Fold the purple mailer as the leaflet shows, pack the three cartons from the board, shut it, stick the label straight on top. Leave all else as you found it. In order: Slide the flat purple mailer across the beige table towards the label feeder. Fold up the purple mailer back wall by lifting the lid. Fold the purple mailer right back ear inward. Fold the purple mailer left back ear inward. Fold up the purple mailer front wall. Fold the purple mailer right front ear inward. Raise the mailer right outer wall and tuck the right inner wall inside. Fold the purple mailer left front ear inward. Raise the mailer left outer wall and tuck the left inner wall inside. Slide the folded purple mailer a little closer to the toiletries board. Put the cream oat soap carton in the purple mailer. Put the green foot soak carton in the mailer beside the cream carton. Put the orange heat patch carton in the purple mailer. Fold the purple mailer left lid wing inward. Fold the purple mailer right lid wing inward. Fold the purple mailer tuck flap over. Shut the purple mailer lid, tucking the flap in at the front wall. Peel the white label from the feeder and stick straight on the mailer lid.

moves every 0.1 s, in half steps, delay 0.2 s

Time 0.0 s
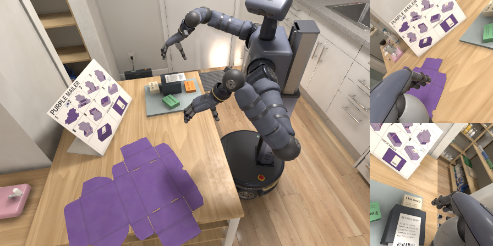C546 R478653519500600500401500516096t515488623i521606624m504606625r487607622l472604602e522627591 L511657405500600500599500484096t515512623i521394624m504394625r487393622l472396602e583663369

hold
R500494500 L500494500
R500482500e500482500 L500482500e500482500
R500466500e500466500 L500466500e502466501
R501452502e500454500 L502454501e498454499
R501448502e501454498 L502448501e494454498
R500452500e501454498 L499450502e494456498
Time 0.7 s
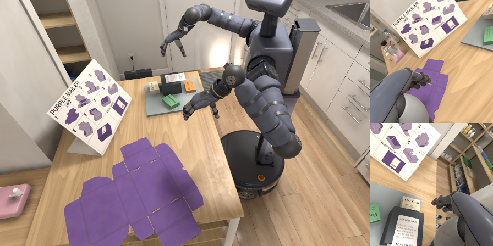C546 R478648519500600500401500516096t515488623i521606624m504606625r487607622l472604602e522623591 L511651405500600500599500484096t515512623i521394624m504394625r487393622l472396602e583659369

R500458500e500458500 L499456502e498458499
R500460500e500458500 L500460500e502458501
R500460500e500458500 L502460501e502458501
R500466500e499462502 L502466501e506462502
R500480500e499476502 L500480500e510474503
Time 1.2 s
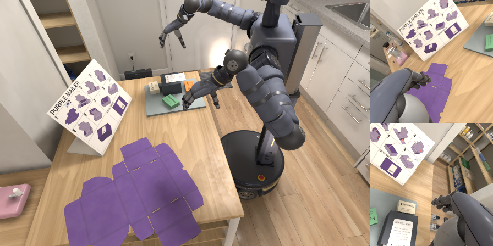C546 R478635519500600500401500516096t515488623i521606624m504606625r487607622l472604602e522611591 L511639405500600500599500484096t515512623i521394624m504394625r487393622l472396602e582647369

hold
hold
hold
hold
hold
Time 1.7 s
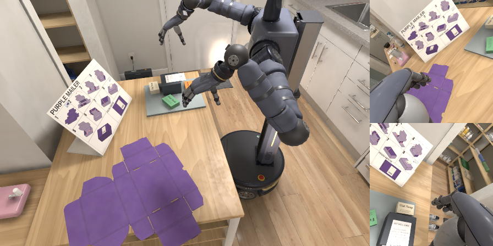C546 R478632519500600500401500516096t515488623i521606624m504606625r487607622l472604602e522606591 L511636405500600500599500484096t515512623i521394624m504394625r487393622l472396602e584642369

B500500498
B500500492
B500500484
B500500475
R501500504 B500500468
L499500504 B500500460
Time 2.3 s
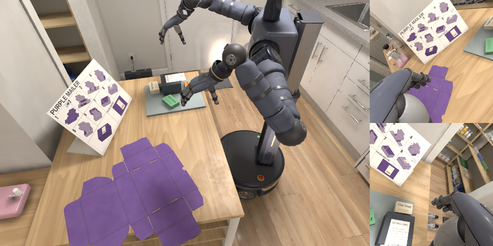C546 R479632521500600500402500518096t515488623i521606624m504606625r487607622l472604602e524606593 L509636407500600500598500482096t515512623i521394624m504394625r487393622l472396602e581641370

B500500453
B500500447
R501500502 L499498502 B500500441
B500500435
B500500430
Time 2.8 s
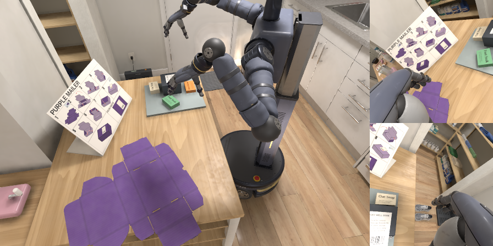C546 R483632541500600500406500533096t515488623i521606624m504606625r487607622l472604602e539606604 L495636424500600500594500467096t515512623i521394624m504394625r487393622l472396602e560641375

B500500426
B500500422
B500500419
R501498502 B500500418
B500500416
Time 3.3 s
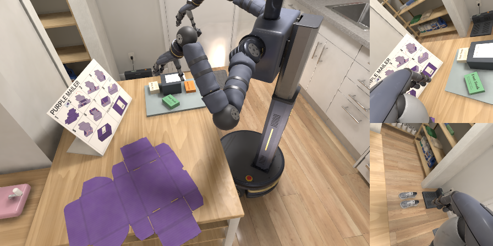C546 R498632572500600500418500557096t515488623i521606624m504606625r487607622l472604602e568606618 L478635455500600500582500443096t515512623i521394624m504394625r487393622l472396602e528641391

B500500415
B500500415
L502500501 B500500417
B500500418
R501500498 B500500421
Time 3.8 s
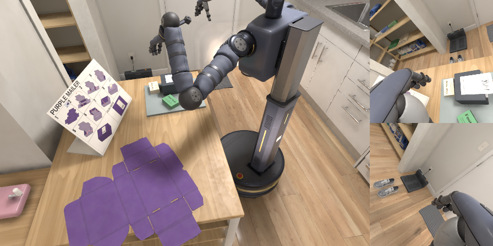C546 R524632602500600500439500579096t515488623i521606624m504606625r487607622l472604602e605606624 L469635497500600500561500421096t515512623i521394624m504394625r487393622l472396602e497641420

B500500424
B500500428
B500500433
B500500438
B500500444
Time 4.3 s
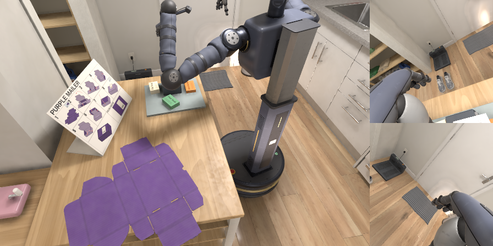C546 R556632620500600500464500593096t515488623i521606624m504606625r487607622l472604602e640606619 L473636536500600500536500407096t515512623i521394624m504394625r487393622l472396602e478641455

B500500451
R498500499 B500500458
L499500498 B500500465
B500500472
B500500480
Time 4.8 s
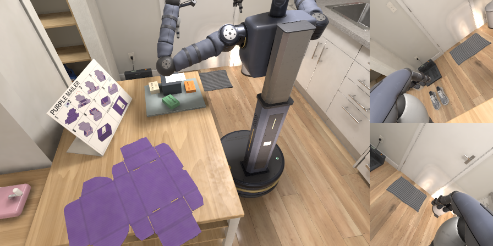C546 R580632628500600500484500599096t515488623i521606624m504606625r487607622l472604602e662606609 L483635561500600500516500401096t515512623i521394624m504394625r487393622l472396602e471641481

L499498498 B500500488
R498498499 B499500496
L499500498 B491500500
B479500501
R500498492 B466500501
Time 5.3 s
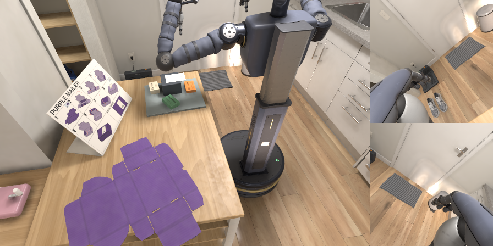C546 R588632629500600500490500600096t515488623i521606624m504606625r487607622l472604602e669606605 L487635569500600500510500400096t515512623i521394624m504394625r487393622l472396602e470641489

B455500500
B446500500
B440500500
B436500500
B436500500
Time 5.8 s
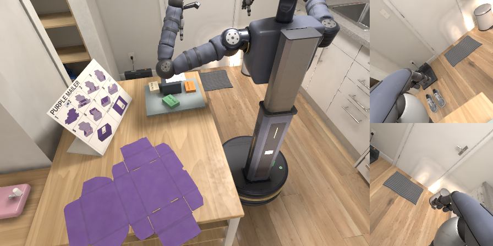C546 R590632610500600500490500600096t515488623i521606624m504606625r487607622l472604602e670606586 L488635549500600500510500400096t515512623i521394624m504394625r487393622l472396602e472641470

B439500500
B444500500
B452500500
B463500500
R500502506 B475500500
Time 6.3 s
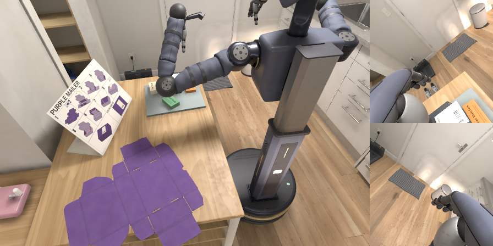C546 R593631577500600500490500600096t515488623i521606624m504606625r487607622l472604602e673606554 L491635516500600500510500400096t515512623i521394624m504394625r487393622l472396602e475642437

B488500500
B497500502
B501500507
B501500514
B500500521
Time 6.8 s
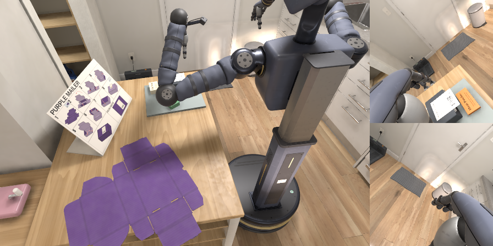C546 R594631565500600500490500600096t515488623i521606624m504606625r487607622l472604602e675606542 L493635504500600500510500400096t515512623i521394624m504394625r487393622l472396602e476642425

B500500526
B500500532
R498500501 L500500500 B500500538
B500500544
L499500498 B500500549
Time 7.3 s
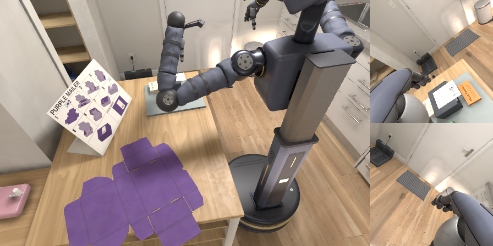C546 R584631564500600500482500598096t515488623i521606624m504606625r487607622l472604602e666606547 L488635495500600500518500402096t515512623i521394624m504394625r487393622l472396602e478641415

B500500553
B500500558
R501500498 B500500563
B500500568
B500500571
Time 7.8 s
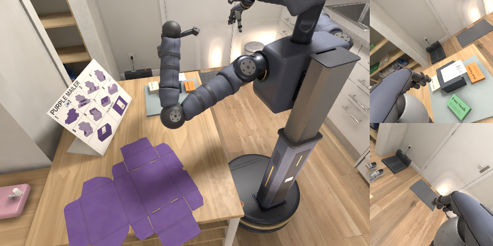C546 R561632557500600500464500593096t515488623i521606624m504606625r487607622l472604602e645605555 L479635471500600500536500407096t515512623i521394624m504394625r487393622l472396602e485642391

B500500574
B500500577
R500500500 B500500580
B500500582
L501500498 B500500584
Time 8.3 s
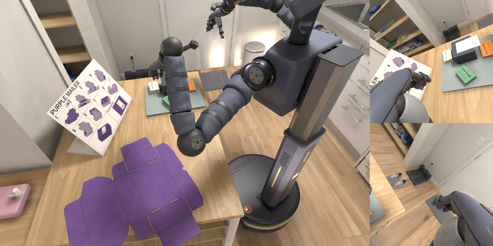C546 R532632539500600500441500581096t515488623i521606624m504606625r487607622l472604602e613605560 L476636435500600500559500420096t515512623i521394624m504394625r487393622l472396602e502642359

B500500586
B500500587
B500500587
L502498501 B500500587
B500500587
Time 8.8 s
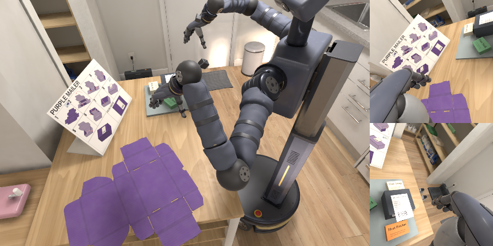C546 R504632510500600500419500558096t515488623i521606624m504606625r487607622l472604602e575606555 L484636393500600500581500442096t515512623i521394624m504394625r487393622l472396602e533642329

B500500586
B500500584
B500500582
B500500580
B500500578
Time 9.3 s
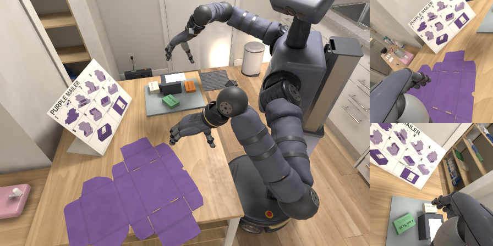C546 R488632472500600500404500530096t515488623i521606624m504606625r487607622l472604602e541606538 L505635355500600500596500471096t515512623i521394624m504394625r487393622l472396602e572642310

B500500574
B500500571
B500500567
L499500502 B500500563
B500500558
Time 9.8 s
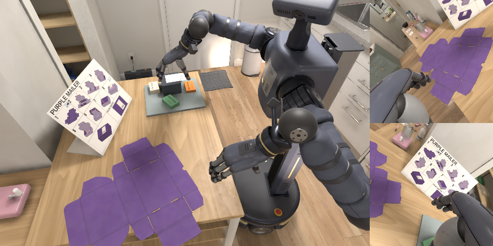C546 R484632436500600500400500501096t515488623i521606624m504606625r487607622l472604602e516605514 L533635329500600500600500499096t515512623i521394624m504394625r487393622l472396602e610642304

B500500553
B500500548
B500500543
B500500537
R499500502 B500500531
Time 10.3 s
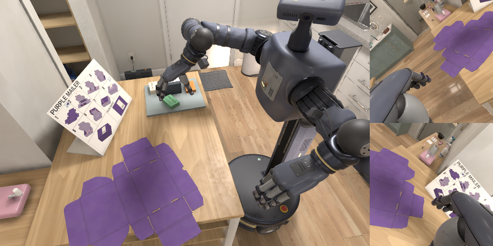C546 R487632410500600500402500480096t515488623i521606624m504606625r487607622l472604602e503605492 L558636315500600500598500520096t515512623i521394624m504394625r487393622l472396602e638642307

L498500501 B500500525
R499500504 B500500520
B500500514
L498498501 B500500507
hold
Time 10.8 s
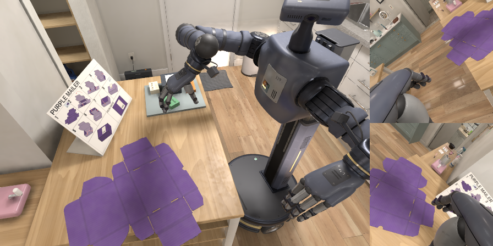C546 R491632396500600500405500470096t515488623i521606624m504606625r487607622l472604602e497606480 L572636310500600500595500530096t515512623i521394624m504394625r487393622l472396602e653642311

hold
hold
hold
hold
hold
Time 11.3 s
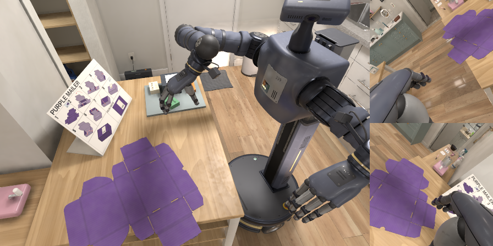C546 R492632395500600500405500468096t515488623i521606624m504606625r487607622l472604602e497606479 L573635310500600500595500532096t515512623i521394624m504394625r487393622l472396602e654641311

R502502499499500498500
R507506498496500493500
R512510495495500488500
R517512492492500483500e498506506
R523514490490500477500e498506508
R528516489487500472500e496514507
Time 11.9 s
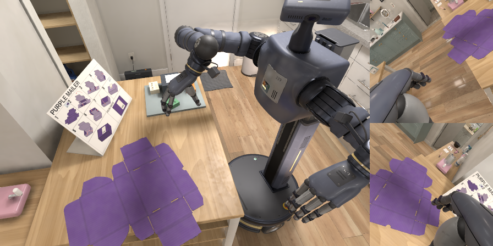C546 R494633394506600497405505468096t515488623i521606624m504606625r487607622l472604602e496607479 L573635310500600500595500532096t515512623i521394624m504394625r487393622l472396602e654641311

R535518486484500467500e496518509
R541514484483502461500e495520511
R546510483481504454500e495522511
R548504482480506449500e495526513
R552498483479508445500e495526517
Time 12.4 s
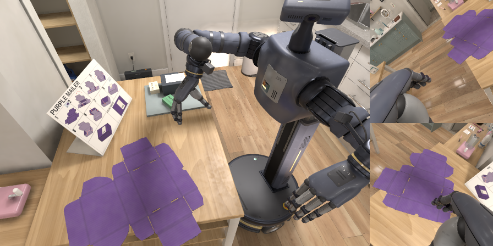C546 R504637390536592484410529467096t515488623i521606624m504606625r487607622l472604602e496611481 L573635310500600500595500532096t515512623i521394624m504394625r487393622l472396602e654641311

R556486482479512439500e496530515
R554476483478514432500e496534522
R550464484477516428500e496538522
R543450486479518422500e497540520
R534436488481520414500e498538522 Le505494503
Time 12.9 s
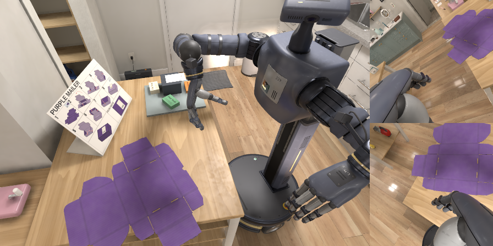C546 R520632384576555464435568466096t515488623i521606624m504606625r487607622l472604602e494618485 L573635310500600500595500532096t515512623i521394624m504394625r487393622l472396602e654642311

R521426491482522411500e500536525
R504418493485522405500e501536527
R487412495490522402500e502536523
R470412496493522399500e503536519
R457416497498520396500e504534517
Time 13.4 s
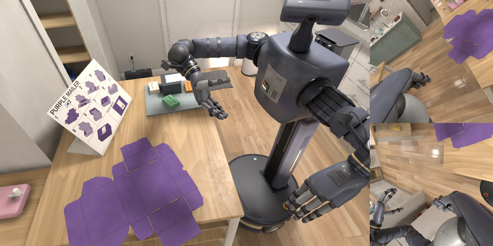C546 R526611381580480444496592461096t515488623i521606624m504606625r487607622l472604602e494627491 L573635310500600500595500532096t515512623i521394624m504394625r487393622l472396602e654641311

R440424499502518391500e504530516
R424438499504516389500e504526516
R408454497508514389500e505528514
R397474498511510385500e505528512
R388496500512508383500e507530514
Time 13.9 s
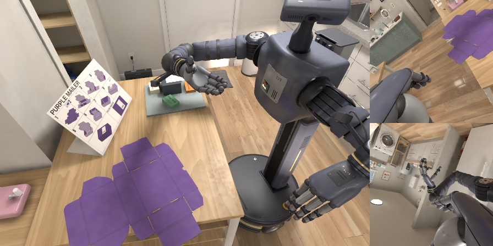C546 R508589379519429432569559458096t515488623i521606624m504606625r487607622l472604602e495635496 L573635310500600500595500532096t515512623i521394624m504394625r487393622l472396602e654641311

R386520499514508382500e507526514
R390542500516504382500e507526514
R398564502516502382500e507524514
R408584503516502382500e508526517
R418606504519502381500
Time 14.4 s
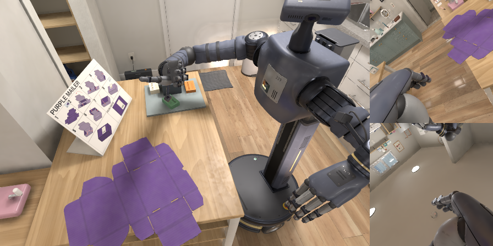C546 R476594378448461424586474455096t515488623i521606624m504606625r487607622l472604602e496641499 L573635310500600500595500532096t515512623i521394624m504394625r487393622l472396602e654641311

R431624503524506382500
R445630506531512396500
R455622513536518418500
R461610521539524438500e499492504
R465596530540528450500
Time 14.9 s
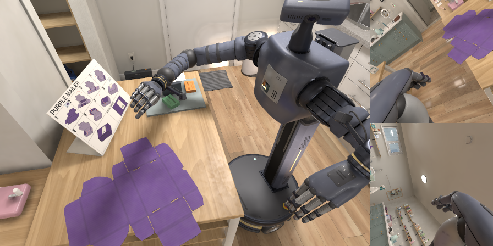C546 R457627379443541429524426438096t515488623i521606624m504606625r487607622l472604602e498646502 L573635310500600500595500532096t515512623i521394624m504394625r487393622l472396602e654641311

R467584539538530456500
R472578544535530462500
R477568550534532465500
R480562553531532469500
R486554554528532470500
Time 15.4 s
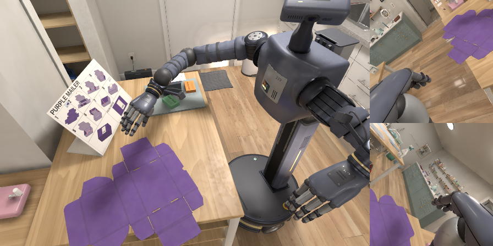C546 R449653390456582464476451416096t515488623i521606624m504606625r487607622l472604602e497644502 L573635310500600500595500532096t515512623i521394624m504394625r487393622l472396602e654641311

R490546555527532474500
R492538554524530477500
R495532550522528481500
R498528547521526483500
R501522544519524484500
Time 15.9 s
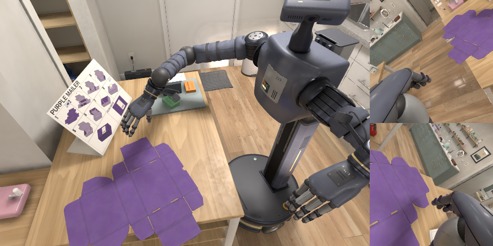C546 R446667406473596497443482420096t515488623i521606624m504606625r487607622l472604602e497642502 L573635310500600500595500532096t515512623i521394624m504394625r487393622l472396602e654641311

R503516538516522488500
R502512533513518491500
R501510527510516492500
R502508523510512494500
R502504515507508496500
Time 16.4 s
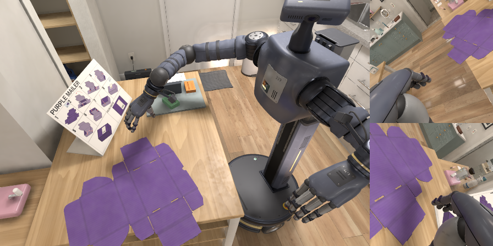C546 R447672417485598516427500432096t515488623i521606624m504606625r487607622l472604602e496640501 L573635310500600500595500532096t515512623i521394624m504394625r487393622l472396602e654641311

R502502509505506497500
hold
R500500500500500500500
hold
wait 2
L500500500
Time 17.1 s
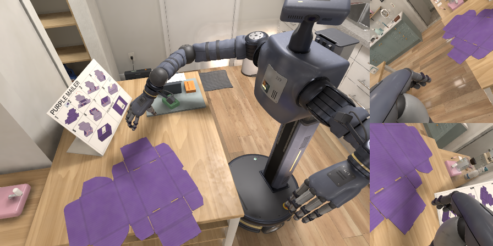C546 R447673420489597521423505436096t515488623i521606624m504606625r487607622l472604602e496639501 L573635310500600500595500532096t515512623i521394624m504394625r487393622l472396602e654641311

L499502498502498501500
L497506497504498501500e494510498
L495508497504498501500e492514498
L491510494506496502500e492514498
L490512491508494502500e494512500
L488514491508494502500e492514500
L486518492508494502500e490516499
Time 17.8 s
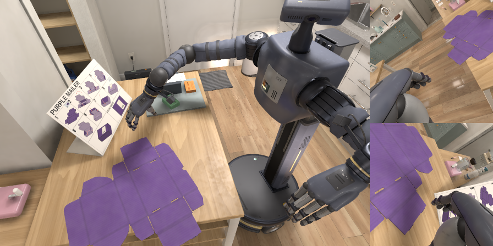C546 R447673420489597521423505436096t515488623i521606624m504606625r487607622l472604602e496639501 L572637309499600503594500534096t515512623i521394624m504394625r487393622l472396602e653643311

L482522491510494503500e488520499
L480524491512494503500e486522498
L475524492514494504500e482524497
L471528492514494504500e478526498
L469530494514494502500e476526498
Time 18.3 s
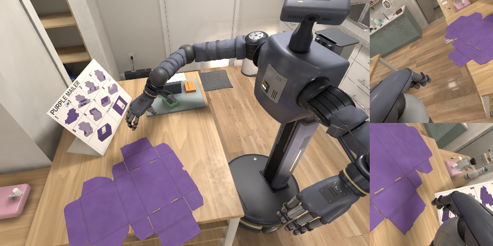C546 R447673420489597521423505436096t515488623i521606624m504606625r487607622l472604602e496639501 L567642307497599512592498539096t515512623i521394624m504394625r487393622l472396602e650648311

L464532495512494501500e474526497
L459532498512494501500e470526496
L456534501514494502500e466526497
L453534504515494500500e462526496
L449534507513496499500e458524495
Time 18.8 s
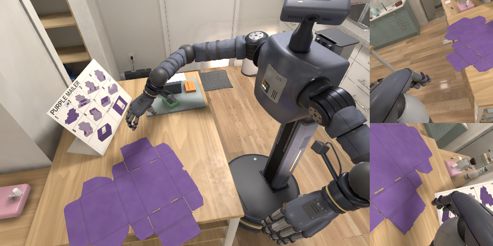C546 R447673420489597521423505436096t515488623i521606624m504606625r487607622l472604602e496639501 L558650305494597524590495543096t515512623i521394624m504394625r487393622l472396602e643654310

L444534510510498501500e456522495
R499500502 L440534515508498500500e453520496
L439530519507498498500e450516495
L438528523507500498500e448512495
L438528525505500497500e443510496
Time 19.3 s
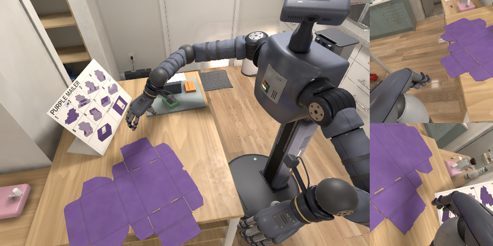C546 R447673420489597521423505436096t515488623i521606624m504606625r487607622l472604602e496639501 L544660308494593535589489545096t515512623i521394624m504394625r487393622l472396602e632660308

L435526527503500497500e445506496
L437524529501500496500
L439522529499502496500
L441518530497502495500e446492494
L443516529493502496500e450484493
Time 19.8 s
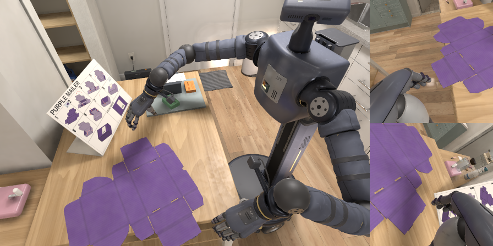C546 R447673420489597521423505436096t515488623i521606624m504606625r487607622l472604602e496639501 L527667314498592539588483544096t515512623i521394624m504394625r487393622l472396602e617662306

L447514528491500496500e454482494
L450510526490500497500e453480496
L453508523490502497500e455476497
L456508519488502497500e457474497
L461506517486500496500e461474498
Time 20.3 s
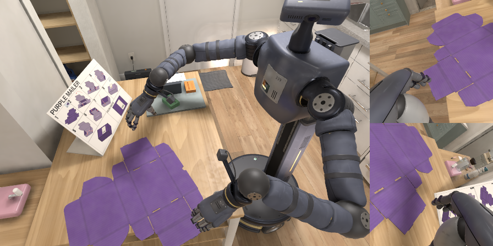C546 R447673420489597521423505436096t515488623i521606624m504606625r487607622l472604602e496639501 L512671321503594533588482544096t515512623i521394624m504394625r487393622l472396602e603658305

L465504514486498498500e466472497
L469502508486500498500e469472498
L472502505486500498500e471472499
L474502504486498498500e473472499
L477500500488498499500e478472498
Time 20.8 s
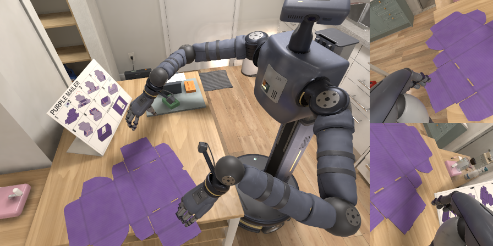C546 R447673420489597521423505436096t515488623i521606624m504606625r487607622l472604602e496639501 L502673325507597522588484546096t515512623i521394624m504394625r487393622l472396602e593651304

L482498499488500499500e482476499
L484498498487500501500e485482500
L486498498489498501500e487484501
L490498497492498500500e490482499
L492498498e492486500
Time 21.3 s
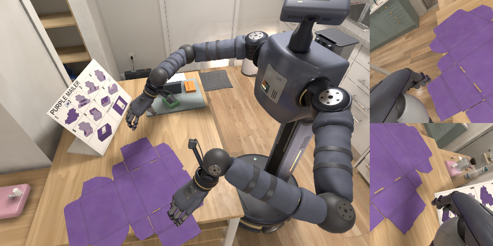C546 R447673420489597521423505436096t515488623i521606624m504606625r487607622l472604602e496639501 L496673324508599510587488548096t515512623i521394624m504394625r487393622l472396602e587644304

L494498498496500499500e494490500
L496498499
hold
hold
hold
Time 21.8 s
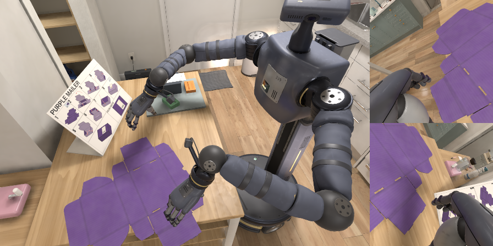C546 R447673420489597521423505436096t515488623i521606624m504606625r487607622l472604602e496639501 L494672324508600505587490549096t515512623i521394624m504394625r487393622l472396602e584641304

hold
hold
L502500499
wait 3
R481524487503496503500 L484524492t500499500i500501500r500503500l500502501
R460548473507492506500 L465548483t500493502i500503501m500502500r500506500l500504502
R451562467509490506500 L457560476501500498500t500498501m500503500r500503500l500502501
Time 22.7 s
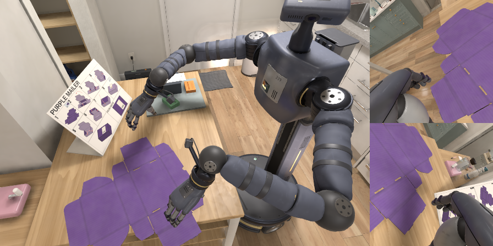C546 R447673420489597521423505436096t515488623i521606624m504606625r487607622l472604602e496639501 L494672323508600505587490549096t515512623i521394624m504394625r487393622l472396602e585641304

R449560466508490508500 L455558474t500494501i500506501m500505500r500505500l500501501
R452558469508492508500 L459558477m500505500
R454556469508492510500 L460556479500500500500i500505500m500505500r500505500l500504502
R452558469508490510500 L460556479i500504500m500505500r500504500l500502501
R454558469508490508500 L462556480500500500500m500505500l500502501
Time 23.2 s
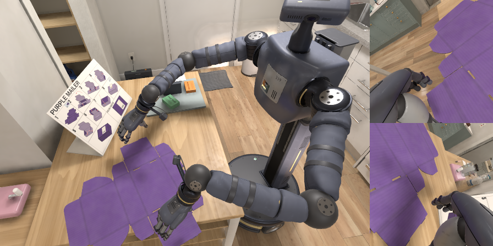C546 R435687412482595526428506431096t515488623i521606624m504606625r487607622l472604602e496644489 L484687317510599506586489549091t515506624i521401626m504399625r488401622l472399604e579646308

R467552477506494508500 L471550484500500500500r500502500
R483546487503496505500 L484542490t500499500i500501500m500501500l500503501
R495540497 L495536497t500489501i500508500m500504500
R500534500 L501530502t500499500i500499500m500501500e499506502
R500520500 L501518502t500492500i500503500m500503500
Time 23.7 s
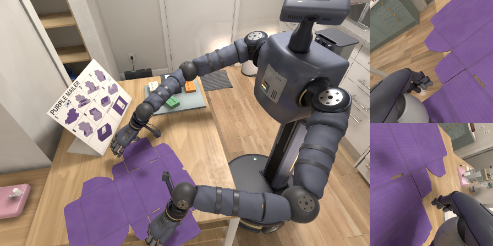C546 R425701406475592531432506427096t515488623i521606624m504606625r487607622l472604602e498648476 L475701313511599506586488549083t515503625i521405626m504405625r488405622l472402606e572651313

Lt500505498i500496499m500499500
Lt499500500i500502500m500501500
Lt500504499i500497500m500498500
R499504502i501500500
Lt500502499
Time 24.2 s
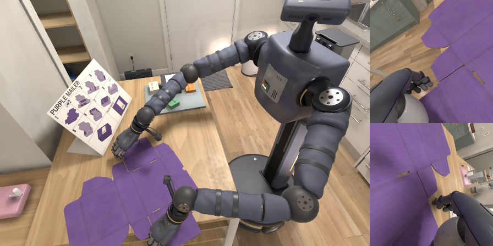C546 R425705406474592530433505426096t515488623i520606624m504606625r487607622l472604602e499650475 L475705313510599506586488549077t515499625i521407625m504407625r488405622l472404606e572652313

R506504500 L500500506
R519502499 L506498518
R527500499501502498500t500502501i501496502m500499500r500498500l500499501 L511498521
R528498505501504496500t500507502i501493502m500498500 L514498518501502498500
R530498512500508492500t500514503i500488503m500496500r500496500l500498501e497496520 L517500515501504498500t500496501m500501500r500506500l501505502
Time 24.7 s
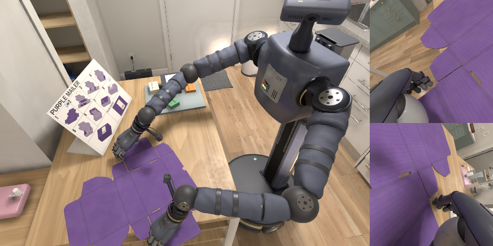C546 R426705406474592530433505426096t515488623i520607624m504606625r487607622l472604602e499651476 L476705315510599506586488549080t515501624i521406626m504406625r488405622l472404606e573652313

R537500518497512489500t500522504i500487503m500493501l500498501 L521500516501504498500t500492501i500503500m500502500r500502500l501502501
R545502526495516488500i501490501r500493500l500495503 L527500517501506498500t500487501i500505501m500503500
R554502533493518486500t500512501i501493500m500495500r500494500 L531500523501508498500t500487500i500506501m500504500
R561504536491520485500t500507500i501495499m500497500r500495500l500496502 L535500526501508498500t501486499i500508500m500505500r500501500l500501501
R567504538491522485500t500507500i501496499m500497500r500497500l500497501 L538500529501508498500t500508499i500500499m500501500l500503501
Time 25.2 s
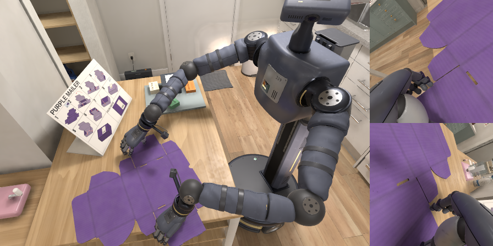C546 R436704409481594529427506432072t515509627i519591628m504600626r488601622l472601604e498652483 L481705319512599506588487546071t515493625i521408626m504407625r488408622l473406607e576653311

R568506540491524485500t500503500e507510553 L539502533502510499500l500501501
R570506541490524483500t500498499i501497499r500497500l500498501 L539504539503510497500r500501500
R569506543490524483500t500491499i501499499r500497500l500498501 L538502543503512497500t500503500i505512501m500502500r500503500l500501501
R569506545489524485500t500486498i501501499m500501499r500497500l501497501 L539502549503514497500i507518502m500503500
R570506547489524487500t500491499i501498500m500500499l501498501 L539500556505516497500t500499500i508524503
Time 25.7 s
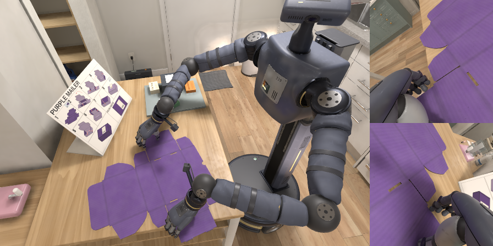C546 R453704417497598521416509447061t515516627i520590627m504596626r488595622l472596606e500655498 L491705324513599505590487541077t515495624i516398623m504409625r488409622l473408608e584653308

R570506547487524486500t500497499i501495500m500499499 L542500562505518497500i510530504e521494491
R568506547489524487500t500503500i500493501m500498500r500498500l500498501 L541506556505518495500t500497500i502508501m506507500r500502500l499500500
R567506544489522487500r500498500 L539506556507518496500t500498500i499497501m509513501
R569506545492520490500t500500499i500495500m500498500r500496500l500497501 L542504561507518496500i499494500m512517502
R572506548498514491500e520502540 L546506568506520493500
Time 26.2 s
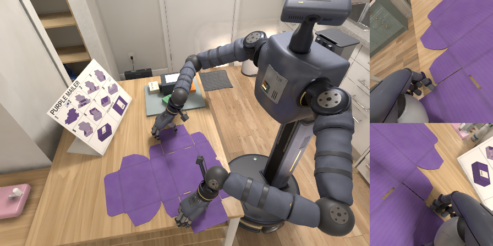C546 R471704427510599509407512465072t515506626i521592625m504595625r488592622l473593608e505659512 L501704331514599503593486535076t515495624i522418625m492389623r487412622l473411609e591652305

R569508545502510492500t500500499i500497500r500497500l500498501e517498538 L542510544502514494500t500497500m503511501r500502500l500500499
R567508536502508492500t500504500i500495500m500495501r500497500l500498500 L539510531503512495500i500503501m501501501r500501500
R566508534504508493500t500506500i500494500m500494501r500496500l500496500 L540510527503512495500t500488500i500509501m500501501
R565508537504508493500t500507500i500493500m500493501l500497500 L541510531502510494500t501478498i500516500m500503500
R558508538502508492500t500508499i500494499m500492500r500496500l499498499 L539510533502508492500t501479497i500515499m500506499r500502500l499498499
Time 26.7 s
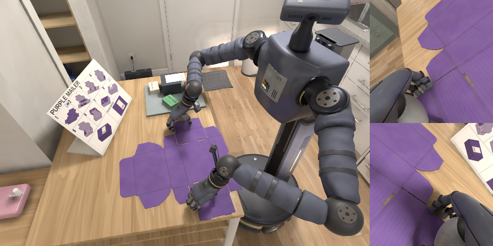C546 R488704439514599503404515477068t515508625i521587626m504595624r488587622l473589609e511660524 L511704344515599503596485524068t515491624i521409625m504408625r487414622l473415610e596651304

R552508532502508492500t500509499i500492499m500492500 L531510531502508492500t501483496i500511499m501507499l499498499
R545508526502506492500t500510498i500492499m500491500 L525508523502506494500t499516502i500494501m501510501r500503500l499498499
R538506522502504494500t500495500i500502501m499494501 L522506518501506496500m501509501l499498498
R532506519502504494500i500506501m499496501 L521506516t499518502i501490501m500507501r500501500
R525506515501504496500t500492501i500507501m499498501 L515508514501504496500i502493500m500501500
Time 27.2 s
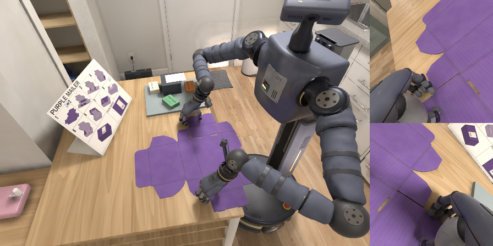C546 R502704447517598503403517483044t515520624i521576624m505584624r488582622l472583610e515661530 L519704351517599503597483517036t516471622i520426625m504414624r487416622l473418611e599651303

R515508512 L507510512i502496500m500498500
Ri500504500 Li502496500m500498500
hold
L501510502
Li502498501
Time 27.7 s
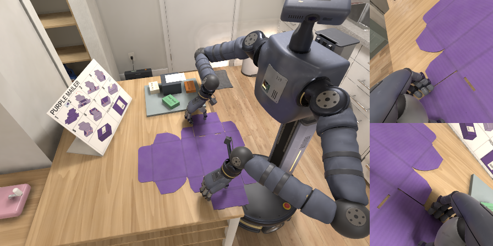C546 R508704450518598502403518486053t515513624i521581625m504581625r488582622l472583609e517661533 L522704353517599502597483515056t515489624i520417625m504418625r487417622l472415609e600651303

Ri499502501m501500500 Lm499499500
Ri499501501
Re498492499 Le496496501
R499510502e500488500 L501512504i502499500m500501500e498492501
Rm500501500e504488501 Le497490503
Re506488500 Le499490504
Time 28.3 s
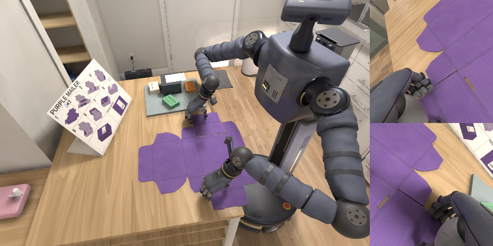C546 R508704450518598502403518485053t515513625i521582626m504580625r488582622l472583609e517660533 L522704353517599502597483515057t515489624i521416626m503417625r487417622l472415609e600651303

Re508484500 Le498488506
Re508482500 Le498484506
Ri500501500e510480501 Li502500501e498480506
Re510476501 L499514502e498480506
Re511474499 Le498478508
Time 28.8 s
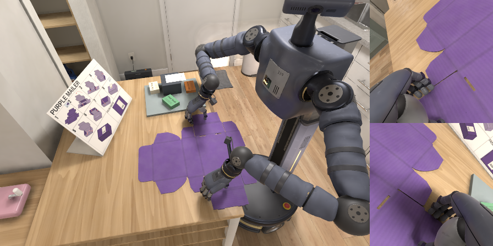C546 R508704450518598502403518486053t515513625i521581626m504581625r488582622l472583609e519656534 L522704353517599502597483515057t515489624i521417625m504417625r487417622l472415609e600646304

Re511474499 Li502499500e498478508
Re511474499 Le498478508
Ri499500500e509474498 Le497480510
Re509474496 L503512505e497480510
Re509474496 Le497478510
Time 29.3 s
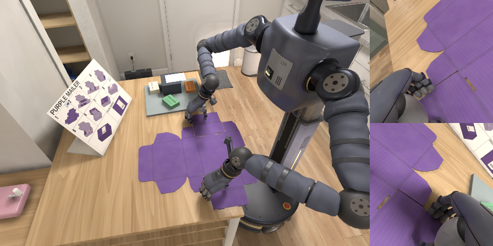C546 R508704450518598502403518486053t515513625i521581626m504581625r488582622l472583609e521649534 L522704353517599502597483515056t515489624i521418625m504418625r487417622l472415609e600639305

Re509474496 Le497478510
Re507474496 Li501499501e497478512
Re508476494 Le497482510
Re505482495 Le496484509
Re505486495 L501512502e496488507
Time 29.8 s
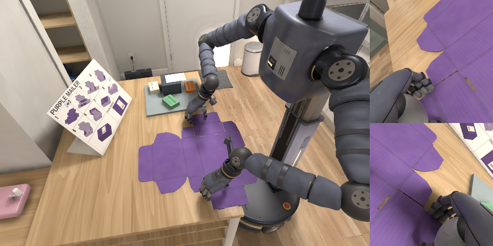C546 R508704450518598502403518486053t515513625i521581625m504581625r488582622l472583609e523641533 L522704353517599503597483515056t515489624i522418625m504418625r487417622l472415609e600633307

Re505488497 Le496492507
R501508502 L503510503i501498500
Re501496498 Le497498503
hold
hold
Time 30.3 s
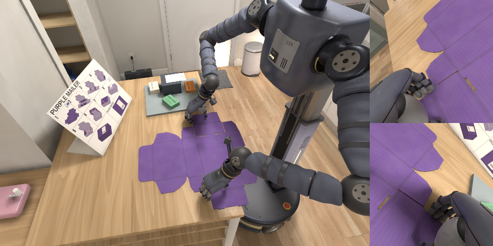C546 R508704450518598502403518486053t515513625i521581625m504581625r488582622l472583609e525637532 L522704353517599503597483515056t515489624i521418626m504418625r487417622l472415609e600629308

hold
R491482502i501500500 L508482510499502502500t500495500i500504500m500505500r500505500l500506500
R482458499 L514458518500504508500i500505500
R466450489501500498500 L520462528501506519500t500495500i499499500m500505500r500505500l500506500
R459462481 L529484539501508527500t500496500m500505500r500505500l500506500
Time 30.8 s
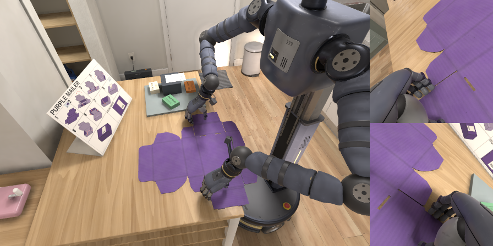C546 R507703450519598503403519486053t515513625i521581625m504581625r488582622l472583609e524636533 L523702354516599502598483514055t515488624i522417626m504419625r487418622l472417609e601628308

R449474472501500498500 L534498546502508533500t500496500m500505500r500505500l500506500
R442482468 L534502546502508533500t500496500i500499500m500505500r500505500l500506500
R440484470501500498500 L534502546502508533500t500496500m500505500r500505500l500506500
R440484470501500498500e472490464 L533502548502510533500t500496500m500505500r500505500l500505500
R441484472501500498500e472488464 L533502548502510533500t500496500m500505500r500505500l500505500
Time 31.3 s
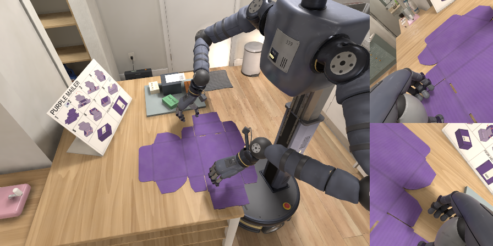C546 R496694444520598503403521486053t515513625i522581625m504581625r488582622l472583609e518633527 L529697364492600502599508508044t515481624i521417626m504427625r487427622l472427609e611630308

R441484472501500498500e474490464 L533502548502508533500t500496500m500505500r500505500l500505500
R442484470e475492462 L532504545502508533500t500496500m500505500r500505500l501505500
R440484468501500498500 L532504545499508535500t500495500m500505500r500505500l501505500
R440486470 L532504545499510535500t500495500m500505500r500505500l500505500
R442484470 L532502545502510533500t500495500m500505500r500505500l500504500e528524526
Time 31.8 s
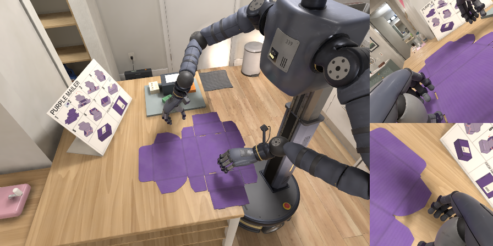C546 R480689436523597504404523486053t515513625i522581625m504581625r488582622l472583609e511631517 L537698377462592505593538500034t515475625i521417626m504435625r487435622l472435609e624636313

R442484470500500500500 L532504545502508533500t500496500m500505500r500505500e522524526
R442486470499500498500 L532504545501508535500t500496500r500504500
R444488471499500498500 L532504545499510535500t500495500
R449492474501500498500 L530506545500510533500t499495500
R461508482502500494500 L523514537502506525500t500497499i500502500m500501500r500493500l500493500
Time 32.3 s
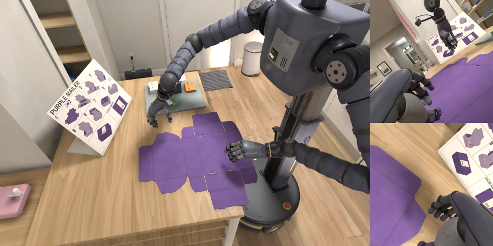C546 R464686428525597504404525486053t515513625i522581625m504581625r488582622l472583609e506628505 L544698389436576509576565494023t516468625i521417626m504443626r487442622l473441609e632643321

R476526490501500490500 L516526525502504517500t501488495i500508499m501504498r500494500l500494500
R486538496501500488500 L507538512500504508500t500499500i500505500m501500500r500501500l500502500
R492544500502500486500 L501542504499502504500i500505500m500499500r500505500l500504500
R494548498503500480500 L498528499i500504500l500505500
R496548499505500474500 L501512498i500505500
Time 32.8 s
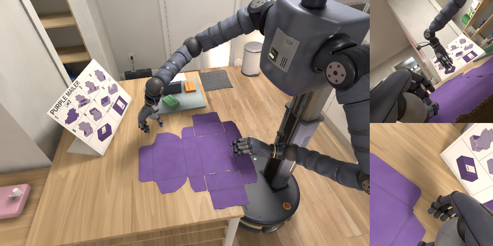C546 R455689424532594505407533486053t515513625i522581625m504581625r488582622l472583609e504628495 L549703398423562514561579490009t516458622i521423625m504446624r487439622l472437609e632650328

R504540501503500474500 Li500505500l500501500
R514530502502502476500 Li500505500
R528518503503500482500 Li500505500
R536506505503500488500 L498498499i500505500
R526500505 L494484500i500505500
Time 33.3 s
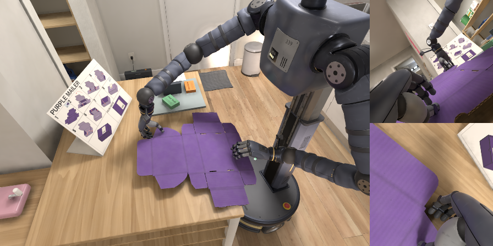C546 R457700424552585507416553488053t515513625i522581625m504581625r488582622l472583609e504630483 L549706398422561514560579490008t516459624i521429625m504444625r487443622l472441609e631652329

L484470498i500505500
L462474494i500505500
Ri499499500 L442486491i500505500
L434496491i500505500
L436506492t500499500
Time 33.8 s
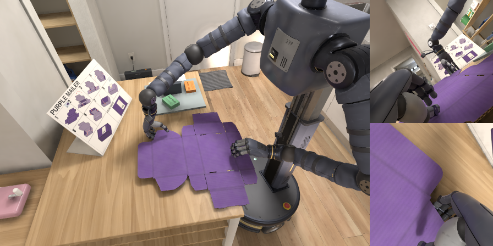C546 R462701425557582508419557489053t515513625i522581625m504581625r488582622l472583609e505631485 L545702397422561513561579489007t515462624i521437625m504444625r487443622l472441609e630651328

L458520495t501489496i500505498m500503499
L482532497t500501500i500502500m500500501
L496524499m500499501
hold
Lt499511504
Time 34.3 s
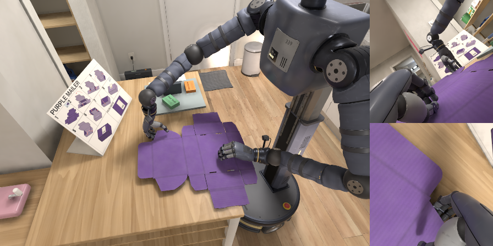C546 R462701425557582508419557488053t515513625i521581625m504581625r488582622l472583609e505631485 L532705395422561514560579490000t516455622i521443625m504445625r487443622l472441609e624654330

Ri501500500 Lt499513504
Ri501499500 Lt498515504m500500499
Lt498516504
Lt498518505
R499500498 Lt498519504
Lt498520504
Lt498522504
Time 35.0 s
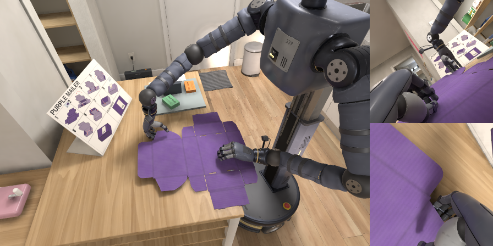C546 R462701425557582508419557489053t515513625i521581625m504581625r488582622l472583609e505631485 L532705395422561514560579490000t515455623i521443626m504443625r487443622l472441609e623654330

Ri500499500 Lt498523505
Lt498524505
R509480498499500504500t500503500i500498500m500499500r500494500l500494500 Lt498525505
R529442501497500512500t500508500i500496500m500498500e493488560 Lt499526504
R545414503498500516500t500512499i500493500m500497500 Lt498526504
R552406505498498514500t500499500i500497500m500499500r500503500l500503500 Lt498527504
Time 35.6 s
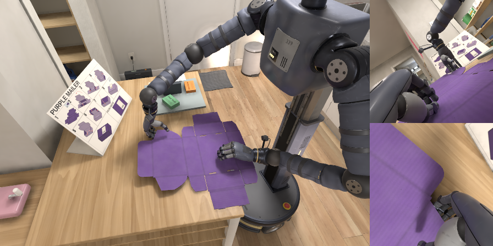C546 R463698424555583508417555488052t515514625i521582625m504581625r488579622l472580609e505631486 L532705395422561514560580490000t516458623i521443626m504443625r487443622l472441609e623654330

R559410505498498514500 Lt498528504
R566416507498500514500 Lt498529504
R579426508498500514500t500497500 Lt498531504
R587436508498498516500e504488540 Lt498531504
R593448510498498516500i500497500e505490530 Lt498532504
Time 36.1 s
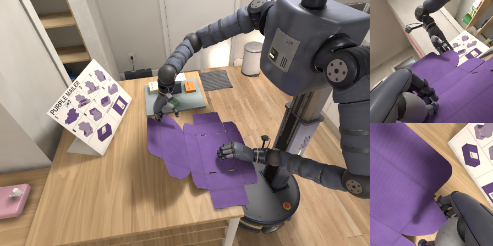C546 R478674427541591505410541488049t515515625i521581625m504579625r488580622l472581609e504626503 L532704395421560514560580490000t516458623i521443626m504443625r487443622l472441609e623654330

R598458511498498516500 Lt498533504
R602472512498500514500m499499500
R605484511499500512500e499502502 Lt498533503
R605496511500500508500e487482493
R605506511i500497500e479468484
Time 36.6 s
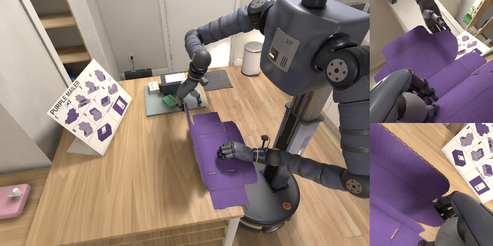C546 R503663430526597503404526487050t515514624i521580625m504580625r488580622l472581609e506626511 L531704396421560514559580490002t515460624i521443626m504443625r487443622l472441609e623654330

R599518509503498497500e478470472
R593530510506500491500e478474457
R580538509509502488500e482480450
R564540506511502490500e484484450
R555542504508500492500i499497500e488486451
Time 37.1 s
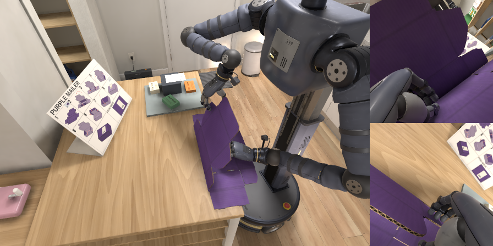C546 R530667434525597505404526487050t515514624i521579625m503579625r488580622l472581609e501620505 L531704396421560514559580490002t515460624i521443626m504443625r487443622l472441609e623654330

R550544505505500495500e490490452
R538534504503500497500e494492461 Lt497532503
Ri500499500e497494481
R504504499 Lm500498501
R502502501
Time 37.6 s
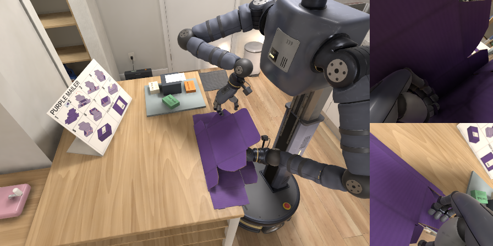C546 R543677436529595510405530489050t515514624i520580626m503579625r488580622l472581609e498616492 L532704396421560514559580490000t515459623i521443626m504446624r487444622l472441609e623654330

Ri501496500
Lm500497501r500499500
R482488497500500500500 Lt498534503
R450460493498500501500i500495499 Lm500496502
R422444490493498504500 Lm500497501
R408444488489496510500e495438561 Lm500501500
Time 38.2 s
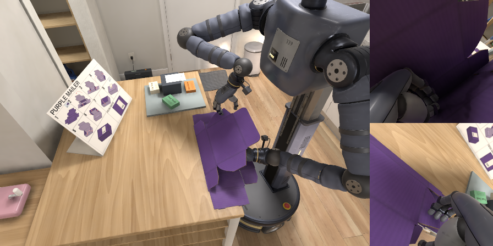C546 R541675436529595510405530489049t515514624i521578626m503579625r488580622l472581609e498615492 L531704396421560514559580491002t516460623i521443626m504443625r488443622l472441609e623654330

R404456487489498510500i500501500e499444558
R400468486494500507500 Lt497533503m500502499
R396482487498500499500i500502501
R393494491500500494500i500502501e511492538
R394506501501500490500i500502500
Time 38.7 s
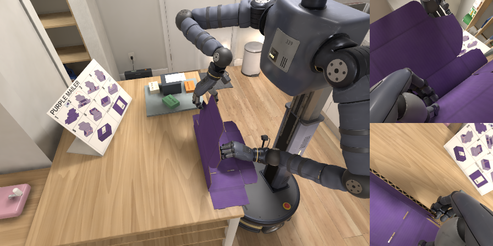C546 R516663432523597504404523486048t515514624i521577625m503579625r488580622l472581609e497601506 L531704396421560514559580490002t515461623i521443626m504444625r487443622l472441609e623654330

R401514516501500488500
R419514543501500490500 Lt497534503
R442512574502500494500 Lt497533503
R467508572
R488504538
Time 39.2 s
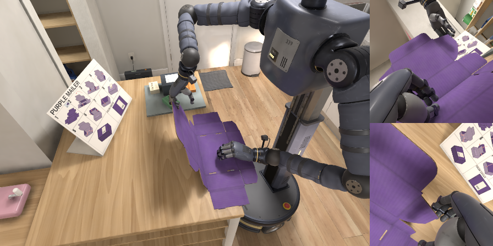C546 R491665437532595505406533486050t515514624i521579625m503579625r488580622l472581609e500600517 L531704395421560514559580490002t516461623i521443626m504444625r487443622l472441609e623654330

R498502508500500500500 Lt497532504
Lt498532504
Lt499531503
hold
hold
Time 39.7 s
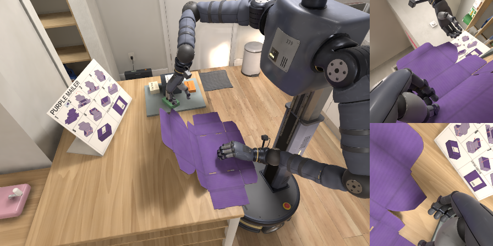C546 R489665445533594505407533486050t515514624i521579625m503579625r488580622l472581609e504599526 L532704396421560514559580490002t515460624i521443626m504444625r487443622l472441609e623654330

R496502499 Lt497533503
hold
hold
hold
hold
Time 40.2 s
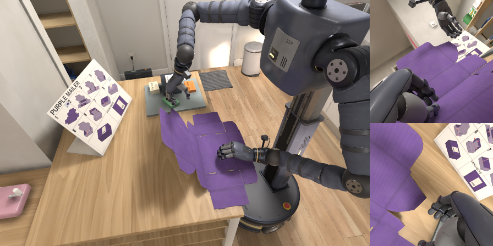C546 R488666445533594505407533486050t515514624i521579625m503579625r488580622l472581609e504599526 L531704396421560514559580490002t516461623i521443626m504444625r487443622l472441609e623654330

R493518502485502502500
R488534505470506505500
R485540509465506507500e538520553 Lt497533503
R486540507464506509500e539520549
R486542505463506507500e540522545
R486542505463506507500t500503500i500497500m501497500r500497500l500498500
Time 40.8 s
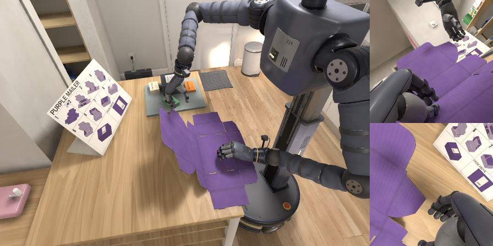C546 R486671445530595488405528484050t515514624i521579625m503579625r488580622l472581609e509603534 L531704396421560514559580490002t515461623i521443626m504444625r487443622l472441609e623654330

R484542506463508507500t500506500m501498500
R484542506463508509500t500502500m500498500
R486544507464506509500t500506499i500497500m500498499
R486544505465506507500t500499500i500499500m500499500
R486544505465506507500
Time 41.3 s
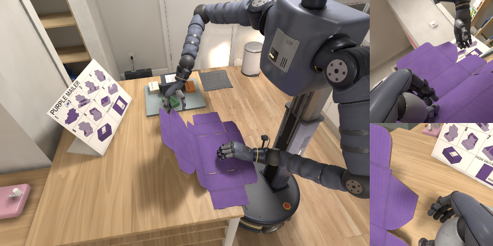C546 R483682446522587456403516482043t515518625i521577625m504577625r488577622l472579609e519609544 L531704396421560514559580490002t515461623i521443626m504444625r487443622l472441609e623654330

R486544505463506507500i500501500m500501500
R487544501463506507500
R491542496467506508500 Lt498532503
R502532468480506505500
R516520440491504502500
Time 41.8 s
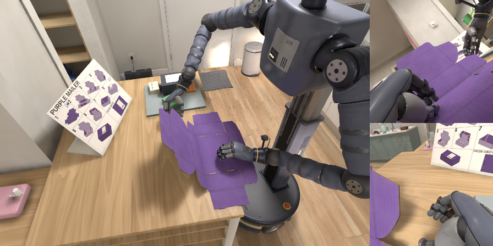C546 R479693446515569429401504483043t515518624i521576625m504576625r488577622l472579609e529623547 L531704396421560514559580490002t515461623i521443626m504444625r487443622l472441609e623654330

R542508449496502501500
R567504480496502499500t500497500i500503500m500503500r500503500l500502500e549528509
R577502497492502498500
R574502494488504497500t500495500i500504500m500503500r500503500l501503500 Lt497532504
R563504481487514495500t500493500i500504500m500503500r500503500l501503500 Lt497531504
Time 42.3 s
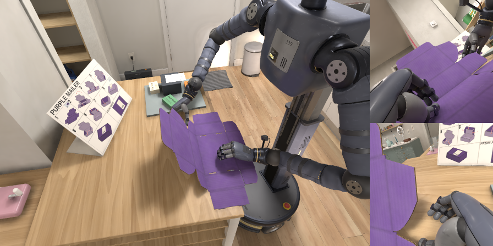C546 R487697437511561421401500486044t515518624i521577625m504577625r488578622l472580609e540638544 L531704395421560514559580490002t516461623i521443626m504444625r487443622l472441609e623654330

R549504469487524493500t500493500r500503500l500503500
R533504461487526493500t500491499i500503500m500504500r500504500l500503500
R517502457489526493500t500495500i500500501m500501500r500501500l500501500
R507502456489526493500t501497500i500499500r500499500l500499500e558554445 Lt498532502
R502502459489524493500t501503500i500496500m500496500r500496500l500496500e552546443
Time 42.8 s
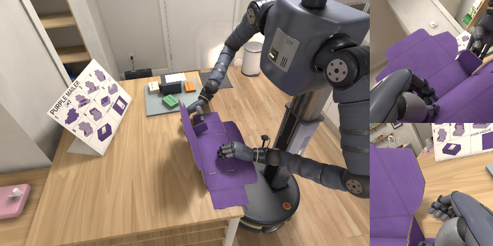C546 R502697432502551414400504500056t514511624i521582625m504582625r488583622l472585609e562651541 L532704396421560514559580490002t515460624i521443626m504444625r487443622l472441609e623654330

R500502469493516496500t501505500i500498499m500499500e536532456
R499500481497510497500t501515500i500495500m500497500r500495500l500495500e520518472
R499500487498506499500t502523497i500489499m500494499l500497500e511510482 Lt498533503
R499500487498504499500t502524496i500488499m500492499r500495500l500496500e508508486
R499500487498502499500t502524493i500486497m500492499l500497500e508508486
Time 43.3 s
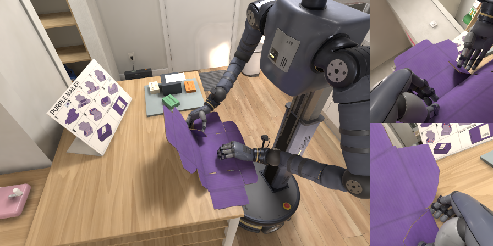C546 R503697424489545411402510517050t515514624i521579625m504581625r488579622l472581609e573661530 L531704396421560514559580490002t516460623i521443626m504444625r487443622l472441609e623654330

R499500487498502499500t501512496i500491498m500496499e507508487
R499500489498502499500t500509498i500488498m500492499r500493500l500493500
R499498489500502500500t500502501r500490500l500491500
R497498489500502500500t500499501i500493499m500495500l500492500
R499498489t501501500i500494499m500496500r500494500l500494500
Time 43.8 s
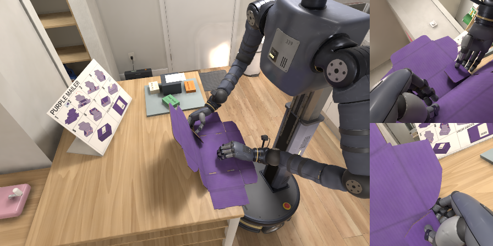C546 R503697421487544411402510519011t517542619i521566624m504570623r488573622l472575609e575663526 L531704396421560514559580490002t515461623i521443626m504444625r487443622l472441609e623654330

R499500489i500497500
R499500489t501503500i500496500r500497500l500497500
R496500491t501510497i499492498m500497500
R497498495t501505498i500495498m500499500
R507500514502494501500t500501499i500499499r500501500l500501500 Lt498532504
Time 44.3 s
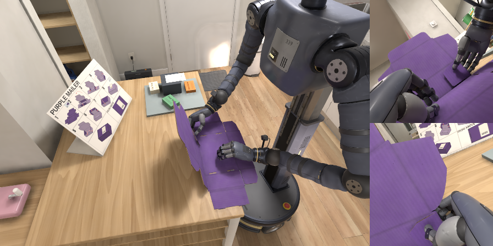C546 R503697419486543411403510520005t516542620i521561624m504563623r488563622l472565609e575664524 L531704396421560514559580490002t515461623i521443626m504444625r487443622l472441609e623654330

R515504537506488502500t500498500i501501500m500502500r500502500l500502500 Lt498531504
R512504557511480505500t500496500i500502500m500503500r500504500l500504500
R504500563514472508500t500495501i500503500m500504500r500504500l500504500
R505490545519470507500t500495501i500503500m500504500r500505500l500505500
R513480522522470504500t499488503i500507501m500506501r500508500l500509500
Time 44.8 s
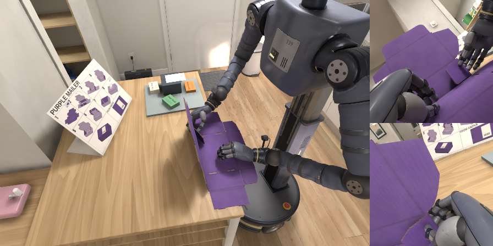C546 R505697426493547412401508512008t516541620i521564624m504565624r488564622l472566609e572659533 L532704395421560514559580490002t516460624i521443626m504444625r487443622l472441609e623654330

R519474505524472502500t499486503i500507501m500506501 Lt498532502
R523470498526472503500t499489503i500504501m500502501r500502500l500502500
R524470496526472505500t500494502
R524470496526472505500t500497501m500500501
R526470494526472503500t500498500
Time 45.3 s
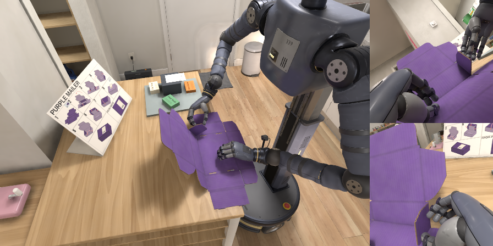C546 R510692432512563424401503487030t515526623i521571625m504572625r488573622l472576610e551642547 L531704396421560514559580490002t516460623i521443626m504444625r487443622l472441609e623654330

R524470494528472503500e437458494
R523476491528472505500t500499500e445468488
R520482487525472507500i500499500m500499500r500498500l501498500e454482480
R519488482523472508500t501504499i500497499m500498499 Lt497533504
R516494479524472510500t500502500i500498500m500498500 Lt498532504
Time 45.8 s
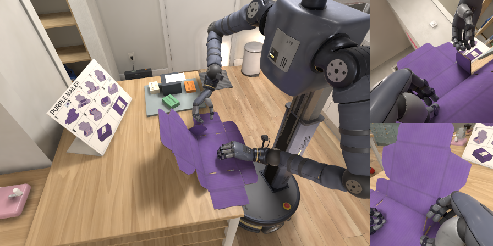C546 R517685432525581447407505463034t515523624i521571626m504572626r488572622l472574610e535631546 L531704396421560514559580490002t515461623i521443626m504444625r487443622l472441609e623654330

R514498477524472512500t500504500i500498500m500499500
R513500474522472512500t501507499i499496499m500498499 Lt498531503
R513502474522472512500t500499500i500501500m500499500
R513504474524472512500t500500501i500499500m500497500r500497500l500497500
R515504475523472514500t500501500i500499500m500499500
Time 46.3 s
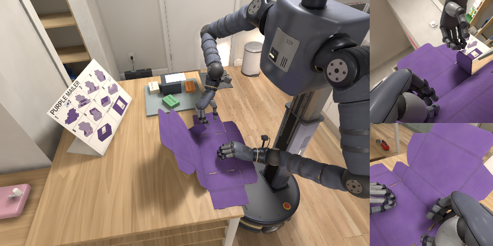C546 R522684428527592472419506442026t515527624i521568625m504569625r488570622l473572610e525632537 L531704396421560514559580490002t515461624i521443626m504444625r487443622l472441609e623654330

R515504475521474514500t500501500i500498500m500498500
R515504475522474512500t500505499i500498500m500498500
R513504474522472512500t500499500i500500501m500499500e463500437
R510512476519470513500t500504500i500499500 Lt498532503
R506522479515470512500t500497501i500501500
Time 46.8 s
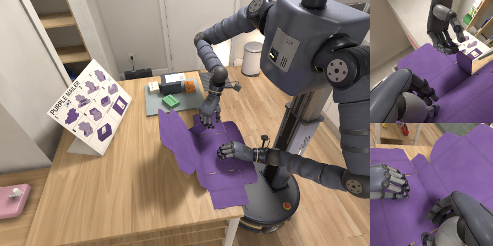C546 R526685423519598498435511425022t515529624i521566625m504567625r488567622l473569610e517635522 L531704396421560514559580490002t515461624i521443626m504444625r487443622l472441609e623654330

R498538483512468509500
R489548485508466510500i500501500
R487554486504464509500t500499500
R488558489502466507500
R492560492503478505500
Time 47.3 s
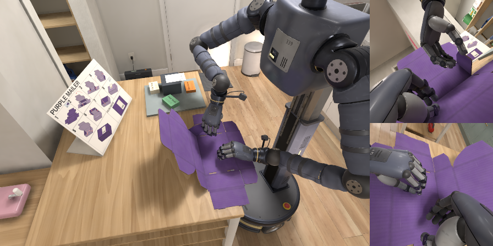C546 R527693419506599514458516411024t515527624i521567625m504566625r488567622l473569610e511635511 L531704396421560514559580490002t515461624i521443626m504444625r487443622l472441609e623654330

R495558495
R498538499500498500500 Lt497532502
hold
R500518508i500505502
Ri500506502m500502501e500500500
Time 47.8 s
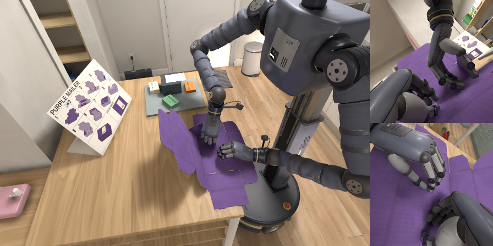C546 R525705416499599515473515405021t515527624i521562624m504565624r488567622l473569610e512637509 L531704396421560514559580490002t516461624i521443626m504444625r487443622l472441609e623654330

Ri501507503
Ri501508503
Rm500503502 L507516498
Ri501509503 L509494496498500493500t497532504
Ri501510503 L511474490499500487500t498533503i500498500m500497500r500498500l500498500
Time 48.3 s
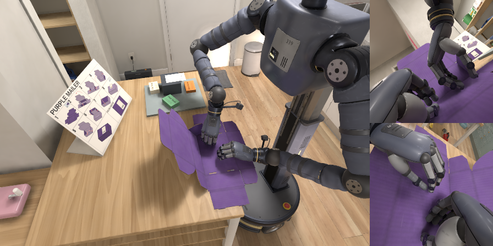C546 R525704416499599515473514405021t515527624i521562624m504565625r488567622l473569610e512637509 L531704396421560514559580490002t515461623i521443626m504444625r487443622l472441609e623654330

Ri501511503 L505470474502500478500
Ri501512503 L495476464504498468500t499521500i500496500m500496500r500496500l500496500
Ri501513503m499503501 L488480458505498464500t498511500e497456456
Ri501514503 L484478459506498462500t498503500i500496500m500497500r500496500l500496500
L482478458505498464500t500485500
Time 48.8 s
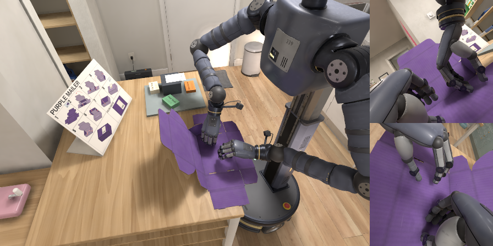C546 R525704416499599515473514405021t515527624i521562624m504566625r488567622l473569610e512637509 L532698391431571514571570492032t515488626i521441626m504441625r487441622l472439609e627648324

Ri501515503m500503501 L486480459509500465500t501501500m500497500r500497500l500496500
Ri501516503 L487484455512500468500t502501500i500504498m500500499
Ri501517503m500503501 L487488453516500469500t501488498i500496500m500496500r500496500l500496500
L488494451520498472500r500497500
Ri501518503 L488498451523498475500t500489498i500493501m500494501r500496500l500496500
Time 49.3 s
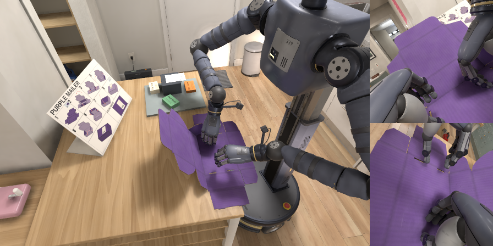C546 R525704416499599515473514405022t515527624i521563624m504566625r488567622l473569610e512637509 L530694380457588520589545497036t514489626i521438625m504437625r487436622l472433609e622635312

Ri501519503 L489502448528500480500
L489504446531500483500t500503500i500496500m500496500r500496500l500496500
Ri501520503 L492506444533498484500
L491508446535498484500t500503500i500496500m500497500r500497500l500497500
Ri501521503 L489508446535498484500t500503500m500497500r500497500l500497500
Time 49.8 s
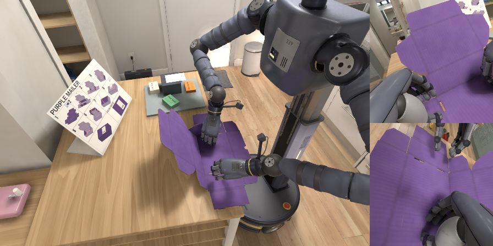C546 R525704416499599515473514405023t515527624i521563625m504567625r488567622l473569610e512637509 L528693368475588540597525505029t515475624i521432625m504431625r487430622l472428609e620622305

L490508444535498484500t500503500i500497500m500497500r500497500l500497500
Ri501522503 L490510444535498486500t500505500i500496500m500495500r500496500l500496500
L487510445535498486500
Ri502523503 L475510452530498487500m500498500r500498500e471506501
Rm501501501 L454508461523498490500e459516506
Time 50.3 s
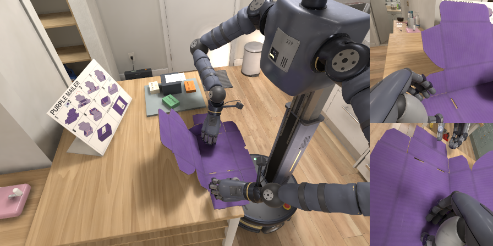C546 R525704416499599515473514405023t515527624i521564625m504567625r488567622l473569610e512637509 L527694355485573566599509512039t515480624i521426625m504426625r487425622l472423609e617615302

L426508475e438518509
Ri502524502 L401506483
L390506488500500500500
Rm500500501 L390504492
Ri501525502 L414506515
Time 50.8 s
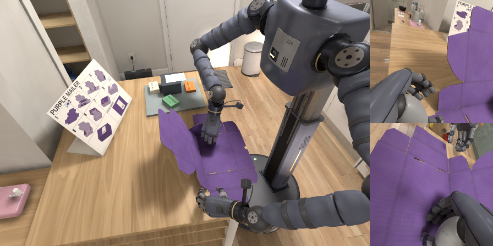C546 R525704417499599515473514405023t515527624i521564625m505567626r488567622l473569610e512637509 L513695346489562578599500514044t514483624i521424625m504424625r487423622l472422609e603618304

Rm499500500 L444506539
Ri501526502 L493506550
L534504546502500501500t501502500i500497500m500498500r500498500l500497500
Ri501527502 L562506533506500500500
Rm500499500 L571506523508498500500t500504500i500497500m500497500r500496500l500497500
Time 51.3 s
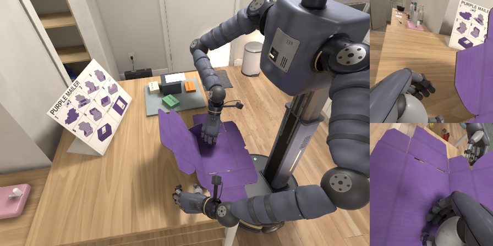C546 R525704417499599515474514405023t515527624i521564625m504567626r488567622l473569610e512637509 L495696352489561578599500514044t514483624i521424625m504424625r487423622l472422609e588622309

L565506527513488499500t500506500i500497500m500497500r500496500l500497500
Ri502528502 L551506536515480498500t500506500m500497500
L531506541516476496500t500508500i500496500m500496500r500496500l501497500
L514504543516474496500t500507500i500498500m500498500r500499500l501499500
Ri502528501 L499502543516472496500
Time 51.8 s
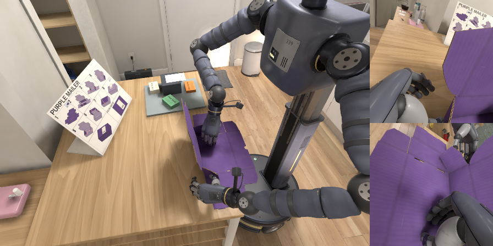C546 R525704417499599515474514405023t515527624i521565625m504566626r488567622l473569610e512637509 L511697361483555582598498522051t515485624i521420625m504420625r487419622l472417609e604626307

R499522502i502529501 L494504540514474495500t501498500i500503500m500503500r500503500l500503500
L492502529509480496500t501492500m500502500r500503500
L492502516506488500500t501483498i500507499m500503499r500505500l500504500
L494502509504494501500t502475496i500512499m500506499l500503500
L494502507502496499500t502471493i500516498m500508499r500504500l500504500
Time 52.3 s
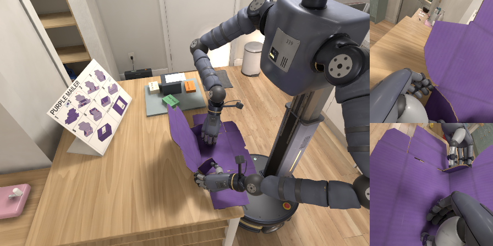C546 R525704417499599515473514405023t515527624i521565625m504566626r488567622l473569610e512637509 L512696372466546582590491542054t515488624i521420626m504419625r487419622l473418609e616639314

L494500509502496499500
L493500511t501486496i500513497m500510499r500509500l500508500
Rm500501500 L496502509502498501500t500497500r500510500l500510500
L494502507t500505503i500506499r500509500l500509500
L494500507t500505503i500504500m500503500r500507500l500507500
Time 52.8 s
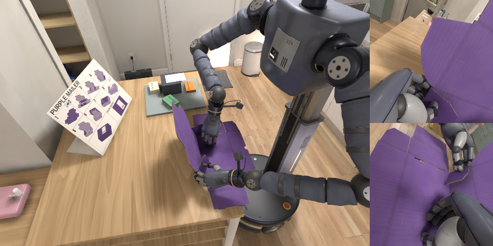C546 R525704417499599515473514405023t515527624i521565625m504566626r488567622l473569610e512637509 L510696375463544582588490546011t516457618i521433624m504429624r487426622l473424609e617643318

Ri502528502 L494500509500498500500t500501501
L494500507t501499500i500501500
L495500505t501497499i500501500m500501500r500502500l500502500
L493500504t501492497i500505499m500503500
L495500503500502500500
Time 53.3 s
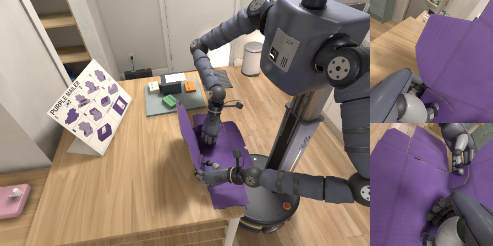C546 R525704417499599515473514405023t515527624i521565625m504566625r488567622l473569610e512637509 L510696377461544581587490548009t516460621i521437624m504436624r487437622l472435609e618645319

L510502486498506499500t500499500i500501500m500500499r500499500l500499500
L523504467494514500500t500503501i500499500m500498500r500499500
L520506445489522503500t500505501i500497500m500497500r500498500l500497500
L513504433484528504500t500501500i500500499m500501500r500502499l501500500
Ri502526502 L520496445478526507500t500501500i500499500m500500499r500501499l500499500
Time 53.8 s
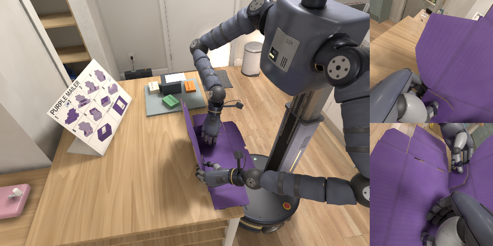C546 R525704417499599515474514405024t515527624i521566625m504567625r488567622l473569610e512637509 L512696375465545582590491543007t516458620i521437624m504436624r487435622l472436609e617641316

L533490469473520509500t500507501i500495500m500494500r500494500l500494500
L545488495470518513500t499520503i500485501m500485501r500486500l499483500
L548484506469516515500t499512503i500495501m500496502r500493500l500493500
L547484508469516515500t499516502i500491501m500492501r500490500l500491500
Ri501527502 L547484508469516515500t500513501i500492500m500492500r500491500l501494500
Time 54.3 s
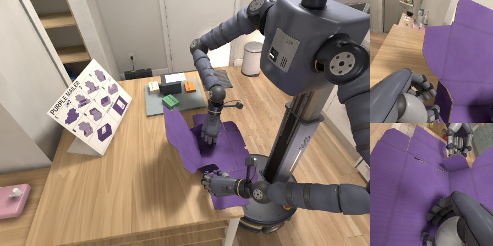C546 R525704417499599515474514405023t515527624i521565625m504567625r488567622l473569610e512637509 L520695365478560577597505524024t516468622i521429624m504429624r487430622l472427610e616627307

L547484508471516515500t500512501i500492500
R499522504 L549486511471514515500t500503500i500499500m500499500r501500500l500500499
L548488513471514517500t500506500i500496500m500496500r500496500l500495500
L547492516473512518500l500497500
Ri502527501 L544496520478510521500l500497500
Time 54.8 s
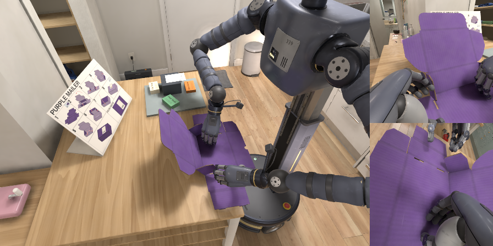C546 R525704417499599515474514405023t515527624i521565626m504567625r488567622l473569610e512637509 L534691368478577560597523506054t515487624i521419625m504418625r487418622l473417610e629622306

L543500524482506522500l500499499
L545508526483502527500
L548512531486500531500l500499500
R499522502i502528501 L551516534487500534500
L551516534485500533500e609548654
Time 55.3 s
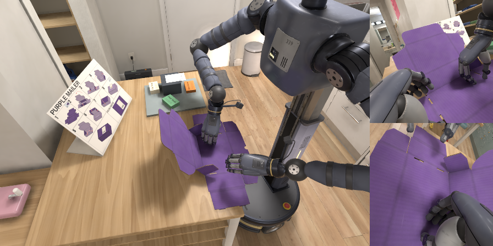C546 R525704417499599515474514405023t515527624i521566625m504567625r488567622l473569610e512637510 L546689374465582544590543492062t515492624i521415625m504415625r487414622l472413609e649628317

L551518534485498533500e593536667
L551518536487498534500
R499522504 L544520536487500534500
L540526535490500532500
L527544532494498531500
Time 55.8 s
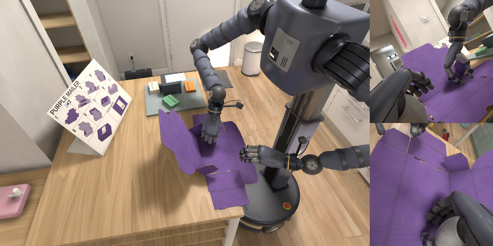C546 R525704417499599515473514405024t515527624i521566625m504567625r488567622l473569610e512637509 L560693383439572533572567485062t515492624i521415625m504415625r487414622l472412609e675639357

L512562526498498531500
L502550517503500521500
L497522505
hold
Ri501527501
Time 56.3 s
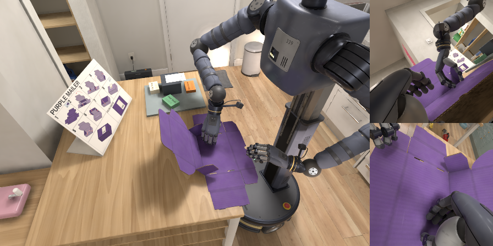C546 R525704417499599514474514405024t515527624i521567625m504567625r488567622l473569610e512637510 L566703391421555528552584482062t515492624i521415625m504415625r487414622l472412609e673646382

L497502497500500500500
hold
R498524501 L488502497
R498530501i502526502 L467502493
R498534501 L449498489499500498500t500502500i500498500m500498500r500498500l500498499
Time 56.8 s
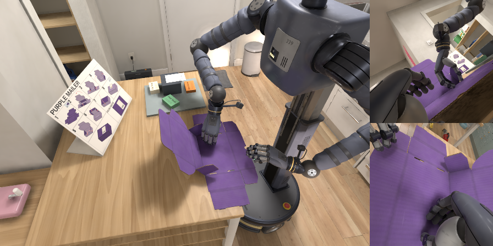C546 R525704417499599515474514405024t515527624i521567625m504567625r488567622l473569610e512637510 L566703391421554528551584482062t515492624i521415625m504415625r487414622l472412609e672647382

L453486490498500493500
R498534506i502528502 L464472497496500484500t500505500i500495500m500495500r500495500l500497499
L469460500492500475500t500505500i500494500m500495500r500495500l500497499
L467456502489500470500t500503500m500495500r500495500
L460460502488500468500t499503500i500494500m500494500r500494500l500496499
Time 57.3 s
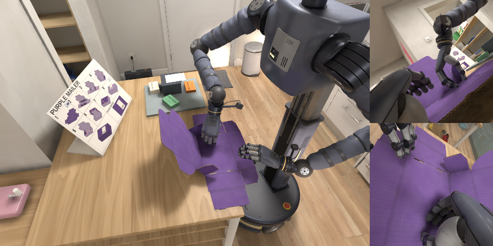C546 R525704416499599514474513404022t515527624i521563624m504566625r488567622l473569610e512637509 L557701390424559527556581480070t515497624i521412625m504412625r487412622l472410609e670649378

L454464501488500468500t498502500i500495500m500494500r500494500l500496499
Rm501501500 L451468500490500468500t498504500i500494500m500494500r500494500l500494498
Ri502529502 L452478496490498468500i500495500m500495500r500495500l500495497
L455490488488498468500t499501501i500498501m500495501r500495500l500494497e366478362
R500532508i502530503 L457498483488496468500t499497501i500498500m500497500
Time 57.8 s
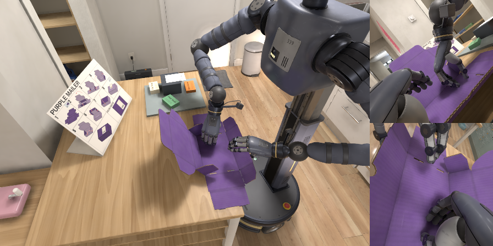C546 R525704416498599514473513404022t515527624i521564624m504566625r488567622l473569610e512637509 L549692391445581520576559473091t515509623i521403625m504403625r487402622l472404607e662643342

Rm500502501 L457502481491494473500t498495501i500498500
L457504476493492480500t496497500i500494499m500495500r501495500l500496498
Rm499501501 L454508471494490482500t495498500
L452508471494490484500t494498500
L450508470494490484500t494495501
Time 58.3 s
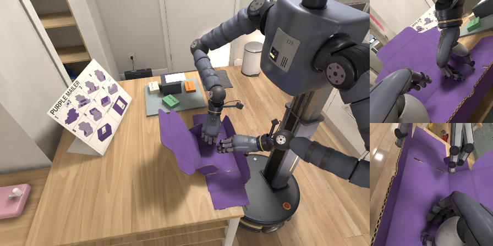C546 R525704416499599513474513404023t515527624i521564624m505567625r488567622l473569610e512637509 L540690387466594510590535474096t519512623i521396625m504397625r487396622l472398604e635641320

Ri503529502 L456508472496488484500t493494501
L466506473497480489500
Ri503530502 L477506471499474489500t492494501
L484508475499474487500
Rm500502501 L486512482496482483500
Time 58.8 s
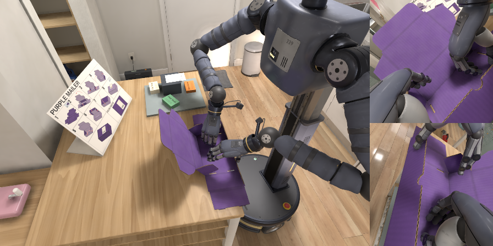C546 R525704416499599513474513404022t515527624i521564624m504566625r488567622l473569610e512637509 L531692381479598503597521486096t517512622i521396625m504393626r488393622l472396602e624646320

L484516490496492474500
L483520495498502468500e442504501
L484522498502506468500e441500497
Ri503529502 L487520501509508473500r499501499e457496497
L491512502521508485500l500499500
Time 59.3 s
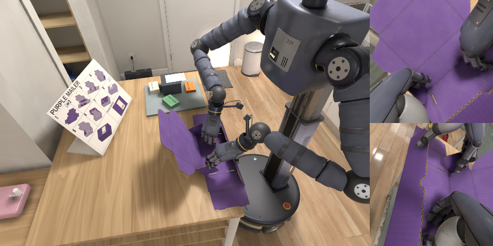C546 R525704416499599514473513404023t515527624i521564624m504566625r488567622l473569610e512637509 L530695378498600500600502499096t514512622i521396625m504393626r488393622l472396602e616650324

Rm500502502 L494508500532506496500
Ri502529503 L496506501537506501500t500496501r499500500
L497506503533506498500l503501500
Ri502529503 L505510505522504493500t502496501r498500501
L514512508510504486500t503496501r497501501l506501500
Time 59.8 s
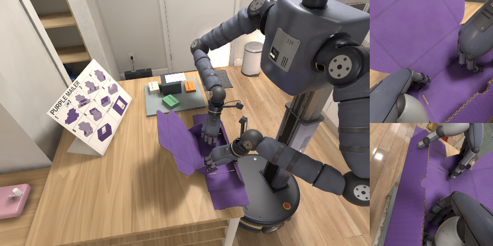C546 R525704416498599514473513404022t515527624i521564624m504566625r488567622l473569610e512637509 L530696380510598518599492491096t511511622i521396625m504393626r489393621l468395602e614646320

L522514512503504482500t503497501l507501501
L523516514499506479500t503498501
Ri502530502m500503501 L523516514498506477500t503499500r496501501l509503502
L524514512498506477500
Ri502531502 L526512513498506477500t502498500l513505503
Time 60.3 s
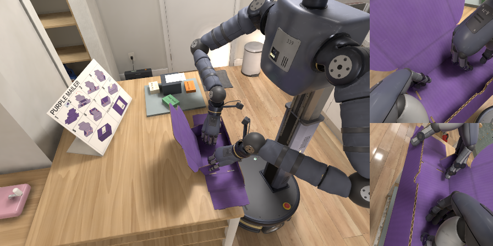C546 R525704416498599514473513404022t515527624i521564625m504566626r488567622l473569610e512637509 L535696381518595524598484489096t513510623i521396625m504393626r489393622l465390599e614644318

L522510512497506481500l514506503
L513506507499504487500t501499500r496500500l513507503
Ri503532502m500504501 L503506505r496500500l514507503
L499512502505502497500l514506502
L498520501r495501500l514505502
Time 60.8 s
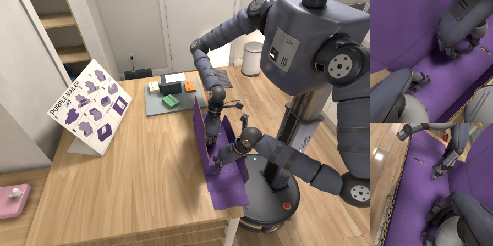C546 R525704416499599514474513404022t515527624i521564625m504566625r488567622l473569610e512637509 L542698384533593518594469488096t516508623i521396625m504393626r488393622l467394601e611646320

Ri502532501 L498528499l515505501
Ri502532501 L498532499l515502500
R499534504m500502501 Ll515500498
Rm500501501 L499528496t499498501r493502501l515499497
R499534504 Lr493503501
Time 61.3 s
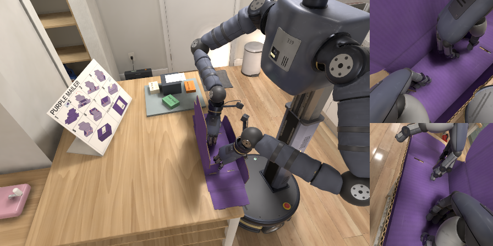C546 R525704417498599513473513404024t515527624i521565624m504568625r488567622l473569610e512637509 L541699384530594517595471487096t517510622i521396625m504393626r489392621l469401605e611646320

Rm500501501 Lt498497501l514496496
Rm500500501 L501524496l514495496
Ri503530502 Lr492503501l514494495
Lt497496501l514493495
Ll514492494
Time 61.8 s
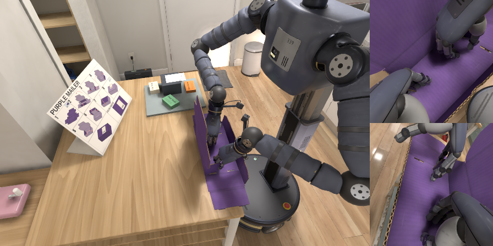C546 R525704416498599513473512404024t515527624i521565624m504568625r488567622l473569610e512637509 L541700384529594516595472487096t517511622i521396625m504393626r489392621l470402606e611647320

Ri503529502m500499501 Lr491504502l514492494
Lr491505502l513490493
Ll513491494
Lr491507502l512491493
Rm500499501 Lr490507503l512490493
Ri503528502 Ll511489492
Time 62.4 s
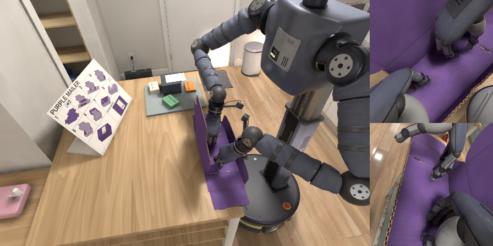C546 R525704416498599513473512404024t515527624i521565624m504567625r488567622l473569610e512637509 L541700384530594516595472487096t515511623i521396625m504393626r489391620l470401605e611647321

Lr491507503l511489492
Lr491508503l510487491
Lr491509503
Ri503527502 Ll509486491
Lt500498501r492510503l509486490
Lt500498500
Lt500497501
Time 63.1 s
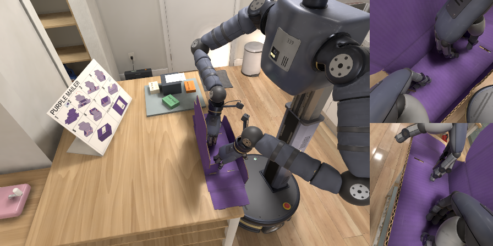C546 R525704416498599513473512404023t515527624i521565624m504566625r488567622l473569610e512637509 L541699385530594515595472487096t515510623i521396625m504393626r487392621l468401605e611647321

Ri502527503 Lt500496501l510487491
Ri502526503 Lt500497501r493509503l510487492
Ll511488492
Ll511488492
Rm501500500 Lr494509503l510487491
hold
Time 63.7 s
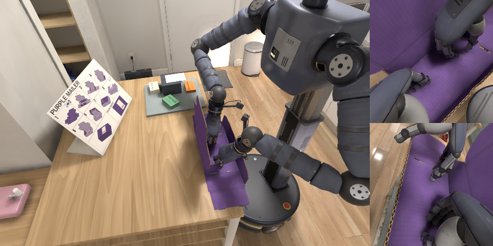C546 R525704416498599513473512404023t515527624i521565625m504566626r488567622l473569610e512637509 L541700385530594516595472487096t515511623i521396625m504393626r487393622l468401605e611647321

hold
Rm500501500
Ll510486490
Ri503527502m499501500 Lt500498500
Lr495509503l510485489
Lt500498500l509485489
Lt500498501l509484488
hold
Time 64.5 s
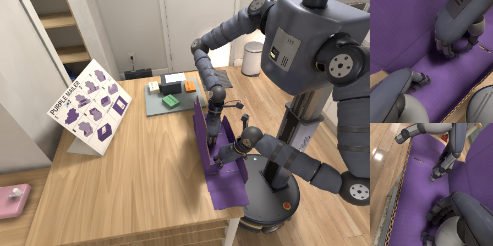C546 R525704416498599513473512404023t515527624i521565624m504566625r488567622l473569610e512637509 L541700385530594516595472487096t516509623i521396625m504393626r487393622l468401605e611647321

Ll509485488
Lr494508502l510484488
hold
Ll510484487
Lt499497500r495506502l510485488
Rm500501500 Ll511485489
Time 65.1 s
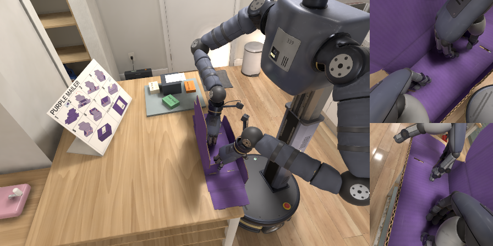C546 R525704416498599513473512404023t515527624i521565624m504566625r488567622l473569610e512637509 L542700384531594516595471487096t516511623i521396625m504393626r487395622l467398603e611647321

Lr495505502l511485489
Lm500501500r494505502l512487491
Ll513488491
hold
Ll514490492
Lr494505502
Ri503526503m500499500
Ll516491493
hold
Rm500501500 Lm500499500
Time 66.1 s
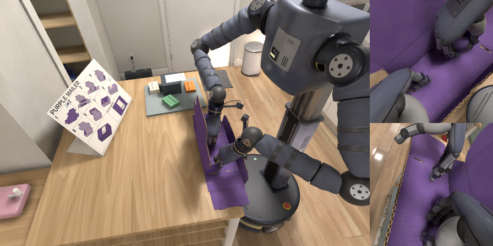C546 R525704416498599513473512404022t515527624i521564625m504566625r488567622l473569610e512637509 L542700384530594516595472488096t516509623i521396625m504394625r488393622l467398603e611647321

Rm500501500 Ll517493494
Lr493506502l516493494
Ll517493494
Ri502527502 Ll517494494
hold
Lt498498501l517493493
Lr492505502
Ll517492493
hold
Lt498497500l517491492
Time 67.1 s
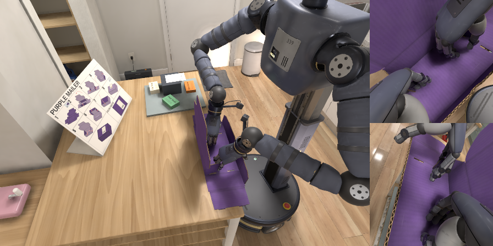C546 R525704416498599513473512404023t515527624i521564624m504567625r488567622l473569610e512637509 L541700384530594516595472488096t516511623i521396625m504394625r488394622l467399604e611647321

Lm500498499
Ll518492493
Ll518493493
Lm500501500r491505501l518494494
Lm500501501l519494494
Ll519495494
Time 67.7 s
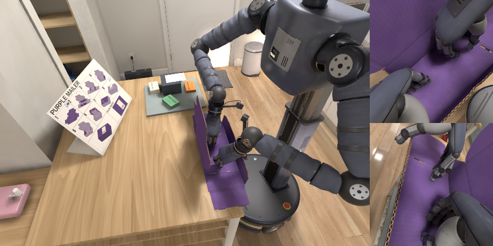C546 R525704416498599513473512404023t515527624i521565624m504567625r488567622l473569610e512637509 L541700384530594516595472488096t515509623i521396625m504392625r488393622l468398603e611647321

Ri503527503 Ll519494494
Ll518493493
hold
Lt499499500m500501500r491503501l518492492
hold
Ri503528502
Lr490503501l518491492
hold
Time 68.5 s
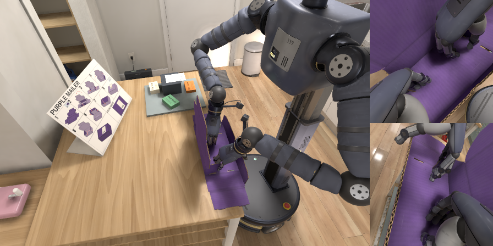C546 R525704416498599513473512404023t515527624i521564625m504567625r488567622l473569610e512637509 L541700384530594516595472488096t515509622i521396625m504393625r488394622l468398604e611647321

Ri503529502 Ll518491491
hold
Ll518491491
Ll518490491
Ri503530501 Lm501501501r490504502
Ll518490491
hold
Ri503529502 Lm500499500r490507502l519491491
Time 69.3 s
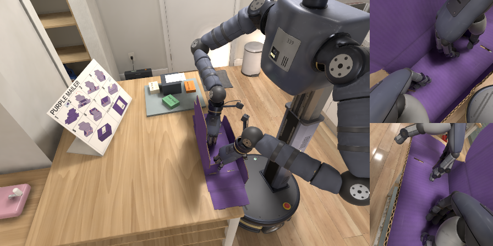C546 R525704416498599513473512404023t515527624i521565624m504567625r488567622l473569610e512637509 L542700384530594515595472488096t515509622i521396625m504394625r488391621l467398603e611647321

Ll518490490
Ri503528503
Lt499499500r491507502
Ri503527503m500500501
Ll518489489
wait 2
Ll519488489
hold
Rm500500499 Ll519488489
Ri502527502 Lt500499501r491507502l519489490
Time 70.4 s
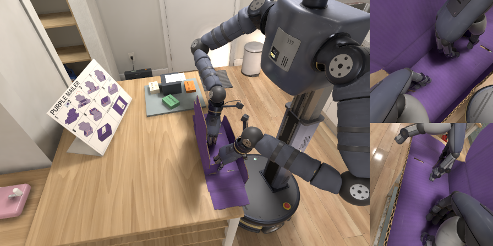C546 R525704416498599513473512404023t515527624i521565625m504566625r488567622l473569610e512637509 L542700384530594516595472488096t515509622i521396625m504394625r488393621l467398603e611647321

Ll519488489
Rm500500501 Ll519489490
Rm500500501 Ll520490490
Lt499498500l520489489
Lm499499500
hold
Lr490506502
Ri503527503
hold
Lt498499500
hold
Ri503527502
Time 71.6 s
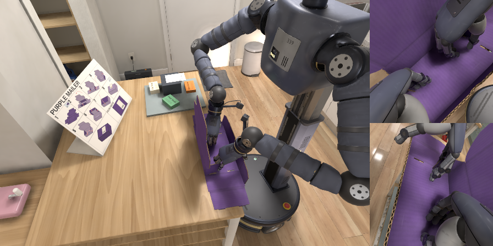C546 R525704416498599513473512404023t515527624i521565625m504566625r488567622l473569610e512637509 L542700384530594516595471488096t515509622i521396625m504394625r487393621l467398603e611647321

Lm500498500l520488488
hold
Ri503528502
hold
Lm499498500l521488487
hold
Ll521487487
Lr491506503
hold
hold
Lt499499500r491509503l521487486
hold
Lr491510503
Rm500500499 Lr491511503
hold
Ri503529502 Lt500499500l521486485
Rm500500501 Lr491510502
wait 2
Lr491507502l522485485
Lr491506502
hold
Lm500498500r491506502l522487486
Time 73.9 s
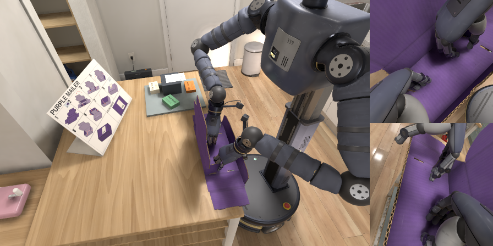C546 R525704416498599513473512404023t515527624i521565625m504566625r488567622l473569610e512637509 L542700384530594516595471488096t516508622i521396625m504394625r488395622l467398603e611647321

Lr491506502l523487487
Lr491505502l522486486
Ll524490489
Ll524490488
Rm500500499 Ll525492489
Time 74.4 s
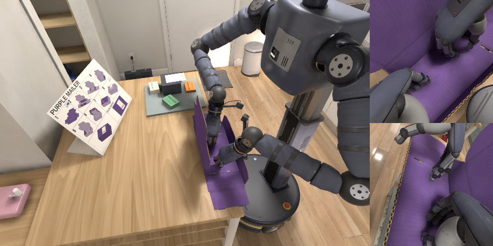C546 R525704416498599513473512404023t515527624i521565625m504566626r488567622l473569610e512637509 L542700384530594516595471488096t516508622i521396625m504393625r488394621l467397603e611647321

Ri502529502 Lt499500501l525492489
hold
Rm500500501 Lm499497500l525491488
Ri503530502
Lt499497500l525490488
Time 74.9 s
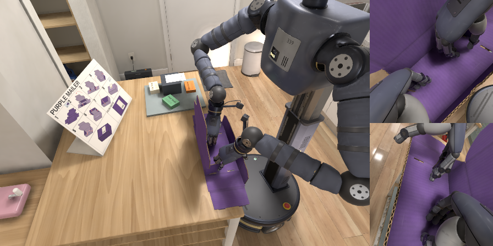C546 R525704416498599513473512404023t515527624i521565625m504566625r488567622l473569610e512637509 L542700384530594516595471488096t516511622i521396625m504394625r487393622l467398603e611647321

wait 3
Ll526490487
Rm500501499
Ll526489487
hold
hold
Rm500500501 L497514495l527491488
L497504495l526489487
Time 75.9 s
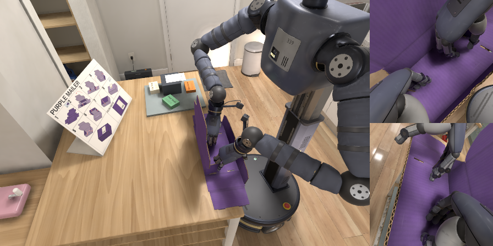C546 R525704416498599513473512404023t515527624i521565625m504567625r488567622l473569610e512637509 L542700384530594516595472488096t516509622i521396625m504394626r487393622l467397603e611647321

L495500497508502492500m499497499l527491488
Ri503531502 L488500497503502495500l528493490
L486502496502502499500
L485504496502504501500m500502500l528494490
L485512496502504501500m501503501r492504501l528495490
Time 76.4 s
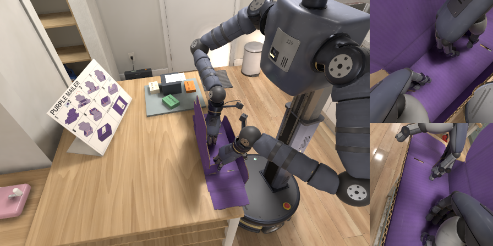C546 R525704416499599513473513404023t515527624i521564625m504567625r488567622l473569610e512637510 L542699384534593514594468488096t515509622i521396625m503391625r487395622l467397603e609647321

Ri503531501 L484520498r492503501
Ri503531501 L486524496r492501500
Ri503531501 Lr492499500l527492488
Lr492498499l527492488
Rm500499500 Lr492497499
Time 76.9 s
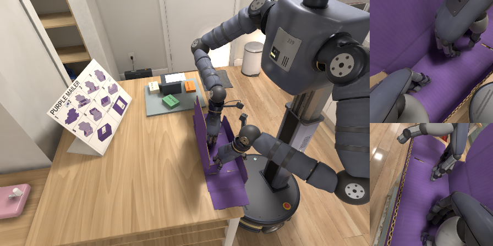C546 R525704417498599513473512404024t515527624i521566625m504567626r488567622l473569610e512637509 L541700384531594511595470488096t515509622i521396625m504394625r487398623l468401605e609648322

Lr492497499l527491488
Ri503530502 Ll526491488
Ri503529502 Lm501498500r493497499l526490487
Lr492498499l525489486
Lr492499499l525488486
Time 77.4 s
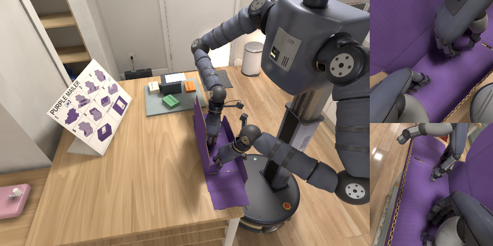C546 R525704417498599513473512404023t515527624i521566625m504566626r488567622l473569610e512637510 L541700384530595511595471488096t515509622i521396625m504394625r487394623l469400605e609648322

Ll524488486
Lm501498500r491500499l524488486
Ri504528502 Ll523488486
Ll523488486
Lt500499500r491501500l522488486
Lr490501500l522487486
hold
Ri503527502 Ll521487486
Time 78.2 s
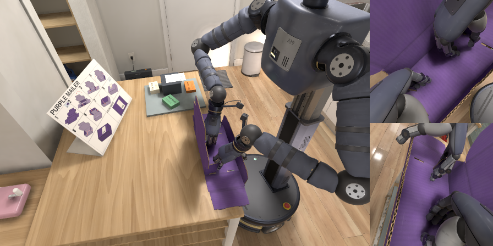C546 R525704417498599513473512404023t515527624i521566625m504566626r488567622l473569610e512637510 L541700384530595511595471488096t515509622i521396625m503393625r488392621l470398604e609648322

Lt501499501m502499501r490501501l521489488
Ll520488487
Ll521490489
Lm502498500r489502501l521489488
Ri503526502 Ll520489489
Lr489503500l521492492
Lt499497500r489503500l521492491
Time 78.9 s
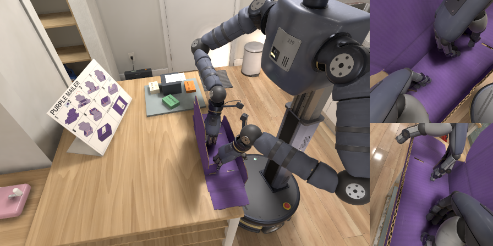C546 R525704417498599513473512404023t515527624i521566625m504566626r488567622l473569610e512637510 L541700384530595511595471488096t516511622i521396625m504394626r488392621l469399603e609648322

Ll521492491
Rm500501500
Ri503526503 Lm501497500l520491490
Ri503525503
Lr488500500l519490490
hold
Lr488500500l518489489
Lr488500500
Ll517488489
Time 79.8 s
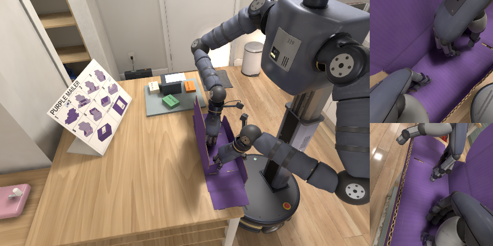C546 R525704416498599513473512404023t515527624i521565625m504567625r488567622l473569610e512637509 L541700384530595510595471488096t516509622i521396625m504394625r488393622l469399604e609648322

Ri503526502
Ll517487489
Lr488502500l516487488
Lm500497500
Ll515486488
Lr489502500
Ll515486487
Ll515485487
Ll514485487
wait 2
Lr490502500
Ll514485487
Lm501498501l513485487
hold
Lm502498501
Ll513484487
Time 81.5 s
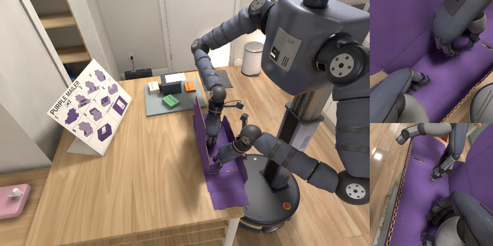C546 R525704416498599513473512404023t515527624i521565625m504567625r488567622l473569610e512637509 L541700384530595511595471488096t515508622i521396625m504393625r487393621l469399604e609648322

Lm502498500r491502501
Ll512484486
hold
hold
Ll512483486
hold
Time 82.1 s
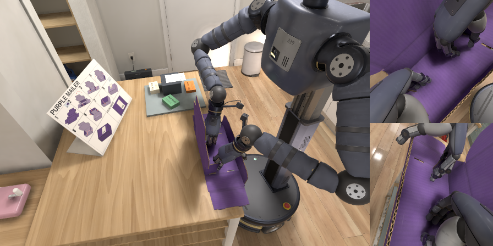C546 R525704416498599513473512404023t515527624i521565625m504567625r488567622l473569610e512637509 L541700384530595511595471488096t515508622i521396625m504393625r487393621l469399604e609648322

Ri502526502 Ll511483486
Lm501499501r492502501l512484487
Ll512485488
Lt500500501l512484487
hold
Ri503526503 Lr492503500l513486489
hold
Ri503525503
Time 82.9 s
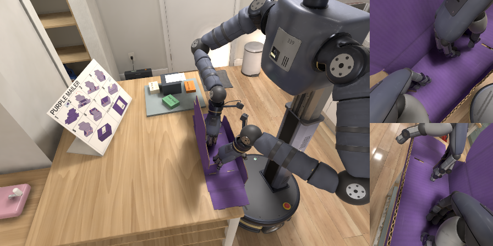C546 R525704416498599513473512404023t515527624i521565624m504566625r488567622l473569610e512637509 L541700384530595511595471488096t515511622i521396625m504393625r487393622l468398603e609648322

Ll514488491
Ri504526502 Lt500497500l513488490
Lr492500500
Ri504527502 Lm501499500
hold
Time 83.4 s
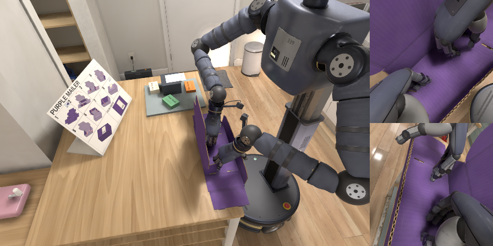C546 R525704416498599513473512404023t515527624i521565625m504567625r488567622l473569610e512637509 L541700384530595511595471488096t516510623i521396625m504394626r487395622l468399604e609648322

Ll513487490
Lr493499500l514490493
Ri503528502 Ll514489492
Ll514490492
Lm501498500l515492494
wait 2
Ri503529501 Ll515494495
Lr493499499
hold
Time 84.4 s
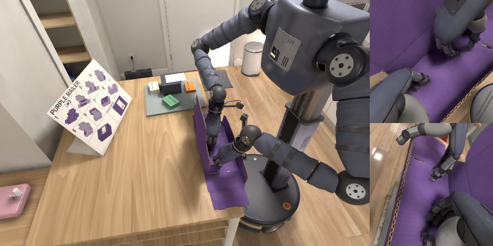C546 R525704416498599513473512404023t515527624i521565625m504567625r488567622l473569610e512637509 L541700384530595511595471488096t516509622i521396625m504394625r487394622l469399604e609648322

Lt499499501
Ll514493494
Lr492498499
Ri503527502 Ll514492494
Ll514492493
Ri503526503 Lm501497500r493498499l513491493
Lt499497500l513491493
Ll513490492
Ri503526502 Ll512490492
Ri503526502
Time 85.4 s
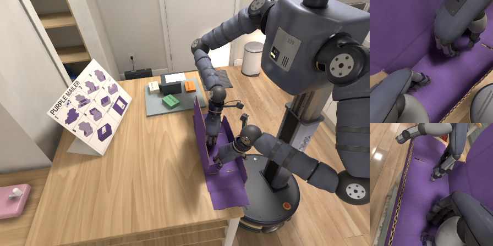C546 R525704416498599513473512404023t515527624i521565625m504567625r488567622l473569610e512637509 L541700384530595511595471488096t515510623i521396625m504394625r487393621l469399604e609648322

Ll512490492
Lr493499500
Ll511489491
hold
Lm502498500l511488491
Lt500499500r493501500
Ll510487490
Ri503525503 Lr493501501
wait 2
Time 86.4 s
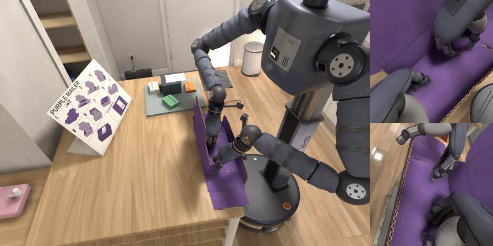C546 R525704416498599513473512404023t515527624i521565625m504567625r488567622l473569610e512637509 L541700384530595511595471488096t515509622i521396625m504393625r487392621l468399604e609648322

Ri503526502 Ll510487490
Lr493502500
Ll509486489
Ri503527502 Lm501498501r494502500
hold
Ll509486489
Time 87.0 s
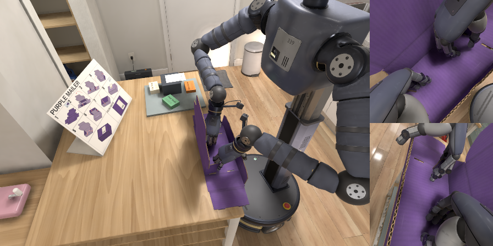C546 R525704416498599513473512404023t515527624i521565625m504567625r488567622l473569610e512637509 L541700384530595512595471488096t516508622i521396625m504393625r487393622l468398604e609648322

Ri504528502
hold
Ll509485488
hold
Ri503529502
hold
Ll509484488
hold
Ri504529501
Lr494500500l509485488
Ri504530501 Ll510486490
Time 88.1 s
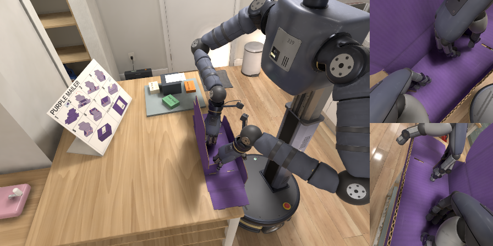C546 R525704416498599513473512404023t515527624i521565625m504567625r488567622l473569610e512637509 L541700384530595512595471488096t516508622i521396625m504394625r487393622l467397603e609648321

Lm501498500l510486489
R499534504 Ll510487490
Ri503529502 Ll512489491
Ll512490492
hold
Ri503528502 Lr494501500l513491492
Ll513491493
Ll513491492
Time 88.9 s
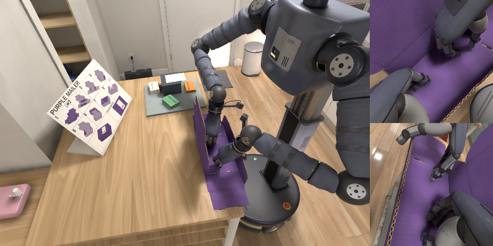C546 R525704416498599513473512404024t515527624i521566625m504567625r488567622l473569610e512637510 L541700384530595512595471488096t516509622i521396625m504394625r487393621l467396602e609648321

Ll515493495
hold
Ri503527502
Lr494499500l516496496
Ll516495495
Ll516495495
Lm500497500l517497496
Lr493499500
Ri503526502 Ll517498497
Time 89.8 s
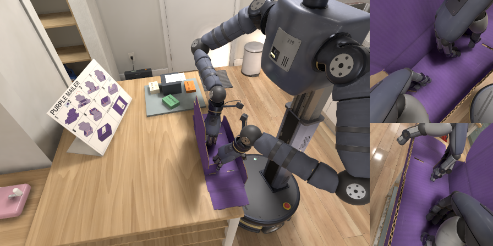C546 R525704416498599513473512404023t515527624i521566625m504567625r488567622l473569610e512637509 L541700384530595511595472488096t516509622i521396625m505394625r488394622l468397603e609648321

hold
Lr493499499l518499497
Lm499496500l517498496
Ri503526503 Lm499495500r493498499l517497496
Lm499495499
Lm499494499l517496496
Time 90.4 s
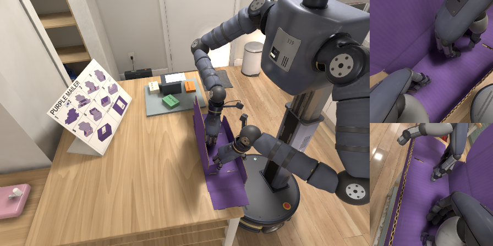C546 R525704416498599513473512404023t515527624i521565624m504566625r488567622l473569610e512637509 L540700384530595511595472488096t516509622i521396625m505395626r488394622l468398604e609648321

Ri503526502 Lt499499501r492498499
Lm499494499l517496495
hold
Lm499493499l517495495
Lt499497500
hold
Lm499493499
Ri503525503 Ll517496496
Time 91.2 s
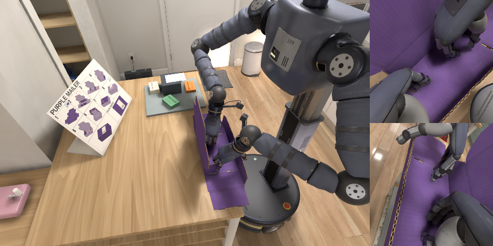C546 R525704416498599513473512404023t515527624i521565624m504567625r488567622l473569610e512637509 L541700384530595511595471488096t515509622i521396625m504394625r488393621l468397603e609648322

Lr492499500
Ll517497496
Ri502525503 Lr492500500
Ll517498497
Lm499492499l518498497
Ll518498497
Ri503526502 Lr492501500l517497496
hold
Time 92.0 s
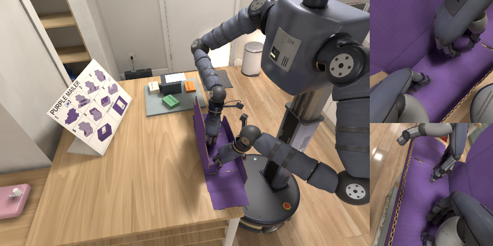C546 R525704416498599513473512404023t515527624i521564625m504567625r488567622l473569610e512637509 L540700384530595511595471488096t515509622i521396625m504395625r488392622l468398603e609648322

Ri503527502
Lm499491498l517496495
hold
Lr491499500
Ri503527502 Ll517495495
Ll517495495
Ri503528502 Ll517495495
Lm499492499r492500499l517495495
Ll517495495
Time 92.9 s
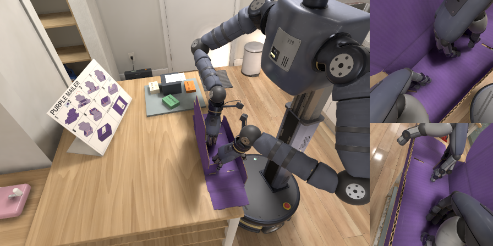C546 R525704416498599513473512404023t515527624i521565625m504567625r488567622l473569610e512637509 L540700384530595511595471488096t515509622i521396625m504393625r487392622l468398603e609648322

Lr492500499l517495495
Ll517495495
Ri504528502 Ll517495495
Lm499493500l517495495
Ll517494495
hold
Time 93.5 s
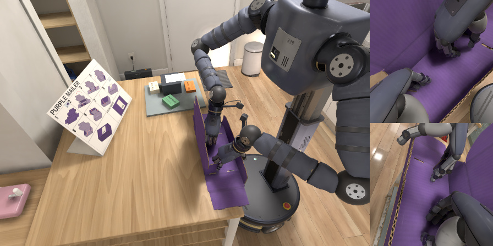C546 R525704416498599513473512404023t515527624i521565625m504567625r488567622l473569610e512637509 L541700384530595511595471488096t515509622i521396625m504393625r488393621l468397603e609648322

Lr491500500
Ri503529502 Ll517495495
Ll516493494
Ll517495495
Lr492501501
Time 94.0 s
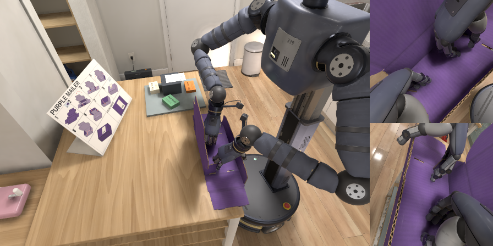C546 R525704416498599513473512404023t515527624i521565625m504567625r488567622l473569610e512637509 L540700384530595511595472488096t515509622i521396625m504393626r487393621l468397603e609648321

hold
Lm499493499
Lm499492498
Lt500499500
Ri503530501 Ll517493493
hold
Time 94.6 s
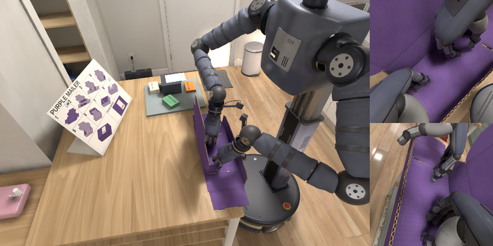C546 R525704416498599513473512404023t515527624i521565625m504567625r488567622l473569610e512637509 L540700384530595511595471488096t515509622i521396625m504394625r487393622l468399604e609648321

Ll517492493
Ri503529502
Lr492500499
Ri503528502 Ll517492493
hold
Ll516492493
Ri503527502
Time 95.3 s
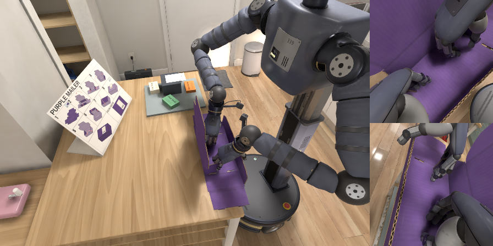C546 R525704416498599513473512404024t515527624i521566624m504567625r488567622l473569610e512637509 L540700384530595511595471488096t516508622i521396625m504393625r487393621l468398603e609648322

Ll516492493
Ri503526503m500499500 Ll517492493
Lm500494500l517493493
hold
Ri502526502 Lr492501501l517492493
Rm500501500
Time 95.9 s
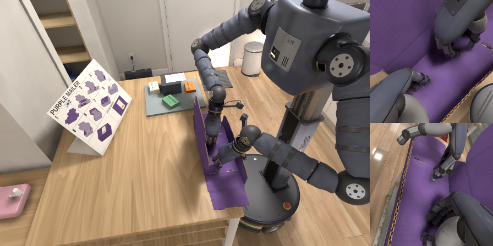C546 R525704416498599513473512404023t515527624i521565625m504566625r488567622l473569610e512637509 L541700384530595511595471488096t516508622i521396625m504393625r487393621l468397603e609648322

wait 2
Lr492502500l516491492
Ri503526503 Lt499500501
Lm499494500
Ll516491492
hold
Ri503527502 Ll516491492
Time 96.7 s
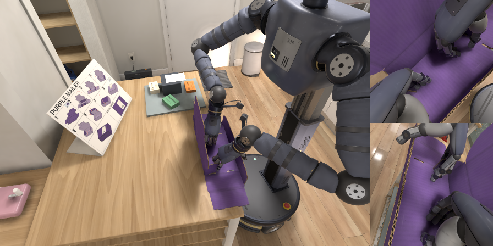C546 R525704416498599513473512404023t515527624i521565625m504567625r488567622l473569610e512637509 L540700384530595511595471488096t516511622i521396625m504393625r487393621l468397603e609648321

Lt499497500m499494499l517491492
hold
Ll517492492
Ri504528502 Ll517491492
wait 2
Lm499495499l517490491
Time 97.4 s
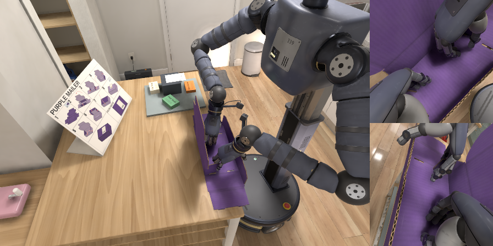C546 R525704416498599513473512404023t515527624i521565625m504567625r488567622l473569610e512637509 L540700384530595511595471488096t515508622i521396625m504393625r487393621l468397603e609648321

Ri503529501
hold
Lm499495500l517491492
hold
Ri503528502 Lt500499500r492500501
Ri503527502 Lm499496500l517493492
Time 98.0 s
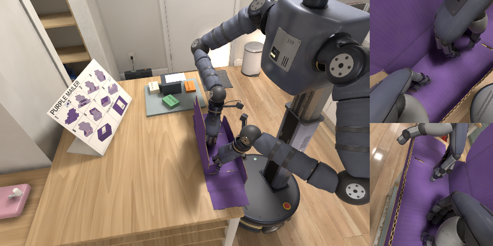C546 R525704416498599513473512404024t515527624i521566624m504567625r488567622l473569610e512637509 L541700384530595511595471488096t515509622i521396625m504393625r487393621l468397603e609648322

hold
Ri503526503 Ll517491492
Lr493502500
Lr493502500
Ri503526503
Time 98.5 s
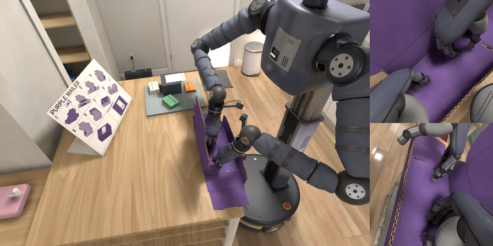C546 R525704416498599513473512404023t515527624i521565624m504567625r488567622l473569610e512637509 L540700384530595511595471488096t516508622i521396625m504394625r487392622l468398603e609648321

Ll517492492
Ri503526502 Ll518492493
Ll518493493
hold
Lr492501500l519495495
Ll519494494
hold
Lm499495500l520497495
Ll519496494
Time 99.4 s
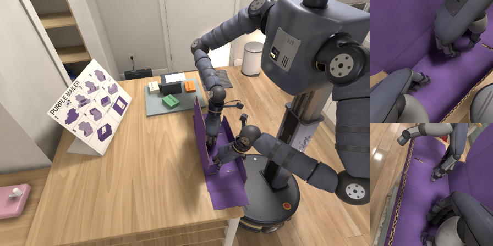C546 R525704416498599513473512404023t515527624i521565625m504567625r488567622l473569610e512637509 L540700384530595511595471488096t515508622i521396625m504394625r488394622l468397603e609648322

Ri502527502 Lr492500499l519495494
hold
Lt500500501l519494494
Lr492498500l519494494
Ll518494494
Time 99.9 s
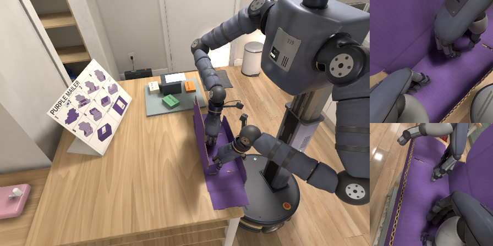C546 R525704416498599513473512404023t515527624i521565625m504567625r488567622l473569610e512637509 L540700384530595511595472488096t516508622i521396625m504394625r488395621l468398604e609648322

hold
Ri503526503 Ll518493493
Lt500497500
Ll519494494
Ri503526502
Lr491501500l519495495
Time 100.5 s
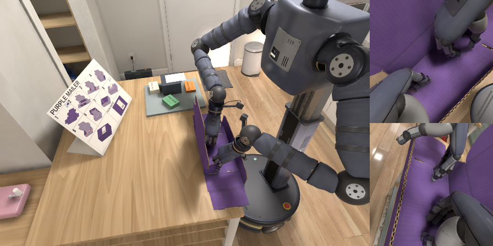C546 R525704416498599513473512404023t515527624i521565625m504567625r488567622l473569610e512637509 L540700384530595511595472488096t516509623i521396625m504394625r488392621l468398603e609648322

Ri503527502 Ll519495494
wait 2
Ll519497496
Ll519496495
Ri504528502 Ll520498496
Ll519497495
hold
Lm499494499
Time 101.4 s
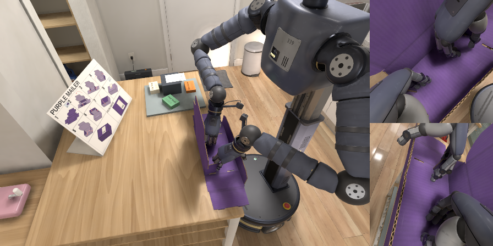C546 R525704416498599513473512404023t515527624i521565625m504567625r488567622l473569610e512637509 L540700384530595511595472488096t516509622i521396625m504394626r488393622l468398604e609648321

Ll520498496
R499508504i503528502 Ll520499497
R497472503t500498500i503530501m500502500r500502500l500501500
R499446502502508499500t500497500i502527500l500502500 Lt499499500l520498496
R507438506496520499500t500495500i499504499m500505500r500509500l500509500e496488514
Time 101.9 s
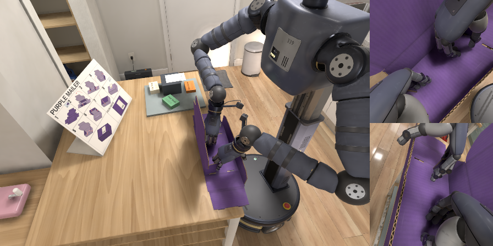C546 R525704417499599515473514405025t515527624i522569626m504567625r488567622l473569610e512637510 L540700384530595511595472487096t516509622i521396625m504394625r488394622l468398604e609648322

R517444513492530498500t500502499i497504499m500502500e506498518 Ll519497495
R521450516492534500500t500494500i498500499m500505500r500505500l500505499 L502520499507500489500
R522458518490536497500i499491499m500504500 Lm498495500l520499496
R523466523489534495500t500492501m500506500r500502500l500502500 Lr492501500l520500497
R528480534486532492500t500496500i500489500 Lm498496500l520499497
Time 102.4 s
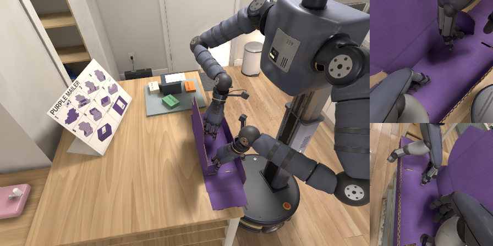C546 R529689420502599510455510411044t515525624i522595626m504571625r488576622l473578609e512635513 L539700383530595511595472488096t516509622i521396625m505392625r487392621l468397603e609648321

R534494546482528489500i500497500 Ll520501497
R532502545482520481500i500492500 Lt498499500m497496500l520500497
R522504535486510476500t500497500i500496500m500502500r500502500l500502500
R515506529488504474500
R514506526488502474500r500502500 Lm498497501l519498496
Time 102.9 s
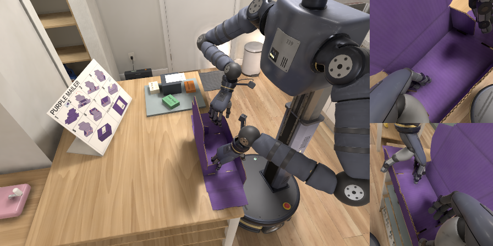C546 R537684429512599494434504425047t515517624i521582625m504577625r488577622l473580609e522638527 L539700384530595512595472488096t516508622i521396625m504393625r487393621l469399604e609648321

R516506527483504479500 L501520498r492501501
R515506529475506485500t500498500i500502500m500501500r500502500l500502500 Ll518498496
R517506531470508488500i500503500m500502500r500503500l500503500 Ll518497495
R517506531470510490500t500498500m500502500r500502500l500502500 Lr492502500l518497495
R519506530473512493500 Lm499496500
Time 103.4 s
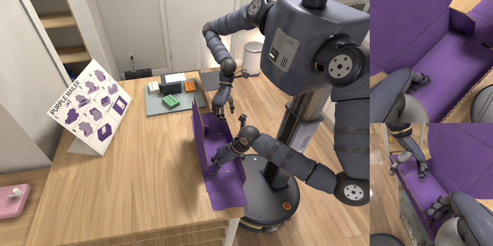C546 R543684436531593478432506427050t515514624i521579625m504579625r488580622l472582609e530629544 L539700384530595512595472487096t515508622i521396625m504394625r487392622l469400605e609648322

R522506528478516496500t500499500m500501500r500501500 Lr493502500l517496495
R522504528482518497500t500497500i500503500m500503500r500503500l500503500
R520504528484518500500t500497500m500503500 Ll516494494
R517514523494516500500 Ll516494495
R511524515506514500500
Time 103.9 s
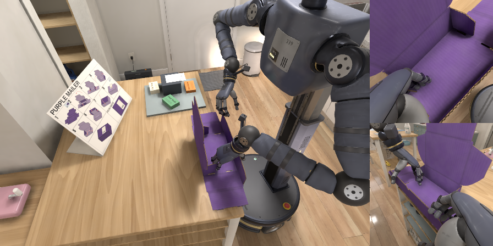C546 R549685444531583454423494437055t515512624i521582625m504582625r488583622l472585609e546621558 L539700384530595512595472487096t515508622i521396625m504393625r487394622l469401605e609648322

R502530507516512502500e502520492 Lr493500500l516494495
R500532506518512501500 Ll515493494
R488540505518510503500 Lt500500501
R470550503518506503500 Lm500498501l514492494
R454540494518502509500 Ll514492494
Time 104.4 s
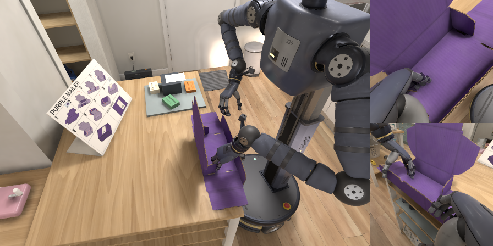C546 R552691449524586455415495447059t515510624i521584625m504584625r488585622l472587609e551623559 L539700384530595512595471487096t515508622i521396625m503393625r487393621l469400604e609648322

R450536487522500510500 Lt500500501m500499501r493502501
R451508475523496516500m499501500 Lt500501500
R460498473526496519500m500502500 Lm500499501l514492494
R469494469531496516500 Lm500500501l514492494
R474490464534498511500e462562430 Lt500499500r493502501l514492494
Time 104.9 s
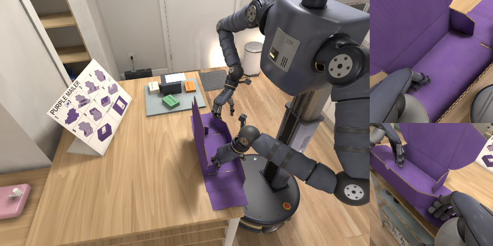C546 R542698448514594469415495448059t515510624i521584625m504583625r488585622l472587609e548632553 L539700384530595512595472488096t515510623i521396625m504392625r487393621l469399604e609648322

R479486453534498503500 Ll513492494
R485484440533500498500m500499500 Lt500498500
R500482430527508491500i500501500 Lm500500501
R520484423520518487500 Lt500498500m500501501l514493494
R537488431512522485500 Ll514493495
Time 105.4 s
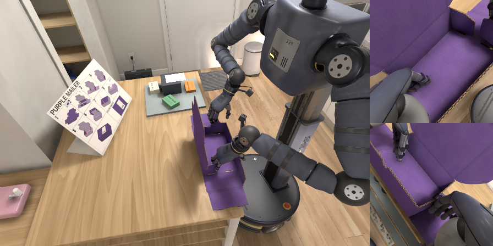C546 R536696438506600498416504446060t515510624i521584625m504585625r488585622l472587609e539649533 L539700384530595512595472488096t516509623i521396625m504393625r487392622l469399604e609648321

R545492446508522486500i500501500e517546403 Lr493503500l513492494
R514500485503508495500e503510472 Lt499499501l514494495
R466506528496486507500e482470555 Ll513493494
R447512567488476515500e485440622 Lm500502502r493501501l513493494
R462518589481478516500i500499500e506420652 L500518500l513492494
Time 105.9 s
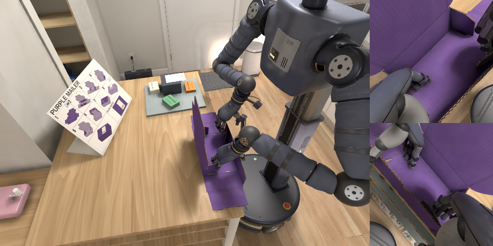C546 R544693425517598508410518460060t515510624i521585625m504584625r488585622l472587609e540661508 L539700383530595512595472488096t516509623i521396625m504392625r487394622l469399604e609648322

R484520585477484519500e529418642 Lm500502502r493500500
R500518564474490522500 Lt499498500m500502502
R505516545475490524500 Lt499499500l512490493
R504518534478490527500 Ll512490493
R503518530478490529500 Lm500503502l511490492
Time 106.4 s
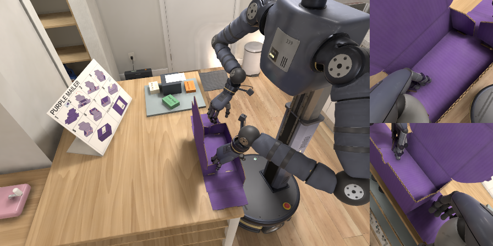C546 R536697444499600492417495444060t515510624i521585625m504584625r488585622l472587609e543643541 L539700384530595512595472488096t515509623i521396625m504392625r487393621l469400604e609648321

R501518527478490529500 Ll511489492
R501518527480490530500 Lt500499500m500504501l511490493
R501518529480490530500 Ll511490493
R501520529480490530500e513486514 Ll512491494
R499520527478488529500 Lt500499500
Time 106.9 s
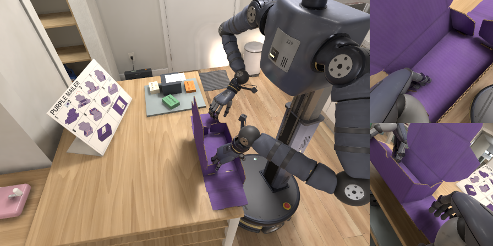C546 R536701452475593471428463441060t515510624i521584625m504584625r488585622l472587609e553634553 L539700384530595512595472488096t515509623i521396625m504392625r487393621l468399604e609648321

R498518524478488529500 Lm501505502r494502501
R501518527480490530500 Lm501505502l512492494
R502512517484494521500
R498506506492496508500 Lm501506502l513493495
hold
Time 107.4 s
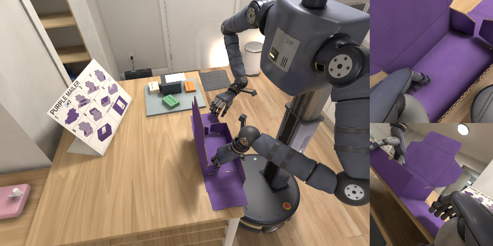C546 R536705459456575451449434445060t515510624i521584625m504584625r488585622l472587609e556633555 L539700384530595512595472488096t516508623i521396625m504392625r487393622l468399604e609648321

Lr494501501l513494495
R497500497 Lm500506502l512493495
Ll513493495
R497500497 Lm500506502l513494495
Lr494501500l512493495
R497500497
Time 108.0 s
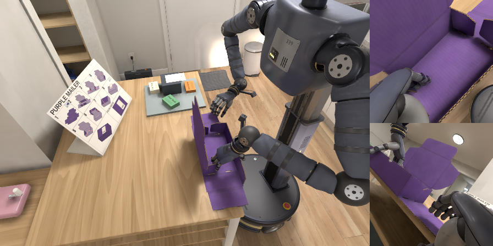C546 R536706460454572448452430446060t515510624i521584625m504584625r488585622l472587609e556634555 L539700384530595512595472488096t516509623i521396625m504393625r487393622l468400604e609648321

R497500497 Lm500506502
hold
Lt499498501m500507502
hold
Lr494500499l513494496
hold
Ll513495497
Lt500498500l513496497
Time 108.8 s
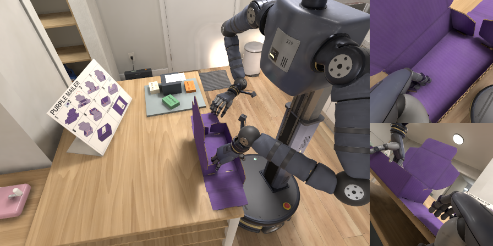C546 R536705460454572448452430446060t515510624i521584625m504584625r488585622l472587609e556634555 L539700384530595512595472488096t515509623i521396625m504393625r487394622l468400604e609648321

Lt500499500m501508502r494499500
Ll512494495
Lt500499501
hold
Lt500498500r494499500l513495497
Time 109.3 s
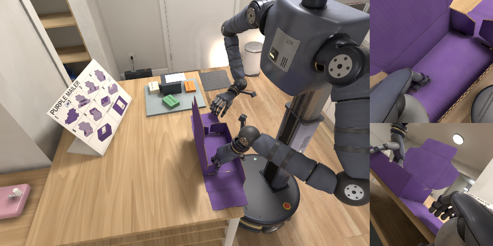C546 R536706460454572448452430446060t515510624i521584625m504584625r488585622l472587609e556634555 L539700384529595512595472488096t515509623i521396625m504394625r487393621l469400604e609648321

hold
Ll513496497
Ll512494496
Lm499505501
Ll511493495
Lt499498501m499504501r494501500
Ll511492495
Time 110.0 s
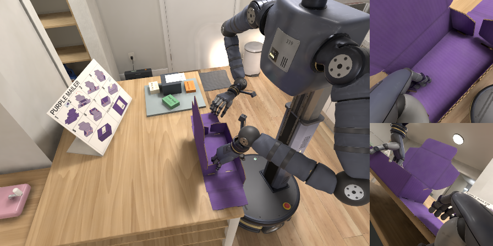C546 R536706460454572448452430446060t515510624i521584625m504584625r488585622l472587609e556634555 L539700384530595512595472488096t516509623i521396625m505395626r487392621l469400605e609648322

Ll510492494
hold
Lm500504502l510491494
Lt500498500
Lt500499500
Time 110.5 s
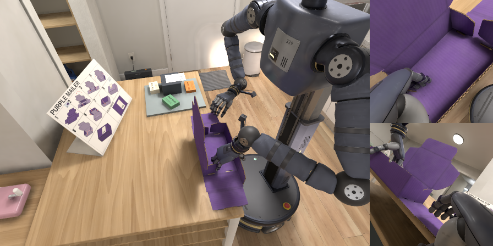C546 R536705460454572448452430446060t515510624i521584625m504584625r488585622l472587609e556634555 L539700384530595512595472487096t515509623i521396625m504394625r487393621l468399604e609648322

Lt500499500l510490493
hold
Lm500503502r494501501
hold
Lr495502501
Lm500503501l510491494
Lr495503501l511492495
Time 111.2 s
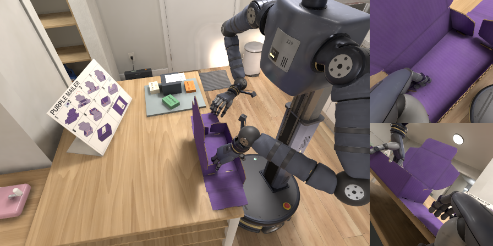C546 R536705460454572448452430446060t515510624i521584625m504584625r488585622l472587609e556634555 L539700384530595512595472487096t515508623i521396625m504394626r487392621l468399604e609648321

Lm500502501
Ll511492494
hold
Ll512493495
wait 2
Lm499501501l512493495
Ll511492494
Lr495502500
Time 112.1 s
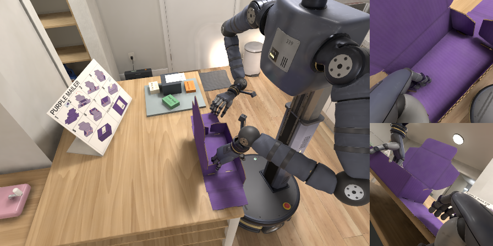C546 R536706460454572448452430446060t515510624i521584625m504584625r488585622l472587609e556634555 L539700384530595512595471487096t516509623i521396625m504394625r487393622l468400604e609648321

Ll511491494
Lr495502500l511491493
Ll511491493
Lm500500501
Lt500498501l511493495
Lr495500501l511492495
hold
Lt500498500l513495496
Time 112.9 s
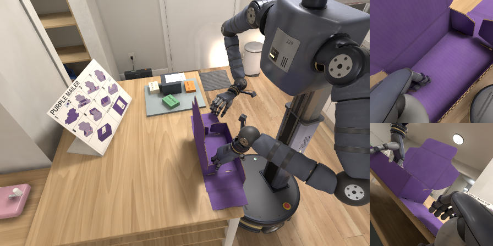C546 R536705460454572448452430446060t515510624i521584625m504584625r488585622l472587609e556634555 L539700384530595512595471487096t516509623i521396625m504394625r487394621l468399603e609648321

Lt500499500
Lt500499500
hold
Lm499499501r495502500l513495496
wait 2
Lm499499501l513496496
Lt499499500
Lm499498501l514497497
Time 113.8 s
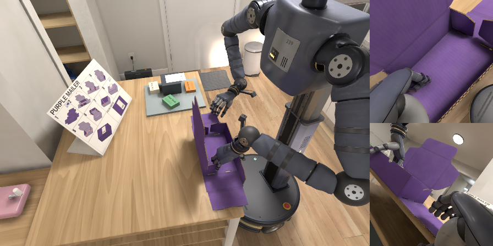C546 R536705460454572448452430446060t515510624i521584625m504584625r488585622l472587609e556634555 L539700384530595512595471487096t516509623i521396625m504394625r488394622l468399604e609648321

Lr495500500l513496497
Ll514498498
Ll514497497
Lr495500500l513496496
Lm499497501r495499500
Ll513495496
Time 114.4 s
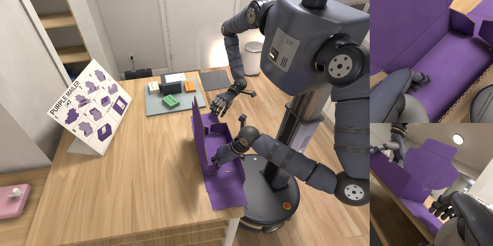C546 R536706460454572448452430446060t515510624i521584625m504584625r488585622l472587609e556634555 L539700384530595512595472487096t516509623i521396625m504395626r488394622l468400604e609648321

Ll513496496
Lm499496500l513495496
Ll513494495
Lm499495500
Ll512493495
Lr495501501l512494496
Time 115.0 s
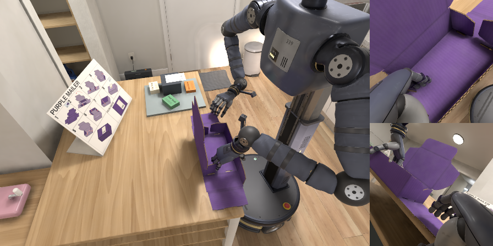C546 R536705460454572448452430446060t515510624i521584625m504584625r488585622l472587609e556634555 L539700384530595512595472487096t516509623i521396625m504395626r488392621l468399604e609648321

hold
Lr495502501
Lm499495500r495503501
Ll513495496
Ll513495497
hold
Lr495503501l513495496
Ll512494495
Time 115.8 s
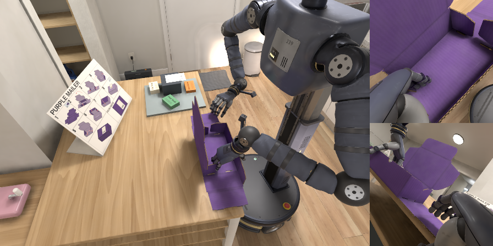C546 R536706460454572448452430446060t515510624i521584625m504584625r488585622l472587609e556634555 L539700384530595513595471487096t516509623i521396625m504394625r488392622l468400604e609648321

Ll512493495
Lm499494499l512492494
hold
Ll511492494
Ll511491494
Lr494503501
Ll511491493
Ll511492494
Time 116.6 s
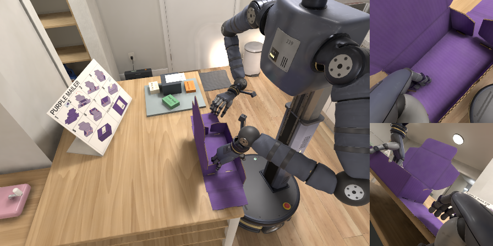C546 R536705460454572448452430446060t515510624i521584625m504584625r488585622l472587609e556634555 L539700384530594512595471487096t516509623i521396625m504394625r488393622l468399604e609648321

Lm499495500
Ll512493495
Lr495503501
Ll512494495
Lm498495501
Ll513494496
Ll513495497
Ll513495496
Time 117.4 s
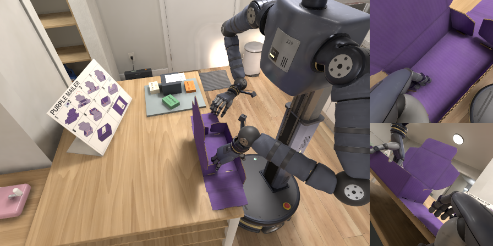C546 R536705460454572448452430446060t515510624i521584625m504584625r488585622l472587609e556634555 L539700384530595512595471487096t516509623i521396625m504394625r487393622l468399603e609648321

Lm499494500l514496496
Ll513494495
Lm499493500l513494495
hold
Ll513493495
hold
Lm499492499r495502500l512492494
Ll512491494
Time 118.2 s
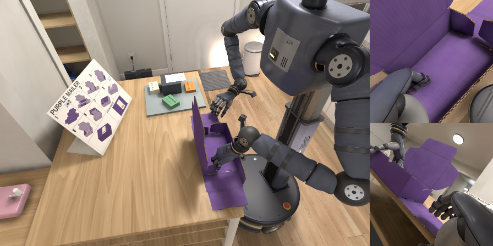C546 R536705460454572448452430446060t515510624i521584625m504584625r488585622l472587609e556634555 L539700384530595513595471487096t516509623i521396625m504394626r487394622l468400605e609648321

Lr495501500
hold
Ll511491493
hold
R485500496 L501518498505502489500r495502501
R473500493 L501516498505502487500l511490493
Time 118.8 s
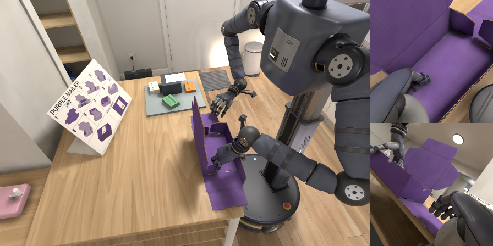C546 R536705460454572448452430446060t515510624i521584625m504584625r488585622l472587609e556634555 L539700384530594513595471487096t516509623i521396625m504393625r487393621l468399604e609648321

R465500493 L502516499506500485500m499494500
R465500493 L502514499506500483500r495502502l511490492
R465500493 L504514499505500483500
R467500493 L504516499504502485500m499497501
R478500496 L504516499505502487500
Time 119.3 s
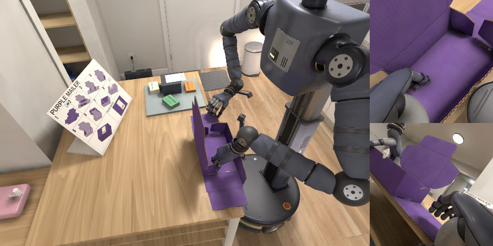C546 R530705458454572448452430446060t515510624i521584625m504584625r488585622l472587609e554633554 L540699384534593513594468487096t515509623i521396625m504391624r487392621l468397603e608647321

Lm499498501r495504501l511490492
L506518500m500499501r495504501
Lr495504501
Lm500501502r495504501
hold
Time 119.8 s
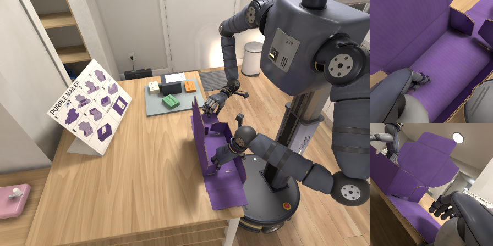C546 R526705458454572448452430446060t515509624i521584625m504584625r488585622l472587609e553633554 L540699384537592514593465487096t515509623i521396625m504390624r487393622l467397603e606647321

Lm500502502l512490492
Lt500499500m500503502l512489492
hold
Lm500504502r495502501
Lm500505502
hold
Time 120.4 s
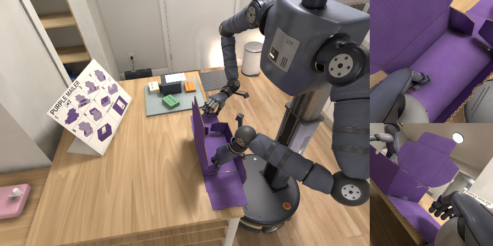C546 R526705458454572448452430446060t515509624i521584625m504584625r488585622l472587609e553633554 L540699384537592514593465487096t516509623i521396625m504390625r487394622l467397603e606647321

Lm500506502l512489492
Lm500507502l513491493
hold
Lm500508503l514493494
Ll514494495
Lm500509503
Lm500509502l515495495
Lm500510502r495502500l514494494
Ll514493494
Lr495501500
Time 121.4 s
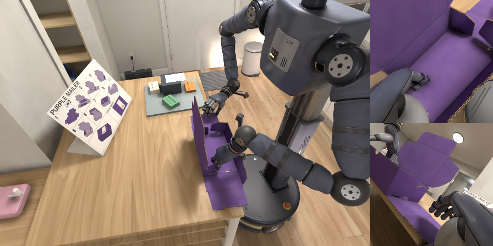C546 R526705458454572448452430446060t515509624i521584625m504584625r488585622l472587609e553633554 L539699383536592514593465487096t516509623i521396625m504391625r488394622l468398603e606647321

Ll514493494
Lm499501500
Lm499500500r495502501
Lm499499500
Lm499497500l513495495
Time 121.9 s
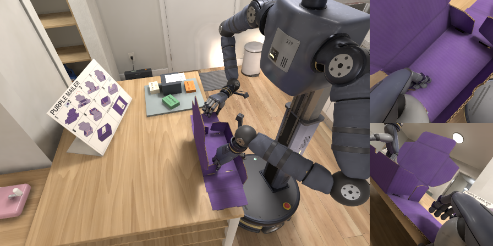C546 R526705458454572448452430446060t515509624i521584625m504584625r488585622l472587609e553633554 L540699383537592513593465487096t515509623i521396625m504399627r488393621l468396602e606647321

Lr495503502
Lm499495499l514497497
Lm499494499r495504502
Lm499493499r495505502
Lm499493499l515498497
Lm499492499r495506502
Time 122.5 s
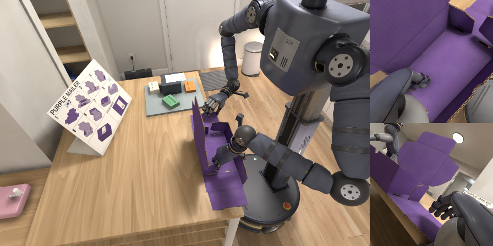C546 R526705458454572448452430446060t515509624i521584625m504584625r488585622l472587609e553633554 L540699383537592513593464487096t515509623i521396625m504398626r488391621l468396602e606647322

Lm500491498l514498497
Lm500491498r495506502
Lm500490498r495506502
Lm500491499l514497497
Lm499491499
Ll514496497
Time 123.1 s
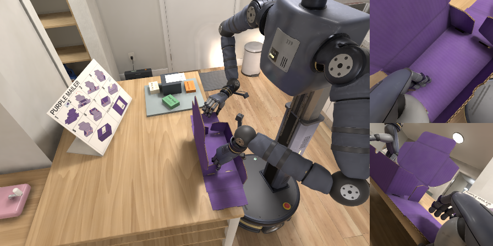C546 R526705458454572448452430446060t515509624i521584625m504584625r488585622l472587609e553633554 L540699383537592513592464487096t516509623i521396625m504396625r488394622l468398603e606647322

Lm499490499
hold
Ll514497497
Lr495504501l514498498
Lm500490498
hold
Lm500489498r495503501l514497497
Lt499499500r495502501l514498497
Ll514499498
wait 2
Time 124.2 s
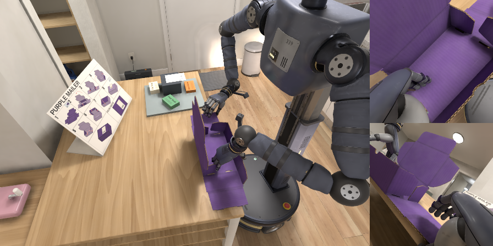C546 R526705458454572448452430446060t515509624i521584625m504584625r488585622l472587609e553633554 L540699383537592513593464487096t516509622i521396625m504395625r488393622l468397603e606647322

Lm500488498
Ll514500499
Ll515501499
hold
Lr494502501
Lm499487498l514500499
hold
Lt498499501
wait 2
Lt499498500m500487497l515502499
Lr494503501l515502500
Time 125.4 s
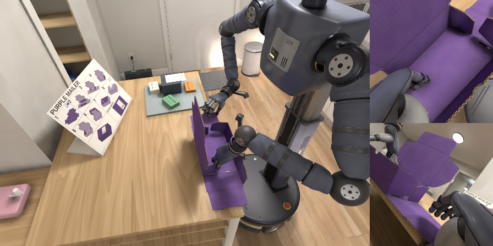C546 R526705458454572448452430446060t515509624i521584625m504584625r488585622l472587609e553633554 L540699383537592513592464487096t515510623i521396625m504394625r488393622l468397603e606647321

Ll515503500
Lr494504501l515503500
Lm499487497l515502499
Lr495503501
hold
Ll514501499
Lm500488498
R497482497502496499500 Lr495502501
R493456496505492497500 Ll514501499
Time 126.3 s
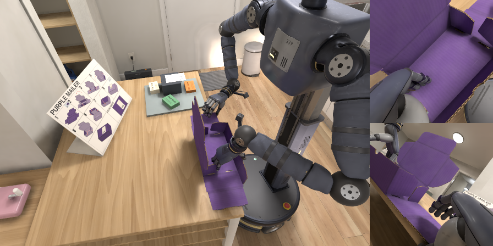C546 R526705458454572448452430446060t515509624i521584625m504584625r488585622l472587609e553633554 L540699383537592513592464487096t515509623i521396625m504393625r487394622l469399604e606647321

R490436489507488496500 L504520501506500493500
R493428480508484494500 L504520501505500495500t500499501
R496426468508482494500 L502522501504500499500l513499498
R498428460508482494500 L502522501504500499500
R502432453508482494500 L500524500504500501500t499496501r496503501l512498498
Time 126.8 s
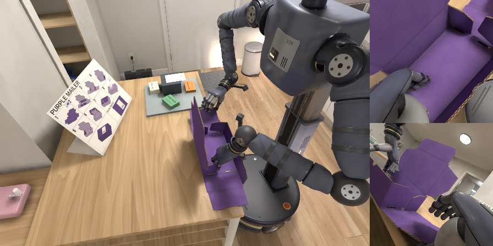C546 R526693455460576448455435439061t515509624i521584625m504584625r488585622l472587609e550624558 L540699383536592513593466487096t515510623i521396625m504394625r487393622l469401605e606647321

R503440449505482495500 L500524500504500501500
R504458462503486497500t500502500 L498522499503500503500t498495501l511497498
R501482482 L496522499503500503500m500485497r497503501l511496497
Lm499484497l510496497
L498520499505500497500m499483497
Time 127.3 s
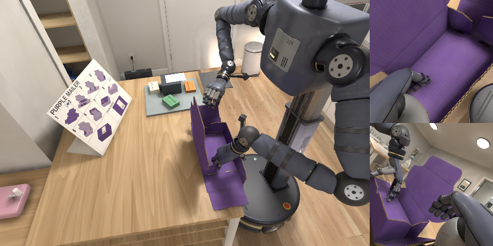C546 R527677445472580447462440429061t514508624i521584625m504584625r488585622l472587609e546618559 L539700383530595512595471487096t516510623i521396625m504396626r487393622l470403606e609648321

Rt501503500 Lt498498500l509493496
Rt502503500 Lm499483496
Ll508492496
Lt498498501
Lm499484497l507491495
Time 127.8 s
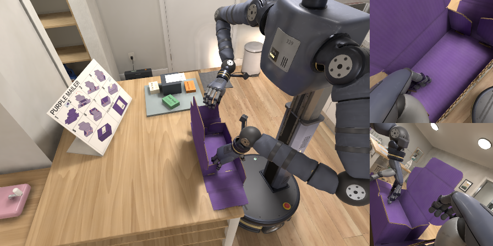C546 R528677444472580447463440429060t514509624i521584625m504584625r488585622l472587609e546618559 L539700384528595512596474487096t516508623i521396625m504395625r487393622l470403606e610648321

L499518498
hold
Lt499497500m500488498l506490495
Lm500489498r497503502l506489494
hold
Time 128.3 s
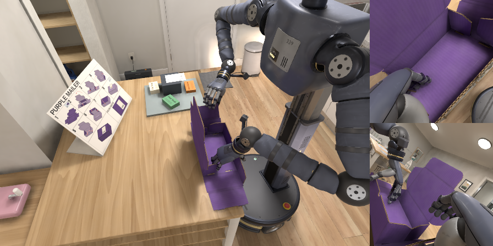C546 R528677444472580447463440429060t515510624i521584625m504584625r488585622l472587609e546618559 L539700384528595512596474487096t515510623i521396625m504391624r487393621l469403606e610648321

Lt500499500m500490499l506489493
hold
Rt502501500 Lm499491499r498504501l506490494
Lr498504501l507491495
Lr498504501l507491496
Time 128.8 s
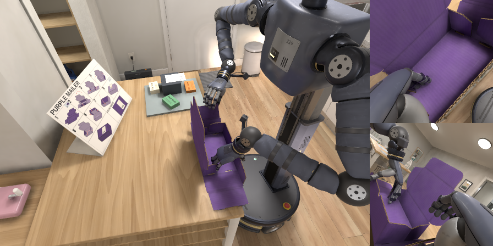C546 R528677444472580447463440429059t515510624i521584625m504584625r488585622l472587609e546618559 L539700384527595512596474487096t516508623i521396625m504391625r487392622l468402605e610648321

Lm499491499l508492496
Lm500492499l508491495
Rt501501500 Ll507489494
Ll507489493
Lm499493499
Lm499493500r497502501l507490494
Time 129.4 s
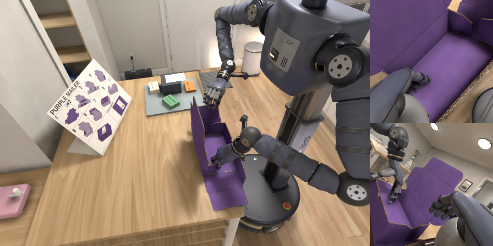C546 R527677444472580447463440429060t516510624i521584625m504584625r488585622l472587609e546618559 L539700384527595513596475487096t516509623i521396625m504392625r488394622l469402605e610648321

Rt500500501 Lm499494500l508490495
Ll508491495
Ll508490494
Lm499495500l507489493
Rt501501500
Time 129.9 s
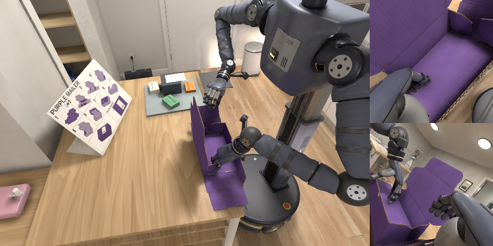C546 R528677444472580447463440429061t515509625i521584625m504584625r488585622l472587609e546618559 L539700384527595513596475487096t516509623i521396625m504392625r488393622l468401605e610648321

Rt501502499 Lr497502500l507488493
Lm500496500l507487492
hold
Ll507489493
Lm499497501l507489492
Ll507488492
Lm499498501r496503502
hold
Lm499498501l508488491
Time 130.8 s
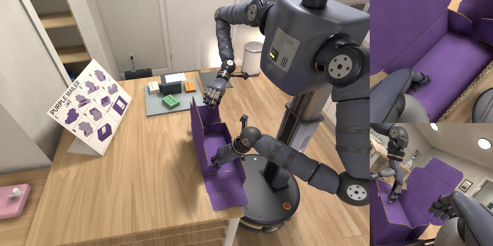C546 R528677444472580447463440429060t515509624i521584625m504584625r488585622l472587609e546618559 L539700384527596513596475488096t516509623i521396625m504392625r488393621l468399604e610648321

Lm499499501
hold
Ll508487491
Lr495504501
Lm499499501l508487490
Rt500501500 Lm499500501r495504501
Ll509486490
hold
Lm499501501l509486489
Ll510487490
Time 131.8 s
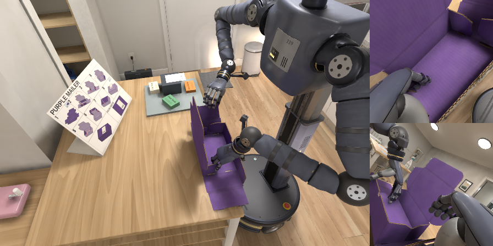C546 R528677444472580447463440429060t515509624i521584625m504584625r488585622l472587609e546618559 L539700384527596513596475488096t516509623i521396625m504392625r488394621l467398603e610648321

Ll510488491
Lm499502501l510487491
Ll511488491
Ll512490493
Rt501501501 Lm499503501r495502502l513491493
hold
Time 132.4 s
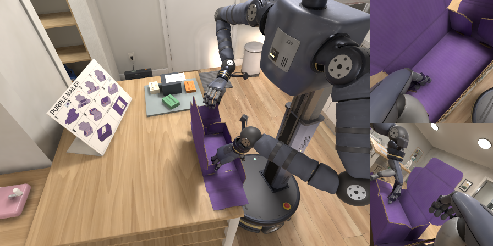C546 R528677444472580447463440429060t515509624i521584625m504584625r488585622l472587609e546618559 L539701384527596512596475488096t515509623i521396625m504392625r488394621l467397603e610648321

Ll513491493
Lm499503502l514492493
Rt500502500 Lm498503502r495504501
Ll514491493
Rt500502499 Lm498503502l514490492
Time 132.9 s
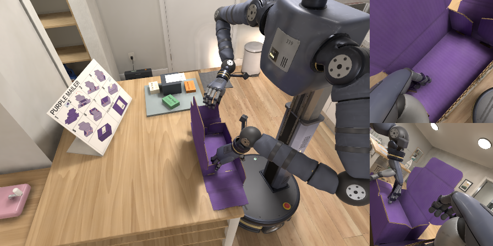C546 R527677444472580447463440429060t515509625i521584625m504584625r488585622l472587609e546618559 L539701384527596512596475488096t515509623i521396625m505393625r488392622l467398603e610648321

Lr495503500
Ll514490492
Ll514490491
Lm498504501r495501501
hold
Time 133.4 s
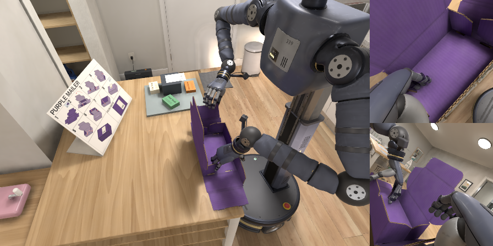C546 R527677444472580447463440429060t515510624i521584625m504584625r488585622l472587609e546618559 L539700384527596512596475488096t515509623i521396625m504393625r488395622l467398603e610648321

Ll514489491
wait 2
Ll514489490
Lr494502501
Rt501501500 Ll514488490
Lm498505502
hold
Lt500499500r494503501
Rt500500501 Ll514488489
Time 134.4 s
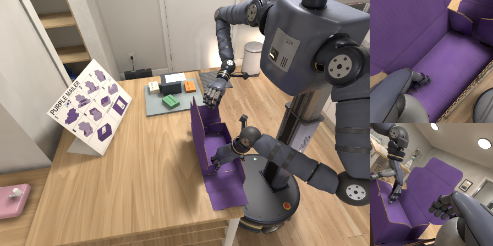C546 R527677444472580447463440429060t515510624i521584625m504584625r488585622l472587609e546618559 L539701384527596512596475488096t515509623i521396625m504393625r488392622l467398603e610648321

Lr494504501
hold
Lm497506503l514487489
Rt501502500
hold
Lm498506502l514487488
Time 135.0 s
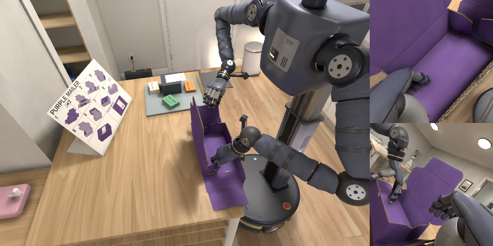C546 R527677444472580447463440429061t515508625i521584625m504584625r488585622l472587609e546618559 L539700384527596512596475488096t515509622i521396625m504393625r488393621l467398603e610648322

Rt500502499
Lt500499501r493503501
Ll514486488
hold
Lm498506501
Lt501497500r493504501l514486487
hold
Lm498507502
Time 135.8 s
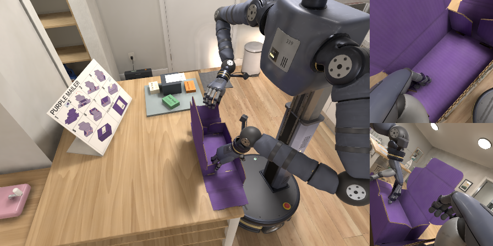C546 R527677444472580447463440429060t515509624i521584625m504584625r488585622l472587609e546618559 L539700384527596512596475488096t515511623i521396625m504393625r488393621l467398603e610648321

hold
Lr493503502l515486487
hold
Rt501501501 Lm498508502r493504502l515485487
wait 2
Lr493505502l516486488
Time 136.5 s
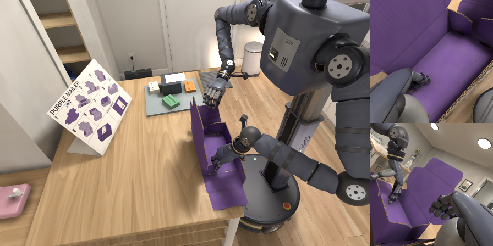C546 R527677444472580447463440429060t515509624i521584625m504584625r488585622l472587609e546618559 L539701384527596512596475488096t516509622i521396625m504393625r488392621l467397603e610648321

Ll515486488
Lm498509502l517488490
Lt499499501
Rt500502499 Lr493505501l517488489
Lr493505501l517487488
Lm498509503
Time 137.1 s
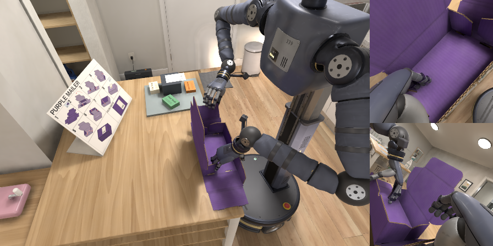C546 R527677444472580447463440429060t515509625i521584625m504584625r488585622l472587609e546618559 L539701384527596512596475488096t516510622i521396625m504393625r488393622l467398603e610648322

hold
hold
hold
Rt501501500 Lr493503501
Ll517486487
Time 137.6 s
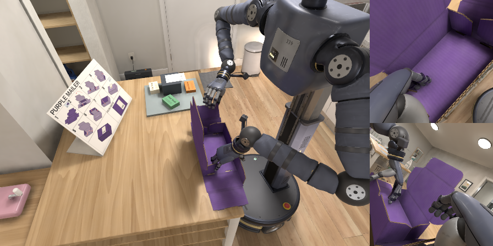C546 R527677444472580447463440429059t515510624i521584625m504584625r488585622l472587609e546618559 L538700384527596512596475488096t515510623i521396625m504393625r488394622l468398603e610648321

Lr492503501
Rt500501501 Lt501498500
Lr492503501
Rt500501501 Lm498509502l517486487
hold
Ll517485486
Rt501501500
Rt501501499
Lr492503502
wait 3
Lm498509501r492506502
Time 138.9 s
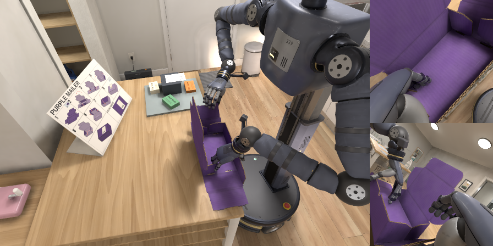C546 R527677444472580447463440429060t515509624i521584625m504584625r488585622l472587609e546618559 L538700384526596512596475488096t516509622i521396625m504394625r488391621l468398603e610648322

hold
Lr492507502l517485485
hold
Lm498507502
hold
Rt500501501 Ll517484485
Lm498506503
Lr492506501
hold
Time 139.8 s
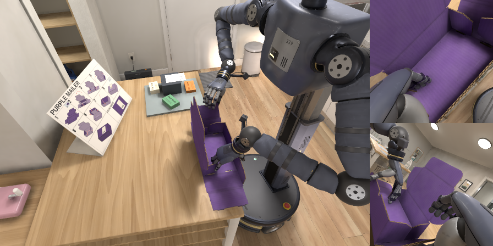C546 R527677444472580447463440429060t515509624i521584625m504584625r488585622l472587609e546618559 L539701384527596512596475488096t516509622i521396625m504395625r488393622l468397603e610648322

Lr492505501l517485486
Lt499499500
Rt501501499 L501518498502502492500m498505502
L500518500498502491500l518486486
L500518500496502491500r492503502
Rt501502500 L500516500496502491500t500499501m498504502
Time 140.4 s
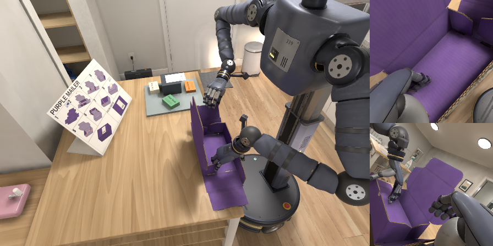C546 R527677444472580447463440429060t515509625i521584625m504584625r488585622l472587609e546618559 L539700384527596511596475488096t515509622i521396625m504395626r487394621l468397603e610648322

L502516501498500491500m498503502
hold
Rt500502500 Lt501498501m498502502r494507502
Ll516485486
Lm498501501
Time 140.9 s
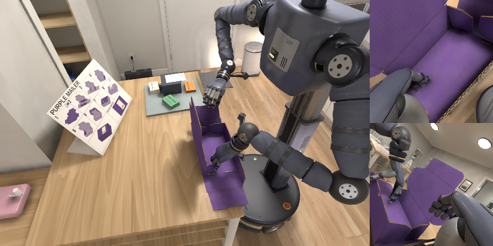C546 R527677444472580447463440429060t515509624i521584625m504584625r488585622l472587609e546618559 L538700384528596506596472490096t514510623i521396625m504396626r486391621l468397603e607649323

Lt502498500
Lm497500501r495506502
hold
hold
Lm497499502r495506502
Rt500502501
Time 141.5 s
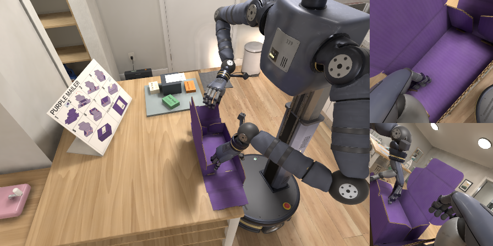C546 R527677444472580447463440429060t515509624i521584625m504584625r488585622l472587609e546618559 L538701384528596506596472490096t516509623i521396625m504395625r486393621l468397603e607649323

Lt500499500r496506503
Lm497498501
Lt499499501l515486487
Lm497497501r496508502
Rt499501499
Lm497496501
hold
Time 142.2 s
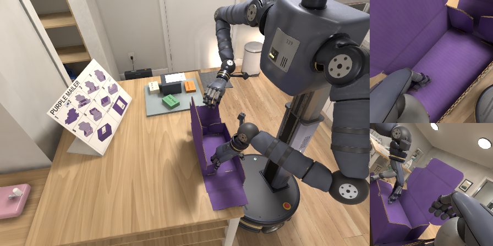C546 R527677444472580447463440429060t515510625i521584625m504584625r488585622l472587609e546618559 L538700384529596507595472490096t516510623i521396625m504396625r487393622l468397603e607649323

Rt500501500
Lt499498500m497495500
Rt501501500 Ll514486487
Lt499497500r496505502
Lt499499500m497494500
Lm497494501r496504502l514486487
hold
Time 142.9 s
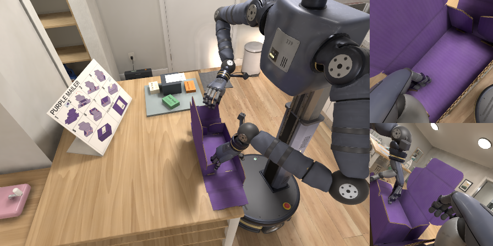C546 R527677444472580447463440429060t514509624i521584625m504584625r488585622l472587609e546618559 L538700384529596507595472490096t515508623i521396625m504395625r487394622l468397603e607649323

hold
Lm497493500
Rt501501500 Lt500499500
Lm497492500l513486487
Lr496506502
hold
Lm497491500
Lr496506502
Rt502501501
hold
Lm497490500
Rt501502500
Lm497490499l512486487
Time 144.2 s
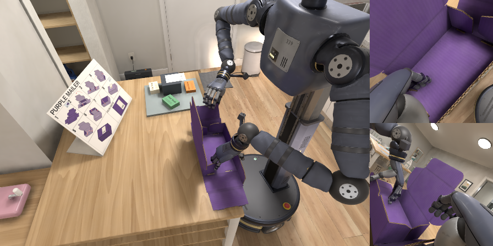C546 R527677444472580447463440429060t515509625i521584625m504584625r488585622l472587609e546618559 L538700384529596507595472490096t515509623i521396625m504395626r487393622l468397603e607649323

L502518499502502494500m497489499
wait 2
Rt501501499 Lm497489499
Lm497488499
hold
Lm497488498
Rt500501500 Lm497487498
Rt500500501
hold
Ll512486488
Rt500501500 Lm497487498
hold
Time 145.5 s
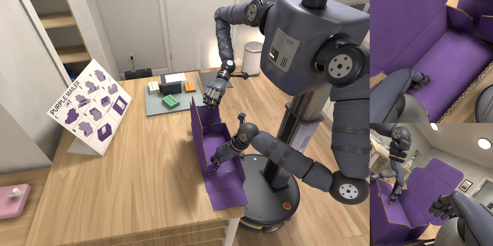C546 R527677444472580447463440429060t515509625i521584625m504584625r488585622l472587609e546618559 L538700384529596507595472490096t515509623i521396625m504395625r487393622l468396603e607649323

Lm497487498l512487489
hold
Lm497486498
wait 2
Ll513489492
Rt501501499 Ll512489491
Ll513490492
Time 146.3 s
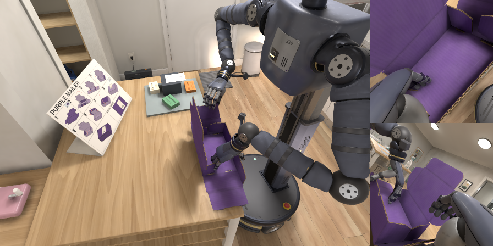C546 R527677444472580447463440429060t515509625i521584625m504584625r488585622l472587609e546618559 L539700384529596507595472490096t515509623i521396625m504394625r487393622l468396602e607649323

Ll514492493
Ll514493493
hold
Rt501502501 Lm498485498l514494494
Lt500499501l513492494
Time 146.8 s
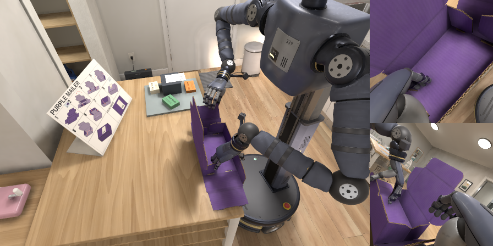C546 R527677444472580447463440429060t515509624i521584625m504584625r488585622l472587609e546618559 L538700384529596506595472490096t516509622i521396625m504394625r487394622l468396602e607649323

Lr496504501l514495496
Lm497484498
L501518498l515496496
R497500497 Ll515497496
R498490475502494501500 Ll515497496
R501474449502486499500 Lm497483496r496503501
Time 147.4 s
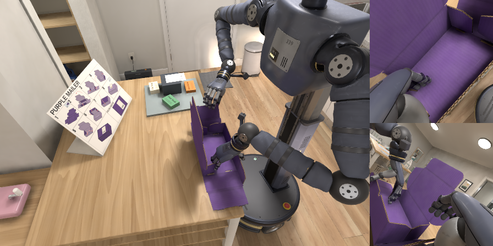C546 R527677444472580447463440429060t515510625i521584625m504584625r488585622l472587609e546618559 L538700384529596506595472489096t516510623i521396625m504395626r487394622l468397603e607649323

R503470433502480499500e459526469 Lr496502501l516498498
R505474427502480499500 Lt499498500l515498497
R505484425504478499500t500501500 Lm497482496l516500498
R507496425505476497500 Ll515498497
R504514429507472498500 Lt499498501
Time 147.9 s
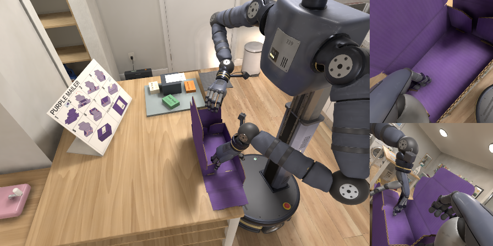C546 R529671432479581446472442424060t516509625i521584625m504584625r488585622l472587609e538623553 L538700384528596506595472489096t516509623i521396625m504395626r487394622l469397603e607649323

R499530434507468498500 Lm496482496r496502501
R496544445511466497500 Ll514497497
R495552455517468498500 Lm496482496
R492560469521474497500 Lt499498500l513496497
R488566482525480498500t498502500 Lm496481496
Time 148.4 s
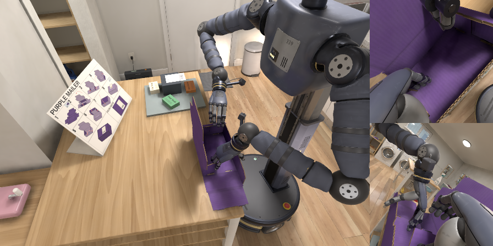C546 R532676414495585448493448415060t516509625i521584625m504584625r488585622l472587609e520627535 L538700384529596506595472489096t516510623i521396625m504394626r487393622l469398604e607649323

R482530512510486501500
R474478543490490499500 Lm496481495l512497497
R472460569478492496500t498497499 Lt500499500
R469468581474492495500t498496499 Lr497502501
R466488584474494497500t498496500 Ll512497498
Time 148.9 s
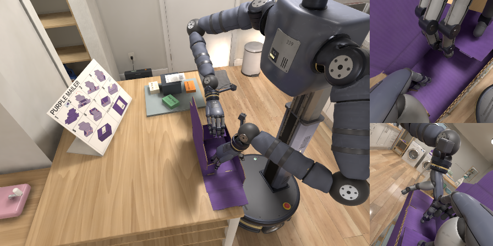C546 R529684414504590457508457410056t516514624i521584625m504584625r488585622l472587609e510618528 L539700384528596506596473489096t515508623i521396625m504394625r487393622l469398603e607649323

R466502584474494497500t498496500 Ll512498498
R470516583472492495500t499497500 Lm498484496
R471524581470492494500t500499500 Lr497503501l511497497
R479520557478496496500t501501500
R490510524 Lm498485497
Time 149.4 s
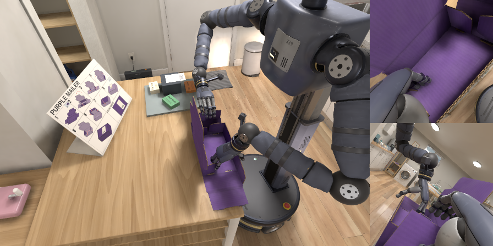C546 R522680435510577437512437424061t513508624i521584625m504584625r488585622l472587609e528618548 L539700384528596506596473489096t515508623i521396625m503392625r487393622l469398604e607649323

Lm499485497l511498498
Ll511499499
hold
Lm499486498l510498498
R496502501
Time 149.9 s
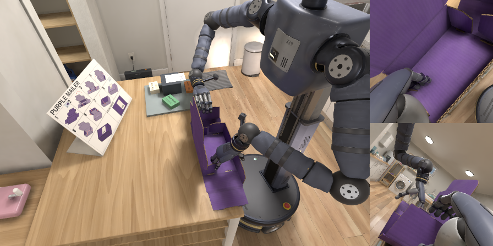C546 R519682442512571430512429430060t514509624i521584625m504584625r488585622l472587609e531620550 L539700384528596506596473489096t516508623i521396625m504392625r487393622l469398604e608649323

hold
Ll509497498
R498502499 Lm499486498
hold
Lm499487498
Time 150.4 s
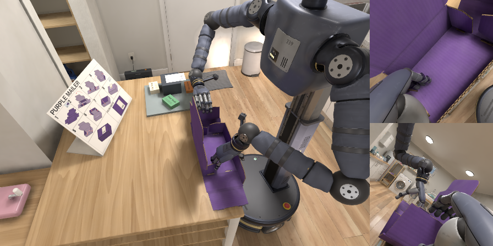C546 R519682442512571430512429430060t514509624i521584625m504584625r488585622l472587609e531620550 L538700384528596506596473489096t516509623i521396625m504392625r487393622l469399604e608649323

Lm499487497l508496497
hold
Ll508495497
hold
Ll507494496
hold
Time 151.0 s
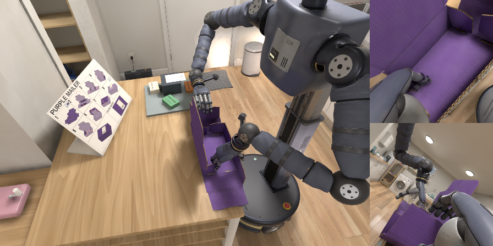C546 R519682442512571430512429430060t514509624i521584625m504584625r488585622l472587609e531620550 L538700384528596506596473489096t516509623i521396625m504392625r487394622l469399604e608649323

Lm499488498l507495497
Lm499489498r497502500l507494496
hold
Lr497501500
Lm500490498r497501501
hold
Lm500491499
Lm500491499
Lm500492499l507495497
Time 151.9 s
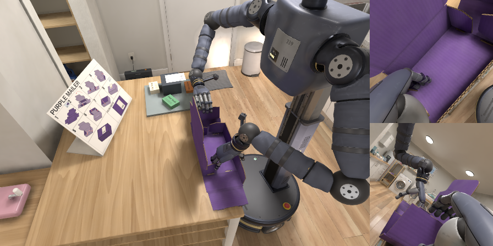C546 R519682442512571430512429430060t514509624i521584625m504584625r488585622l472587609e531620550 L539700384528596506596473489096t516509623i521396625m504392625r487393621l469398603e608649323

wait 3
Lm500493500l506494496
hold
Ll506493496
Lm500494500
hold
Lr498503501l507495497
hold
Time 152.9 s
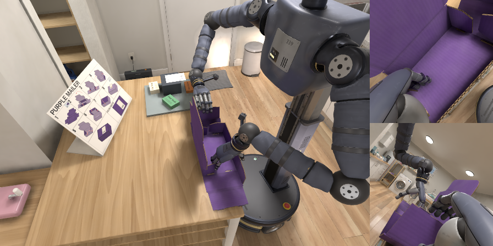C546 R519682442512571430512429430060t514509624i521584625m504584625r488585622l472587609e531620550 L539700384528596506596473490096t516509623i521396625m504392625r487393621l469398603e608649323

Lm500495500l507496498
Ll507495497
Ll507494496
Ll506494496
Lm500495500r497501501
Ll506494496
Lm501496500
hold
Ll506493496
hold
Lm500497501
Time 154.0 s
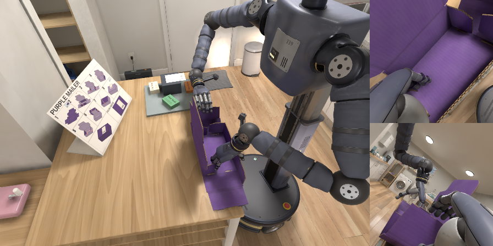C546 R519682442512571430512429430060t514509624i521584625m504584625r488585622l472587609e531620550 L538700384528596506596473490096t516509623i521396625m504392625r488393622l469399604e608649323

Ll506493495
Ll506492495
hold
Lr497503500l505491494
Ll505491494
Lm500498501l505490494
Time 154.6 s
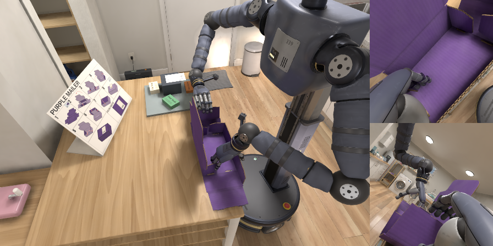C546 R519682442512571430512429430060t514509624i521584625m504584625r488585622l472587609e531620550 L538700384528596506596473490096t516509623i521396625m504393625r488393622l469399604e608649323

hold
Lr497501501
Ll505492495
Ll506493496
hold
Ll507494496
Lm501499500
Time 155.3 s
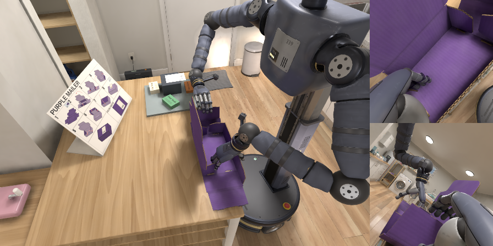C546 R519682442512571430512429430060t514509624i521584625m504584625r488585622l472587609e531620550 L538700384528596506596473490096t516509623i521396625m504393625r487393621l469398603e608649323

hold
Ll507494496
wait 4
Lm500500502
Ll508494496
Ll508495496
Lm500500501r497501501
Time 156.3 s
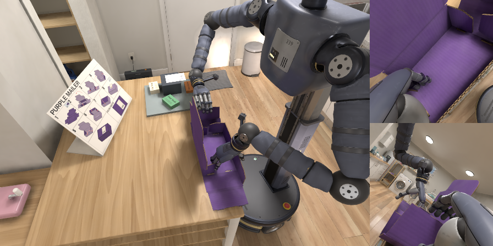C546 R519682442512571430512429430060t514509624i521584625m504584625r488585622l472587609e531620550 L538701384528596506596473490096t516509623i521396625m504393625r487394622l469398603e608649323

Ll508494496
hold
Ll507492495
hold
Ll507492494
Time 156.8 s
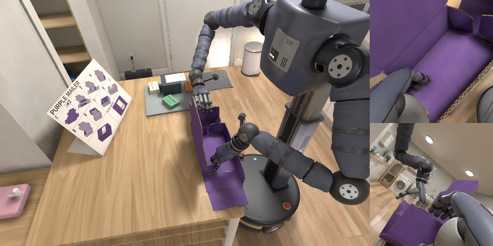C546 R519682442512571430512429430060t514509624i521584625m504584625r488585622l472587609e531620550 L538700384528596506596473490096t516509623i521396625m504394625r488393622l469399604e608649323

Ll507492495
Ll508493496
Ll508494496
Lm500500501l509495496
Ll508493495
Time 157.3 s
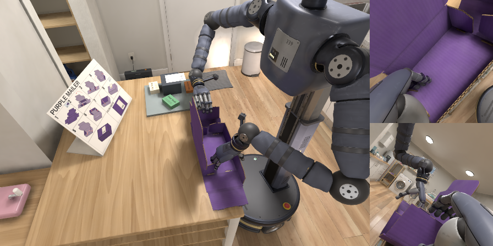C546 R519682442512571430512429430060t514509624i521584625m504584625r488585622l472587609e531620550 L538700384528596506596473490096t516509623i521396625m504393625r488393622l469398603e608649323

hold
Lm500500501r497502500
R497510495498500499500 Ll507492494
R497538487488500499500
R498556477482500497500 Ll507492494
R498542467485500496500 Ll507491494
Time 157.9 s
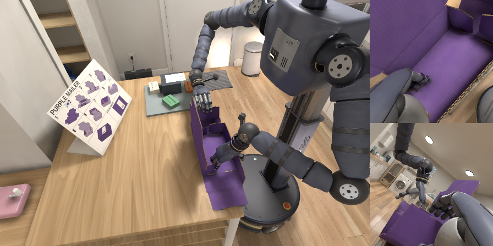C546 R519683442512570430512429431060t514509624i521584625m504584625r488585622l472587609e531620550 L538701384528596506596473490096t516509623i521396625m504393625r488393621l469398604e608649323

R501514457
R505490448508500502500 Ll507491493
R506482444522500504500t501503501 Lt500498501
R508488446531500502500t501510501i500498500m500499500r500494500 Lm501501502l507491493
R506500454534500503500t501516500i500495500m500497500
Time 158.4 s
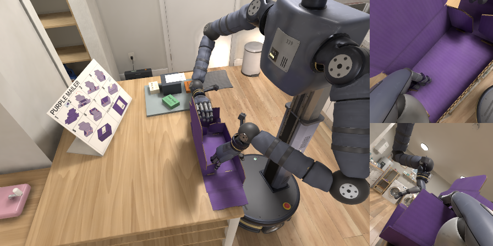C546 R520689433513565425512424436067t515502624i521584625m504584625r488585622l472589609e530630543 L538701384528596506596473490096t515509623i521396625m503393625r487393621l469398603e608649323

R505506464534500503500t501524499i500492499m500496499 Lm501502502r497502501l506490493
R503512472534500503500t502533497i500489499m500494499l500496501 L502518499t500495501i500501500m501504501r498505502l507491494
R504516478535502501500t502536496i500490499m500495499 Lm501505501r498506502
R502518484535502501500t502533497i500494500 Lm501506501l507492495
R503520488535502501500t501528498i500500501m500499500 Lr497505501
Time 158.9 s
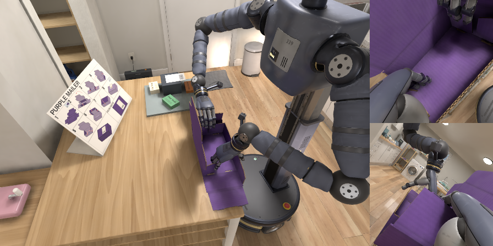C546 R521688425508585448517448416059t515503624i521576625m504580624r488579622l472591608e517620537 L538700384528596506596473490096t515509623i521397625m504393625r487393621l469397603e608649323

R503522490533502498500t501525498i500503500m500501500 Lt500496502i500498500m501510502r497506500l508494496
R502524492530504497500t501523498 Lr497506500
R502526492525504498500t501529496i500497499m500499500l501494502 Lt500496501m501511502l508494496
R502526494521504499500t502535495i500494499m500498500 Lm500509501l508495496
R501526496519502499500 Lm500507501
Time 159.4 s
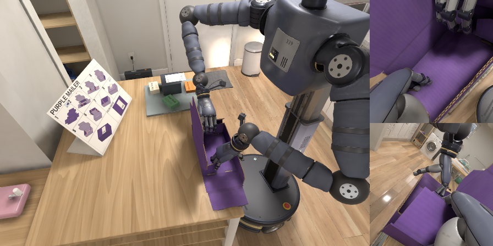C546 R522691424503597478519478404055t515506624i521574625m504578624r488579622l472591608e500600517 L538701384528596506596473490095t515508624i521399626m505396625r488399622l469398603e608649323

R501524498515502498500i500498500 Ll508496497
R501524496513504497500t502535494 Lr496501501
R501522496513504497500i500499500 Lm499500501l508496497
R501522498511504499500t502534495 Lt501498501m499499500l509497498
R498524499507506498500 Lm499498500
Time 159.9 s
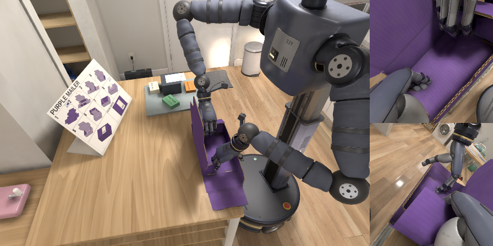C546 R521695425499600496520496402050t515507624i521569624m504576624r488579622l472591608e495589500 L538701384528596506596472490089t515505624i521399626m505404626r488399622l469398603e608649323

R496528501i500498500 Lm499497500r497502501l509498498
R491530502493504494500 Lm499496500
R489534503487504493500 Lm499495499r497502501l509498498
R485538500482506491500 Lt500498500m499495499l510500499
R482540499481506493500 Lm499494499l510501500
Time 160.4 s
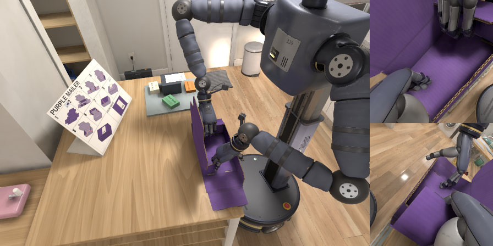C546 R521697426498600502520502402050t517507623i521569624m504576624r488579622l472591608e494587494 L539701384529596506595472490090t516506624i521399626m505403626r488398622l469397603e607649323

R483532495487506495500 Lm500494500r497503501l510501500
R488518491491506494500 Lm501493500r497504501l510501500
R493510488 Lr498505501
Lm502492501l509499499
R494508492497506495500 Lm503492501r499506501
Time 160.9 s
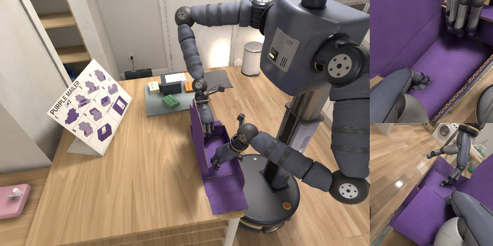C546 R519702428500600492521492402050t518507623i521569624m504576624r488579622l473591608e496598507 L538701383529596506595472490090t515505624i521399626m502402625r486396621l470401605e607649323

R494508492495506495500 Ll507498498
R494504492491506494500 Lr500505501
R494500492487506493500 Lm504491501l506497498
R494500492486506492500 Ll504494497
R493502494487506493500 Lm505491500r500503502l503493496
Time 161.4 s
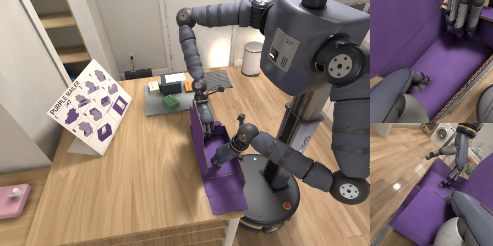C546 R519702428500599488520488403050t518507623i521569624m504576624r488579622l473591608e498601510 L538701383529596506595472490090t515505624i521399626m502401625r486398621l473405607e607649323

R493504494 Lm506490500l503494497
R494504492498506493500
Lm506491500l502494497
R494506492502506494500 Ll501493496
R494510490509506496500 Lm505491500l500492496
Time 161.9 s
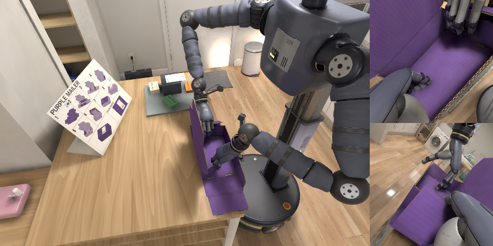C546 R519701428501598480520480404050t518507623i521569624m504576624r488579622l473591608e501605518 L538701383528596506596472490091t515505624i521399626m503399625r487398622l473404606e608649323

R495514488517506496500 Lr499503500l500492496
R495516486521506497500 Ll500492496
R495516486523506498500 Ll500493496
R495516488523506498500
R495518488523506498500 Lm503494500r499501500
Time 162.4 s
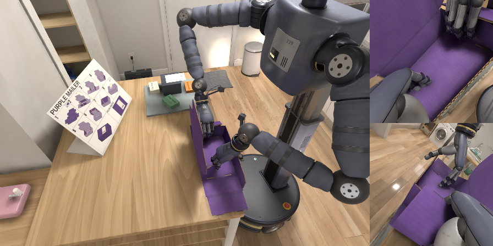C546 R519702428499600490520491402049t518508623i521569624m504576624r488579622l473591608e497600508 L538701383528596506596473490092t515505624i521399626m505396625r487400622l470399604e608649323

R495520486523504500500e491482430 Lm503495500
R495518486521504499500e496492445 Lr500500501l502495497
R497514489513504497500m500498499e498500467 Lt500502500m503497500l503496498
Rm500499500l500499500 Lr500499500l502498499
Lt500502500m503499501r500499499l501503502
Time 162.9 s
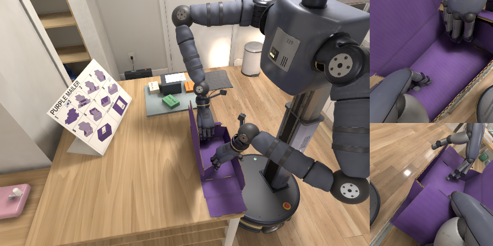C546 R519704427497600509519510402047t518510623i521569624m504576624r488579622l472587609e494591491 L538701383528596506596473490093t515505624i521399626m504395625r487400622l470396603e608649323

Lm503500501
Rl500499500 Lr500499500l500504502
Lm503501502
Lt500497500m502501502
Rl500499500 Lt500496501m502502502
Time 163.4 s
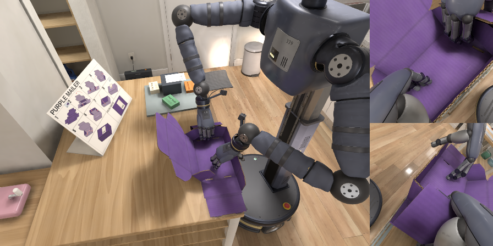C546 R519704427497599511519511402046t518511623i520569624m504575624r488579622l472586609e494591490 L538701384528596506596473490096t515509624i521399626m505395624r487399622l472398604e608649323

Lt500496501m502502502
Rl500499500 Lt500496501m502503502
R496514493l500499500 L504520499
R495512495501504498500 L504524499m502504502
R495510495499504498500l500498500 Lt501498500m501504501
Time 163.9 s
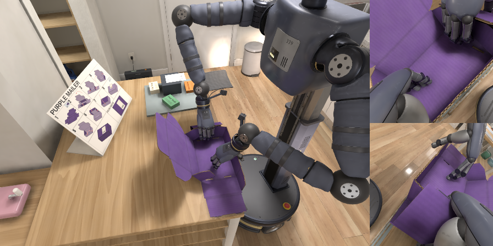C546 R519704427497599511519511402046t518511623i520569624m504575624r488579622l472585609e494591490 L538701384528596506596473490094t515506624i521399626m505396625r487398622l472399604e608649323

R495510495497504497500 L504524501m501504501
R496508493 Lm501504501
R496506493499504496500t499528496l500498500
R496506493497504495500t499520498i500501500m500502500r500501500l500499500 Lm502504502
R496504493t498505501i500510501m500507501r500504500l500503500
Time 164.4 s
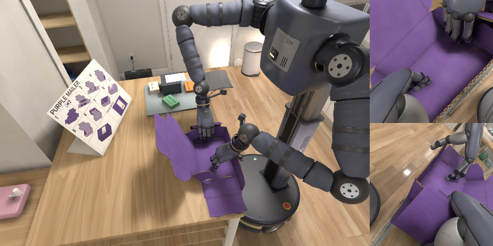C546 R519704428497600508518508402045t518512623i521570624m504575624r488579622l472583609e494592493 L538701384527596506596474490093t515506624i521399626m504398625r487398622l472399604e608649323

R496502493497504497500t497495501i500517501m500512501r500509500l501506500
R495502495t497499501i500512501m500507501r500505500l501503500
R496502499497504497500t497496500i500511500m500508500r500508500l501506499 Lm501504503
R496500499497504497500t497498500l501503500 Lt499498501
R496498501497502497500t497495500i500507500m500507500r500507500l501505499
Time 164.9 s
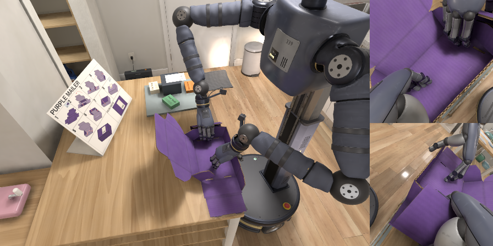C546 R519704427498600505517505402065t517505624i521584626m504585625r488586622l473588609e494594496 L538701384527596507596474489093t516506624i521399626m505398624r487398622l472399604e608650323

R496498501496502499500t498495500i500505500m500506500r500505500l500506497 Lt499497501
R498498501494500498500t499494500i500506500m500506500r500506500l499507497
R498492501t501497500 Lm500503502
R497474503499502498500t501500500i500502500l499503499
R499458504t501501500
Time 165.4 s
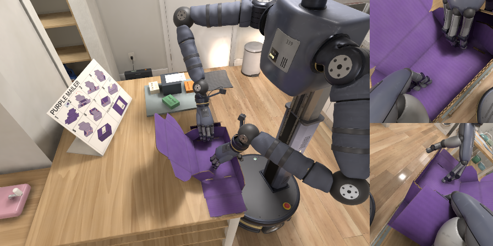C546 R519703427499600501516501401082t513497624i521594626m504594625r488595622l473594607e495596501 L537701384527596507596474489093t516507624i521399626m505399625r487398622l472399604e608649323

R499450504500502500500
R498444501500504500500t501503500i500497500m500497500r500497500l500498501
R498436499t501506501i500498500m500498500
R499430498501504498500t500501500i500501500m500499500r500499500
R499428496501504498500t500504500i500496500m500495500r500496500l500496502
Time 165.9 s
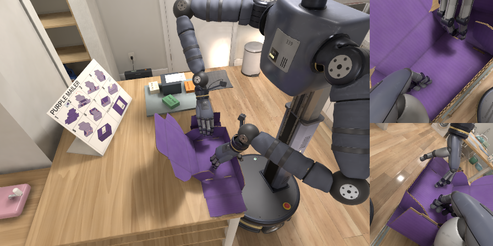C546 R518692428500600500514500401083t515498624i521596626m504596625r488597622l472597606e496586504 L537701384527596507596474489093t515506624i521399626m504399625r487398622l472399604e608649323

R501436490502508499500t500507500i500490500r500491500l500496502
R505458474506518500500t500504500m500495500l500496502 Lm500502502
R508480461508528500500t500508500i500490500m500491500r500493500l500492501
R510492453509534498500t500503500i501500500m500498500l500494501
R510498453509534498500t500511500i500497500m500497500r500496500l500495500
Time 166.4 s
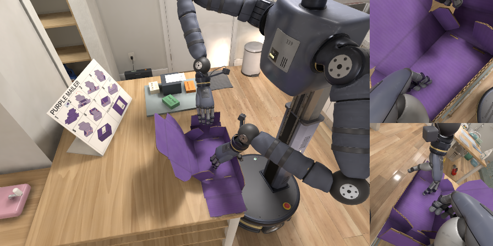C546 R519675426500600501506501400067t515506625i521586626m504589625r488587622l472591609e498570503 L537701384527596507596474489093t515506624i521399626m504399625r487398622l472399604e608649323

R510504455508532500500t500502500i500496500m500495500r500496500l500497500e488538460
R508510461508526500500t500509500i500490500m500488500r500490500l500491500e488544468
R501520473506516500500t500501500i500499500m500498500r500495500l500496500
R496530483506508502500t500511498i500496499m500499499r500496500l500496500
R495536486503504503500t500503500i500494500m500495500r500495500l500497500
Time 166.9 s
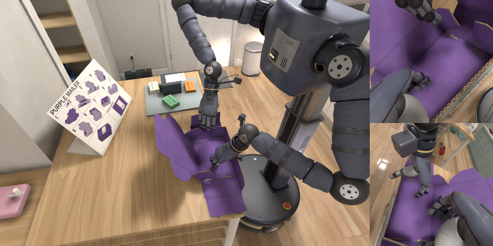C546 R523675415502600509477510403050t515514625i521579626m504580625r488579622l473581609e495577492 L537701384527596507596474489092t515506624i521399626m504399625r487398622l472399604e608649323

R494538490503502503500t500504500i500495500m500494500r500494500l500496500
R492540492t500502500i500495500l500496500
R492542492504498501500t500504500i500495500m500495500r500496500l500496500e499540487
R494540492503498503500t500504500m500495500l500496500e499538487 Lm501501501e496502501
R494540492503500503500m500495500e499534487
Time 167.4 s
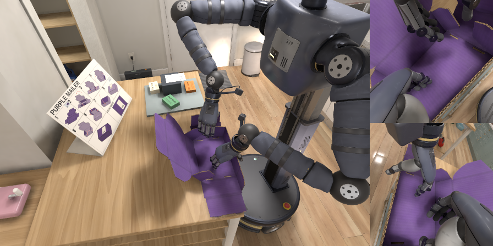C546 R522684412501599513472513405036t515521624i521572626m504574625r488571622l472574609e494586486 L537701384526596507596474489092t515506624i521399626m504399625r487398622l472399604e608649323

R494540492t500506499i500496499m500499500e502544494 Le497498503
R496546493502500501500t499500500i500498500m500499500r500499500l500499500e503556503
R495552497t500502500i500498500m500499500l500499500 Lt499498500
R496562499t500499500i500501500m500499500
R496562499t500503500i500499500
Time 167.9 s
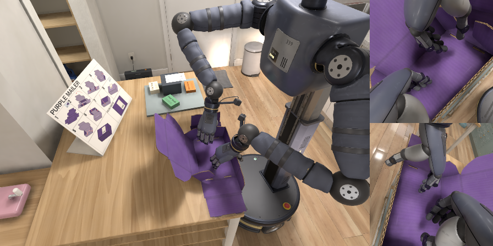C546 R520694410500599516473515405024t515527624i521566625m504569625r488568622l472570609e494597484 L538701384527596507596474489092t515505624i521399626m504398625r487398622l472399604e608649323

R499556498t500500501i500501500m500499500
R500534500502500501500e507534504 Lm500501503
Rt500499500i500508503e505524503
R503528513i501510504m500504503
Ri501512504m500505503
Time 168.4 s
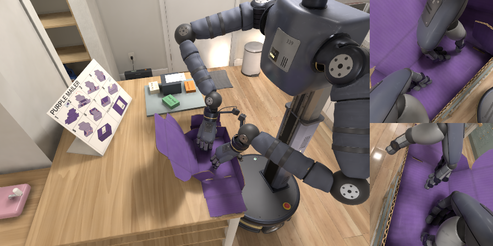C546 R520705408498599514473513405018t515527625i521559622m504563623r488567622l472570610e496608484 L538701384526596507596474489092t515505624i521399626m504398625r487398622l472399604e608649323

Ri501514504m500506503 L507516498t500501500i500497500m501499502r500497500l500498499
Ri501515504 L507494498
Ri501517505m500507504 L504472499t501502499i500497499m501497501r500496500l500497499
Ri501518505m500507504 L497454497501502496500t501502499i500498499m500498500
Ri501520505m500508504 L490448491499504504500t500503499m499498498
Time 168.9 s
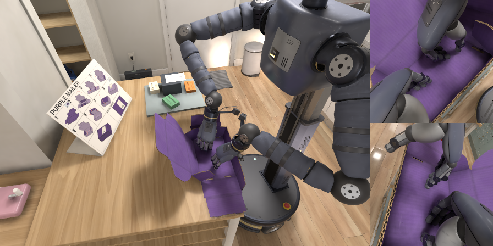C546 R520705408498599514473513405019t515527624i521559623m504563624r488567622l472570610e496609484 L539700384528596507596473489095t515506624i521397625m504396627r487396622l472398603e608649322

Ri502521505m500509504 L481454478495506517500t500504500
Ri502522505 L471460468495508528500t500504500
Ri502523504m499509504 L469464461494510531500t500503500m500499500
R502532509i502524504 L458472462494510530500
Ri502526503 L433498470497506520500
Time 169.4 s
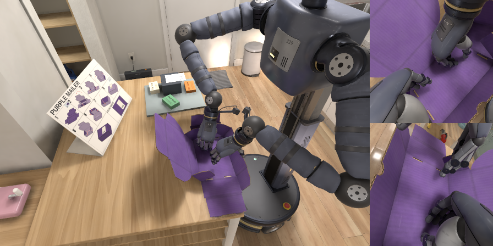C546 R520705409498599514473513405020t515527624i521560624m504565625r488567622l472570610e496608485 L536688380518598503597483486096t516511623i521399626m504394625r487393622l472397603e608644318

Ri502527503m499509503 L419520477499496510500
Ri502528503m499510503 L444522477501482502500
Ri503529503 L476518475501472496500
L492520481497478487500
Ri503530503 L494524490498488477500
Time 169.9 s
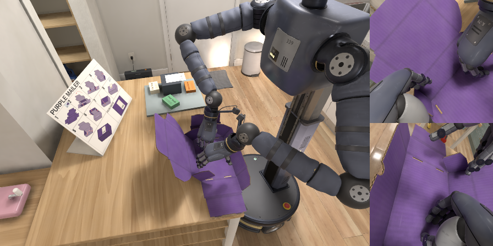C546 R520705409498599514473513405021t515527624i521561624m504565625r488567622l472570610e496608485 L521687372502600500599498487096t515512623i521399626m504393625r487393622l472397603e606643318

Ri503530503m500509504 L492530498498498468500
Ri503530503 L491532504502506468500
Ri503531503 L495524505514506477500l500499499
Rm499509504 L497512503526502488500l501498499
Ri503532502 L498506501534500495500
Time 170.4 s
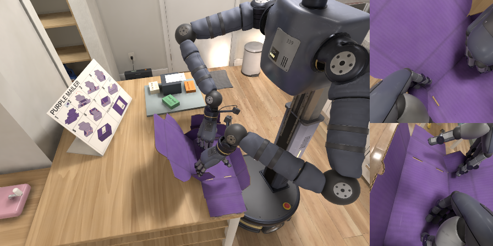C546 R520704409498599514473513405022t515527624i521562624m504566625r488567622l472570610e496608485 L521693371523597500597477496096t515512623i521399626m504393625r488393622l471397603e598646322

Ri503532502 L499504502534500496500r500500499l501497498
Ri503533502 L505506505524500494500
L514512510513504489500r499501500l504498499
Ri503534502 L522514512503506482500l506499499
L528518511495508478500
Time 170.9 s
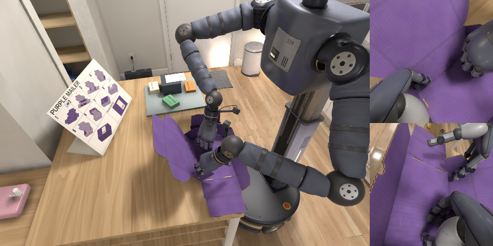C546 R520704409498599514473513405022t515527624i521562624m504566625r488567622l472570610e496608485 L521693373528593522596474489096t515512623i521399626m504393625r489392621l468395602e601645320

Ri503534501 L529520514493508478500r497503502
Ri504535501 L526518513495508480500l509503502
L518514509494508484500r496503502l510503502
L512510503492508490500r496502501l511503501
Ri503534501 L506506500492506492500l511501500
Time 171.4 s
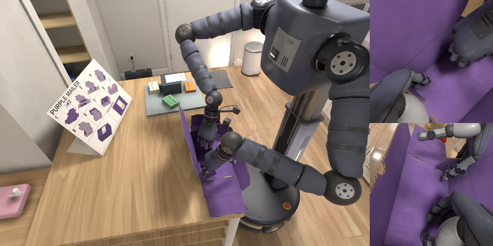C546 R520704409498599514473513405023t515527624i521564624m504567625r488567622l472570610e496608485 L529695375541590516591461487096t515512623i521399626m504393625r489393621l465394601e599646321

L505506497491504494500l511499498
Rm499508504 L505504497491504494500l510497497
L507504498493504496500l509496497
L511504499497502497500l508496497
Ri502533501 L516504500l507496497
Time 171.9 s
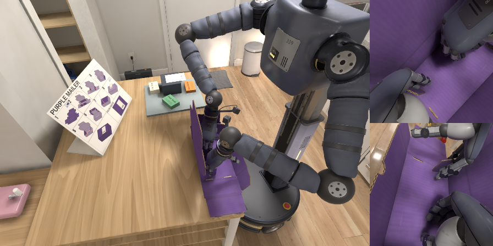C546 R520704409498599514473513405023t515527624i521565624m504567625r488567622l472570610e496608485 L532696375546588506588455488096t515512623i521399626m504393625r487392621l472400604e596646322

Ri502532502 L518504501501500498500r498506502l507496497
L520504501r498507502
L520504501r498508502
Ri502532501 L518504501l507499499
Rm500508503 L510504501502500499500r497507502
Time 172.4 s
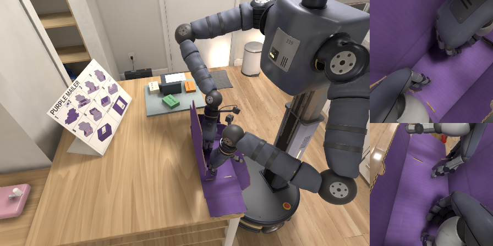C546 R520704409498599514473513404023t515527624i521565624m504566626r488567622l472570610e496608485 L535696376547588504588454489096t515512623i521399626m504393625r488390621l471395601e597646321

Lr497507502
Lr497507502l508501500
hold
Ri502531502 Lr498507503l508500500
Ri501531502 Lr498508503l508501500
Rm500509503 L500506500l508501500
L498508499503500495500l508501500
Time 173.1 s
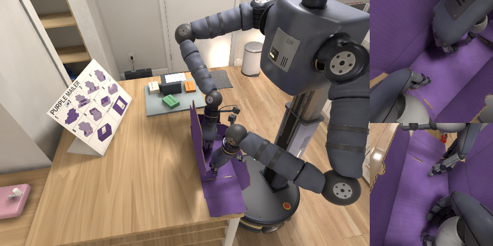C546 R520704409498599514473513404023t515527624i521565624m504566625r488567622l472570610e496608485 L537695376547588504588454489096t515512623i521398626m504393625r488392621l471395601e599646321

L496508501507500489500
Ri501530502m501508503 L496510501507502487500l508500500
L494514500507502487500l508499499
L492514498507500487500l508498499
L490514497507500487500r497503501l508499499
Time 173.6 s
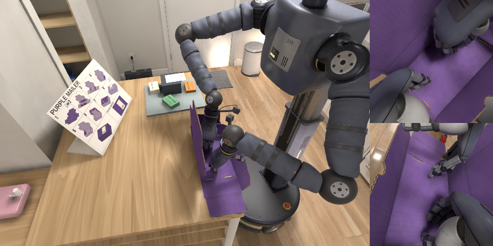C546 R520704409498599514473513404024t515527624i521565625m504567626r488567622l472570610e496608485 L536696376551586506586450488096t515512623i521398626m504393625r488396623l472398603e597646322

Ri501529502 L490514497507502487500r496501500l507497498
R499526504507502498500 L490514497508502486500r496500500l506495497
R500502500507506498500m500506503 L489516495508500486500r496499499l506494497
R500476494507508498500m500505502 L489516495507500487500r496498499l505493497
R500454485504510499500i501519499m500499499e492460483 Lr495496499l504492496
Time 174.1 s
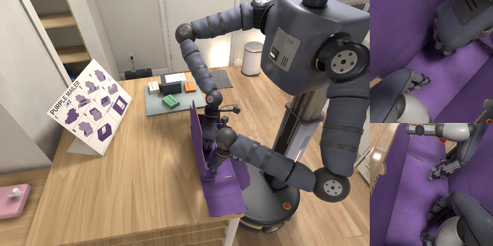C546 R520704410499599514472513405027t515527624i521568626m504570627r488567622l472570610e496608486 L535696377557581509582444485096t515512623i521398625m503394625r488398623l472401605e594647323

R502438486502512501500i500487500m500494497e492456490 Lm501496500r495495499l503491495
R506438493498512501500i499477500e495466505 Lm501494500r495493499l503490495
R510446501491514502500t500501499i499506499m500498498r500509500l500509500 Lm501494500r494492498l502489494
R517458506484518506500t500498500i499510499r500505500l500504500 Lm501493500r494491498l502489494
R524466510477520509500t500494500i500494498m500505500r500504499l500503500 Lr494490498l501488493
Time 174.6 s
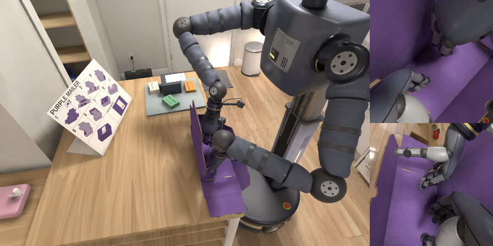C546 R522690408500599514463513408030t515527624i521576627m504568626r488568622l472570610e495601485 L534697377559580511580443483096t515512623i521398625m504397625r489399623l471401605e592647324

R528470513473520509500 L499514496502500494500m501492500r494489497l502490494
R528472513472520511500t500492500i500491499m500507500r500504500l500504500 Lr493488497l503490494
R529478509472522511500 Lm501492500r493488497l504491494
R532488504474522514500t500494500i500504500m500505500r500505500l500505500e519564499 Lm502491499r493487496
R538500497477520517500t500493500i500506500m500507500r500506500l500507500 Lr493487496l504491494
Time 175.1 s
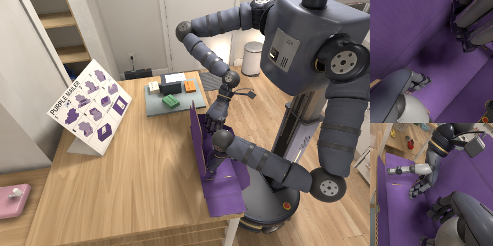C546 R529681410492599492446489416040t515520624i521575625m504574625r488575622l472577610e496609495 L534696377560579511580442484096t516512623i521398625m503396625r488398623l468396603e592647324

R541508492478520521500m500505500 Lm502490499r493486496l505492495
R542514490478522521500t500491500i500509500m500509500r500509500l501506500 Lr493485495l506492495
R542516488478522521500t500496500i500504500m500504500r500504500e556600461 Lm502490499
R542518488480520522500t500489500i500511500m500510500r500511500l500508498e568602470 Lm502489499r492484495l506492494
R540518490480520520500t500496500i500504500m500504500r500504500l500504499e573594482 Ll507493495
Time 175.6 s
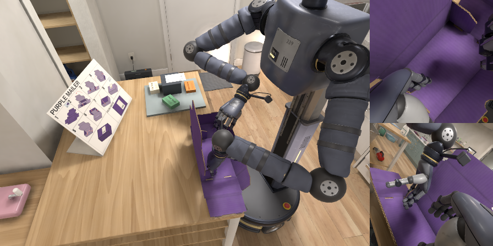C546 R539681409472592474436462434060t515510624i521584625m504584625r488585622l472587610e504630489 L534696377560579511580442484096t515512623i521398625m504396626r488397622l468395602e592647324

R529520491483518518500t500489500i500510500m500510500r500510500l500509496e570576493 Lm502488498r492483494
R511528490486514515500i500507500m500508500r500507500l500507497e558558509 Lr492483494l508493495
R486540492m500506500e539538531 Lr492483494
R465544493500502500500t500496500i500504500m500504500r500504500l499505498e521518545 Lm501488498r491482493l509494495
R454532492506500491500 Lm501487498
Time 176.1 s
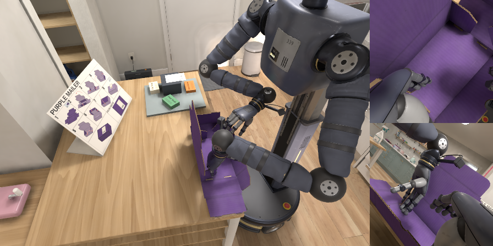C546 R546686407453581465434442452084t515497624i521597626m504597625r488597622l473596607e522652486 L534696377560579511580442484096t515512623i521398625m504395626r488396622l468395602e592647324

R454516488513500483500t500496500i500504500m500505500r500505500l500504498 Lr491481493l509494496
R450502485517500475500 Lm501487497l511495496
R451494483520500472500t501497499i500503499m500504500r500504500l500503498 Lm501486497r491481493l511496497
R448494484520502472500e467468500
R456496486515502475500t501499500e472472497 L499518498502500499500r490480492l511496496
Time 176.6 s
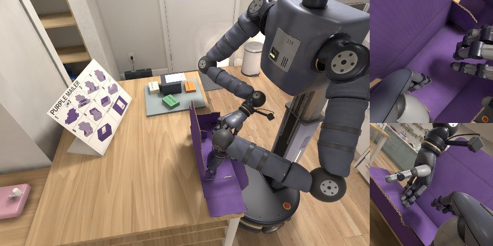C546 R536691404464590475427456447096t515490624i521602625m504602625r487603622l472602604e521651493 L534696377560579511580442484096t515512623i521398625m504395626r488395622l468395602e592647324

R471498492508502486500 L501522498505498505500l512496497
Rt499502501 L503524497507496512500m501485497l512496496
Rt499504501 L505526497507496514500r490479491l513497497
Rt499504501 L505526497507498514500m500484496r490478491l513497497
Rt499504501 L505528497509498515500m499483496
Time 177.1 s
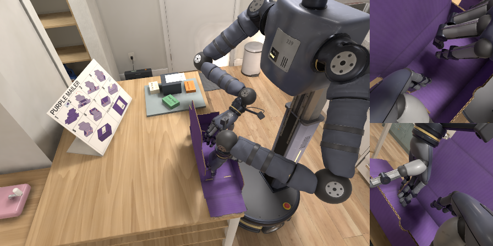C546 R530690403477596483422472445096t516487623i521600626m504604625r487605622l473600605e516646493 L535697377554583513584448485096t515512623i521398625m505396626r488396622l468397603e595647323

Rt500505502 L505528497509496515500l514496496
Rt500505502 L507530498509496515500m498483496r490480492
L507530498509498515500
L507530498509498513500t499498501r490489495l515494495e537494491
R502500499499498504500t500503501r500496500l499500500 L507528498508496510500t498496501m497484496r490497498l515493494
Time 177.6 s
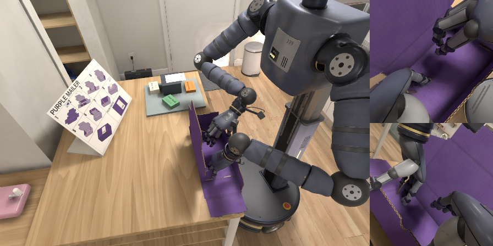C546 R530690403477596483422472445096t515490624i521600626m504604625r487605622l473600605e516646493 L535699377538591516592464486096t516515622i521397625m506394625r487379616l467399604e605646321

R525494508493496513500t500501500i500503499m500499500r500498500l499502499 Lt498495502m497483496r491502501
R541486519485492519500i500500499m500496500r500497500l500501500 Lt498493502m496482496r492506504l515493494
R532474527485482517500t500504501i500501500m500498500e496490532 Lt498493503r492511507
R515462529488472513500t500501500i500505499r500499500l500499500e473464547 Lt498494502r493513508l516494495
R505456530491466510500t500504500i500502499m500496500r500496500l500498501e468448560 Lt498494502m495483497r493515508l517494495
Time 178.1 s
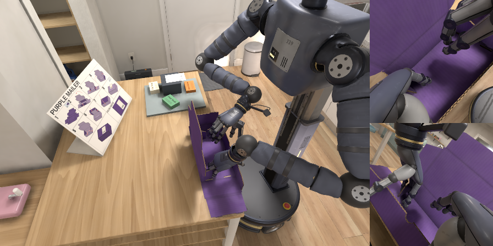C546 R535688406469592475428460444092t515493624i521598627m504601625r487601622l472600605e518648494 L536700377530594517595472486096t516514622i521397625m506394625r486370611l466398603e610645319

R501460535491466510500i500494499m500495500l499500500e473442573 Lt498492502r493516508l517494495
R500468548491466510500t500503500i500496500m500495500r500496500l500497502e477432587 Lt498493502r494516507l517493494
R499480560492466508500t500504500i500497500m500495500r500496500l500495502e493428608 Lm495484497r494515506l518492493
R494486569494466509500t500504500i500496500m500495500r500496500l501494503e523430632 Lm495484497r494517506
R492490572494466509500i500494500m500495500r500496500e553432646 Lr495519506l518491492
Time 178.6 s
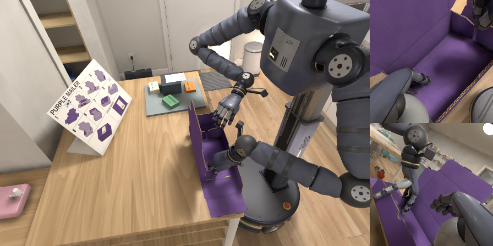C546 R537677416470585458452448429083t515498625i521596626m504596625r488597622l472597606e511634511 L535700377530594517595472486096t516511623i521397625m505393625r487383618l466400605e610645319

R489494576492466508500t500503500i500497500m500495500r500496500l500496502e573430639 L506522502501498496500m494484497r495519506
R479498573492470508500t500504500i500496500m500495500r500496500l500494501e575430617 L508522502497498495500t498496501r495518505
R464506567491476510500m500495500r500496500l500495501e563436585 L508522502497500495500r495514504l519491492
R448512563489480510500t500503500i500497500m500496500r500496500l500498500e547444558 L506522502498500493500m494485497l519492493
R444520558490482508500t500503500i500496500m500497500r500496500 L505522503496498493500t500498500r495508503l520492493
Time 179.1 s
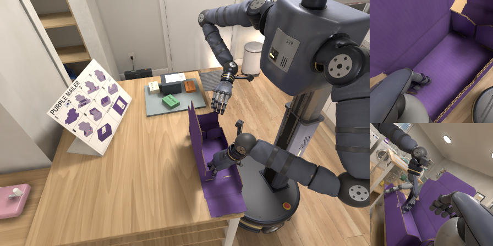C546 R534674435477579444479439423070t515504625i521589626m504588625r488590622l473587610e524616546 L535700377530595513595472487096t513510623i521397625m505393625r487397622l467400604e609646320

R445528552488484505500t500503500r500497500 L505522503496498493500m493486497r496506502l520493493
R450548541483486504500t500501500i500501500 L506522502496498493500t501499500r496505502l520493493
R456578526474484504500t500507500i500498500m500498500 Lt502500500r496505502
R470576511477486502500t500502500i500499500m499500500 L508520500r496504502
R487540501t500505500i500497500m500499500 Lt502499501m493485498r496504501l518492492
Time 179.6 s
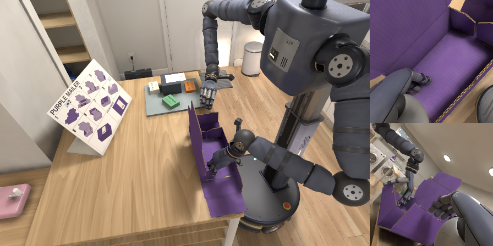C546 R520683449481569431495429430063t515507625i521586626m504584625r488585622l473583611e529607553 L535700378530595508595471489096t513510623i521397625m505394625r486397623l469401605e607647321

Rt500499500i500499500m500501500 Lt502498501r497504501l518491492
Lr497503501
Ri500501500 Ll517490491
Ll516491492
Lt501498500r496505502l516490492
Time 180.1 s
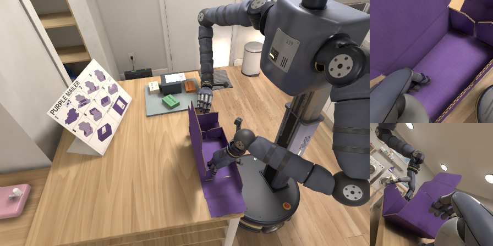C546 R518690449484563424498423436059t515510625i521584626m504584625r488585622l473583611e523614546 L535700378530595508595471489096t515510623i521396625m504393625r487394622l469400604e607647321

R497500497 Lr496505502l516491492
Lm494486498l516491493
Ll516492493
hold
Ll516493494
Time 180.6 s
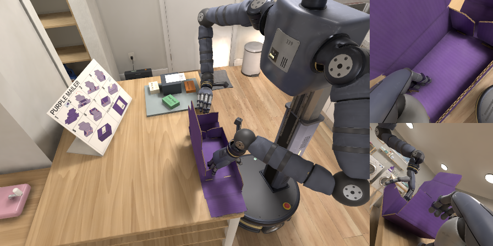C546 R518690449484564425498423436059t515510625i521585626m504584625r488585622l473583611e523614546 L535700378530595509595471489096t516509623i521396625m503393625r488393622l469400604e607648321

Lt499499500r496505501
Ll515493494
Lm495487498l515492493
Ll514492493
Ll514492493
Ll514493494
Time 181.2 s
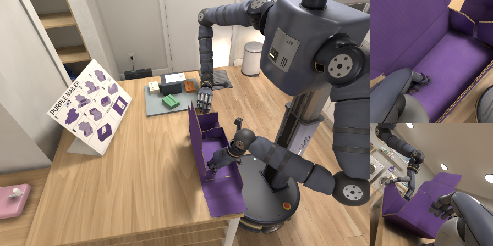C546 R518690449484564425498423436059t515510625i521585626m504584625r488585622l473583611e523614546 L535700378530595509595471489096t516508623i521396625m503393625r487394621l469400604e607648321

Lr496504502
L505520495502500492500
Lm496488499l514494495
hold
Lm497488499l514494495
Ll513494495
Ll513493494
Ll512493494
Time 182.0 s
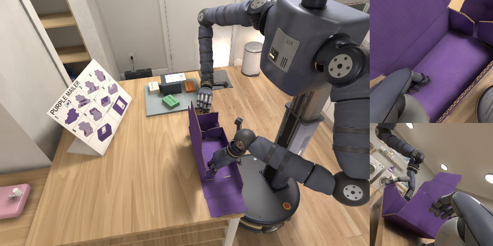C546 R518690449484564425498423436059t515510625i521585626m504584625r488585622l473583611e523614546 L535700378530595508595471489096t516508623i521396625m503393625r487393622l469400605e607647321

Ll513493495
Lt499499500m497488498l512493495
Ll512494496
Ll513495496
Lt499500500m497489498l512494495
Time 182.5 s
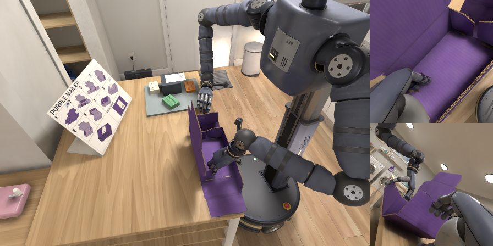C546 R518690449484564425498423436059t515510625i521585626m504584625r488585622l473583611e523614546 L535700378530595508595471489096t516508623i521396625m504393625r487393622l469400604e607647321

Ll512493495
Ll511493495
Lt499499500
Ll511494496
Lm498490499l510493495
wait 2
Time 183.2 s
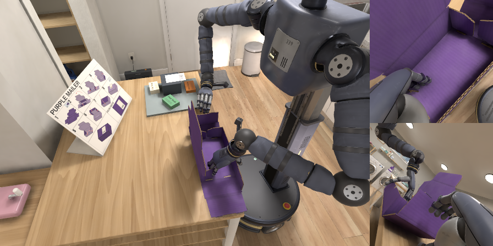C546 R518690449484564425498423436059t515510625i521585626m504584625r488585622l473583611e523614546 L535700378530595508595471489096t516509623i521396625m504393625r487393622l469400604e607647321

hold
Ll510494496
Lm498491499l510493495
hold
Lr497504501l509493495
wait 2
Ll508492495
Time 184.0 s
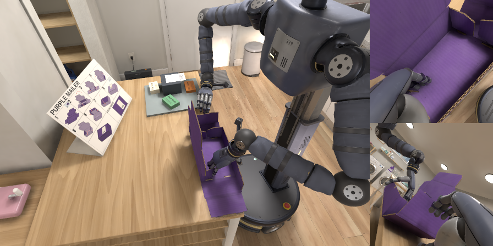C546 R518690449484564425498423436059t515510625i521585626m504584625r488585622l473583611e523614546 L535700378530595508595471489096t516509623i521396625m504393625r487394622l469400605e607647321

Lm498492499r497502501l508491494
hold
L505520497l507490494
Lm498493500r498503502l506490493
Ll506490493
Lt499499500
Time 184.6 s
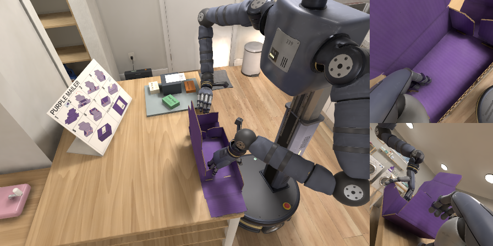C546 R518690449484564425498423436059t515510625i521585626m504584625r488585622l473583611e523614546 L535700378529595508595471490096t516509623i521396625m504392625r487393621l469399604e608647321

Lm498494500l505490494
Ll506491495
Lm499494500l507492495
R497502497 Lr498505501l508494496
Lm499495500
Lm499495501
Ll508494496
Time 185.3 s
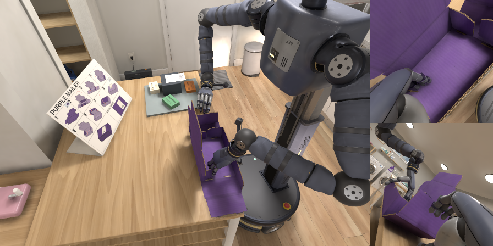C546 R518690449484564425498423436059t515510625i521585626m504584625r488585622l473583611e523614546 L535700378529595508595472490096t515509623i521396625m504392625r487394622l468399604e608647321

Lm499496501r498503501
Ll509495496
Lr498502501
Lm500496500l509495497
Lr498501501l509494497
Ll510496497
Ll510496497
Lm499497501
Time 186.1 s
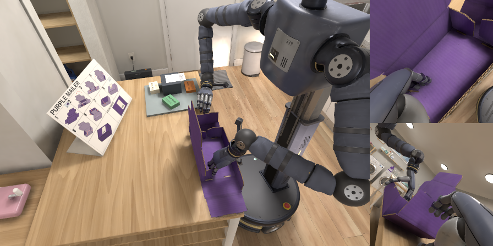C546 R518690449484564425498423436059t515510625i521585626m504584625r488585622l473583611e523614546 L535700378529595508595472490096t515509623i521396625m504393625r488394622l469399604e608647321

hold
Lm499497501l509494496
Lr498502500l508494496
hold
Lr497502500l508493495
Lm499498501
Ll508493495
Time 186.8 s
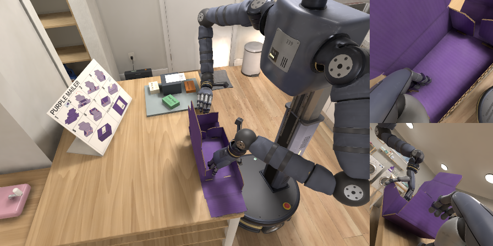C546 R518690449484564425498423436059t515510625i521585626m504584625r488585622l473583611e523614546 L535700378529595508595472490096t516509623i521396625m504393625r488394621l469399604e608648321

hold
Lm500498501r497501501
Ll507492494
Lm500499501l507491494
Lr496502501
Ll507490493
Ll506490493
hold
Lm500500501r497503502l506489493
Ll506489492
Lm500501502l506488492
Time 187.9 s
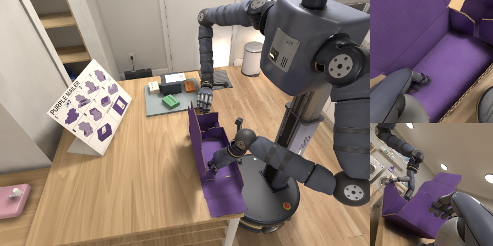C546 R518690449484564425498423436059t515510625i521585626m504584625r488585622l473583611e523614546 L535700378529595508595472490096t515509623i521396625m504392625r487392621l469399604e608648321

Lr497504501
Lr497505501l506488492
Ll507490493
Lm500502502
Ll507491494
Ll508492495
Lm500502502l508491494
Ll509493495
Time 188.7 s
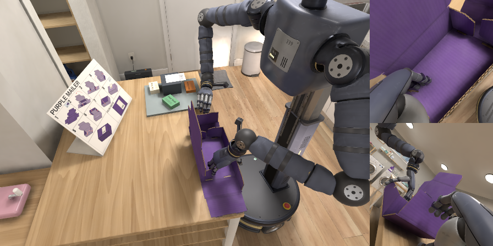C546 R518690449484564425498423436059t515510625i521585626m504584625r488585622l473583611e523614546 L535700378529595508595472490096t515509623i521396625m504392625r488394622l469398603e608648321

Lm500503502r497502501l509494495
Ll509493495
Ll508492494
hold
Ll508491493
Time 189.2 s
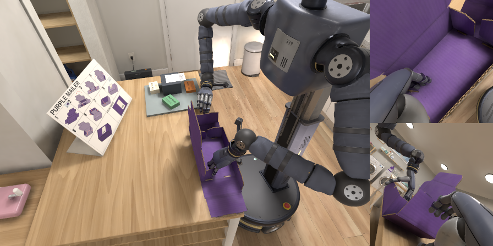C546 R518690449484564425498423436059t515510625i521585626m504584625r488585622l473583611e523614546 L535700378529595508595472490096t515509623i521396625m504393625r488394622l469399604e608648321

hold
Ll508490493
Lr496501501
Ll508489492
Ll507489492
Lm499503501l507488492
Lr497503501l507488491
Lr497504501l507487491
Lm500504502
Ll507487491
Lm500505502l507488491
Ll508489492
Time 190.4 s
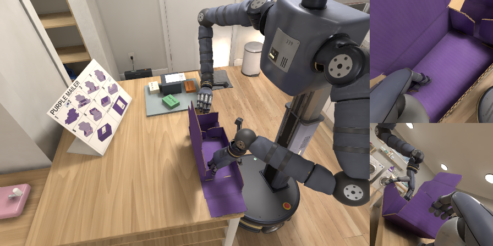C546 R518690449484564425498423436059t515510625i521585626m504584625r488585622l473583611e523614546 L535700378529595508595472490096t515509623i521396625m504392625r487393622l468398603e608648321

hold
Lm500505503l509491494
Lm500506503l508490493
Ll509491494
Ll510493495
hold
Lr497503501l511494495
hold
Ll511494496
hold
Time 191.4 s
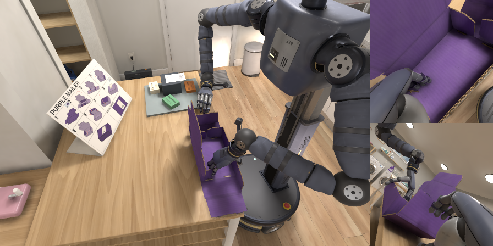C546 R518690449484564425498423436059t515510625i521585626m504584625r488585622l473583611e523614546 L535700378529595508595472490096t515509622i521396625m504393625r488394622l469399604e608648321

Ll511495497
Ll511496496
hold
Lr496501500
Lm499505501l511495496
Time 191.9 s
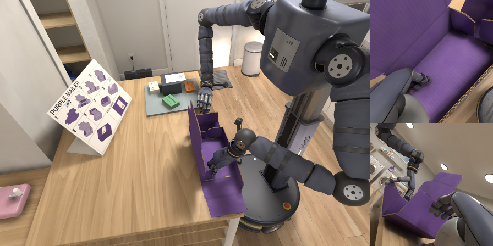C546 R518690449484564425498423436059t515510625i521585626m504584625r488585622l473583611e523614546 L535700378529595508595472490096t515509622i521396625m504394626r488394622l469400604e608648321

hold
Ll511494496
Lr496500500l510494495
Lm499505502l510493495
Lr495499501l510494496
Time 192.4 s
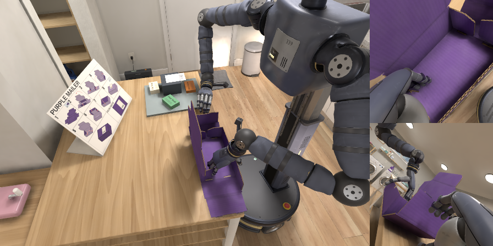C546 R518690449484564425498423436059t515510625i521585626m504584625r488585622l473583611e523614546 L535700378529595508595472490096t515509623i521396625m504394625r488395622l469399604e608648321

Ll510493496
Lt500499501m500505502
Ll509493495
Lr496503501l509492494
Lr496504501l509491494
hold
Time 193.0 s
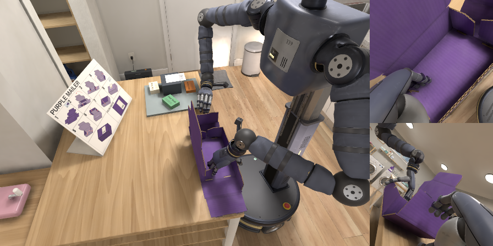C546 R518690449484564425498423436059t515510625i521585626m504584625r488585622l473583611e523614546 L535700378529595508595472490096t515511623i521396625m504393625r487391622l469399604e608648321

Ll508490493
hold
Lr496503500l509492494
Lm500506502l508491494
Ll509492495
hold
Lr496501501l509493495
Lt500498500
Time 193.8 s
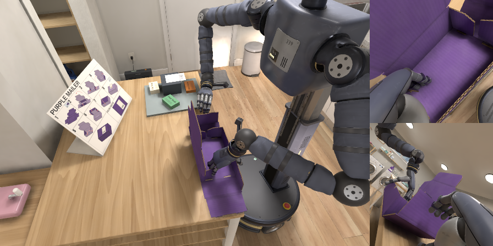C546 R518690449484564425498423436059t515510625i521585626m504584625r488585622l473583611e523614546 L535700378529595508595472490096t515510623i521396625m504393625r487394621l469398604e608648321

Lr496501501l509494496
Lm500507502r496501501
Ll509494496
hold
Ll509495496
Ll509494496
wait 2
Ll510495497
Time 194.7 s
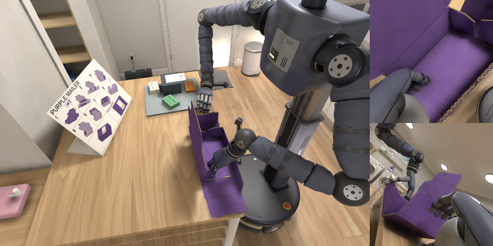C546 R518690449484564425498423436059t515510625i521585626m504584625r488585622l473583611e523614546 L535700378529595508595472490096t516509623i521396625m504393625r487393622l469399604e608648321

Ll509495496
hold
Ll509494496
hold
hold
Ll508492495
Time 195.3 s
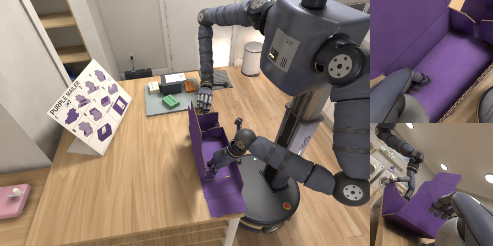C546 R518690449484564425498423436059t515510625i521585626m504584625r488585622l473583611e523614546 L535700378529595508595472490096t516510623i521396625m504394625r487393622l469400604e608648321

Lm499506502
Lm499506503
Lr497501500l507491494
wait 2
Ll507490493
hold
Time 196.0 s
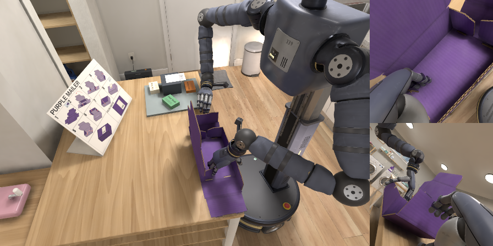C546 R518690449484564425498423436059t515510625i521585626m504584625r488585622l473583611e523614546 L535700378529595508595472490096t516509623i521396625m504394626r487393621l469399604e608648321

Lm500506502
Ll506489493
R498502491 Lr497503501
R499504465498498499500 Lm500506501l506489492
R502508436496498499500 Lt499498500l507491494
R501508424496498499500 Ll506490493
R503504424496498499500 Lm500507502l506490493
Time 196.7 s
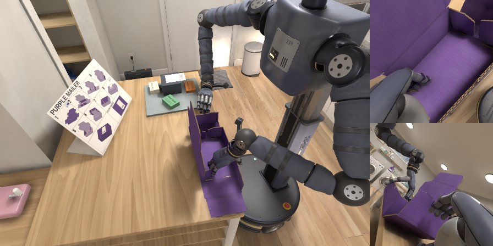C546 R518690446484563424499423436059t515510625i521585626m504584625r488585622l473583611e522616544 L535700378529595508596472490096t516509623i521396625m504393626r487393621l468398603e608648321

R504492431500498500500 Ll507491494
R504482437506496500500i500499500 Lr497502501l507490493
R502480443515492498500 Ll508493496
R500486451526488496500 Lm501508502l508492495
R498494460532486496500i501500499 Ll509493496
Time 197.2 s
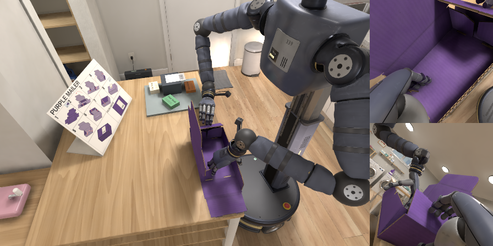C546 R520690428486563423500423437059t515510625i521585626m504584625r488585622l473583611e517623535 L535700378529595508595472490096t515509622i521396625m504393625r487393621l468398603e608648321

R496498468534486496500 Lt500499501l509495496
R496504474534488495500 Lm500508503r497502501l510496497
R495506480534490496500t500501500i500499500r500496500l499502499e486490484 Ll510495496
R495508486530492497500t500508500i499495501m500498500r500493500l499497499e491496487 Lr497502501l510495497
R504504486524490496500e473476470 Lm500507502
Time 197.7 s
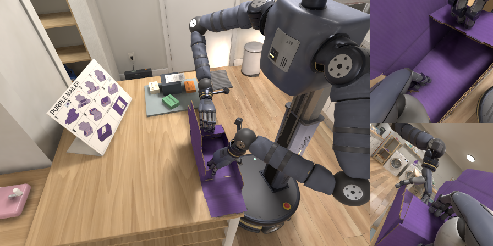C546 R521689419497582443506443418061t515508625i522584625m504584625r488585622l473584611e511618530 L535700378529595508595472490096t515510623i521396625m504394625r488393622l469399604e608648321

R505506489524490496500i500495500r500496500l499497498e442436435 Ll510496497
R498510491529492499500t501506500i500496500m500497500r500497500l500498499e426400402
R493516494533492500500t501507499r500497500e435394386 Lr497501501
R493520496533494500500i500496500m500497500r500497500l500498500 Ll510496497
R492520498529496501500t501507499i500495499m500496499r500497500l500497500 Lm500505501
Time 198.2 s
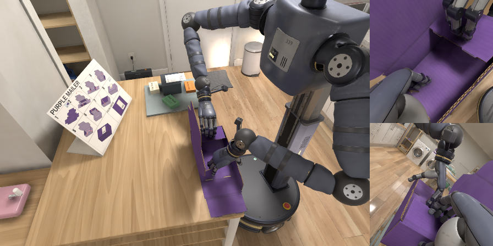C546 R522690417502593464513464407054t515512625i521580625m504582625r488578622l472579609e501606517 L535700378529595508595472490096t515510623i521396625m504395626r488394622l469399604e608647321

R494518498524498502500t500508499i500494499m500495499r500497500l500497500e483448415 Lr496502500
R494518500522500502500r500497500l500497500e493464432 Lm499505501l511497498
R496518501520500503500t500504500i500495500m500496500r500497500l500497500e496480451
R496516501518500503500t500503500i500495500m500496500r500498499e498486460 Ll510496497
R496514501516500502500t500503500i500495500r500498499l500498500e499488465
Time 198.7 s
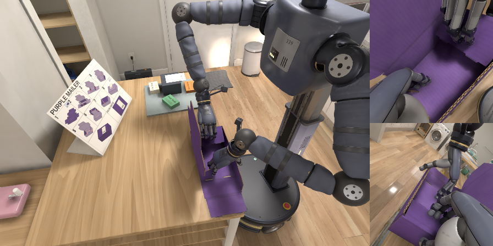C546 R521695418502599488517488402042t515520624i521576625m504578625r488574622l473575609e494589493 L535700378529595508595472490096t516509623i521396625m505395625r488393622l469399604e607648321

R496514501514500502500t500504500i500495500m500497500l500497500e500498475
R495516503510502501500m500497500 Lm499504501l509495496
R493514502t500504500i500496500m500497500l500497500
R491516504498500499500i500496500m500497500l500497500 Ll509496497
R488518507492500500500t500503499i500495499m500497500l500497500 Lr496502501
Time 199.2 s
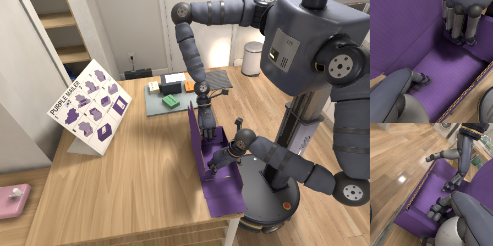C546 R520698419500600501517501401032t515524624i521571625m504573625r488571621l472571609e494587486 L535700378529595508595472490096t516509623i521396625m504394625r488393621l469399604e607648321

R485520509486500498500t500503499m500497500l500497500 Lm498504502
R483520510484500498500t500503499i500496499
R488514507t500503500i499496500m500498500 Lm498503502l510497498
R491508504496502499500t500503500i499495500l500499500
R493506502498502499500t500503499i499493499m500497499
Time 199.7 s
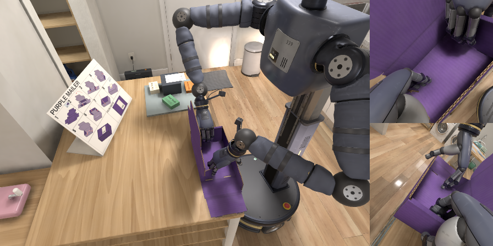C546 R518702420501600493517493402025t516529623i521569625m504569625r488571621l472567609e495597497 L535700378529595508595472490096t515509623i521396625m504395625r488393621l469399604e607648321

Rt500504499
R495506503498502499500t500504499i500493498m500497499
R495506503496502499500t500505499i500492498 Lm499502501l510497498
R495502505494500498500t501506498m500496499 Lr496502501
R495500505490500499500t501508498i499490498m500495499r500499500l500498500 Ll510496497
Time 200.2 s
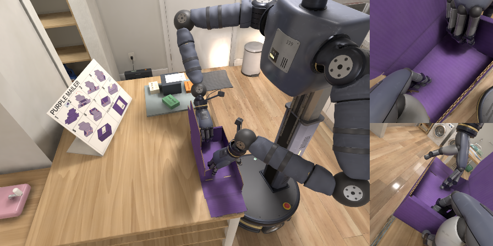C546 R518702420502599490517490402022t516532622i521569625m504569625r488571621l472566609e495599500 L535700378529595508595472489096t516509623i521396625m504395626r487393621l469400604e607648321

R495498505486502498500t501509498i499489498m500494499
R495496505486502498500t501510498i499488498m500494499 Lm498501501l509495497
R495496505t501511497i500487497m500493499r500499500l501497499 Ll509494496
Rt501513496i500485496m500491498 Lr496503501l508494496
Rt501515495i500484495r500498500 Ll508494496
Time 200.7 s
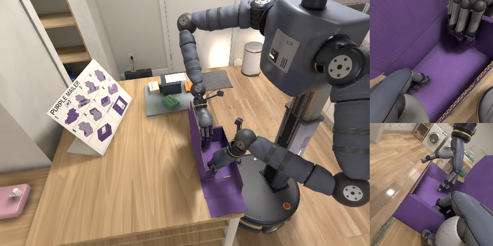C546 R518702420503598481517481403020t516533623i521568626m504569625r488570621l472566610e499606510 L535700378529595508595472489096t516509623i521396625m504395625r487393622l469400604e607648321

R496500501t502516495m500490497l501498500 Ll508493495
R496502501508500500500t502518494i499484495 Lm498501501
R496506499518500503500t502519493i499484495r500498500l500498500
R497510497522502504500t502520493i499483495 Lr497503501
R496514499524502502500t502521492i499482495r500498500 Ll508492495
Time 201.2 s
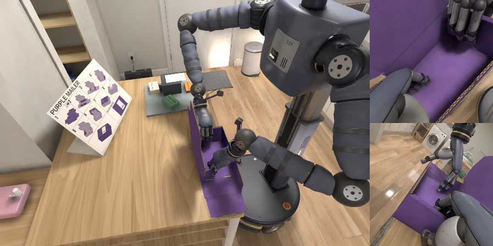C546 R518702420503598482517482403019t516533623i522567626m504568626r488568621l473565609e498605509 L535700378529595508595472489096t516509623i521396625m504394625r487393622l469400604e607648321

R496518501524502502500t502523491m501491497r500498500l500498500
R496522501524502502500t503524490m501491497e494466420 Lr498502501l508491494
R496526501526502505500t502525489i499482494m501491497r500497499l500498500e498478429 Ll508491494
R495530503526500505500e501494442 Lt499499500l508491493
Lm499501502l507490493
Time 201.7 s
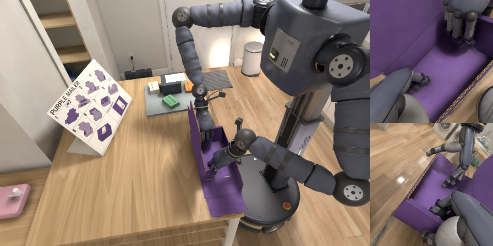C546 R518702419500600500517500401019t516531624i522566625m504566624r488566621l472563609e494592489 L535700378529595508595472489096t516509623i521396625m504393625r487393621l468399604e607647322

R493528511511502499500t502529489l500498500 Lt499499500r498504502
Lr498505502
Ll507489492
Lm499502502
Rl500501500 Lr498505502
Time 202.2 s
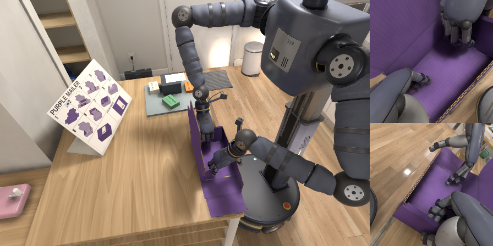C546 R518702418498599510517510402020t516529624i522563624m504565623r488564620l473560609e494589482 L535700378529595508595472489096t515508623i521396625m504393625r487392621l468399604e607648321

Ll507488492
Lr498505502
Lr498506502l507488491
Lm498503501
Lr497506502
Ll507488492
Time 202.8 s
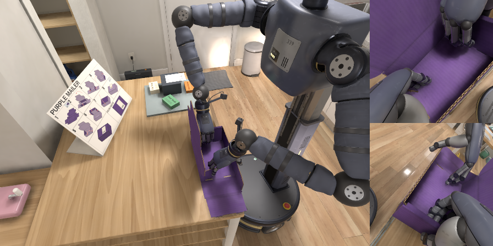C546 R518702418498599510517510402020t516529624i522563624m504565623r488564620l473561609e494589482 L535700378529595509595472490096t515508623i521396625m504393625r488393622l468398603e608648321

Ll509491494
Ll508490493
Lt500499500l509492494
Ll510493495
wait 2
Ll511495496
Lm497504501
hold
Ll511496497
Ll512496497
hold
Lm498502501r496504501
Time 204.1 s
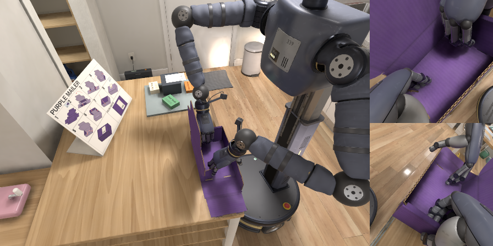C546 R518702418498599510517510402020t516529624i522563624m505565624r488564620l473561609e494589482 L535700378529595508595472490096t516508623i521396625m504394625r488394622l469398604e607648321

Lm498502502
Ll512497497
Lr496503501
Lm498501501r496502501l512498498
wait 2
Lm499500501r496502501l512496497
hold
Lr496502501
Lt499499500m499500501r496502501
Ll511495496
Lm499499501
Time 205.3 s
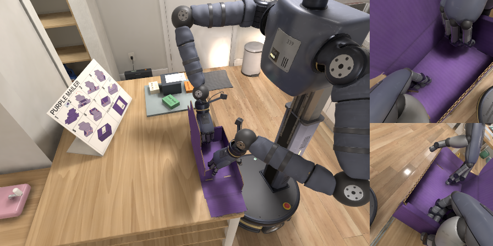C546 R518702418498599510517510402020t516529624i522563624m505565624r488564620l473561609e494589482 L535700378529595508595472490096t516508623i521396625m504395625r487393622l469399604e607648321

Ll511494496
hold
Ll511494495
Ll511495496
Lt498499500l511496497
Lm499499500l511495497
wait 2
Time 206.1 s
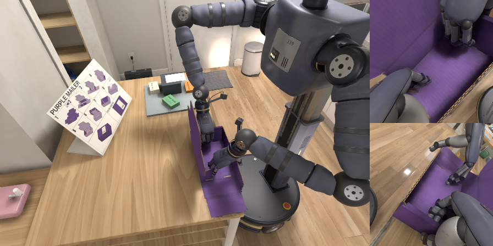C546 R518702418498599510517510402020t516529624i522563624m505565623r488564620l473561609e494589482 L535700378529595508595472490096t515508623i521396625m504394625r487393622l468399604e607648321

Lm499499501r497503501l511494496
hold
Ll510494495
Lt500500501m499499501l510495496
Ll511496497
Ll511496497
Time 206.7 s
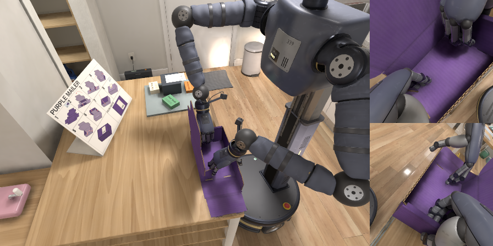C546 R518702418498599510517510402020t516529624i522563624m505565624r488564620l473561609e494589482 L535700378529595508595472490096t515508622i521396625m504394625r487393621l468398603e607648321

hold
Lm499499501
hold
Lt500497500r497504501l512497497
Lm499498501
Ll512498498
Lt500499501l512498498
Lr497502501
Ll511497497
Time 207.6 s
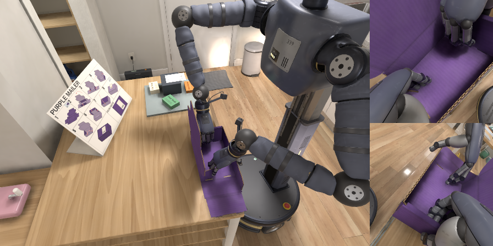C546 R518702418498599510517510402020t516529624i522563624m505565623r488564620l473561609e494589482 L535700377529595508595472490096t516508623i521396625m504394625r488394622l469399604e607648321

hold
Lr497502501
Lt499498500l512498498
Lr497502501
Ll512499498
Lt499498500l512498498
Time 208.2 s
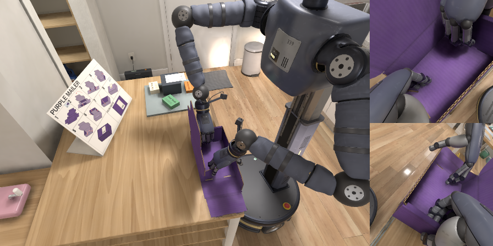C546 R518702418498599510517510402020t516529624i522563624m505565623r488564620l473561609e494589482 L535700377529595508595472490096t516509623i521396625m504394625r488393621l469399604e607648321

Lt499499500m499497500l512499498
Ll512500499
Ll512499498
Ll512499499
hold
Lt500499500
Ll511498498
hold
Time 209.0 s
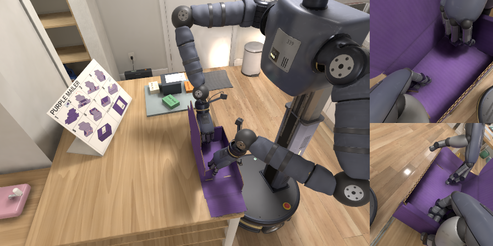C546 R518702418498599510517510402020t516529624i522563624m505565623r488564620l473561609e494589482 L535700377529595508595472490096t515509623i521396625m504394625r488393622l469400605e607648321

hold
Ll510495497
Lm498497500l509495496
Ll508494496
Ll509494496
Ll508494496
Lm499497501l507493495
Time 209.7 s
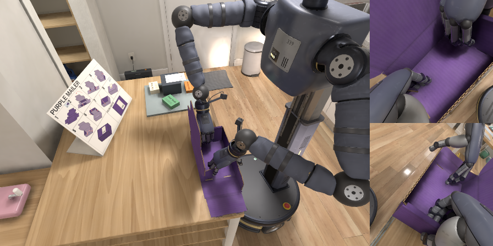C546 R518702419498599510517510402020t516529624i522563624m505565624r488564620l473561609e494589482 L535700378529595508595472489096t516509623i521396625m504394625r488393621l470400605e607648321

Ll507492495
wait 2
Lr497504502l506491494
hold
Lm500498501l506490494
Ll505490493
Ll505489493
Lr498505502
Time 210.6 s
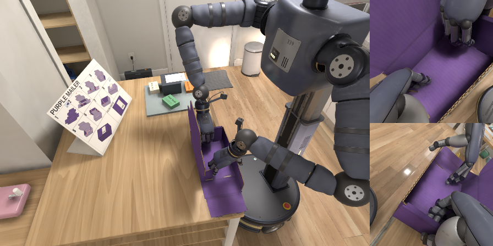C546 R518702419498599510517510402020t516529624i522563624m505565624r488564620l473561609e494589482 L535700378529595508595472490096t516509623i521396625m504393625r487392621l469400604e608648321

Ll506490494
Lr498505502l507492495
Ll508493495
Lr498505501
Ll509493496
Lr498505501l508493495
Ll509493496
Lr498503501l509493495
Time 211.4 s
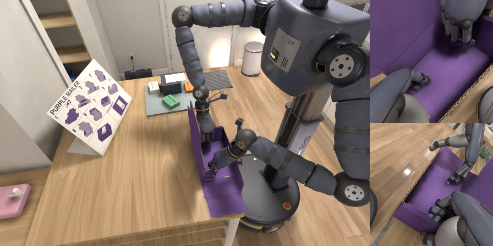C546 R518702419498599510517510402020t516529624i522563624m505565624r488564620l473561609e494589482 L535700378529595508595472490096t516509623i521396625m504393625r487395622l468398604e608648321

Lt499499501m500498501r498502501
Ll510494496
Lr498502501
Lr498502501
Ll509493495
Lt499497500r497502501
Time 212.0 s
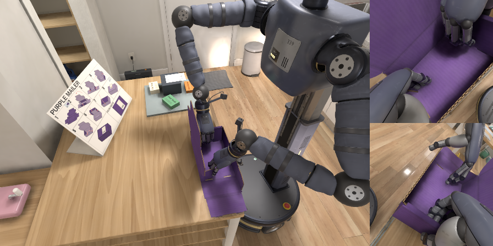C546 R518702419498599510517510402020t516529624i522563624m505565623r488564620l473561609e494589482 L535700377529595508595472490096t515510623i521396625m504393625r488394622l469398604e608647321

Lt499498500r497502501
Lt499498500m499499500l509492494
Lt500498501m499499501r497502501
Lm499499501
hold
Ll509491494
hold
Lt499498500l509491493
Lt499499500m499500501r497504501
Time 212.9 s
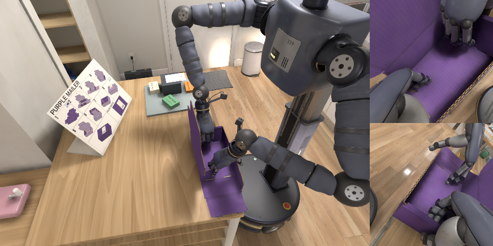C546 R518702419498599510517510402020t516529624i522563624m505565624r488564620l473561609e494589482 L535700377529595508595472490096t515509623i521396625m504393625r488392621l468398603e608647321

hold
Lt500499500l509491494
hold
R495524511502502501500 Lr496503502l510493495
R496518509498502499500 Lt500498500l511495496
R494512507497502497500 Lm499501501l511496496
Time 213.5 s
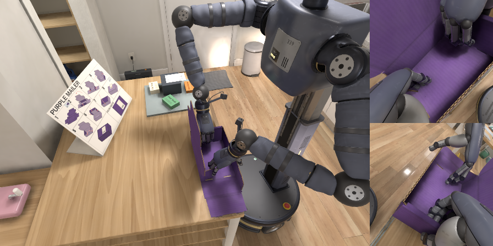C546 R518702419498599510517510402020t516529624i522563624m505565624r488564620l473561609e494589482 L535700378529595508595472490096t515508623i521396625m504393625r488393621l468397603e608648321

R495506503494500498500 Ll511496496
R495504503490500497500 Lt500499501r496504501l511496497
R497502503484500498500 Lr496504501
R497502503480500497500 Lm499499501
R497500503478500496500 Ll512498498
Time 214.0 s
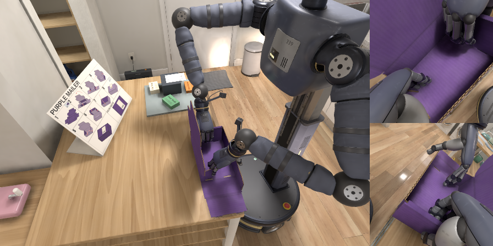C546 R518702419500600502516502401019t516530624i522564625m505565624r488565620l473561609e494593489 L535700378529595508595472490096t515509623i521396625m504394625r488394622l469399604e608648321

R495498503478502496500
R496498501478502496500t502522491r500499500l500498499 Ll512497497
R496498499484500498500t502524491i499485495m500493498 L507520498t501498500m500498501r496502500l511496497
Rt503523491r500499500l501497499 Lr496501500
R497498495 Lm500497501
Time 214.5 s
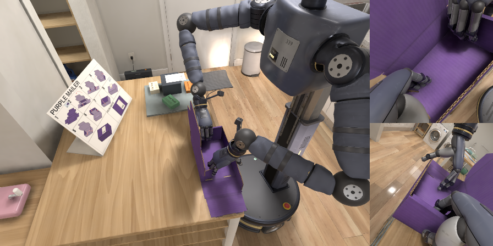C546 R518702420503599483516483403013t516534623i522562625m505563624r488564620l472562609e498605508 L535700378529595508595472490096t515509623i521396625m504395625r488395622l469399604e608648321

Rt502522491m500496498r500499500
Lr496500500
Rm500498499r500499500l500498500
Rt502521491i499490496 Lr496500501l511497498
Rr500499500 Lm500496501r496500501
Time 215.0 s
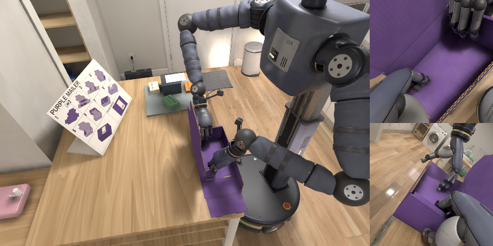C546 R518702420503598482516482403008t516536622i522558624m505559623r488563620l473560609e499607510 L535700378529595508595472490096t516508623i521396625m504395625r488394622l469399604e608647321

hold
Rr500499500 Lm500496500l511496497
hold
Rt502520492r500499500 Lm500495500l510495496
L504520499l509494496
Lm500495500r496502500l510495496
Rr500499500 Ll509494496
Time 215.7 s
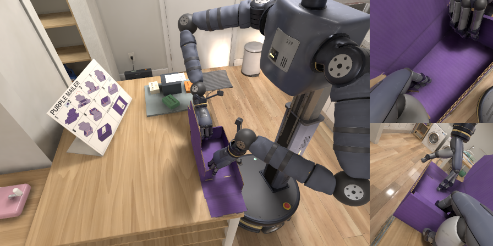C546 R518702421503598482516482403008t516536622i521558624m505559623r488561620l472560609e499607510 L535700378529595508595472490096t516509623i521396625m504394625r487392622l469399604e608647321

Lm501495500l510495497
Ll510496497
Rr500499500 Lm501495500
hold
Ll509495496
Rr500499500 Lm501494500r497501501l509495497
Ll509496497
Rt502523491i499487495m500495499r500499500l501497499
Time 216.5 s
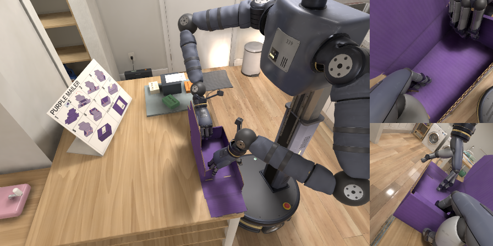C546 R518702420503598482516482403008t516536622i521558624m505559623r488560620l472560609e499607510 L535700378529595508595472490096t516509623i521396625m504394625r487393621l469399604e608648321

Ll509495496
Rr500499500 Lt500498501r497502501
Rt502524490i499489496r500499500
hold
Rr500499500 Lm502493501r497503500l508494496
Rt503524490r500499500l500498500 Ll508493496
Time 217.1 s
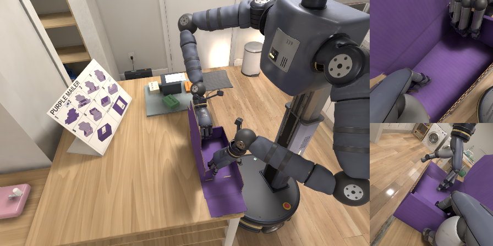C546 R518702421503598482516482403004t515536623i521555624m504556623r488558620l473559609e499607511 L535700378529595508595472490096t516510623i521396625m504394625r487393622l469400605e608648321

Ll508493495
Rr500499500 Lm502493500l507492495
Rr500498500l500497499 Lr497500501l508493496
Ll507492495
hold
Rr500498499 Lt499499500
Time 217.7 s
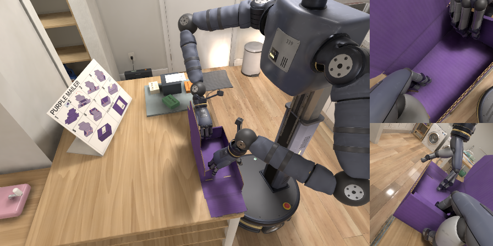C546 R518702421503598482516482403004t515536623i521555624m504556623r488557621l472558609e499607511 L535700378529595508595472490096t516509623i521396625m504394626r487394621l469399604e608647321

Ll507491494
Lm502493499
Lt500499500
Lt500498500r498503501
Rl501498500
hold
Ll507493495
Rl501497499 Lr497503501l507493496
Lt500499501l507492495
Ll507493495
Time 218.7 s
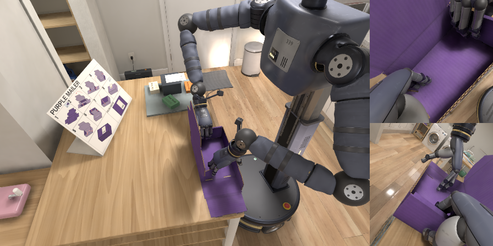C546 R518702420503598482516482403004t516536623i521555624m504556623r487556621l472558609e499607510 L535700378529595508595472491096t515508623i521396625m504394625r488393621l469398603e608648321

Rl500497499 Lr497503501
Ll507494496
Ll507493495
Ll507493496
Lt500498500l508494496
Lm501493500l507494496
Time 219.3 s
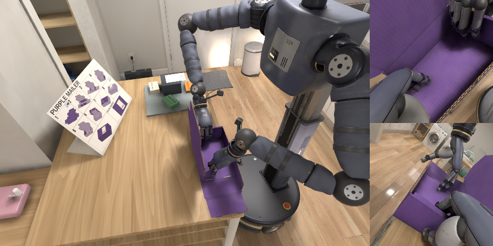C546 R518702420503598482516482403004t515536623i521555624m504556623r487556621l472557609e499607510 L535700378529595508595472491096t516509623i521396625m504394625r488394622l469398603e608648321

Lr497502501l508496497
Rm500498500 Lt500499500
L504520499
Ll509496498
Ll509497498
Ll509498498
hold
Rt502524490 Lt500499500l509497497
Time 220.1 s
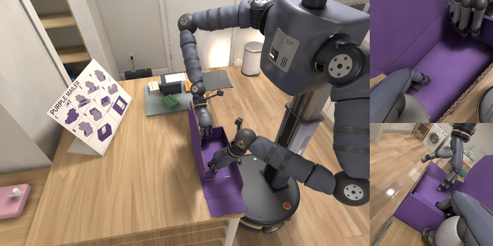C546 R518702420503598482516482403004t516536623i521555624m504556624r487556621l472557609e499607510 L535700378529595508595472490096t516508623i521396625m504394625r488393622l469399604e608648321

Rr501498499 Ll509497498
hold
Rl501497499 Lt499500500m501491499r497501500l508495497
Ll507494496
Ll507493495
Rm500498499 Lr497501501
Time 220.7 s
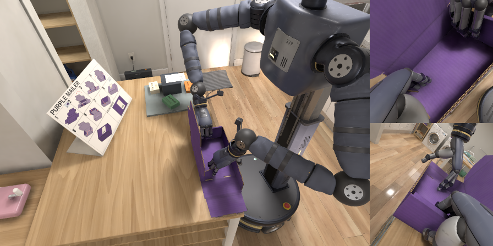C546 R518702420503598482516482403004t515536623i521555624m504556624r488556620l472557609e499607510 L535700378529595508595472490096t516508623i521396625m504394625r488394622l470400605e608647321

hold
Rr500498499
hold
Ll507492495
Lm502491500l506492495
Ll506491494
Ll505490494
Ll505490493
Ll505489493
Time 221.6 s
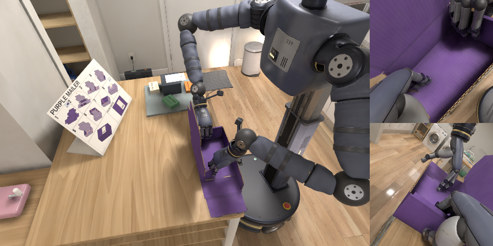C546 R518702420503598482516482403004t515536623i521555624m504556624r488556620l472557609e499607510 L535700378529595508595472490096t516509623i521396625m504394625r487392621l469399604e608647321

Lr497503501
Ll505489493
hold
Lr497503501l506491494
Ll508493496
Rt503523491 Ll508494496
Ll509495496
Ll508493495
Lm501491499l509494496
Ll508493495
Ll509494496
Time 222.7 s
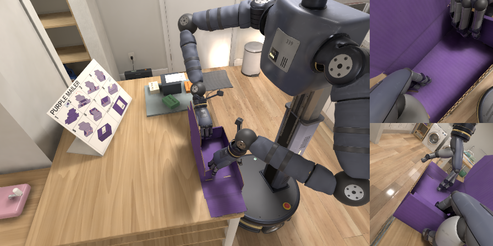C546 R518702420503598482516482403005t516535623i521555624m504556624r488556620l472557609e499607510 L535700377529595508596472491096t516509623i521396625m504394626r487393622l468397603e608647321

Ll510495496
hold
hold
Ll511496497
Ll511497498
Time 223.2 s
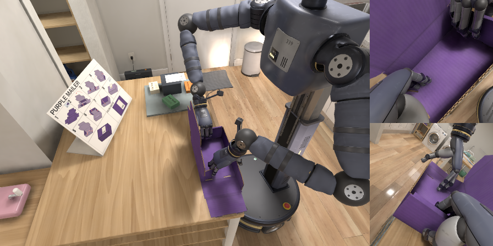C546 R518702420503598482516482403005t516535623i521555624m504556624r488556620l472557609e499607510 L535700377529595508595472491096t516509623i521396625m504394625r487393622l468397603e608647321

hold
Ll511496497
Ll511497497
hold
Ll512497497
hold
R498498493500502500500 Ll512498498
R498502491508502500500
R498506491516500502500 Lr497502501l512499498
R498510491520500503500 Lm500491498
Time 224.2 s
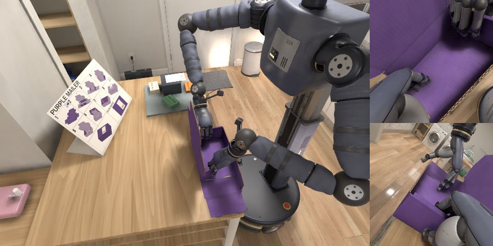C546 R518702420503598483516483403004t516536623i521555624m504556624r488556620l472557609e499607510 L535700377529595508595472491096t516509623i521396625m504394625r488393622l468398603e608647321

R498512491522502502500r500499500 Ll513499498
R498516493522502502500m500498499l500499500 Ll513501499
R498520493522500504500 Lm500491499l513500499
R498522493522500504500t503526489l500500501
R497524495520500501500m500498499 Ll512500499
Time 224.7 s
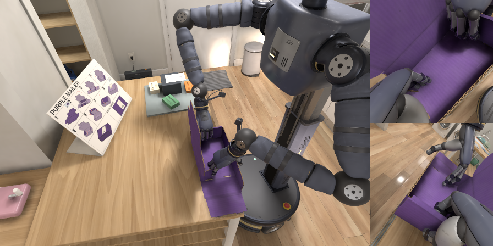C546 R518703420500600501516501401004t516536623i521554623m504555623r488556620l473555608e494596495 L535700377529595507595472491096t516509623i521396625m504394625r488393622l469398604e608648321

R497520497512502501500l500501500
Rt503526488 Lr496503501l512499498
R496516499502500499500
Lt499499500
Ll512499499
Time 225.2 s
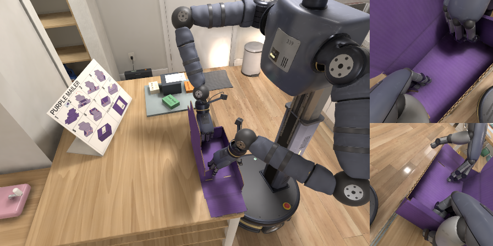C546 R518704420498599511516511402004t515536623i521554623m504555623r488556620l473556609e494590482 L535700377529595507595472490096t516509623i521396625m504394625r488393622l469399604e607648321

hold
R496516499 Lm499491500l511499498
hold
Ll510496497
Ll510497497
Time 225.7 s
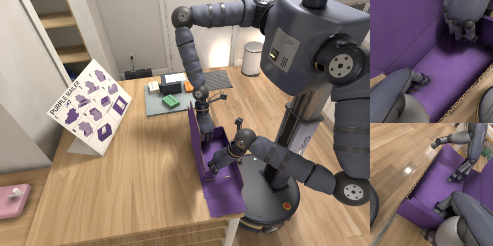C546 R518704420498599512516512402004t515536623i521554623m504555623r488556620l473556609e494589481 L535700378529595508595472490096t516509622i521396625m504394625r487393622l470402605e608648321

Ll509496497
Lm501490499l508493496
Ll507493496
Ll507492495
Lr498503501
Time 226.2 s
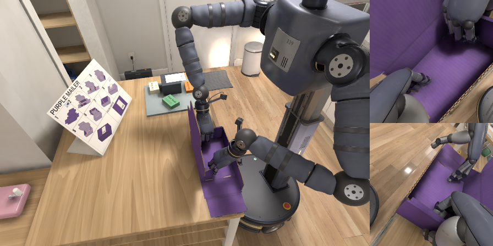C546 R518704420498599512516512402004t515536623i521554623m504555623r488556620l473556609e494589481 L535700378529595508595472490096t515508622i521396625m503393625r487393622l470402605e608647321

Ll506492495
Lm502491499l506491495
hold
Ll505490494
Ll505491495
Lm502492499l504490494
Ll504490494
hold
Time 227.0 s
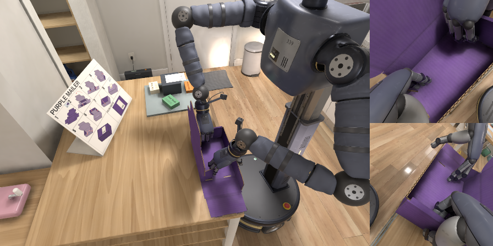C546 R518704420498599512516512402004t515536623i521554623m504556623r488556620l473556609e494589481 L535700378529595508595472490096t515508622i521396625m504393625r487393621l470400605e608647321

Ll504490494
Ll505492495
Lm502493500r498503502l505492495
Ll506492495
Ll506491494
Lt500500501m502493500
Lm502494500r499504501
Lr499505501
Ll506490493
hold
Lt500498500
Lt500497500m502495500
Lr497503501l506490493
Lt500499500
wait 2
Lm502496500r497502502
Lm502496501l507491494
hold
Lm501496501l508492494
Lr497505501l509493495
Ll508491494
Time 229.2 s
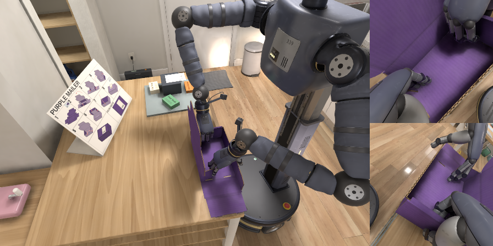C546 R518704420498599512516512402004t515536623i521554623m504556623r488556620l473556609e494589481 L535700377529595508595472491096t516509623i521396625m504393625r488392622l468398603e608647321

Ll508492494
Lm501496500l509493495
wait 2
Lr496503501l510494496
Lm501497501
Ll511495496
Lr497502501l510494495
hold
Ll510493495
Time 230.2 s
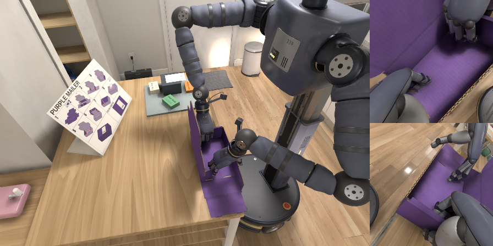C546 R518704420498599512516512402004t515536623i521554623m504556623r488556620l473556609e494589481 L535700377529595508595472491096t516509623i521396625m504393625r488394622l469398604e608648321

hold
Lr496502501l510492494
hold
Lr496502501
Lt499499500m500497500l510493495
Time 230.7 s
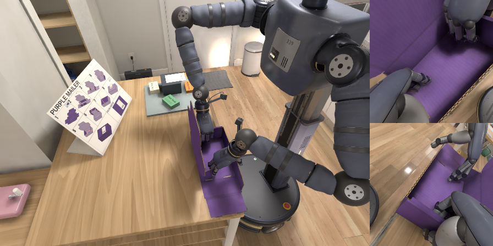C546 R518704420498599512516512402004t515536623i521554623m504556623r488556620l473556609e494589481 L535700377529595508595472491096t516509623i521396625m504393625r488393622l469398603e608647321

hold
Ll510494496
Ll511495496
hold
Ll510494495
hold
Ll510493495
Lm501497501
Ll510492494
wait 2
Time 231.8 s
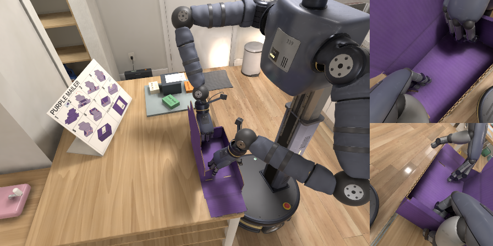C546 R518704420498599512516512402004t515536623i521554623m504556623r488556620l473556609e494589481 L535700378529595508595472490096t515509622i521396625m504393625r487393622l469398604e608648321

Ll510494495
Lt500499500r497503500l511494496
Ll511495497
hold
Ll511496497
Lr497501501l510495496
Ll510494495
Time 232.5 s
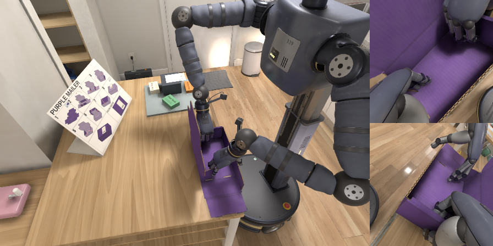C546 R518704420498599512516512402004t515536623i521554623m504556623r488556620l473556609e494589481 L535700378529595508595472491096t515508622i521396625m504393625r488394621l469398604e608648321

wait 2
Lr496501501l510493495
hold
Ll509492494
hold
Ll510493495
Ll510494496
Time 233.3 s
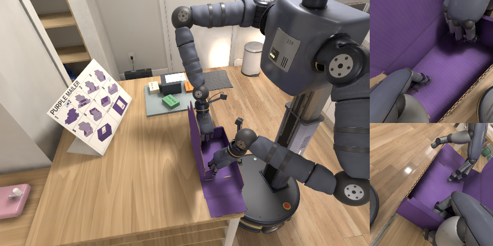C546 R518704420498599512516512402004t515536623i521554623m504556623r488556620l473556609e494589481 L535700378529595508595472491096t516508622i521396625m504393625r488392621l469398603e608648321

hold
Lr496503501
hold
hold
Lt500500501m500498501l510495496
Lr496503501
Ll511496497
Lt501498500
Lm501498501l512498498
Ll511497497
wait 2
Lt499499500
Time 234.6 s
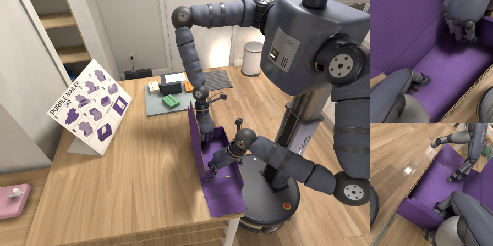C546 R518704420498599512516512402004t515536623i521554623m504556623r488556620l473556609e494589481 L535700378529595508595472490096t516509622i521396625m504394625r488394622l469398604e608648321

Ll512499499
hold
Ll512500499
Lm500497500l512499499
Ll512499498
Lr496501501l512498498
hold
Lm501496500
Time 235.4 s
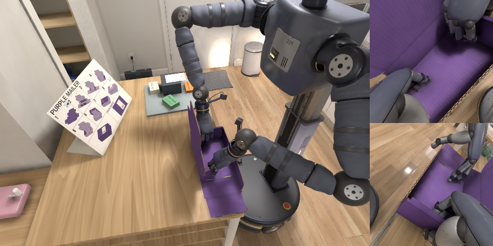C546 R518704420498599512516512402004t515536623i521554623m504556623r488556620l473556609e494589481 L535700378529595508595472490096t516509622i521396625m504394625r487394622l469400604e608648321

Ll510495497
hold
Lt499500500r497503500l509495496
hold
hold
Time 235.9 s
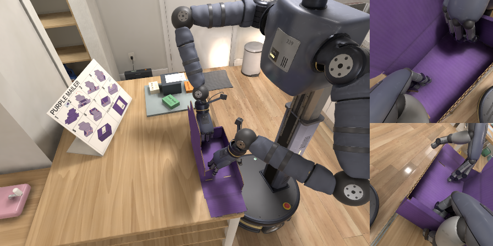C546 R518704420498599512516512402004t515536623i521554623m504556623r488556620l473556609e494589481 L535700378529595507595472490096t516508622i521396625m504394625r487392622l470400605e608648321

Lm501496501l508493496
hold
Lr497500501l508493495
Lt500502501
Lt500503501l508494496
Lt500503500l507493495
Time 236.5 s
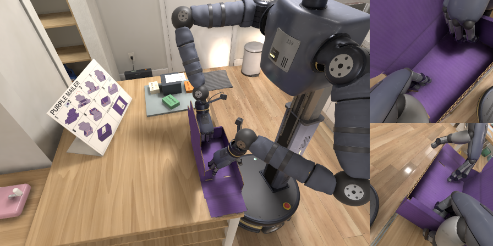C546 R518704420498599512516512402004t515536623i521554623m504556623r488556620l473556609e494589481 L535700378529595508595472490096t515509622i521396625m504393625r487393621l469399604e608648321

Ll508495497
Lm501497501r497503501
Lt501496501l509496498
Lt501495502l508495497
Lt501494503r497503501l507494496
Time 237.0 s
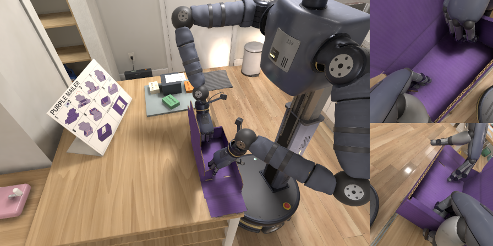C546 R518704420498599512516512402004t515536623i521554623m504556623r488556620l473556609e494589481 L535700378529595508595471490096t515516621i521396625m504393625r487392621l469399604e608647321

Lt501493503l507493495
Lt500494502l507493496
hold
Lm502498501l507494496
Ll507493495
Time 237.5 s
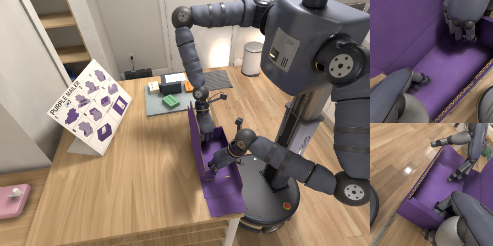C546 R518704420498599512516512402004t515536623i521554623m504556623r488556620l473556609e494589481 L535700378529595508595472490096t515511623i521396625m504393625r487393622l469399604e608647321

Lt500499500
L505520497499504489500
L506518493493506486500
L506516491491508485500
L507514489491506485500t500502500m500499501l506492495
L507514487489506485500r498502501l505491495
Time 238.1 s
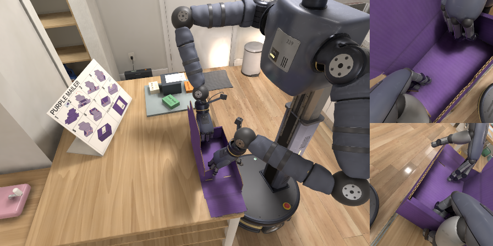C546 R518704420498599512516512402004t515536623i521555623m504556623r488556620l473556609e494589481 L535700377531595504595470489096t515510624i521396625m506392625r487394622l470400605e607648321

L507512487489506487500t500502499m498501501r499502501l504491494
L506504485491500487500t500501500l504491494
L503490482495490486500m497505502r499503501l504491494
L497458487499490487500m497506502
L493420494498496491500m497504501r499504501
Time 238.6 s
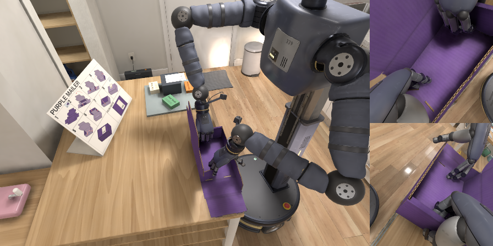C546 R518704420498599512516512402004t516536623i521555624m504556623r488556620l473556609e494589481 L537699375537593495592463489096t515512623i521396625m507390625r487391621l470395602e603647322

L494412500m498501499
L497424505499502502500t500496501i500502500m499502499r499504500l505500500
L499452512502506509500t500493502m500500499l505505503
L500476515500510516500t500488503i500503501m501501500r498505500l505508505
Rt502523490i499487495m500495498r500498499 L504494516499510518500t500483503i500504501m501503501
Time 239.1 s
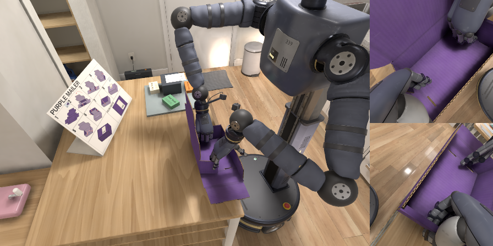C546 R517704420499599511516511402005t516536623i521555623m504556623r488556620l473556609e494590482 L537681375540591496591459492096t515510624i521399626m503396625r488397622l470392600e597644320

L504498517501510519500t500481502i500506501m500505501l500505503
L503498519501510519500t500503498i500499499m500504500r500503500l500502501
L504498517499510518500t500508497i500498498m500503499r500504500l500504502
L504500516499510518500t500509498i500498498m500503499
L504498517499510518500t500500499i500502499m500504500r500504500l500504502
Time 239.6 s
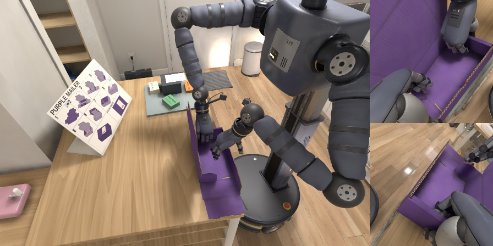C546 R518704419499599511516512402004t515537622i520556624m504557624r488556620l473556609e494590481 L537679379524597493595475483078t515495626i521404627m504400626r487402622l472402605e600644319

L504498517501508519500i500504500m500505500r500504500
L502498517501508519500t500495500i500505500m500505500r500504500l500504502
L504498517500510516500i500505500m500505500r500504500l500504501
L502498517501512513500t500495500i500505500m500505500r500504500l500504501
L502500517504514507500t500496500i500505500m500505500r500504500l500503501
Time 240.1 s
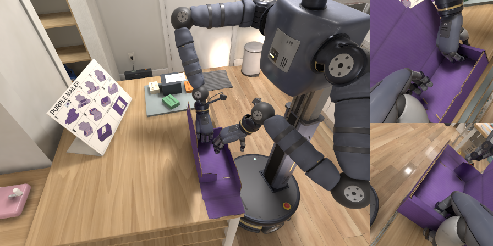C546 R518704419498599512516512402004t515537622i520556624m504557624r488556620l473556609e494590481 L538678384506599491597492475074t515497624i521408625m504407625r487408622l472408608e606645319

L500500515507514506500t500495500i500505500m500505500r500504500l500504501
L500498515509516504500t500496500i500505500m500505500r500504500
L502498515513518505500t500499500i500501500m500501500r500504500
L501498513514516510500t500492500i500504500m500502500
L502500509513514514500t500498500i500501500m500501500r500504500l500503500
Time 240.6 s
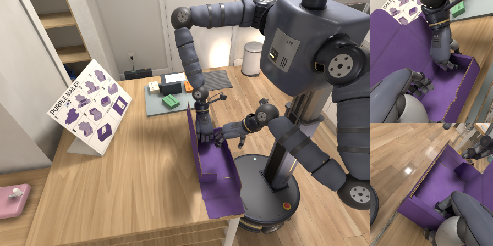C546 R518704419498599512516512402004t515537622i520556624m504557624r488556620l473556609e494590481 L538677388498600496592501462060t515490624i521416625m504415625r487414622l472414610e609643317

L502500507512512518500t500490500i500506500m500504500
L503500505512510518500t499500500i500502500m500505500
L503500505511506521500t500491499i500505500m500503500
Rt503522491i500486494m501494497 L502500507508502527500t500501500i500502500m500502500r500503500l500501500
L504502509506502531500t500499500l500503500
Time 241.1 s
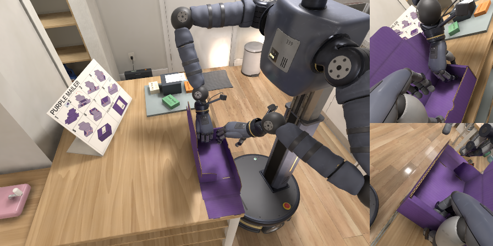C546 R518704419498599512516512402004t515537622i520556624m504557624r488556620l473556609e494590481 L539677391483598508586518452049t515484624i521421625m504419625r487419622l472417610e617638314

L504502507506502531500t500495500i500504500m500503500r500506500l500506500
L505502512500498533500t500499500i500503500m500505500l500503500
L506502518491492533500t500497500i500505500m500505500r500505500l500503500e560538549
L505500520489492528500m500505500l500503500
L501498519486494521500t500498500i500502500m500501500r500505500l500506500
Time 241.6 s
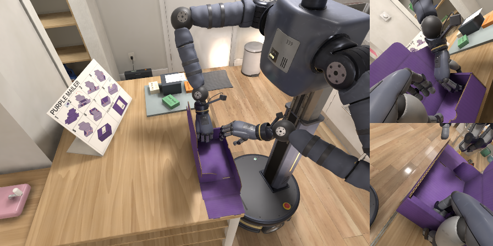C546 R517704419498599512516512402004t516537622i522555624m505556623r488556620l473556609e494590481 L539677394456589510577543453040t515479624i521425625m504423625r487425622l472422610e632639317

L499498518488498513500t501488498i500506499m500503499
L499498518491502510500t500496500i500505500m500505500r500505500
L502500517492504508500t500497500r500504500l501504500
L502500517492504506500t499500501i500503501m500504501r500505500l501505500
L502498517494506509500t499498500i500504500m500505500l500505499
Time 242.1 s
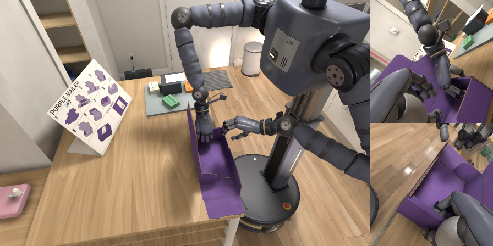C546 R517704419498599512516512402004t516537622i522555624m505556623r488556620l473556609e494590481 L539676399442582501571550450026t516472624i521432625m504429625r487431622l472428610e640647327

L502498517496508514500t500497500i500506500m500505500r500505500l500506499
L502500517498508516500t500496500m500506500
L502500517500510516500i500505500m500505500r500505500l500504500
L502500517499510518500t500497500i500506500m500505500r500505500l500504500
L502500517499510518500t500496500m500505500l500504500
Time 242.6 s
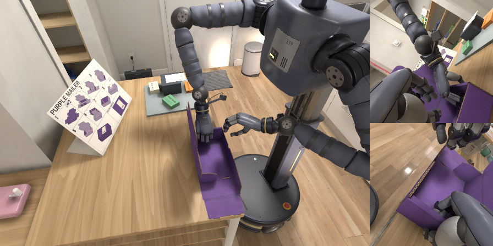C546 R517704419498599512516512402004t516537622i522555624m505556623r488556620l473556609e494590481 L540675403434575501561555443016t515469624i521439626m504437626r487438622l473436609e643649332

L494504530500508516500t500496500m500504500
L484508545501506513500t500496500
L470512569t500497499i500502499m500502499
L457516584t500499500i501500500m500501500e438558554
L464528567t500499500e455544552
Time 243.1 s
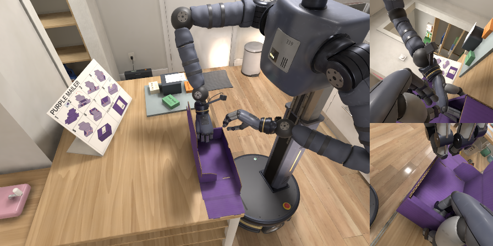C546 R517704419498599512516512402004t516537622i522555624m505556623r488556620l473556609e494590481 L538676412424565506549563439005t515464624i521444626m504443625r487443622l472441609e648653341

L481542532e495522544
L497534510i500499500e511506528
L502514501e508502510
Le502500501
hold
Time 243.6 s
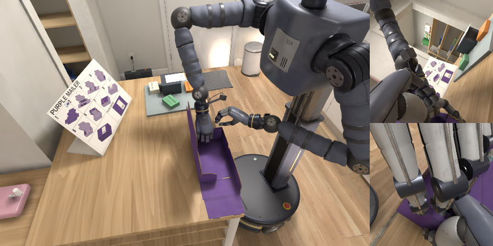C546 R517704419498599512516512402004t516537622i522555624m505556623r488556620l473556609e494590481 L532683424424565506549563439004t515463624i521444625m504444626r487443622l472441609e641663354

hold
hold
L498502499
L496502501
hold
hold
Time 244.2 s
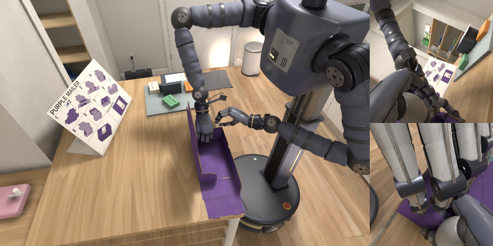C546 R517704419498599512516512402004t516537622i522555624m505556623r488556620l473556609e494590481 L532683423424565506549563439004t515462624i521444625m504444626r487443622l472441609e641663354

L498500499
hold
R500514506500500500500 L499504498
R499512504498502501500 L500512494500504500500
R499510504494502500500 L500518492
R497508503492502498500 L498520493
R498506501494502498500 L498520499
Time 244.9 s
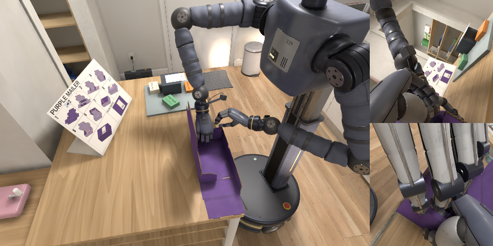C546 R517704419498599510516510402004t516537623i522555624m505556623r488556620l473556609e494590482 L532685423424565507547563438004t515462624i521444625m504444626r487443622l472441609e641663354

R498506499494502500500t501522491i498486494 L498520499500500500500t500502501
R498504499494502500500 L498524499t501505502
R496504499496502499500 L499528498t502507503
R497506497 L497528497t504511504
Lt506515505
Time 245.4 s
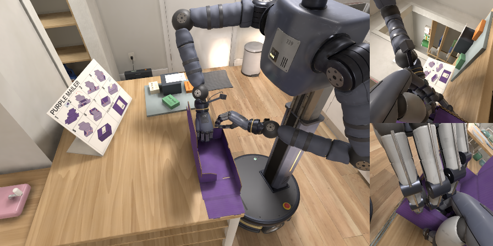C546 R518704419499600504514504401004t515537623i520555624m505556623r488556620l473556609e494595490 L532688423423564508547564438000t511454621i521444625m504444626r487443622l472441609e644663357

Rt503520492i500488495 Lt508519506
Rt502519493m500496497 L492520498t509522506
Rt502514496i500492497m499497498 Lt510524506
Rt501509498i500494498m499499499r500499500 Lt512526506
R496504499t501505499i500497499m500499500 Lt513527507
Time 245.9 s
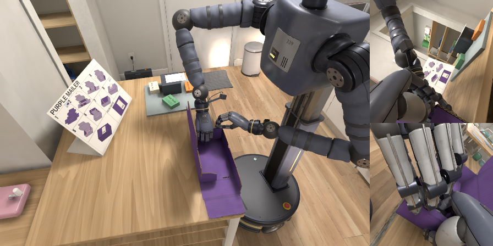C546 R518704419499600504514504401004t515536623i520555624m505556623r488556620l473556609e494595490 L533689423423563508546564438000t510452621i521443625m504442626r487443622l472441609e646663360

R496504499t500502499i500499500m501500500r501500500 Lt514529507
Rt500500499i500501500m501501500r500501500l500501500 Lt514530507
Rt500500499i500501500r500502500l500502500 Lt515532506
Rm500501500 Lt515533506
Rt500499500i500502500m500502500r500502500l500502500 Lt516535505
Rt500498500i500503500m500503500r500503500l500503500 Lt517536505
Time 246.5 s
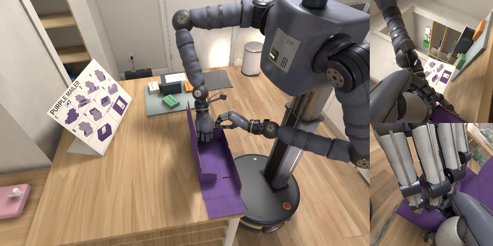C546 R518704419499600504514504401008t515533623i521556624m505557623r488557621l473558609e494595490 L532688422423563508546564438000t512454621i521443625m504443626r487443622l472441609e645663359

Lt517538505
Rt500496500i500505500m500505501r500507500l500508500 Lt518538505
Rt500496501i500506501m500506502r500506501l500509500 Lt518540505
Rt500496501i500506501r500505501 Lt518541504
Ri500504501m499504501r500503501 Lt517541504
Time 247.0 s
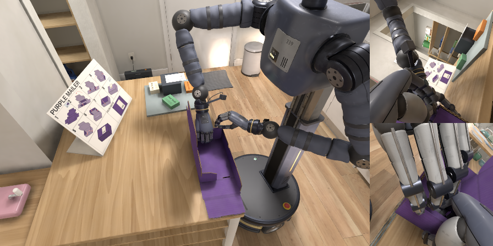C546 R517704419499600504514504401016t515530623i521561624m505562624r488563621l473564609e494596490 L532688422423563508546564439000t514456622i521443625m504444626r487443622l472441609e645663359

Rt500496501i500505501m499505501r500504500l499504500 Lt517541504
Lt516541504
hold
Rm500501500 Lt515542504
hold
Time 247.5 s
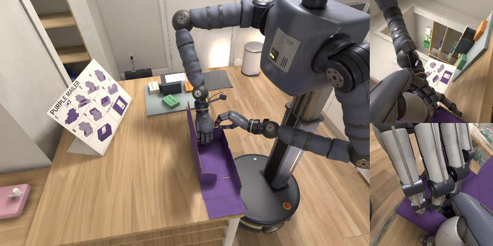C546 R517704419499600504514504401029t515525625i521569626m504569626r488570621l472572609e494596490 L532687423422563508545564439000t514458622i521443625m504444626r487443622l472441609e645663359

hold
R496500499t500497500i500503500m500503500r500503500l500502500 Lt514541503
hold
Rm500502500
hold
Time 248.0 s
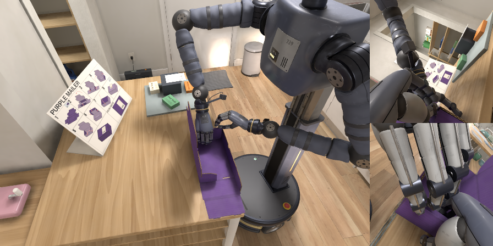C546 R517704419499600504514504401033t515523625i521571626m504571626r488571621l472573609e494595490 L532687423422562508545565439000t513458622i521443625m504444626r487443622l472441609e645663360

Lt515540504
Lt515539505
hold
Lt515538505
Lt515538504
Lt515539504
hold
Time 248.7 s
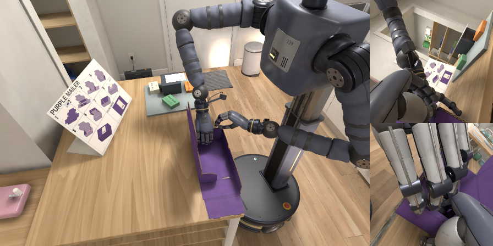C546 R517704419499600504514504401036t515521625i521572626m504573626r488573621l472574609e494595490 L532687423422563508545564438000t512458623i521443625m504444626r487443622l472441609e645663360

hold
R498476499496500499500
R498448501492500498500t500502500i500498500m500499500r500498500l500498500 Lt514540504
R497436503492500498500m500498500
R497440503492500498500 Lt514539504
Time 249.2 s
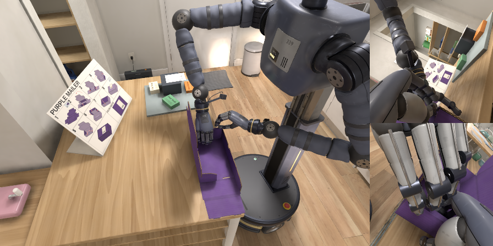C546 R518702419499600503514503401036t515521625i521572626m504573626r488573621l472574609e494594491 L532687423422563508545565439000t512458623i521443625m504444626r487443622l472441609e646663360

R497444503492498498500
R496452507494498498500t500503500i500497500m500496500r500497500l500497500
R493472519t501505499i500496499m500498499 Lt514538504
R491492527502500499500t500502500i500498500m500498500
R491512520m500499500
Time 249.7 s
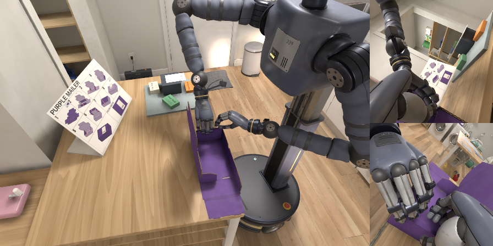C546 R518686420500600495515495401031t515524625i521570626m504570626r488570621l472572609e495583499 L532687423422563508545565439000t512458622i521443625m504444626r487443622l472441609e646663360

R494526507 Lt514538504
R496530499
R496524499
R497522503m500502502
R497522505m500503503 Lt513539505
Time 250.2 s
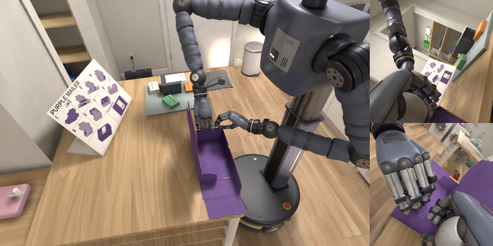C546 R517688423501600496515496401025t515526625i521567626m504565624r488568621l472570609e495584502 L532688423422563508546564438000t512457622i521443625m504444626r487443622l472441609e645663360

Rm500504504
R495520505504502499500m500505504 Lt513540505
Ri501502500m500506505 Lt513540504
Lt513541504
Rm500507506 L497528495
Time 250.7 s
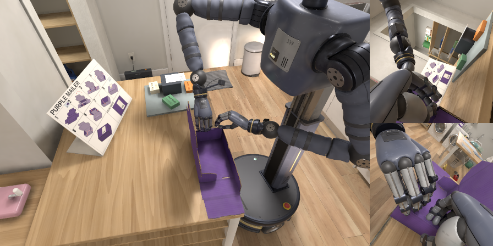C546 R517688423500600495515495401024t515526625i521566625m504564622r488568621l472570609e495585503 L532688423422562508545565439000t512458622i521443625m504444626r487443622l472441609e645663360

Rm500508506 L497512495
Ri500501500m499509506 L497496495
Rm499510506 L499484496t513537504
Ri499500501m499510507 L503480490t511537501i500494500m500494500r500494500l500494500e473492452
Ri499499500m499511507 L508476469501496488500t506522499e475480436
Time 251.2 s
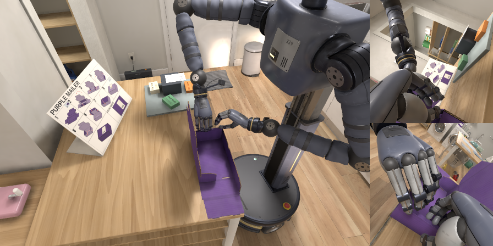C546 R517688423500600495515495401025t515526625i522568625m504564623r488568621l472570609e495585503 L532685423423563508546564438010t516469625i521443625m504444626r487443622l472441609e643663356

Rm499512507 L518480447502490478500t502512499e485466422
Rm499513507 L530482425503486472500t503514497i500490500m500490500r500491500l500491500e495450414
Rm499514507 L531482411504486470500t496507498i500482500m500488500r501488500l500487501e502440412
Rm499515507 L529484406508486471500t492494499m500487500l500487500e513428417
Rm499516507 L528488408510488476500t492492500i500487500m500486500r500489500l501488500e524418424
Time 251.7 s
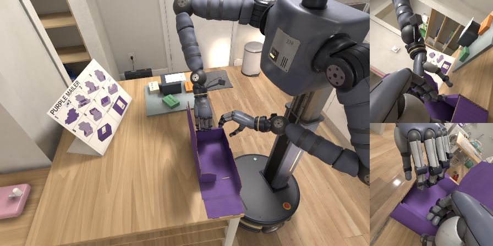C546 R517688423500600495515495401024t515526625i521567625m504564624r488568621l472570609e496585503 L537679410433575504560556444050t524498625i521433625m504434626r487433622l472431609e639656338

Rm499517507 L527492414515494481500m500489500r499489500e530410431
R497524505 L525498422516498486500t498497500e526408439
Rm498518507 L520504433513498483500l500497500e511416449
Rm498518507 L513508443509498480500e495426455
Rm498519506 L511510449506498477500
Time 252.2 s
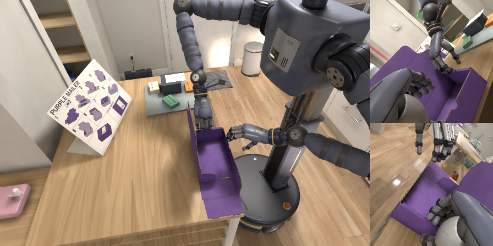C546 R517688423500600495515495401025t515526625i521567625m504564624r488568621l472570609e496585503 L546677388448585510573550454060t515491625i521417626m504416626r487416622l473416609e645634318

L512512447502496476500l500499500
Rm499520506 L512512447501494473500
L512512447499492473500
L512510447496490474500
Rm499520506 L514510448496488474500
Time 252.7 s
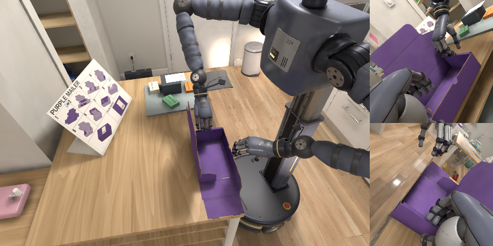C546 R517688424500600495515495401026t515526625i521567625m504566624r488568621l472570609e496585503 L552680374468594512584534459059t515491625i521416626m504416626r487416622l473413609e641614307

L515512450494486476500
L513512450490486477500
L513512450489484479500
L513512450489484480500
Rm498520507 L510522453492488483500
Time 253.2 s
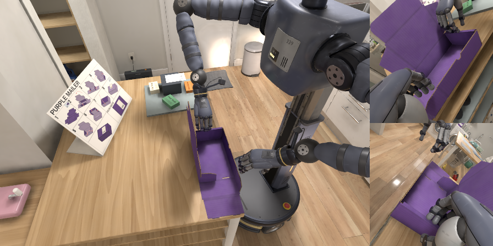C546 R517688424500600495515495401026t515526625i521567625m504566624r488568621l472570609e496585504 L557682360488599504594512469059t515491625i521416626m504416626r487416622l473413609e636600302

L507536458497492487500
L499556471502496492500
L486570482
L457554489501502502500
L427528493500504506500
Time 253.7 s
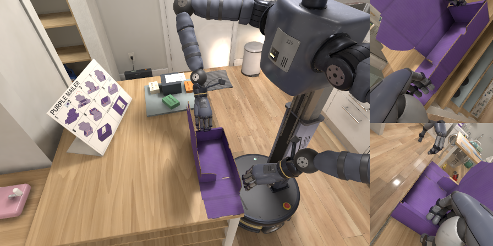C546 R517688424500600494515495401026t515526625i521567625m504566624r488568621l472570609e496585504 L560692350500600500597500476059t515491625i521416626m504416626r487416622l473413609e636598302

L417508509501506504500
L420498531499506498500m500499500
L436488554495504488500
L459482572495498480500i500499500
L487482581496488476500i500498500e444578533
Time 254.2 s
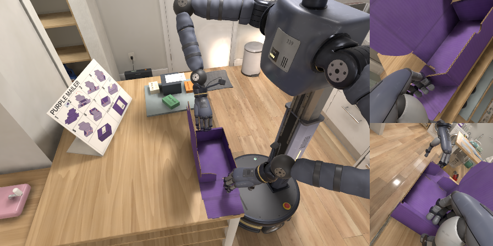C546 R517688424500600495515495401026t515526625i521567625m504566624r488568621l472570609e496585504 L543697354499600500596501472059t515491625i521417626m504416626r487416622l473413609e632620306

Rm499521506 L508486579495480478500
L524490566494478482500
L529496549497480487500
L504502507499496498500
L476506465502514507500
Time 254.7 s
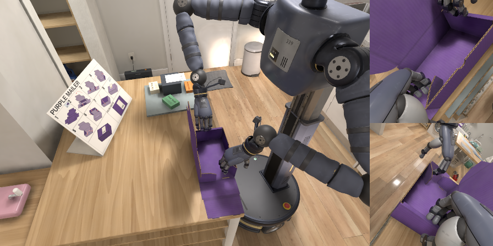C546 R517688424500600495515495401026t515526625i521567625m504566624r488568621l472570609e496585504 L544693373518598497597482486060t515490625i521415626m504416626r487416622l473413609e619640315

Ri501500500 L467510436503522513500
L475512423504522516500
L494516418506516518500i500501500
L508516421507508520500
Rm498520507 L509512451
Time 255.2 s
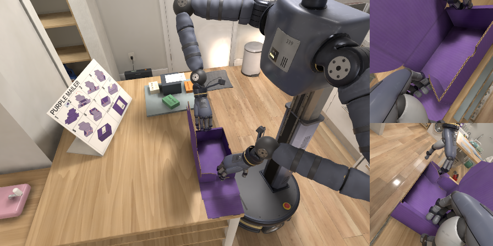C546 R517688424500600495514495401026t515526625i521567625m504567624r488568621l472570609e496585504 L540694362508600497596491473060t515490625i521415626m504416626r487416622l473413609e622633311

Ri500500501
Rm498519507 L494502498500500500500
hold
hold
Ri499501500
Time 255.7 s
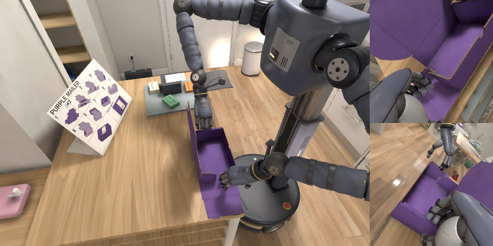C546 R517688424500600494515494401026t515526625i521567626m504566624r488568621l472570609e496585504 L541696354501600500596499471060t515491625i521415626m504416626r487416622l473413609e629623307

L497504497
L495504497
hold
hold
Ri500501500
hold
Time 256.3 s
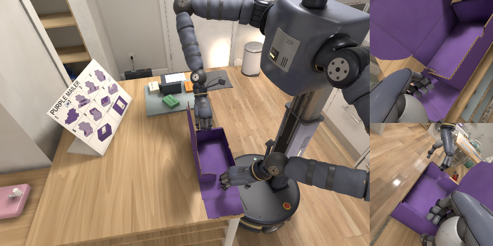C546 R517688424500600494515494401026t515526625i521567626m504566624r488568621l472570609e496585504 L541696353501600500596499471060t515491625i521415626m504416626r487416622l473413609e629623307

R498520501i501502500m499520507
R502514501
R504504501i500501500m499520506
R508494500i500499500
R508486494502506499500m500505501
R503478488502516501500m501487496e501490498
R504484486502526501500t500498500i500502500m501487495r500503500l500503500e500506500
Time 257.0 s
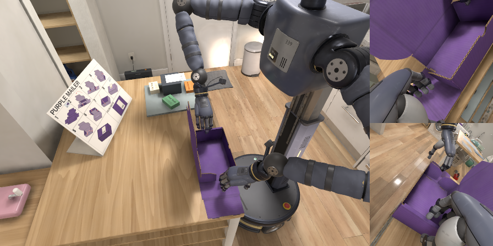C546 R518687424501600496514496401036t515526625i521568626m503585631r488568621l472570609e496583503 L540697353501600500596499471060t515491625i521415626m504416626r487416622l473413609e629623307

R501494482502532501500m501491496
R499502479501536498500t500496500i500504500m500498498r500504500l500504500
R500504477501536498500
R502504478502536501500t500497500i500503500m500502500r500503500l500503500
R502502478502536501500m500502500
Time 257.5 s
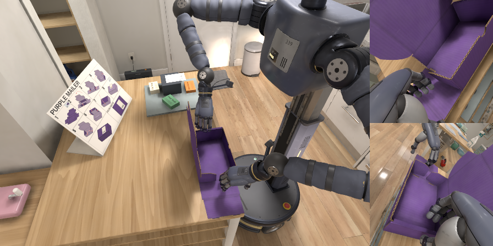C546 R518684419500600497487497401033t515523625i521571626m504571625r488572621l472573609e496587504 L541696353501600500596499471060t515491625i521415626m504416626r487416622l473413609e629623307

R502502478500536500500t500497500i500503500m500503500r500502500l500503500
R502504478500536500500e497532472
R502504478502536501500t500497500i500503500m500503500r500503500l500503500e497530464 L513504489501500504500
R500502477502536501500e499532463 L536510466504498509500
R502504478500536500500t500497500i500503500m500503500r500503500l500503500e501536463 L546510458505498514500
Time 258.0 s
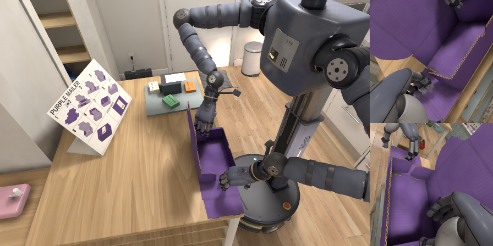C546 R518685413500600499455499411040t515519625i521575626m504574625r488575621l472577609e495597499 L541696353501600500596499471060t515490625i521415626m504416626r487416622l473413609e629623307

R502504478500536500500e502532459 L541506469506502518500
R501514482502536501500 L529502485509506521500
R498526485502536501500 L517502496511508521500
R496542491500536500500t501497500i500502500m500503500r500503500l500502500 L510502501511510521500
R495552495500536500500e514554469 L510500501511510521500
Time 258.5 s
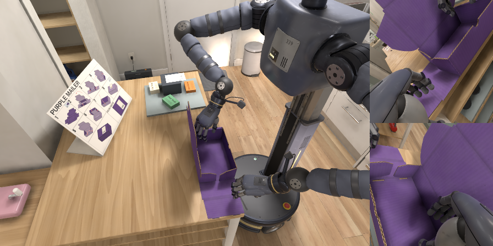C546 R519687408500600500428500431046t514516625i521578626m504578625r488578621l473580609e495606489 L550698346485599506594516470060t515490625i521415626m504416626r487416622l473413609e637610305

R497556495500534500500 L512500501511510521500
R497556495500532500500t500499500 L512502501510508523500
R497552497499524502500 L513502499509508523500
R498550499e517532484 L513502499509508523500
R503540505500502500500 L510500501510510523500
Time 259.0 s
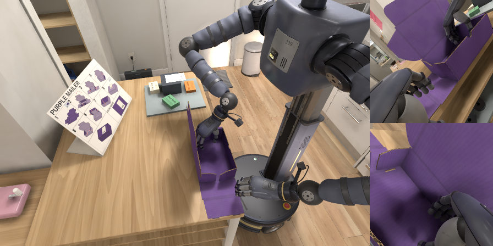C546 R517701406501600500410500457051t515513625i521580626m504580625r488581621l473582609e500621482 L552698347466592517585538465060t515490625i521415626m504416626r487416622l473413609e646613309

R509520515 L510500501511510521500
R514520524 L509502498511508521500e517532523
R515520529 L507504498511508521500
R517520531t498495500m500498500 L506506500509510521500
R520520534t496492500 L506508502509510521500
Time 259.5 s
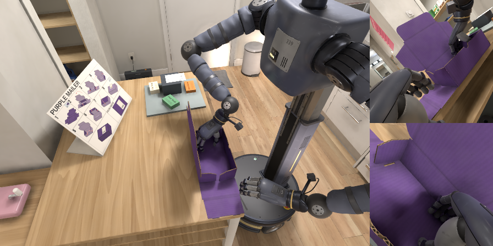C546 R518705407500600498409499459048t518519624i522582626m504582625r488581621l473582609e502625481 L554698347449581529572558462060t515490625i521415626m504416626r487416622l473413609e653620315

R520520534t496491501i499497500 L498522501509506515500
R518520534t495490501l500501501 L485546500504502507500
R515518529t494489501i499497499 L482548499
Rt493488501i499497499m500498501 L488526499
Rt493487501m500498501
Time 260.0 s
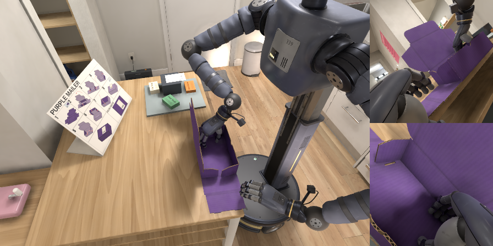C546 R522705413499600498409499459047t518519624i521582626m504581625r488581621l473584609e502626485 L553704347441572537561570462060t515490625i521415626m504416626r487416622l473413609e652631321

Rt493486501i500500501l499501500
Rt493486500i501501501
Rt492486499l499501499
Rt492486499 L499498502
Rt493488499l500500499 L501496504
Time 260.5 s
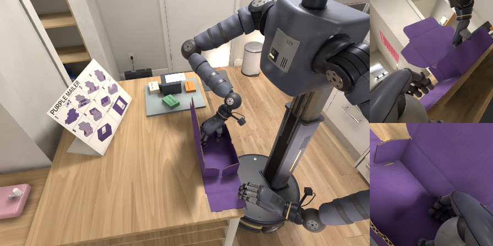C546 R522705413500600499409499460049t516516625i521580626m504580625r488581621l472584610e502626486 L553706347441572537561570462060t515490625i521415626m504416626r487416622l473413609e650634322

Rt498494500l500498500
Rt502506501i500498500m500498500
Rt503512500i500495500m500497500
Rt504518499i500492499m500495499
R504520509
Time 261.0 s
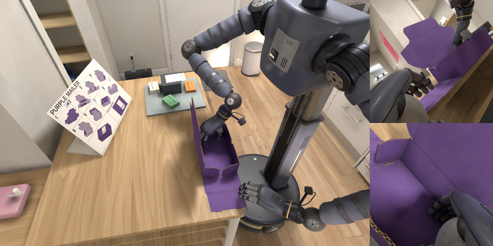C546 R522705414500600499409499459056t512509624i521580626m504581625r488581621l472583609e502626486 L553706347441572536561569462060t515490625i521415626m504416626r487416622l473413609e650634322

R508520508502498499500m500498500
R510520509502498501500t503511499i499496500m500501500e503506495 L497500497
R513520507t502507499i500498500m500502500
R514520508502498501500t502503500i500499500m500502500 L499500498
Rt502500500 L499500498
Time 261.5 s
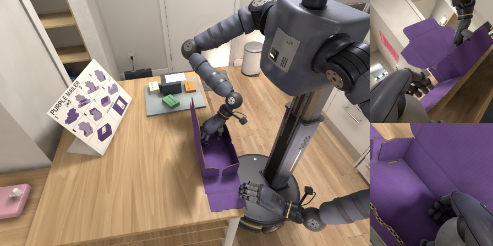C546 R524705414500600499409500458045t513517624i521579625m504577625r488581621l473583609e502626486 L553705347441572536561569462060t515490625i521415626m504416626r487416622l473413609e650634322

Rt502498501i500498500m500502501 L499500496
R503518505501500498500t502496501
R499518502
hold
Rt502496501i501499500
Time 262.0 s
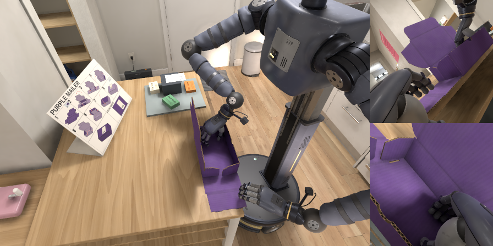C546 R524705414499600500410499457045t513519623i520581625m504578625r488581621l473583609e502626485 L553705346441572536561569462060t515490625i521415626m504416626r487416622l473413609e650634322

hold
R501520504t502496501 L496502499
hold
L496500501
L480500497500502500500
L461500490
L450500487500502500500
L452502487
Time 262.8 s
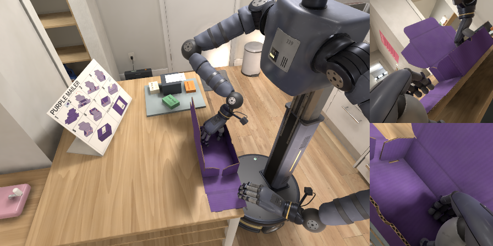C546 R524705414499600500410499457045t513518623i521580625m504578625r488581621l473583609e502626485 L552705346441572537561570462060t515490625i521415626m504416626r487416622l473413609e649634321

Rt502496501 L467496491
L486486496
L497458505497508495500
L495430511494516492500
L491418520492518490500
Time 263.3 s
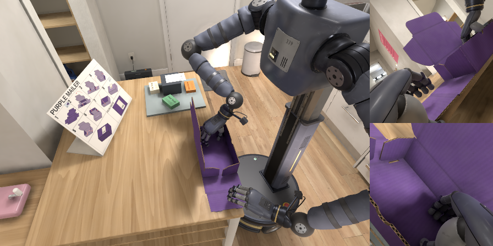C546 R524705414500600500410500457045t513518623i521580625m504577625r488581621l473583609e502626485 L542704344441572537561570461060t515491625i521415626m504416626r487416622l473413609e643636320

L488420530494518490500
L487424542494520492500
L486430552493520494500
L486438561495518495500
L487448567497518495500
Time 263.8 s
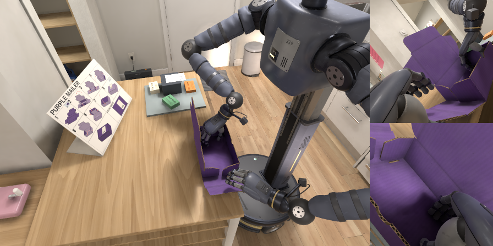C546 R524705414500600500410500457045t513518623i521580625m504577625r488581621l473583609e502626485 L541684351454578541558562448061t515492625i521415626m504416626r487416622l473413609e639618308

L487458573499520498500t500498499
L488468578499520498500t501497499
L487482581497524497500
L487496581497526497500
L485516575495530497500
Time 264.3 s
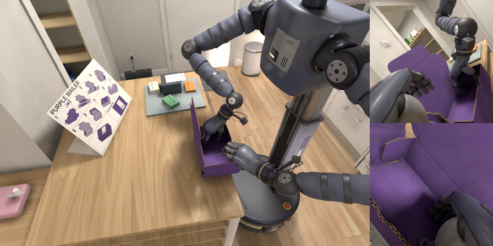C546 R524705414500600500410500457045t513518623i521580625m504577625r488581621l473583609e502626485 L539672369464582545550558436061t514492624i521415626m504416626r487416622l473413609e632614304

L484532562493534496500
L484544547489534495500t500498501
L484552537485530494500
L485560525479524493500
L487560511477520492500
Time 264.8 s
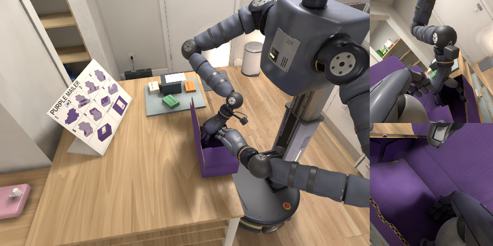C546 R524705414500600500410500457045t513518623i521580625m504577625r488581621l473583609e502626485 L536676387481586548532551420060t516491624i521415626m504416626r487416622l473413609e615626306

L489520479492514498500
L494470445514508504500t498501500
L498454421523504506500t498503500
L500462411523500508500t498504500
L499474407522498510500
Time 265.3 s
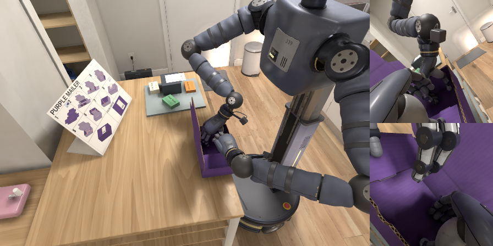C546 R524705414500600500410500457045t513518624i521580625m504577625r488581621l473582609e502626485 L534683386491590542519543412057t516487625i521415626m504416626r487416622l473413609e606629308

L500484403520496509500t499503500
L501494401519494507500
L502502403517494506500t501500500
L502516412517494506500
L500530419517496506500
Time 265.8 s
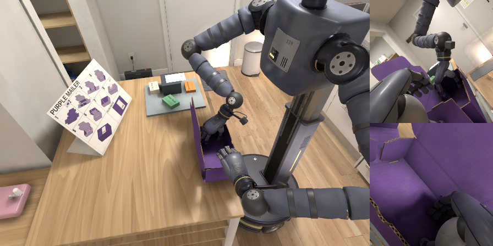C546 R524705414500600500410500457045t513518624i521580625m504577625r488581621l473582609e502626485 L535676362483580558517560422061t514492625i521415626m504416626r487416622l473413609e615624306

L497556441521500506500
L495578466526504505500
L495560488518504503500
L494524498
L498504499
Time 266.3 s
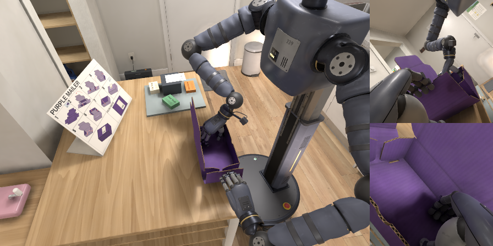C546 R524705414500600500410500457045t513518624i521580625m504577625r488581621l473582609e502626485 L536687344478566572514575435061t515491625i521415626m504416626r487416622l473413609e610634311

hold
hold
hold
L496502499
L496504499
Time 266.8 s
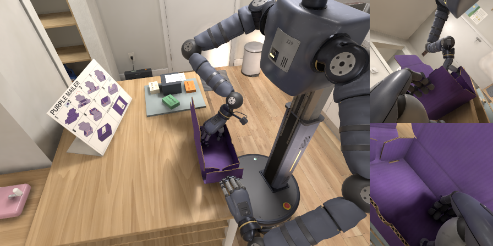C546 R524705414500600500410500457045t513518624i521580625m504577625r488581621l473583609e502626485 L535690344478564573513577437061t515491625i521415626m504416626r487416622l473413609e607637313

hold
L496502499
hold
hold
L494502531502500501500
L490502563504500501500
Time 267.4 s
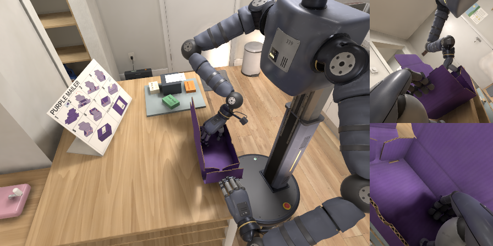C546 R524705414500600500410500457045t513518624i521580625m504577625r488581621l473582609e502626485 L535690344478564573513576437061t515491625i521415626m504416626r487416622l473413609e607637313

L488502578506500502500
L487500573
L488494569499504498500
L487488565493506496500
L487486557481508493500
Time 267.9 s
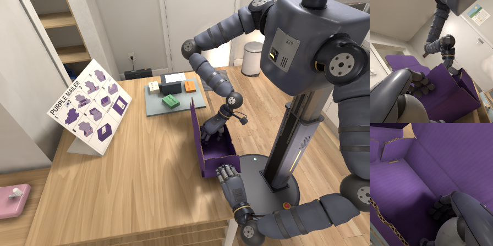C546 R524705414500600500410500457045t513518624i521580625m504577625r488581621l473582609e502626485 L533690359478562575512578439061t515491625i521415626m504416626r487416622l473413609e608640315

L490490547471508492500
L493496535465506491500
L493502527465504493500r500501500l500502500
L493506519465504493500t500495500i500502500m500502500
L495508511463504492500t500490500i500505500m500503500r500502500l500503500
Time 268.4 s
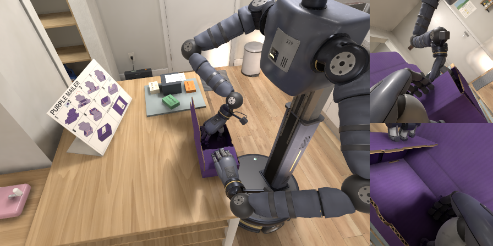C546 R524705414500600500410500457045t513518624i521580625m504577625r488581621l473582609e502626485 L531688373487577563512564424060t515491625i521416626m504416625r487416622l473413609e606636312

L496510507463502492500t501482498i500510499m500506499
L498514506463502492500t501481497i500511499m500507499r500504500l500503500
L498514506467502493500t500493499i500505500m500505500r500507500l500506500
L498514508470502494500t500497500m500504500r500509499l500508500e477494500
L498516508474502495500t501500500m500502500
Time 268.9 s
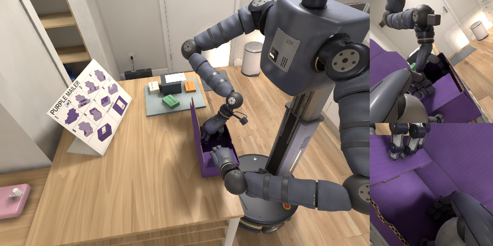C546 R524705414500600500410500457045t513518624i521580625m504577625r488581621l473582609e502626485 L530691375494594533514534407042t515479624i521423625m504421625r487418622l473417609e601629308

L497520503478502496500t500499500
L498520499480502497500t500498500m500499501
L500520500482500497500t500495499i500503499m500503500r500504500l500504500
L501520498484500498500m500504500
L499518496486500496500i500503500l500504500
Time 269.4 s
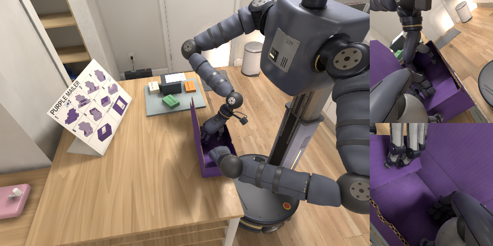C546 R524705414500600500410500457045t513518624i521580625m504577625r488581621l473582609e502626485 L530695375498599511513511401039t515479624i521426625m504424625r487427621l473425609e596627308

L497520495488500497500t500497500r500502500
L493522494492500498500t500497500i500502500m500502500r501500500
L487526493498500499500t500497500i500503500l500502500
L484528490504500499500i500503500m500502500
L486520492t500497500i500503500m500503500l500502500
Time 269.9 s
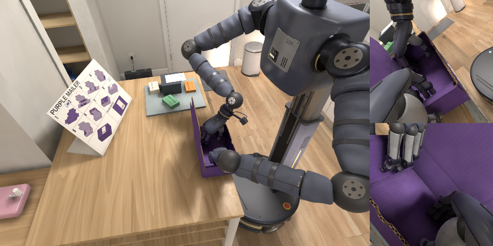C546 R524705414500600500410500457045t513518624i521580625m504577625r488581621l473582609e502626485 L530699374500600500513500401031t515475623i521429625m504428625r487431621l473430609e593627309

Li500503500l500502500
Lt500496500i500504500m500503500
Lt500495499i500505499m500503500l500502500
Lt500493499i500506499m500504500l500502500
Lt500492498i499507499m500505499l500502500
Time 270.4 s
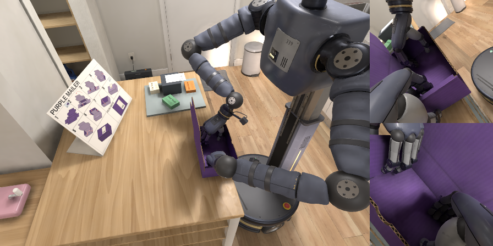C546 R524705414500600500410500457045t513518624i521580625m504577625r488581621l473582609e502626485 L528702373500600502513502401025t516471624i521431625m504431625r488430621l472433609e592629311

L499502498t501491498l500502500
L499502496502500501500t501489497i499508498m500506498
L497502495508500502500t501488497i500509498r500501500l500501500
L498500493514500502500t501487496m500507498l500501500
L498498493516500500500t501487496i500510497
L498496493516500500500t501486496i499511497m500507498r500501500l500501500
L498496493516500502500t501485496i499512497m500508498l500502499
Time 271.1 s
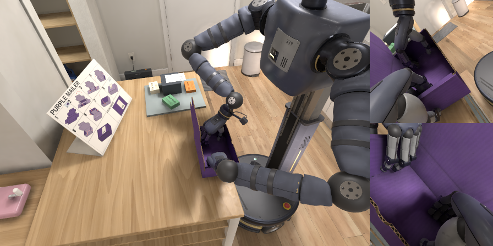C546 R524705414500600500410500457045t513518624i521580625m504577625r488581621l473582609e502626485 L528702372499600509513509401022t516469623i521432626m504432625r488431621l472436609e594630310

L498494493516500502500t501484495r500501500
L498496493512500503500t501483494i500513496m500509497r500502500
Lt502481494i500514496m500510497l501502500
L497496495
L498496493t502479492i499515495m501510496r500502500
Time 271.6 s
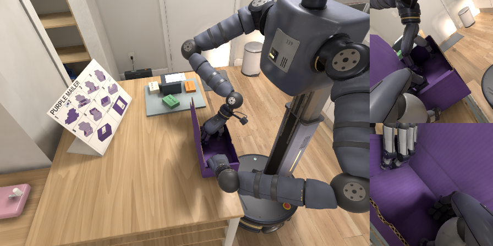C546 R524705414500600500410500457045t513518624i521580625m504577625r488581621l473582609e502626485 L528702372497598521512521403020t515468623i521433625m504433626r488433621l472435609e597632311

Lt502478492i499516495m501511496
Lt502477491i499517495m501511496r500503499l500503499
hold
Lt502476490i500516495m500510496r500503499
Lt502475489m500510496
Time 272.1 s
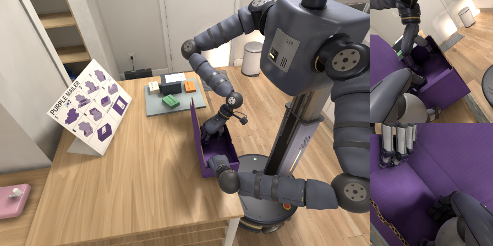C546 R524705414500600500410500457045t513518624i521580625m504577625r488581621l473582609e502626485 L528702371497598521512521403014t516465623i521437625m504436625r488435621l472437609e597632311

hold
R501520504
L498498501499500498500t502475489i499514495m500508497l501502500
L498502501490500497500
L497506503484500498500
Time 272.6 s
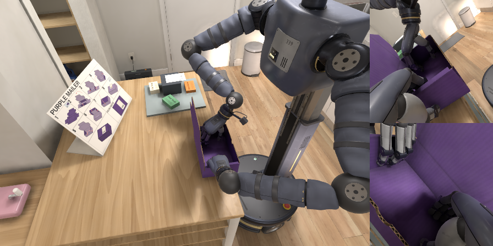C546 R524705414500600500410500457046t513518624i521580625m504577625r488581621l472582609e502626485 L528702371497598520513521403008t516463623i522440624m504440625r488437620l472437609e597631311

L497506505480500499500t502475489i499513496m500507498
L498510506478500496500
L497514505476500496500
L497518505476500496500
L498520506478500496500t502475489i498513495m501508497
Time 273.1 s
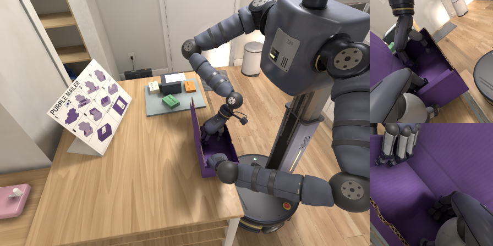C546 R524705414500600500410500457046t513518624i521580625m504577625r488581621l472582609e502626485 L528703371499600505513505401004t516462623i522443624m504442624r488437620l473439609e594629310

L498524506478500496500
Lt503474488i499513494m501507497
L498522501494500498500
hold
hold
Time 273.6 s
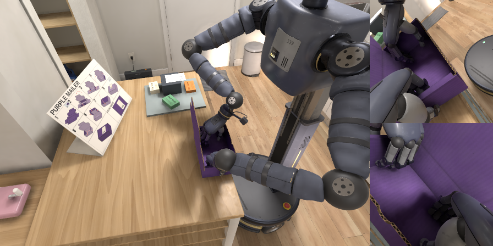C546 R524705414500600500410500457046t513518624i521580625m504578625r488581621l472583609e502626485 L528703371501599489513489402004t516462623i521444624m504444624r488437620l473439609e589628311

R497474497501502498500t502498500i500496500m500499500r500497500l500497500e495486497
R494430490500504500500t502504500i500491500m500497500r500494500l500494500e485466494
R489402480t502516498i500487499m500493499l500495500e480450489
R495406480501500504500t501518497i500489499m500493499r500494500l500495500e484456483
R507434475500494515500t500498501i500500501m500498501r500497500e493474465 L501520498
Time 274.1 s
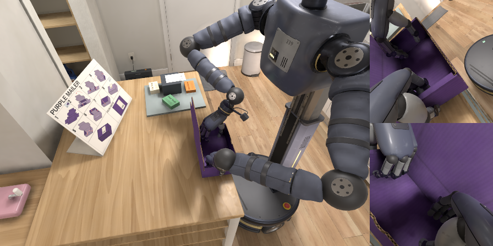C546 R524695413500600500409500459041t515519624i521574625m504576625r488577621l473578609e500622485 L528703371501599488513488402004t516463623i522444624m505444623r488437620l473439609e589628311

R520466472498488522500t499497501i500501500m500500501r500495500l500495500e504494443
R526486470499482529500t500503500i500497500m500498500r500497500l500497500
R527490468498480531500t500501501i500497500m500495500r500495500l500495500
R526492470498482532500t500498501i500501501m500499500l500497500e519520441
R528492470498482532500t500503500i500498500m500498500r500496500l500495500e525534451
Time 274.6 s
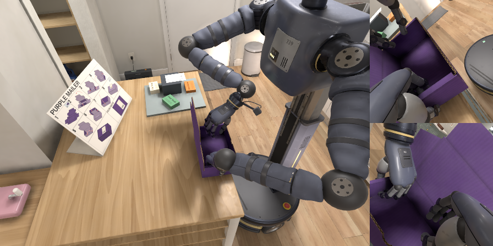C546 R528682406482598498415483450024t515529623i521567625m504571625r488570621l473572609e499617474 L528703371501599488513488402004t516462623i522444624m505444623r488437620l473439609e589628311

R528492470498480532500t500501500m500497500l500497500e528536458
R528492470498480531500t500504499m500498499r500496500l500496500e529534460
R526492470498482531500t501512497i500493499m500496499l500497500e529530462
R526492470496482532500t500502500i500497500m500496500r500495500l500495500e530528464
R526494470498482532500i500497501e529526466 L501518498502500499500
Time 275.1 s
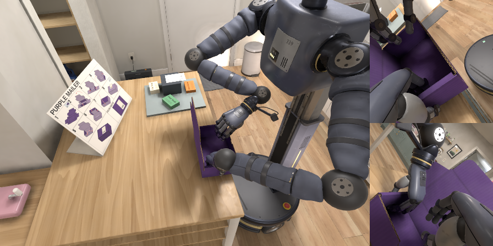C546 R535679398455589490434459437020t515531624i521564625m504567625r488564621l473566609e506624461 L528703371501599488513488402004t516463623i522444624m505444623r488437620l473439609e589628311

R526494470498482532500t499498502i500498501m500497501r500495500l500495500e528524470 L501516498504500499500
R526494470498480531500i500496500m500496500r500496500e526526478 L501516498506500500500
R525494469499482529500t500503501i500496500m500495500e525526484 L501514496508500500500
R515500452498486522500t500504500m500495500l500499500e526528488 L501512496508500500500
R504508431498490514500t500505498i500497499m500499499e529532493 L501512498506500500500
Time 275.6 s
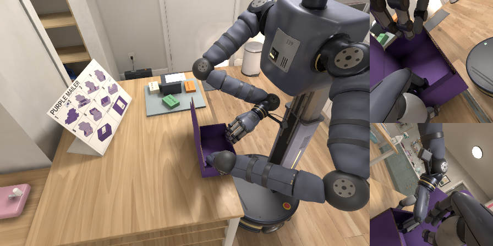C546 R542676390434571478460441429010t515534624i521558625m504561625r488558622l473560609e514631452 L528703371500600492513492401004t516462623i522444624m505443623r488437620l473439609e590628311

R495518424t501512496i500494498m500498499e532540502 L501512498504500499500
R491526430499498502500t500500501i500501500m500499500e535544507
R493538457t499497502i500502501e533546515
R496546484e527542524
R496540499t500498500e519534523
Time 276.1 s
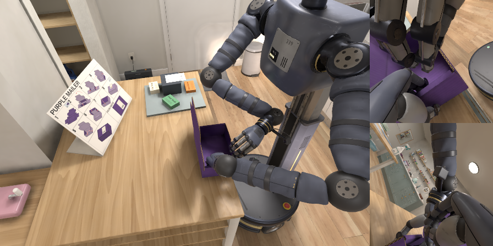C546 R543680373428564474470437428000t515540624i521555625m504557625r488557621l473559609e522641451 L528703371500600497513497401004t516462623i522443624m505443624r488437620l473439609e591628311

R496530501e514524518
R498524501e512520516
R498524499e514518516
R496526499t502495502e515518514 Lt502475489i498514495m500508497
R494528500t504491503e513518514
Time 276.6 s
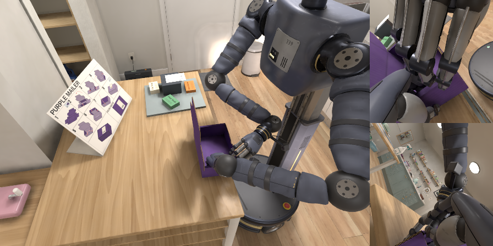C546 R543687372428564473471437428000t512543622i521556626m504557625r488557621l473559609e528649456 L528703371500600497513497401004t516462623i522443624m505443624r488437620l473439609e592629310

R491526502t506488504
Rt508484506
Rt510480507
Rt511478507
Rt513476507
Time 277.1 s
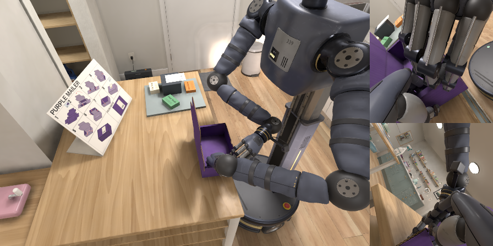C546 R544689372428564472471436429000t510549620i521556626m504559626r488557621l473559609e530652458 L528703371499600497513497401004t515462623i520444624m504443624r488437620l473439609e592629311

R490520499t514474507
Rt515471507
Rt516470507
Rt517468506
Rt518467506
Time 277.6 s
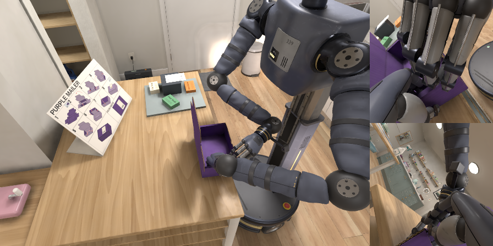C546 R543688372428563472471436429000t511547621i521556626m504558626r488557621l473559609e530652458 L528703371499600497513497401004t515462623i520444624m504443624r488437620l473439609e592629311

Rt519465505
Rt519464505
R492520500t520463505
R493510502t521462504e503508511
R493500502t521462504e504510516
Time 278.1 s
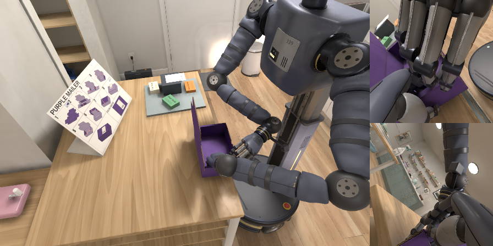C546 R543688372428563472471436429000t512544622i521556626m504557625r488557621l473559609e530652458 L528703371500600497513497401004t515462623i520443624m504443624r488437620l473439609e592629311

R498494501t519463503e505510514
R501496504t517466502e505510514
R502506509t515470501e508512519
R501516511t507474501e511514520
R502526509t504475501e514516518
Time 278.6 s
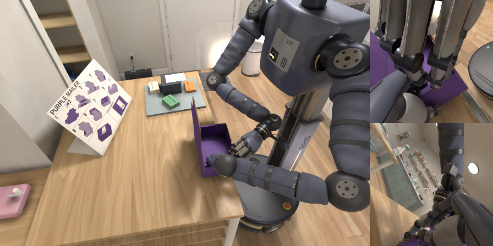C546 R542684372428564473471436429011t525531625i521556626m504557625r488557621l473559609e529653461 L528703371500600497513497401004t515461623i520443625m504442624r488437620l473439609e592629310

R500534508t502476501e516518517
R498538508t501476502e518518517
R497542505t502474503e518518517
R492544506e518518517 Lt503476489i500515493m500509496
R488542505t504470504e513514514
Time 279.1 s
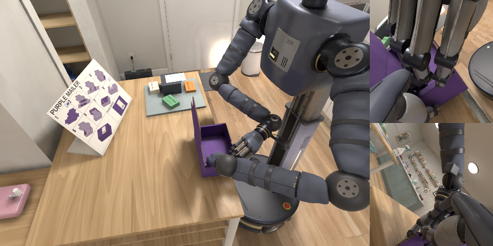C546 R543686372428564472471436429003t520539623i521556626m504557625r488557621l473559609e533656465 L528703371499600497513497401004t515461623i520443625m504442624r488437620l473439609e592629311

R486538505t504467504
Rt505464505
Rt505463505
Rt506462506
hold
Rt506461506
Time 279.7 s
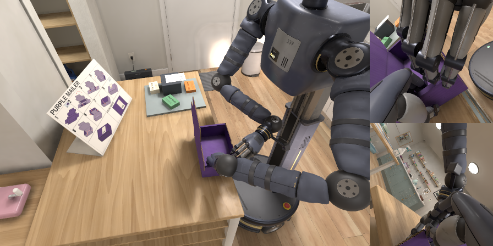C546 R544688372428564472471436429000t514545621i521557626m504557625r488557621l473559609e535659466 L528703371499600497513497401004t515461623i520443624m504442624r488437620l473439609e592629311

Lt503480492i501513495m501508496
R482532506t506461505 L498510499t503483494i501512496m501507497r500500501
L496510499t501491497i500506498m500504498
Rt506460505 L496510501501502498500t499500500i499500500m499500500r500500499
Lt499500500i499499500m500499500r500499499l500499500
L496508499501502498500t500501499i499497499m500497500r500498500l500498500
L494506498t500500499i499498500m500498500r500500501
Rt506459505 Lr500503500
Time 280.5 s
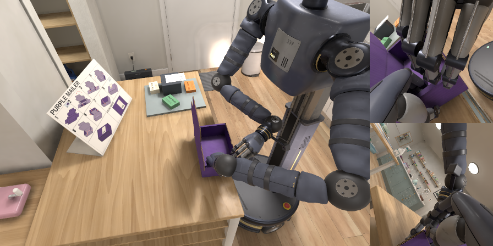C546 R544688372428564472471436429000t514544621i521556626m504557625r488557621l473559609e535659466 L528704371499600497512497401008t515464624i520442625m504442624r488437620l473439609e591629311

Lr500505499
Lt500499500i500501500
Lr500502500
hold
hold
Lt500498499
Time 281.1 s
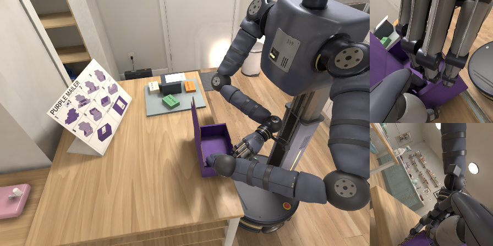C546 R544688372428564472471436429000t514544621i521556626m504557625r488557621l473559609e535659466 L528704372500600497512497401009t515465623i519441625m503440624r488441620l473437609e591629311

Rt507459505
hold
L494504498
Rt507458505
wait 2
Lt499501500i500499500m500498500r500498500l500498500
L496502499
L496500499t499505501i500495500m500495500r500495501l500496500
Lt500507502i501495501m500496501r500495501l499496500
L495500497t501509502i501493501m501494501r499493501l499494500
L495500497t501506501
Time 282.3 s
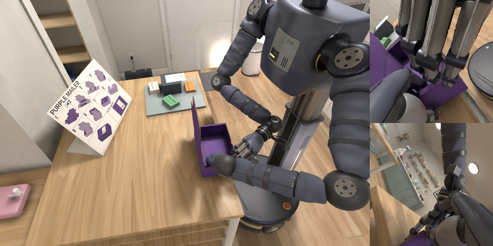C546 R544688372428564471471436429000t514544621i521556626m504557625r488557621l473559609e535659466 L528704372500600497512497401015t514467623i520438625m503436624r488437621l473434609e591629311

Li501496500m500497500r500496500
hold
Lt500501500m500499500r500499500
hold
L497488497
L497464497504500499500
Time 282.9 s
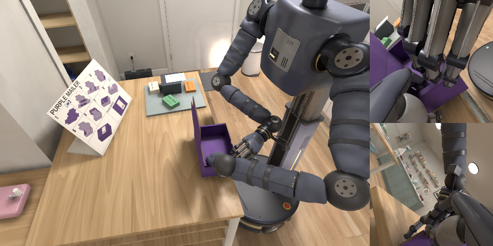C546 R544688372428564471471436429000t514544621i521556626m504557625r488557621l473559609e535659466 L528703371500600497512497401029t515475625i521431626m504431625r488430621l473429609e591629311

L497448497508500500500
L497444495510500501500
L496444493508500500500
L496450491506500500500
L496464483t500499500i500502500m500502500r500502500l500501501
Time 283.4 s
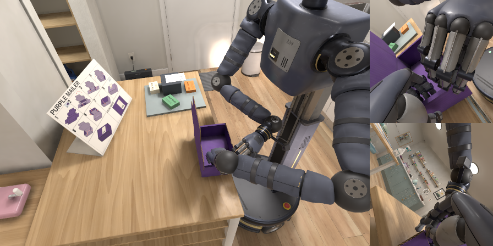C546 R544688372428563471471436429000t514544621i521556626m504557625r488557621l473559609e535659466 L528693371499600501512501401029t515475625i521431626m504431625r487430621l473429609e593625308

L495484472
L494504474l500501500
Rt508458504 L495522486499500498500t500499500
L495530495
L494530498
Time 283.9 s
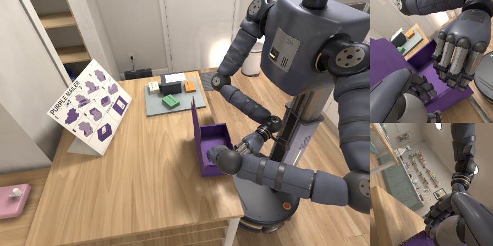C546 R544688372428563472471436429000t514544621i521556626m504557625r488557621l473559609e535659466 L528685367499600504512504401027t515474625i521433626m504433625r487432621l473430609e596621306

L497530497
Li499497501m500498501
Rt508459506
Rt508460506 L496528491i499495502m500496502
hold
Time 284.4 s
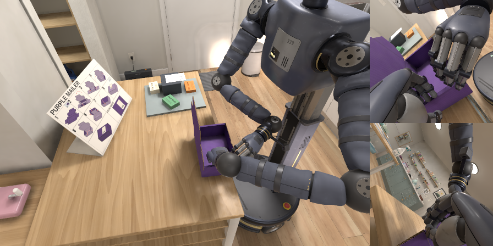C546 R544688372428563472471435429000t514544620i521556626m504557625r488557621l473559609e535659466 L528688367499600505512505401023t515474625i521436624m504435624r487432621l473430609e595623307

Li499494502m500495502
Rt508460506 L496528493496500499500i499494502
Li499493503m500495502
Lm500494502
R484522504t509460505 Li499492502
R483504504t509459504
R484486504t508459504 Li499491502
R488474505t505462503 Lm499497502
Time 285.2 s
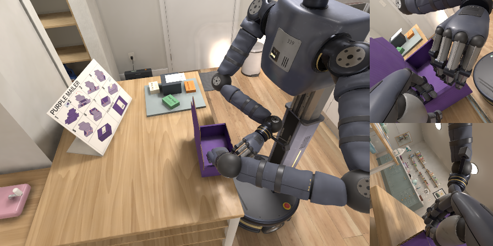C546 R544687372428563472472436429000t515543622i521556626m504557625r488557621l473559609e535659466 L528687367499600506511506401025t515474625i521435625m504432625r487432621l473430609e595623307

R489476518503506490500t501467501i500502500m500502500r500502500l500502500 Li499491503
R479482532503512480500t500488500e489496520
R475488541505516472500t500497499i500504500m500504500r500504500l500504500e489498528 Li500490502
R469490546506518469500t499505500e491502533
R469494548504520468500t496485498m500503500r500504500l500504500e497506536 L499526496i500489502m500498502
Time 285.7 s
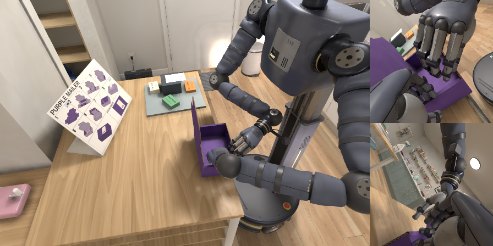C546 R542681376431569476464440429033t520509627i521558626m504558625r488558621l473560609e533658469 L528687367500600506511506401026t515474625i521435626m504431626r487432621l473430609e595623306

R467494547504520468500t496488498i500503500m500503501e499504535 L503520497m500499502
R468496545504522468500t497498498i500505500m500505500r500504500l500504500e500504533 L506512500i499489502
R470498542501524471500t498506499 L510506501m500500501
R475502539498526475500t499508499i500505500m500505500r500505500l500505500 L514496504495500503500i500501499m500500501
R478506536495528478500t499511499 L517488506496500509500i501507499
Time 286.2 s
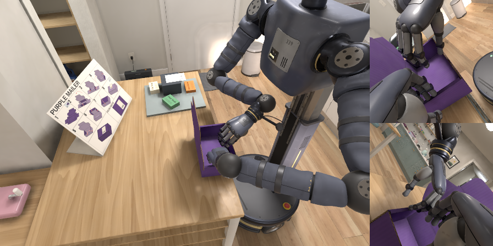C546 R535679389451587490437457436047t516501625i521563625m504563625r488564621l473566609e531659478 L528687367499600505512505401029t515474625i521427627m504431626r487432621l473430609e596622306

R479510534495532480500t500514500i500505500m500504500r500505500l500505500 L521488516497498520500i501508498m500501499
R477512533494532482500t500506500i500502500 L525502523497498528500
R475514533494532482500i500502500e514508516 L525518523496498530500m500501499
R474514535494534482500t500501500i500502500m500502500r500502500l499502500e513508514 L520530518497500528500
R473514532494534482500t500501500i500506500m500505500r500505500l499505500e515508514 L516540510498500524500t500498499m500501499r500504500l500504500
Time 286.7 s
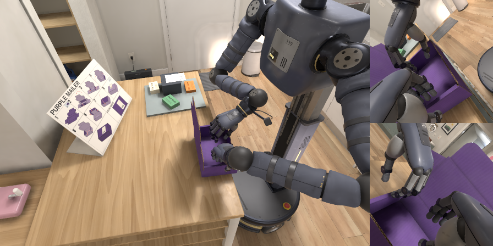C546 R529681399469595497414471457037t515517625i521569625m504570625r488570622l473572609e535662484 L532686369486599502512503401027t515474625i521432625m504432626r487432621l473430609e603620304

R475514533492532481500i500506500m500506500r500506500l500506500e516510517 L513548507499500520500t500494499i500502500m500502499
R478532527493526486500l500504500e517508521 L508542502498500514500t500497500m500504500r500502500l500503500
R481564518498516493500e519508523 L504524501t500497500i500504500m500504500r500503500l500504500
R483582508499508498500e517506521 L500508500499500502500t500497500i500504500m500504500r500504500l500505500
R485580502 Li500504500m500505500r500504500
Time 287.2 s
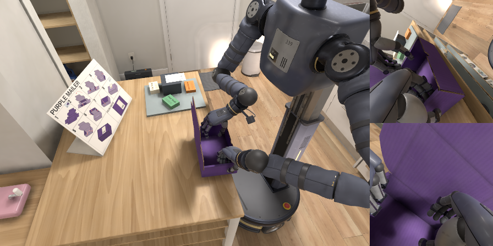C546 R523686407485599498402485485043t515517624i521576626m504576625r488577622l473579609e539664489 L535695372466594499512503401020t515470624i521434625m504434625r487436621l473434609e610622304

R488558499500500500500 Lt500497500i500504500r500503500l500503500
R496528499 Lt500501500i499500500m500499500l500501500
Lt500496499i500502499m500501499
Lt501491498i500504499m500502499
Lr500503500l500503500
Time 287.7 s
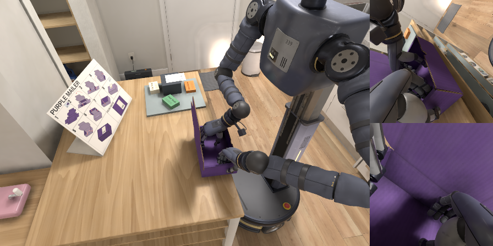C546 R519703408486599499402486489044t515517624i521576626m504576625r488577622l472579609e542665492 L535696372466594499512503401012t515467624i521440625m504440625r487440621l473439609e611622304

Lt501492498i500504499m500502500r500504500l500504500
R487500501 L491500502r500502499
R468500502 L472502505t500492497i500505498m500503499r500502499l500502500
R453500504500498500500 L455502505500498500500i499505499e465512507
R447500505 L451500506
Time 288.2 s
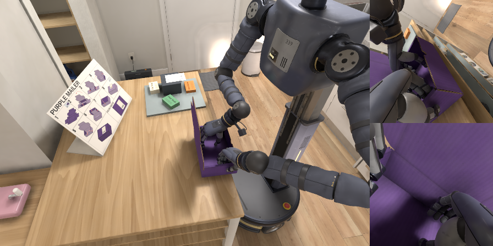C546 R519703408486599498402486488044t515517624i521576626m504576625r488577622l472579609e542665493 L535696372466594499512503401007t516463624i521442625m504441625r487442622l473442609e610622305

R447500505500498500500 L453500504500498500500
R451500504e473486508 L455500505500498500500
R452500502500498500500 L455500505500498500500
R450500503500498500500 L455500507500498500500
R460500504 L464500505
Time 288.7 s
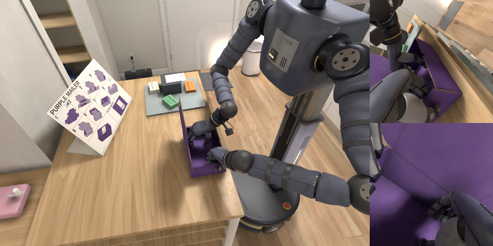C546 R506703409486599498402486487044t515517624i521576626m504576625r488577622l472579609e536662494 L523696373466594498513503401006t516463623i520442625m504442625r487442621l473443609e601626307

L483500502500498500500
hold
hold
hold
hold
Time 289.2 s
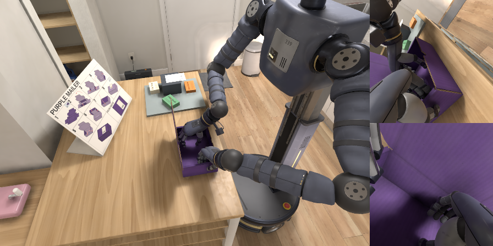C546 R498703409487599498402486486044t515517624i521576626m504576625r488577622l472579609e533660495 L515696374466594498514503401006t515463623i520442625m504442625r487442621l473443609e596628309

hold
R502500501 L501500502
R504500501 L503498503
hold
hold
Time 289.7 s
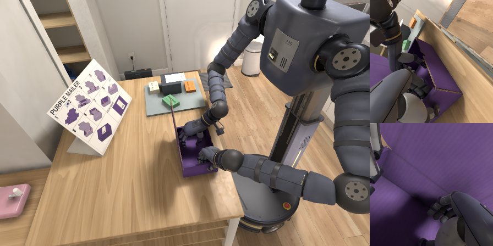C546 R498703409486599498402486486044t515517624i521576626m504576625r488577622l472579609e533660495 L516696374466594498514503401006t515463623i520442625m504442625r487442621l473443609e596628309

hold
R513458505500498492500t500496500i500504500m500503500r500503500l500504500
R524418512503494482500e478484507 Lt500493498
R525408523503492480500t500494500i500506500m500506500r500506500l500506500e472480511 Lt500498500i500501500m500501500r500501500
R523422537504492485500t500497500i500503500m500503500r500503500l500502500e479482524 Lt500501500i500499500m500499500r500499500l500499500
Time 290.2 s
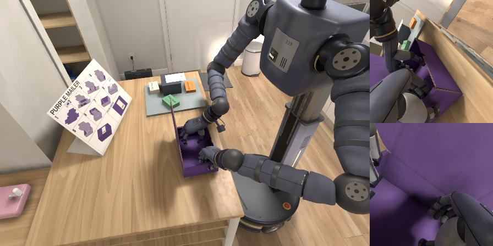C546 R500697410490600498402490485047t515516624i521578626m504578625r488579622l472581609e533660496 L516696374466594498514503401006t515463623i520442625m504442625r487442621l473443609e596628309

R518446565503490490500t500495500i500505500m500506500r500505500l501502500e491482560 Lt500502500i500498500m500498500r500497500l500497500
R509468591501488496500t500497500i500503500m500503500l500503500e501474598 L500498500t500499500i500501500m500500499r500500499l500499500
R507480607501486498500t500494500i500506500m500506500r500506500l500506500e510466618 Lt500500499i500499500m500499500r500499500l500499500
R505482607500486500500t500496500i500503500m500503500r500503500e516454622 L502492501501500498500t500503500i500497500m500496500r500497500l500497500
R494486602500490500500t500493500i500507500m500507500r500507500l500504499e519442619 L510460501503500488500t500508500i500492500m500493501r500491500l499489500
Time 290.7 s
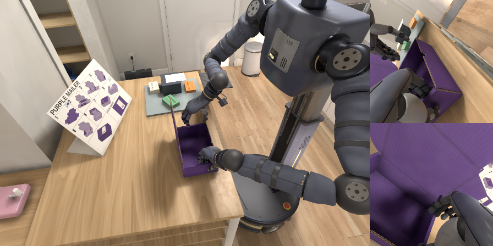C546 R505682426500600500403500476060t515509625i521585626m504585625r488585622l473587609e529655508 L516696374466594498514503401009t515465624i520441625m504441624r487441621l473441609e596628309

R481488598501494498500t500496500i500504500m500504500r500504500l500503499e520430613 L515428498504498478500t500508501
R467490597501496498500t500491500i500509500m500509500r500509500l500507497e520422604 L511436488507490473500l500493500
R453492593t500495500i500504500m500504500r500504500l500504498e519416592 L506464479509480473500t500504501i500497500m500497500r500497500l501496500
R442496586t500492500i500507500m500507500r500507500l499506497 L501482471509476473500
R436498580501502498500m500505500 L497486470509476473500t500502500
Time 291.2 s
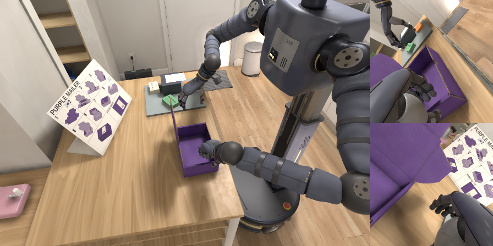C546 R500678453500600500405500469080t515499625i521595626m504595625r488595622l473596607e534638539 L519684373481598501520505402025t515473624i520433625m504434625r487432621l472431609e595623307

R428500576501504498500r500504500l500502499 L497486470509476473500
R421502572501504498500t500498500i500503500m500504500r500504500l500501500 L497486470509474473500t500502500i501498500m500498500r500498500l500498500
R419502572501504498500 L499488471511474474500
R420502570501504498500l500502499 L499488471511476474500
R422502571501502498500t500499500 L497488470510476476500
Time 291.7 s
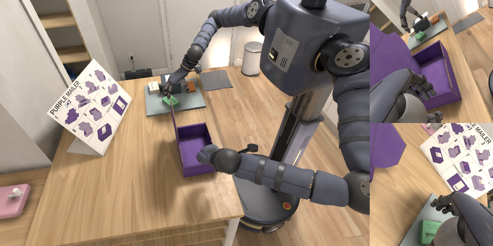C546 R481678474502600500404502471094t515492624i521602625m504602625r488602622l472600605e537620554 L520680365504600508543506410030t515476624i521430625m504431625r487430621l473428609e596620305

R422502571501502498500t500497499i500502499m500502500r500502500l500503498 L495490472510474478500
R419502572502504499500 L494492474512474478500
R422504571502504499500 L494492476513474481500t500503500i500498500m501498500r501498500l500498500
R422504571501504498500 L492494475515472483500
R422502571501504498500t500498500i500502500m500502500r500502500l499504498 L490496477516470486500t500502500m500498500
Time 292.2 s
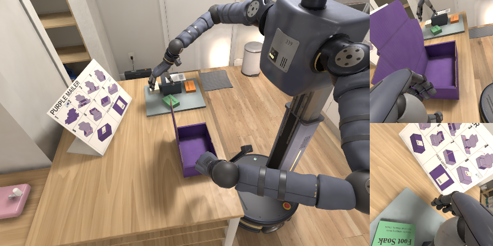C546 R460679493505600501404505473096t515490624i521604625m504604625r487605622l473600604e537614556 L520677358522595523564504423032t515476625i521429625m504430625r487429621l473427609e596618305

R429504568 L489498479518470488500
R437510566 L489500480518470488500
R448516563 L486500482517470490500
R459518555 L486500484517470492500t500502500i500498500m500498500r500498500l500498500
R476514535 L486502484517468492500
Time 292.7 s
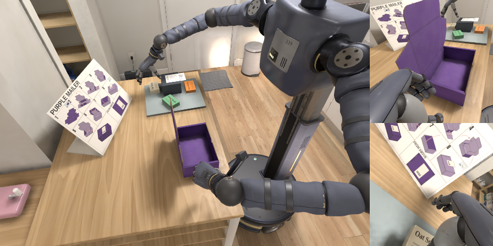C546 R441681511507600501403507475096t515488623i521606624m504606626r487607622l472604602e532616552 L517676353524587544583505444036t515479625i521427625m504427625r488427621l473425609e599619304

L486500482519468492500
L488500482519468492500
L488500482519468492500
R502500501501500498500 L488502484519470490500
L486500484517470490500t500502500i500498500m500498500r500498500l500498500
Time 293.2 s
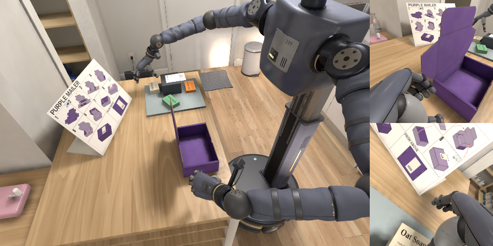C546 R436683517506600501403506475096t515488623i521606624m504606626r487607622l472604602e530618550 L513676350514576563596505472040t515481624i521426625m504426625r488425621l473423609e603620304

L485500486517468492500
L487500486516470494500
R500498500 L496502491512482495500
L499500496
hold
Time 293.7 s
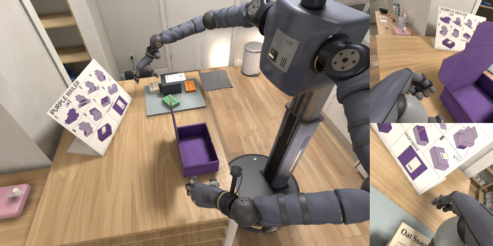C546 R436683517507600502403507475096t515488623i521606624m504606626r487607622l472604602e530618550 L509676346500565576600500499044t515482624i522424625m504424625r488423621l473422609e607620304

hold
hold
hold
L502500501
L501500502
hold
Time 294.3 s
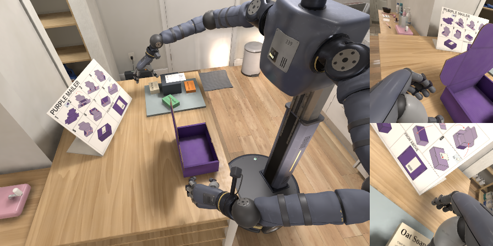C546 R436683517507600502403507475096t515488623i521606624m504606626r487607622l472604602e530618550 L509676346500564577600500500044t515482624i522424625m504424625r488423621l473422609e607620304

hold
hold
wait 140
R503520505500502500500
R504540507e501506498
R504546507500502500500
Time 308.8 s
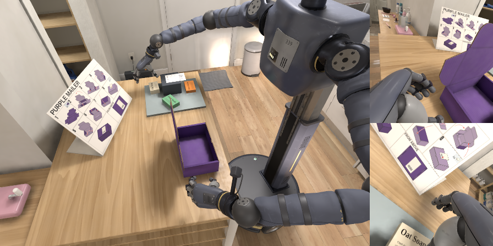C546 R436683517507600502403507475096t515488623i521606624m504606626r487607622l472604602e530618550 L509676346500564577600500500044t515482624i522424625m504424625r488423621l473422609e608620304

R502540507 L500498500
R505534505
R503526503
R502524501
R502524501
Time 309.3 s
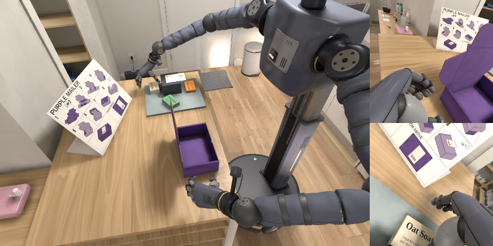C546 R437694519507600501403507476096t515488623i521606624m504606626r487607622l472604602e530621548 L509676346500564577600500500044t515482624i522424625m504424625r488423621l473422609e608620304

R500526500
R498524499
R490514497499502502500
R481504495499502504500
R475500493498500506500t501503501
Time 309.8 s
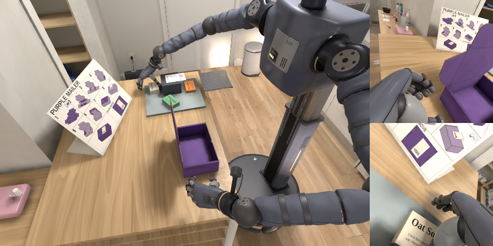C546 R437700519507600501403507477096t515486622i521606624m504606626r487607622l472604602e529624546 L509676346500564577600500500044t515482624i522424625m504424625r488423621l473422609e608620304

R475500493500500506500t501506502i500498501m500498500r500497500l500499501
R486502496t501507502
R501502498499500502500i500496501m500496500r500497500l500497501
R508500500t500507502i500499500m500501500r500496500l500497502
R508500500499500502500t500509503i500499500m500500501
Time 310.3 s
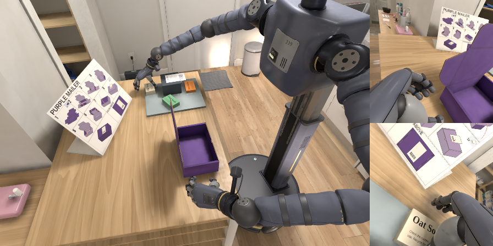C546 R432700517504600501403504477096t515490623i521604625m504604625r487604622l472603603e527626543 L509676346500564577600500500044t515482624i522424625m504424625r488423621l473422609e608620304

R508500500499500502500t500509502i500501500m500499500r500497500l500498501
R506500500499500502500
R506500500499500502500
R508500500t500502500i500499500m500499500r500499500
R508498500t499496499i500501500m500497500r500497500l500496502
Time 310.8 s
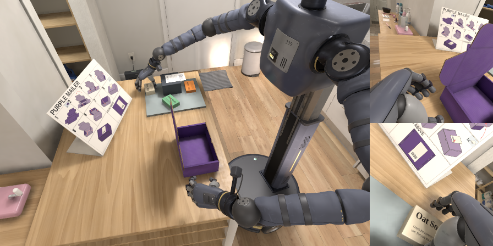C546 R434700517502600501403502477085t516501626i521600626m504602626r488600622l472599605e529626545 L509676346500564577600500500044t515482624i522424625m504424625r488423621l473422609e608620304

R508498500499500502500t499498499i500493499m500492500r500496500l500494503
R508500500m500490500r500496500
R508500500t500501499i500493499m500493500r500496500l500495502
R508500500t500502499i500498499m500495499r500496500
R508500500499500502500t500503500i500496500m500495500r500496500l500496501
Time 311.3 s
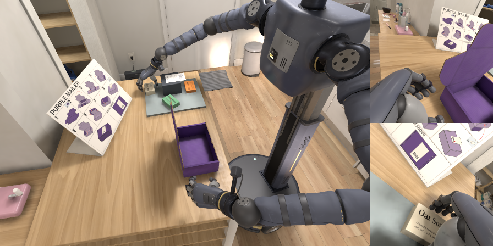C546 R437700517501600500403501477078t515500625i521592626m504593626r488595622l472594608e531625547 L509676346500564577600500500044t515482624i522424625m504424625r488423621l473422609e608620304

R506500500t500504500i500496500m500495500r500496500
R506500500t500505500r500495500
hold
Ri500499500r500493500l500496500
Rt500506500i500496500m500498500r500499500l500500501
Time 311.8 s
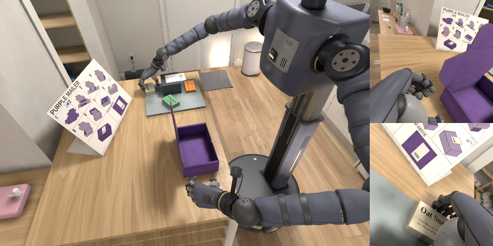C546 R438700517500600500403500477067t515505624i521587626m504587625r488588622l472589609e532624549 L509676346500564577600500500044t515482624i522424625m504424625r488423621l473422609e608620304

Rt501513500i500492500m500494500r500498500l500499500
Rt501520498i500488499m500492499
Rt500498500i500501500m500499500
Rt500494500m500502500
Rt500493500i500503500
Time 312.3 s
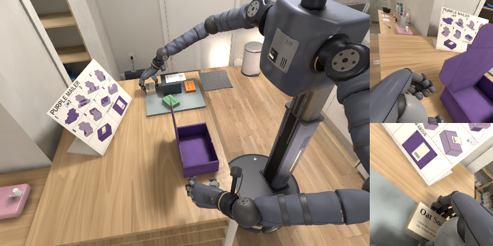C546 R438700517500600500403500477051t515515624i521581625m504582625r488585622l472587609e532624549 L509676346500564577600500500044t515482624i522424625m504424625r488423621l473422609e608620304

Rt500496500
Rt500504500i500498500m500499500r500498500l500498500
Rt500511500i500495500m500497500
Rt500503500i500499500m500499500r500498500l500498500
Rt500498500i500499500m500499500
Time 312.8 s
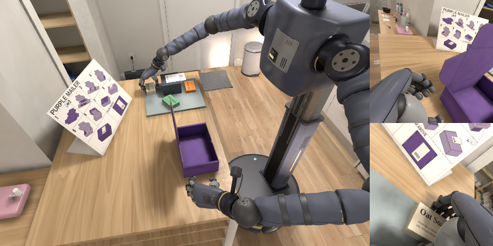C546 R438700517500600500403500477057t515511624i521583626m504583625r488584622l473585609e532624549 L509676346500564577600500500044t515482624i522424625m504424625r488423621l473422609e608620304

Rt500503500i500498500r500494500l500494500
Rt500510499i500494500m500497500r500497500l500498500
Rt501518497i500491499m500496499r500497500l500496500
Rt501518497m500496499r500497499
Rt501520497i500490499m500495499r500496499
hold
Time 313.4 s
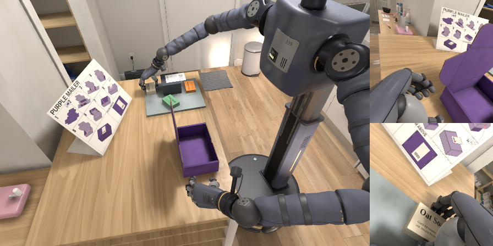C546 R438700517500600500403500477051t515515624i521581626m504581625r488581622l473581609e532624549 L509676346500564577600500500044t515482624i522424625m504424625r488423621l473422609e608620304

Rt500520496i499489498l500498500
hold
Rt499520496i500489499
hold
R500482500
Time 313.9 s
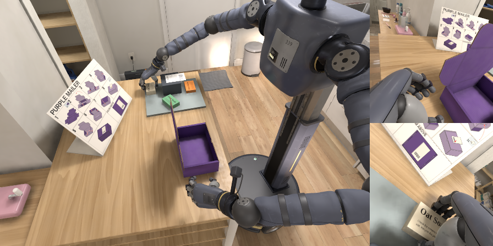C546 R438700517500600500403500477050t516516624i520580625m504581625r487580621l472579609e532624549 L509676346500564577600500500044t515482624i522424625m504424625r488423621l473422609e608620304

R498452499
R496426501
R496414499
R502414492
R514420485
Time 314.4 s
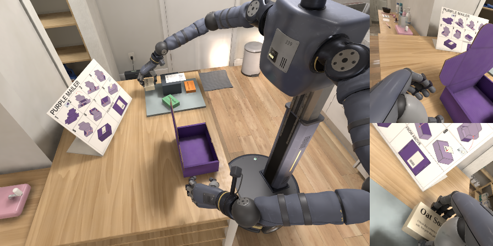C546 R438690517500600500403500477050t516516624i521580625m504581625r487580621l472579609e533620551 L509676346500564577600500500044t515482624i522424625m504424625r488423621l473422609e608620304

R533444467
R553474446t498520496l501499500
R570498429500502500500
R575504425
R575506425
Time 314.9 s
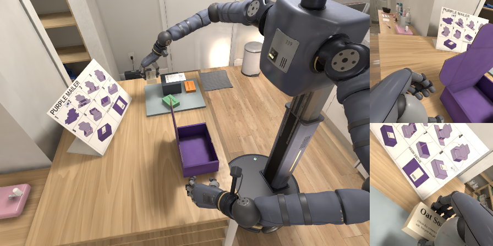C546 R446675509500600500403500477050t516516624i521580625m504581625r487580621l473580609e536612556 L509676346500564577600500500044t515482624i522424625m504424625r488423621l473422609e608620304

R575506427
R575506425499502498500
R573506424e496520491
R573506424e493524488
R573506424500500500500
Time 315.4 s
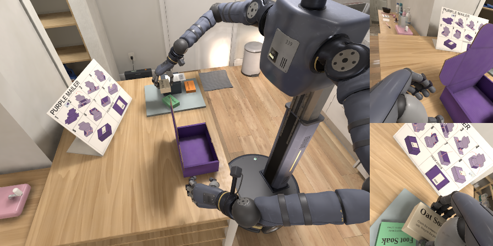C546 R467677489500600500402500479050t516516624i521580625m504581625r487580621l473580609e539612558 L509676346500564577600500500044t515482624i522424625m504424625r488423621l473422609e608620304

R575506425
R575506425500502500500
R575506427
R573508424
R568506421501500498500t497520496l500498500
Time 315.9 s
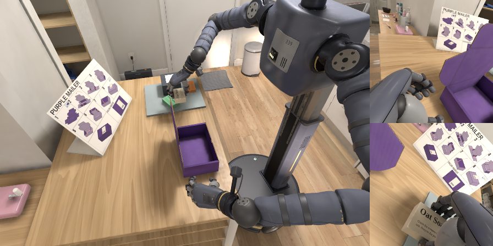C546 R487679469499600500402499480050t516516624i521580625m504581625r487580621l473580609e537623552 L509676346500564577600500500044t515482624i522424625m504424625r488423621l473422609e608620304

R559504416
R546504411
R535504404500502500500e477568399
R526504399e474558392
R519504395e478548387
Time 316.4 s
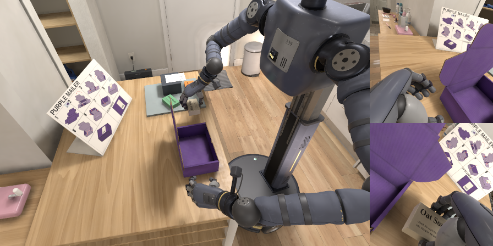C546 R503680447500600500402500481050t515515624i521580625m504581625r487580621l473580609e534644534 L509676346500564577600500500044t515482624i522424625m504424625r488423621l473422609e608620304

R519504395e484540386
R519502395e488532387
R518502397e493524391
R518502397e497514392
R516502399e500506397
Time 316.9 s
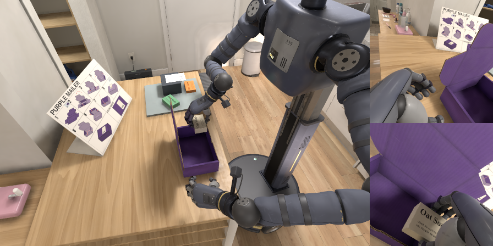C546 R509681419500600500402500481050t515515624i521580625m504581625r487580621l473580609e530656504 L509676346500564577600500500044t515482624i522424625m504424625r488423621l473422609e608620304

R514502400e503500402
R498504411e501494416
R478506424498500499500e497488433
R474504450
R485502479t499521496r501497500l500498501
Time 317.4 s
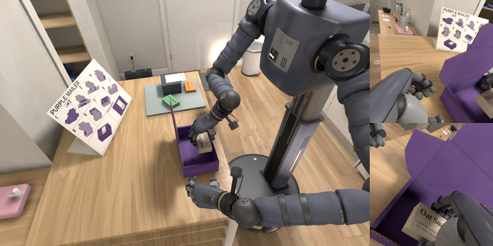C546 R511683393500600501402500482050t515515624i521580625m504581625r487580621l473580609e530658477 L509676346500564577600500500044t515482624i522424625m504424625r488423621l473422609e608620304

hold
hold
R501498502t500520496l500499500
hold
R500504500
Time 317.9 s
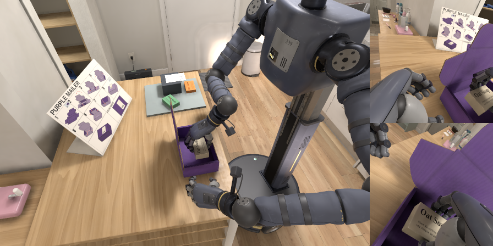C546 R508683388500600500402500482050t515515624i521580625m504581625r488581622l472580609e529656471 L509676346500564577600500500044t515482624i522424625m504424625r488423621l473422609e608620304

R498530501
R495560503
R495574503
R495572503
R498556501e508508508
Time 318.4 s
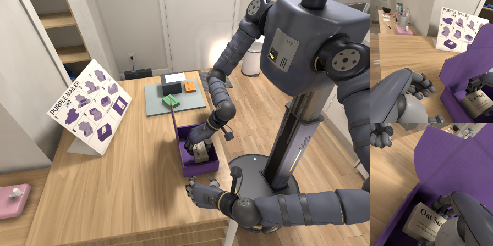C546 R507692389500600500402500482050t515515624i521580625m504581625r488581622l472580609e531657473 L509676346500564577600500500044t515482624i522424625m504424625r488423621l473422609e608620304

R499540502e503504505
R500518500t500517497i500491499m500497499
R500506500t500512499i500494500m500498500r500498500l500499500
Rt500504500i500498500m500499500r500499500l500499500
Rt500499500i500501500m500501500r500501500l500501500
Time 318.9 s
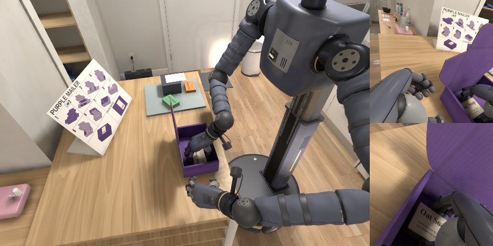C546 R507703389500600500402500481050t515515624i521580625m504581625r488581622l472580609e533660475 L509676346500564577600500500044t515482624i522424625m504424625r488423621l473422609e608620304

Rt500498500i500502500m500502500r500503500l500502500
Rt500498500i500502500m500503500r500503500l500503500
Ri500502500
Rt500496500i500504500m500503500r500502500l500505500
Rt500496500i500502500m500501500r500502500l500504500
Rl500503500
hold
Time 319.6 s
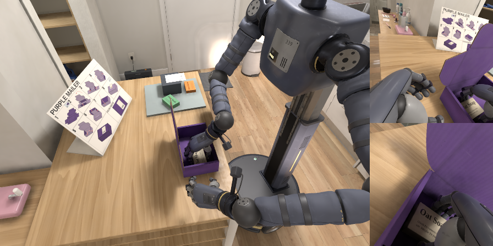C546 R507703389500600500402500481058t515512625i521584626m504585625r488584622l472585609e533660475 L509676346500564577600500500044t515482624i522424625m504424625r488423621l473422609e608620304

Rt500497500i500503500m500503500r500503500l500502500
Rl500502500
Ri500502500m500502500
hold
R499492502
R500454500
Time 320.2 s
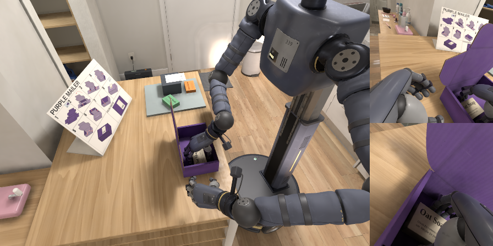C546 R507703389500600500402500481066t515506625i521588626m504588625r488588622l472590609e533660475 L509676346500564577600500500044t515482624i522424625m504424625r488423621l473422609e608620304

R501414502
R512402516
R523416537e481490516
R520442565500498500500
R510468587501494498500
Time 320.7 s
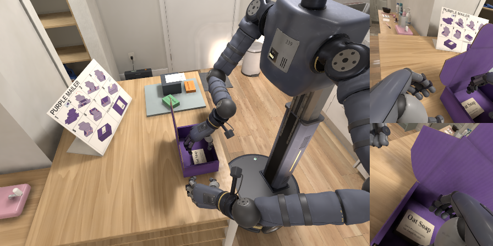C546 R508686391500600499402500482066t515506625i521588626m504588625r488588622l472590609e531658474 L509676346500564577600500500044t515482624i522424625m504424625r488423621l473422609e608620304

R498488603502492499500
R488496609502490501500t500497500i500502500m500503500r500502500l500503499e495488616
R484498609500490500500e498478626
R484498609501490498500m500502500r500502500e504470627
R484500609501488498500e512460629
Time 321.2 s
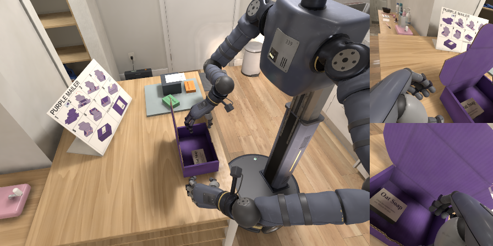C546 R508680416499600500403499475069t515505625i521589626m504589625r488589622l472591609e528657496 L509676346500564577600500500044t515482624i522424625m504424625r488423621l473422609e608620304

R482498609500488500500t500498500i500503500m500502500r500503500l500502499e518448629
R480498608500490500500e523434626
R477498606500490500500t500498500e526420621
R466498599500486500500e525406610
R453498593500484500500
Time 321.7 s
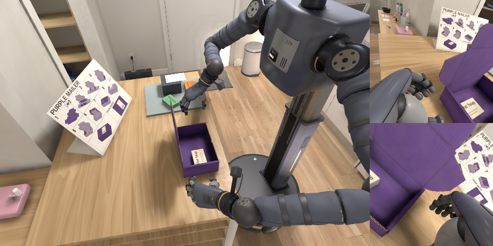C546 R503679445500600500406500466075t515502625i521592626m504592625r488593622l473592608e531645531 L509676346500564577600500500044t515482624i522424625m504424625r488423621l473422609e608620304

R439498585500482500500
R427498580500480500500
R422496579500480500500
R422496577500480500500
R425498575500480500500
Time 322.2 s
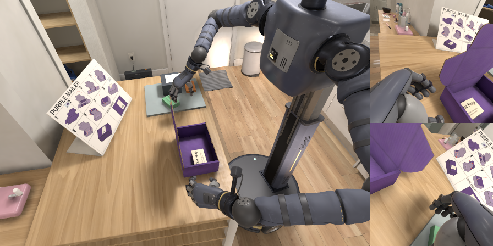C546 R488679468500600500413500450076t515501625i521592626m504592625r488593622l473592608e537620554 L509676346500564577600500500044t515482624i522424625m504424625r488423621l473422609e608620304

R432508569500482500500
R452542548499488502500
R477570523499494502500
R494554507
R500520500
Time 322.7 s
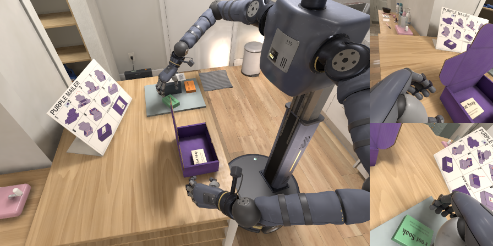C546 R471684484500600500422500438076t515501625i521592626m504592625r488593622l473592608e539610558 L509676346500564577600500500044t515482624i522424625m504424625r488423621l473422609e608620304

hold
hold
hold
R502526501500502500500
R502552501500504500500
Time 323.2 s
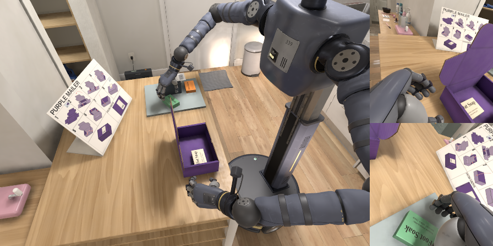C546 R471689485500600500422500438076t515501625i521592626m504592625r488593622l473592608e538613557 L509676346500564577600500500044t515482624i522424625m504424625r488423621l473422609e608620304

R502560501
R500548500
R502528501
hold
R500500500
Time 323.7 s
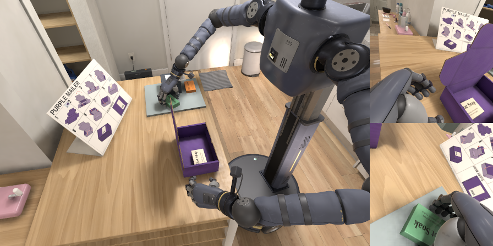C546 R471701485500600500421500439076t515501625i521592626m504592625r488593622l473592608e538619555 L509676346500564577600500500044t515482624i522424625m504424625r488423621l473422609e608620304

Rt500502500i500497500m500498500r500497500l499500500
Rt500505500i500498500
Rt500502500r500498500
Rt500506500i500497500m500498500
Rt500502500i500498500m500497500r500498500l499500500
Rt500504500m500499500
Rt500510500i500495500m500496500r500495500l500498500
Rt499500500i500501500m500499500
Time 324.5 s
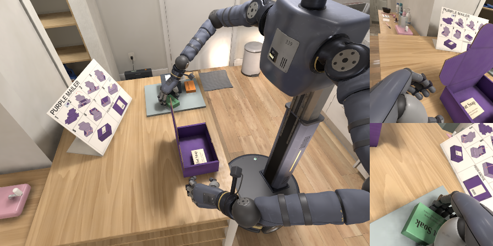C546 R471701485500600500421500439066t515507625i521588626m504589625r488590622l473589609e538619555 L509676346500564577600500500044t515482624i522424625m504424625r488423621l473422609e608620304

Rt500506500i500496500m500497500r500495500l500498499
Rt500497500i500499500r500499500
Rt500501500i500497500m500496500r500498500l499507498
Rt500503500m500499500r500497500
Rt500512499i500495500m500498500r500498500l499506498
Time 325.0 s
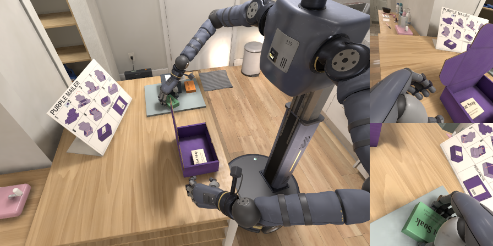C546 R471701485500600500421500439059t515511625i521585626m504586625r488584622l473583611e538619555 L509676346500564577600500500044t515482624i522424625m504424625r488423621l473422609e608620304

Rt501520497i500491499m500496499r500498500
Rt501520497m500495499r500497500
Ri499490499
Rt500521496i499487499m500492499
hold
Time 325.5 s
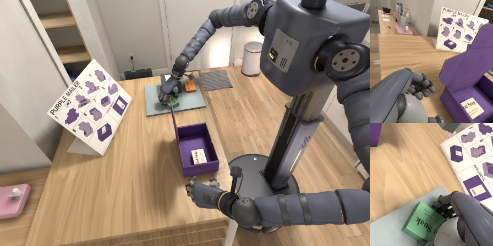C546 R471701485500600500421500439055t516514624i521584625m504584625r488584622l473586610e538619555 L509676346500564577600500500044t515482624i522424625m504424625r488423621l473422609e608620304

Ri500487499
Rr500496499
R500494500
R500464500
R500430500
R502406499
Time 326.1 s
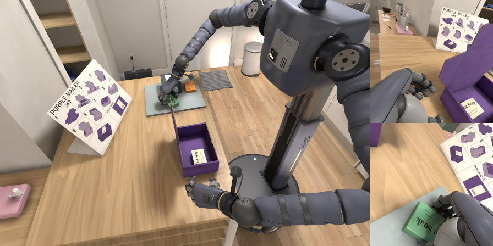C546 R471700485500600500421500439055t516514624i521583625m504583625r487583621l473586610e538619555 L509676346500564577600500500044t515482624i522424625m504424625r488423621l473422609e608620304

R508404492501502498500
R531434469501510498500
R556472442500516500500
R572494428500520500500
R576500423500522500500e488552474
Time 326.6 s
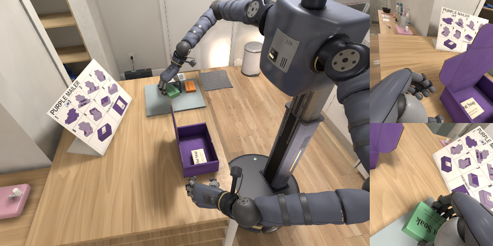C546 R475680481500600500418500443055t516514624i521583625m504583625r487583621l473586610e539610559 L509676346500564577600500500044t515482624i522424625m504424625r488423621l473422609e608620304

R576502421500524500500
R575500420500522500500
R569502417501522498500
R558502412500520500500t499522496
R546506404500516500500
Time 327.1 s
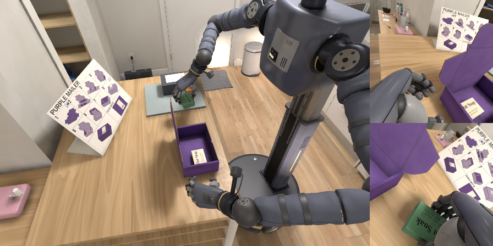C546 R495680460500600500408500461055t516514624i521583625m504583625r487583621l473587610e537625551 L509676346500564577600500500044t515482624i522424625m504424625r488423621l473422609e608620304

R533506399500514500500e474586384
R525506395501514498500e475572374
R519506393501514498500e480562371
R517508395500512500500e488548373
R510508399500510500500e491532384
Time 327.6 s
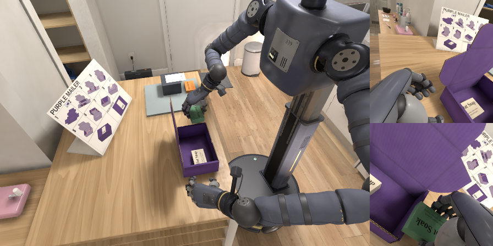C546 R506681434500600500403500476055t515514624i521583625m504583625r487583621l473587610e532650523 L509676346500564577600500500044t515482624i522424625m504424625r488423621l473422609e608620304

R490508413500506500500
R474506433
R477504463
hold
hold
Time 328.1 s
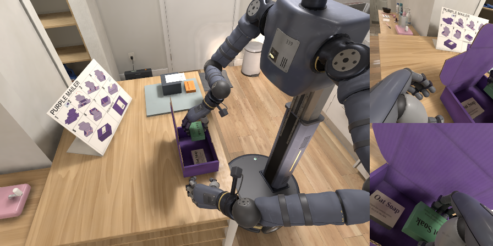C546 R504683411500600500402500482055t515514624i521583625m504583625r487583621l473587610e529657495 L509676346500564577600500500044t515482624i522424625m504424625r488423621l473422609e608620304

hold
hold
hold
R498530499
R498562499500498500500
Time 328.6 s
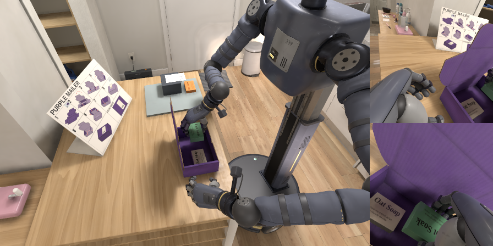C546 R504684411500600500402500482055t515514624i521583625m504583625r487583621l473587610e529657494 L509676346500564577600500500044t515482624i522424625m504424625r488423621l473422609e608620304

R498576501500496500500
R498572501500496500500e513508514
R498558501e508504510
R500538500t499520497i500489499r501496500
R500518500t498517497i500490499m501494499r501497500
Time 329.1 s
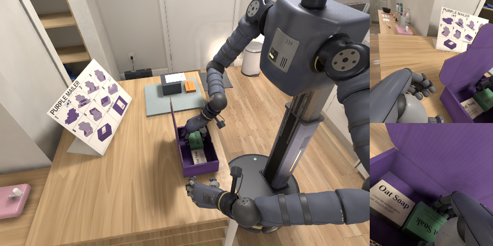C546 R503700411500600500402501479055t515514624i521583625m504583625r487583621l473587610e532659496 L509676346500564577600500500044t515482624i522424625m504424625r488423621l473422609e608620304

R500506500t499512499i500493500m500495500r501498500
Rt500504500i500498500m500498500r500499500l500501500
Rt501500500i500501500m500501500r499501500
Rt501499500i500503500m500502500r499502500l500502499
Rt501498500i500503500m500503500r500503500l500502499
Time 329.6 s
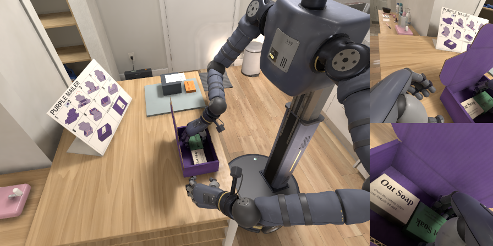C546 R503704410500600500402500479056t514512624i521583625m504583625r488583621l473588610e533660497 L509676346500564577600500500044t515482624i522424625m504424625r488423621l473422609e608620304

Rt500499500l499500500
Rt500496500i500503500m500504500r500503500l500498501
Rt500495500i500501500m500501500
Rt500496500i500501500m500501500l500501500
hold
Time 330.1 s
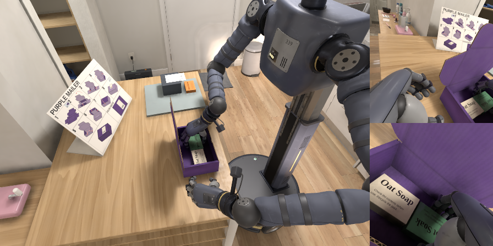C546 R503703410500600500402500479064t515508624i521588625m504588625r487587621l473588609e533660497 L509676346500564577600500500044t515482624i522424625m504424625r488423621l473422609e608620304

Rt500497500i500503500m500503500r500503500l500504499
Rl500503499
Ri500502500m500502500
hold
R500492500
R500456500
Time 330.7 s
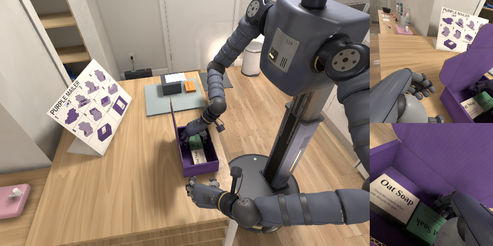C546 R503703410500600500402500479072t515504625i521590625m504590625r487591621l473592608e533660497 L509676346500564577600500500044t515482624i522424625m504424625r488423621l473422609e608620304

R501416502
R511404515
R519414530500498500500t500497500i500503500m500503500r500503500l500503499e479484515
R520438557502492501500
R514462582502486501500t500496500i500504500m500504500r500504500l500504499
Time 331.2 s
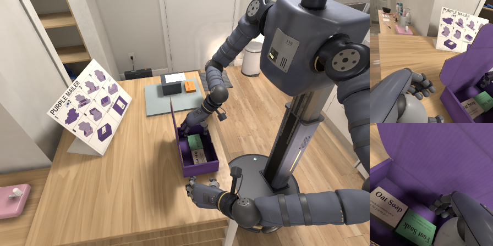C546 R504687412500600500402500479072t515503625i521590625m504590625r487591621l473592608e530658496 L509676346500564577600500500044t515482624i522424625m504424625r488423621l473422609e608620304

R503484600502478501500t500494500i500505500m500506500r500506500l500505498
R491494605501470502500t500496500m500504500r500504500l500504498
R485496606503468503500t500492499i500507500m500508500r500507500l499507497e512422644
R485496606503468503500t500496500i500504500m500504500r500504500l499504498e518404639
R486498600501468502500t500493499i500506499m500508500r500506500l499507497
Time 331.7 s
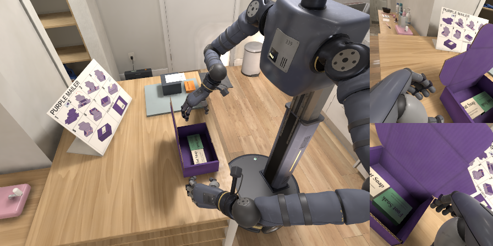C546 R505680436498600501408498461087t515496624i521598625m504598625r487598622l473597606e530650521 L509676346500564577600500500044t515482624i522424625m504424625r488423621l473422609e608620304

R490498593501466502500i500504499m500505500r500505500
R494498587503466503500
R495498581503466503500
R497500576501464502500
R495498573501464504500
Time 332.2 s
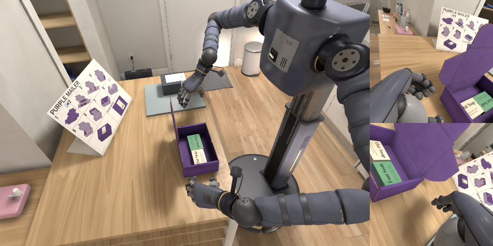C546 R502679461494600503424498435096t515488623i521605624m504606625r487606622l472604602e537622553 L509676346500564577600500500044t515482624i522424625m504424625r488423621l473422609e608620304

R497498574501464504500
R498498572501464502500
R497500567501466502500
R497498559501470502500
R498500555503474503500
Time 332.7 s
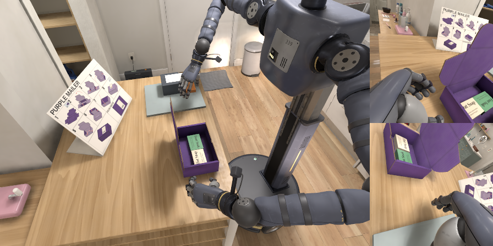C546 R501679481490600502450497413096t515488623i521605624m504606625r487607622l472604602e546595564 L509676346500564577600500500044t515482624i522424625m504424625r488423621l473422609e608620304

R498500549503476503500
R498500547501476502500
R498498547501476502500
R497498553501474502500e521490506
R499498560501470502500
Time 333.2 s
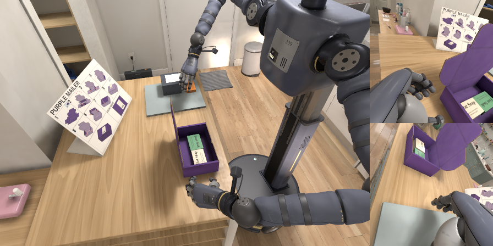C546 R500678495487599501472498404096t515488623i521605624m504606625r487607622l472604602e550582565 L509676346500564577600500500044t515482624i522424625m504424625r488423621l473422609e608620304

R497498567501466504500
R498500572503464503500
R497506567503464503500
R498514562503468503500
R499544543501478502500
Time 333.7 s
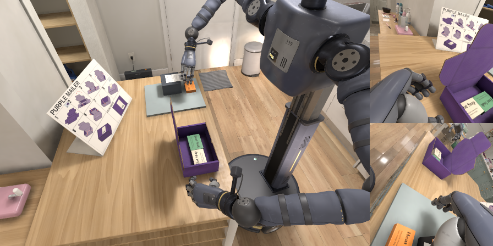C546 R499678512484599499501499400096t515488623i521605624m504606625r487607622l472604602e555580567 L509676346500564577600500500044t515482624i522424625m504424625r488423621l473422609e608620304

R500574523502488501500
R500562506
R499526502
hold
R502498499 L502500499
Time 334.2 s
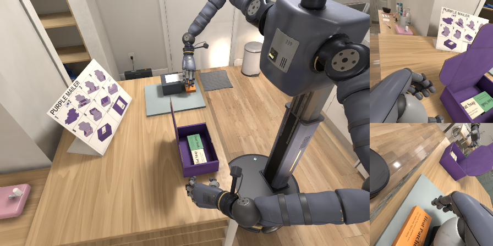C546 R498690520483599497515500401096t515488623i521605624m504606625r487607622l472604602e551587566 L508676346500564577600500500044t515482624i522424625m504424625r488423621l473422609e608620304

hold
hold
R498500499
R498500499
R498498499
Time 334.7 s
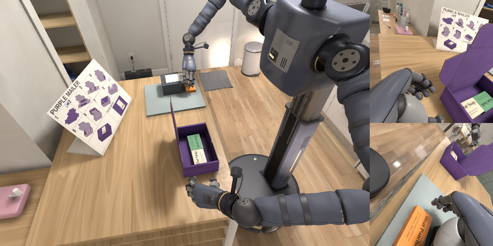C546 R498690520483599498515500401096t515488623i521605624m504606625r487607622l472604602e551587566 L509676346500564577600500500044t515482624i522424625m504424625r488423621l473422609e608620304

hold
hold
hold
R502522499499500504500
R505542497498500508500
R504542499
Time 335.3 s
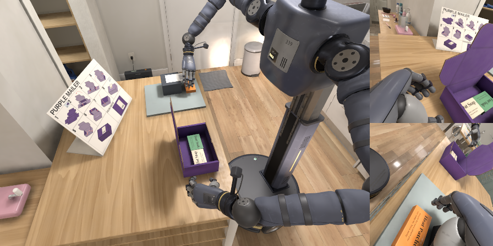C546 R498690520483599498515500401096t515488623i521605624m504606625r487607622l472604602e551587566 L509676346500564577600500500044t515482624i522424625m504424625r488423621l473422609e608620304

R502532501
R500528500
R502526501
R502516499
hold
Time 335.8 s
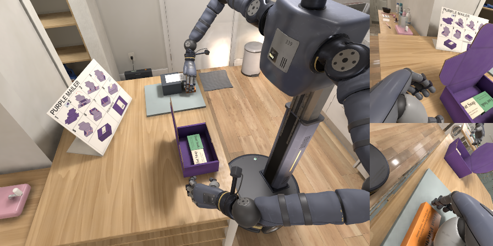C546 R498699519480598497515500401096t515488623i521605624m504606625r487607622l472604602e548592565 L509676346500564577600500500044t515482624i522424625m504424625r488423621l473422609e608620304

hold
Rt500502501i500499501m500498500r500498500l500498501
hold
Rt500504501i500497501m500496500r500496500l500498501
Rt500505501i500494501m500498500r500492500l500495503
Rt501513503i499490502m500497500
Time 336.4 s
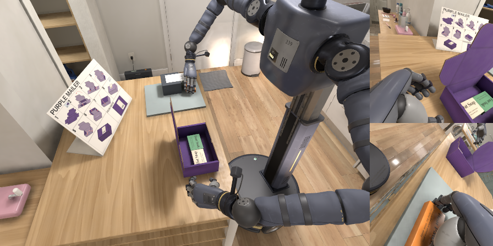C546 R499701519480598497515500401096t515489623i521604625m504605625r487605622l472603603e548594565 L509676346500564577600500500044t515482624i522424625m504424625r488423621l473422609e608620304

Rt501517504i499490502m500497501
Rt501518505m500497501
Rt501520504i500491502m500497500r501497501
Ri500489502m500497500r501496501
Rt499519503i500488503m500496500r501495501
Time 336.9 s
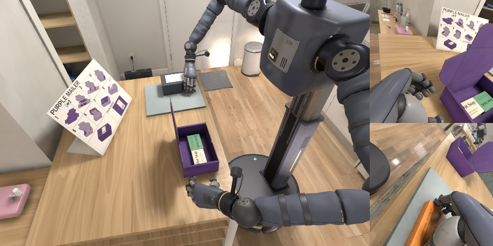C546 R499701519480598497515500401094t515492624i521601625m504601626r487600621l472598606e548594565 L509676346500564577600500500044t515482624i522424625m504424625r488423621l473422609e608620304

Rt499519503i500487503
hold
Rr500496501
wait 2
R502498501
R510480503
R520458501
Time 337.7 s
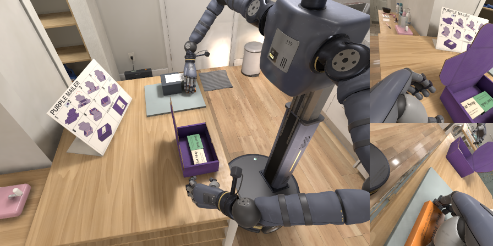C546 R499701519480598497515500401092t515493625i521601626m504600626r487600622l472598606e548594565 L509676346500564577600500500044t515482624i522424625m504424625r488423621l473422609e608620304

R529442493
R530438479
R523434459
R512434439
R502454422
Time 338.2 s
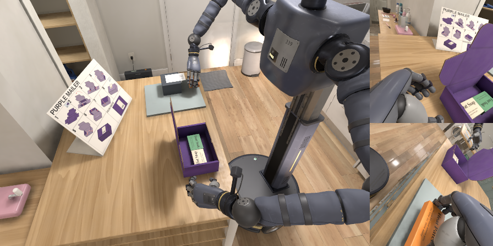C546 R505689517480598497515500401092t515493625i521601626m504600626r487600622l472598606e553584567 L509676346500564577600500500044t515482624i522424625m504424625r488423621l473422609e608620304

R495478410
R493492401
R491496399498498499500
R490498396
R492498395
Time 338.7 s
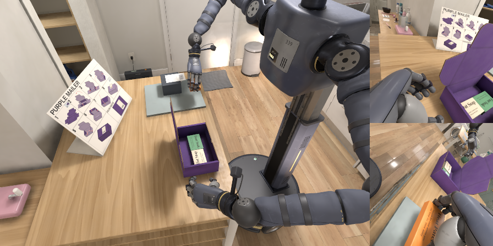C546 R505680494480598497515500401092t515493625i521601626m504600626r487600622l472598606e551584566 L509676346500564577600500500044t515482624i522424625m504424625r488423621l473422609e608620304

R492498395
R492498397t499519503i500488502r500497500
R494498397499498502500
R496498396
R502500395r500495501
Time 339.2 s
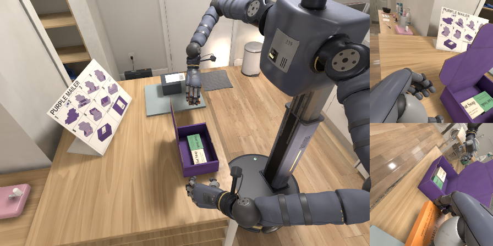C546 R503680466480598497516500401092t514493625i521600626m504600626r487600622l472598606e540606560 L509676346500564577600500500044t515482624i522424625m504424625r488423621l473422609e608620304

R508502397500500500500e450572431
R514506398e454566424
R518506397
R520506398
R520504398
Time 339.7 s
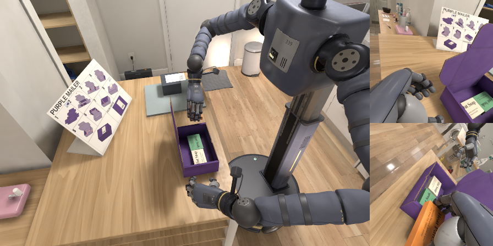C546 R505681438480598497517500401092t514493625i521600626m504600626r487600622l472598606e527627542 L509676346500564577600500500044t515482624i522424625m504424625r488423621l473422609e608620304

R520504398
R518506399498498499500
R514506400
R508506407
R490506419
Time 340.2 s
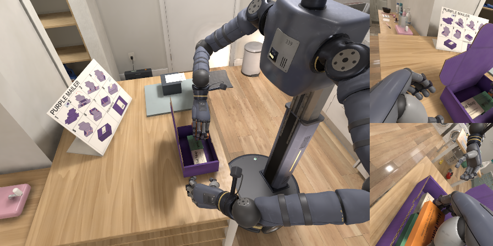C546 R510683411480598496518500402092t514493625i521600626m504600626r487600622l472598606e519642517 L509676346500564577600500500044t515482624i522424625m504424625r488423621l473422609e608620304

R473506435
R479504463
hold
hold
hold
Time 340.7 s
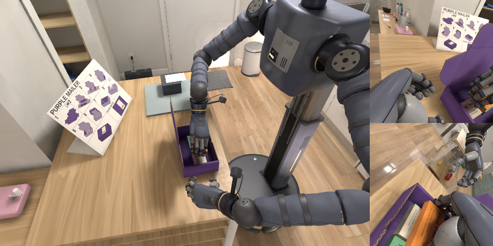C546 R507684394480598496518500402092t514493625i521600626m504600626r487600622l472598606e516645498 L509676346500564577600500500044t515482624i522424625m504424625r488423621l473422609e608620304

Rt500518503
hold
R498518501
R493548504500498500500
R492562506
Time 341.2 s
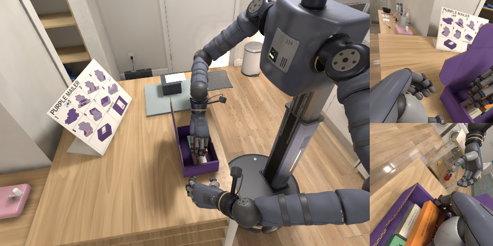C546 R507684394480598496518499402092t514493625i521600626m504600626r487600622l472598606e516645498 L509676346500564577600500500044t515482624i522424625m504424625r488423621l473422609e608620304

R495552503
R500532500
hold
R502502501t501516503i500490502
hold
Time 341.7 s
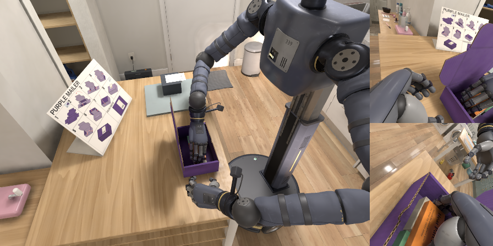C546 R506697395480598496519500402092t514493625i521600626m504600626r487600622l472598606e519648499 L509676346500564577600500500044t515482624i522424625m504424625r488423621l473422609e608620304

Rt500508502i500495501m500499500r500498500
Rt499500500i500499500m500501500r500501500
Rt499499500i500502500m500502500r500502500l500501499
Ri500501500m500502500r500502500l500502499
hold
Ri500499500
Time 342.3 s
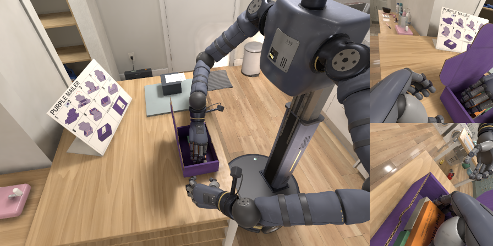C546 R506697395480598496519500402096t514490624i521603625m504602626r487601622l472598606e519649499 L509676346500564577600500500044t515482624i522424625m504424625r488423621l473422609e608620304

Rt500499500i500502500m500503500r500503500l500502499
hold
Ri500502500
hold
Ri500499500
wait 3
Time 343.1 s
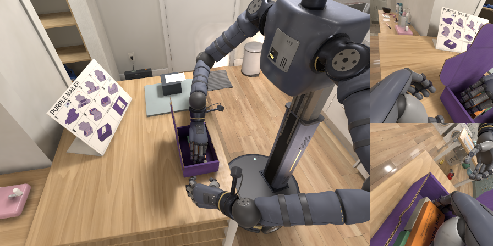C546 R506697395480598496519499402096t514489623i521604625m504605626r487604622l472602604e519648499 L509676346500564577600500500044t515482624i522424625m504424625r488423621l473422609e608620304

Ri500502499
Rt500502501i500503499
hold
Ri500504499
Rt501503501
Ri500502499
Ri500499500
hold
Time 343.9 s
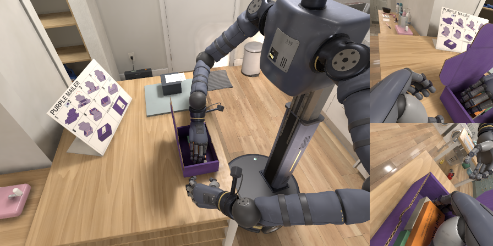C546 R506697395480598496519500402096t514490624i521606624m504605626r487604622l472602604e519648499 L509676346500564577600500500044t515482624i522424625m504424625r488423621l473422609e608620304

R500484500
R500456500
R499442502500502500500m500499500l500501499
R499446504501508498500t500499500
R498462506501518496500t500502500i500496501m500496499r501497500l500499501
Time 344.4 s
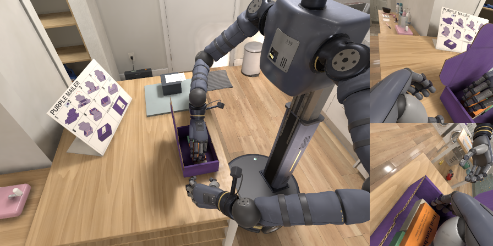C546 R506691395480598496519499402096t515491624i521604624m504605626r487604622l472602604e518647499 L509676346500564577600500500044t515482624i522424625m504424625r488423621l473422609e608620304

R499480510502530494500t500504501i500495501m500501499
R501492513502536492500t500511502i500493502m501500500r500494500l500498501
R500496515502538492500t500505500i500495500m500494500
R498496514504538493500i500496500m500488500r500495500
R498496514503536495500i500497499m500495500r500495500l500497501
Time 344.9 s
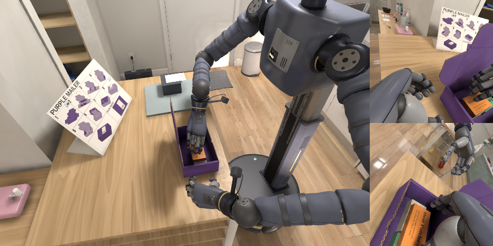C546 R506684397484599501495500400089t515497625i521598626m504604625r488599622l472599605e518648500 L509676346500564577600500500044t515482624i522424625m504424625r488423621l473422609e608620304

R499496512502536494500t500506499i500496500m500495500r500495500l500493503
R499496512502536492500t500507499i500495500m500495500r500495500
R498496514502538492500t500510500i500495500m500489500r500495500l500492502
R498500514502538494500t500504500i500495500m500495500r500495500l500496501
R495500513502536494500t500504500i500490500m500495500r500490500l500494500
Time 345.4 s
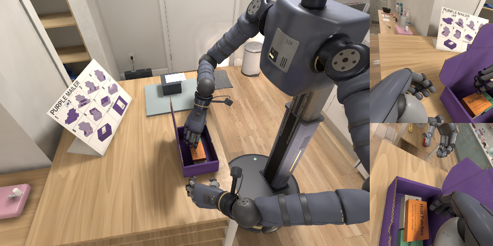C546 R506683401493599507462504408072t515504625i521591625m504591625r487592622l472592608e523652499 L509676346500564577600500500044t515482624i522424625m504424625r488423621l473422609e608620304

R495500513502536492500t500503500i500495500m500495500r500495500l500495500
R492502514502538492500t500510500i500494500m500490500r500494500l500495500e507508489 L484496504504494501500t500503500i499498500m500497500r500498500l499497500
R492504514502538494500t500505500i500498500m500498500r500495500l500497500 L454492509511484505500
R490506514502536494500t500501500i500497500m500498500r500497500l500497500 L433488511517478506500t500505500i500496500m500496500r500496500l500495500
R488506513502536492500t500503500i500495500m500495500r500495500l500495500 L427488512517476506500l500497500
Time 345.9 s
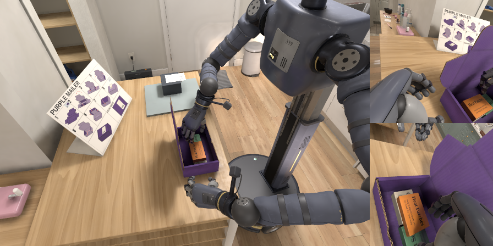C546 R505683405502600509433508427052t515513625i521582625m504579625r488582622l473582609e526655496 L506675347497562578600501503046t515484624i521423625m504422625r488422621l473420609e607621304

R488506513502538492500t500511500i500488500m500488500r500489500l500490500 L442488510513482505500
R488506513502538494500i500489500l500495500 L472494505i500499500
R491508512502536494500t500511500i500489500m500493500r500489500l500495500 L494498500502496501500
R490508514500536494500t500504500i500494500m500495500r500495500l500495500
R488508513500536494500t500504500i500494500m500495500r500495500l500489500
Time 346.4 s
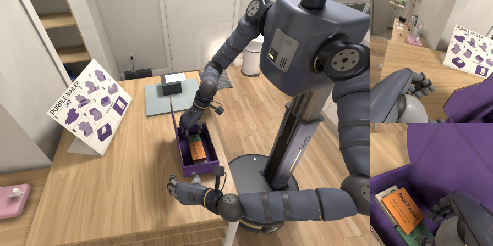C546 R502685409511599508412514454031t515523625i521569625m504569625r488570622l473574609e530658493 L492672349483553583598504518053t514488624i521419625m504419625r488419621l472416609e600627307

R488508513502538494500t500505500i500495500m500495500r500495500l500495500
R491506510502530494500t500505500m500495500l500495500 L500500500
R495502505i500499500m500499500
Rt500506498i500496499m500498499
Rt500501500i500499500m500499500
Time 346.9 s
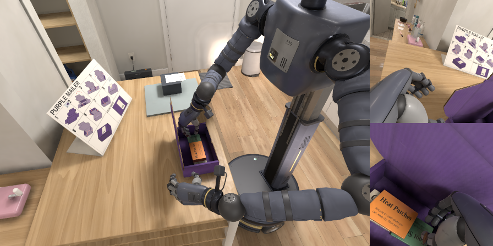C546 R499687411519598503403519482015t515531625i521561626m504562625r488561622l472564609e533661489 L492672349482553583598504518054t515488624i521419625m504419625r488419621l472416609e600627307

Rt500501500
hold
R500506500 L494500498
R501536496 L456498495
R500566492e515508506 L422496496
R500566494e513506507 L429498527e431498519
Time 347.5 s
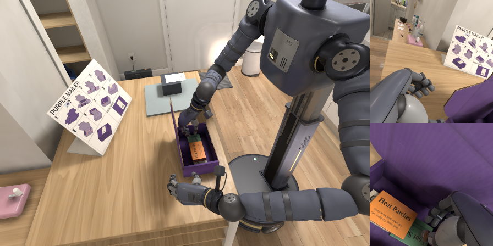C546 R499687412519598503404519482012t515533624i521560626m504561625r488561622l472563609e533661489 L492672349482553583598504518054t515488624i521419625m504419625r488419621l472416609e600627308

R496546499 L465500557e459484506
R501524502 L520500557e504474485
Ri500504501 L564500539e541470471
R508514502i500506502 L573504538504500501500e550476474
R506514502i500506502 L559504552506500502500t501501500e533488486
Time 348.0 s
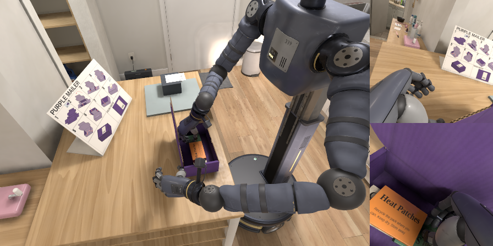C546 R498698410518598503403518482008t515533624i521556624m504558624r488561622l472563609e536662490 L481672357483553583598504518054t514488624i521419625m504419625r488419621l472416609e588625310

Ri501508502m499503502 L535506565508500500500e511498497
Rm499504502 L513504568508502500500t502500500i500503500m500503500r500503500l500503500e493506504
Ri501510503 L500502556506502500500t503497500m500501500e483508508
Ri501510503m500505503 L494500538504500501500t503490499i500505499m500503499r500505500l500505500e486508507
Ri501511503 L492500523504500501500t503481497i500509499m500505499l500504500
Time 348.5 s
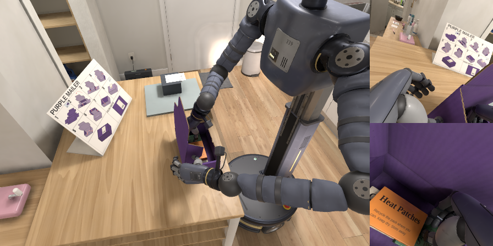C546 R499698410518598503403518482009t515533624i521556624m504558624r488561622l472563609e536662490 L494673370482549585598504519049t513484624i521420625m504420625r488419621l472417609e595622306

Ri501512503m500505503 L493502519t503480496i500510499m500506499r500505500l500505500
Ri501512504m500505503 L490502514504500501500t502489498i500506500
Ri501513504m500506503 L491500510i500505499m500504500r500504500l500504500
L492500508i500506499m500504500r500506500l500506500
Ri501514503 L492500508t501496500i500507499m500504500
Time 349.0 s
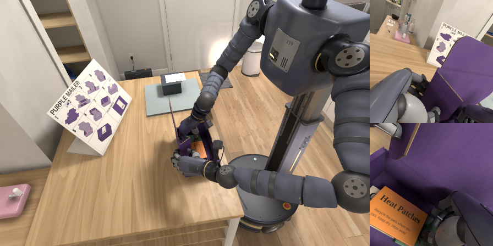C546 R499698410518598503403518482010t515533624i521557624m504559624r488561622l472563609e536662490 L493673376482546587598504518024t515467622i521429625m504426624r488426621l472424609e592624308

L491500510502500499500t501494499m500504500r500504500l500504500
Ri501515503 L492500508t502492498i500506499m500504500r500503500l500503500
Rm499506503 L492500508t502491498i500506499m500504500r500503500l500503500
Ri500516503 L492500506502500501500t502491497i500507498m500504499r500503500l500503500
L490500506t502491497i499508498m500503499r500503500l500503500
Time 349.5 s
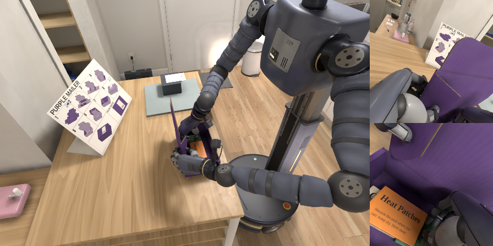C546 R499698410518598503403518482010t515533624i521558625m504560625r488561622l472563609e536662490 L492673378482545588598503518015t514463621i521434624m504433624r488433621l472431609e591625309

Ri501516503m500506503 Lt502491497i499508498m500503499r500503500l500503500
Ri501516503 L493500504t502491498i500507499m500503500
L493500504t502491497i500507499r500502500l500502500
Ri501516503m500506503 Lt502489496i500509498m500503500r500502500l500502500
Lt502487495i500510497m500504499r500503500l500503500
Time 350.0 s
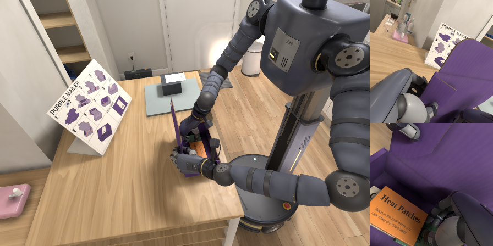C546 R499698410518598503403518482011t515533624i521559625m504560625r488561622l472563609e536662490 L491673379482544588598503519004t515458620i520439623m504438623r488437621l472435609e590626309

Ri501516503 L495502505t503485494i500511496m501504499
Lt503484493i500512496m501505499r500502500l500502500
L498502499t502487495i500509497m500504499
Ri501516504 L510504468500500500500t500496498i500503499m499501499r500501500l500499500
R499514504 L526504432498498499500t500501500i500499500m499499500r500499500l500498500
R501504504 L537504414487496501500t499502500i499498500m500498500r500497500l500497500
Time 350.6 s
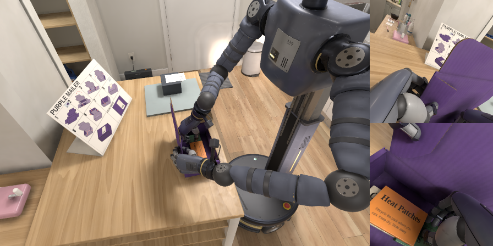C546 R499698410518598503403518482012t515533624i521560625m504560625r488561622l472563609e536662490 L490672379482544588598504519003t515457621i521440624m504440624r488440622l472439609e590626309

R501492502502500499500t500497500i501519502m500508502r500503500l500503500 L544502427477496502500t499500500i499500500m500500499r500500499l500499500
R506476502494500500500t500496500i500519500m500508500r500504500l500504500 L553500464469496506500t500505501i500498500m500498500r500496500l500496500
R512462501485502502500t500498500i500501499m500501499r500502500l500502500 L564496500468496512500t500517502i500488501m500489501r500488500l500487500
R520454503481502503500t500493500i499495498m500502498r500507500l500506500 L574496519467496516500t500527503i500479501m500482502r500480500l498480500
R524452502481502503500t500495500i499490498m500499498r500504500l500504500 L578496518467496516500t500510502i500495501m500496501r500497500l500494501
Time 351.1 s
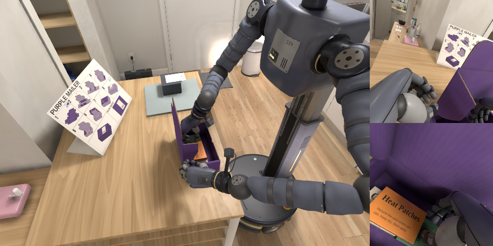C546 R500695410518598501403518481027t515531624i522578628m504569628r488563622l473565609e536662491 L500673363478556580597509521006t515459621i521438624m504438624r488438621l473436609e603618303

R521456499481502503500t500491500i500499498m500505499r500509500l500509500 L573498515467494516500t500509501i500494500m500494500r500496500l501496500
R516462500483502504500t500496500i500499499m500501499r500503500l500504500 L564500517469494515500
R510466511481502503500t500493500i500506500m500506500r500507500l500507500 L542500528469492515500t500514500i500487500m500487500r500488500l500489499e517494498
R507472522479502503500t500495500 L523500539471490517500t500504500i500498500m501497500r500497500l500496500e489510503
R501482537479500501500 L507498545471488517500t500509500i500492500m501492500r500492500l500493499
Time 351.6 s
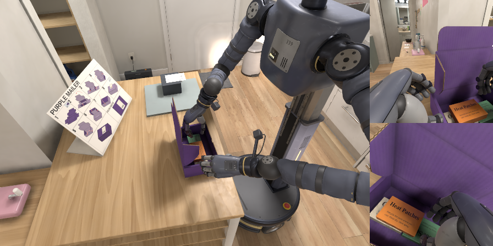C546 R505683409514598483403511481034t515522624i521572625m504572625r487572622l473574609e540664496 L519673367465573558594529520042t515481624i521422625m503424625r488424622l473421610e617613301

R496490547479500501500t500497500i500502500m500502500r500502500l500502500 L500500548471486517500t500504500i500497500m500496500r500497500l500498500
R493494550480502499500t500497500i500502500m500503500r500502500l500503500 L498502547471486517500t500512500i500488500m500488500r500488500l500491498
R491494551482502499500t500498500l500502500e523482580 L501500546473486518500t501504500i500497500m500497500r500496500l500497500
R490494553482500499500 L499500545473486518500t500510500i500491500m500491500r500490500l500492497
R492496554480500499500t500498500i500502500m500502500r500502500l500502500 L499502545473486518500t500506500i500496500m500496500r500495500l500496498
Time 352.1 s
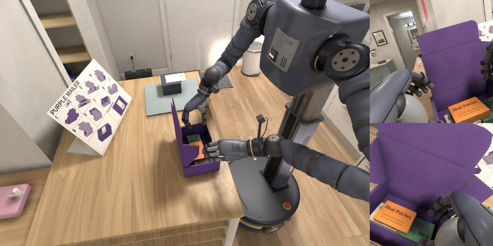C546 R505678418513593465402507480045t515517624i521577626m504577625r487577622l473580609e546663512 L521673377448579532585549520066t515493625i521411626m504412625r488413622l472410609e611621304

R492496554479502501500 L496502540475488516500t500507500i500494500m500493500r500493500l500494497
R490496553479502501500 L493502535478488515500
R491494551480500499500 L491502527482490512500e468544537
R489496551480500499500 L489504520489492512500t500503500i500498500m500497500r500497499l500497499
R484496545480502499500 L486504513492494508500
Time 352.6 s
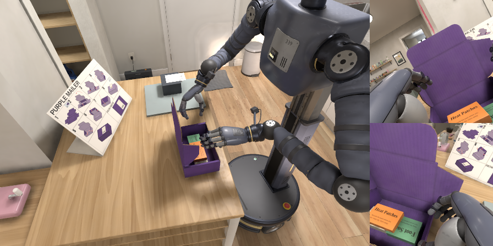C546 R502677432513585448402503480050t515514624i521579626m504580626r487580622l473582609e553655533 L520673387434575506574565516087t515504625i521402626m504403625r488402622l472402605e601638315

R477496540480502499500t500498500i500502500m500501500r500502500l500502500 L487506511494496507500l500499500
R470496529481500501500 L485504509496496507500r500499500
R463496521482500499500m500501500l500501500 L483504508496496507500t500502500i500498500m500498500r500497500l500499499
R453496513482500499500 L483504508494496507500
R446496509482500499500 L485506509494496507500
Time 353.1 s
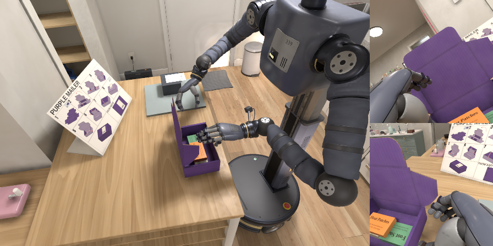C546 R497675443514574434402500480053t515513624i521581626m504581626r487581622l472584609e558644548 L516674391428569497568572514092t515507625i521400626m504400626r488399621l472400604e596645321

R443496504482500499500 L485506509497496505500
R444496502482500499500 L485504509497496505500t500502500i500497499m500497500r500498500l500498499
R442496499482500499500 L485504509494496507500
R442496499484500498500 L485504511494496507500
R440496499488502499500 L483506508496496507500
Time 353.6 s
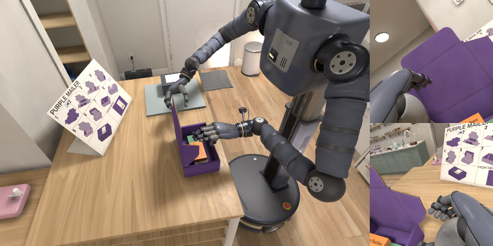C546 R483673444515561422402498480054t515512624i521581626m504581626r487581622l473584609e549638549 L512675393424565491563576513095t515509624i521399626m504397626r488396621l472398603e593649326

R441496495492502500500 L483506508496496507500t500502500i500496499m500498500r500498500l500499500
R445498490 L481506508497498505500e481506516
R448498484 L478508505497498503500e480502513
R465500476 L468516498498498499500
R482500466 L462524494
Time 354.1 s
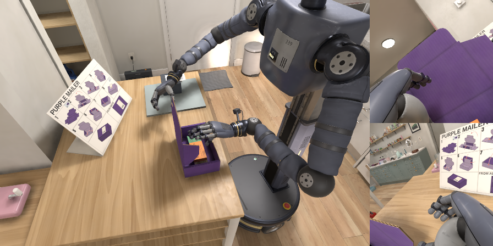C546 R467672442515553416402496480054t515512624i521581626m504581626r487581622l473584609e539637544 L507676395421559485558581512096t515511623i521395625m504394626r487393621l472396602e589652331

R498500460e483510477 L470530494502500494500
R513498458 L482532497502500492500
R544500474 L494520498
R572504492 L499516498t501504499
R580500488 Lt501507499
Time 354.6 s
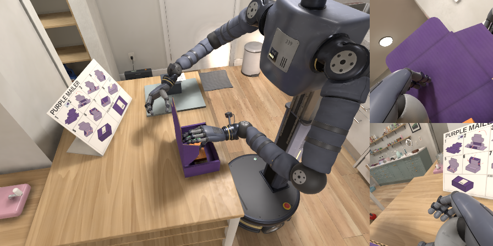C546 R464672433515553416402496480054t515512624i521581626m504581626r487581622l473584609e534641537 L499682394422561485560579513096t514509624i521394624m504394626r487393621l472396602e586652333

R572498469498498499500 L497512497t501509498
R554494452496498499500 Lt502510497
R535492443t502498501i500496500m500497500r500497500l500497500 Lt502512496
R517492451499500498500t502503500i500498500m500499500l500496500 Lt502513496
R505494464t503510499i500496499m500498499r500495500l500494500 Lt502513495m500499499
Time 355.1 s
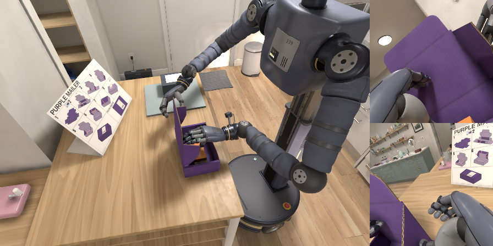C546 R482671428515552416402496480050t513516624i521581626m504581626r487582622l473584609e546648537 L500682394423562485561578513096t514506625i521394624m504394626r487393621l472396602e586653333

R500496475498500499500t503520497i500491499m500495499r500496500 Lt502514495
R499498479t503520496i500490499m500494499r500495500l500496500 Lt502515494
R498498483t503524493i500487498m500492499r500495500l500496500
R497498487t502515495 Lt503516494m500500501
R497498487498500499500t501508497 L503514497t503517493
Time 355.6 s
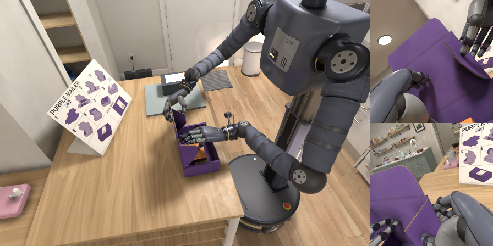C546 R485670419515551415402496480029t515530623i521573625m504575625r487575622l473577609e547655530 L499682394423562485561578513096t515507624i521394624m504393625r487393621l472396602e586652333

R497498487t501508498i500488497m500494499r500495500l500495500 Lt503518493
R499498489r500495500l500494500
R499496489t502510497i500489497m500494499r500495500 Lt502519492
R499496489t502510496i500490497
R499496489t503512496i499488497m500495500r500496500l500496500 Lt502519492
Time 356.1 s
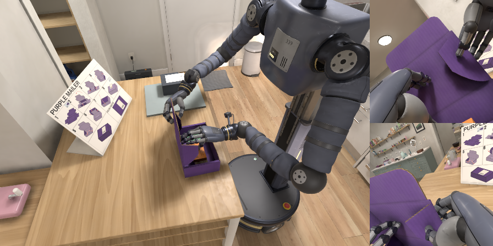C546 R484669417515550415402497481009t515542620i521565623m504566623r487568622l473570609e547656527 L499682394423562485561579513096t515509624i521394624m504394626r487393621l472396602e586652333

R499496489i499488497m500495499 Lt502520491m500499499
R499496489t503511496i500488497m500495499r500496500l500496500
R499496487t503513495i500487496m500495499r500497500l500497500 Lt502521491
Rm501495499r500497500l500497500
R501496490t503514494i500487496m501494498r500497500l500497500 Lt503521491
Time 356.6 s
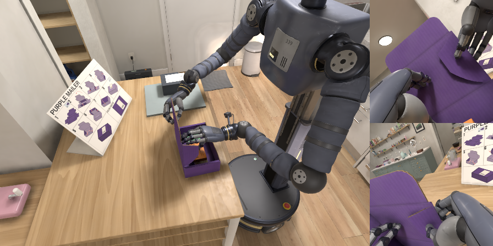C546 R483669415515550415402497481002t514544620i520561623m504562623r487563622l473565609e546657526 L499682394423562485560579513096t515510624i521394624m504394625r487393621l472396602e586652333

Rt504515494i500486496m501493498r501495498 Lt504521491
Rr501494498 Lm501498500
Rl500499500 Lt505521491
Rt503514494i499488495r500496499l500498500
Rt503512496i499489496 Lt506521491
R502498492t503509497i500490497m500495498 L504518501m501497500
Rt503508497i500491497
Rt503507497i500492497m500496498 Lt506520491
R504498493t503505498i500493497 Lt507520491
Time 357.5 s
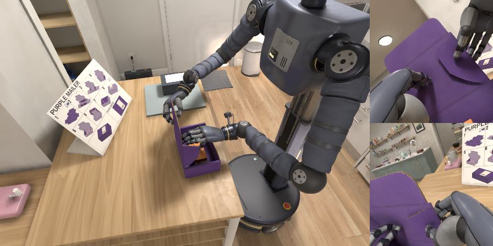C546 R483669415515550415402497481001t514543622i521559624m505560624r487560622l473559609e546657525 L499681394423562484560579513096t514510623i521394624m504394625r487393621l472396602e586652333

Ri500494498r500497499
Ri500493498
Rt503508498i500492498 Lt507521491m500496500
hold
Rm500495498
Rt503507498l500499500 Lt508522491
Rt503505499
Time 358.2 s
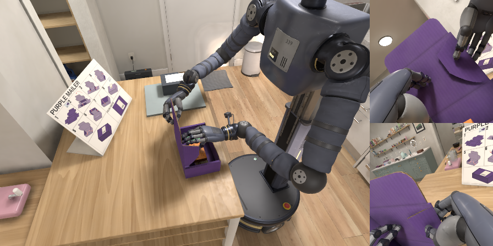C546 R483669415515550415402496481002t514543622i521560625m504560624r487560622l473559609e546657525 L499681394423562484560579512096t514510624i521394624m504394626r487393621l472396602e586652333

Rt502504499i500493498 Lm500496500
Rt502504499i500494498
Rt502503499i500495498m500496498 Lt509521491
hold
Rt502502499i499496499m500497499 Lm500495499
Lt509521491
Rt502503499
Rt502504499 Lt509521491
hold
Lm500495498
hold
Lt510521491m500494498
Rt502503499
Rr501498499
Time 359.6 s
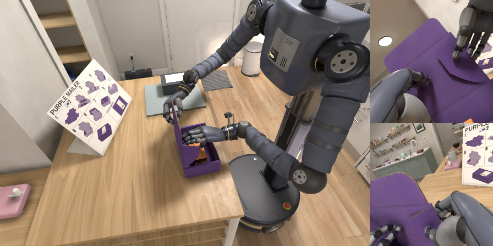C546 R483669415515550415402496481003t514541623i520560625m504560624r487560622l473558609e546657525 L499682394423562484560579512096t515510624i521394624m504394625r487393621l472396602e586652333

hold
Lm499494500
Rr500499499
hold
Rt501503499
Rr500499500
hold
hold
Lt510520491
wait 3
Lt506520491
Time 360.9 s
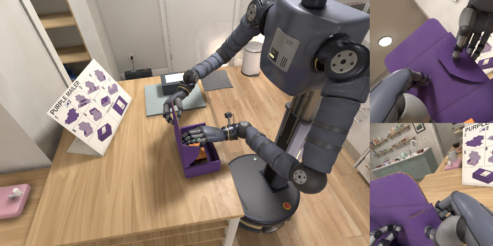C546 R483668414515550415402496481003t514541622i520560625m504560624r487560622l473558609e546657525 L499682394423562484560579512096t517509624i521394624m504394626r487393621l472396602e586652333

Lt506519491
Ri501496499 Lt505519492
Lt505518492m499494498
hold
Lt504517493
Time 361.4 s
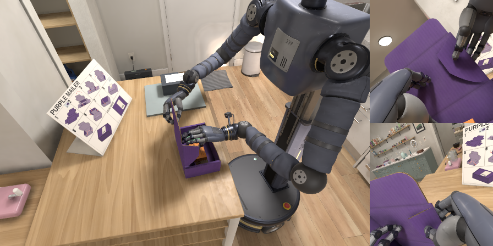C546 R483668414515550415402496481003t514541622i521560625m504560624r487560622l473558609e546657525 L499682394423562485560579512096t518509624i521394624m504394626r487393621l472396602e586652333

hold
Lt504516493
Lm500495500
Lt505515494m500496500
hold
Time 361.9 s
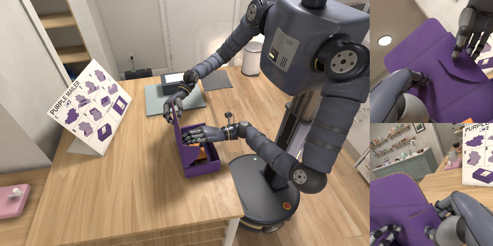C546 R483668414515550415402496481003t514541622i522560625m504560624r487560622l473558609e546657525 L499682394423562485561578512096t516509624i521394624m503392624r487393621l472396602e586652333

hold
Rt502503500
Lm501497500
hold
Rt502502499i499497499m500498499 Lt505516494
Rt501500500i499498500m500498500 Lm501498500
Rt501499500i500499500m500499500 Lt504516494
Ri500498499
Ri500498499r500499500
Rt501500500
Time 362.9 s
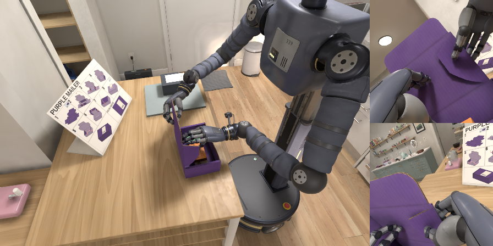C546 R483668414515550415402496480005t515540623i521560625m504560625r487560622l473558609e546657525 L499682394423562485561579513096t516509624i521394624m504393625r487393621l472396602e586652333

Rt501502499 Lm500499500
Rt501504499i500497499
Rm500498499l500499500 Lt504516493
Rt501505498i500496499m500497499
Rt501505498 Lt504517493
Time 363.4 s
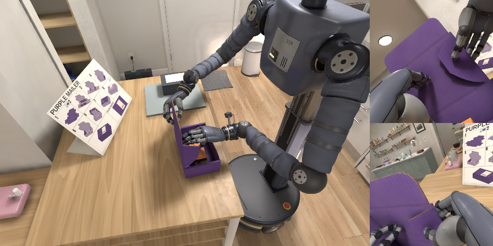C546 R483668414515550415402496480006t515539623i521561625m504561625r487561622l472558609e546657525 L499682394423562485561579513096t516509624i521394624m504393625r487393621l472396602e586652333

Lt503516493
Rt500504499 Lt503515494m500499500
Lm500499499
hold
Lm501500500
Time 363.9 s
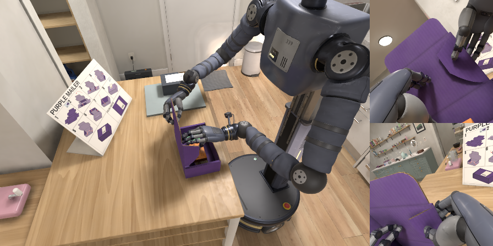C546 R483668414515550415402496480005t515541623i521560625m504560625r487560622l472558610e546657525 L499682394423562485560579513096t516509624i521394624m504393625r487393621l472396602e586652333

Rt500503499
Rt500502499
Ri500497499
hold
hold
R504502538500498500500
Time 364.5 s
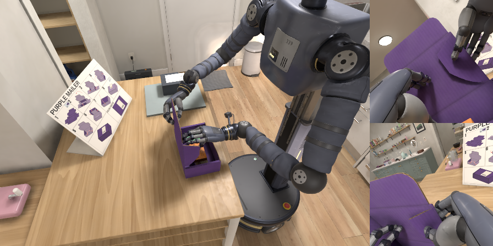C546 R483668414515550415402496480004t514540623i521560625m504560625r487560622l472558610e546657525 L499682394423562485560579513096t516509624i521394624m504394625r487393621l472396602e586652333

R505500576502496501500t500501500i500499500m500499500
R492486585514496502500t500499500i500499499m500499499r500499500 Lm499499500
R477468564528498503500t500497500i500499499m500500499r500502500l500502500 Lm498497500
R463444530534500503500t500495501i500501500m500503500r500505500l500505500 Lt501515494
R456428501538500504500t500485501i500512501m500512501r500508499l499515500 Lm499500500
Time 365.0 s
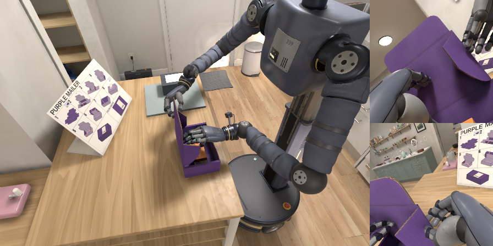C546 R483667426516554417402496478005t515541623i521562626m504560625r487560622l472557609e545649536 L499682394423561485560579513096t517509624i521395624m505395625r487393621l472396602e586653333

R454422486538500504500t500481501i500515500m500513500r500511499l499515500
R456426480538502504500t500484501i500511500m500511500r500510500l500511500
R458440472538500506500t501491500r500509500l501509500 Lt501514494
R458454464538500506500t501496500r500505500 Lm501500500
R460464455539500508500i500501500 Lt501514494
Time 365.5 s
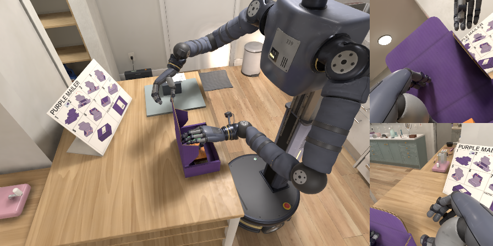C546 R473650428513579440402500478037t514522624i521575625m504574625r487572622l471573610e527640530 L499682394423562485561578513096t517510624i521395624m503394625r487393621l472396602e586652333

R469470444539500508500 Lt501514494
R493482430537500508500
R520492423537500508500 Lt500513494
R541498430537500508500
R553500446535500507500t500497500i500502500m500503500r500502500l500502500e475472415
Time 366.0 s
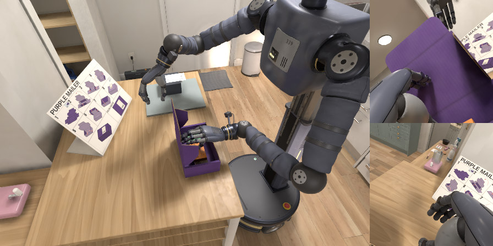C546 R465641416507595470402500478043t515518624i521576625m504576625r487577622l472579610e507631506 L499682394423562485561578513096t516510624i521395624m504394625r487393621l472396602e586652333

R565504472530500506500e486480443 Lt500513495
R570510493523500500500 Lm499499500
R561524504514498487500e502504484 Lt499513495
R546538506508498475500t501496500e498496501
R526548503507500467500t501492501e492482508
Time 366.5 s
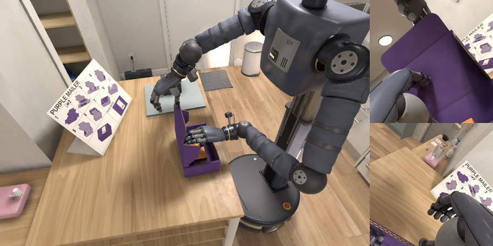C546 R480641406501600499402501479045t514518624i521578625m504579625r487579622l472581610e502626486 L500682394423561485560579513096t516508624i521395624m504395625r487393621l472396602e586653333

R508552500508500463500t501490501e489476510 Li501498499m500497500
R496550499508500461500t502490501e491480504 Lt500514494m500496500
R492546498506500460500t501496501i500498500m500497500r500498500l500498499e497494495 Li501497499
R490544497506500462500t501503500m500499500
R488540497505500464500t501511499i499495499m500498500r500498500l500498500 Lm500495500
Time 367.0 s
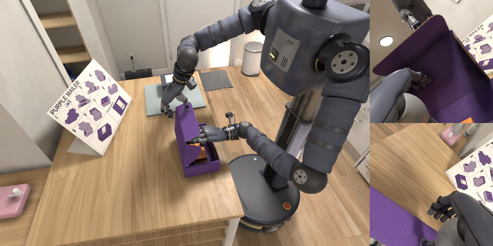C546 R488651408529596507407529480046t514517624i521578625m504579625r487579622l472581610e500621487 L500682394422561485559579513096t516507624i520395624m504396625r487393621l472396602e586653334

R490528497504500478500t502518497i499492499m500497499 Li501498499
R494514498500500492500t501514498i500495499m500498499r500496500l500496500 Lt499513495
Rt501496501i500503501m500500501r500499500l500499500 Lt499512495i500501500
R498508499t501493501l500501500 Lm500497499
Rt501492502i500503501r500502500 Lt500511496
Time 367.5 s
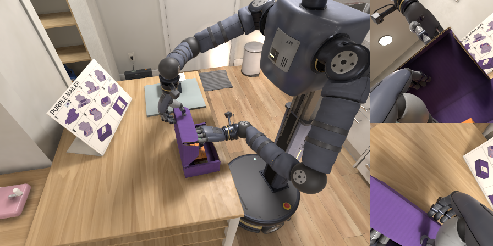C546 R487657407550586512416552481035t514523623i521573625m504575624r487576622l472578609e500622483 L499682394423562485560579513096t516508624i522393623m504393626r487393621l472396602e586653333

Rt501495501
Lm500497499
Ri500499500
Rt501501500 Lt500511495
Rt501502500
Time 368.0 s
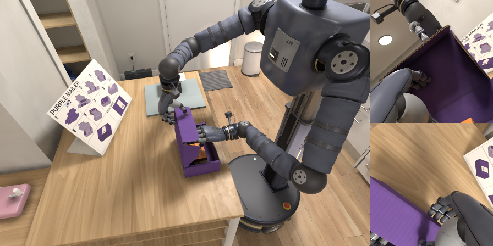C546 R487657407550586512416552481047t515514625i521577626m504576626r487577622l472578609e500622483 L500682394423562485561579513096t516508624i521394624m504393625r487393621l472396602e586653333

Rt501503500
Lt500510496m500498500
Rt501503500
Rt501504500 Lt500509496
hold
Rt501504500 Lt500508496
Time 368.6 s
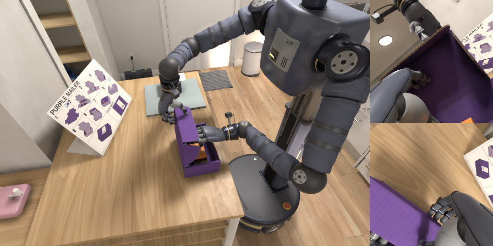C546 R487657407550586512416552481046t515515625i521576626m504576626r487577622l472578609e500622483 L499682394423562485560579513096t516508624i521394624m504393625r487393621l472396602e586653334

Rt501504500
Lt499509496
Rt501504499 Lm500499501
Lm500500501
hold
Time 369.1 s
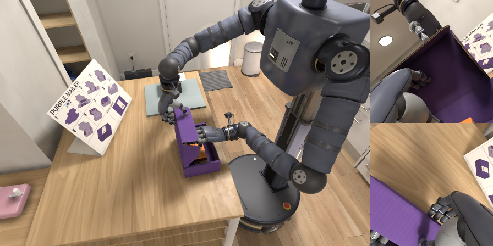C546 R487657407550586512417552481044t515517625i521576626m504576626r487577622l472578609e500622483 L499682394423561485560579513096t516507623i521394624m504392625r487393621l472396602e586653334

hold
Ri500500499
Lm500501500
Rt501503500
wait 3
Rt501503501
hold
hold
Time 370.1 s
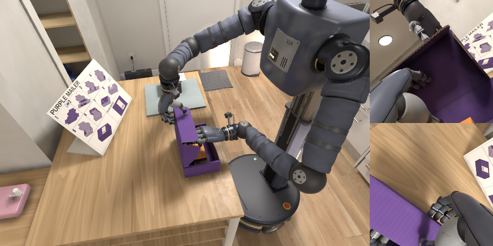C546 R487657407550586512417552481043t515518624i521576625m504576626r487577622l472578609e500622483 L499682394423562485560579513096t516507623i521394624m504394625r487393621l472396602e586653334

Ri500500501
hold
Rt501503499
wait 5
Lt500510497
hold
hold
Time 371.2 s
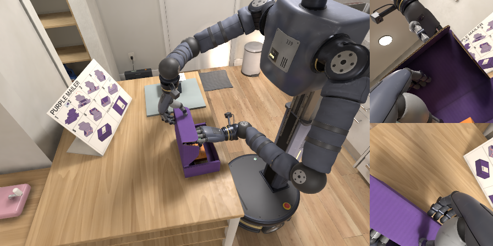C546 R487657407550586512416552481043t515518624i521576626m504576626r487577622l472578609e500622483 L499682394423562485560579513096t516507623i521394624m504394625r487393621l472396602e586653334

Lm500499499
Rt501503500
hold
hold
hold
Lm500499501
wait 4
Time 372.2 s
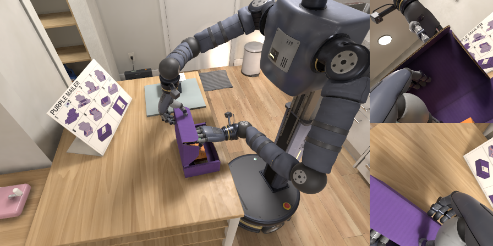C546 R487657408550586512416552481043t515518624i521576626m504576626r487577622l472578609e501622483 L499682394423562485561578513096t516508624i521394624m504394626r487393621l472396602e586653333

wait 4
Lm500499499
hold
hold
hold
Rt501504500
hold
hold
hold
Lm499499500
hold
Lm499499501
Lt501509496
hold
Rt501503500 Lm500498500
hold
hold
hold
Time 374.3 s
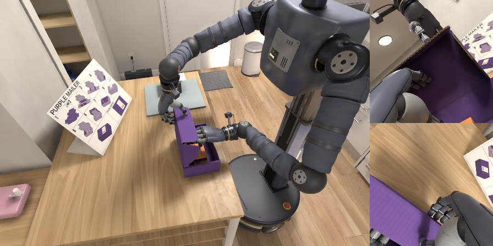C546 R487657407550586512416552481043t515518625i521576626m504576626r487577622l472578609e500622483 L499682394423562485560579513096t516507623i521394624m504394626r487393621l472396602e586653333

Ri500500499
hold
hold
Lm500499499
Rt501502500
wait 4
Rt501502499
hold
hold
Rt501502500 Lm500499501
hold
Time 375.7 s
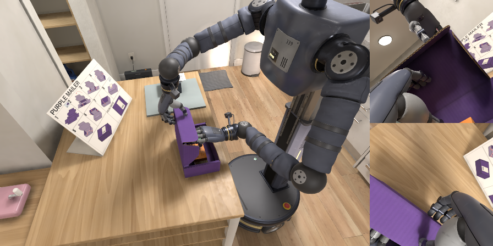C546 R487657407550586512417552481043t515518624i521576625m504576626r487577622l472578609e500622483 L499682394423562485561579513096t516507623i521394624m504393625r487393621l472396602e586653333

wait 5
Rt501502501
Lm500500499
hold
hold
hold
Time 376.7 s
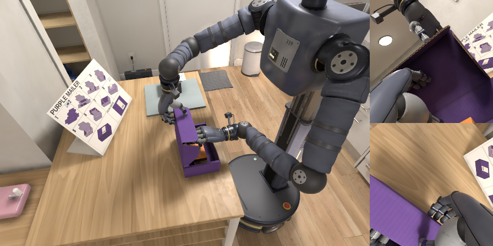C546 R487657407550586512416552481043t515518625i521576625m504576626r487577622l472578609e500622483 L499682394423562485560579513096t517507623i521394624m504394626r487393621l472396602e586653334

Lm500499500
hold
Rt501503499
hold
Lm500499501
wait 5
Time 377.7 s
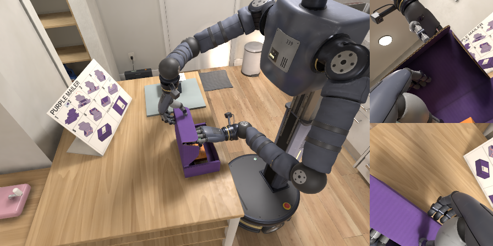C546 R487657407550586512416552481043t515518624i521576625m504576626r487577622l472578609e501622483 L499682394423562485560579513096t517507623i521394624m504394625r487393621l472396602e586653334

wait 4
Lm500499499
hold
hold
Rt501502501
hold
hold
Rt501503500 Lt500510497
hold
Lt500509497i500503502m500502501r500503500l500502501
Rt501503499 L501510498t500507497l500501501
L502506499t500504498r500502500l499500500
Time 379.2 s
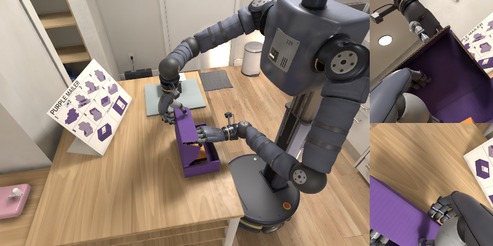C546 R487657407550586512416552481044t515517625i521576625m504576626r487577622l472578609e500622483 L499682394423562485561578513096t516507624i521394624m504394625r487393621l472396602e586653333

L504502499t499500501i500504501r500503500l500502501
L507498498t499495502i500506501m500501500r500505500l500504502
L513496499499500498500t499487503i499509502m500503500
Rt501505500 L522496504499500496500t500476503i499512502m500507500r500504500l499501501
L528496505502500492500t500479502i500510502e508496492
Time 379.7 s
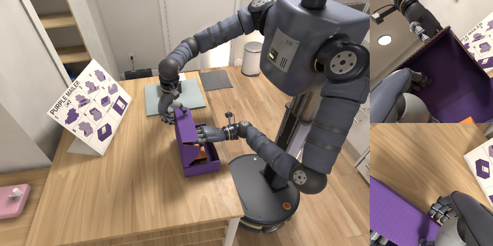C546 R487658407551585512417552481045t515516624i521576625m504576626r487577622l472578609e501623483 L500682394423562485561578513093t516506625i521400626m504396626r488399621l473401605e586653333

L532496504502502492500t499510497i500497498m500502499r500503500l500501500e509494490
L542484497501508490500t499512497m500504500r500506500l500503501e520484472
L560466485501514488500t499514497i500495498m500505500r500506500l500502501e534466447
R500504500t501505499 L566464468500522484500t500503498i500502499m500505500r500506500l500504502
R501506502499502502500m500498499r500499500 L564478453499526479500t500499499i500505500m500505500r500504500l500505502
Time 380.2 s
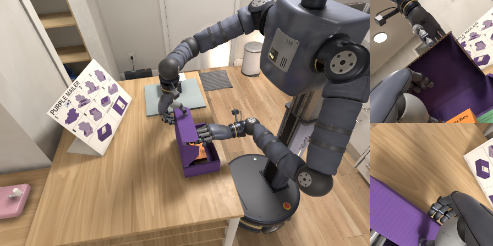C546 R487658407551586512417552481044t515517625i521576625m504576626r487577622l472578609e501622483 L508680395427568487567574512076t515496626i521406626m504403625r488405621l472404606e590651330

R503506505498504506500t500504499r500494500l500494500 L558490443500526475500t500496500i500505500m500505500r500504500l500503501
R505506505498504508500t500508499i500497500m500497499 L556494442501526473500t500495500i500505500m500505500r500504500l500504501
R511508507497502512500l500496500 L550496445499526473500t500495500i500505500m500505500r500504500l500504501
R516510508495502519500r500499500 L539496446496528474500t500496500i500505500m500505500r500503500
R523512508493502527500r500499500 L520496445494528476500t500495500i500505500m500505500r500503500l500504500
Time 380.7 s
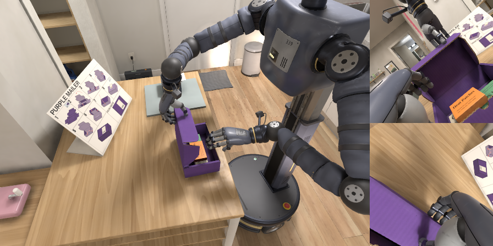C546 R488658408548587511415549482042t515518624i521576625m504575625r487572622l472574609e501623485 L526675383441581502581559495069t515496624i521411625m504411625r488412621l472410609e605631309

R529514509494502531500 L502498445494528476500t500494500i500503500m500501500r500505500l500505500
R534518511493500533500 L489500446493530478500t501486499i500507500m500503499
R537520510493500533500r500499500 L484500448491530477500t500499500i500501500m500501500r500504500l500503500
R535522509494500531500t499504500r500498500 L485500455493526480500t500492500i500506500m500505500r500503500l500502500
R529520508493500527500 L485498461494524482500t500502500i500502500
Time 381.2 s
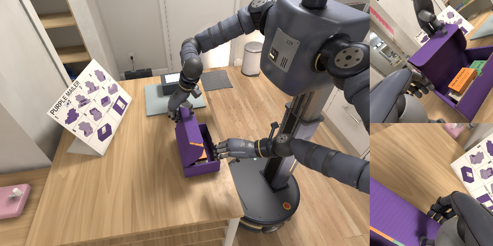C546 R494660409525597506405525481038t516521624i521574625m504574625r487571622l472573609e502626490 L531675369462592510587539471053t515486624i521419625m504417625r488419621l472417609e618607300

R527520507494500523500 L489498464494522484500t500494500i500504500m500501500r500504500l500504500
R525522507496500522500 L484498473495522486500t500501500i500501500m500501500r500501500l500500499
R525524507496500524500e507512504 L478498482495522486500t500498500i500502500m500501500r500502500l500502500
R523526506494500523500 L474496481493522488500t500491498i500506499m500504499r500505500l500505500e416414507
R517524506495500519500t499506499i500497500m501498500l500498500 L472496480490516491500t500497500i500504500m500505500e433434510
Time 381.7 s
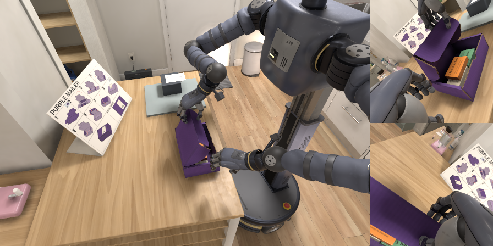C546 R501664411499600500402499480037t516521624i521574625m504573625r487571622l472573609e505631493 L529675359480597511583523449044t515481624i521424625m504421625r488423621l473421609e613594298

R513520505496500515500i500498500 L474496489491512494500r500503500e456470509
R512518503496500514500r500498500 L480496499496514493500m500504501e467492508
R512518503498500514500t499506499 L477496502497514495500t500494499i500504499m500501500e476506504
R511520505498500514500 L474496506497516495500t500499500i500502500m500502500r500502500l500502500e485518500
R517526506495500519500 L463494509493522494500t500498500r500504500l500503500e474530504
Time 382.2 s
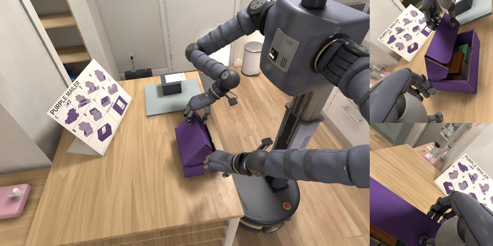C546 R506668412481598496404481481036t516521624i521573625m504572625r487570622l472571609e506634492 L523674355489599508576513436036t515478624i521428625m504426625r488428621l473426609e598581300

R521532506493500527500 L448492511490530491500t501490498i500505499m500504499r500506500l500505500e452528510
R515526504495500519500 L436490514488534489500t500497500i501504500m500505500l500505500e431518519
L438490517490532489500t500498500i501504500r500503500l500504500e421508527
R498506501500500500500 L460492512495520495500t499501502i500502501m500504501r500502500
L484498504498508499500t500498500i500501500m500501500
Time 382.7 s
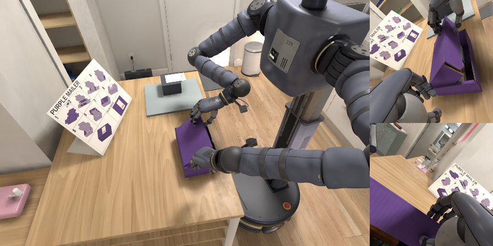C546 R510673413463593493409463482036t515521624i521573625m504573625r487570622l472571609e509638490 L512672357497600502560503420022t516469623i521434625m504431625r488433621l473431609e586587302

Rt499507499i500498500m499498500r501497499l500499500 L501502498t501486496i499507498m500504498
Lt500501500i500501500m500502500
Rt500507499 Lt499504501
Rr500498499 Lt499507502
hold
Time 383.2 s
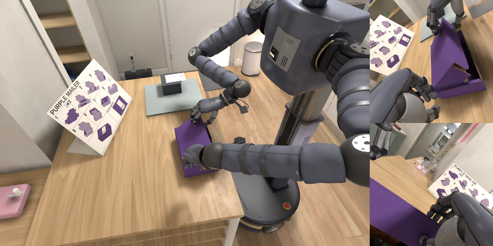C546 R510673413463593493409462482036t515521624i521573625m504573625r488570622l472570609e509637491 L507671358500600500552500414011t516463622i521439624m504436624r488435621l473433609e580588305

L498500499i500499500
Rr500499500
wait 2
R507520504498500516500
R517538505494500530500e526534494
R521548506493500535500e540550498
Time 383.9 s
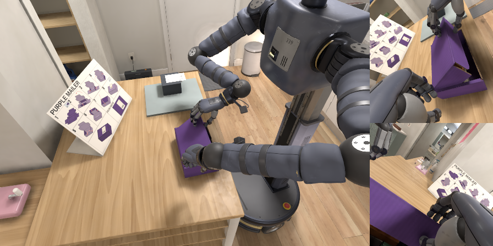C546 R510673413463593493409462482036t515521624i521573625m504572625r487571622l472570609e509637491 L506671358500600500552500414020t515470624i521436625m504436626r488435621l473433609e580588305

R519544505493498533500t500505499e545550503
R515530504497498512500t500502500i500499500m500499500r500499500e538538514
R510514503503500488500t500499500i500501500m500501500r500501500l500501500e529526524
R504502501505500472500t500498500i500502500m500502500r500502500l500503500e522520526
R503498503507500467500t500501500i500500499m500499500r500501500l500501500e518516525
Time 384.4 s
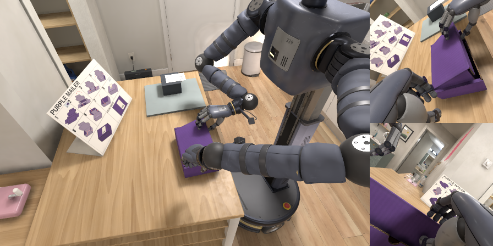C546 R514681414442581488421441483037t515521624i521573625m503573625r487571622l472570609e518647491 L506671358500600500552500414020t515470624i521436625m504436626r488435621l473433609e580588305

R506498502507500465500t500499500i500501500m500500499r500501500l500502500 L500500500
R506502500507500465500t500495500i500504500m500504500r500507500l500507500
R507512496505500466500i500506500l500509500
R508522494504500470500m501503500l500508500
R508534492505500474500i500501500r500502500
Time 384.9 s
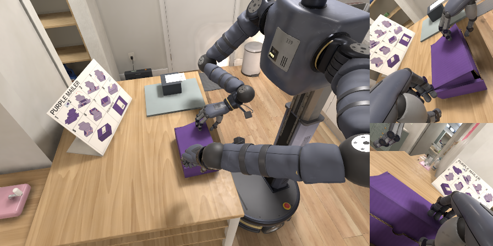C546 R516682414468594494408467481044t515518624i521576625m503577625r487574622l472574610e522650496 L506671358500600500552500414020t515470624i521436625m504436626r488435621l473433609e580588305

R511548490506498479500
R511552490505498483500i501497501
R508548492i502495501m503495502
R506534491i502493501m503492503 L492506492
R504516491i502492501m503490503r501497500e494496500
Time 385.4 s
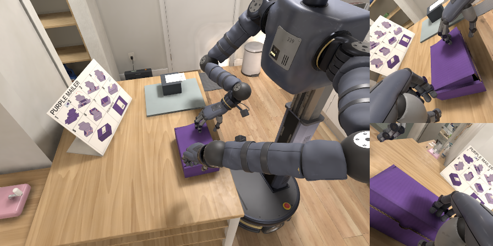C546 R518683413481598495403481482055t515515624i519584625m502586623r487582622l472582610e523651495 L507671359499600500552500414020t515470624i521436625m504436626r488435621l473433609e579588305

R504500491504494485500i502490501m504489503
R506488493i502491500m504488502
R507488496i501493499m503488500
R504494501i500499499r500501500 L502498501
Ri499504500
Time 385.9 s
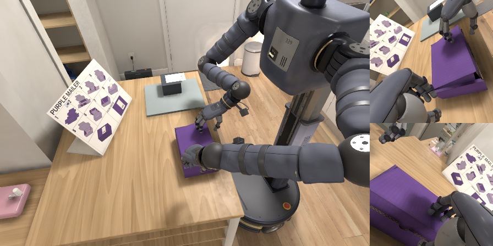C546 R518682412486599498403486480049t515514624i522577626m505581627r488579622l472582610e521651493 L506672358500600500552500415020t515470624i521436625m504436626r488435621l473433609e580588305

Rm500503499
Rm499504499
Rm498505499
R501506496i500501500
R503518495500502500500m499502500
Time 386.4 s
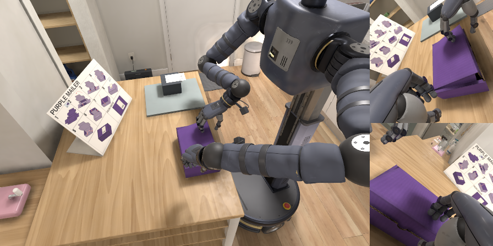C546 R519681412488599497403488480047t515515624i521578625m506576625r488580622l472582610e521650493 L506671358500600500552500415020t515470624i521436625m504436626r488435621l473433609e580588305

R505526495
R508534494
R508546492
R511556490503500495500m501500503
R511558490504500491500
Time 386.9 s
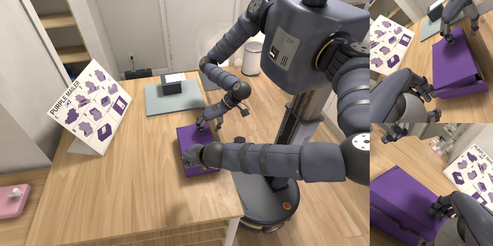C546 R519682411486599496403485481050t515515624i520580625m503580623r488580622l472582610e523651493 L507671359500600500552500414020t515470624i521436625m504436626r488435621l473433609e580588305

R508558492i502497501m502498504 L494504492
Ri502495501
R491504494501500498500t500498500i502496501m503497505r500501500l501502500 L491506494
R491504494501500498500i503496501
Rm503496503
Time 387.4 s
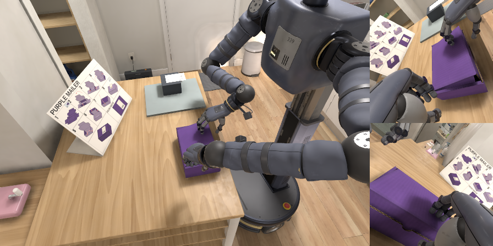C546 R520683411480598496403480484054t515515624i519583625m502583623r488581622l472582610e524653491 L507671359499600500552500414020t515470624i521436625m504436626r488435621l473433609e580588305

Ri500501500m501498501
L501498504
R501508502m501497500
R498506501m500496499
R498504501m500495499
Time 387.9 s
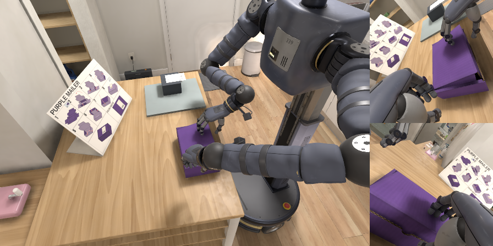C546 R519683410479598496404478485054t515513624i522580626m505584627r488581622l473584610e524653490 L507671358500600500552500415020t515470624i521436625m504436626r488435621l473433609e580588305

R499502502m500495499
R501500502m500496499
R504498501499500502500t500503500i499498500m499497499r500499500l500498500
R505496495498500508500t500508500i499496500m499497499
R505496489498500516500t501514498i500493499m499496499r500497500l500496500
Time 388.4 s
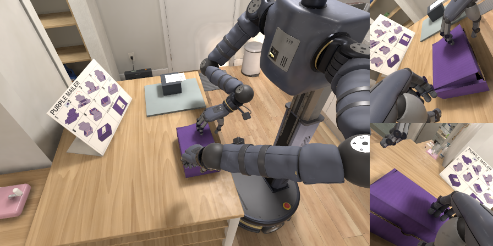C546 R519683410480598496403480484053t515513624i522581626m505582626r488581622l473584610e524653491 L506672358500600500552500415020t515470624i521436625m504436626r488435621l473433609e580588305

R504502485498498524500t501520496i500489498m500494499r500497500
R507506481497498528500t500496500i500501500m500499500
R509508482494498530500e521514483
R509508482494498530500t499491502i500503501m500499501r500497500l500497500e532522490
R506508483495498528500e534524495
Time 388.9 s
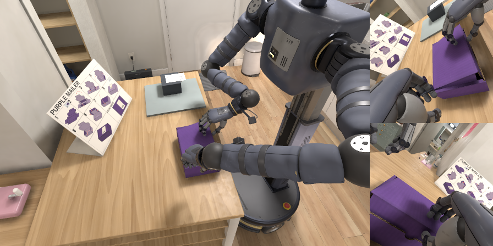C546 R519682407464593494408464484030t516529622i521571625m504576625r488578622l473580610e525654487 L506672358500600500552500414020t515470624i521436625m504436626r488435621l473433609e579588305

R503506488496498522500t500503500i500496500m500495500r500495500l500497500e530520497
R500506494498498514500t500506499i500496499m500498499l500497500e522514504
R498506499500500508500t500503500i500496500m500497500r500497500l500498500e519512507 L500500500
Rt500505500i500497500m500499500r500497500l500497500e517510506
R500502500499500502500t501510498i500494499m500497499r500495500l500494500
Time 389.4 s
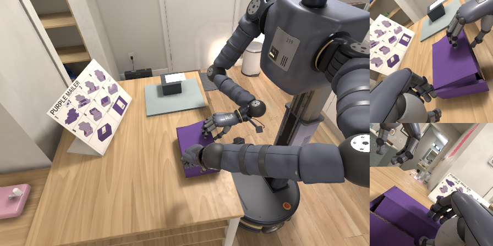C546 R520684403445583489418444484036t515521624i521573625m504573625r488573622l473576610e533659485 L506672358500600500552500414020t515470624i521436625m504436626r488435621l473433609e579588305

R498502499499500502500t500504499i500498499m500499499e513508507
R498500499499500502500t500504499i500496499m500498500r500495500l500495500e514508508
hold
R498498501501500498500
R496492501500500492500t500504500m500499500e505504505
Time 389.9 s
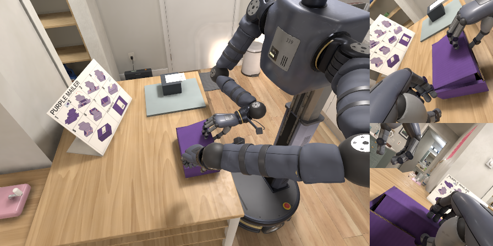C546 R520684403443582490420442484030t515525623i521570625m504571624r488568622l473569610e537661487 L506671358500600500552500414020t515470624i521436625m504436626r488435621l473433609e580588305

R494486500501500488500t500505500m500499500l500499500e509506504
R494482500502500486500i500498500m500498500e512506503
R494486498503500490500t500506499l500498500e508504500
R496494499502500494500i500497500m500497500
Rt500506499r500498499l500498500
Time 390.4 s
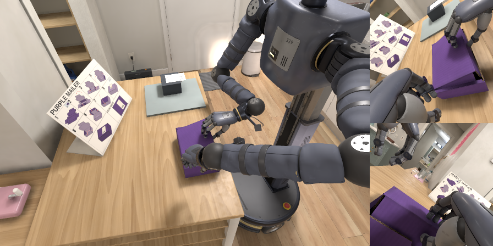C546 R519681403450586490416449484028t515526624i521568625m504569625r488566622l473567610e538662488 L506672358500600500552500414020t515470624i521436625m504436626r488435621l473433609e580588305

Ri500497500
Rt501507499
Rt500503500i500498500m500499500r500500501
R500502500t500499500i500500499m500500499l500501500
R500504500i500501500m500501500r500502500l500502500
Rt500498500i500503500m500503500r500503500l500503500
R500504500499500502500t500500499i500501500m500501500r500501500l500501500
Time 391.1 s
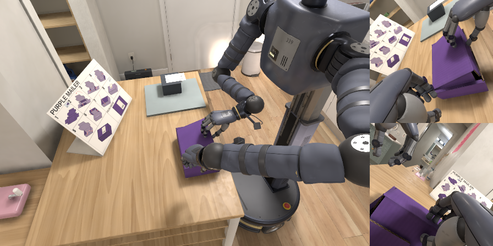C546 R519681403452587491414451484028t515525624i521568625m504569625r488565622l472565610e539662488 L506672358500600500552500414020t515470624i521436625m504436626r488435621l473433609e580588305

R500506500499500504500t500498500i500501500m500502500r500502500l500502500e511506505
R499508502498500508500t500492500i500507500m500507500r500510500l500510500e515508506
R499508502497500510500t500490500i500509500r500508500l500512500
R498508499499500512500t500495500i500507500m500503500r500507500l500508499
R498506499497500510500i500501500r500502500
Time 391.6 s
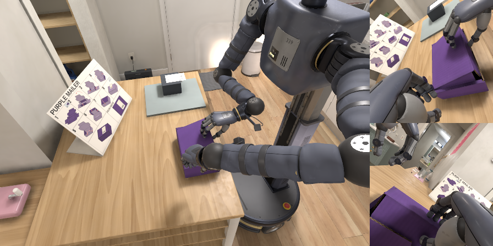C546 R519682403448585490416447484039t515520624i521574625m504575625r488573622l472573610e541663489 L506672358500600500552500414020t515470624i521436625m504436626r488435621l473433609e579588305

R498504499498500508500t500505500r500499500l500498500
R498500499498500508500t501511499i500495500m500498500
R498500499498500508500t500501500i500495500m500496500r500496500l500496500
R496500499498500508500t500500501i500499500m500499500r500496500l500496500e508502502
R496502499500500506500t500505499i500498499m500499499e512504503
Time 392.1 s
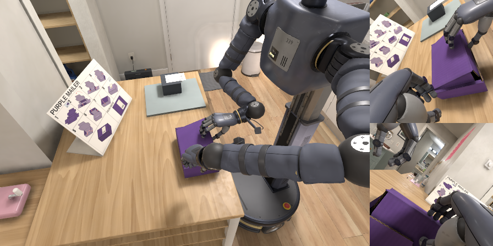C546 R518683403441580489421440485039t515521624i521575625m504575625r488574622l472576609e541664489 L506672358500600500552500414020t515470624i521436625m504436626r488435621l473433609e580588305

R498502499500500506500
R494494500501500498500t501508499i500497500m500498500r500497500l500498500
R486478498502500484500t501506499r500498499
R482466497505500472500i500497500r500497499 L517504498501492502500t500505500i500496500m500495500r500495500l500496500
R480462497506500469500t500505500i500497500m500498500l500498500 L547512494507480506500
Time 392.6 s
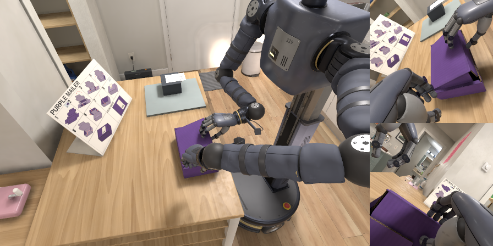C546 R517682402440579489422439485036t515523624i521573625m504574625r488571622l472572609e542664489 L506672358500600500552500414020t515470624i521436625m504436626r488435621l473433609e580588305

R480464497506500469500t500504500m500498500 L571516490510470509500t500508500i500493500m500492500r500493500l500493500e584510470
R481464495504500468500i500497500 L579518490510468509500t500506500i500494500r500494500l500494500e600520472
R479466494504500468500t500506499i500496500m500497500l500498500 L576518493510468509500t500507500i500493500m500494500r500494500l500493500e601524479
R474470495506500469500l500497500 L571518496510468509500t500506500i500494500m500494500r500494500l500494500e601528487
R474476497505500472500t501505499i500497499m500497499 L561516504508470508500t500506500i500495500m500495500r500495500l500495500e586530495
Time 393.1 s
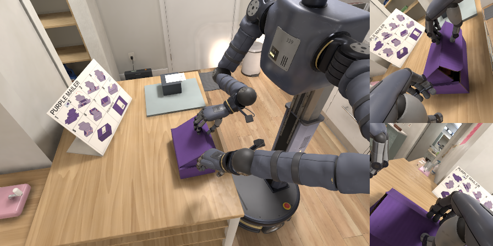C546 R513673402466594493408465483029t515527624i521570625m504571625r488569621l472570609e539662486 L521675357493600506569509428036t515479624i521428625m504427626r488427621l473425609e595590300

R478480496504500478500t500505499i500497499l501498500 L545514516505476505500t501506500i500494500m500494500r500494500l500494500e562530500
R482484497505500483500t500502500m500499500l501505500 L533510525501482504500l500496500e543534503
R482486497504500485500i500499500l500499500 L526510525499482504500t501500500i500500501m500500499r500500501l500500499e532532504
R480488497503502482500t500501500i500501500r500501500 L526512534499480504500t500504500i500496500m500496500r500496500l500497500
R476486498503502480500t500499500l500496500 L527514548497478505500l500497500
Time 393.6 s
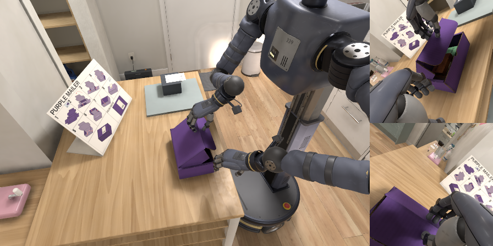C546 R508667401487599498403487481022t515530624i521566625m504568625r488569621l473569609e535660479 L534679360485599508583517446053t515487624i521419625m504419626r488419621l473416609e615598299

R476484496504500478500t500495501i500503501m500501501l500504500 L526514558497476505500t500502500i500498499m500498500r500498500l500498500
R482490497502500484500t500495501l500506500 L527514569500474506500t500504500i500496500m500496500r500496500l501499500
Rt500496500m500501500 L529516578504474509500t500502500i500498500m500498500r500498500l500498500
L522514574501476511500t500505500i500495500m500495500r500496500
L511510563497478512500t500502500i500498500m500498500r500498500l500498500
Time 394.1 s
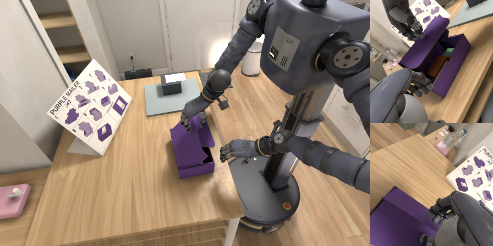C546 R504664400504600500402504482031t515523625i521569626m504569626r488570621l472571609e532657473 L541682375479598503591520465061t515491624i521415625m504415625r488414622l473414609e617610301

Rt500501500 L502508554493480513500t500504500i500496500m500496500r500496500l500498500e465584540
R500500500 L501508552491480510500t500502500i500498500m500498500r500498500e462586550
Rt500502500 L496510569491478502500t500506500i500495500m500495500r500495500l500495498e447602575
L491514591491476494500t500503500i500498500m500498500r500498500l500497499e429618607
L487514606493474494500t500506500i500494500m500494500r500494500l499493497e430618633
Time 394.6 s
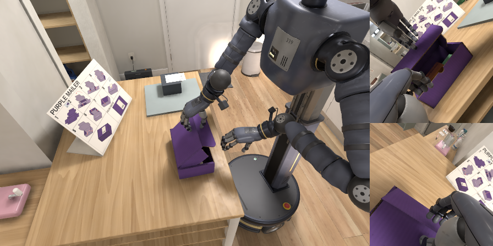C546 R504664400503600500402503482032t515522625i521569626m504569625r488570621l472572609e532657473 L543685391470595494594529483070t515495624i521410625m504410625r488410622l473410609e609633311

Rt500502500 L489514607494474498500e446602643
L493508573496482501500e469560602
L499504529
Rt500502499
L501500496500500500500
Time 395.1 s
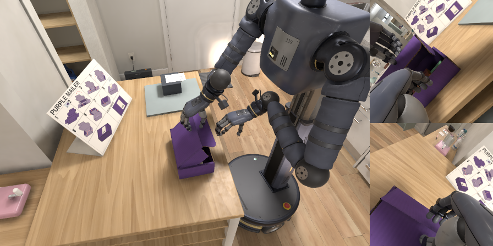C546 R504664400503600500402503482030t515524625i521569626m504569625r488570621l472572609e532657473 L540688413475595484597526501084t515502624i521404625m504404625r488404622l473405607e594659341

hold
hold
hold
Rt500501500
R500500500
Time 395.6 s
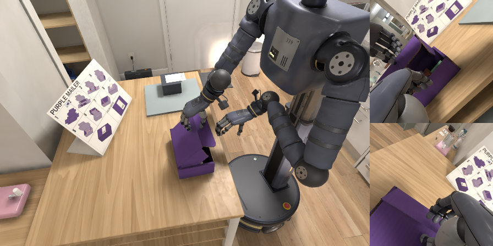C546 R504664400503600500402503482029t515525624i521569626m504569625r488570621l472572609e532657473 L540688413475595484597526501084t515502624i521404625m504404625r488403622l472405607e594660342

hold
Rt500501501
hold
hold
hold
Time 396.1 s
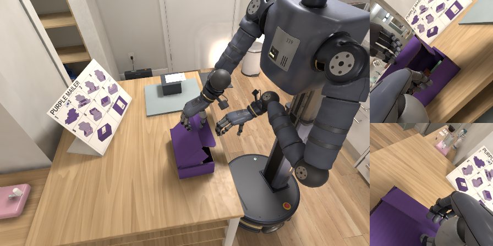C546 R504664400503600500402503482029t515525624i521569626m504569625r488570621l472572609e532657473 L540688413475595484597526501084t515502624i521404625m504404625r488403622l472405607e594660342

R502494501t499497500i500503500m500503500r500503500l500503500 L489506503500498515500t500498500i500501500r500502500l500499500
R504488501 L477512509501496529500t500493501i500503501m500502500r500505500l500502501
R504484501t500494499i500505500m500505500r500505500l500505500 L475516510501496535500t500497500i500503500m500503500r500503500l500502501
R504484499t500497499i500502500m500502500r500502500l500502500 L475516510503496538500t500496500i500504500m500505500r500505500l500504501
R505482497500498500500t500495500i500505500m500505500r500505500l500505500e529512475 L475516510503496536500m500505500r500504500l500503501e498506514
R502484499i500503500e567528457 L472516511502496533500t500497500i500504500m500505500
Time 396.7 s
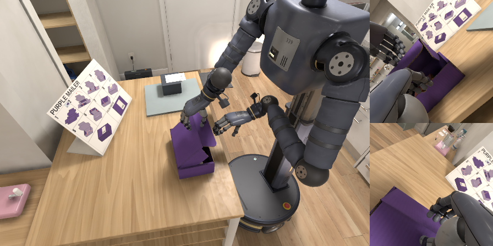C546 R504662400503600500402503482036t515521625i521573626m504572625r488573621l472575609e532657472 L536690414459590484591542503077t515498625i521406626m504405625r488407622l472406608e595661343

R501492502e556522467 L464510509502494525500t500496500i500502500m500501500
L456508511502494515500t500488500i500506500m500502500
L448508511499494504500t500498500i500501500
L448510509497496495500t500503500
L454514509496498484500
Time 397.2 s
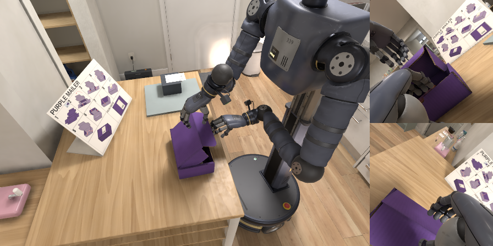C546 R505659400503600500402503481045t515517625i521577626m504577625r488578621l472580609e541660466 L526693417438577482577564508066t515492625i521412626m504411625r488411622l473409609e593663349

L459520506494500476500
L466524504492498469500e466496518
L470524503492498467500
L476518504494498467500
L483512504495498470500
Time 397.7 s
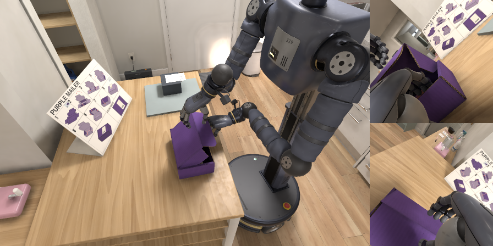C546 R505659400503600501402503481045t515517625i521577626m504577625r488578621l472580609e541660466 L515698418452584477586551507068t515494625i521412626m504412625r488411622l473409609e586663354

L493510502497498479500
L498510499499498489500
L501506496499500498500
L502506492
L501506490
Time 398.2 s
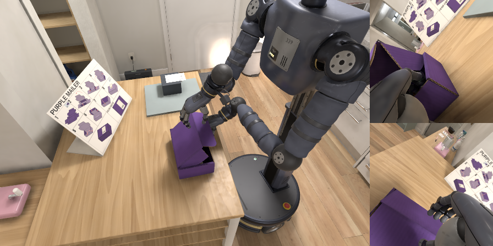C546 R505659400503600500402503481045t515517625i521577626m504577625r488578621l472580609e541660466 L512702419472592473595531508068t515494625i521411626m504412625r488411622l473409609e581662359

L501504490i500502500
L501504488i500503500
L503504488
Li499504500
hold
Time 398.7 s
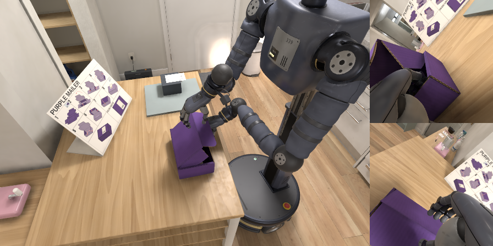C546 R505659400503600500402503481045t515517625i521577626m504577625r488578621l472580609e541660466 L512702417471592473595532507069t515494625i521410625m504412625r488411622l473409609e582662357

Li499505500
hold
Li500505500
L502496499499500502500
L504490501500500506500
L509488504504502517500
L515488506507502529500i500498501e516502486
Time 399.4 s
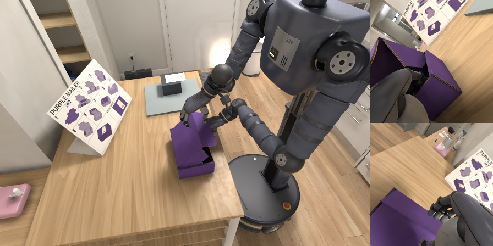C546 R505659400503600500402503481045t515517625i521577626m504577625r488578621l472580609e541660466 L512701416471592473594532507067t515495625i521413625m504412625r488411622l473409609e582662356

R502500501 L524480504507502535500e521502483
L532472502507502537500i500498500e527502482
L542472497508502533500
L552476491508502527500
L559480487506504510500i500499500
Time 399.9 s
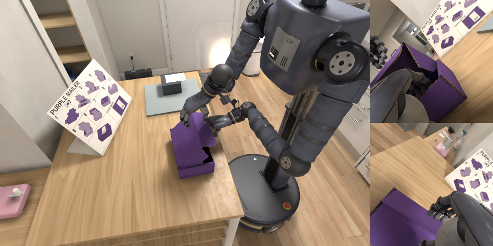C546 R505659400503600500402503481045t515517625i521577626m504577625r488578621l472580609e541660466 L516696418448583478584554508067t515495625i521413626m504412625r488411622l473409609e587663353

L562484483503506490500t500497500i500502500m500503500r500503500l500502501
L548484483500508477500t500496500i500503500m500502500e515488465
L529480485498508468500t500498500m500503500l500504500e499486471
L516474486497506464500t500497500i500504500m500504500r500504500l500504500e491486479
L512472487497506464500t500496500m500502500r500506500l500505500e488488484
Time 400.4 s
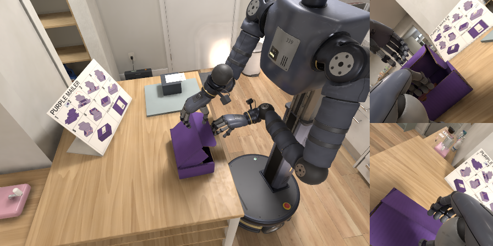C546 R505659400503600500402503481045t515517625i521577626m504577625r488578621l472580609e541660466 L531691415445582484582557506064t515492625i521414625m504414625r488413622l473411609e596661345

L511474488497506464500t501485499i500507500m500504500l500504500e482490489
L511476488498506467500t500497500i500504500m500504500r500503500e479490493
L508484492499504479500t500497500i500503500m500503500e487494495
L503494497t499504500i501500500m500502500
L500498500
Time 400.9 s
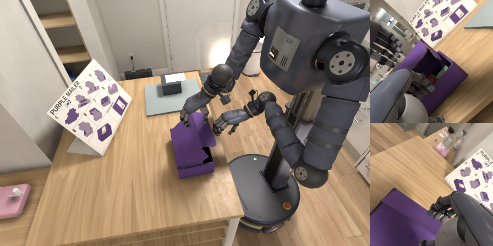C546 R505659400503600500402503481045t515517625i521577626m504577625r488578621l472580609e541660466 L535685411473595485596527500047t516482624i521421625m504419626r488419622l473418609e592658340

Li500499500
hold
hold
L499504502497502503500t500502500i500497500m500497500r500498500l500497500
L499508504497504505500t500504500i500496500m500496500r500496500l500496500
L498508506496504507500t500505500i500496500m500495500r500495500
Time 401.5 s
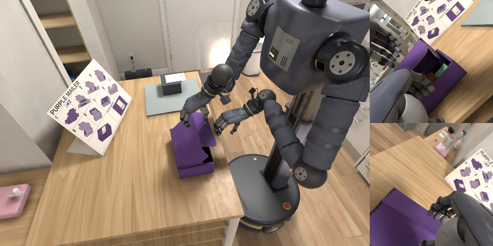C546 R505659400503600500402503481045t515517625i521577626m504577625r488578621l472580609e541660466 L536684411476596485597524499050t515486624i521421625m504421626r488420622l473418609e591658340

L498508506496504507500i500497500l500497500
L498508506496504507500t500504500i500496500m500496500r500496500
L498508506496504507500t500503500l500496500
L498510506496504507500t500505500i500495500m500495500r500495500
L499510504496504507500l500497499
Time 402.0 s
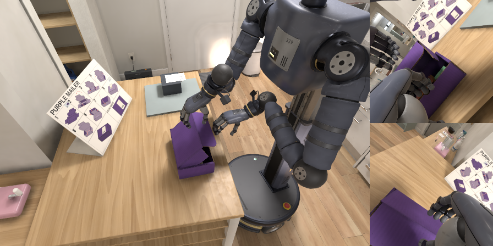C546 R505659400503600500402503481045t515517625i521577626m504577625r488578621l472580609e541660466 L535686412469594482595530495061t515491624i521415625m504415626r488414622l473412609e592658341

L499508504496504507500t500505500i500495500m500495500r500495500l500495498
L498508506496504507500t500504500m500496500
L498508506496504507500t500505500i500495500m500495500r500495500l499494498
L498508506496504507500t500504500i500496500m500496500l499495498
L499508504496504507500t500505500i500495500m500495500r500495500l499495498
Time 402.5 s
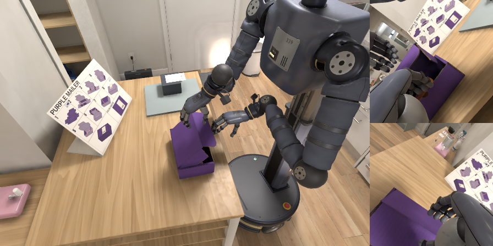C546 R505659400503600500402503481045t515517625i521577626m504577625r488578621l472580609e541660466 L534688413463590480593536490075t515498624i521408626m504408626r488407622l473408608e592659341

L497508503496504507500t500504500i500496500m500496500r500496500l500496498
L498510506496504507500t500505500i500496500m500496500r500496500l500496498
L498510506496504507500t500504500i500496500m500496500r500496500l500496498
L497508505496504507500t501504500i500496500m500495500r500495500l499496498
L492508506496504507500
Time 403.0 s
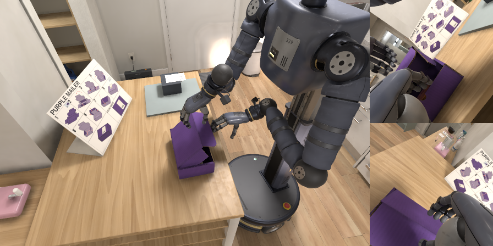C546 R505659400503600500402503481045t515517625i521577626m504577625r488578621l472580609e541660466 L534690414456587478590542485090t514505624i521401626m504401626r488401622l473402606e592659341

L480508507489504510500
L465506507484504512500t500501500e471500515
L457508507484504512500e467498516
L453510506485504509500e471496515
L456514503489504503500e475494510
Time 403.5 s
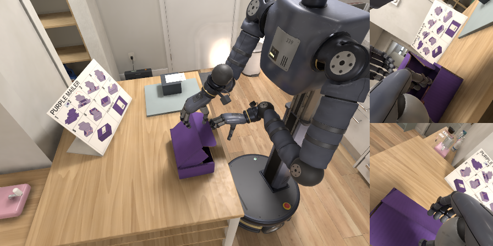C546 R505659400503600501402503481045t515517625i521577626m504577625r488578621l472580609e541660466 L529692416448581473585548478096t515509624i521399626m504397626r487396622l472398604e589659343

L459518500495506497500
L467520491501512488500
L475520485503520480500
L479520484502524476500
L480518489502522476500
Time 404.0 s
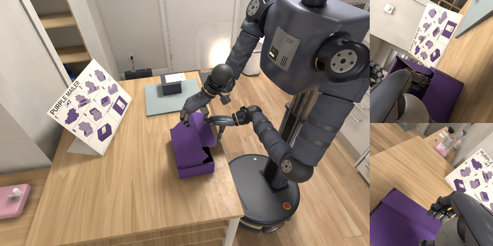C546 R505659400503600500402503481045t515517625i521577626m504577625r488578621l472580609e541660466 L518696416446579470584546469096t515510624i521399626m504397626r488396622l472398604e583657344

L483514502500516477500
L486510513497508479500
L492510516496504483500i500497499e470490511
L496510509497502487500
L499506504
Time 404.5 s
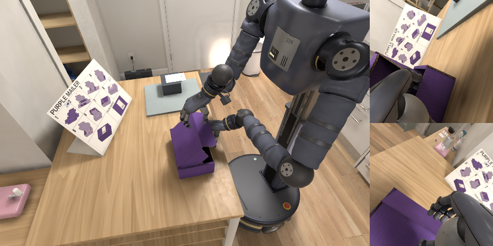C546 R505659400503600501402503481045t515517625i521577626m504577625r488578621l472580609e541660466 L513701415460589478585528456096t515510624i521399626m504397626r488396622l472398604e577650338

L500502500499500498500i500498499
L501502496
L502502492
L503502490
L503502490
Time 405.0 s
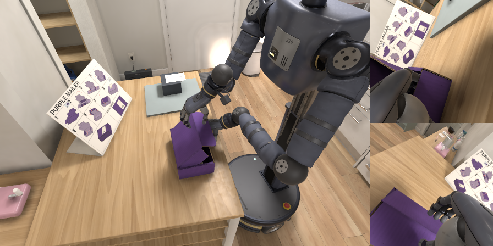C546 R505659400503600501402503481045t515517625i521577626m504577625r488578621l472580609e541660466 L513702416465591477587522455096t515510624i521398625m504397626r488396622l472398604e574649339

L503502490i500497499
L503502488
hold
Li500498499
L499500498m500501500
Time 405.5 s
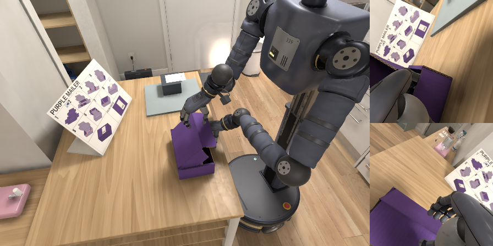C546 R505659400503600500402503481045t515517625i521577626m504577625r488578621l472580609e541660466 L513702414465591477587522455096t515510624i521397625m504396626r488396622l472398604e575649337

hold
R497500505t500503500i500497500m500497500r500497500l500497500
R482498537494496500500t501506499m500499500e477502550
R466498574488490499500t500505500i500496500m500497500e469504595
R457496594485486500500t500505499i500497499m500499500r500496500l500496500e470500622 Li499497498
R456500596485486500500t501511498i500494499m500496499r500494500l501494500e487498621 Li499496498
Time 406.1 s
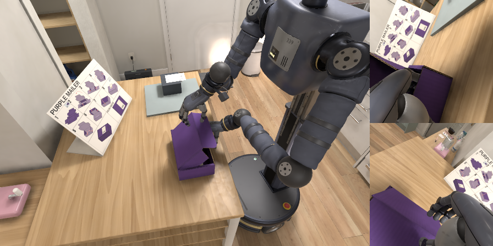C546 R502659405503600498402503479039t515521624i521574626m504576625r488575621l472577609e539661470 L513702413465591477587522455096t515510624i522397625m504397625r488396622l472398604e575649337

R458512582484486500500t500503500i500495500m500495500r500496500e510502612
R460530566482488499500t500501501m500492501r500496500l500495500 Li500494497
R461552546479488501500t499500501i500496500m500496500r500496500l500495500 Li500494497
R463572532479490503500t500503500i500495500m500495500l500495500 Li500494497
R468578519481492503500t500504500m500494500r500496500l500495500 Li500494497
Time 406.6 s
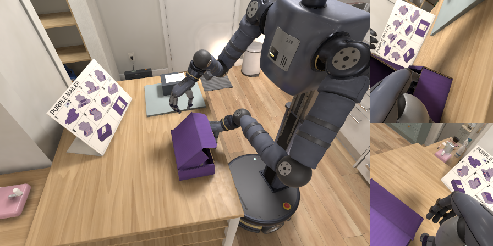C546 R491663426505598483406499466027t515526624i521568625m504568626r488569621l472570609e538661500 L513702413465591477587522455096t515510624i521396625m504396625r488396622l472398604e575649337

R478574507485494502500t500504500i500496500m500495500r500496500 Li500499500
R490564491t500502500i500499500m500499500r500496500 Li500501501
R498554483t501510498i500494499m500498499 Li500502501
R500542484t500502500i500499500m500499500
R501534490t500507498i500496499m500497499
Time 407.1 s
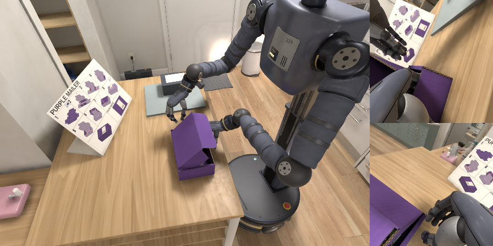C546 R485681427505596471408493461016t515531624i521562625m504563625r488563621l472564609e550663513 L513702413465591476587522455096t515510624i521396625m504397625r488396622l472398604e575649337

R502526494498500499500t499496501i500502500m500500501
R502522499
Ri500502501m500501500 Lm500500499
R502508501i500502501
Ri500503501 L501502498m500499500
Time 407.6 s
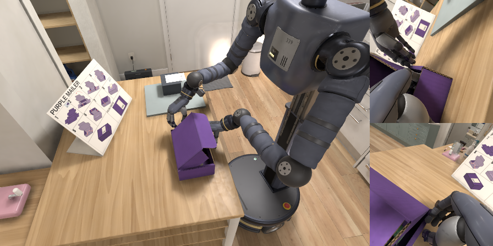C546 R485688425505595470408492461012t515533624i521559624m504561626r488562621l472564609e553664511 L513702413465591477587522455096t515510624i521396625m504397625r488396622l472398604e575649337

Ri500503501 L499502496m500500501
R501508498502500499500 L500500492
Ri500504502 L500500492m500501500
L500500494i500502501
Ri500505502
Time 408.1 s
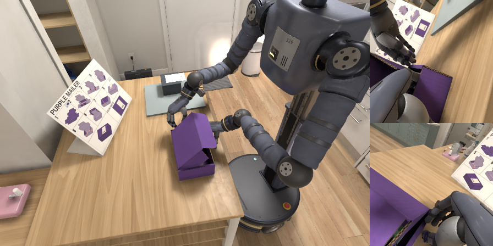C546 R485688425505595470408492461013t515532624i521559624m504562625r488562621l472564609e553665511 L514702412465591477587522455096t515510624i521395625m504396626r488396622l472398604e576648336

hold
Ri500506501 Li499502501
hold
Ri500507502 L499502496
hold
Ri500507502 L500502494
L500500494
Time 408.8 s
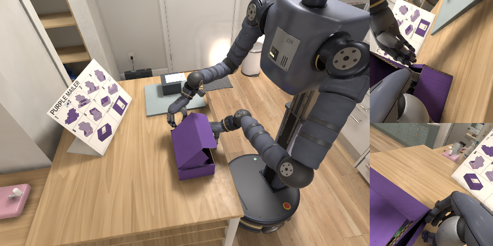C546 R485688425505595470408492461013t515532624i521560625m504562625r488562621l472564609e553665511 L514702412465591477587522455096t515510624i521396625m504397625r488396622l472398604e576648336

R499510502i500508502 L501494496502500501500
R499506502 L502488499503500505500i499503501
R499494502 L508488500504498516500
R499474504 L516488502506494526500i500499500e531518502
R499442512502502499500 L521486507503486530500e530528518
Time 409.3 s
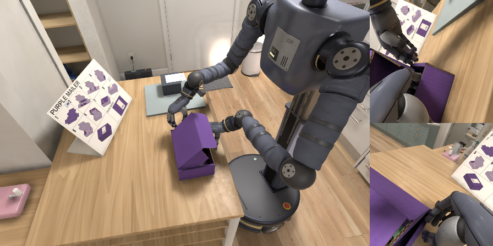C546 R485688425505595470408492461014t515532624i521560625m504562625r488562621l472564609e553665511 L514701411463590477586524455096t515510624i521398625m504397625r488396622l472398604e577648334

R505418520504502499500t500496500i500500499m500504500r500504500l500504500 L523480514499478529500e525536538
R518408511511506499500i500499498 L526478519498476524500
R529408493519508499500i500498498 L529480516499480520500
R537418470523510498500t500495500i500503499m500505500r500505500l500505500 L538480506503488513500
R539436452521510497500l500504500 L547480496508494502500t500497501i500502500m500503500r500503500l500502501
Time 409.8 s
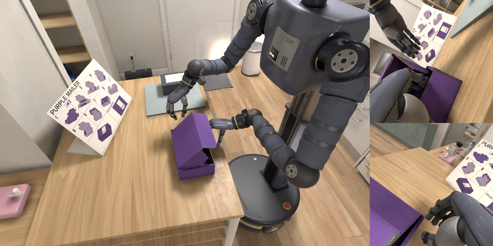C546 R487672428505596474407495463021t515529624i521566626m504564625r488565621l472567609e547662511 L519696413446580472583544467096t515510624i521398626m504397625r488396622l472398604e585655340

R544460435519510497500t500493500i500506500m500506500r500506500l500506500e452488407 L554482489515494491500t500494501i501500500m500502500
R549480424517510496500t501496500i500503500m500503500l500503500e447478416 L558484484522494481500t500496500m500503500
R551496416516512496500t501494500i500506500m500506500r500506500l500506500e441466425 L547476477522492473500t500497500i500499499m500504500r500504500l500502501
R549506414513512497500t500497500i500504500m500504500r500503500l500503500e442458427 L533470467518492470500t500497499i500504499m500505500l500501501
R546506411511510497500t500494500i500506500m500506500r500506500l500506500e426436433 L524468465516492469500t500499500i500502499m500501500r500504500l500502501
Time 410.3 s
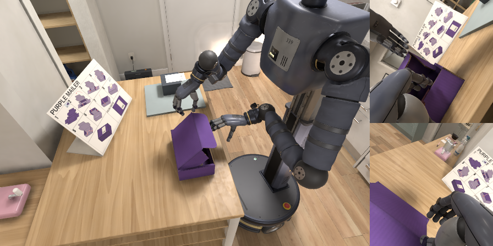C546 R498658416505599491404502472034t515522624i521571625m504571625r488572621l472574609e533659489 L532691413450583476586546479089t515504625i521401626m504399625r488399622l472400605e593658339

R544506417511508497500e404402440 L522468464514492471500t500490501i500499500m500503500r500504500l501503502
R529506445509506498500e424414459 L517476475509496480500t499498500i500499499
Re467458483 Lt500494500i500503500
R504500499 L502498501501500498500t500503499i500498499l500498499
R501498504499500498500 Li500501499l499500500
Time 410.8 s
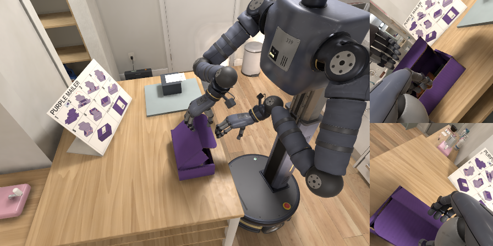C546 R509660396505600502402506482047t515516624i521578625m504578625r488579621l472581610e514641473 L540684405474596487596525490079t515498625i521403626m504405625r488405622l473404607e596653330

L500500500t500502500i500499499m500502500r500501500l500502501
R501500498 L500502467501506502500i500504500r500502500e515468458
L503502424502518507500t500496500i500501500m500501500e543418406
L505500410503522503500t500499500m500501500r500500499l500499499
L507500425505522495500t500497500i500502500m500501500r500502500l500502501
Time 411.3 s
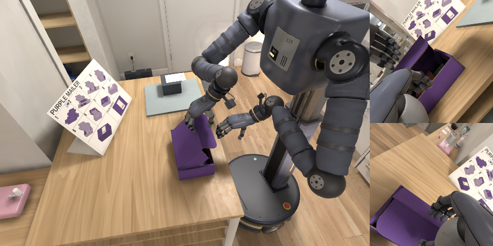C546 R510660396507600501402507482048t515515624i521578625m504578625r488579621l472581610e513640472 L540684403474596488596525489079t515500624i521405625m504407625r488406622l472405607e598650327

L502500443506520491500t500499500i500501500r500501500
L499500448506518491500t500497500i500502500m500501500r500502500
L494500436504522493500t499500500l499500500
L490498419502526492500t500499500i500502500m500502500r500502500l500501500
L480494416501528490500t500498500m500501500r500503500l500503501
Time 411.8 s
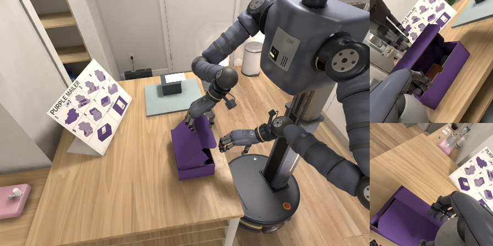C546 R510660396507600501402507482048t515515624i521578625m504578625r488579621l472581610e513640472 L541684384475597497593523472074t515496624i521407625m504408625r488408622l473407608e610625307

L471490428501530490500t500491500i500504500m500502500r500503500
L465488443503528490500t500499500i500501500m500501500
L466490454502524492500t500491500i500506500m500504500
L471492461502520494500t500503500i500502500m500503500e471454492
L477492463502520494500
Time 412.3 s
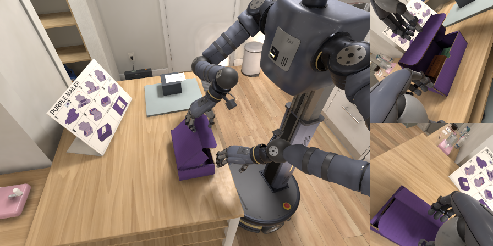C546 R510660395507600502402507482048t515515624i521578625m504578625r488579621l472581610e513640472 L536683365484599503584516449065t515491624i521411625m504410625r488412621l473412610e616605300

L474492464500518494500
L471492468500516494500
L472492474500516494500e468484502
L471492476499516496500e483502502
L456492480500522494500
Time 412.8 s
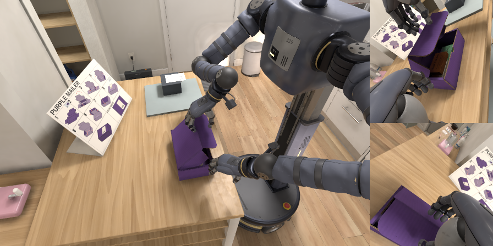C546 R510660395507600502402507482048t515515624i521578625m504578625r488579621l472581610e513640472 L529681355490599506575512435065t515493624i521413625m504413625r488412621l473412610e607593298

L428488483498530491500
L405484492496534491500
L393484497496534491500
L392486503496534491500e383516544
L397488508496532491500e382512556
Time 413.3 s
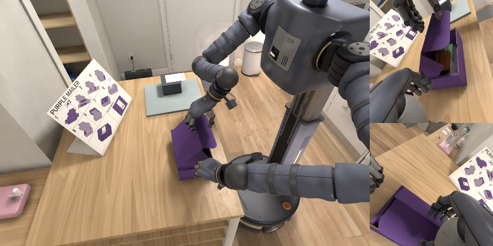C546 R510660395507600502402507482048t515515624i521578625m504578625r488579621l472581610e513640472 L514678349498600506559506419065t515493624i521413625m504413625r488412621l473412610e593596301

L409494524496528493500e386512565
L424504544498522493500e401516569
L438514564500516494500e415522571
L446524579500512494500e425526575
L453528587499510496500e430528579
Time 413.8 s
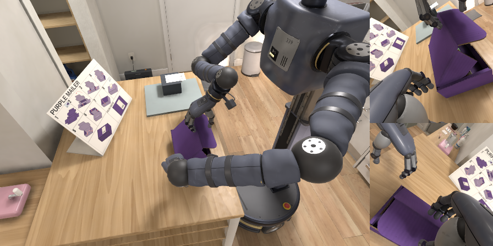C546 R510660395507600502402507482048t515515624i521578625m504578625r488579621l472581610e513640472 L488676354507600503535501406066t515493624i521413625m504413625r488412621l473412610e562600316

L456528590501508496500e439528583
L469534581501506496500
L483540566501504498500
R501508496e496496501 L495546550500502500500
R499518489e489488501 L504548540
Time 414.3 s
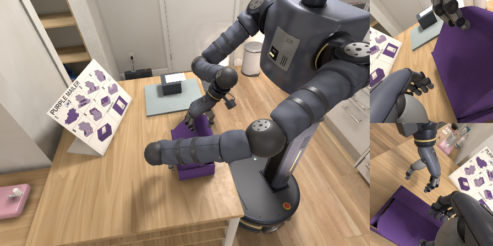C546 R510660396507600501402507482048t515515624i521578625m504578625r488579621l472581610e513640472 L476683376513599504526500403066t515493624i521413625m504413625r488412621l473412610e545608337

R497526487e485482502 L511540528
R497528489499500502500e484480504 L515524514
R500528494498500506500e491488504 L513510505
R499526498497500512500e496498507
R498524499497500518500
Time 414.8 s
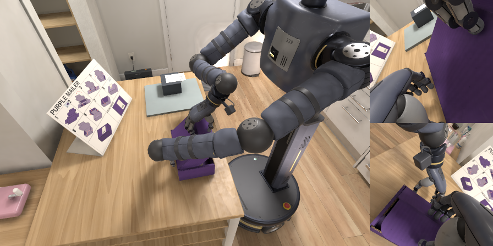C546 R509665393506600501402507482048t515515624i521578625m504578625r488579621l472581610e511636473 L477694386514599503525500403066t515493624i521413625m504413625r488412621l473412610e543614343

R496520501495500526500t500502500r500499500
R496518499494500531500t500505500i500499500r500498500l500498500
R496514499493500533500t500510499i500496500m500498500r500494500l500494500
R498510499493500533500
R500506500495500534500t501509499
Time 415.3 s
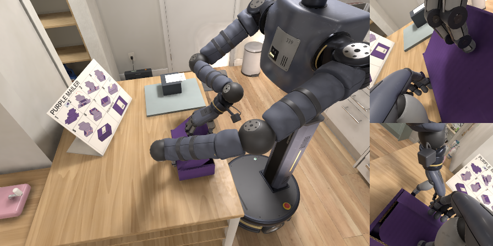C546 R508670393487599498402487482049t515514625i521578625m504578625r488578621l472581610e511637474 L478694386513599503525500403066t515493624i521413625m504413625r488412621l473412610e543614342

R502506501496500524500t501508499i500498500m500498500r500498500l500498500
R500506500497500512500r500498500
R499506502l500498500 Lt501501500
R499506502
R500506500t501506500i500497500m500498500r500498500l501498500 Li500499500
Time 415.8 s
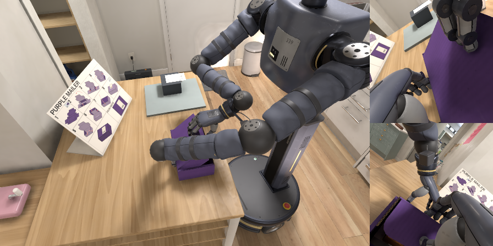C546 R508672393465593493408464483039t515521624i521574625m504575625r488572621l472574610e512638473 L478694386513599503525500403065t514493624i521413625m504413625r488412621l473412610e543614342

R500506500
Rr500500501
hold
Rr500499500
Ri500499500r500498499 Lt502501500
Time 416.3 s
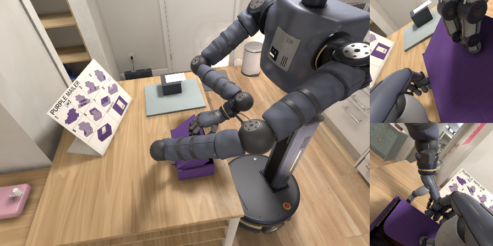C546 R508673393464593493408464483037t515521624i521573625m504574625r488571622l473572610e512639473 L478694386513599503525500403066t514494624i521413625m504413625r488412621l473412610e543614342

Li501500500
R504512501500500508500e502500494
R512528503498502522500e509508488
R516540502495502534500r500500501e524524488
R516544502493502535500t500507499e537540493 Li500499500
R514536504496500524500e535538501
R510522503498500508500t501506499r500498499e525528507
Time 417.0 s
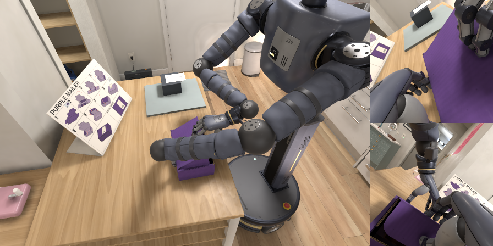C546 R511678393448585491416448485037t515521624i521573625m504573625r488571622l473572610e515641471 L478694386513599503525500403066t515494624i521413625m504413625r488412621l473412610e543614343

R506510502503500488500t500503500r500499499e517520513
R504500501505500472500t500499500i500499500r500500499e515520521
R504496501505500464500t500498500i500501500m500501500r500502500l500502500
R506496502505500464500t500497500i500503500m500503500r500504501l500504500
R506500502505500466500t500495500i500504500m500504500r500505501l500505500 Li500501500
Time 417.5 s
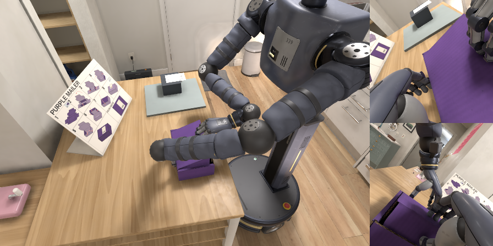C546 R513682393454588492413453484038t515521625i521574625m504574625r488571621l473572610e521649474 L478694386513599503525500403067t515494624i521412625m504413625r488412621l473412610e543614342

R506504502506500469500t500494500i500505500m500504500r500508500l500507500
R506508502505500472500t500496500m500503500r500506499l500506500
R506514502504500478500m500502500r500503499
R504514501502500486500i500499500m500501500
R502508501i500499500
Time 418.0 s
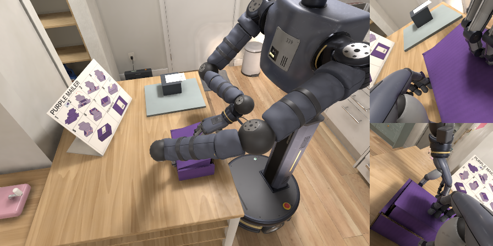C546 R515683394480598496404480483051t515515625i521580626m504581625r488580622l473581610e522650476 L478694386513599503525500403066t515494624i521413625m504413625r488412621l473412610e543614342

hold
Rm500499500
hold
R500508500501500498500
R502516501501500496500m500498500 Lt500500499
R502522501501500496500i500499500
R502524499501500496500
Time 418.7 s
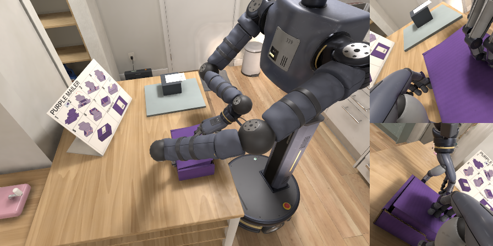C546 R516685394485599497403484482052t515514625i521580626m504582625r488580621l473582610e523651477 L478694386513599503525500403066t516494624i521413625m504413625r488412621l473412610e543614342

R502518499501500496500 Lt500500501
R502508501
L490494497
Rm500499501 L475486492499500502500
R502496501 L475464477
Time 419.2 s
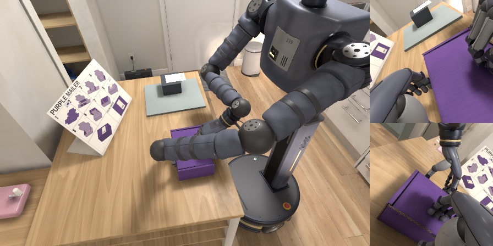C546 R516689394487599498402487482051t515514625i521580625m504581625r488580621l473582610e524652477 L478694386513599503525500403066t515494624i521413625m504413625r488412621l473412610e543614342

R501484502 L487442455500502500500i500501500m500501500r500501500
R497470518 L503432433500500500500t500498500i500502500r500503500l500501500e517454449
R495462542t500501500i500499500m500498500r500499500l500501500e480486536 L520440423499496502500t500489500i500506500m500503500r500506500l500503500e531452428
R493460560t501503500i500498500m500498499r500497500l500497500e478484552 L534452416498490506500t500496500m500505500l500501499e552456412
R491460568t501510499i500495500m500497499e481486557 L545464415498488508500t500497500i500506500m500506500r500506500l499499499e567464408
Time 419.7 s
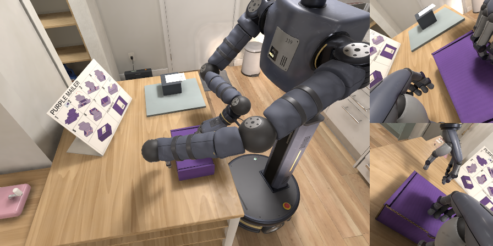C546 R516686396488599498402488482050t515514625i521579626m504580626r488580621l473582610e523651478 L474683377512599503524500403065t515494625i521414625m504413625r488413621l473413610e544609339

R495472550t500503500i500498500e488490545 L555470423497486510500t500497500i500505500m500511500r500505500l499504498e577466411
R498488522t500508498i500495499m500496499 L564476436496482509500t500491500i500506500m500506500r500506500
Rt500497500i500501500m500499500 L575480458496476509500t500490500i500512500m500511500r500512500
L588486480496470507500t500489500i500512500m500511500r500512500l499508499
L573490498498476506500t500495500i500504500m500504500r500506500
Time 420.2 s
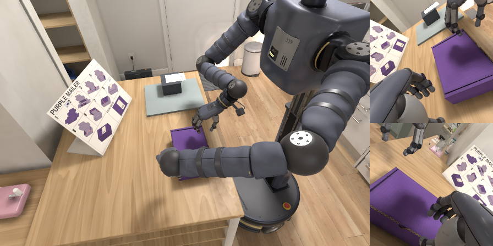C546 R514678409488599498402488482039t515521624i521575625m504576625r488577621l473579610e519648489 L487674356505600501536500407046t515484625i521423625m504424625r488422621l473422610e562598315

L535494507t500490498i500504499m500502499r500505500l500510500
Lt500496500i500503500m500503500l500503500
Lt500494498i500504499m500503499r500502500l500503500
R498500499 L498502499t501485495i500509498m500505499
Lt500497499i500501500m500501500
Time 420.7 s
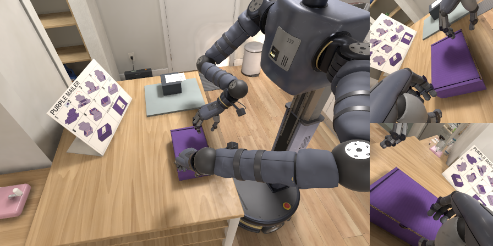C546 R515678408488599498402488482043t515518624i521576626m504576625r488577621l473579610e519648489 L501671354500600500551500414022t515471624i521434625m504433625r488435622l472432609e578593306

L504498499t500493499i500503500m500502500
R504498499 L504498499t499506502i500498501m500499501
R502498501 Lt499507502i500497501
hold
hold
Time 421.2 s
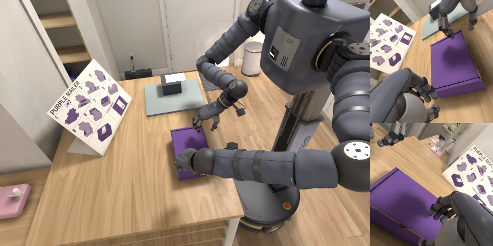C546 R515678408488599498402488482043t515518624i521576626m504576625r488577621l473579610e519648489 L501671354500600500550500414010t516463622i521439625m504436625r488435622l472433609e578593305

hold
R487498542491498510500
R474494584482494522500i500499500r500497500l500498500
R468492605478494527500t500505500i500497500m500499500e506466650 L501498504
R468492605478494527500t500502500i500498500m500498500e515452649
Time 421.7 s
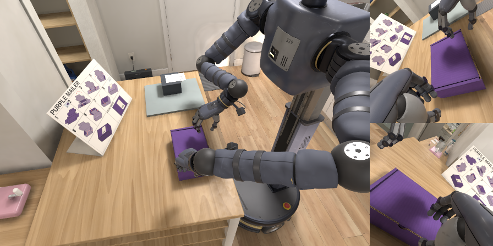C546 R514677411485599496403485482043t515518624i521576626m504576625r488577621l473579610e519648493 L501671354500600500550500413019t514470624i521436625m504436625r488435622l472433609e578593305

R469494604478494527500t500505500i500497500e530442648
R472494600479494526500t500501500m500497500r500498500l500499500e542432641
R470492598479494526500t500503500i500497500m500499500l500497500e549424629
R469494597478494527500t500509499i500494499m500498500r500498500e555422614 L501500498
R467496601478494527500t500501500i500498500m500499500e556420595
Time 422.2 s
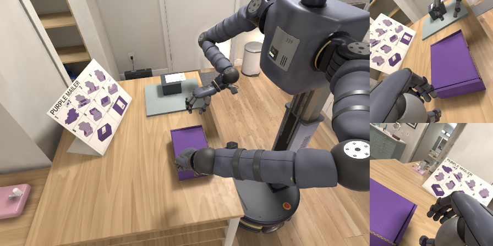C546 R504675438462589475411458483036t515522624i521572626m504574625r488574621l473577610e524635532 L501671354500600500550500413019t514470624i521436626m504436625r488435622l472433609e578593305

R471496596479494524500t500497500i500502500 L499500502e500492500
R485498558488496515500e542462544
R495498519i500502500e534498519
Re529514509
R499500498500500500500e529516509
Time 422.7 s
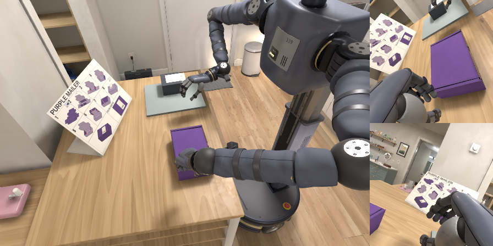C546 R496673460447574458423437487034t515523624i521571625m504572625r488572621l473574610e538617555 L501671354500600500550500413019t514470624i521436626m504436625r488435622l472433609e578592305

Re529518508
Re531518506
Re532518504
Re534518505
Re536520503
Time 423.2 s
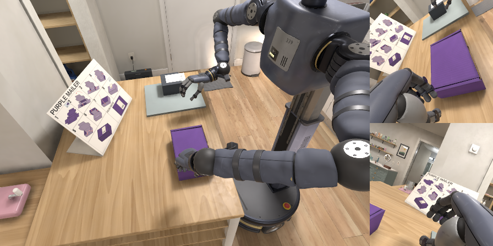C546 R496673460447574458423437487035t515522624i521572625m504572625r488572621l473574610e546621557 L501671354500600500550500413019t514470624i521436626m504436625r488435622l472433609e578592306

Re538522504
Re541524502
Re545524501
Re549526496
Re553530493
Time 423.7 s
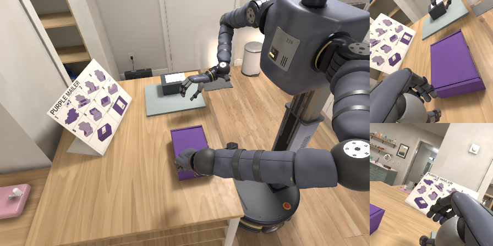C546 R496673460447574458423437487035t515522624i521572625m504572625r488572621l473574610e555626558 L501671354500600500550500413019t514470624i521436626m504436625r488435622l472433609e578592306

Re556532490
Re559534487
R500498500e563534481
Re566536478
Re565536472
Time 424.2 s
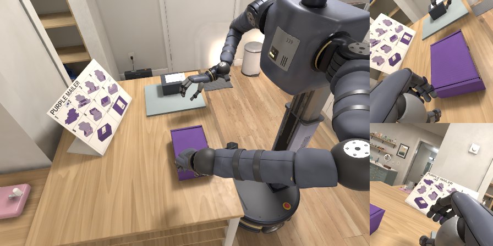C546 R496673460447574458423437487035t515522624i521572625m504572625r488572621l473574610e570634556 L501671354500600500550500413019t514470624i521436626m504436625r488435622l472433609e578592306

Re562536469
Re559532466
R498500506498500501500t500503500i500498500m500497500r500498500l500498500e561528464
R492496537491498510500t500505500i500497500m500499500e584516462
R489496574487496517500t500502500i500498500m500498500e618520436
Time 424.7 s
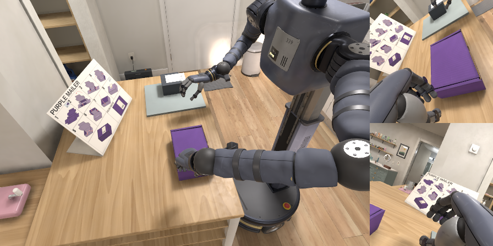C546 R496673460447574458423437487035t515522624i521572625m504572625r488572621l473574610e586643549 L501671354500600500550500413019t514470624i521436626m504436625r488435622l472433609e578592306

R498500597489494518500t500505499i500497499e631530400
R510504604490494514500t500499500i501500500e608532388
R521502603493492513500i500501500e571520411
R526502600494492509500e541508447
R528502600494494509500e521500474
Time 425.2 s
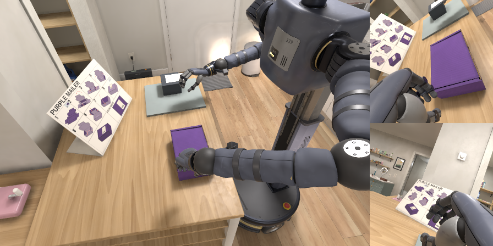C546 R495672479441563450432428490027t516527624i521568625m504569625r488570621l473572610e613649530 L501671354500600500550500413019t514470624i521436626m504436625r488435622l472433609e578592306

R528502600496494509500e510496494
R528500600496494509500e498496506
R526500600496492509500
R524502597496492509500
R519506592496494509500
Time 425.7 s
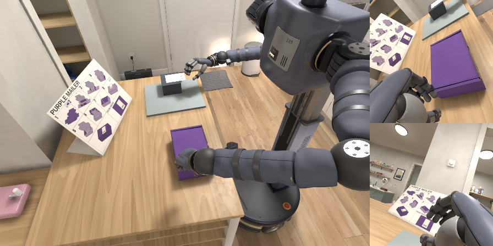C546 R502672506439555443439422490030t515525624i521570625m504569625r488570621l473572610e620649523 L501671354500600500550500413019t514470624i521436626m504436625r488435622l472433609e578592306

R505520569496494507500
R487538542497496503500
R469556517
R459564500
R470544494
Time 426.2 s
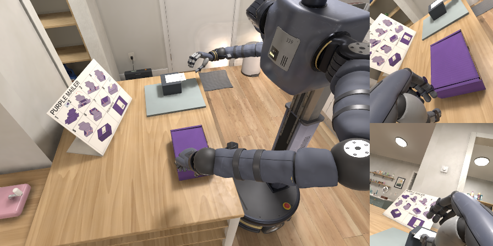C546 R505676526438548438445417490030t515525624i521570625m504569625r488570621l473572610e613650529 L501671354500600500550500413019t514470624i521436626m504436625r488435622l472433609e578592306

R488516497
hold
hold
R482500497e482510497
R460502494
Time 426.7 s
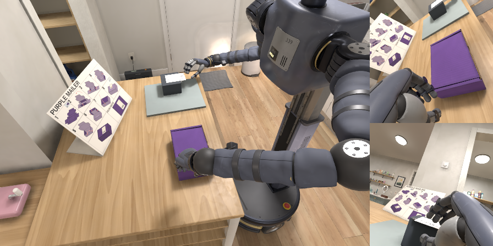C546 R499685526439549438445417490030t515525624i521570625m504569625r488570621l473572610e605654529 L501671354500600500550500413019t514470624i521436626m504436625r488435622l472433609e578592306

R449502491
R453502492500500500500t500502500i500497500m500497500r500497500l500497500
R472498497t500503500i500499500m500499500
R492496500t500502500i500498500m500498500
Rt500503500i500496500m500497500r500497500l500497500
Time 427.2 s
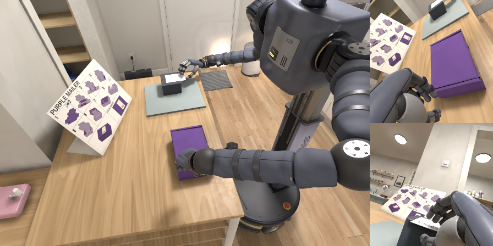C546 R490686525439549438445417490029t515525624i521569625m504569625r488570621l473571610e598657529 L501671354500600500550500413019t514470624i521436626m504436625r488435622l472433609e578592306

R502498499i500498500m500499500r500496500l500495500
R500498500t499501500i500498500m500498500r500498500
R500496500t499503500i500496500m500496500r500496500l500495499
R500496500r500496500
Rt500503500i500496500m500496500r500496500l500495500
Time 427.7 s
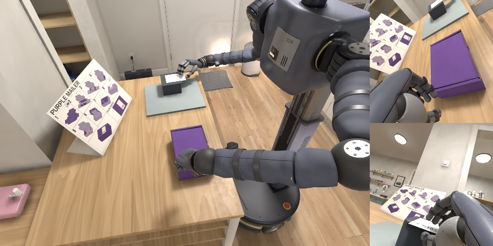C546 R489685524439549438445417490022t515529624i521565625m504566625r488564621l472565610e597657529 L501671354500600500550500413019t514470624i521436626m504436625r488435622l472433609e578592306

R500496500t500503500i500496500m500496500r500496500
Rt500503500i500496500m500496500r500497500
R500498500t500503500i500496500m500496500e503486521
Rt500503500i500498500e504472540
Rt500501500m500499500e502464548
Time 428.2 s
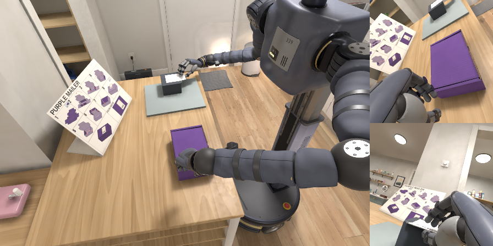C546 R489684524439549438445417490011t515533624i521559625m504559625r488559621l472559609e597657530 L501671354500600500550500413019t514470624i521436626m504436625r488435622l472433609e578592306

Rt501507498i500496499m500498499e500464548
Rt500501500i500499500m499500500e496464547
Rt500505499i500497499m500499500e492462546
Rt501508497i500496498m500498499r500494500l500495500e489462543
Rt501508497r500499500l500501500e486462540
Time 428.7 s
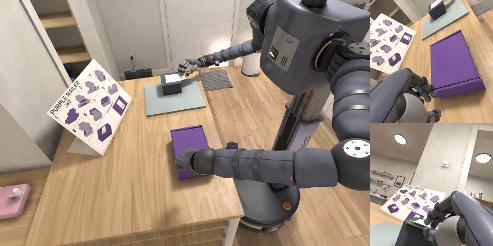C546 R489684524439549438445417490002t516538623i521555625m504556625r488558621l472559609e598648541 L501671354500600500550500413019t514470624i521436626m504436625r488435622l472433609e578592306

Rt500504498i500498499m500497499r500499499l500495500e482462539
Rt500503500r500497499e478462538
Rt500504499r500498499e476462535
Re473462534
Rt500504499i500498500e469464531
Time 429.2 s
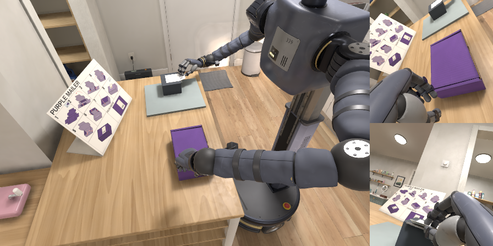C546 R489684524438548438445417490000t515540622i521553624m504556625r487557621l472555610e593638552 L501671354500600500550500413019t514470624i521436626m504436625r488435622l472433609e578592306

Rt500502499i500499500e468464529
Rr501499500e464464526
Rt500501500i500500501m500499500l500499500e460464525
Rt500500501i500501501e457464522
Re456464519
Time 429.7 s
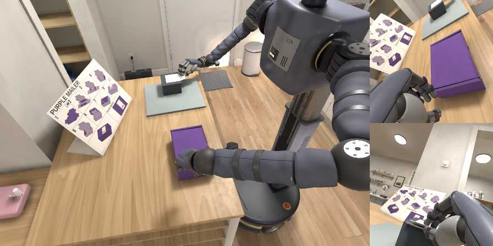C546 R489684524439548438445417490000t515540623i521553624m504555625r487557621l472553610e585628560 L501671354500600500550500413019t514470624i521436626m504436625r488435622l472433609e578592306

Rt500499500e452466517
R499500498i500501500e453470513
Rt500499500e450472510
Rt500499500m501500500r499500500e451474506
Re456478503
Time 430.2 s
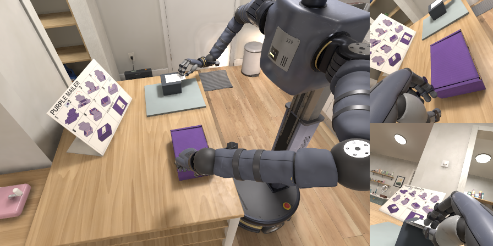C546 R489684524438549438445417490001t515538624i521554625m504555625r488557622l472552609e574618565 L501671354500600500550500413019t514470624i521436626m504436625r488435622l472433609e578592306

Re456480501
Rt500502500m499499500r500499500e461484500
R500498500t501507498i500497499m499498499
R500498500t502513496i499494498m500497499r501498499
R500498500t502514495i499493497m500496498r501497499
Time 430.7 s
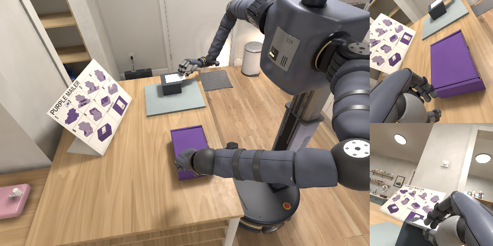C546 R489684524438549438445417490003t515537624i521554625m504555625r487557622l472552609e562612565 L501671354500600500550500413019t514470624i521436626m504436625r488435622l472433609e578592306

Rt501513495i499493497m501494497l500499500
hold
R500498500
R498482499t501511496
R498466501
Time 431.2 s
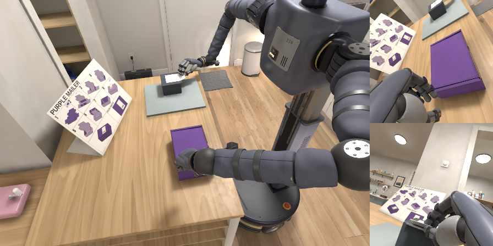C546 R489684524439549438445417490000t515541623i520553624m504555625r488556622l472551610e561611566 L501671354500600500550500413019t514470624i521436626m504436625r488435622l472433609e578592305

R498456499i500492497m500496498
R496456499
R494452498
R492448498
R493448494
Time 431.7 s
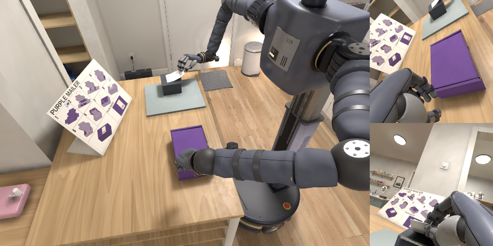C546 R488676524439549438445417490000t515542623i521553624m505554624r488554621l472551609e555601566 L501671354500600500550500413019t514470624i521436626m504436625r488435622l472433609e578592306

R496452484
R500466461498500501500
R505480435 L502500499
R510492420496500499500 L502498501
R512496412496500499500
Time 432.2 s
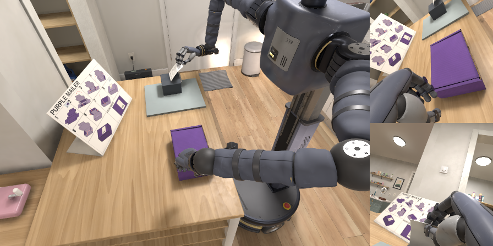C546 R487663520439548438445417490000t515542623i521552624m505554624r488554621l472551609e542586563 L501671354500600500550500413019t514470624i521436626m504436625r488435622l472433609e578592306

R511498410
R509498409498500499500
R512498408496500499500
R512498408
R512498408498502501500e565590503
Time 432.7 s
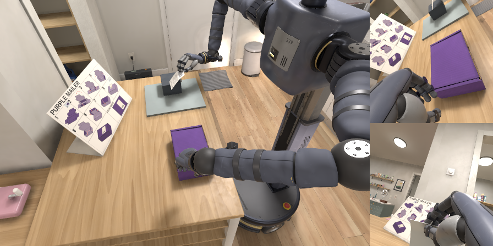C546 R490662497438547437444417493000t515542623i521552625m505554624r488554621l472551609e548593565 L501671354500600500550500413019t514470624i521436626m504436625r488435622l472433609e578592305

R511498410496502501500e564600492
R511498412
R511500412498500499500
R510504414499500498500
R511504418497500497500
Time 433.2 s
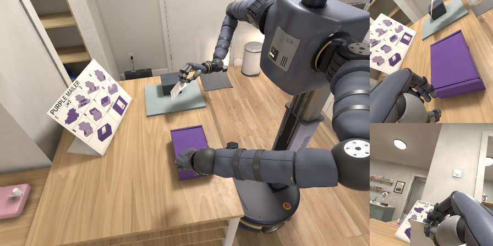C546 R493661473437545437444417496000t515542623i521552625m505554624r488554621l472551609e564617564 L501671354500600500550500413019t514470624i521436626m504436625r488435622l472433609e578592305

R510506422
R509506424498500499500 L500500500
R509506426498500501500
R509506426498500499500
R509506426498500499500
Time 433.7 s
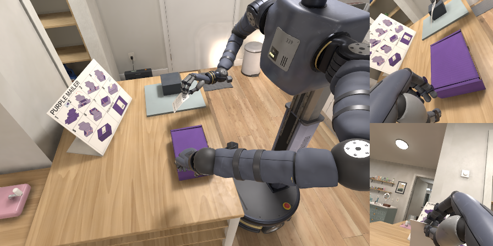C546 R496662451437545436443418498000t515542623i521552625m505554624r488554621l472551609e571640552 L501671354500600500550500413019t514470624i521436626m504436625r488435622l472433609e578592305

R509506426498500499500e506554437
R508508428496500499500e502548436
R508506428e505546433
R508506428498500499500e506542431
R508506428498502499500e504538431
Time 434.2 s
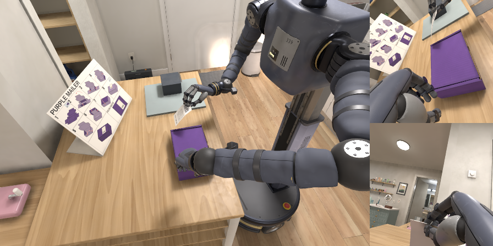C546 R498664431437543435443418500000t515542623i521552625m505554624r488554621l472551609e574656535 L501671354500600500550500413019t514470624i521436626m504436625r488435622l472433609e578592305

R510506428498502499500
R511506426498500499500
R508506428498500499500
R506504436498500499500
R504502460
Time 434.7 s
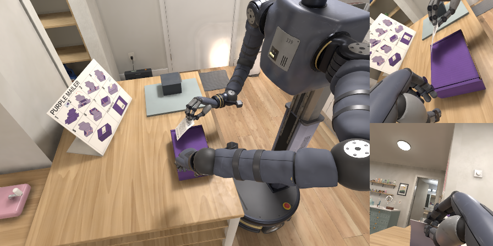C546 R501666411436542435443418503000t515542623i521552625m505554624r488554621l472551609e576666516 L501671354500600500550500413019t514470624i521436625m504436625r488435622l472433609e578592306

hold
hold
hold
Rt500510496i499491496m500497499
hold
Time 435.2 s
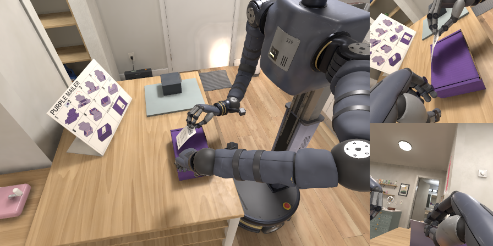C546 R502666402436541435443418503000t515542623i521552625m505554624r488554621l472551609e576669508 L501671354500600500550500413019t514470624i521436626m504436625r488435622l472433609e578592305

R499502502
hold
hold
R499500502
hold
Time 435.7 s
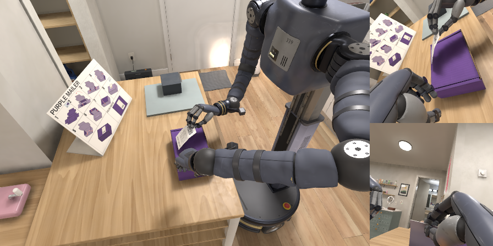C546 R502666403437542435443418503000t515542623i521552624m504554625r488554621l472551609e576669508 L501671354500600500550500413019t514470624i521436626m504436625r488435622l472433609e578592305

R500502500
R501508498504502501500
R502514499508504502500
R502516501
R502516501504502499500 L500500508
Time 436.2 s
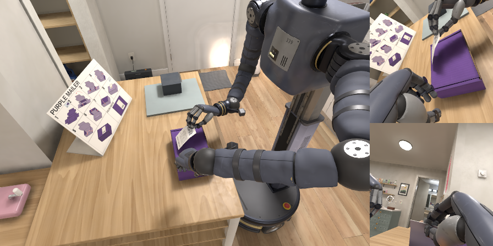C546 R502668403436542436444418502000t515542623i521552624m504554625r488554621l472551609e576669508 L501671354500600500550500413019t514470624i521436626m504436625r488435622l472433609e578592305

R500516500 L493504542500506500500
R502516501502500501500 L487508575500512500500
R508518502 L483510589500516500500e442500532
R515520504 L483508591500516500500
R517520505 L483506591499514502500
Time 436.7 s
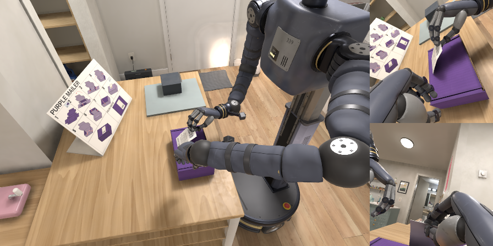C546 R502672403435544438444417500000t515542623i521552624m504554625r488554621l472551609e577669507 L499673365500600500545500411019t514470624i521436626m504436625r488435622l472433609e573593308

R517518505 L485508589499514502500
R516520502 L486508587500514500500
R514524502 L486512585500514500500e448508548
R512524503 L489522576502512501500e452512550
R512524503 L497536559502510501500e467522539
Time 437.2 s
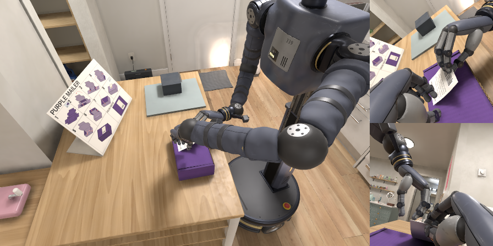C546 R507678404435544438444417500000t515542623i521552624m504554625r488554621l472551609e578669509 L494675388500600500532500405019t514470624i521436626m504436625r488435622l472433609e558595319

R510522501t501509497m500496498 L504548532
R509522498 L508554510
R504512499 L506548500
Rt500507498i500494498m500497499 L502536499
Rt500502499i500498499m500499500 L501522498
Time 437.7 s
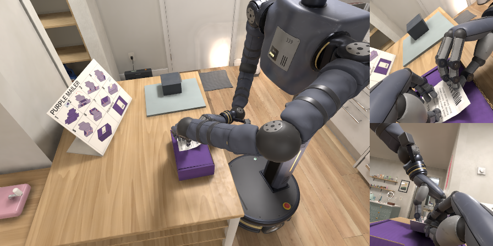C546 R509684404435544438444417500000t515542623i521552624m504554625r488554621l472551609e578668509 L494686399500600500527500404019t514470624i521436625m504436625r488435622l472433609e550601327

Rt501501499i500501500m500502500r500501500l500501500
Rt501500499i500503500m500504500r500502500l500502500 L503518497t500501501i500498501
Rl500502500 Li500497501
Rr500502500l500502500
Rt502500499i500503500m500502500r500503500l500503500
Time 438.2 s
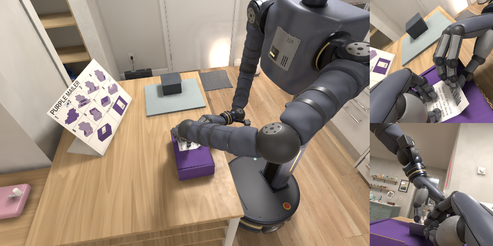C546 R509684404435544438444417500002t513537624i521553624m504555624r488555621l472552609e577668509 L494687399500600501527501404018t515470624i521437625m504436625r488435622l472433609e550603328

Rt502501499m500502500 Lt500502501i499497500
Rt503502499
Lt500503501i500497501
Rt503501499i500503500m500503500r500503500l500505500
Rt503499500i500504501m500504501r500504500l500506500 Lm499500501
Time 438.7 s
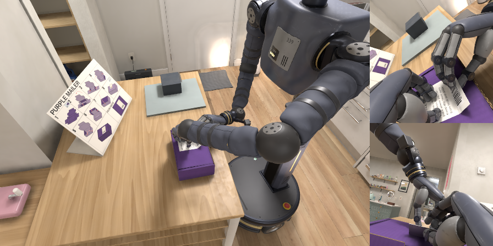C546 R509684404435544438444417500007t513535624i521557624m504558624r488558621l472556609e577668509 L494687399499600500527500404019t515469624i520435625m504436625r488435622l472433609e550603328

Rt503497500i500504501l500506500 Li500498500m499500500
Rt503497501i500503501l500505500 Lt500503501
R502500499t503497500
R516500500t504498500 L503518495m501500500
R532498502t504499500
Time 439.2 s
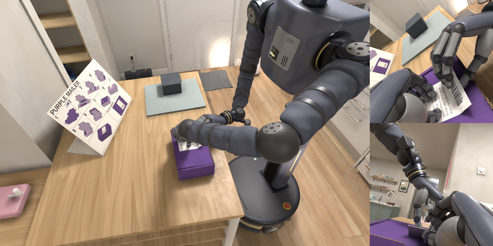C546 R509684405435544438444417500015t514531624i521561625m504562625r488562621l472563609e577668509 L494687399499600500527500404020t515470624i521434625m503436625r488435622l472433609e550603328

R542496505 Lt499504500i501500500
R542494513t505500500i500504500m500504500r499504501l500504500e517494521 L502518494
R531490531506498500500 Lt493505501
R510492548510500501500t499497500i500506500m500505500r500506500l500505500 Lt495502500
R496494555512500501500t497497500i500505500m500505500l500504500 Lt496496499i499502499
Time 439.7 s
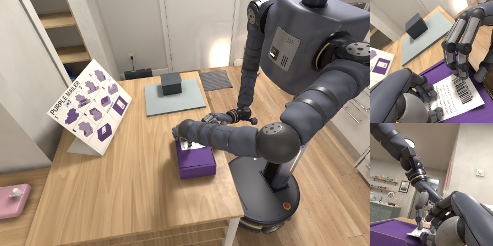C546 R518683407435544438444417500021t518528624i521564625m504564625r488564622l472567609e581668512 L494687399499600501527501404020t519470624i521434625m504436625r488435622l472433609e550603328

R491494560515500500500m500503500r500503500 L502512494t497491498i499505499m500501500
R478492567514504502500 L513494497
R466490574514508502500 L529478501t499491498m500502500
R455490579512514501500e494472548 L546474508t499507502i500497501m500499501e509458482
R449490584512518503500 L560486509
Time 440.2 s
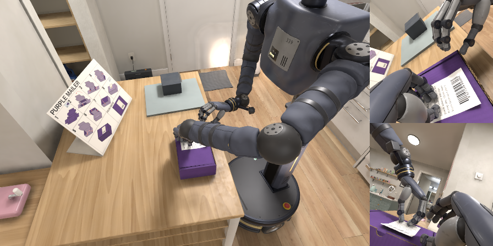C546 R515681423433551445445417490029t515525624i521569625m504569625r487569622l472571609e584662526 L496686399500600500527500404009t516462622i521439624m504437625r488435622l472433609e551603327

R445490585512518503500 L551504509
R449492578510516503500 L534518505
R469494546506510502500 L514528502
L504532501t500501500
R500500500 L500520500
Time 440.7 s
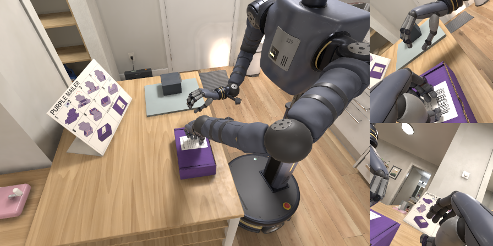C546 R502678445426554460445417490029t515525624i521570625m504569625r487570622l472571609e582654538 L508686401500600500527500404019t515470624i521436625m504436626r488435622l472433609e553596324

L503510497
L503486497m499499500
L504460491e507464487
L510448468500494500500e524452471
L523454442500486500500t500502500i500498500m500498500r500498500l500498500
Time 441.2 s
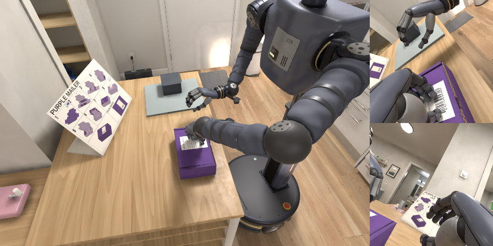C546 R501678445426554461445417490029t515525624i521570625m504569625r487570622l472571609e582654538 L508686401500600500527500404020t515471624i521436625m504436625r488435622l472433609e553597324

L530460423500482500500
L530466415500482500500
L531470413501482498500e583474445
L530470415501480498500t500503500i500497500m500497500r500497500l500497500e587478450
L530468415500480500500e596500455
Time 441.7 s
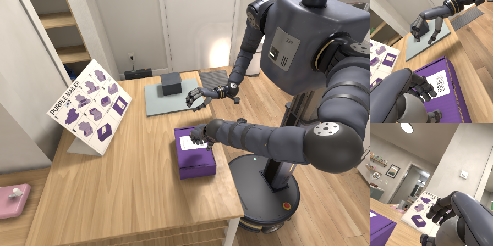C546 R501678445426554461445417490029t515525624i521570625m504569625r487570622l472571609e582654538 L515674383499600500540501408024t515473624i521434625m504434625r488433622l472431609e567587312

L532468415498482499500
L533468413498482499500
L529472421501482498500
L516484453
hold
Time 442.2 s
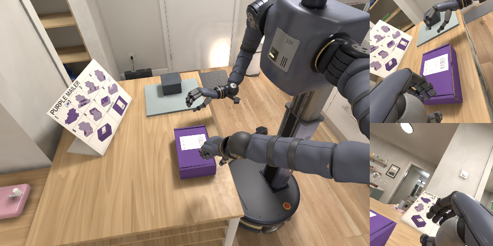C546 R501678445426554461445417490029t515525624i521570625m504569625r487570622l472571609e582654539 L523666361499600500556500417030t514475624i521431625m504431625r488430622l472428609e593585300

R498502501 L498500501498500499500
hold
hold
hold
hold
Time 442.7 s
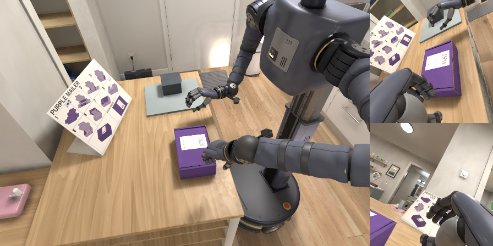C546 R501678445426554461445417490029t515525624i521570625m504569625r487570622l472571609e582654539 L525665357500600500558500418030t514475624i521431625m504431625r488430622l472428609e600585299

R501500498 L498500499
L496500501
hold
hold
L500504506500502500500
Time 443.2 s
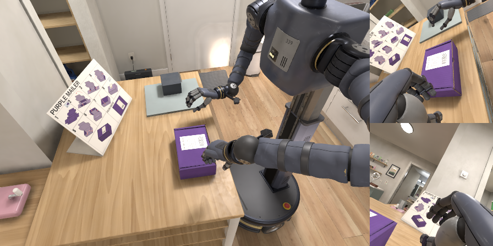C546 R501678445426554461445417490029t515525624i521570625m504569625r487570622l472571609e582654538 L524665357500600500558500418030t514475624i521431625m504431625r488430622l472428609e599585299

L489516541500510500500
L477528581500520500500t501499500r500502500l500502500e411502522
Re498496499 L472536600500524500500t501494499i500502500m500501500e392502534
L471536604500524500500t500498500m500502500e392510542
L473536603500524500500t500496500e397520548
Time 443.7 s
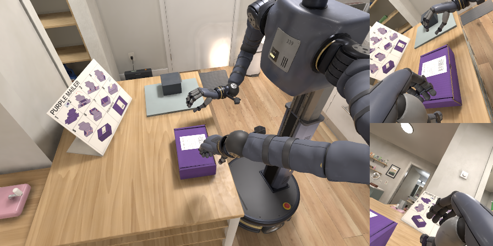C546 R502678445425554461445417490029t515525624i521570625m504569625r487570622l472571609e582655538 L521669368500600500550500413029t515475624i521431625m504431625r488431622l472429609e590586301

L478536600500526500500t500499500i500503500m500503500r500503500l500503500e403524555
L477534597501524502500t500496499m500501499e412526560
L476538593501522502500t501489497i500506499m501503499e422534562
L480544569500518500500t500499500i500501500m500501500
L489552541500510500500t500495499i500503499m500502500
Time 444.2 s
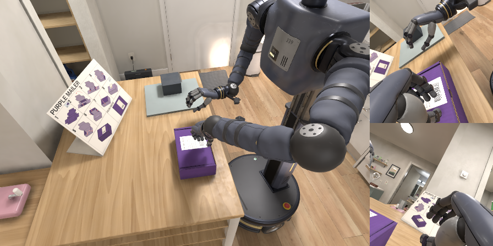C546 R501678445426554461445417490029t515525624i521570625m504569625r487570622l472571609e582654538 L514678395500600500529500404020t515469624i521435625m504434625r488435622l472433609e562591315

L496546514t499506502i500498501m500501501
L502536501
L502520499
Lt500504501m500498501
Lt500505501i501497501
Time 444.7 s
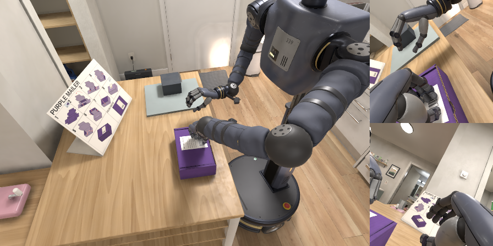C546 R502678445425554461445417490029t515525624i521570625m504569625r487570622l472571609e582654538 L511688403500600500523500403014t515467624i521438625m504437625r488435622l472433609e554600323

Lt500506501i501496501
Lm500497501
Lt500506501i500495501
Lt499507502i500494501
Lt499508502m500496502
R498498501t500497500i500502500m500503500r500503500l501503500 L503512495i500493501
R497488510 L503488495t499509502
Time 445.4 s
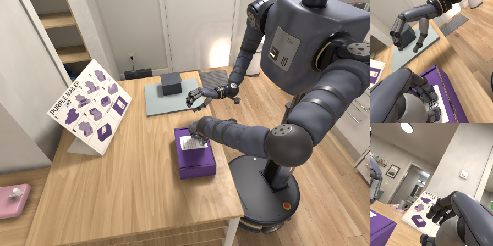C546 R502678445425554461445417490029t515525624i521570625m504569625r487570622l472571609e582654538 L511688403499600500523500403015t515468623i521438625m504437624r488435622l472433609e554600323

R495478517t500496500i500503500m500504500r500503500l500504500 L503462490t499512502i500492501m499493502r500498500l500498500e507468487
R496472522t500496500i500503500m500503500r500503500l500504500 L506446470500496500500t500504500i500498500m500496500
R498470522t500496500i500504500m500503500r500503500 L514450446500490500500i500499500m500497499r500496500l500496500
R501472521t500496500i500504500m500504500r500504500l500504500 L518460422500486500500r500496500l500496500
R499472520t500497500i500503500r500504500 L519468410500484500500t501501500i500498500m500498500r500495500l500495500e575478443
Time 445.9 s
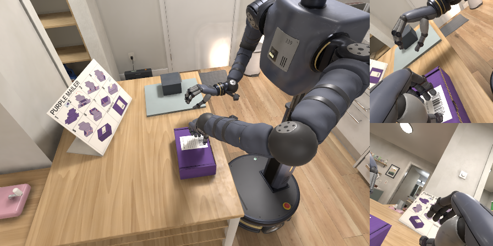C546 R500674448426554461445417490037t515521624i521573625m504573625r487573622l472576610e582651542 L512682400500600500524500403033t514478625i521430626m504431626r488433622l473432609e556594320

R496472522t500496500i500504500m500504500r500505500l500504500 L518470408500484500500t501503500i500496500m500496500r500495500l500495500e580482446
R496472524m500503500 L517472409500484500500i500498500m500497500r500497500l500497500e580486453
R498472524t500495500i500505500m500505500r500504500l500505500 L517470409501484498500t500506500i500495500m500494500r500494500l500494500e583488458
R498474522r500503500e499482510 L520470408501484498500t500502500i500498500m500498500r500498500l500498500e583488466
R498486514e494488515 L520470408500484500500t500507500i500493500m500493500r500493500l500494500e584490472
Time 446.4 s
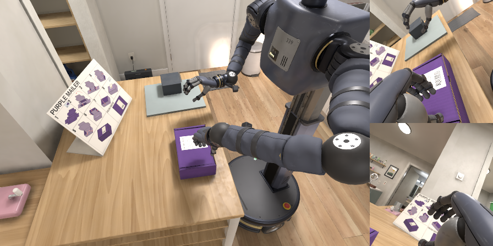C546 R500667454426554461445417490048t515515624i521579625m504579625r487580622l473581610e581645548 L517672377499600500537500407037t515479625i521427626m504427626r488427622l473425609e576589306

Re492496508 L520470408500484500500t500502500i500498500m500498500r500498500l500498500e580494477
R500498500 L518470408501484498500t500508500i500492500m500492500r500492500l500492500e577496483
L516474415499486498500e569500487
L510484447498490499500e538498496
L505496483
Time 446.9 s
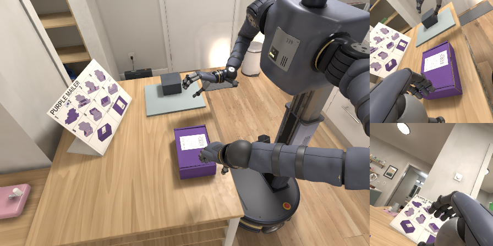C546 R500663457426554461445417490055t515512624i521582625m504582625r487583622l472585610e580641552 L523664353500600501551501414050t515486625i521421626m504420626r488420622l472418609e599587299

hold
L499500502
hold
hold
hold
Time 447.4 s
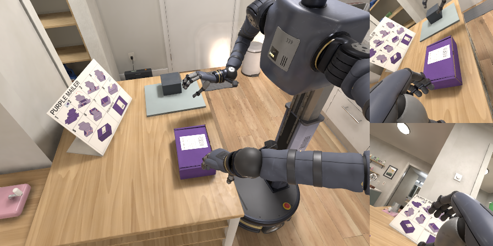C546 R500663457426554461445417490055t515512624i521582625m504582625r487583622l472585610e580641551 L524662346500600500555500416060t515491625i521416626m504416626r488415622l473413609e604587298

hold
hold
hold
hold
R500500500
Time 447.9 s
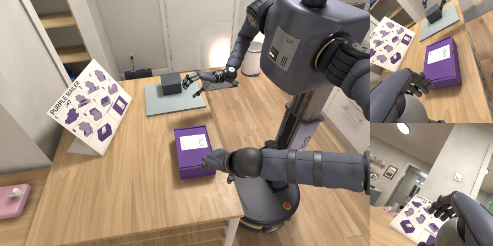C546 R500663457426554461445417490055t515512624i521582625m504582625r487583622l472585610e580641551 L524662346500600500555500416060t515491625i521416626m504416626r488415622l473413609e604587298

hold
hold
hold
hold
hold
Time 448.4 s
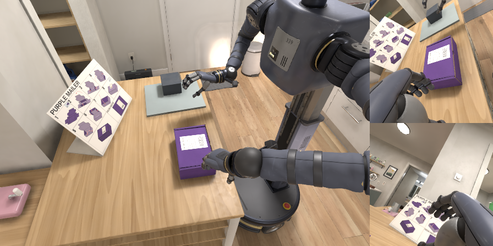C546 R500663457426554461445417490055t515512624i521582625m504582625r487583622l472585610e580641551 L524662346500600500555500416060t515491625i521416626m504416626r488415622l473413609e604587298

hold
hold
hold
hold
hold
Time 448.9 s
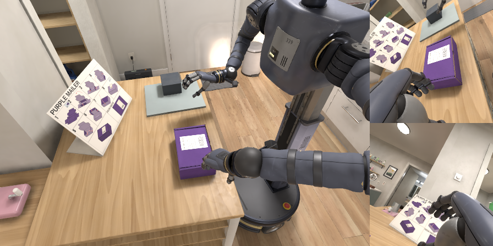C546 R500663457426554461445417490055t515512624i521582625m504582625r487583622l472585610e580641551 L524662346500600500555500416060t515491625i521416626m504416626r488415622l473413609e604587298

done
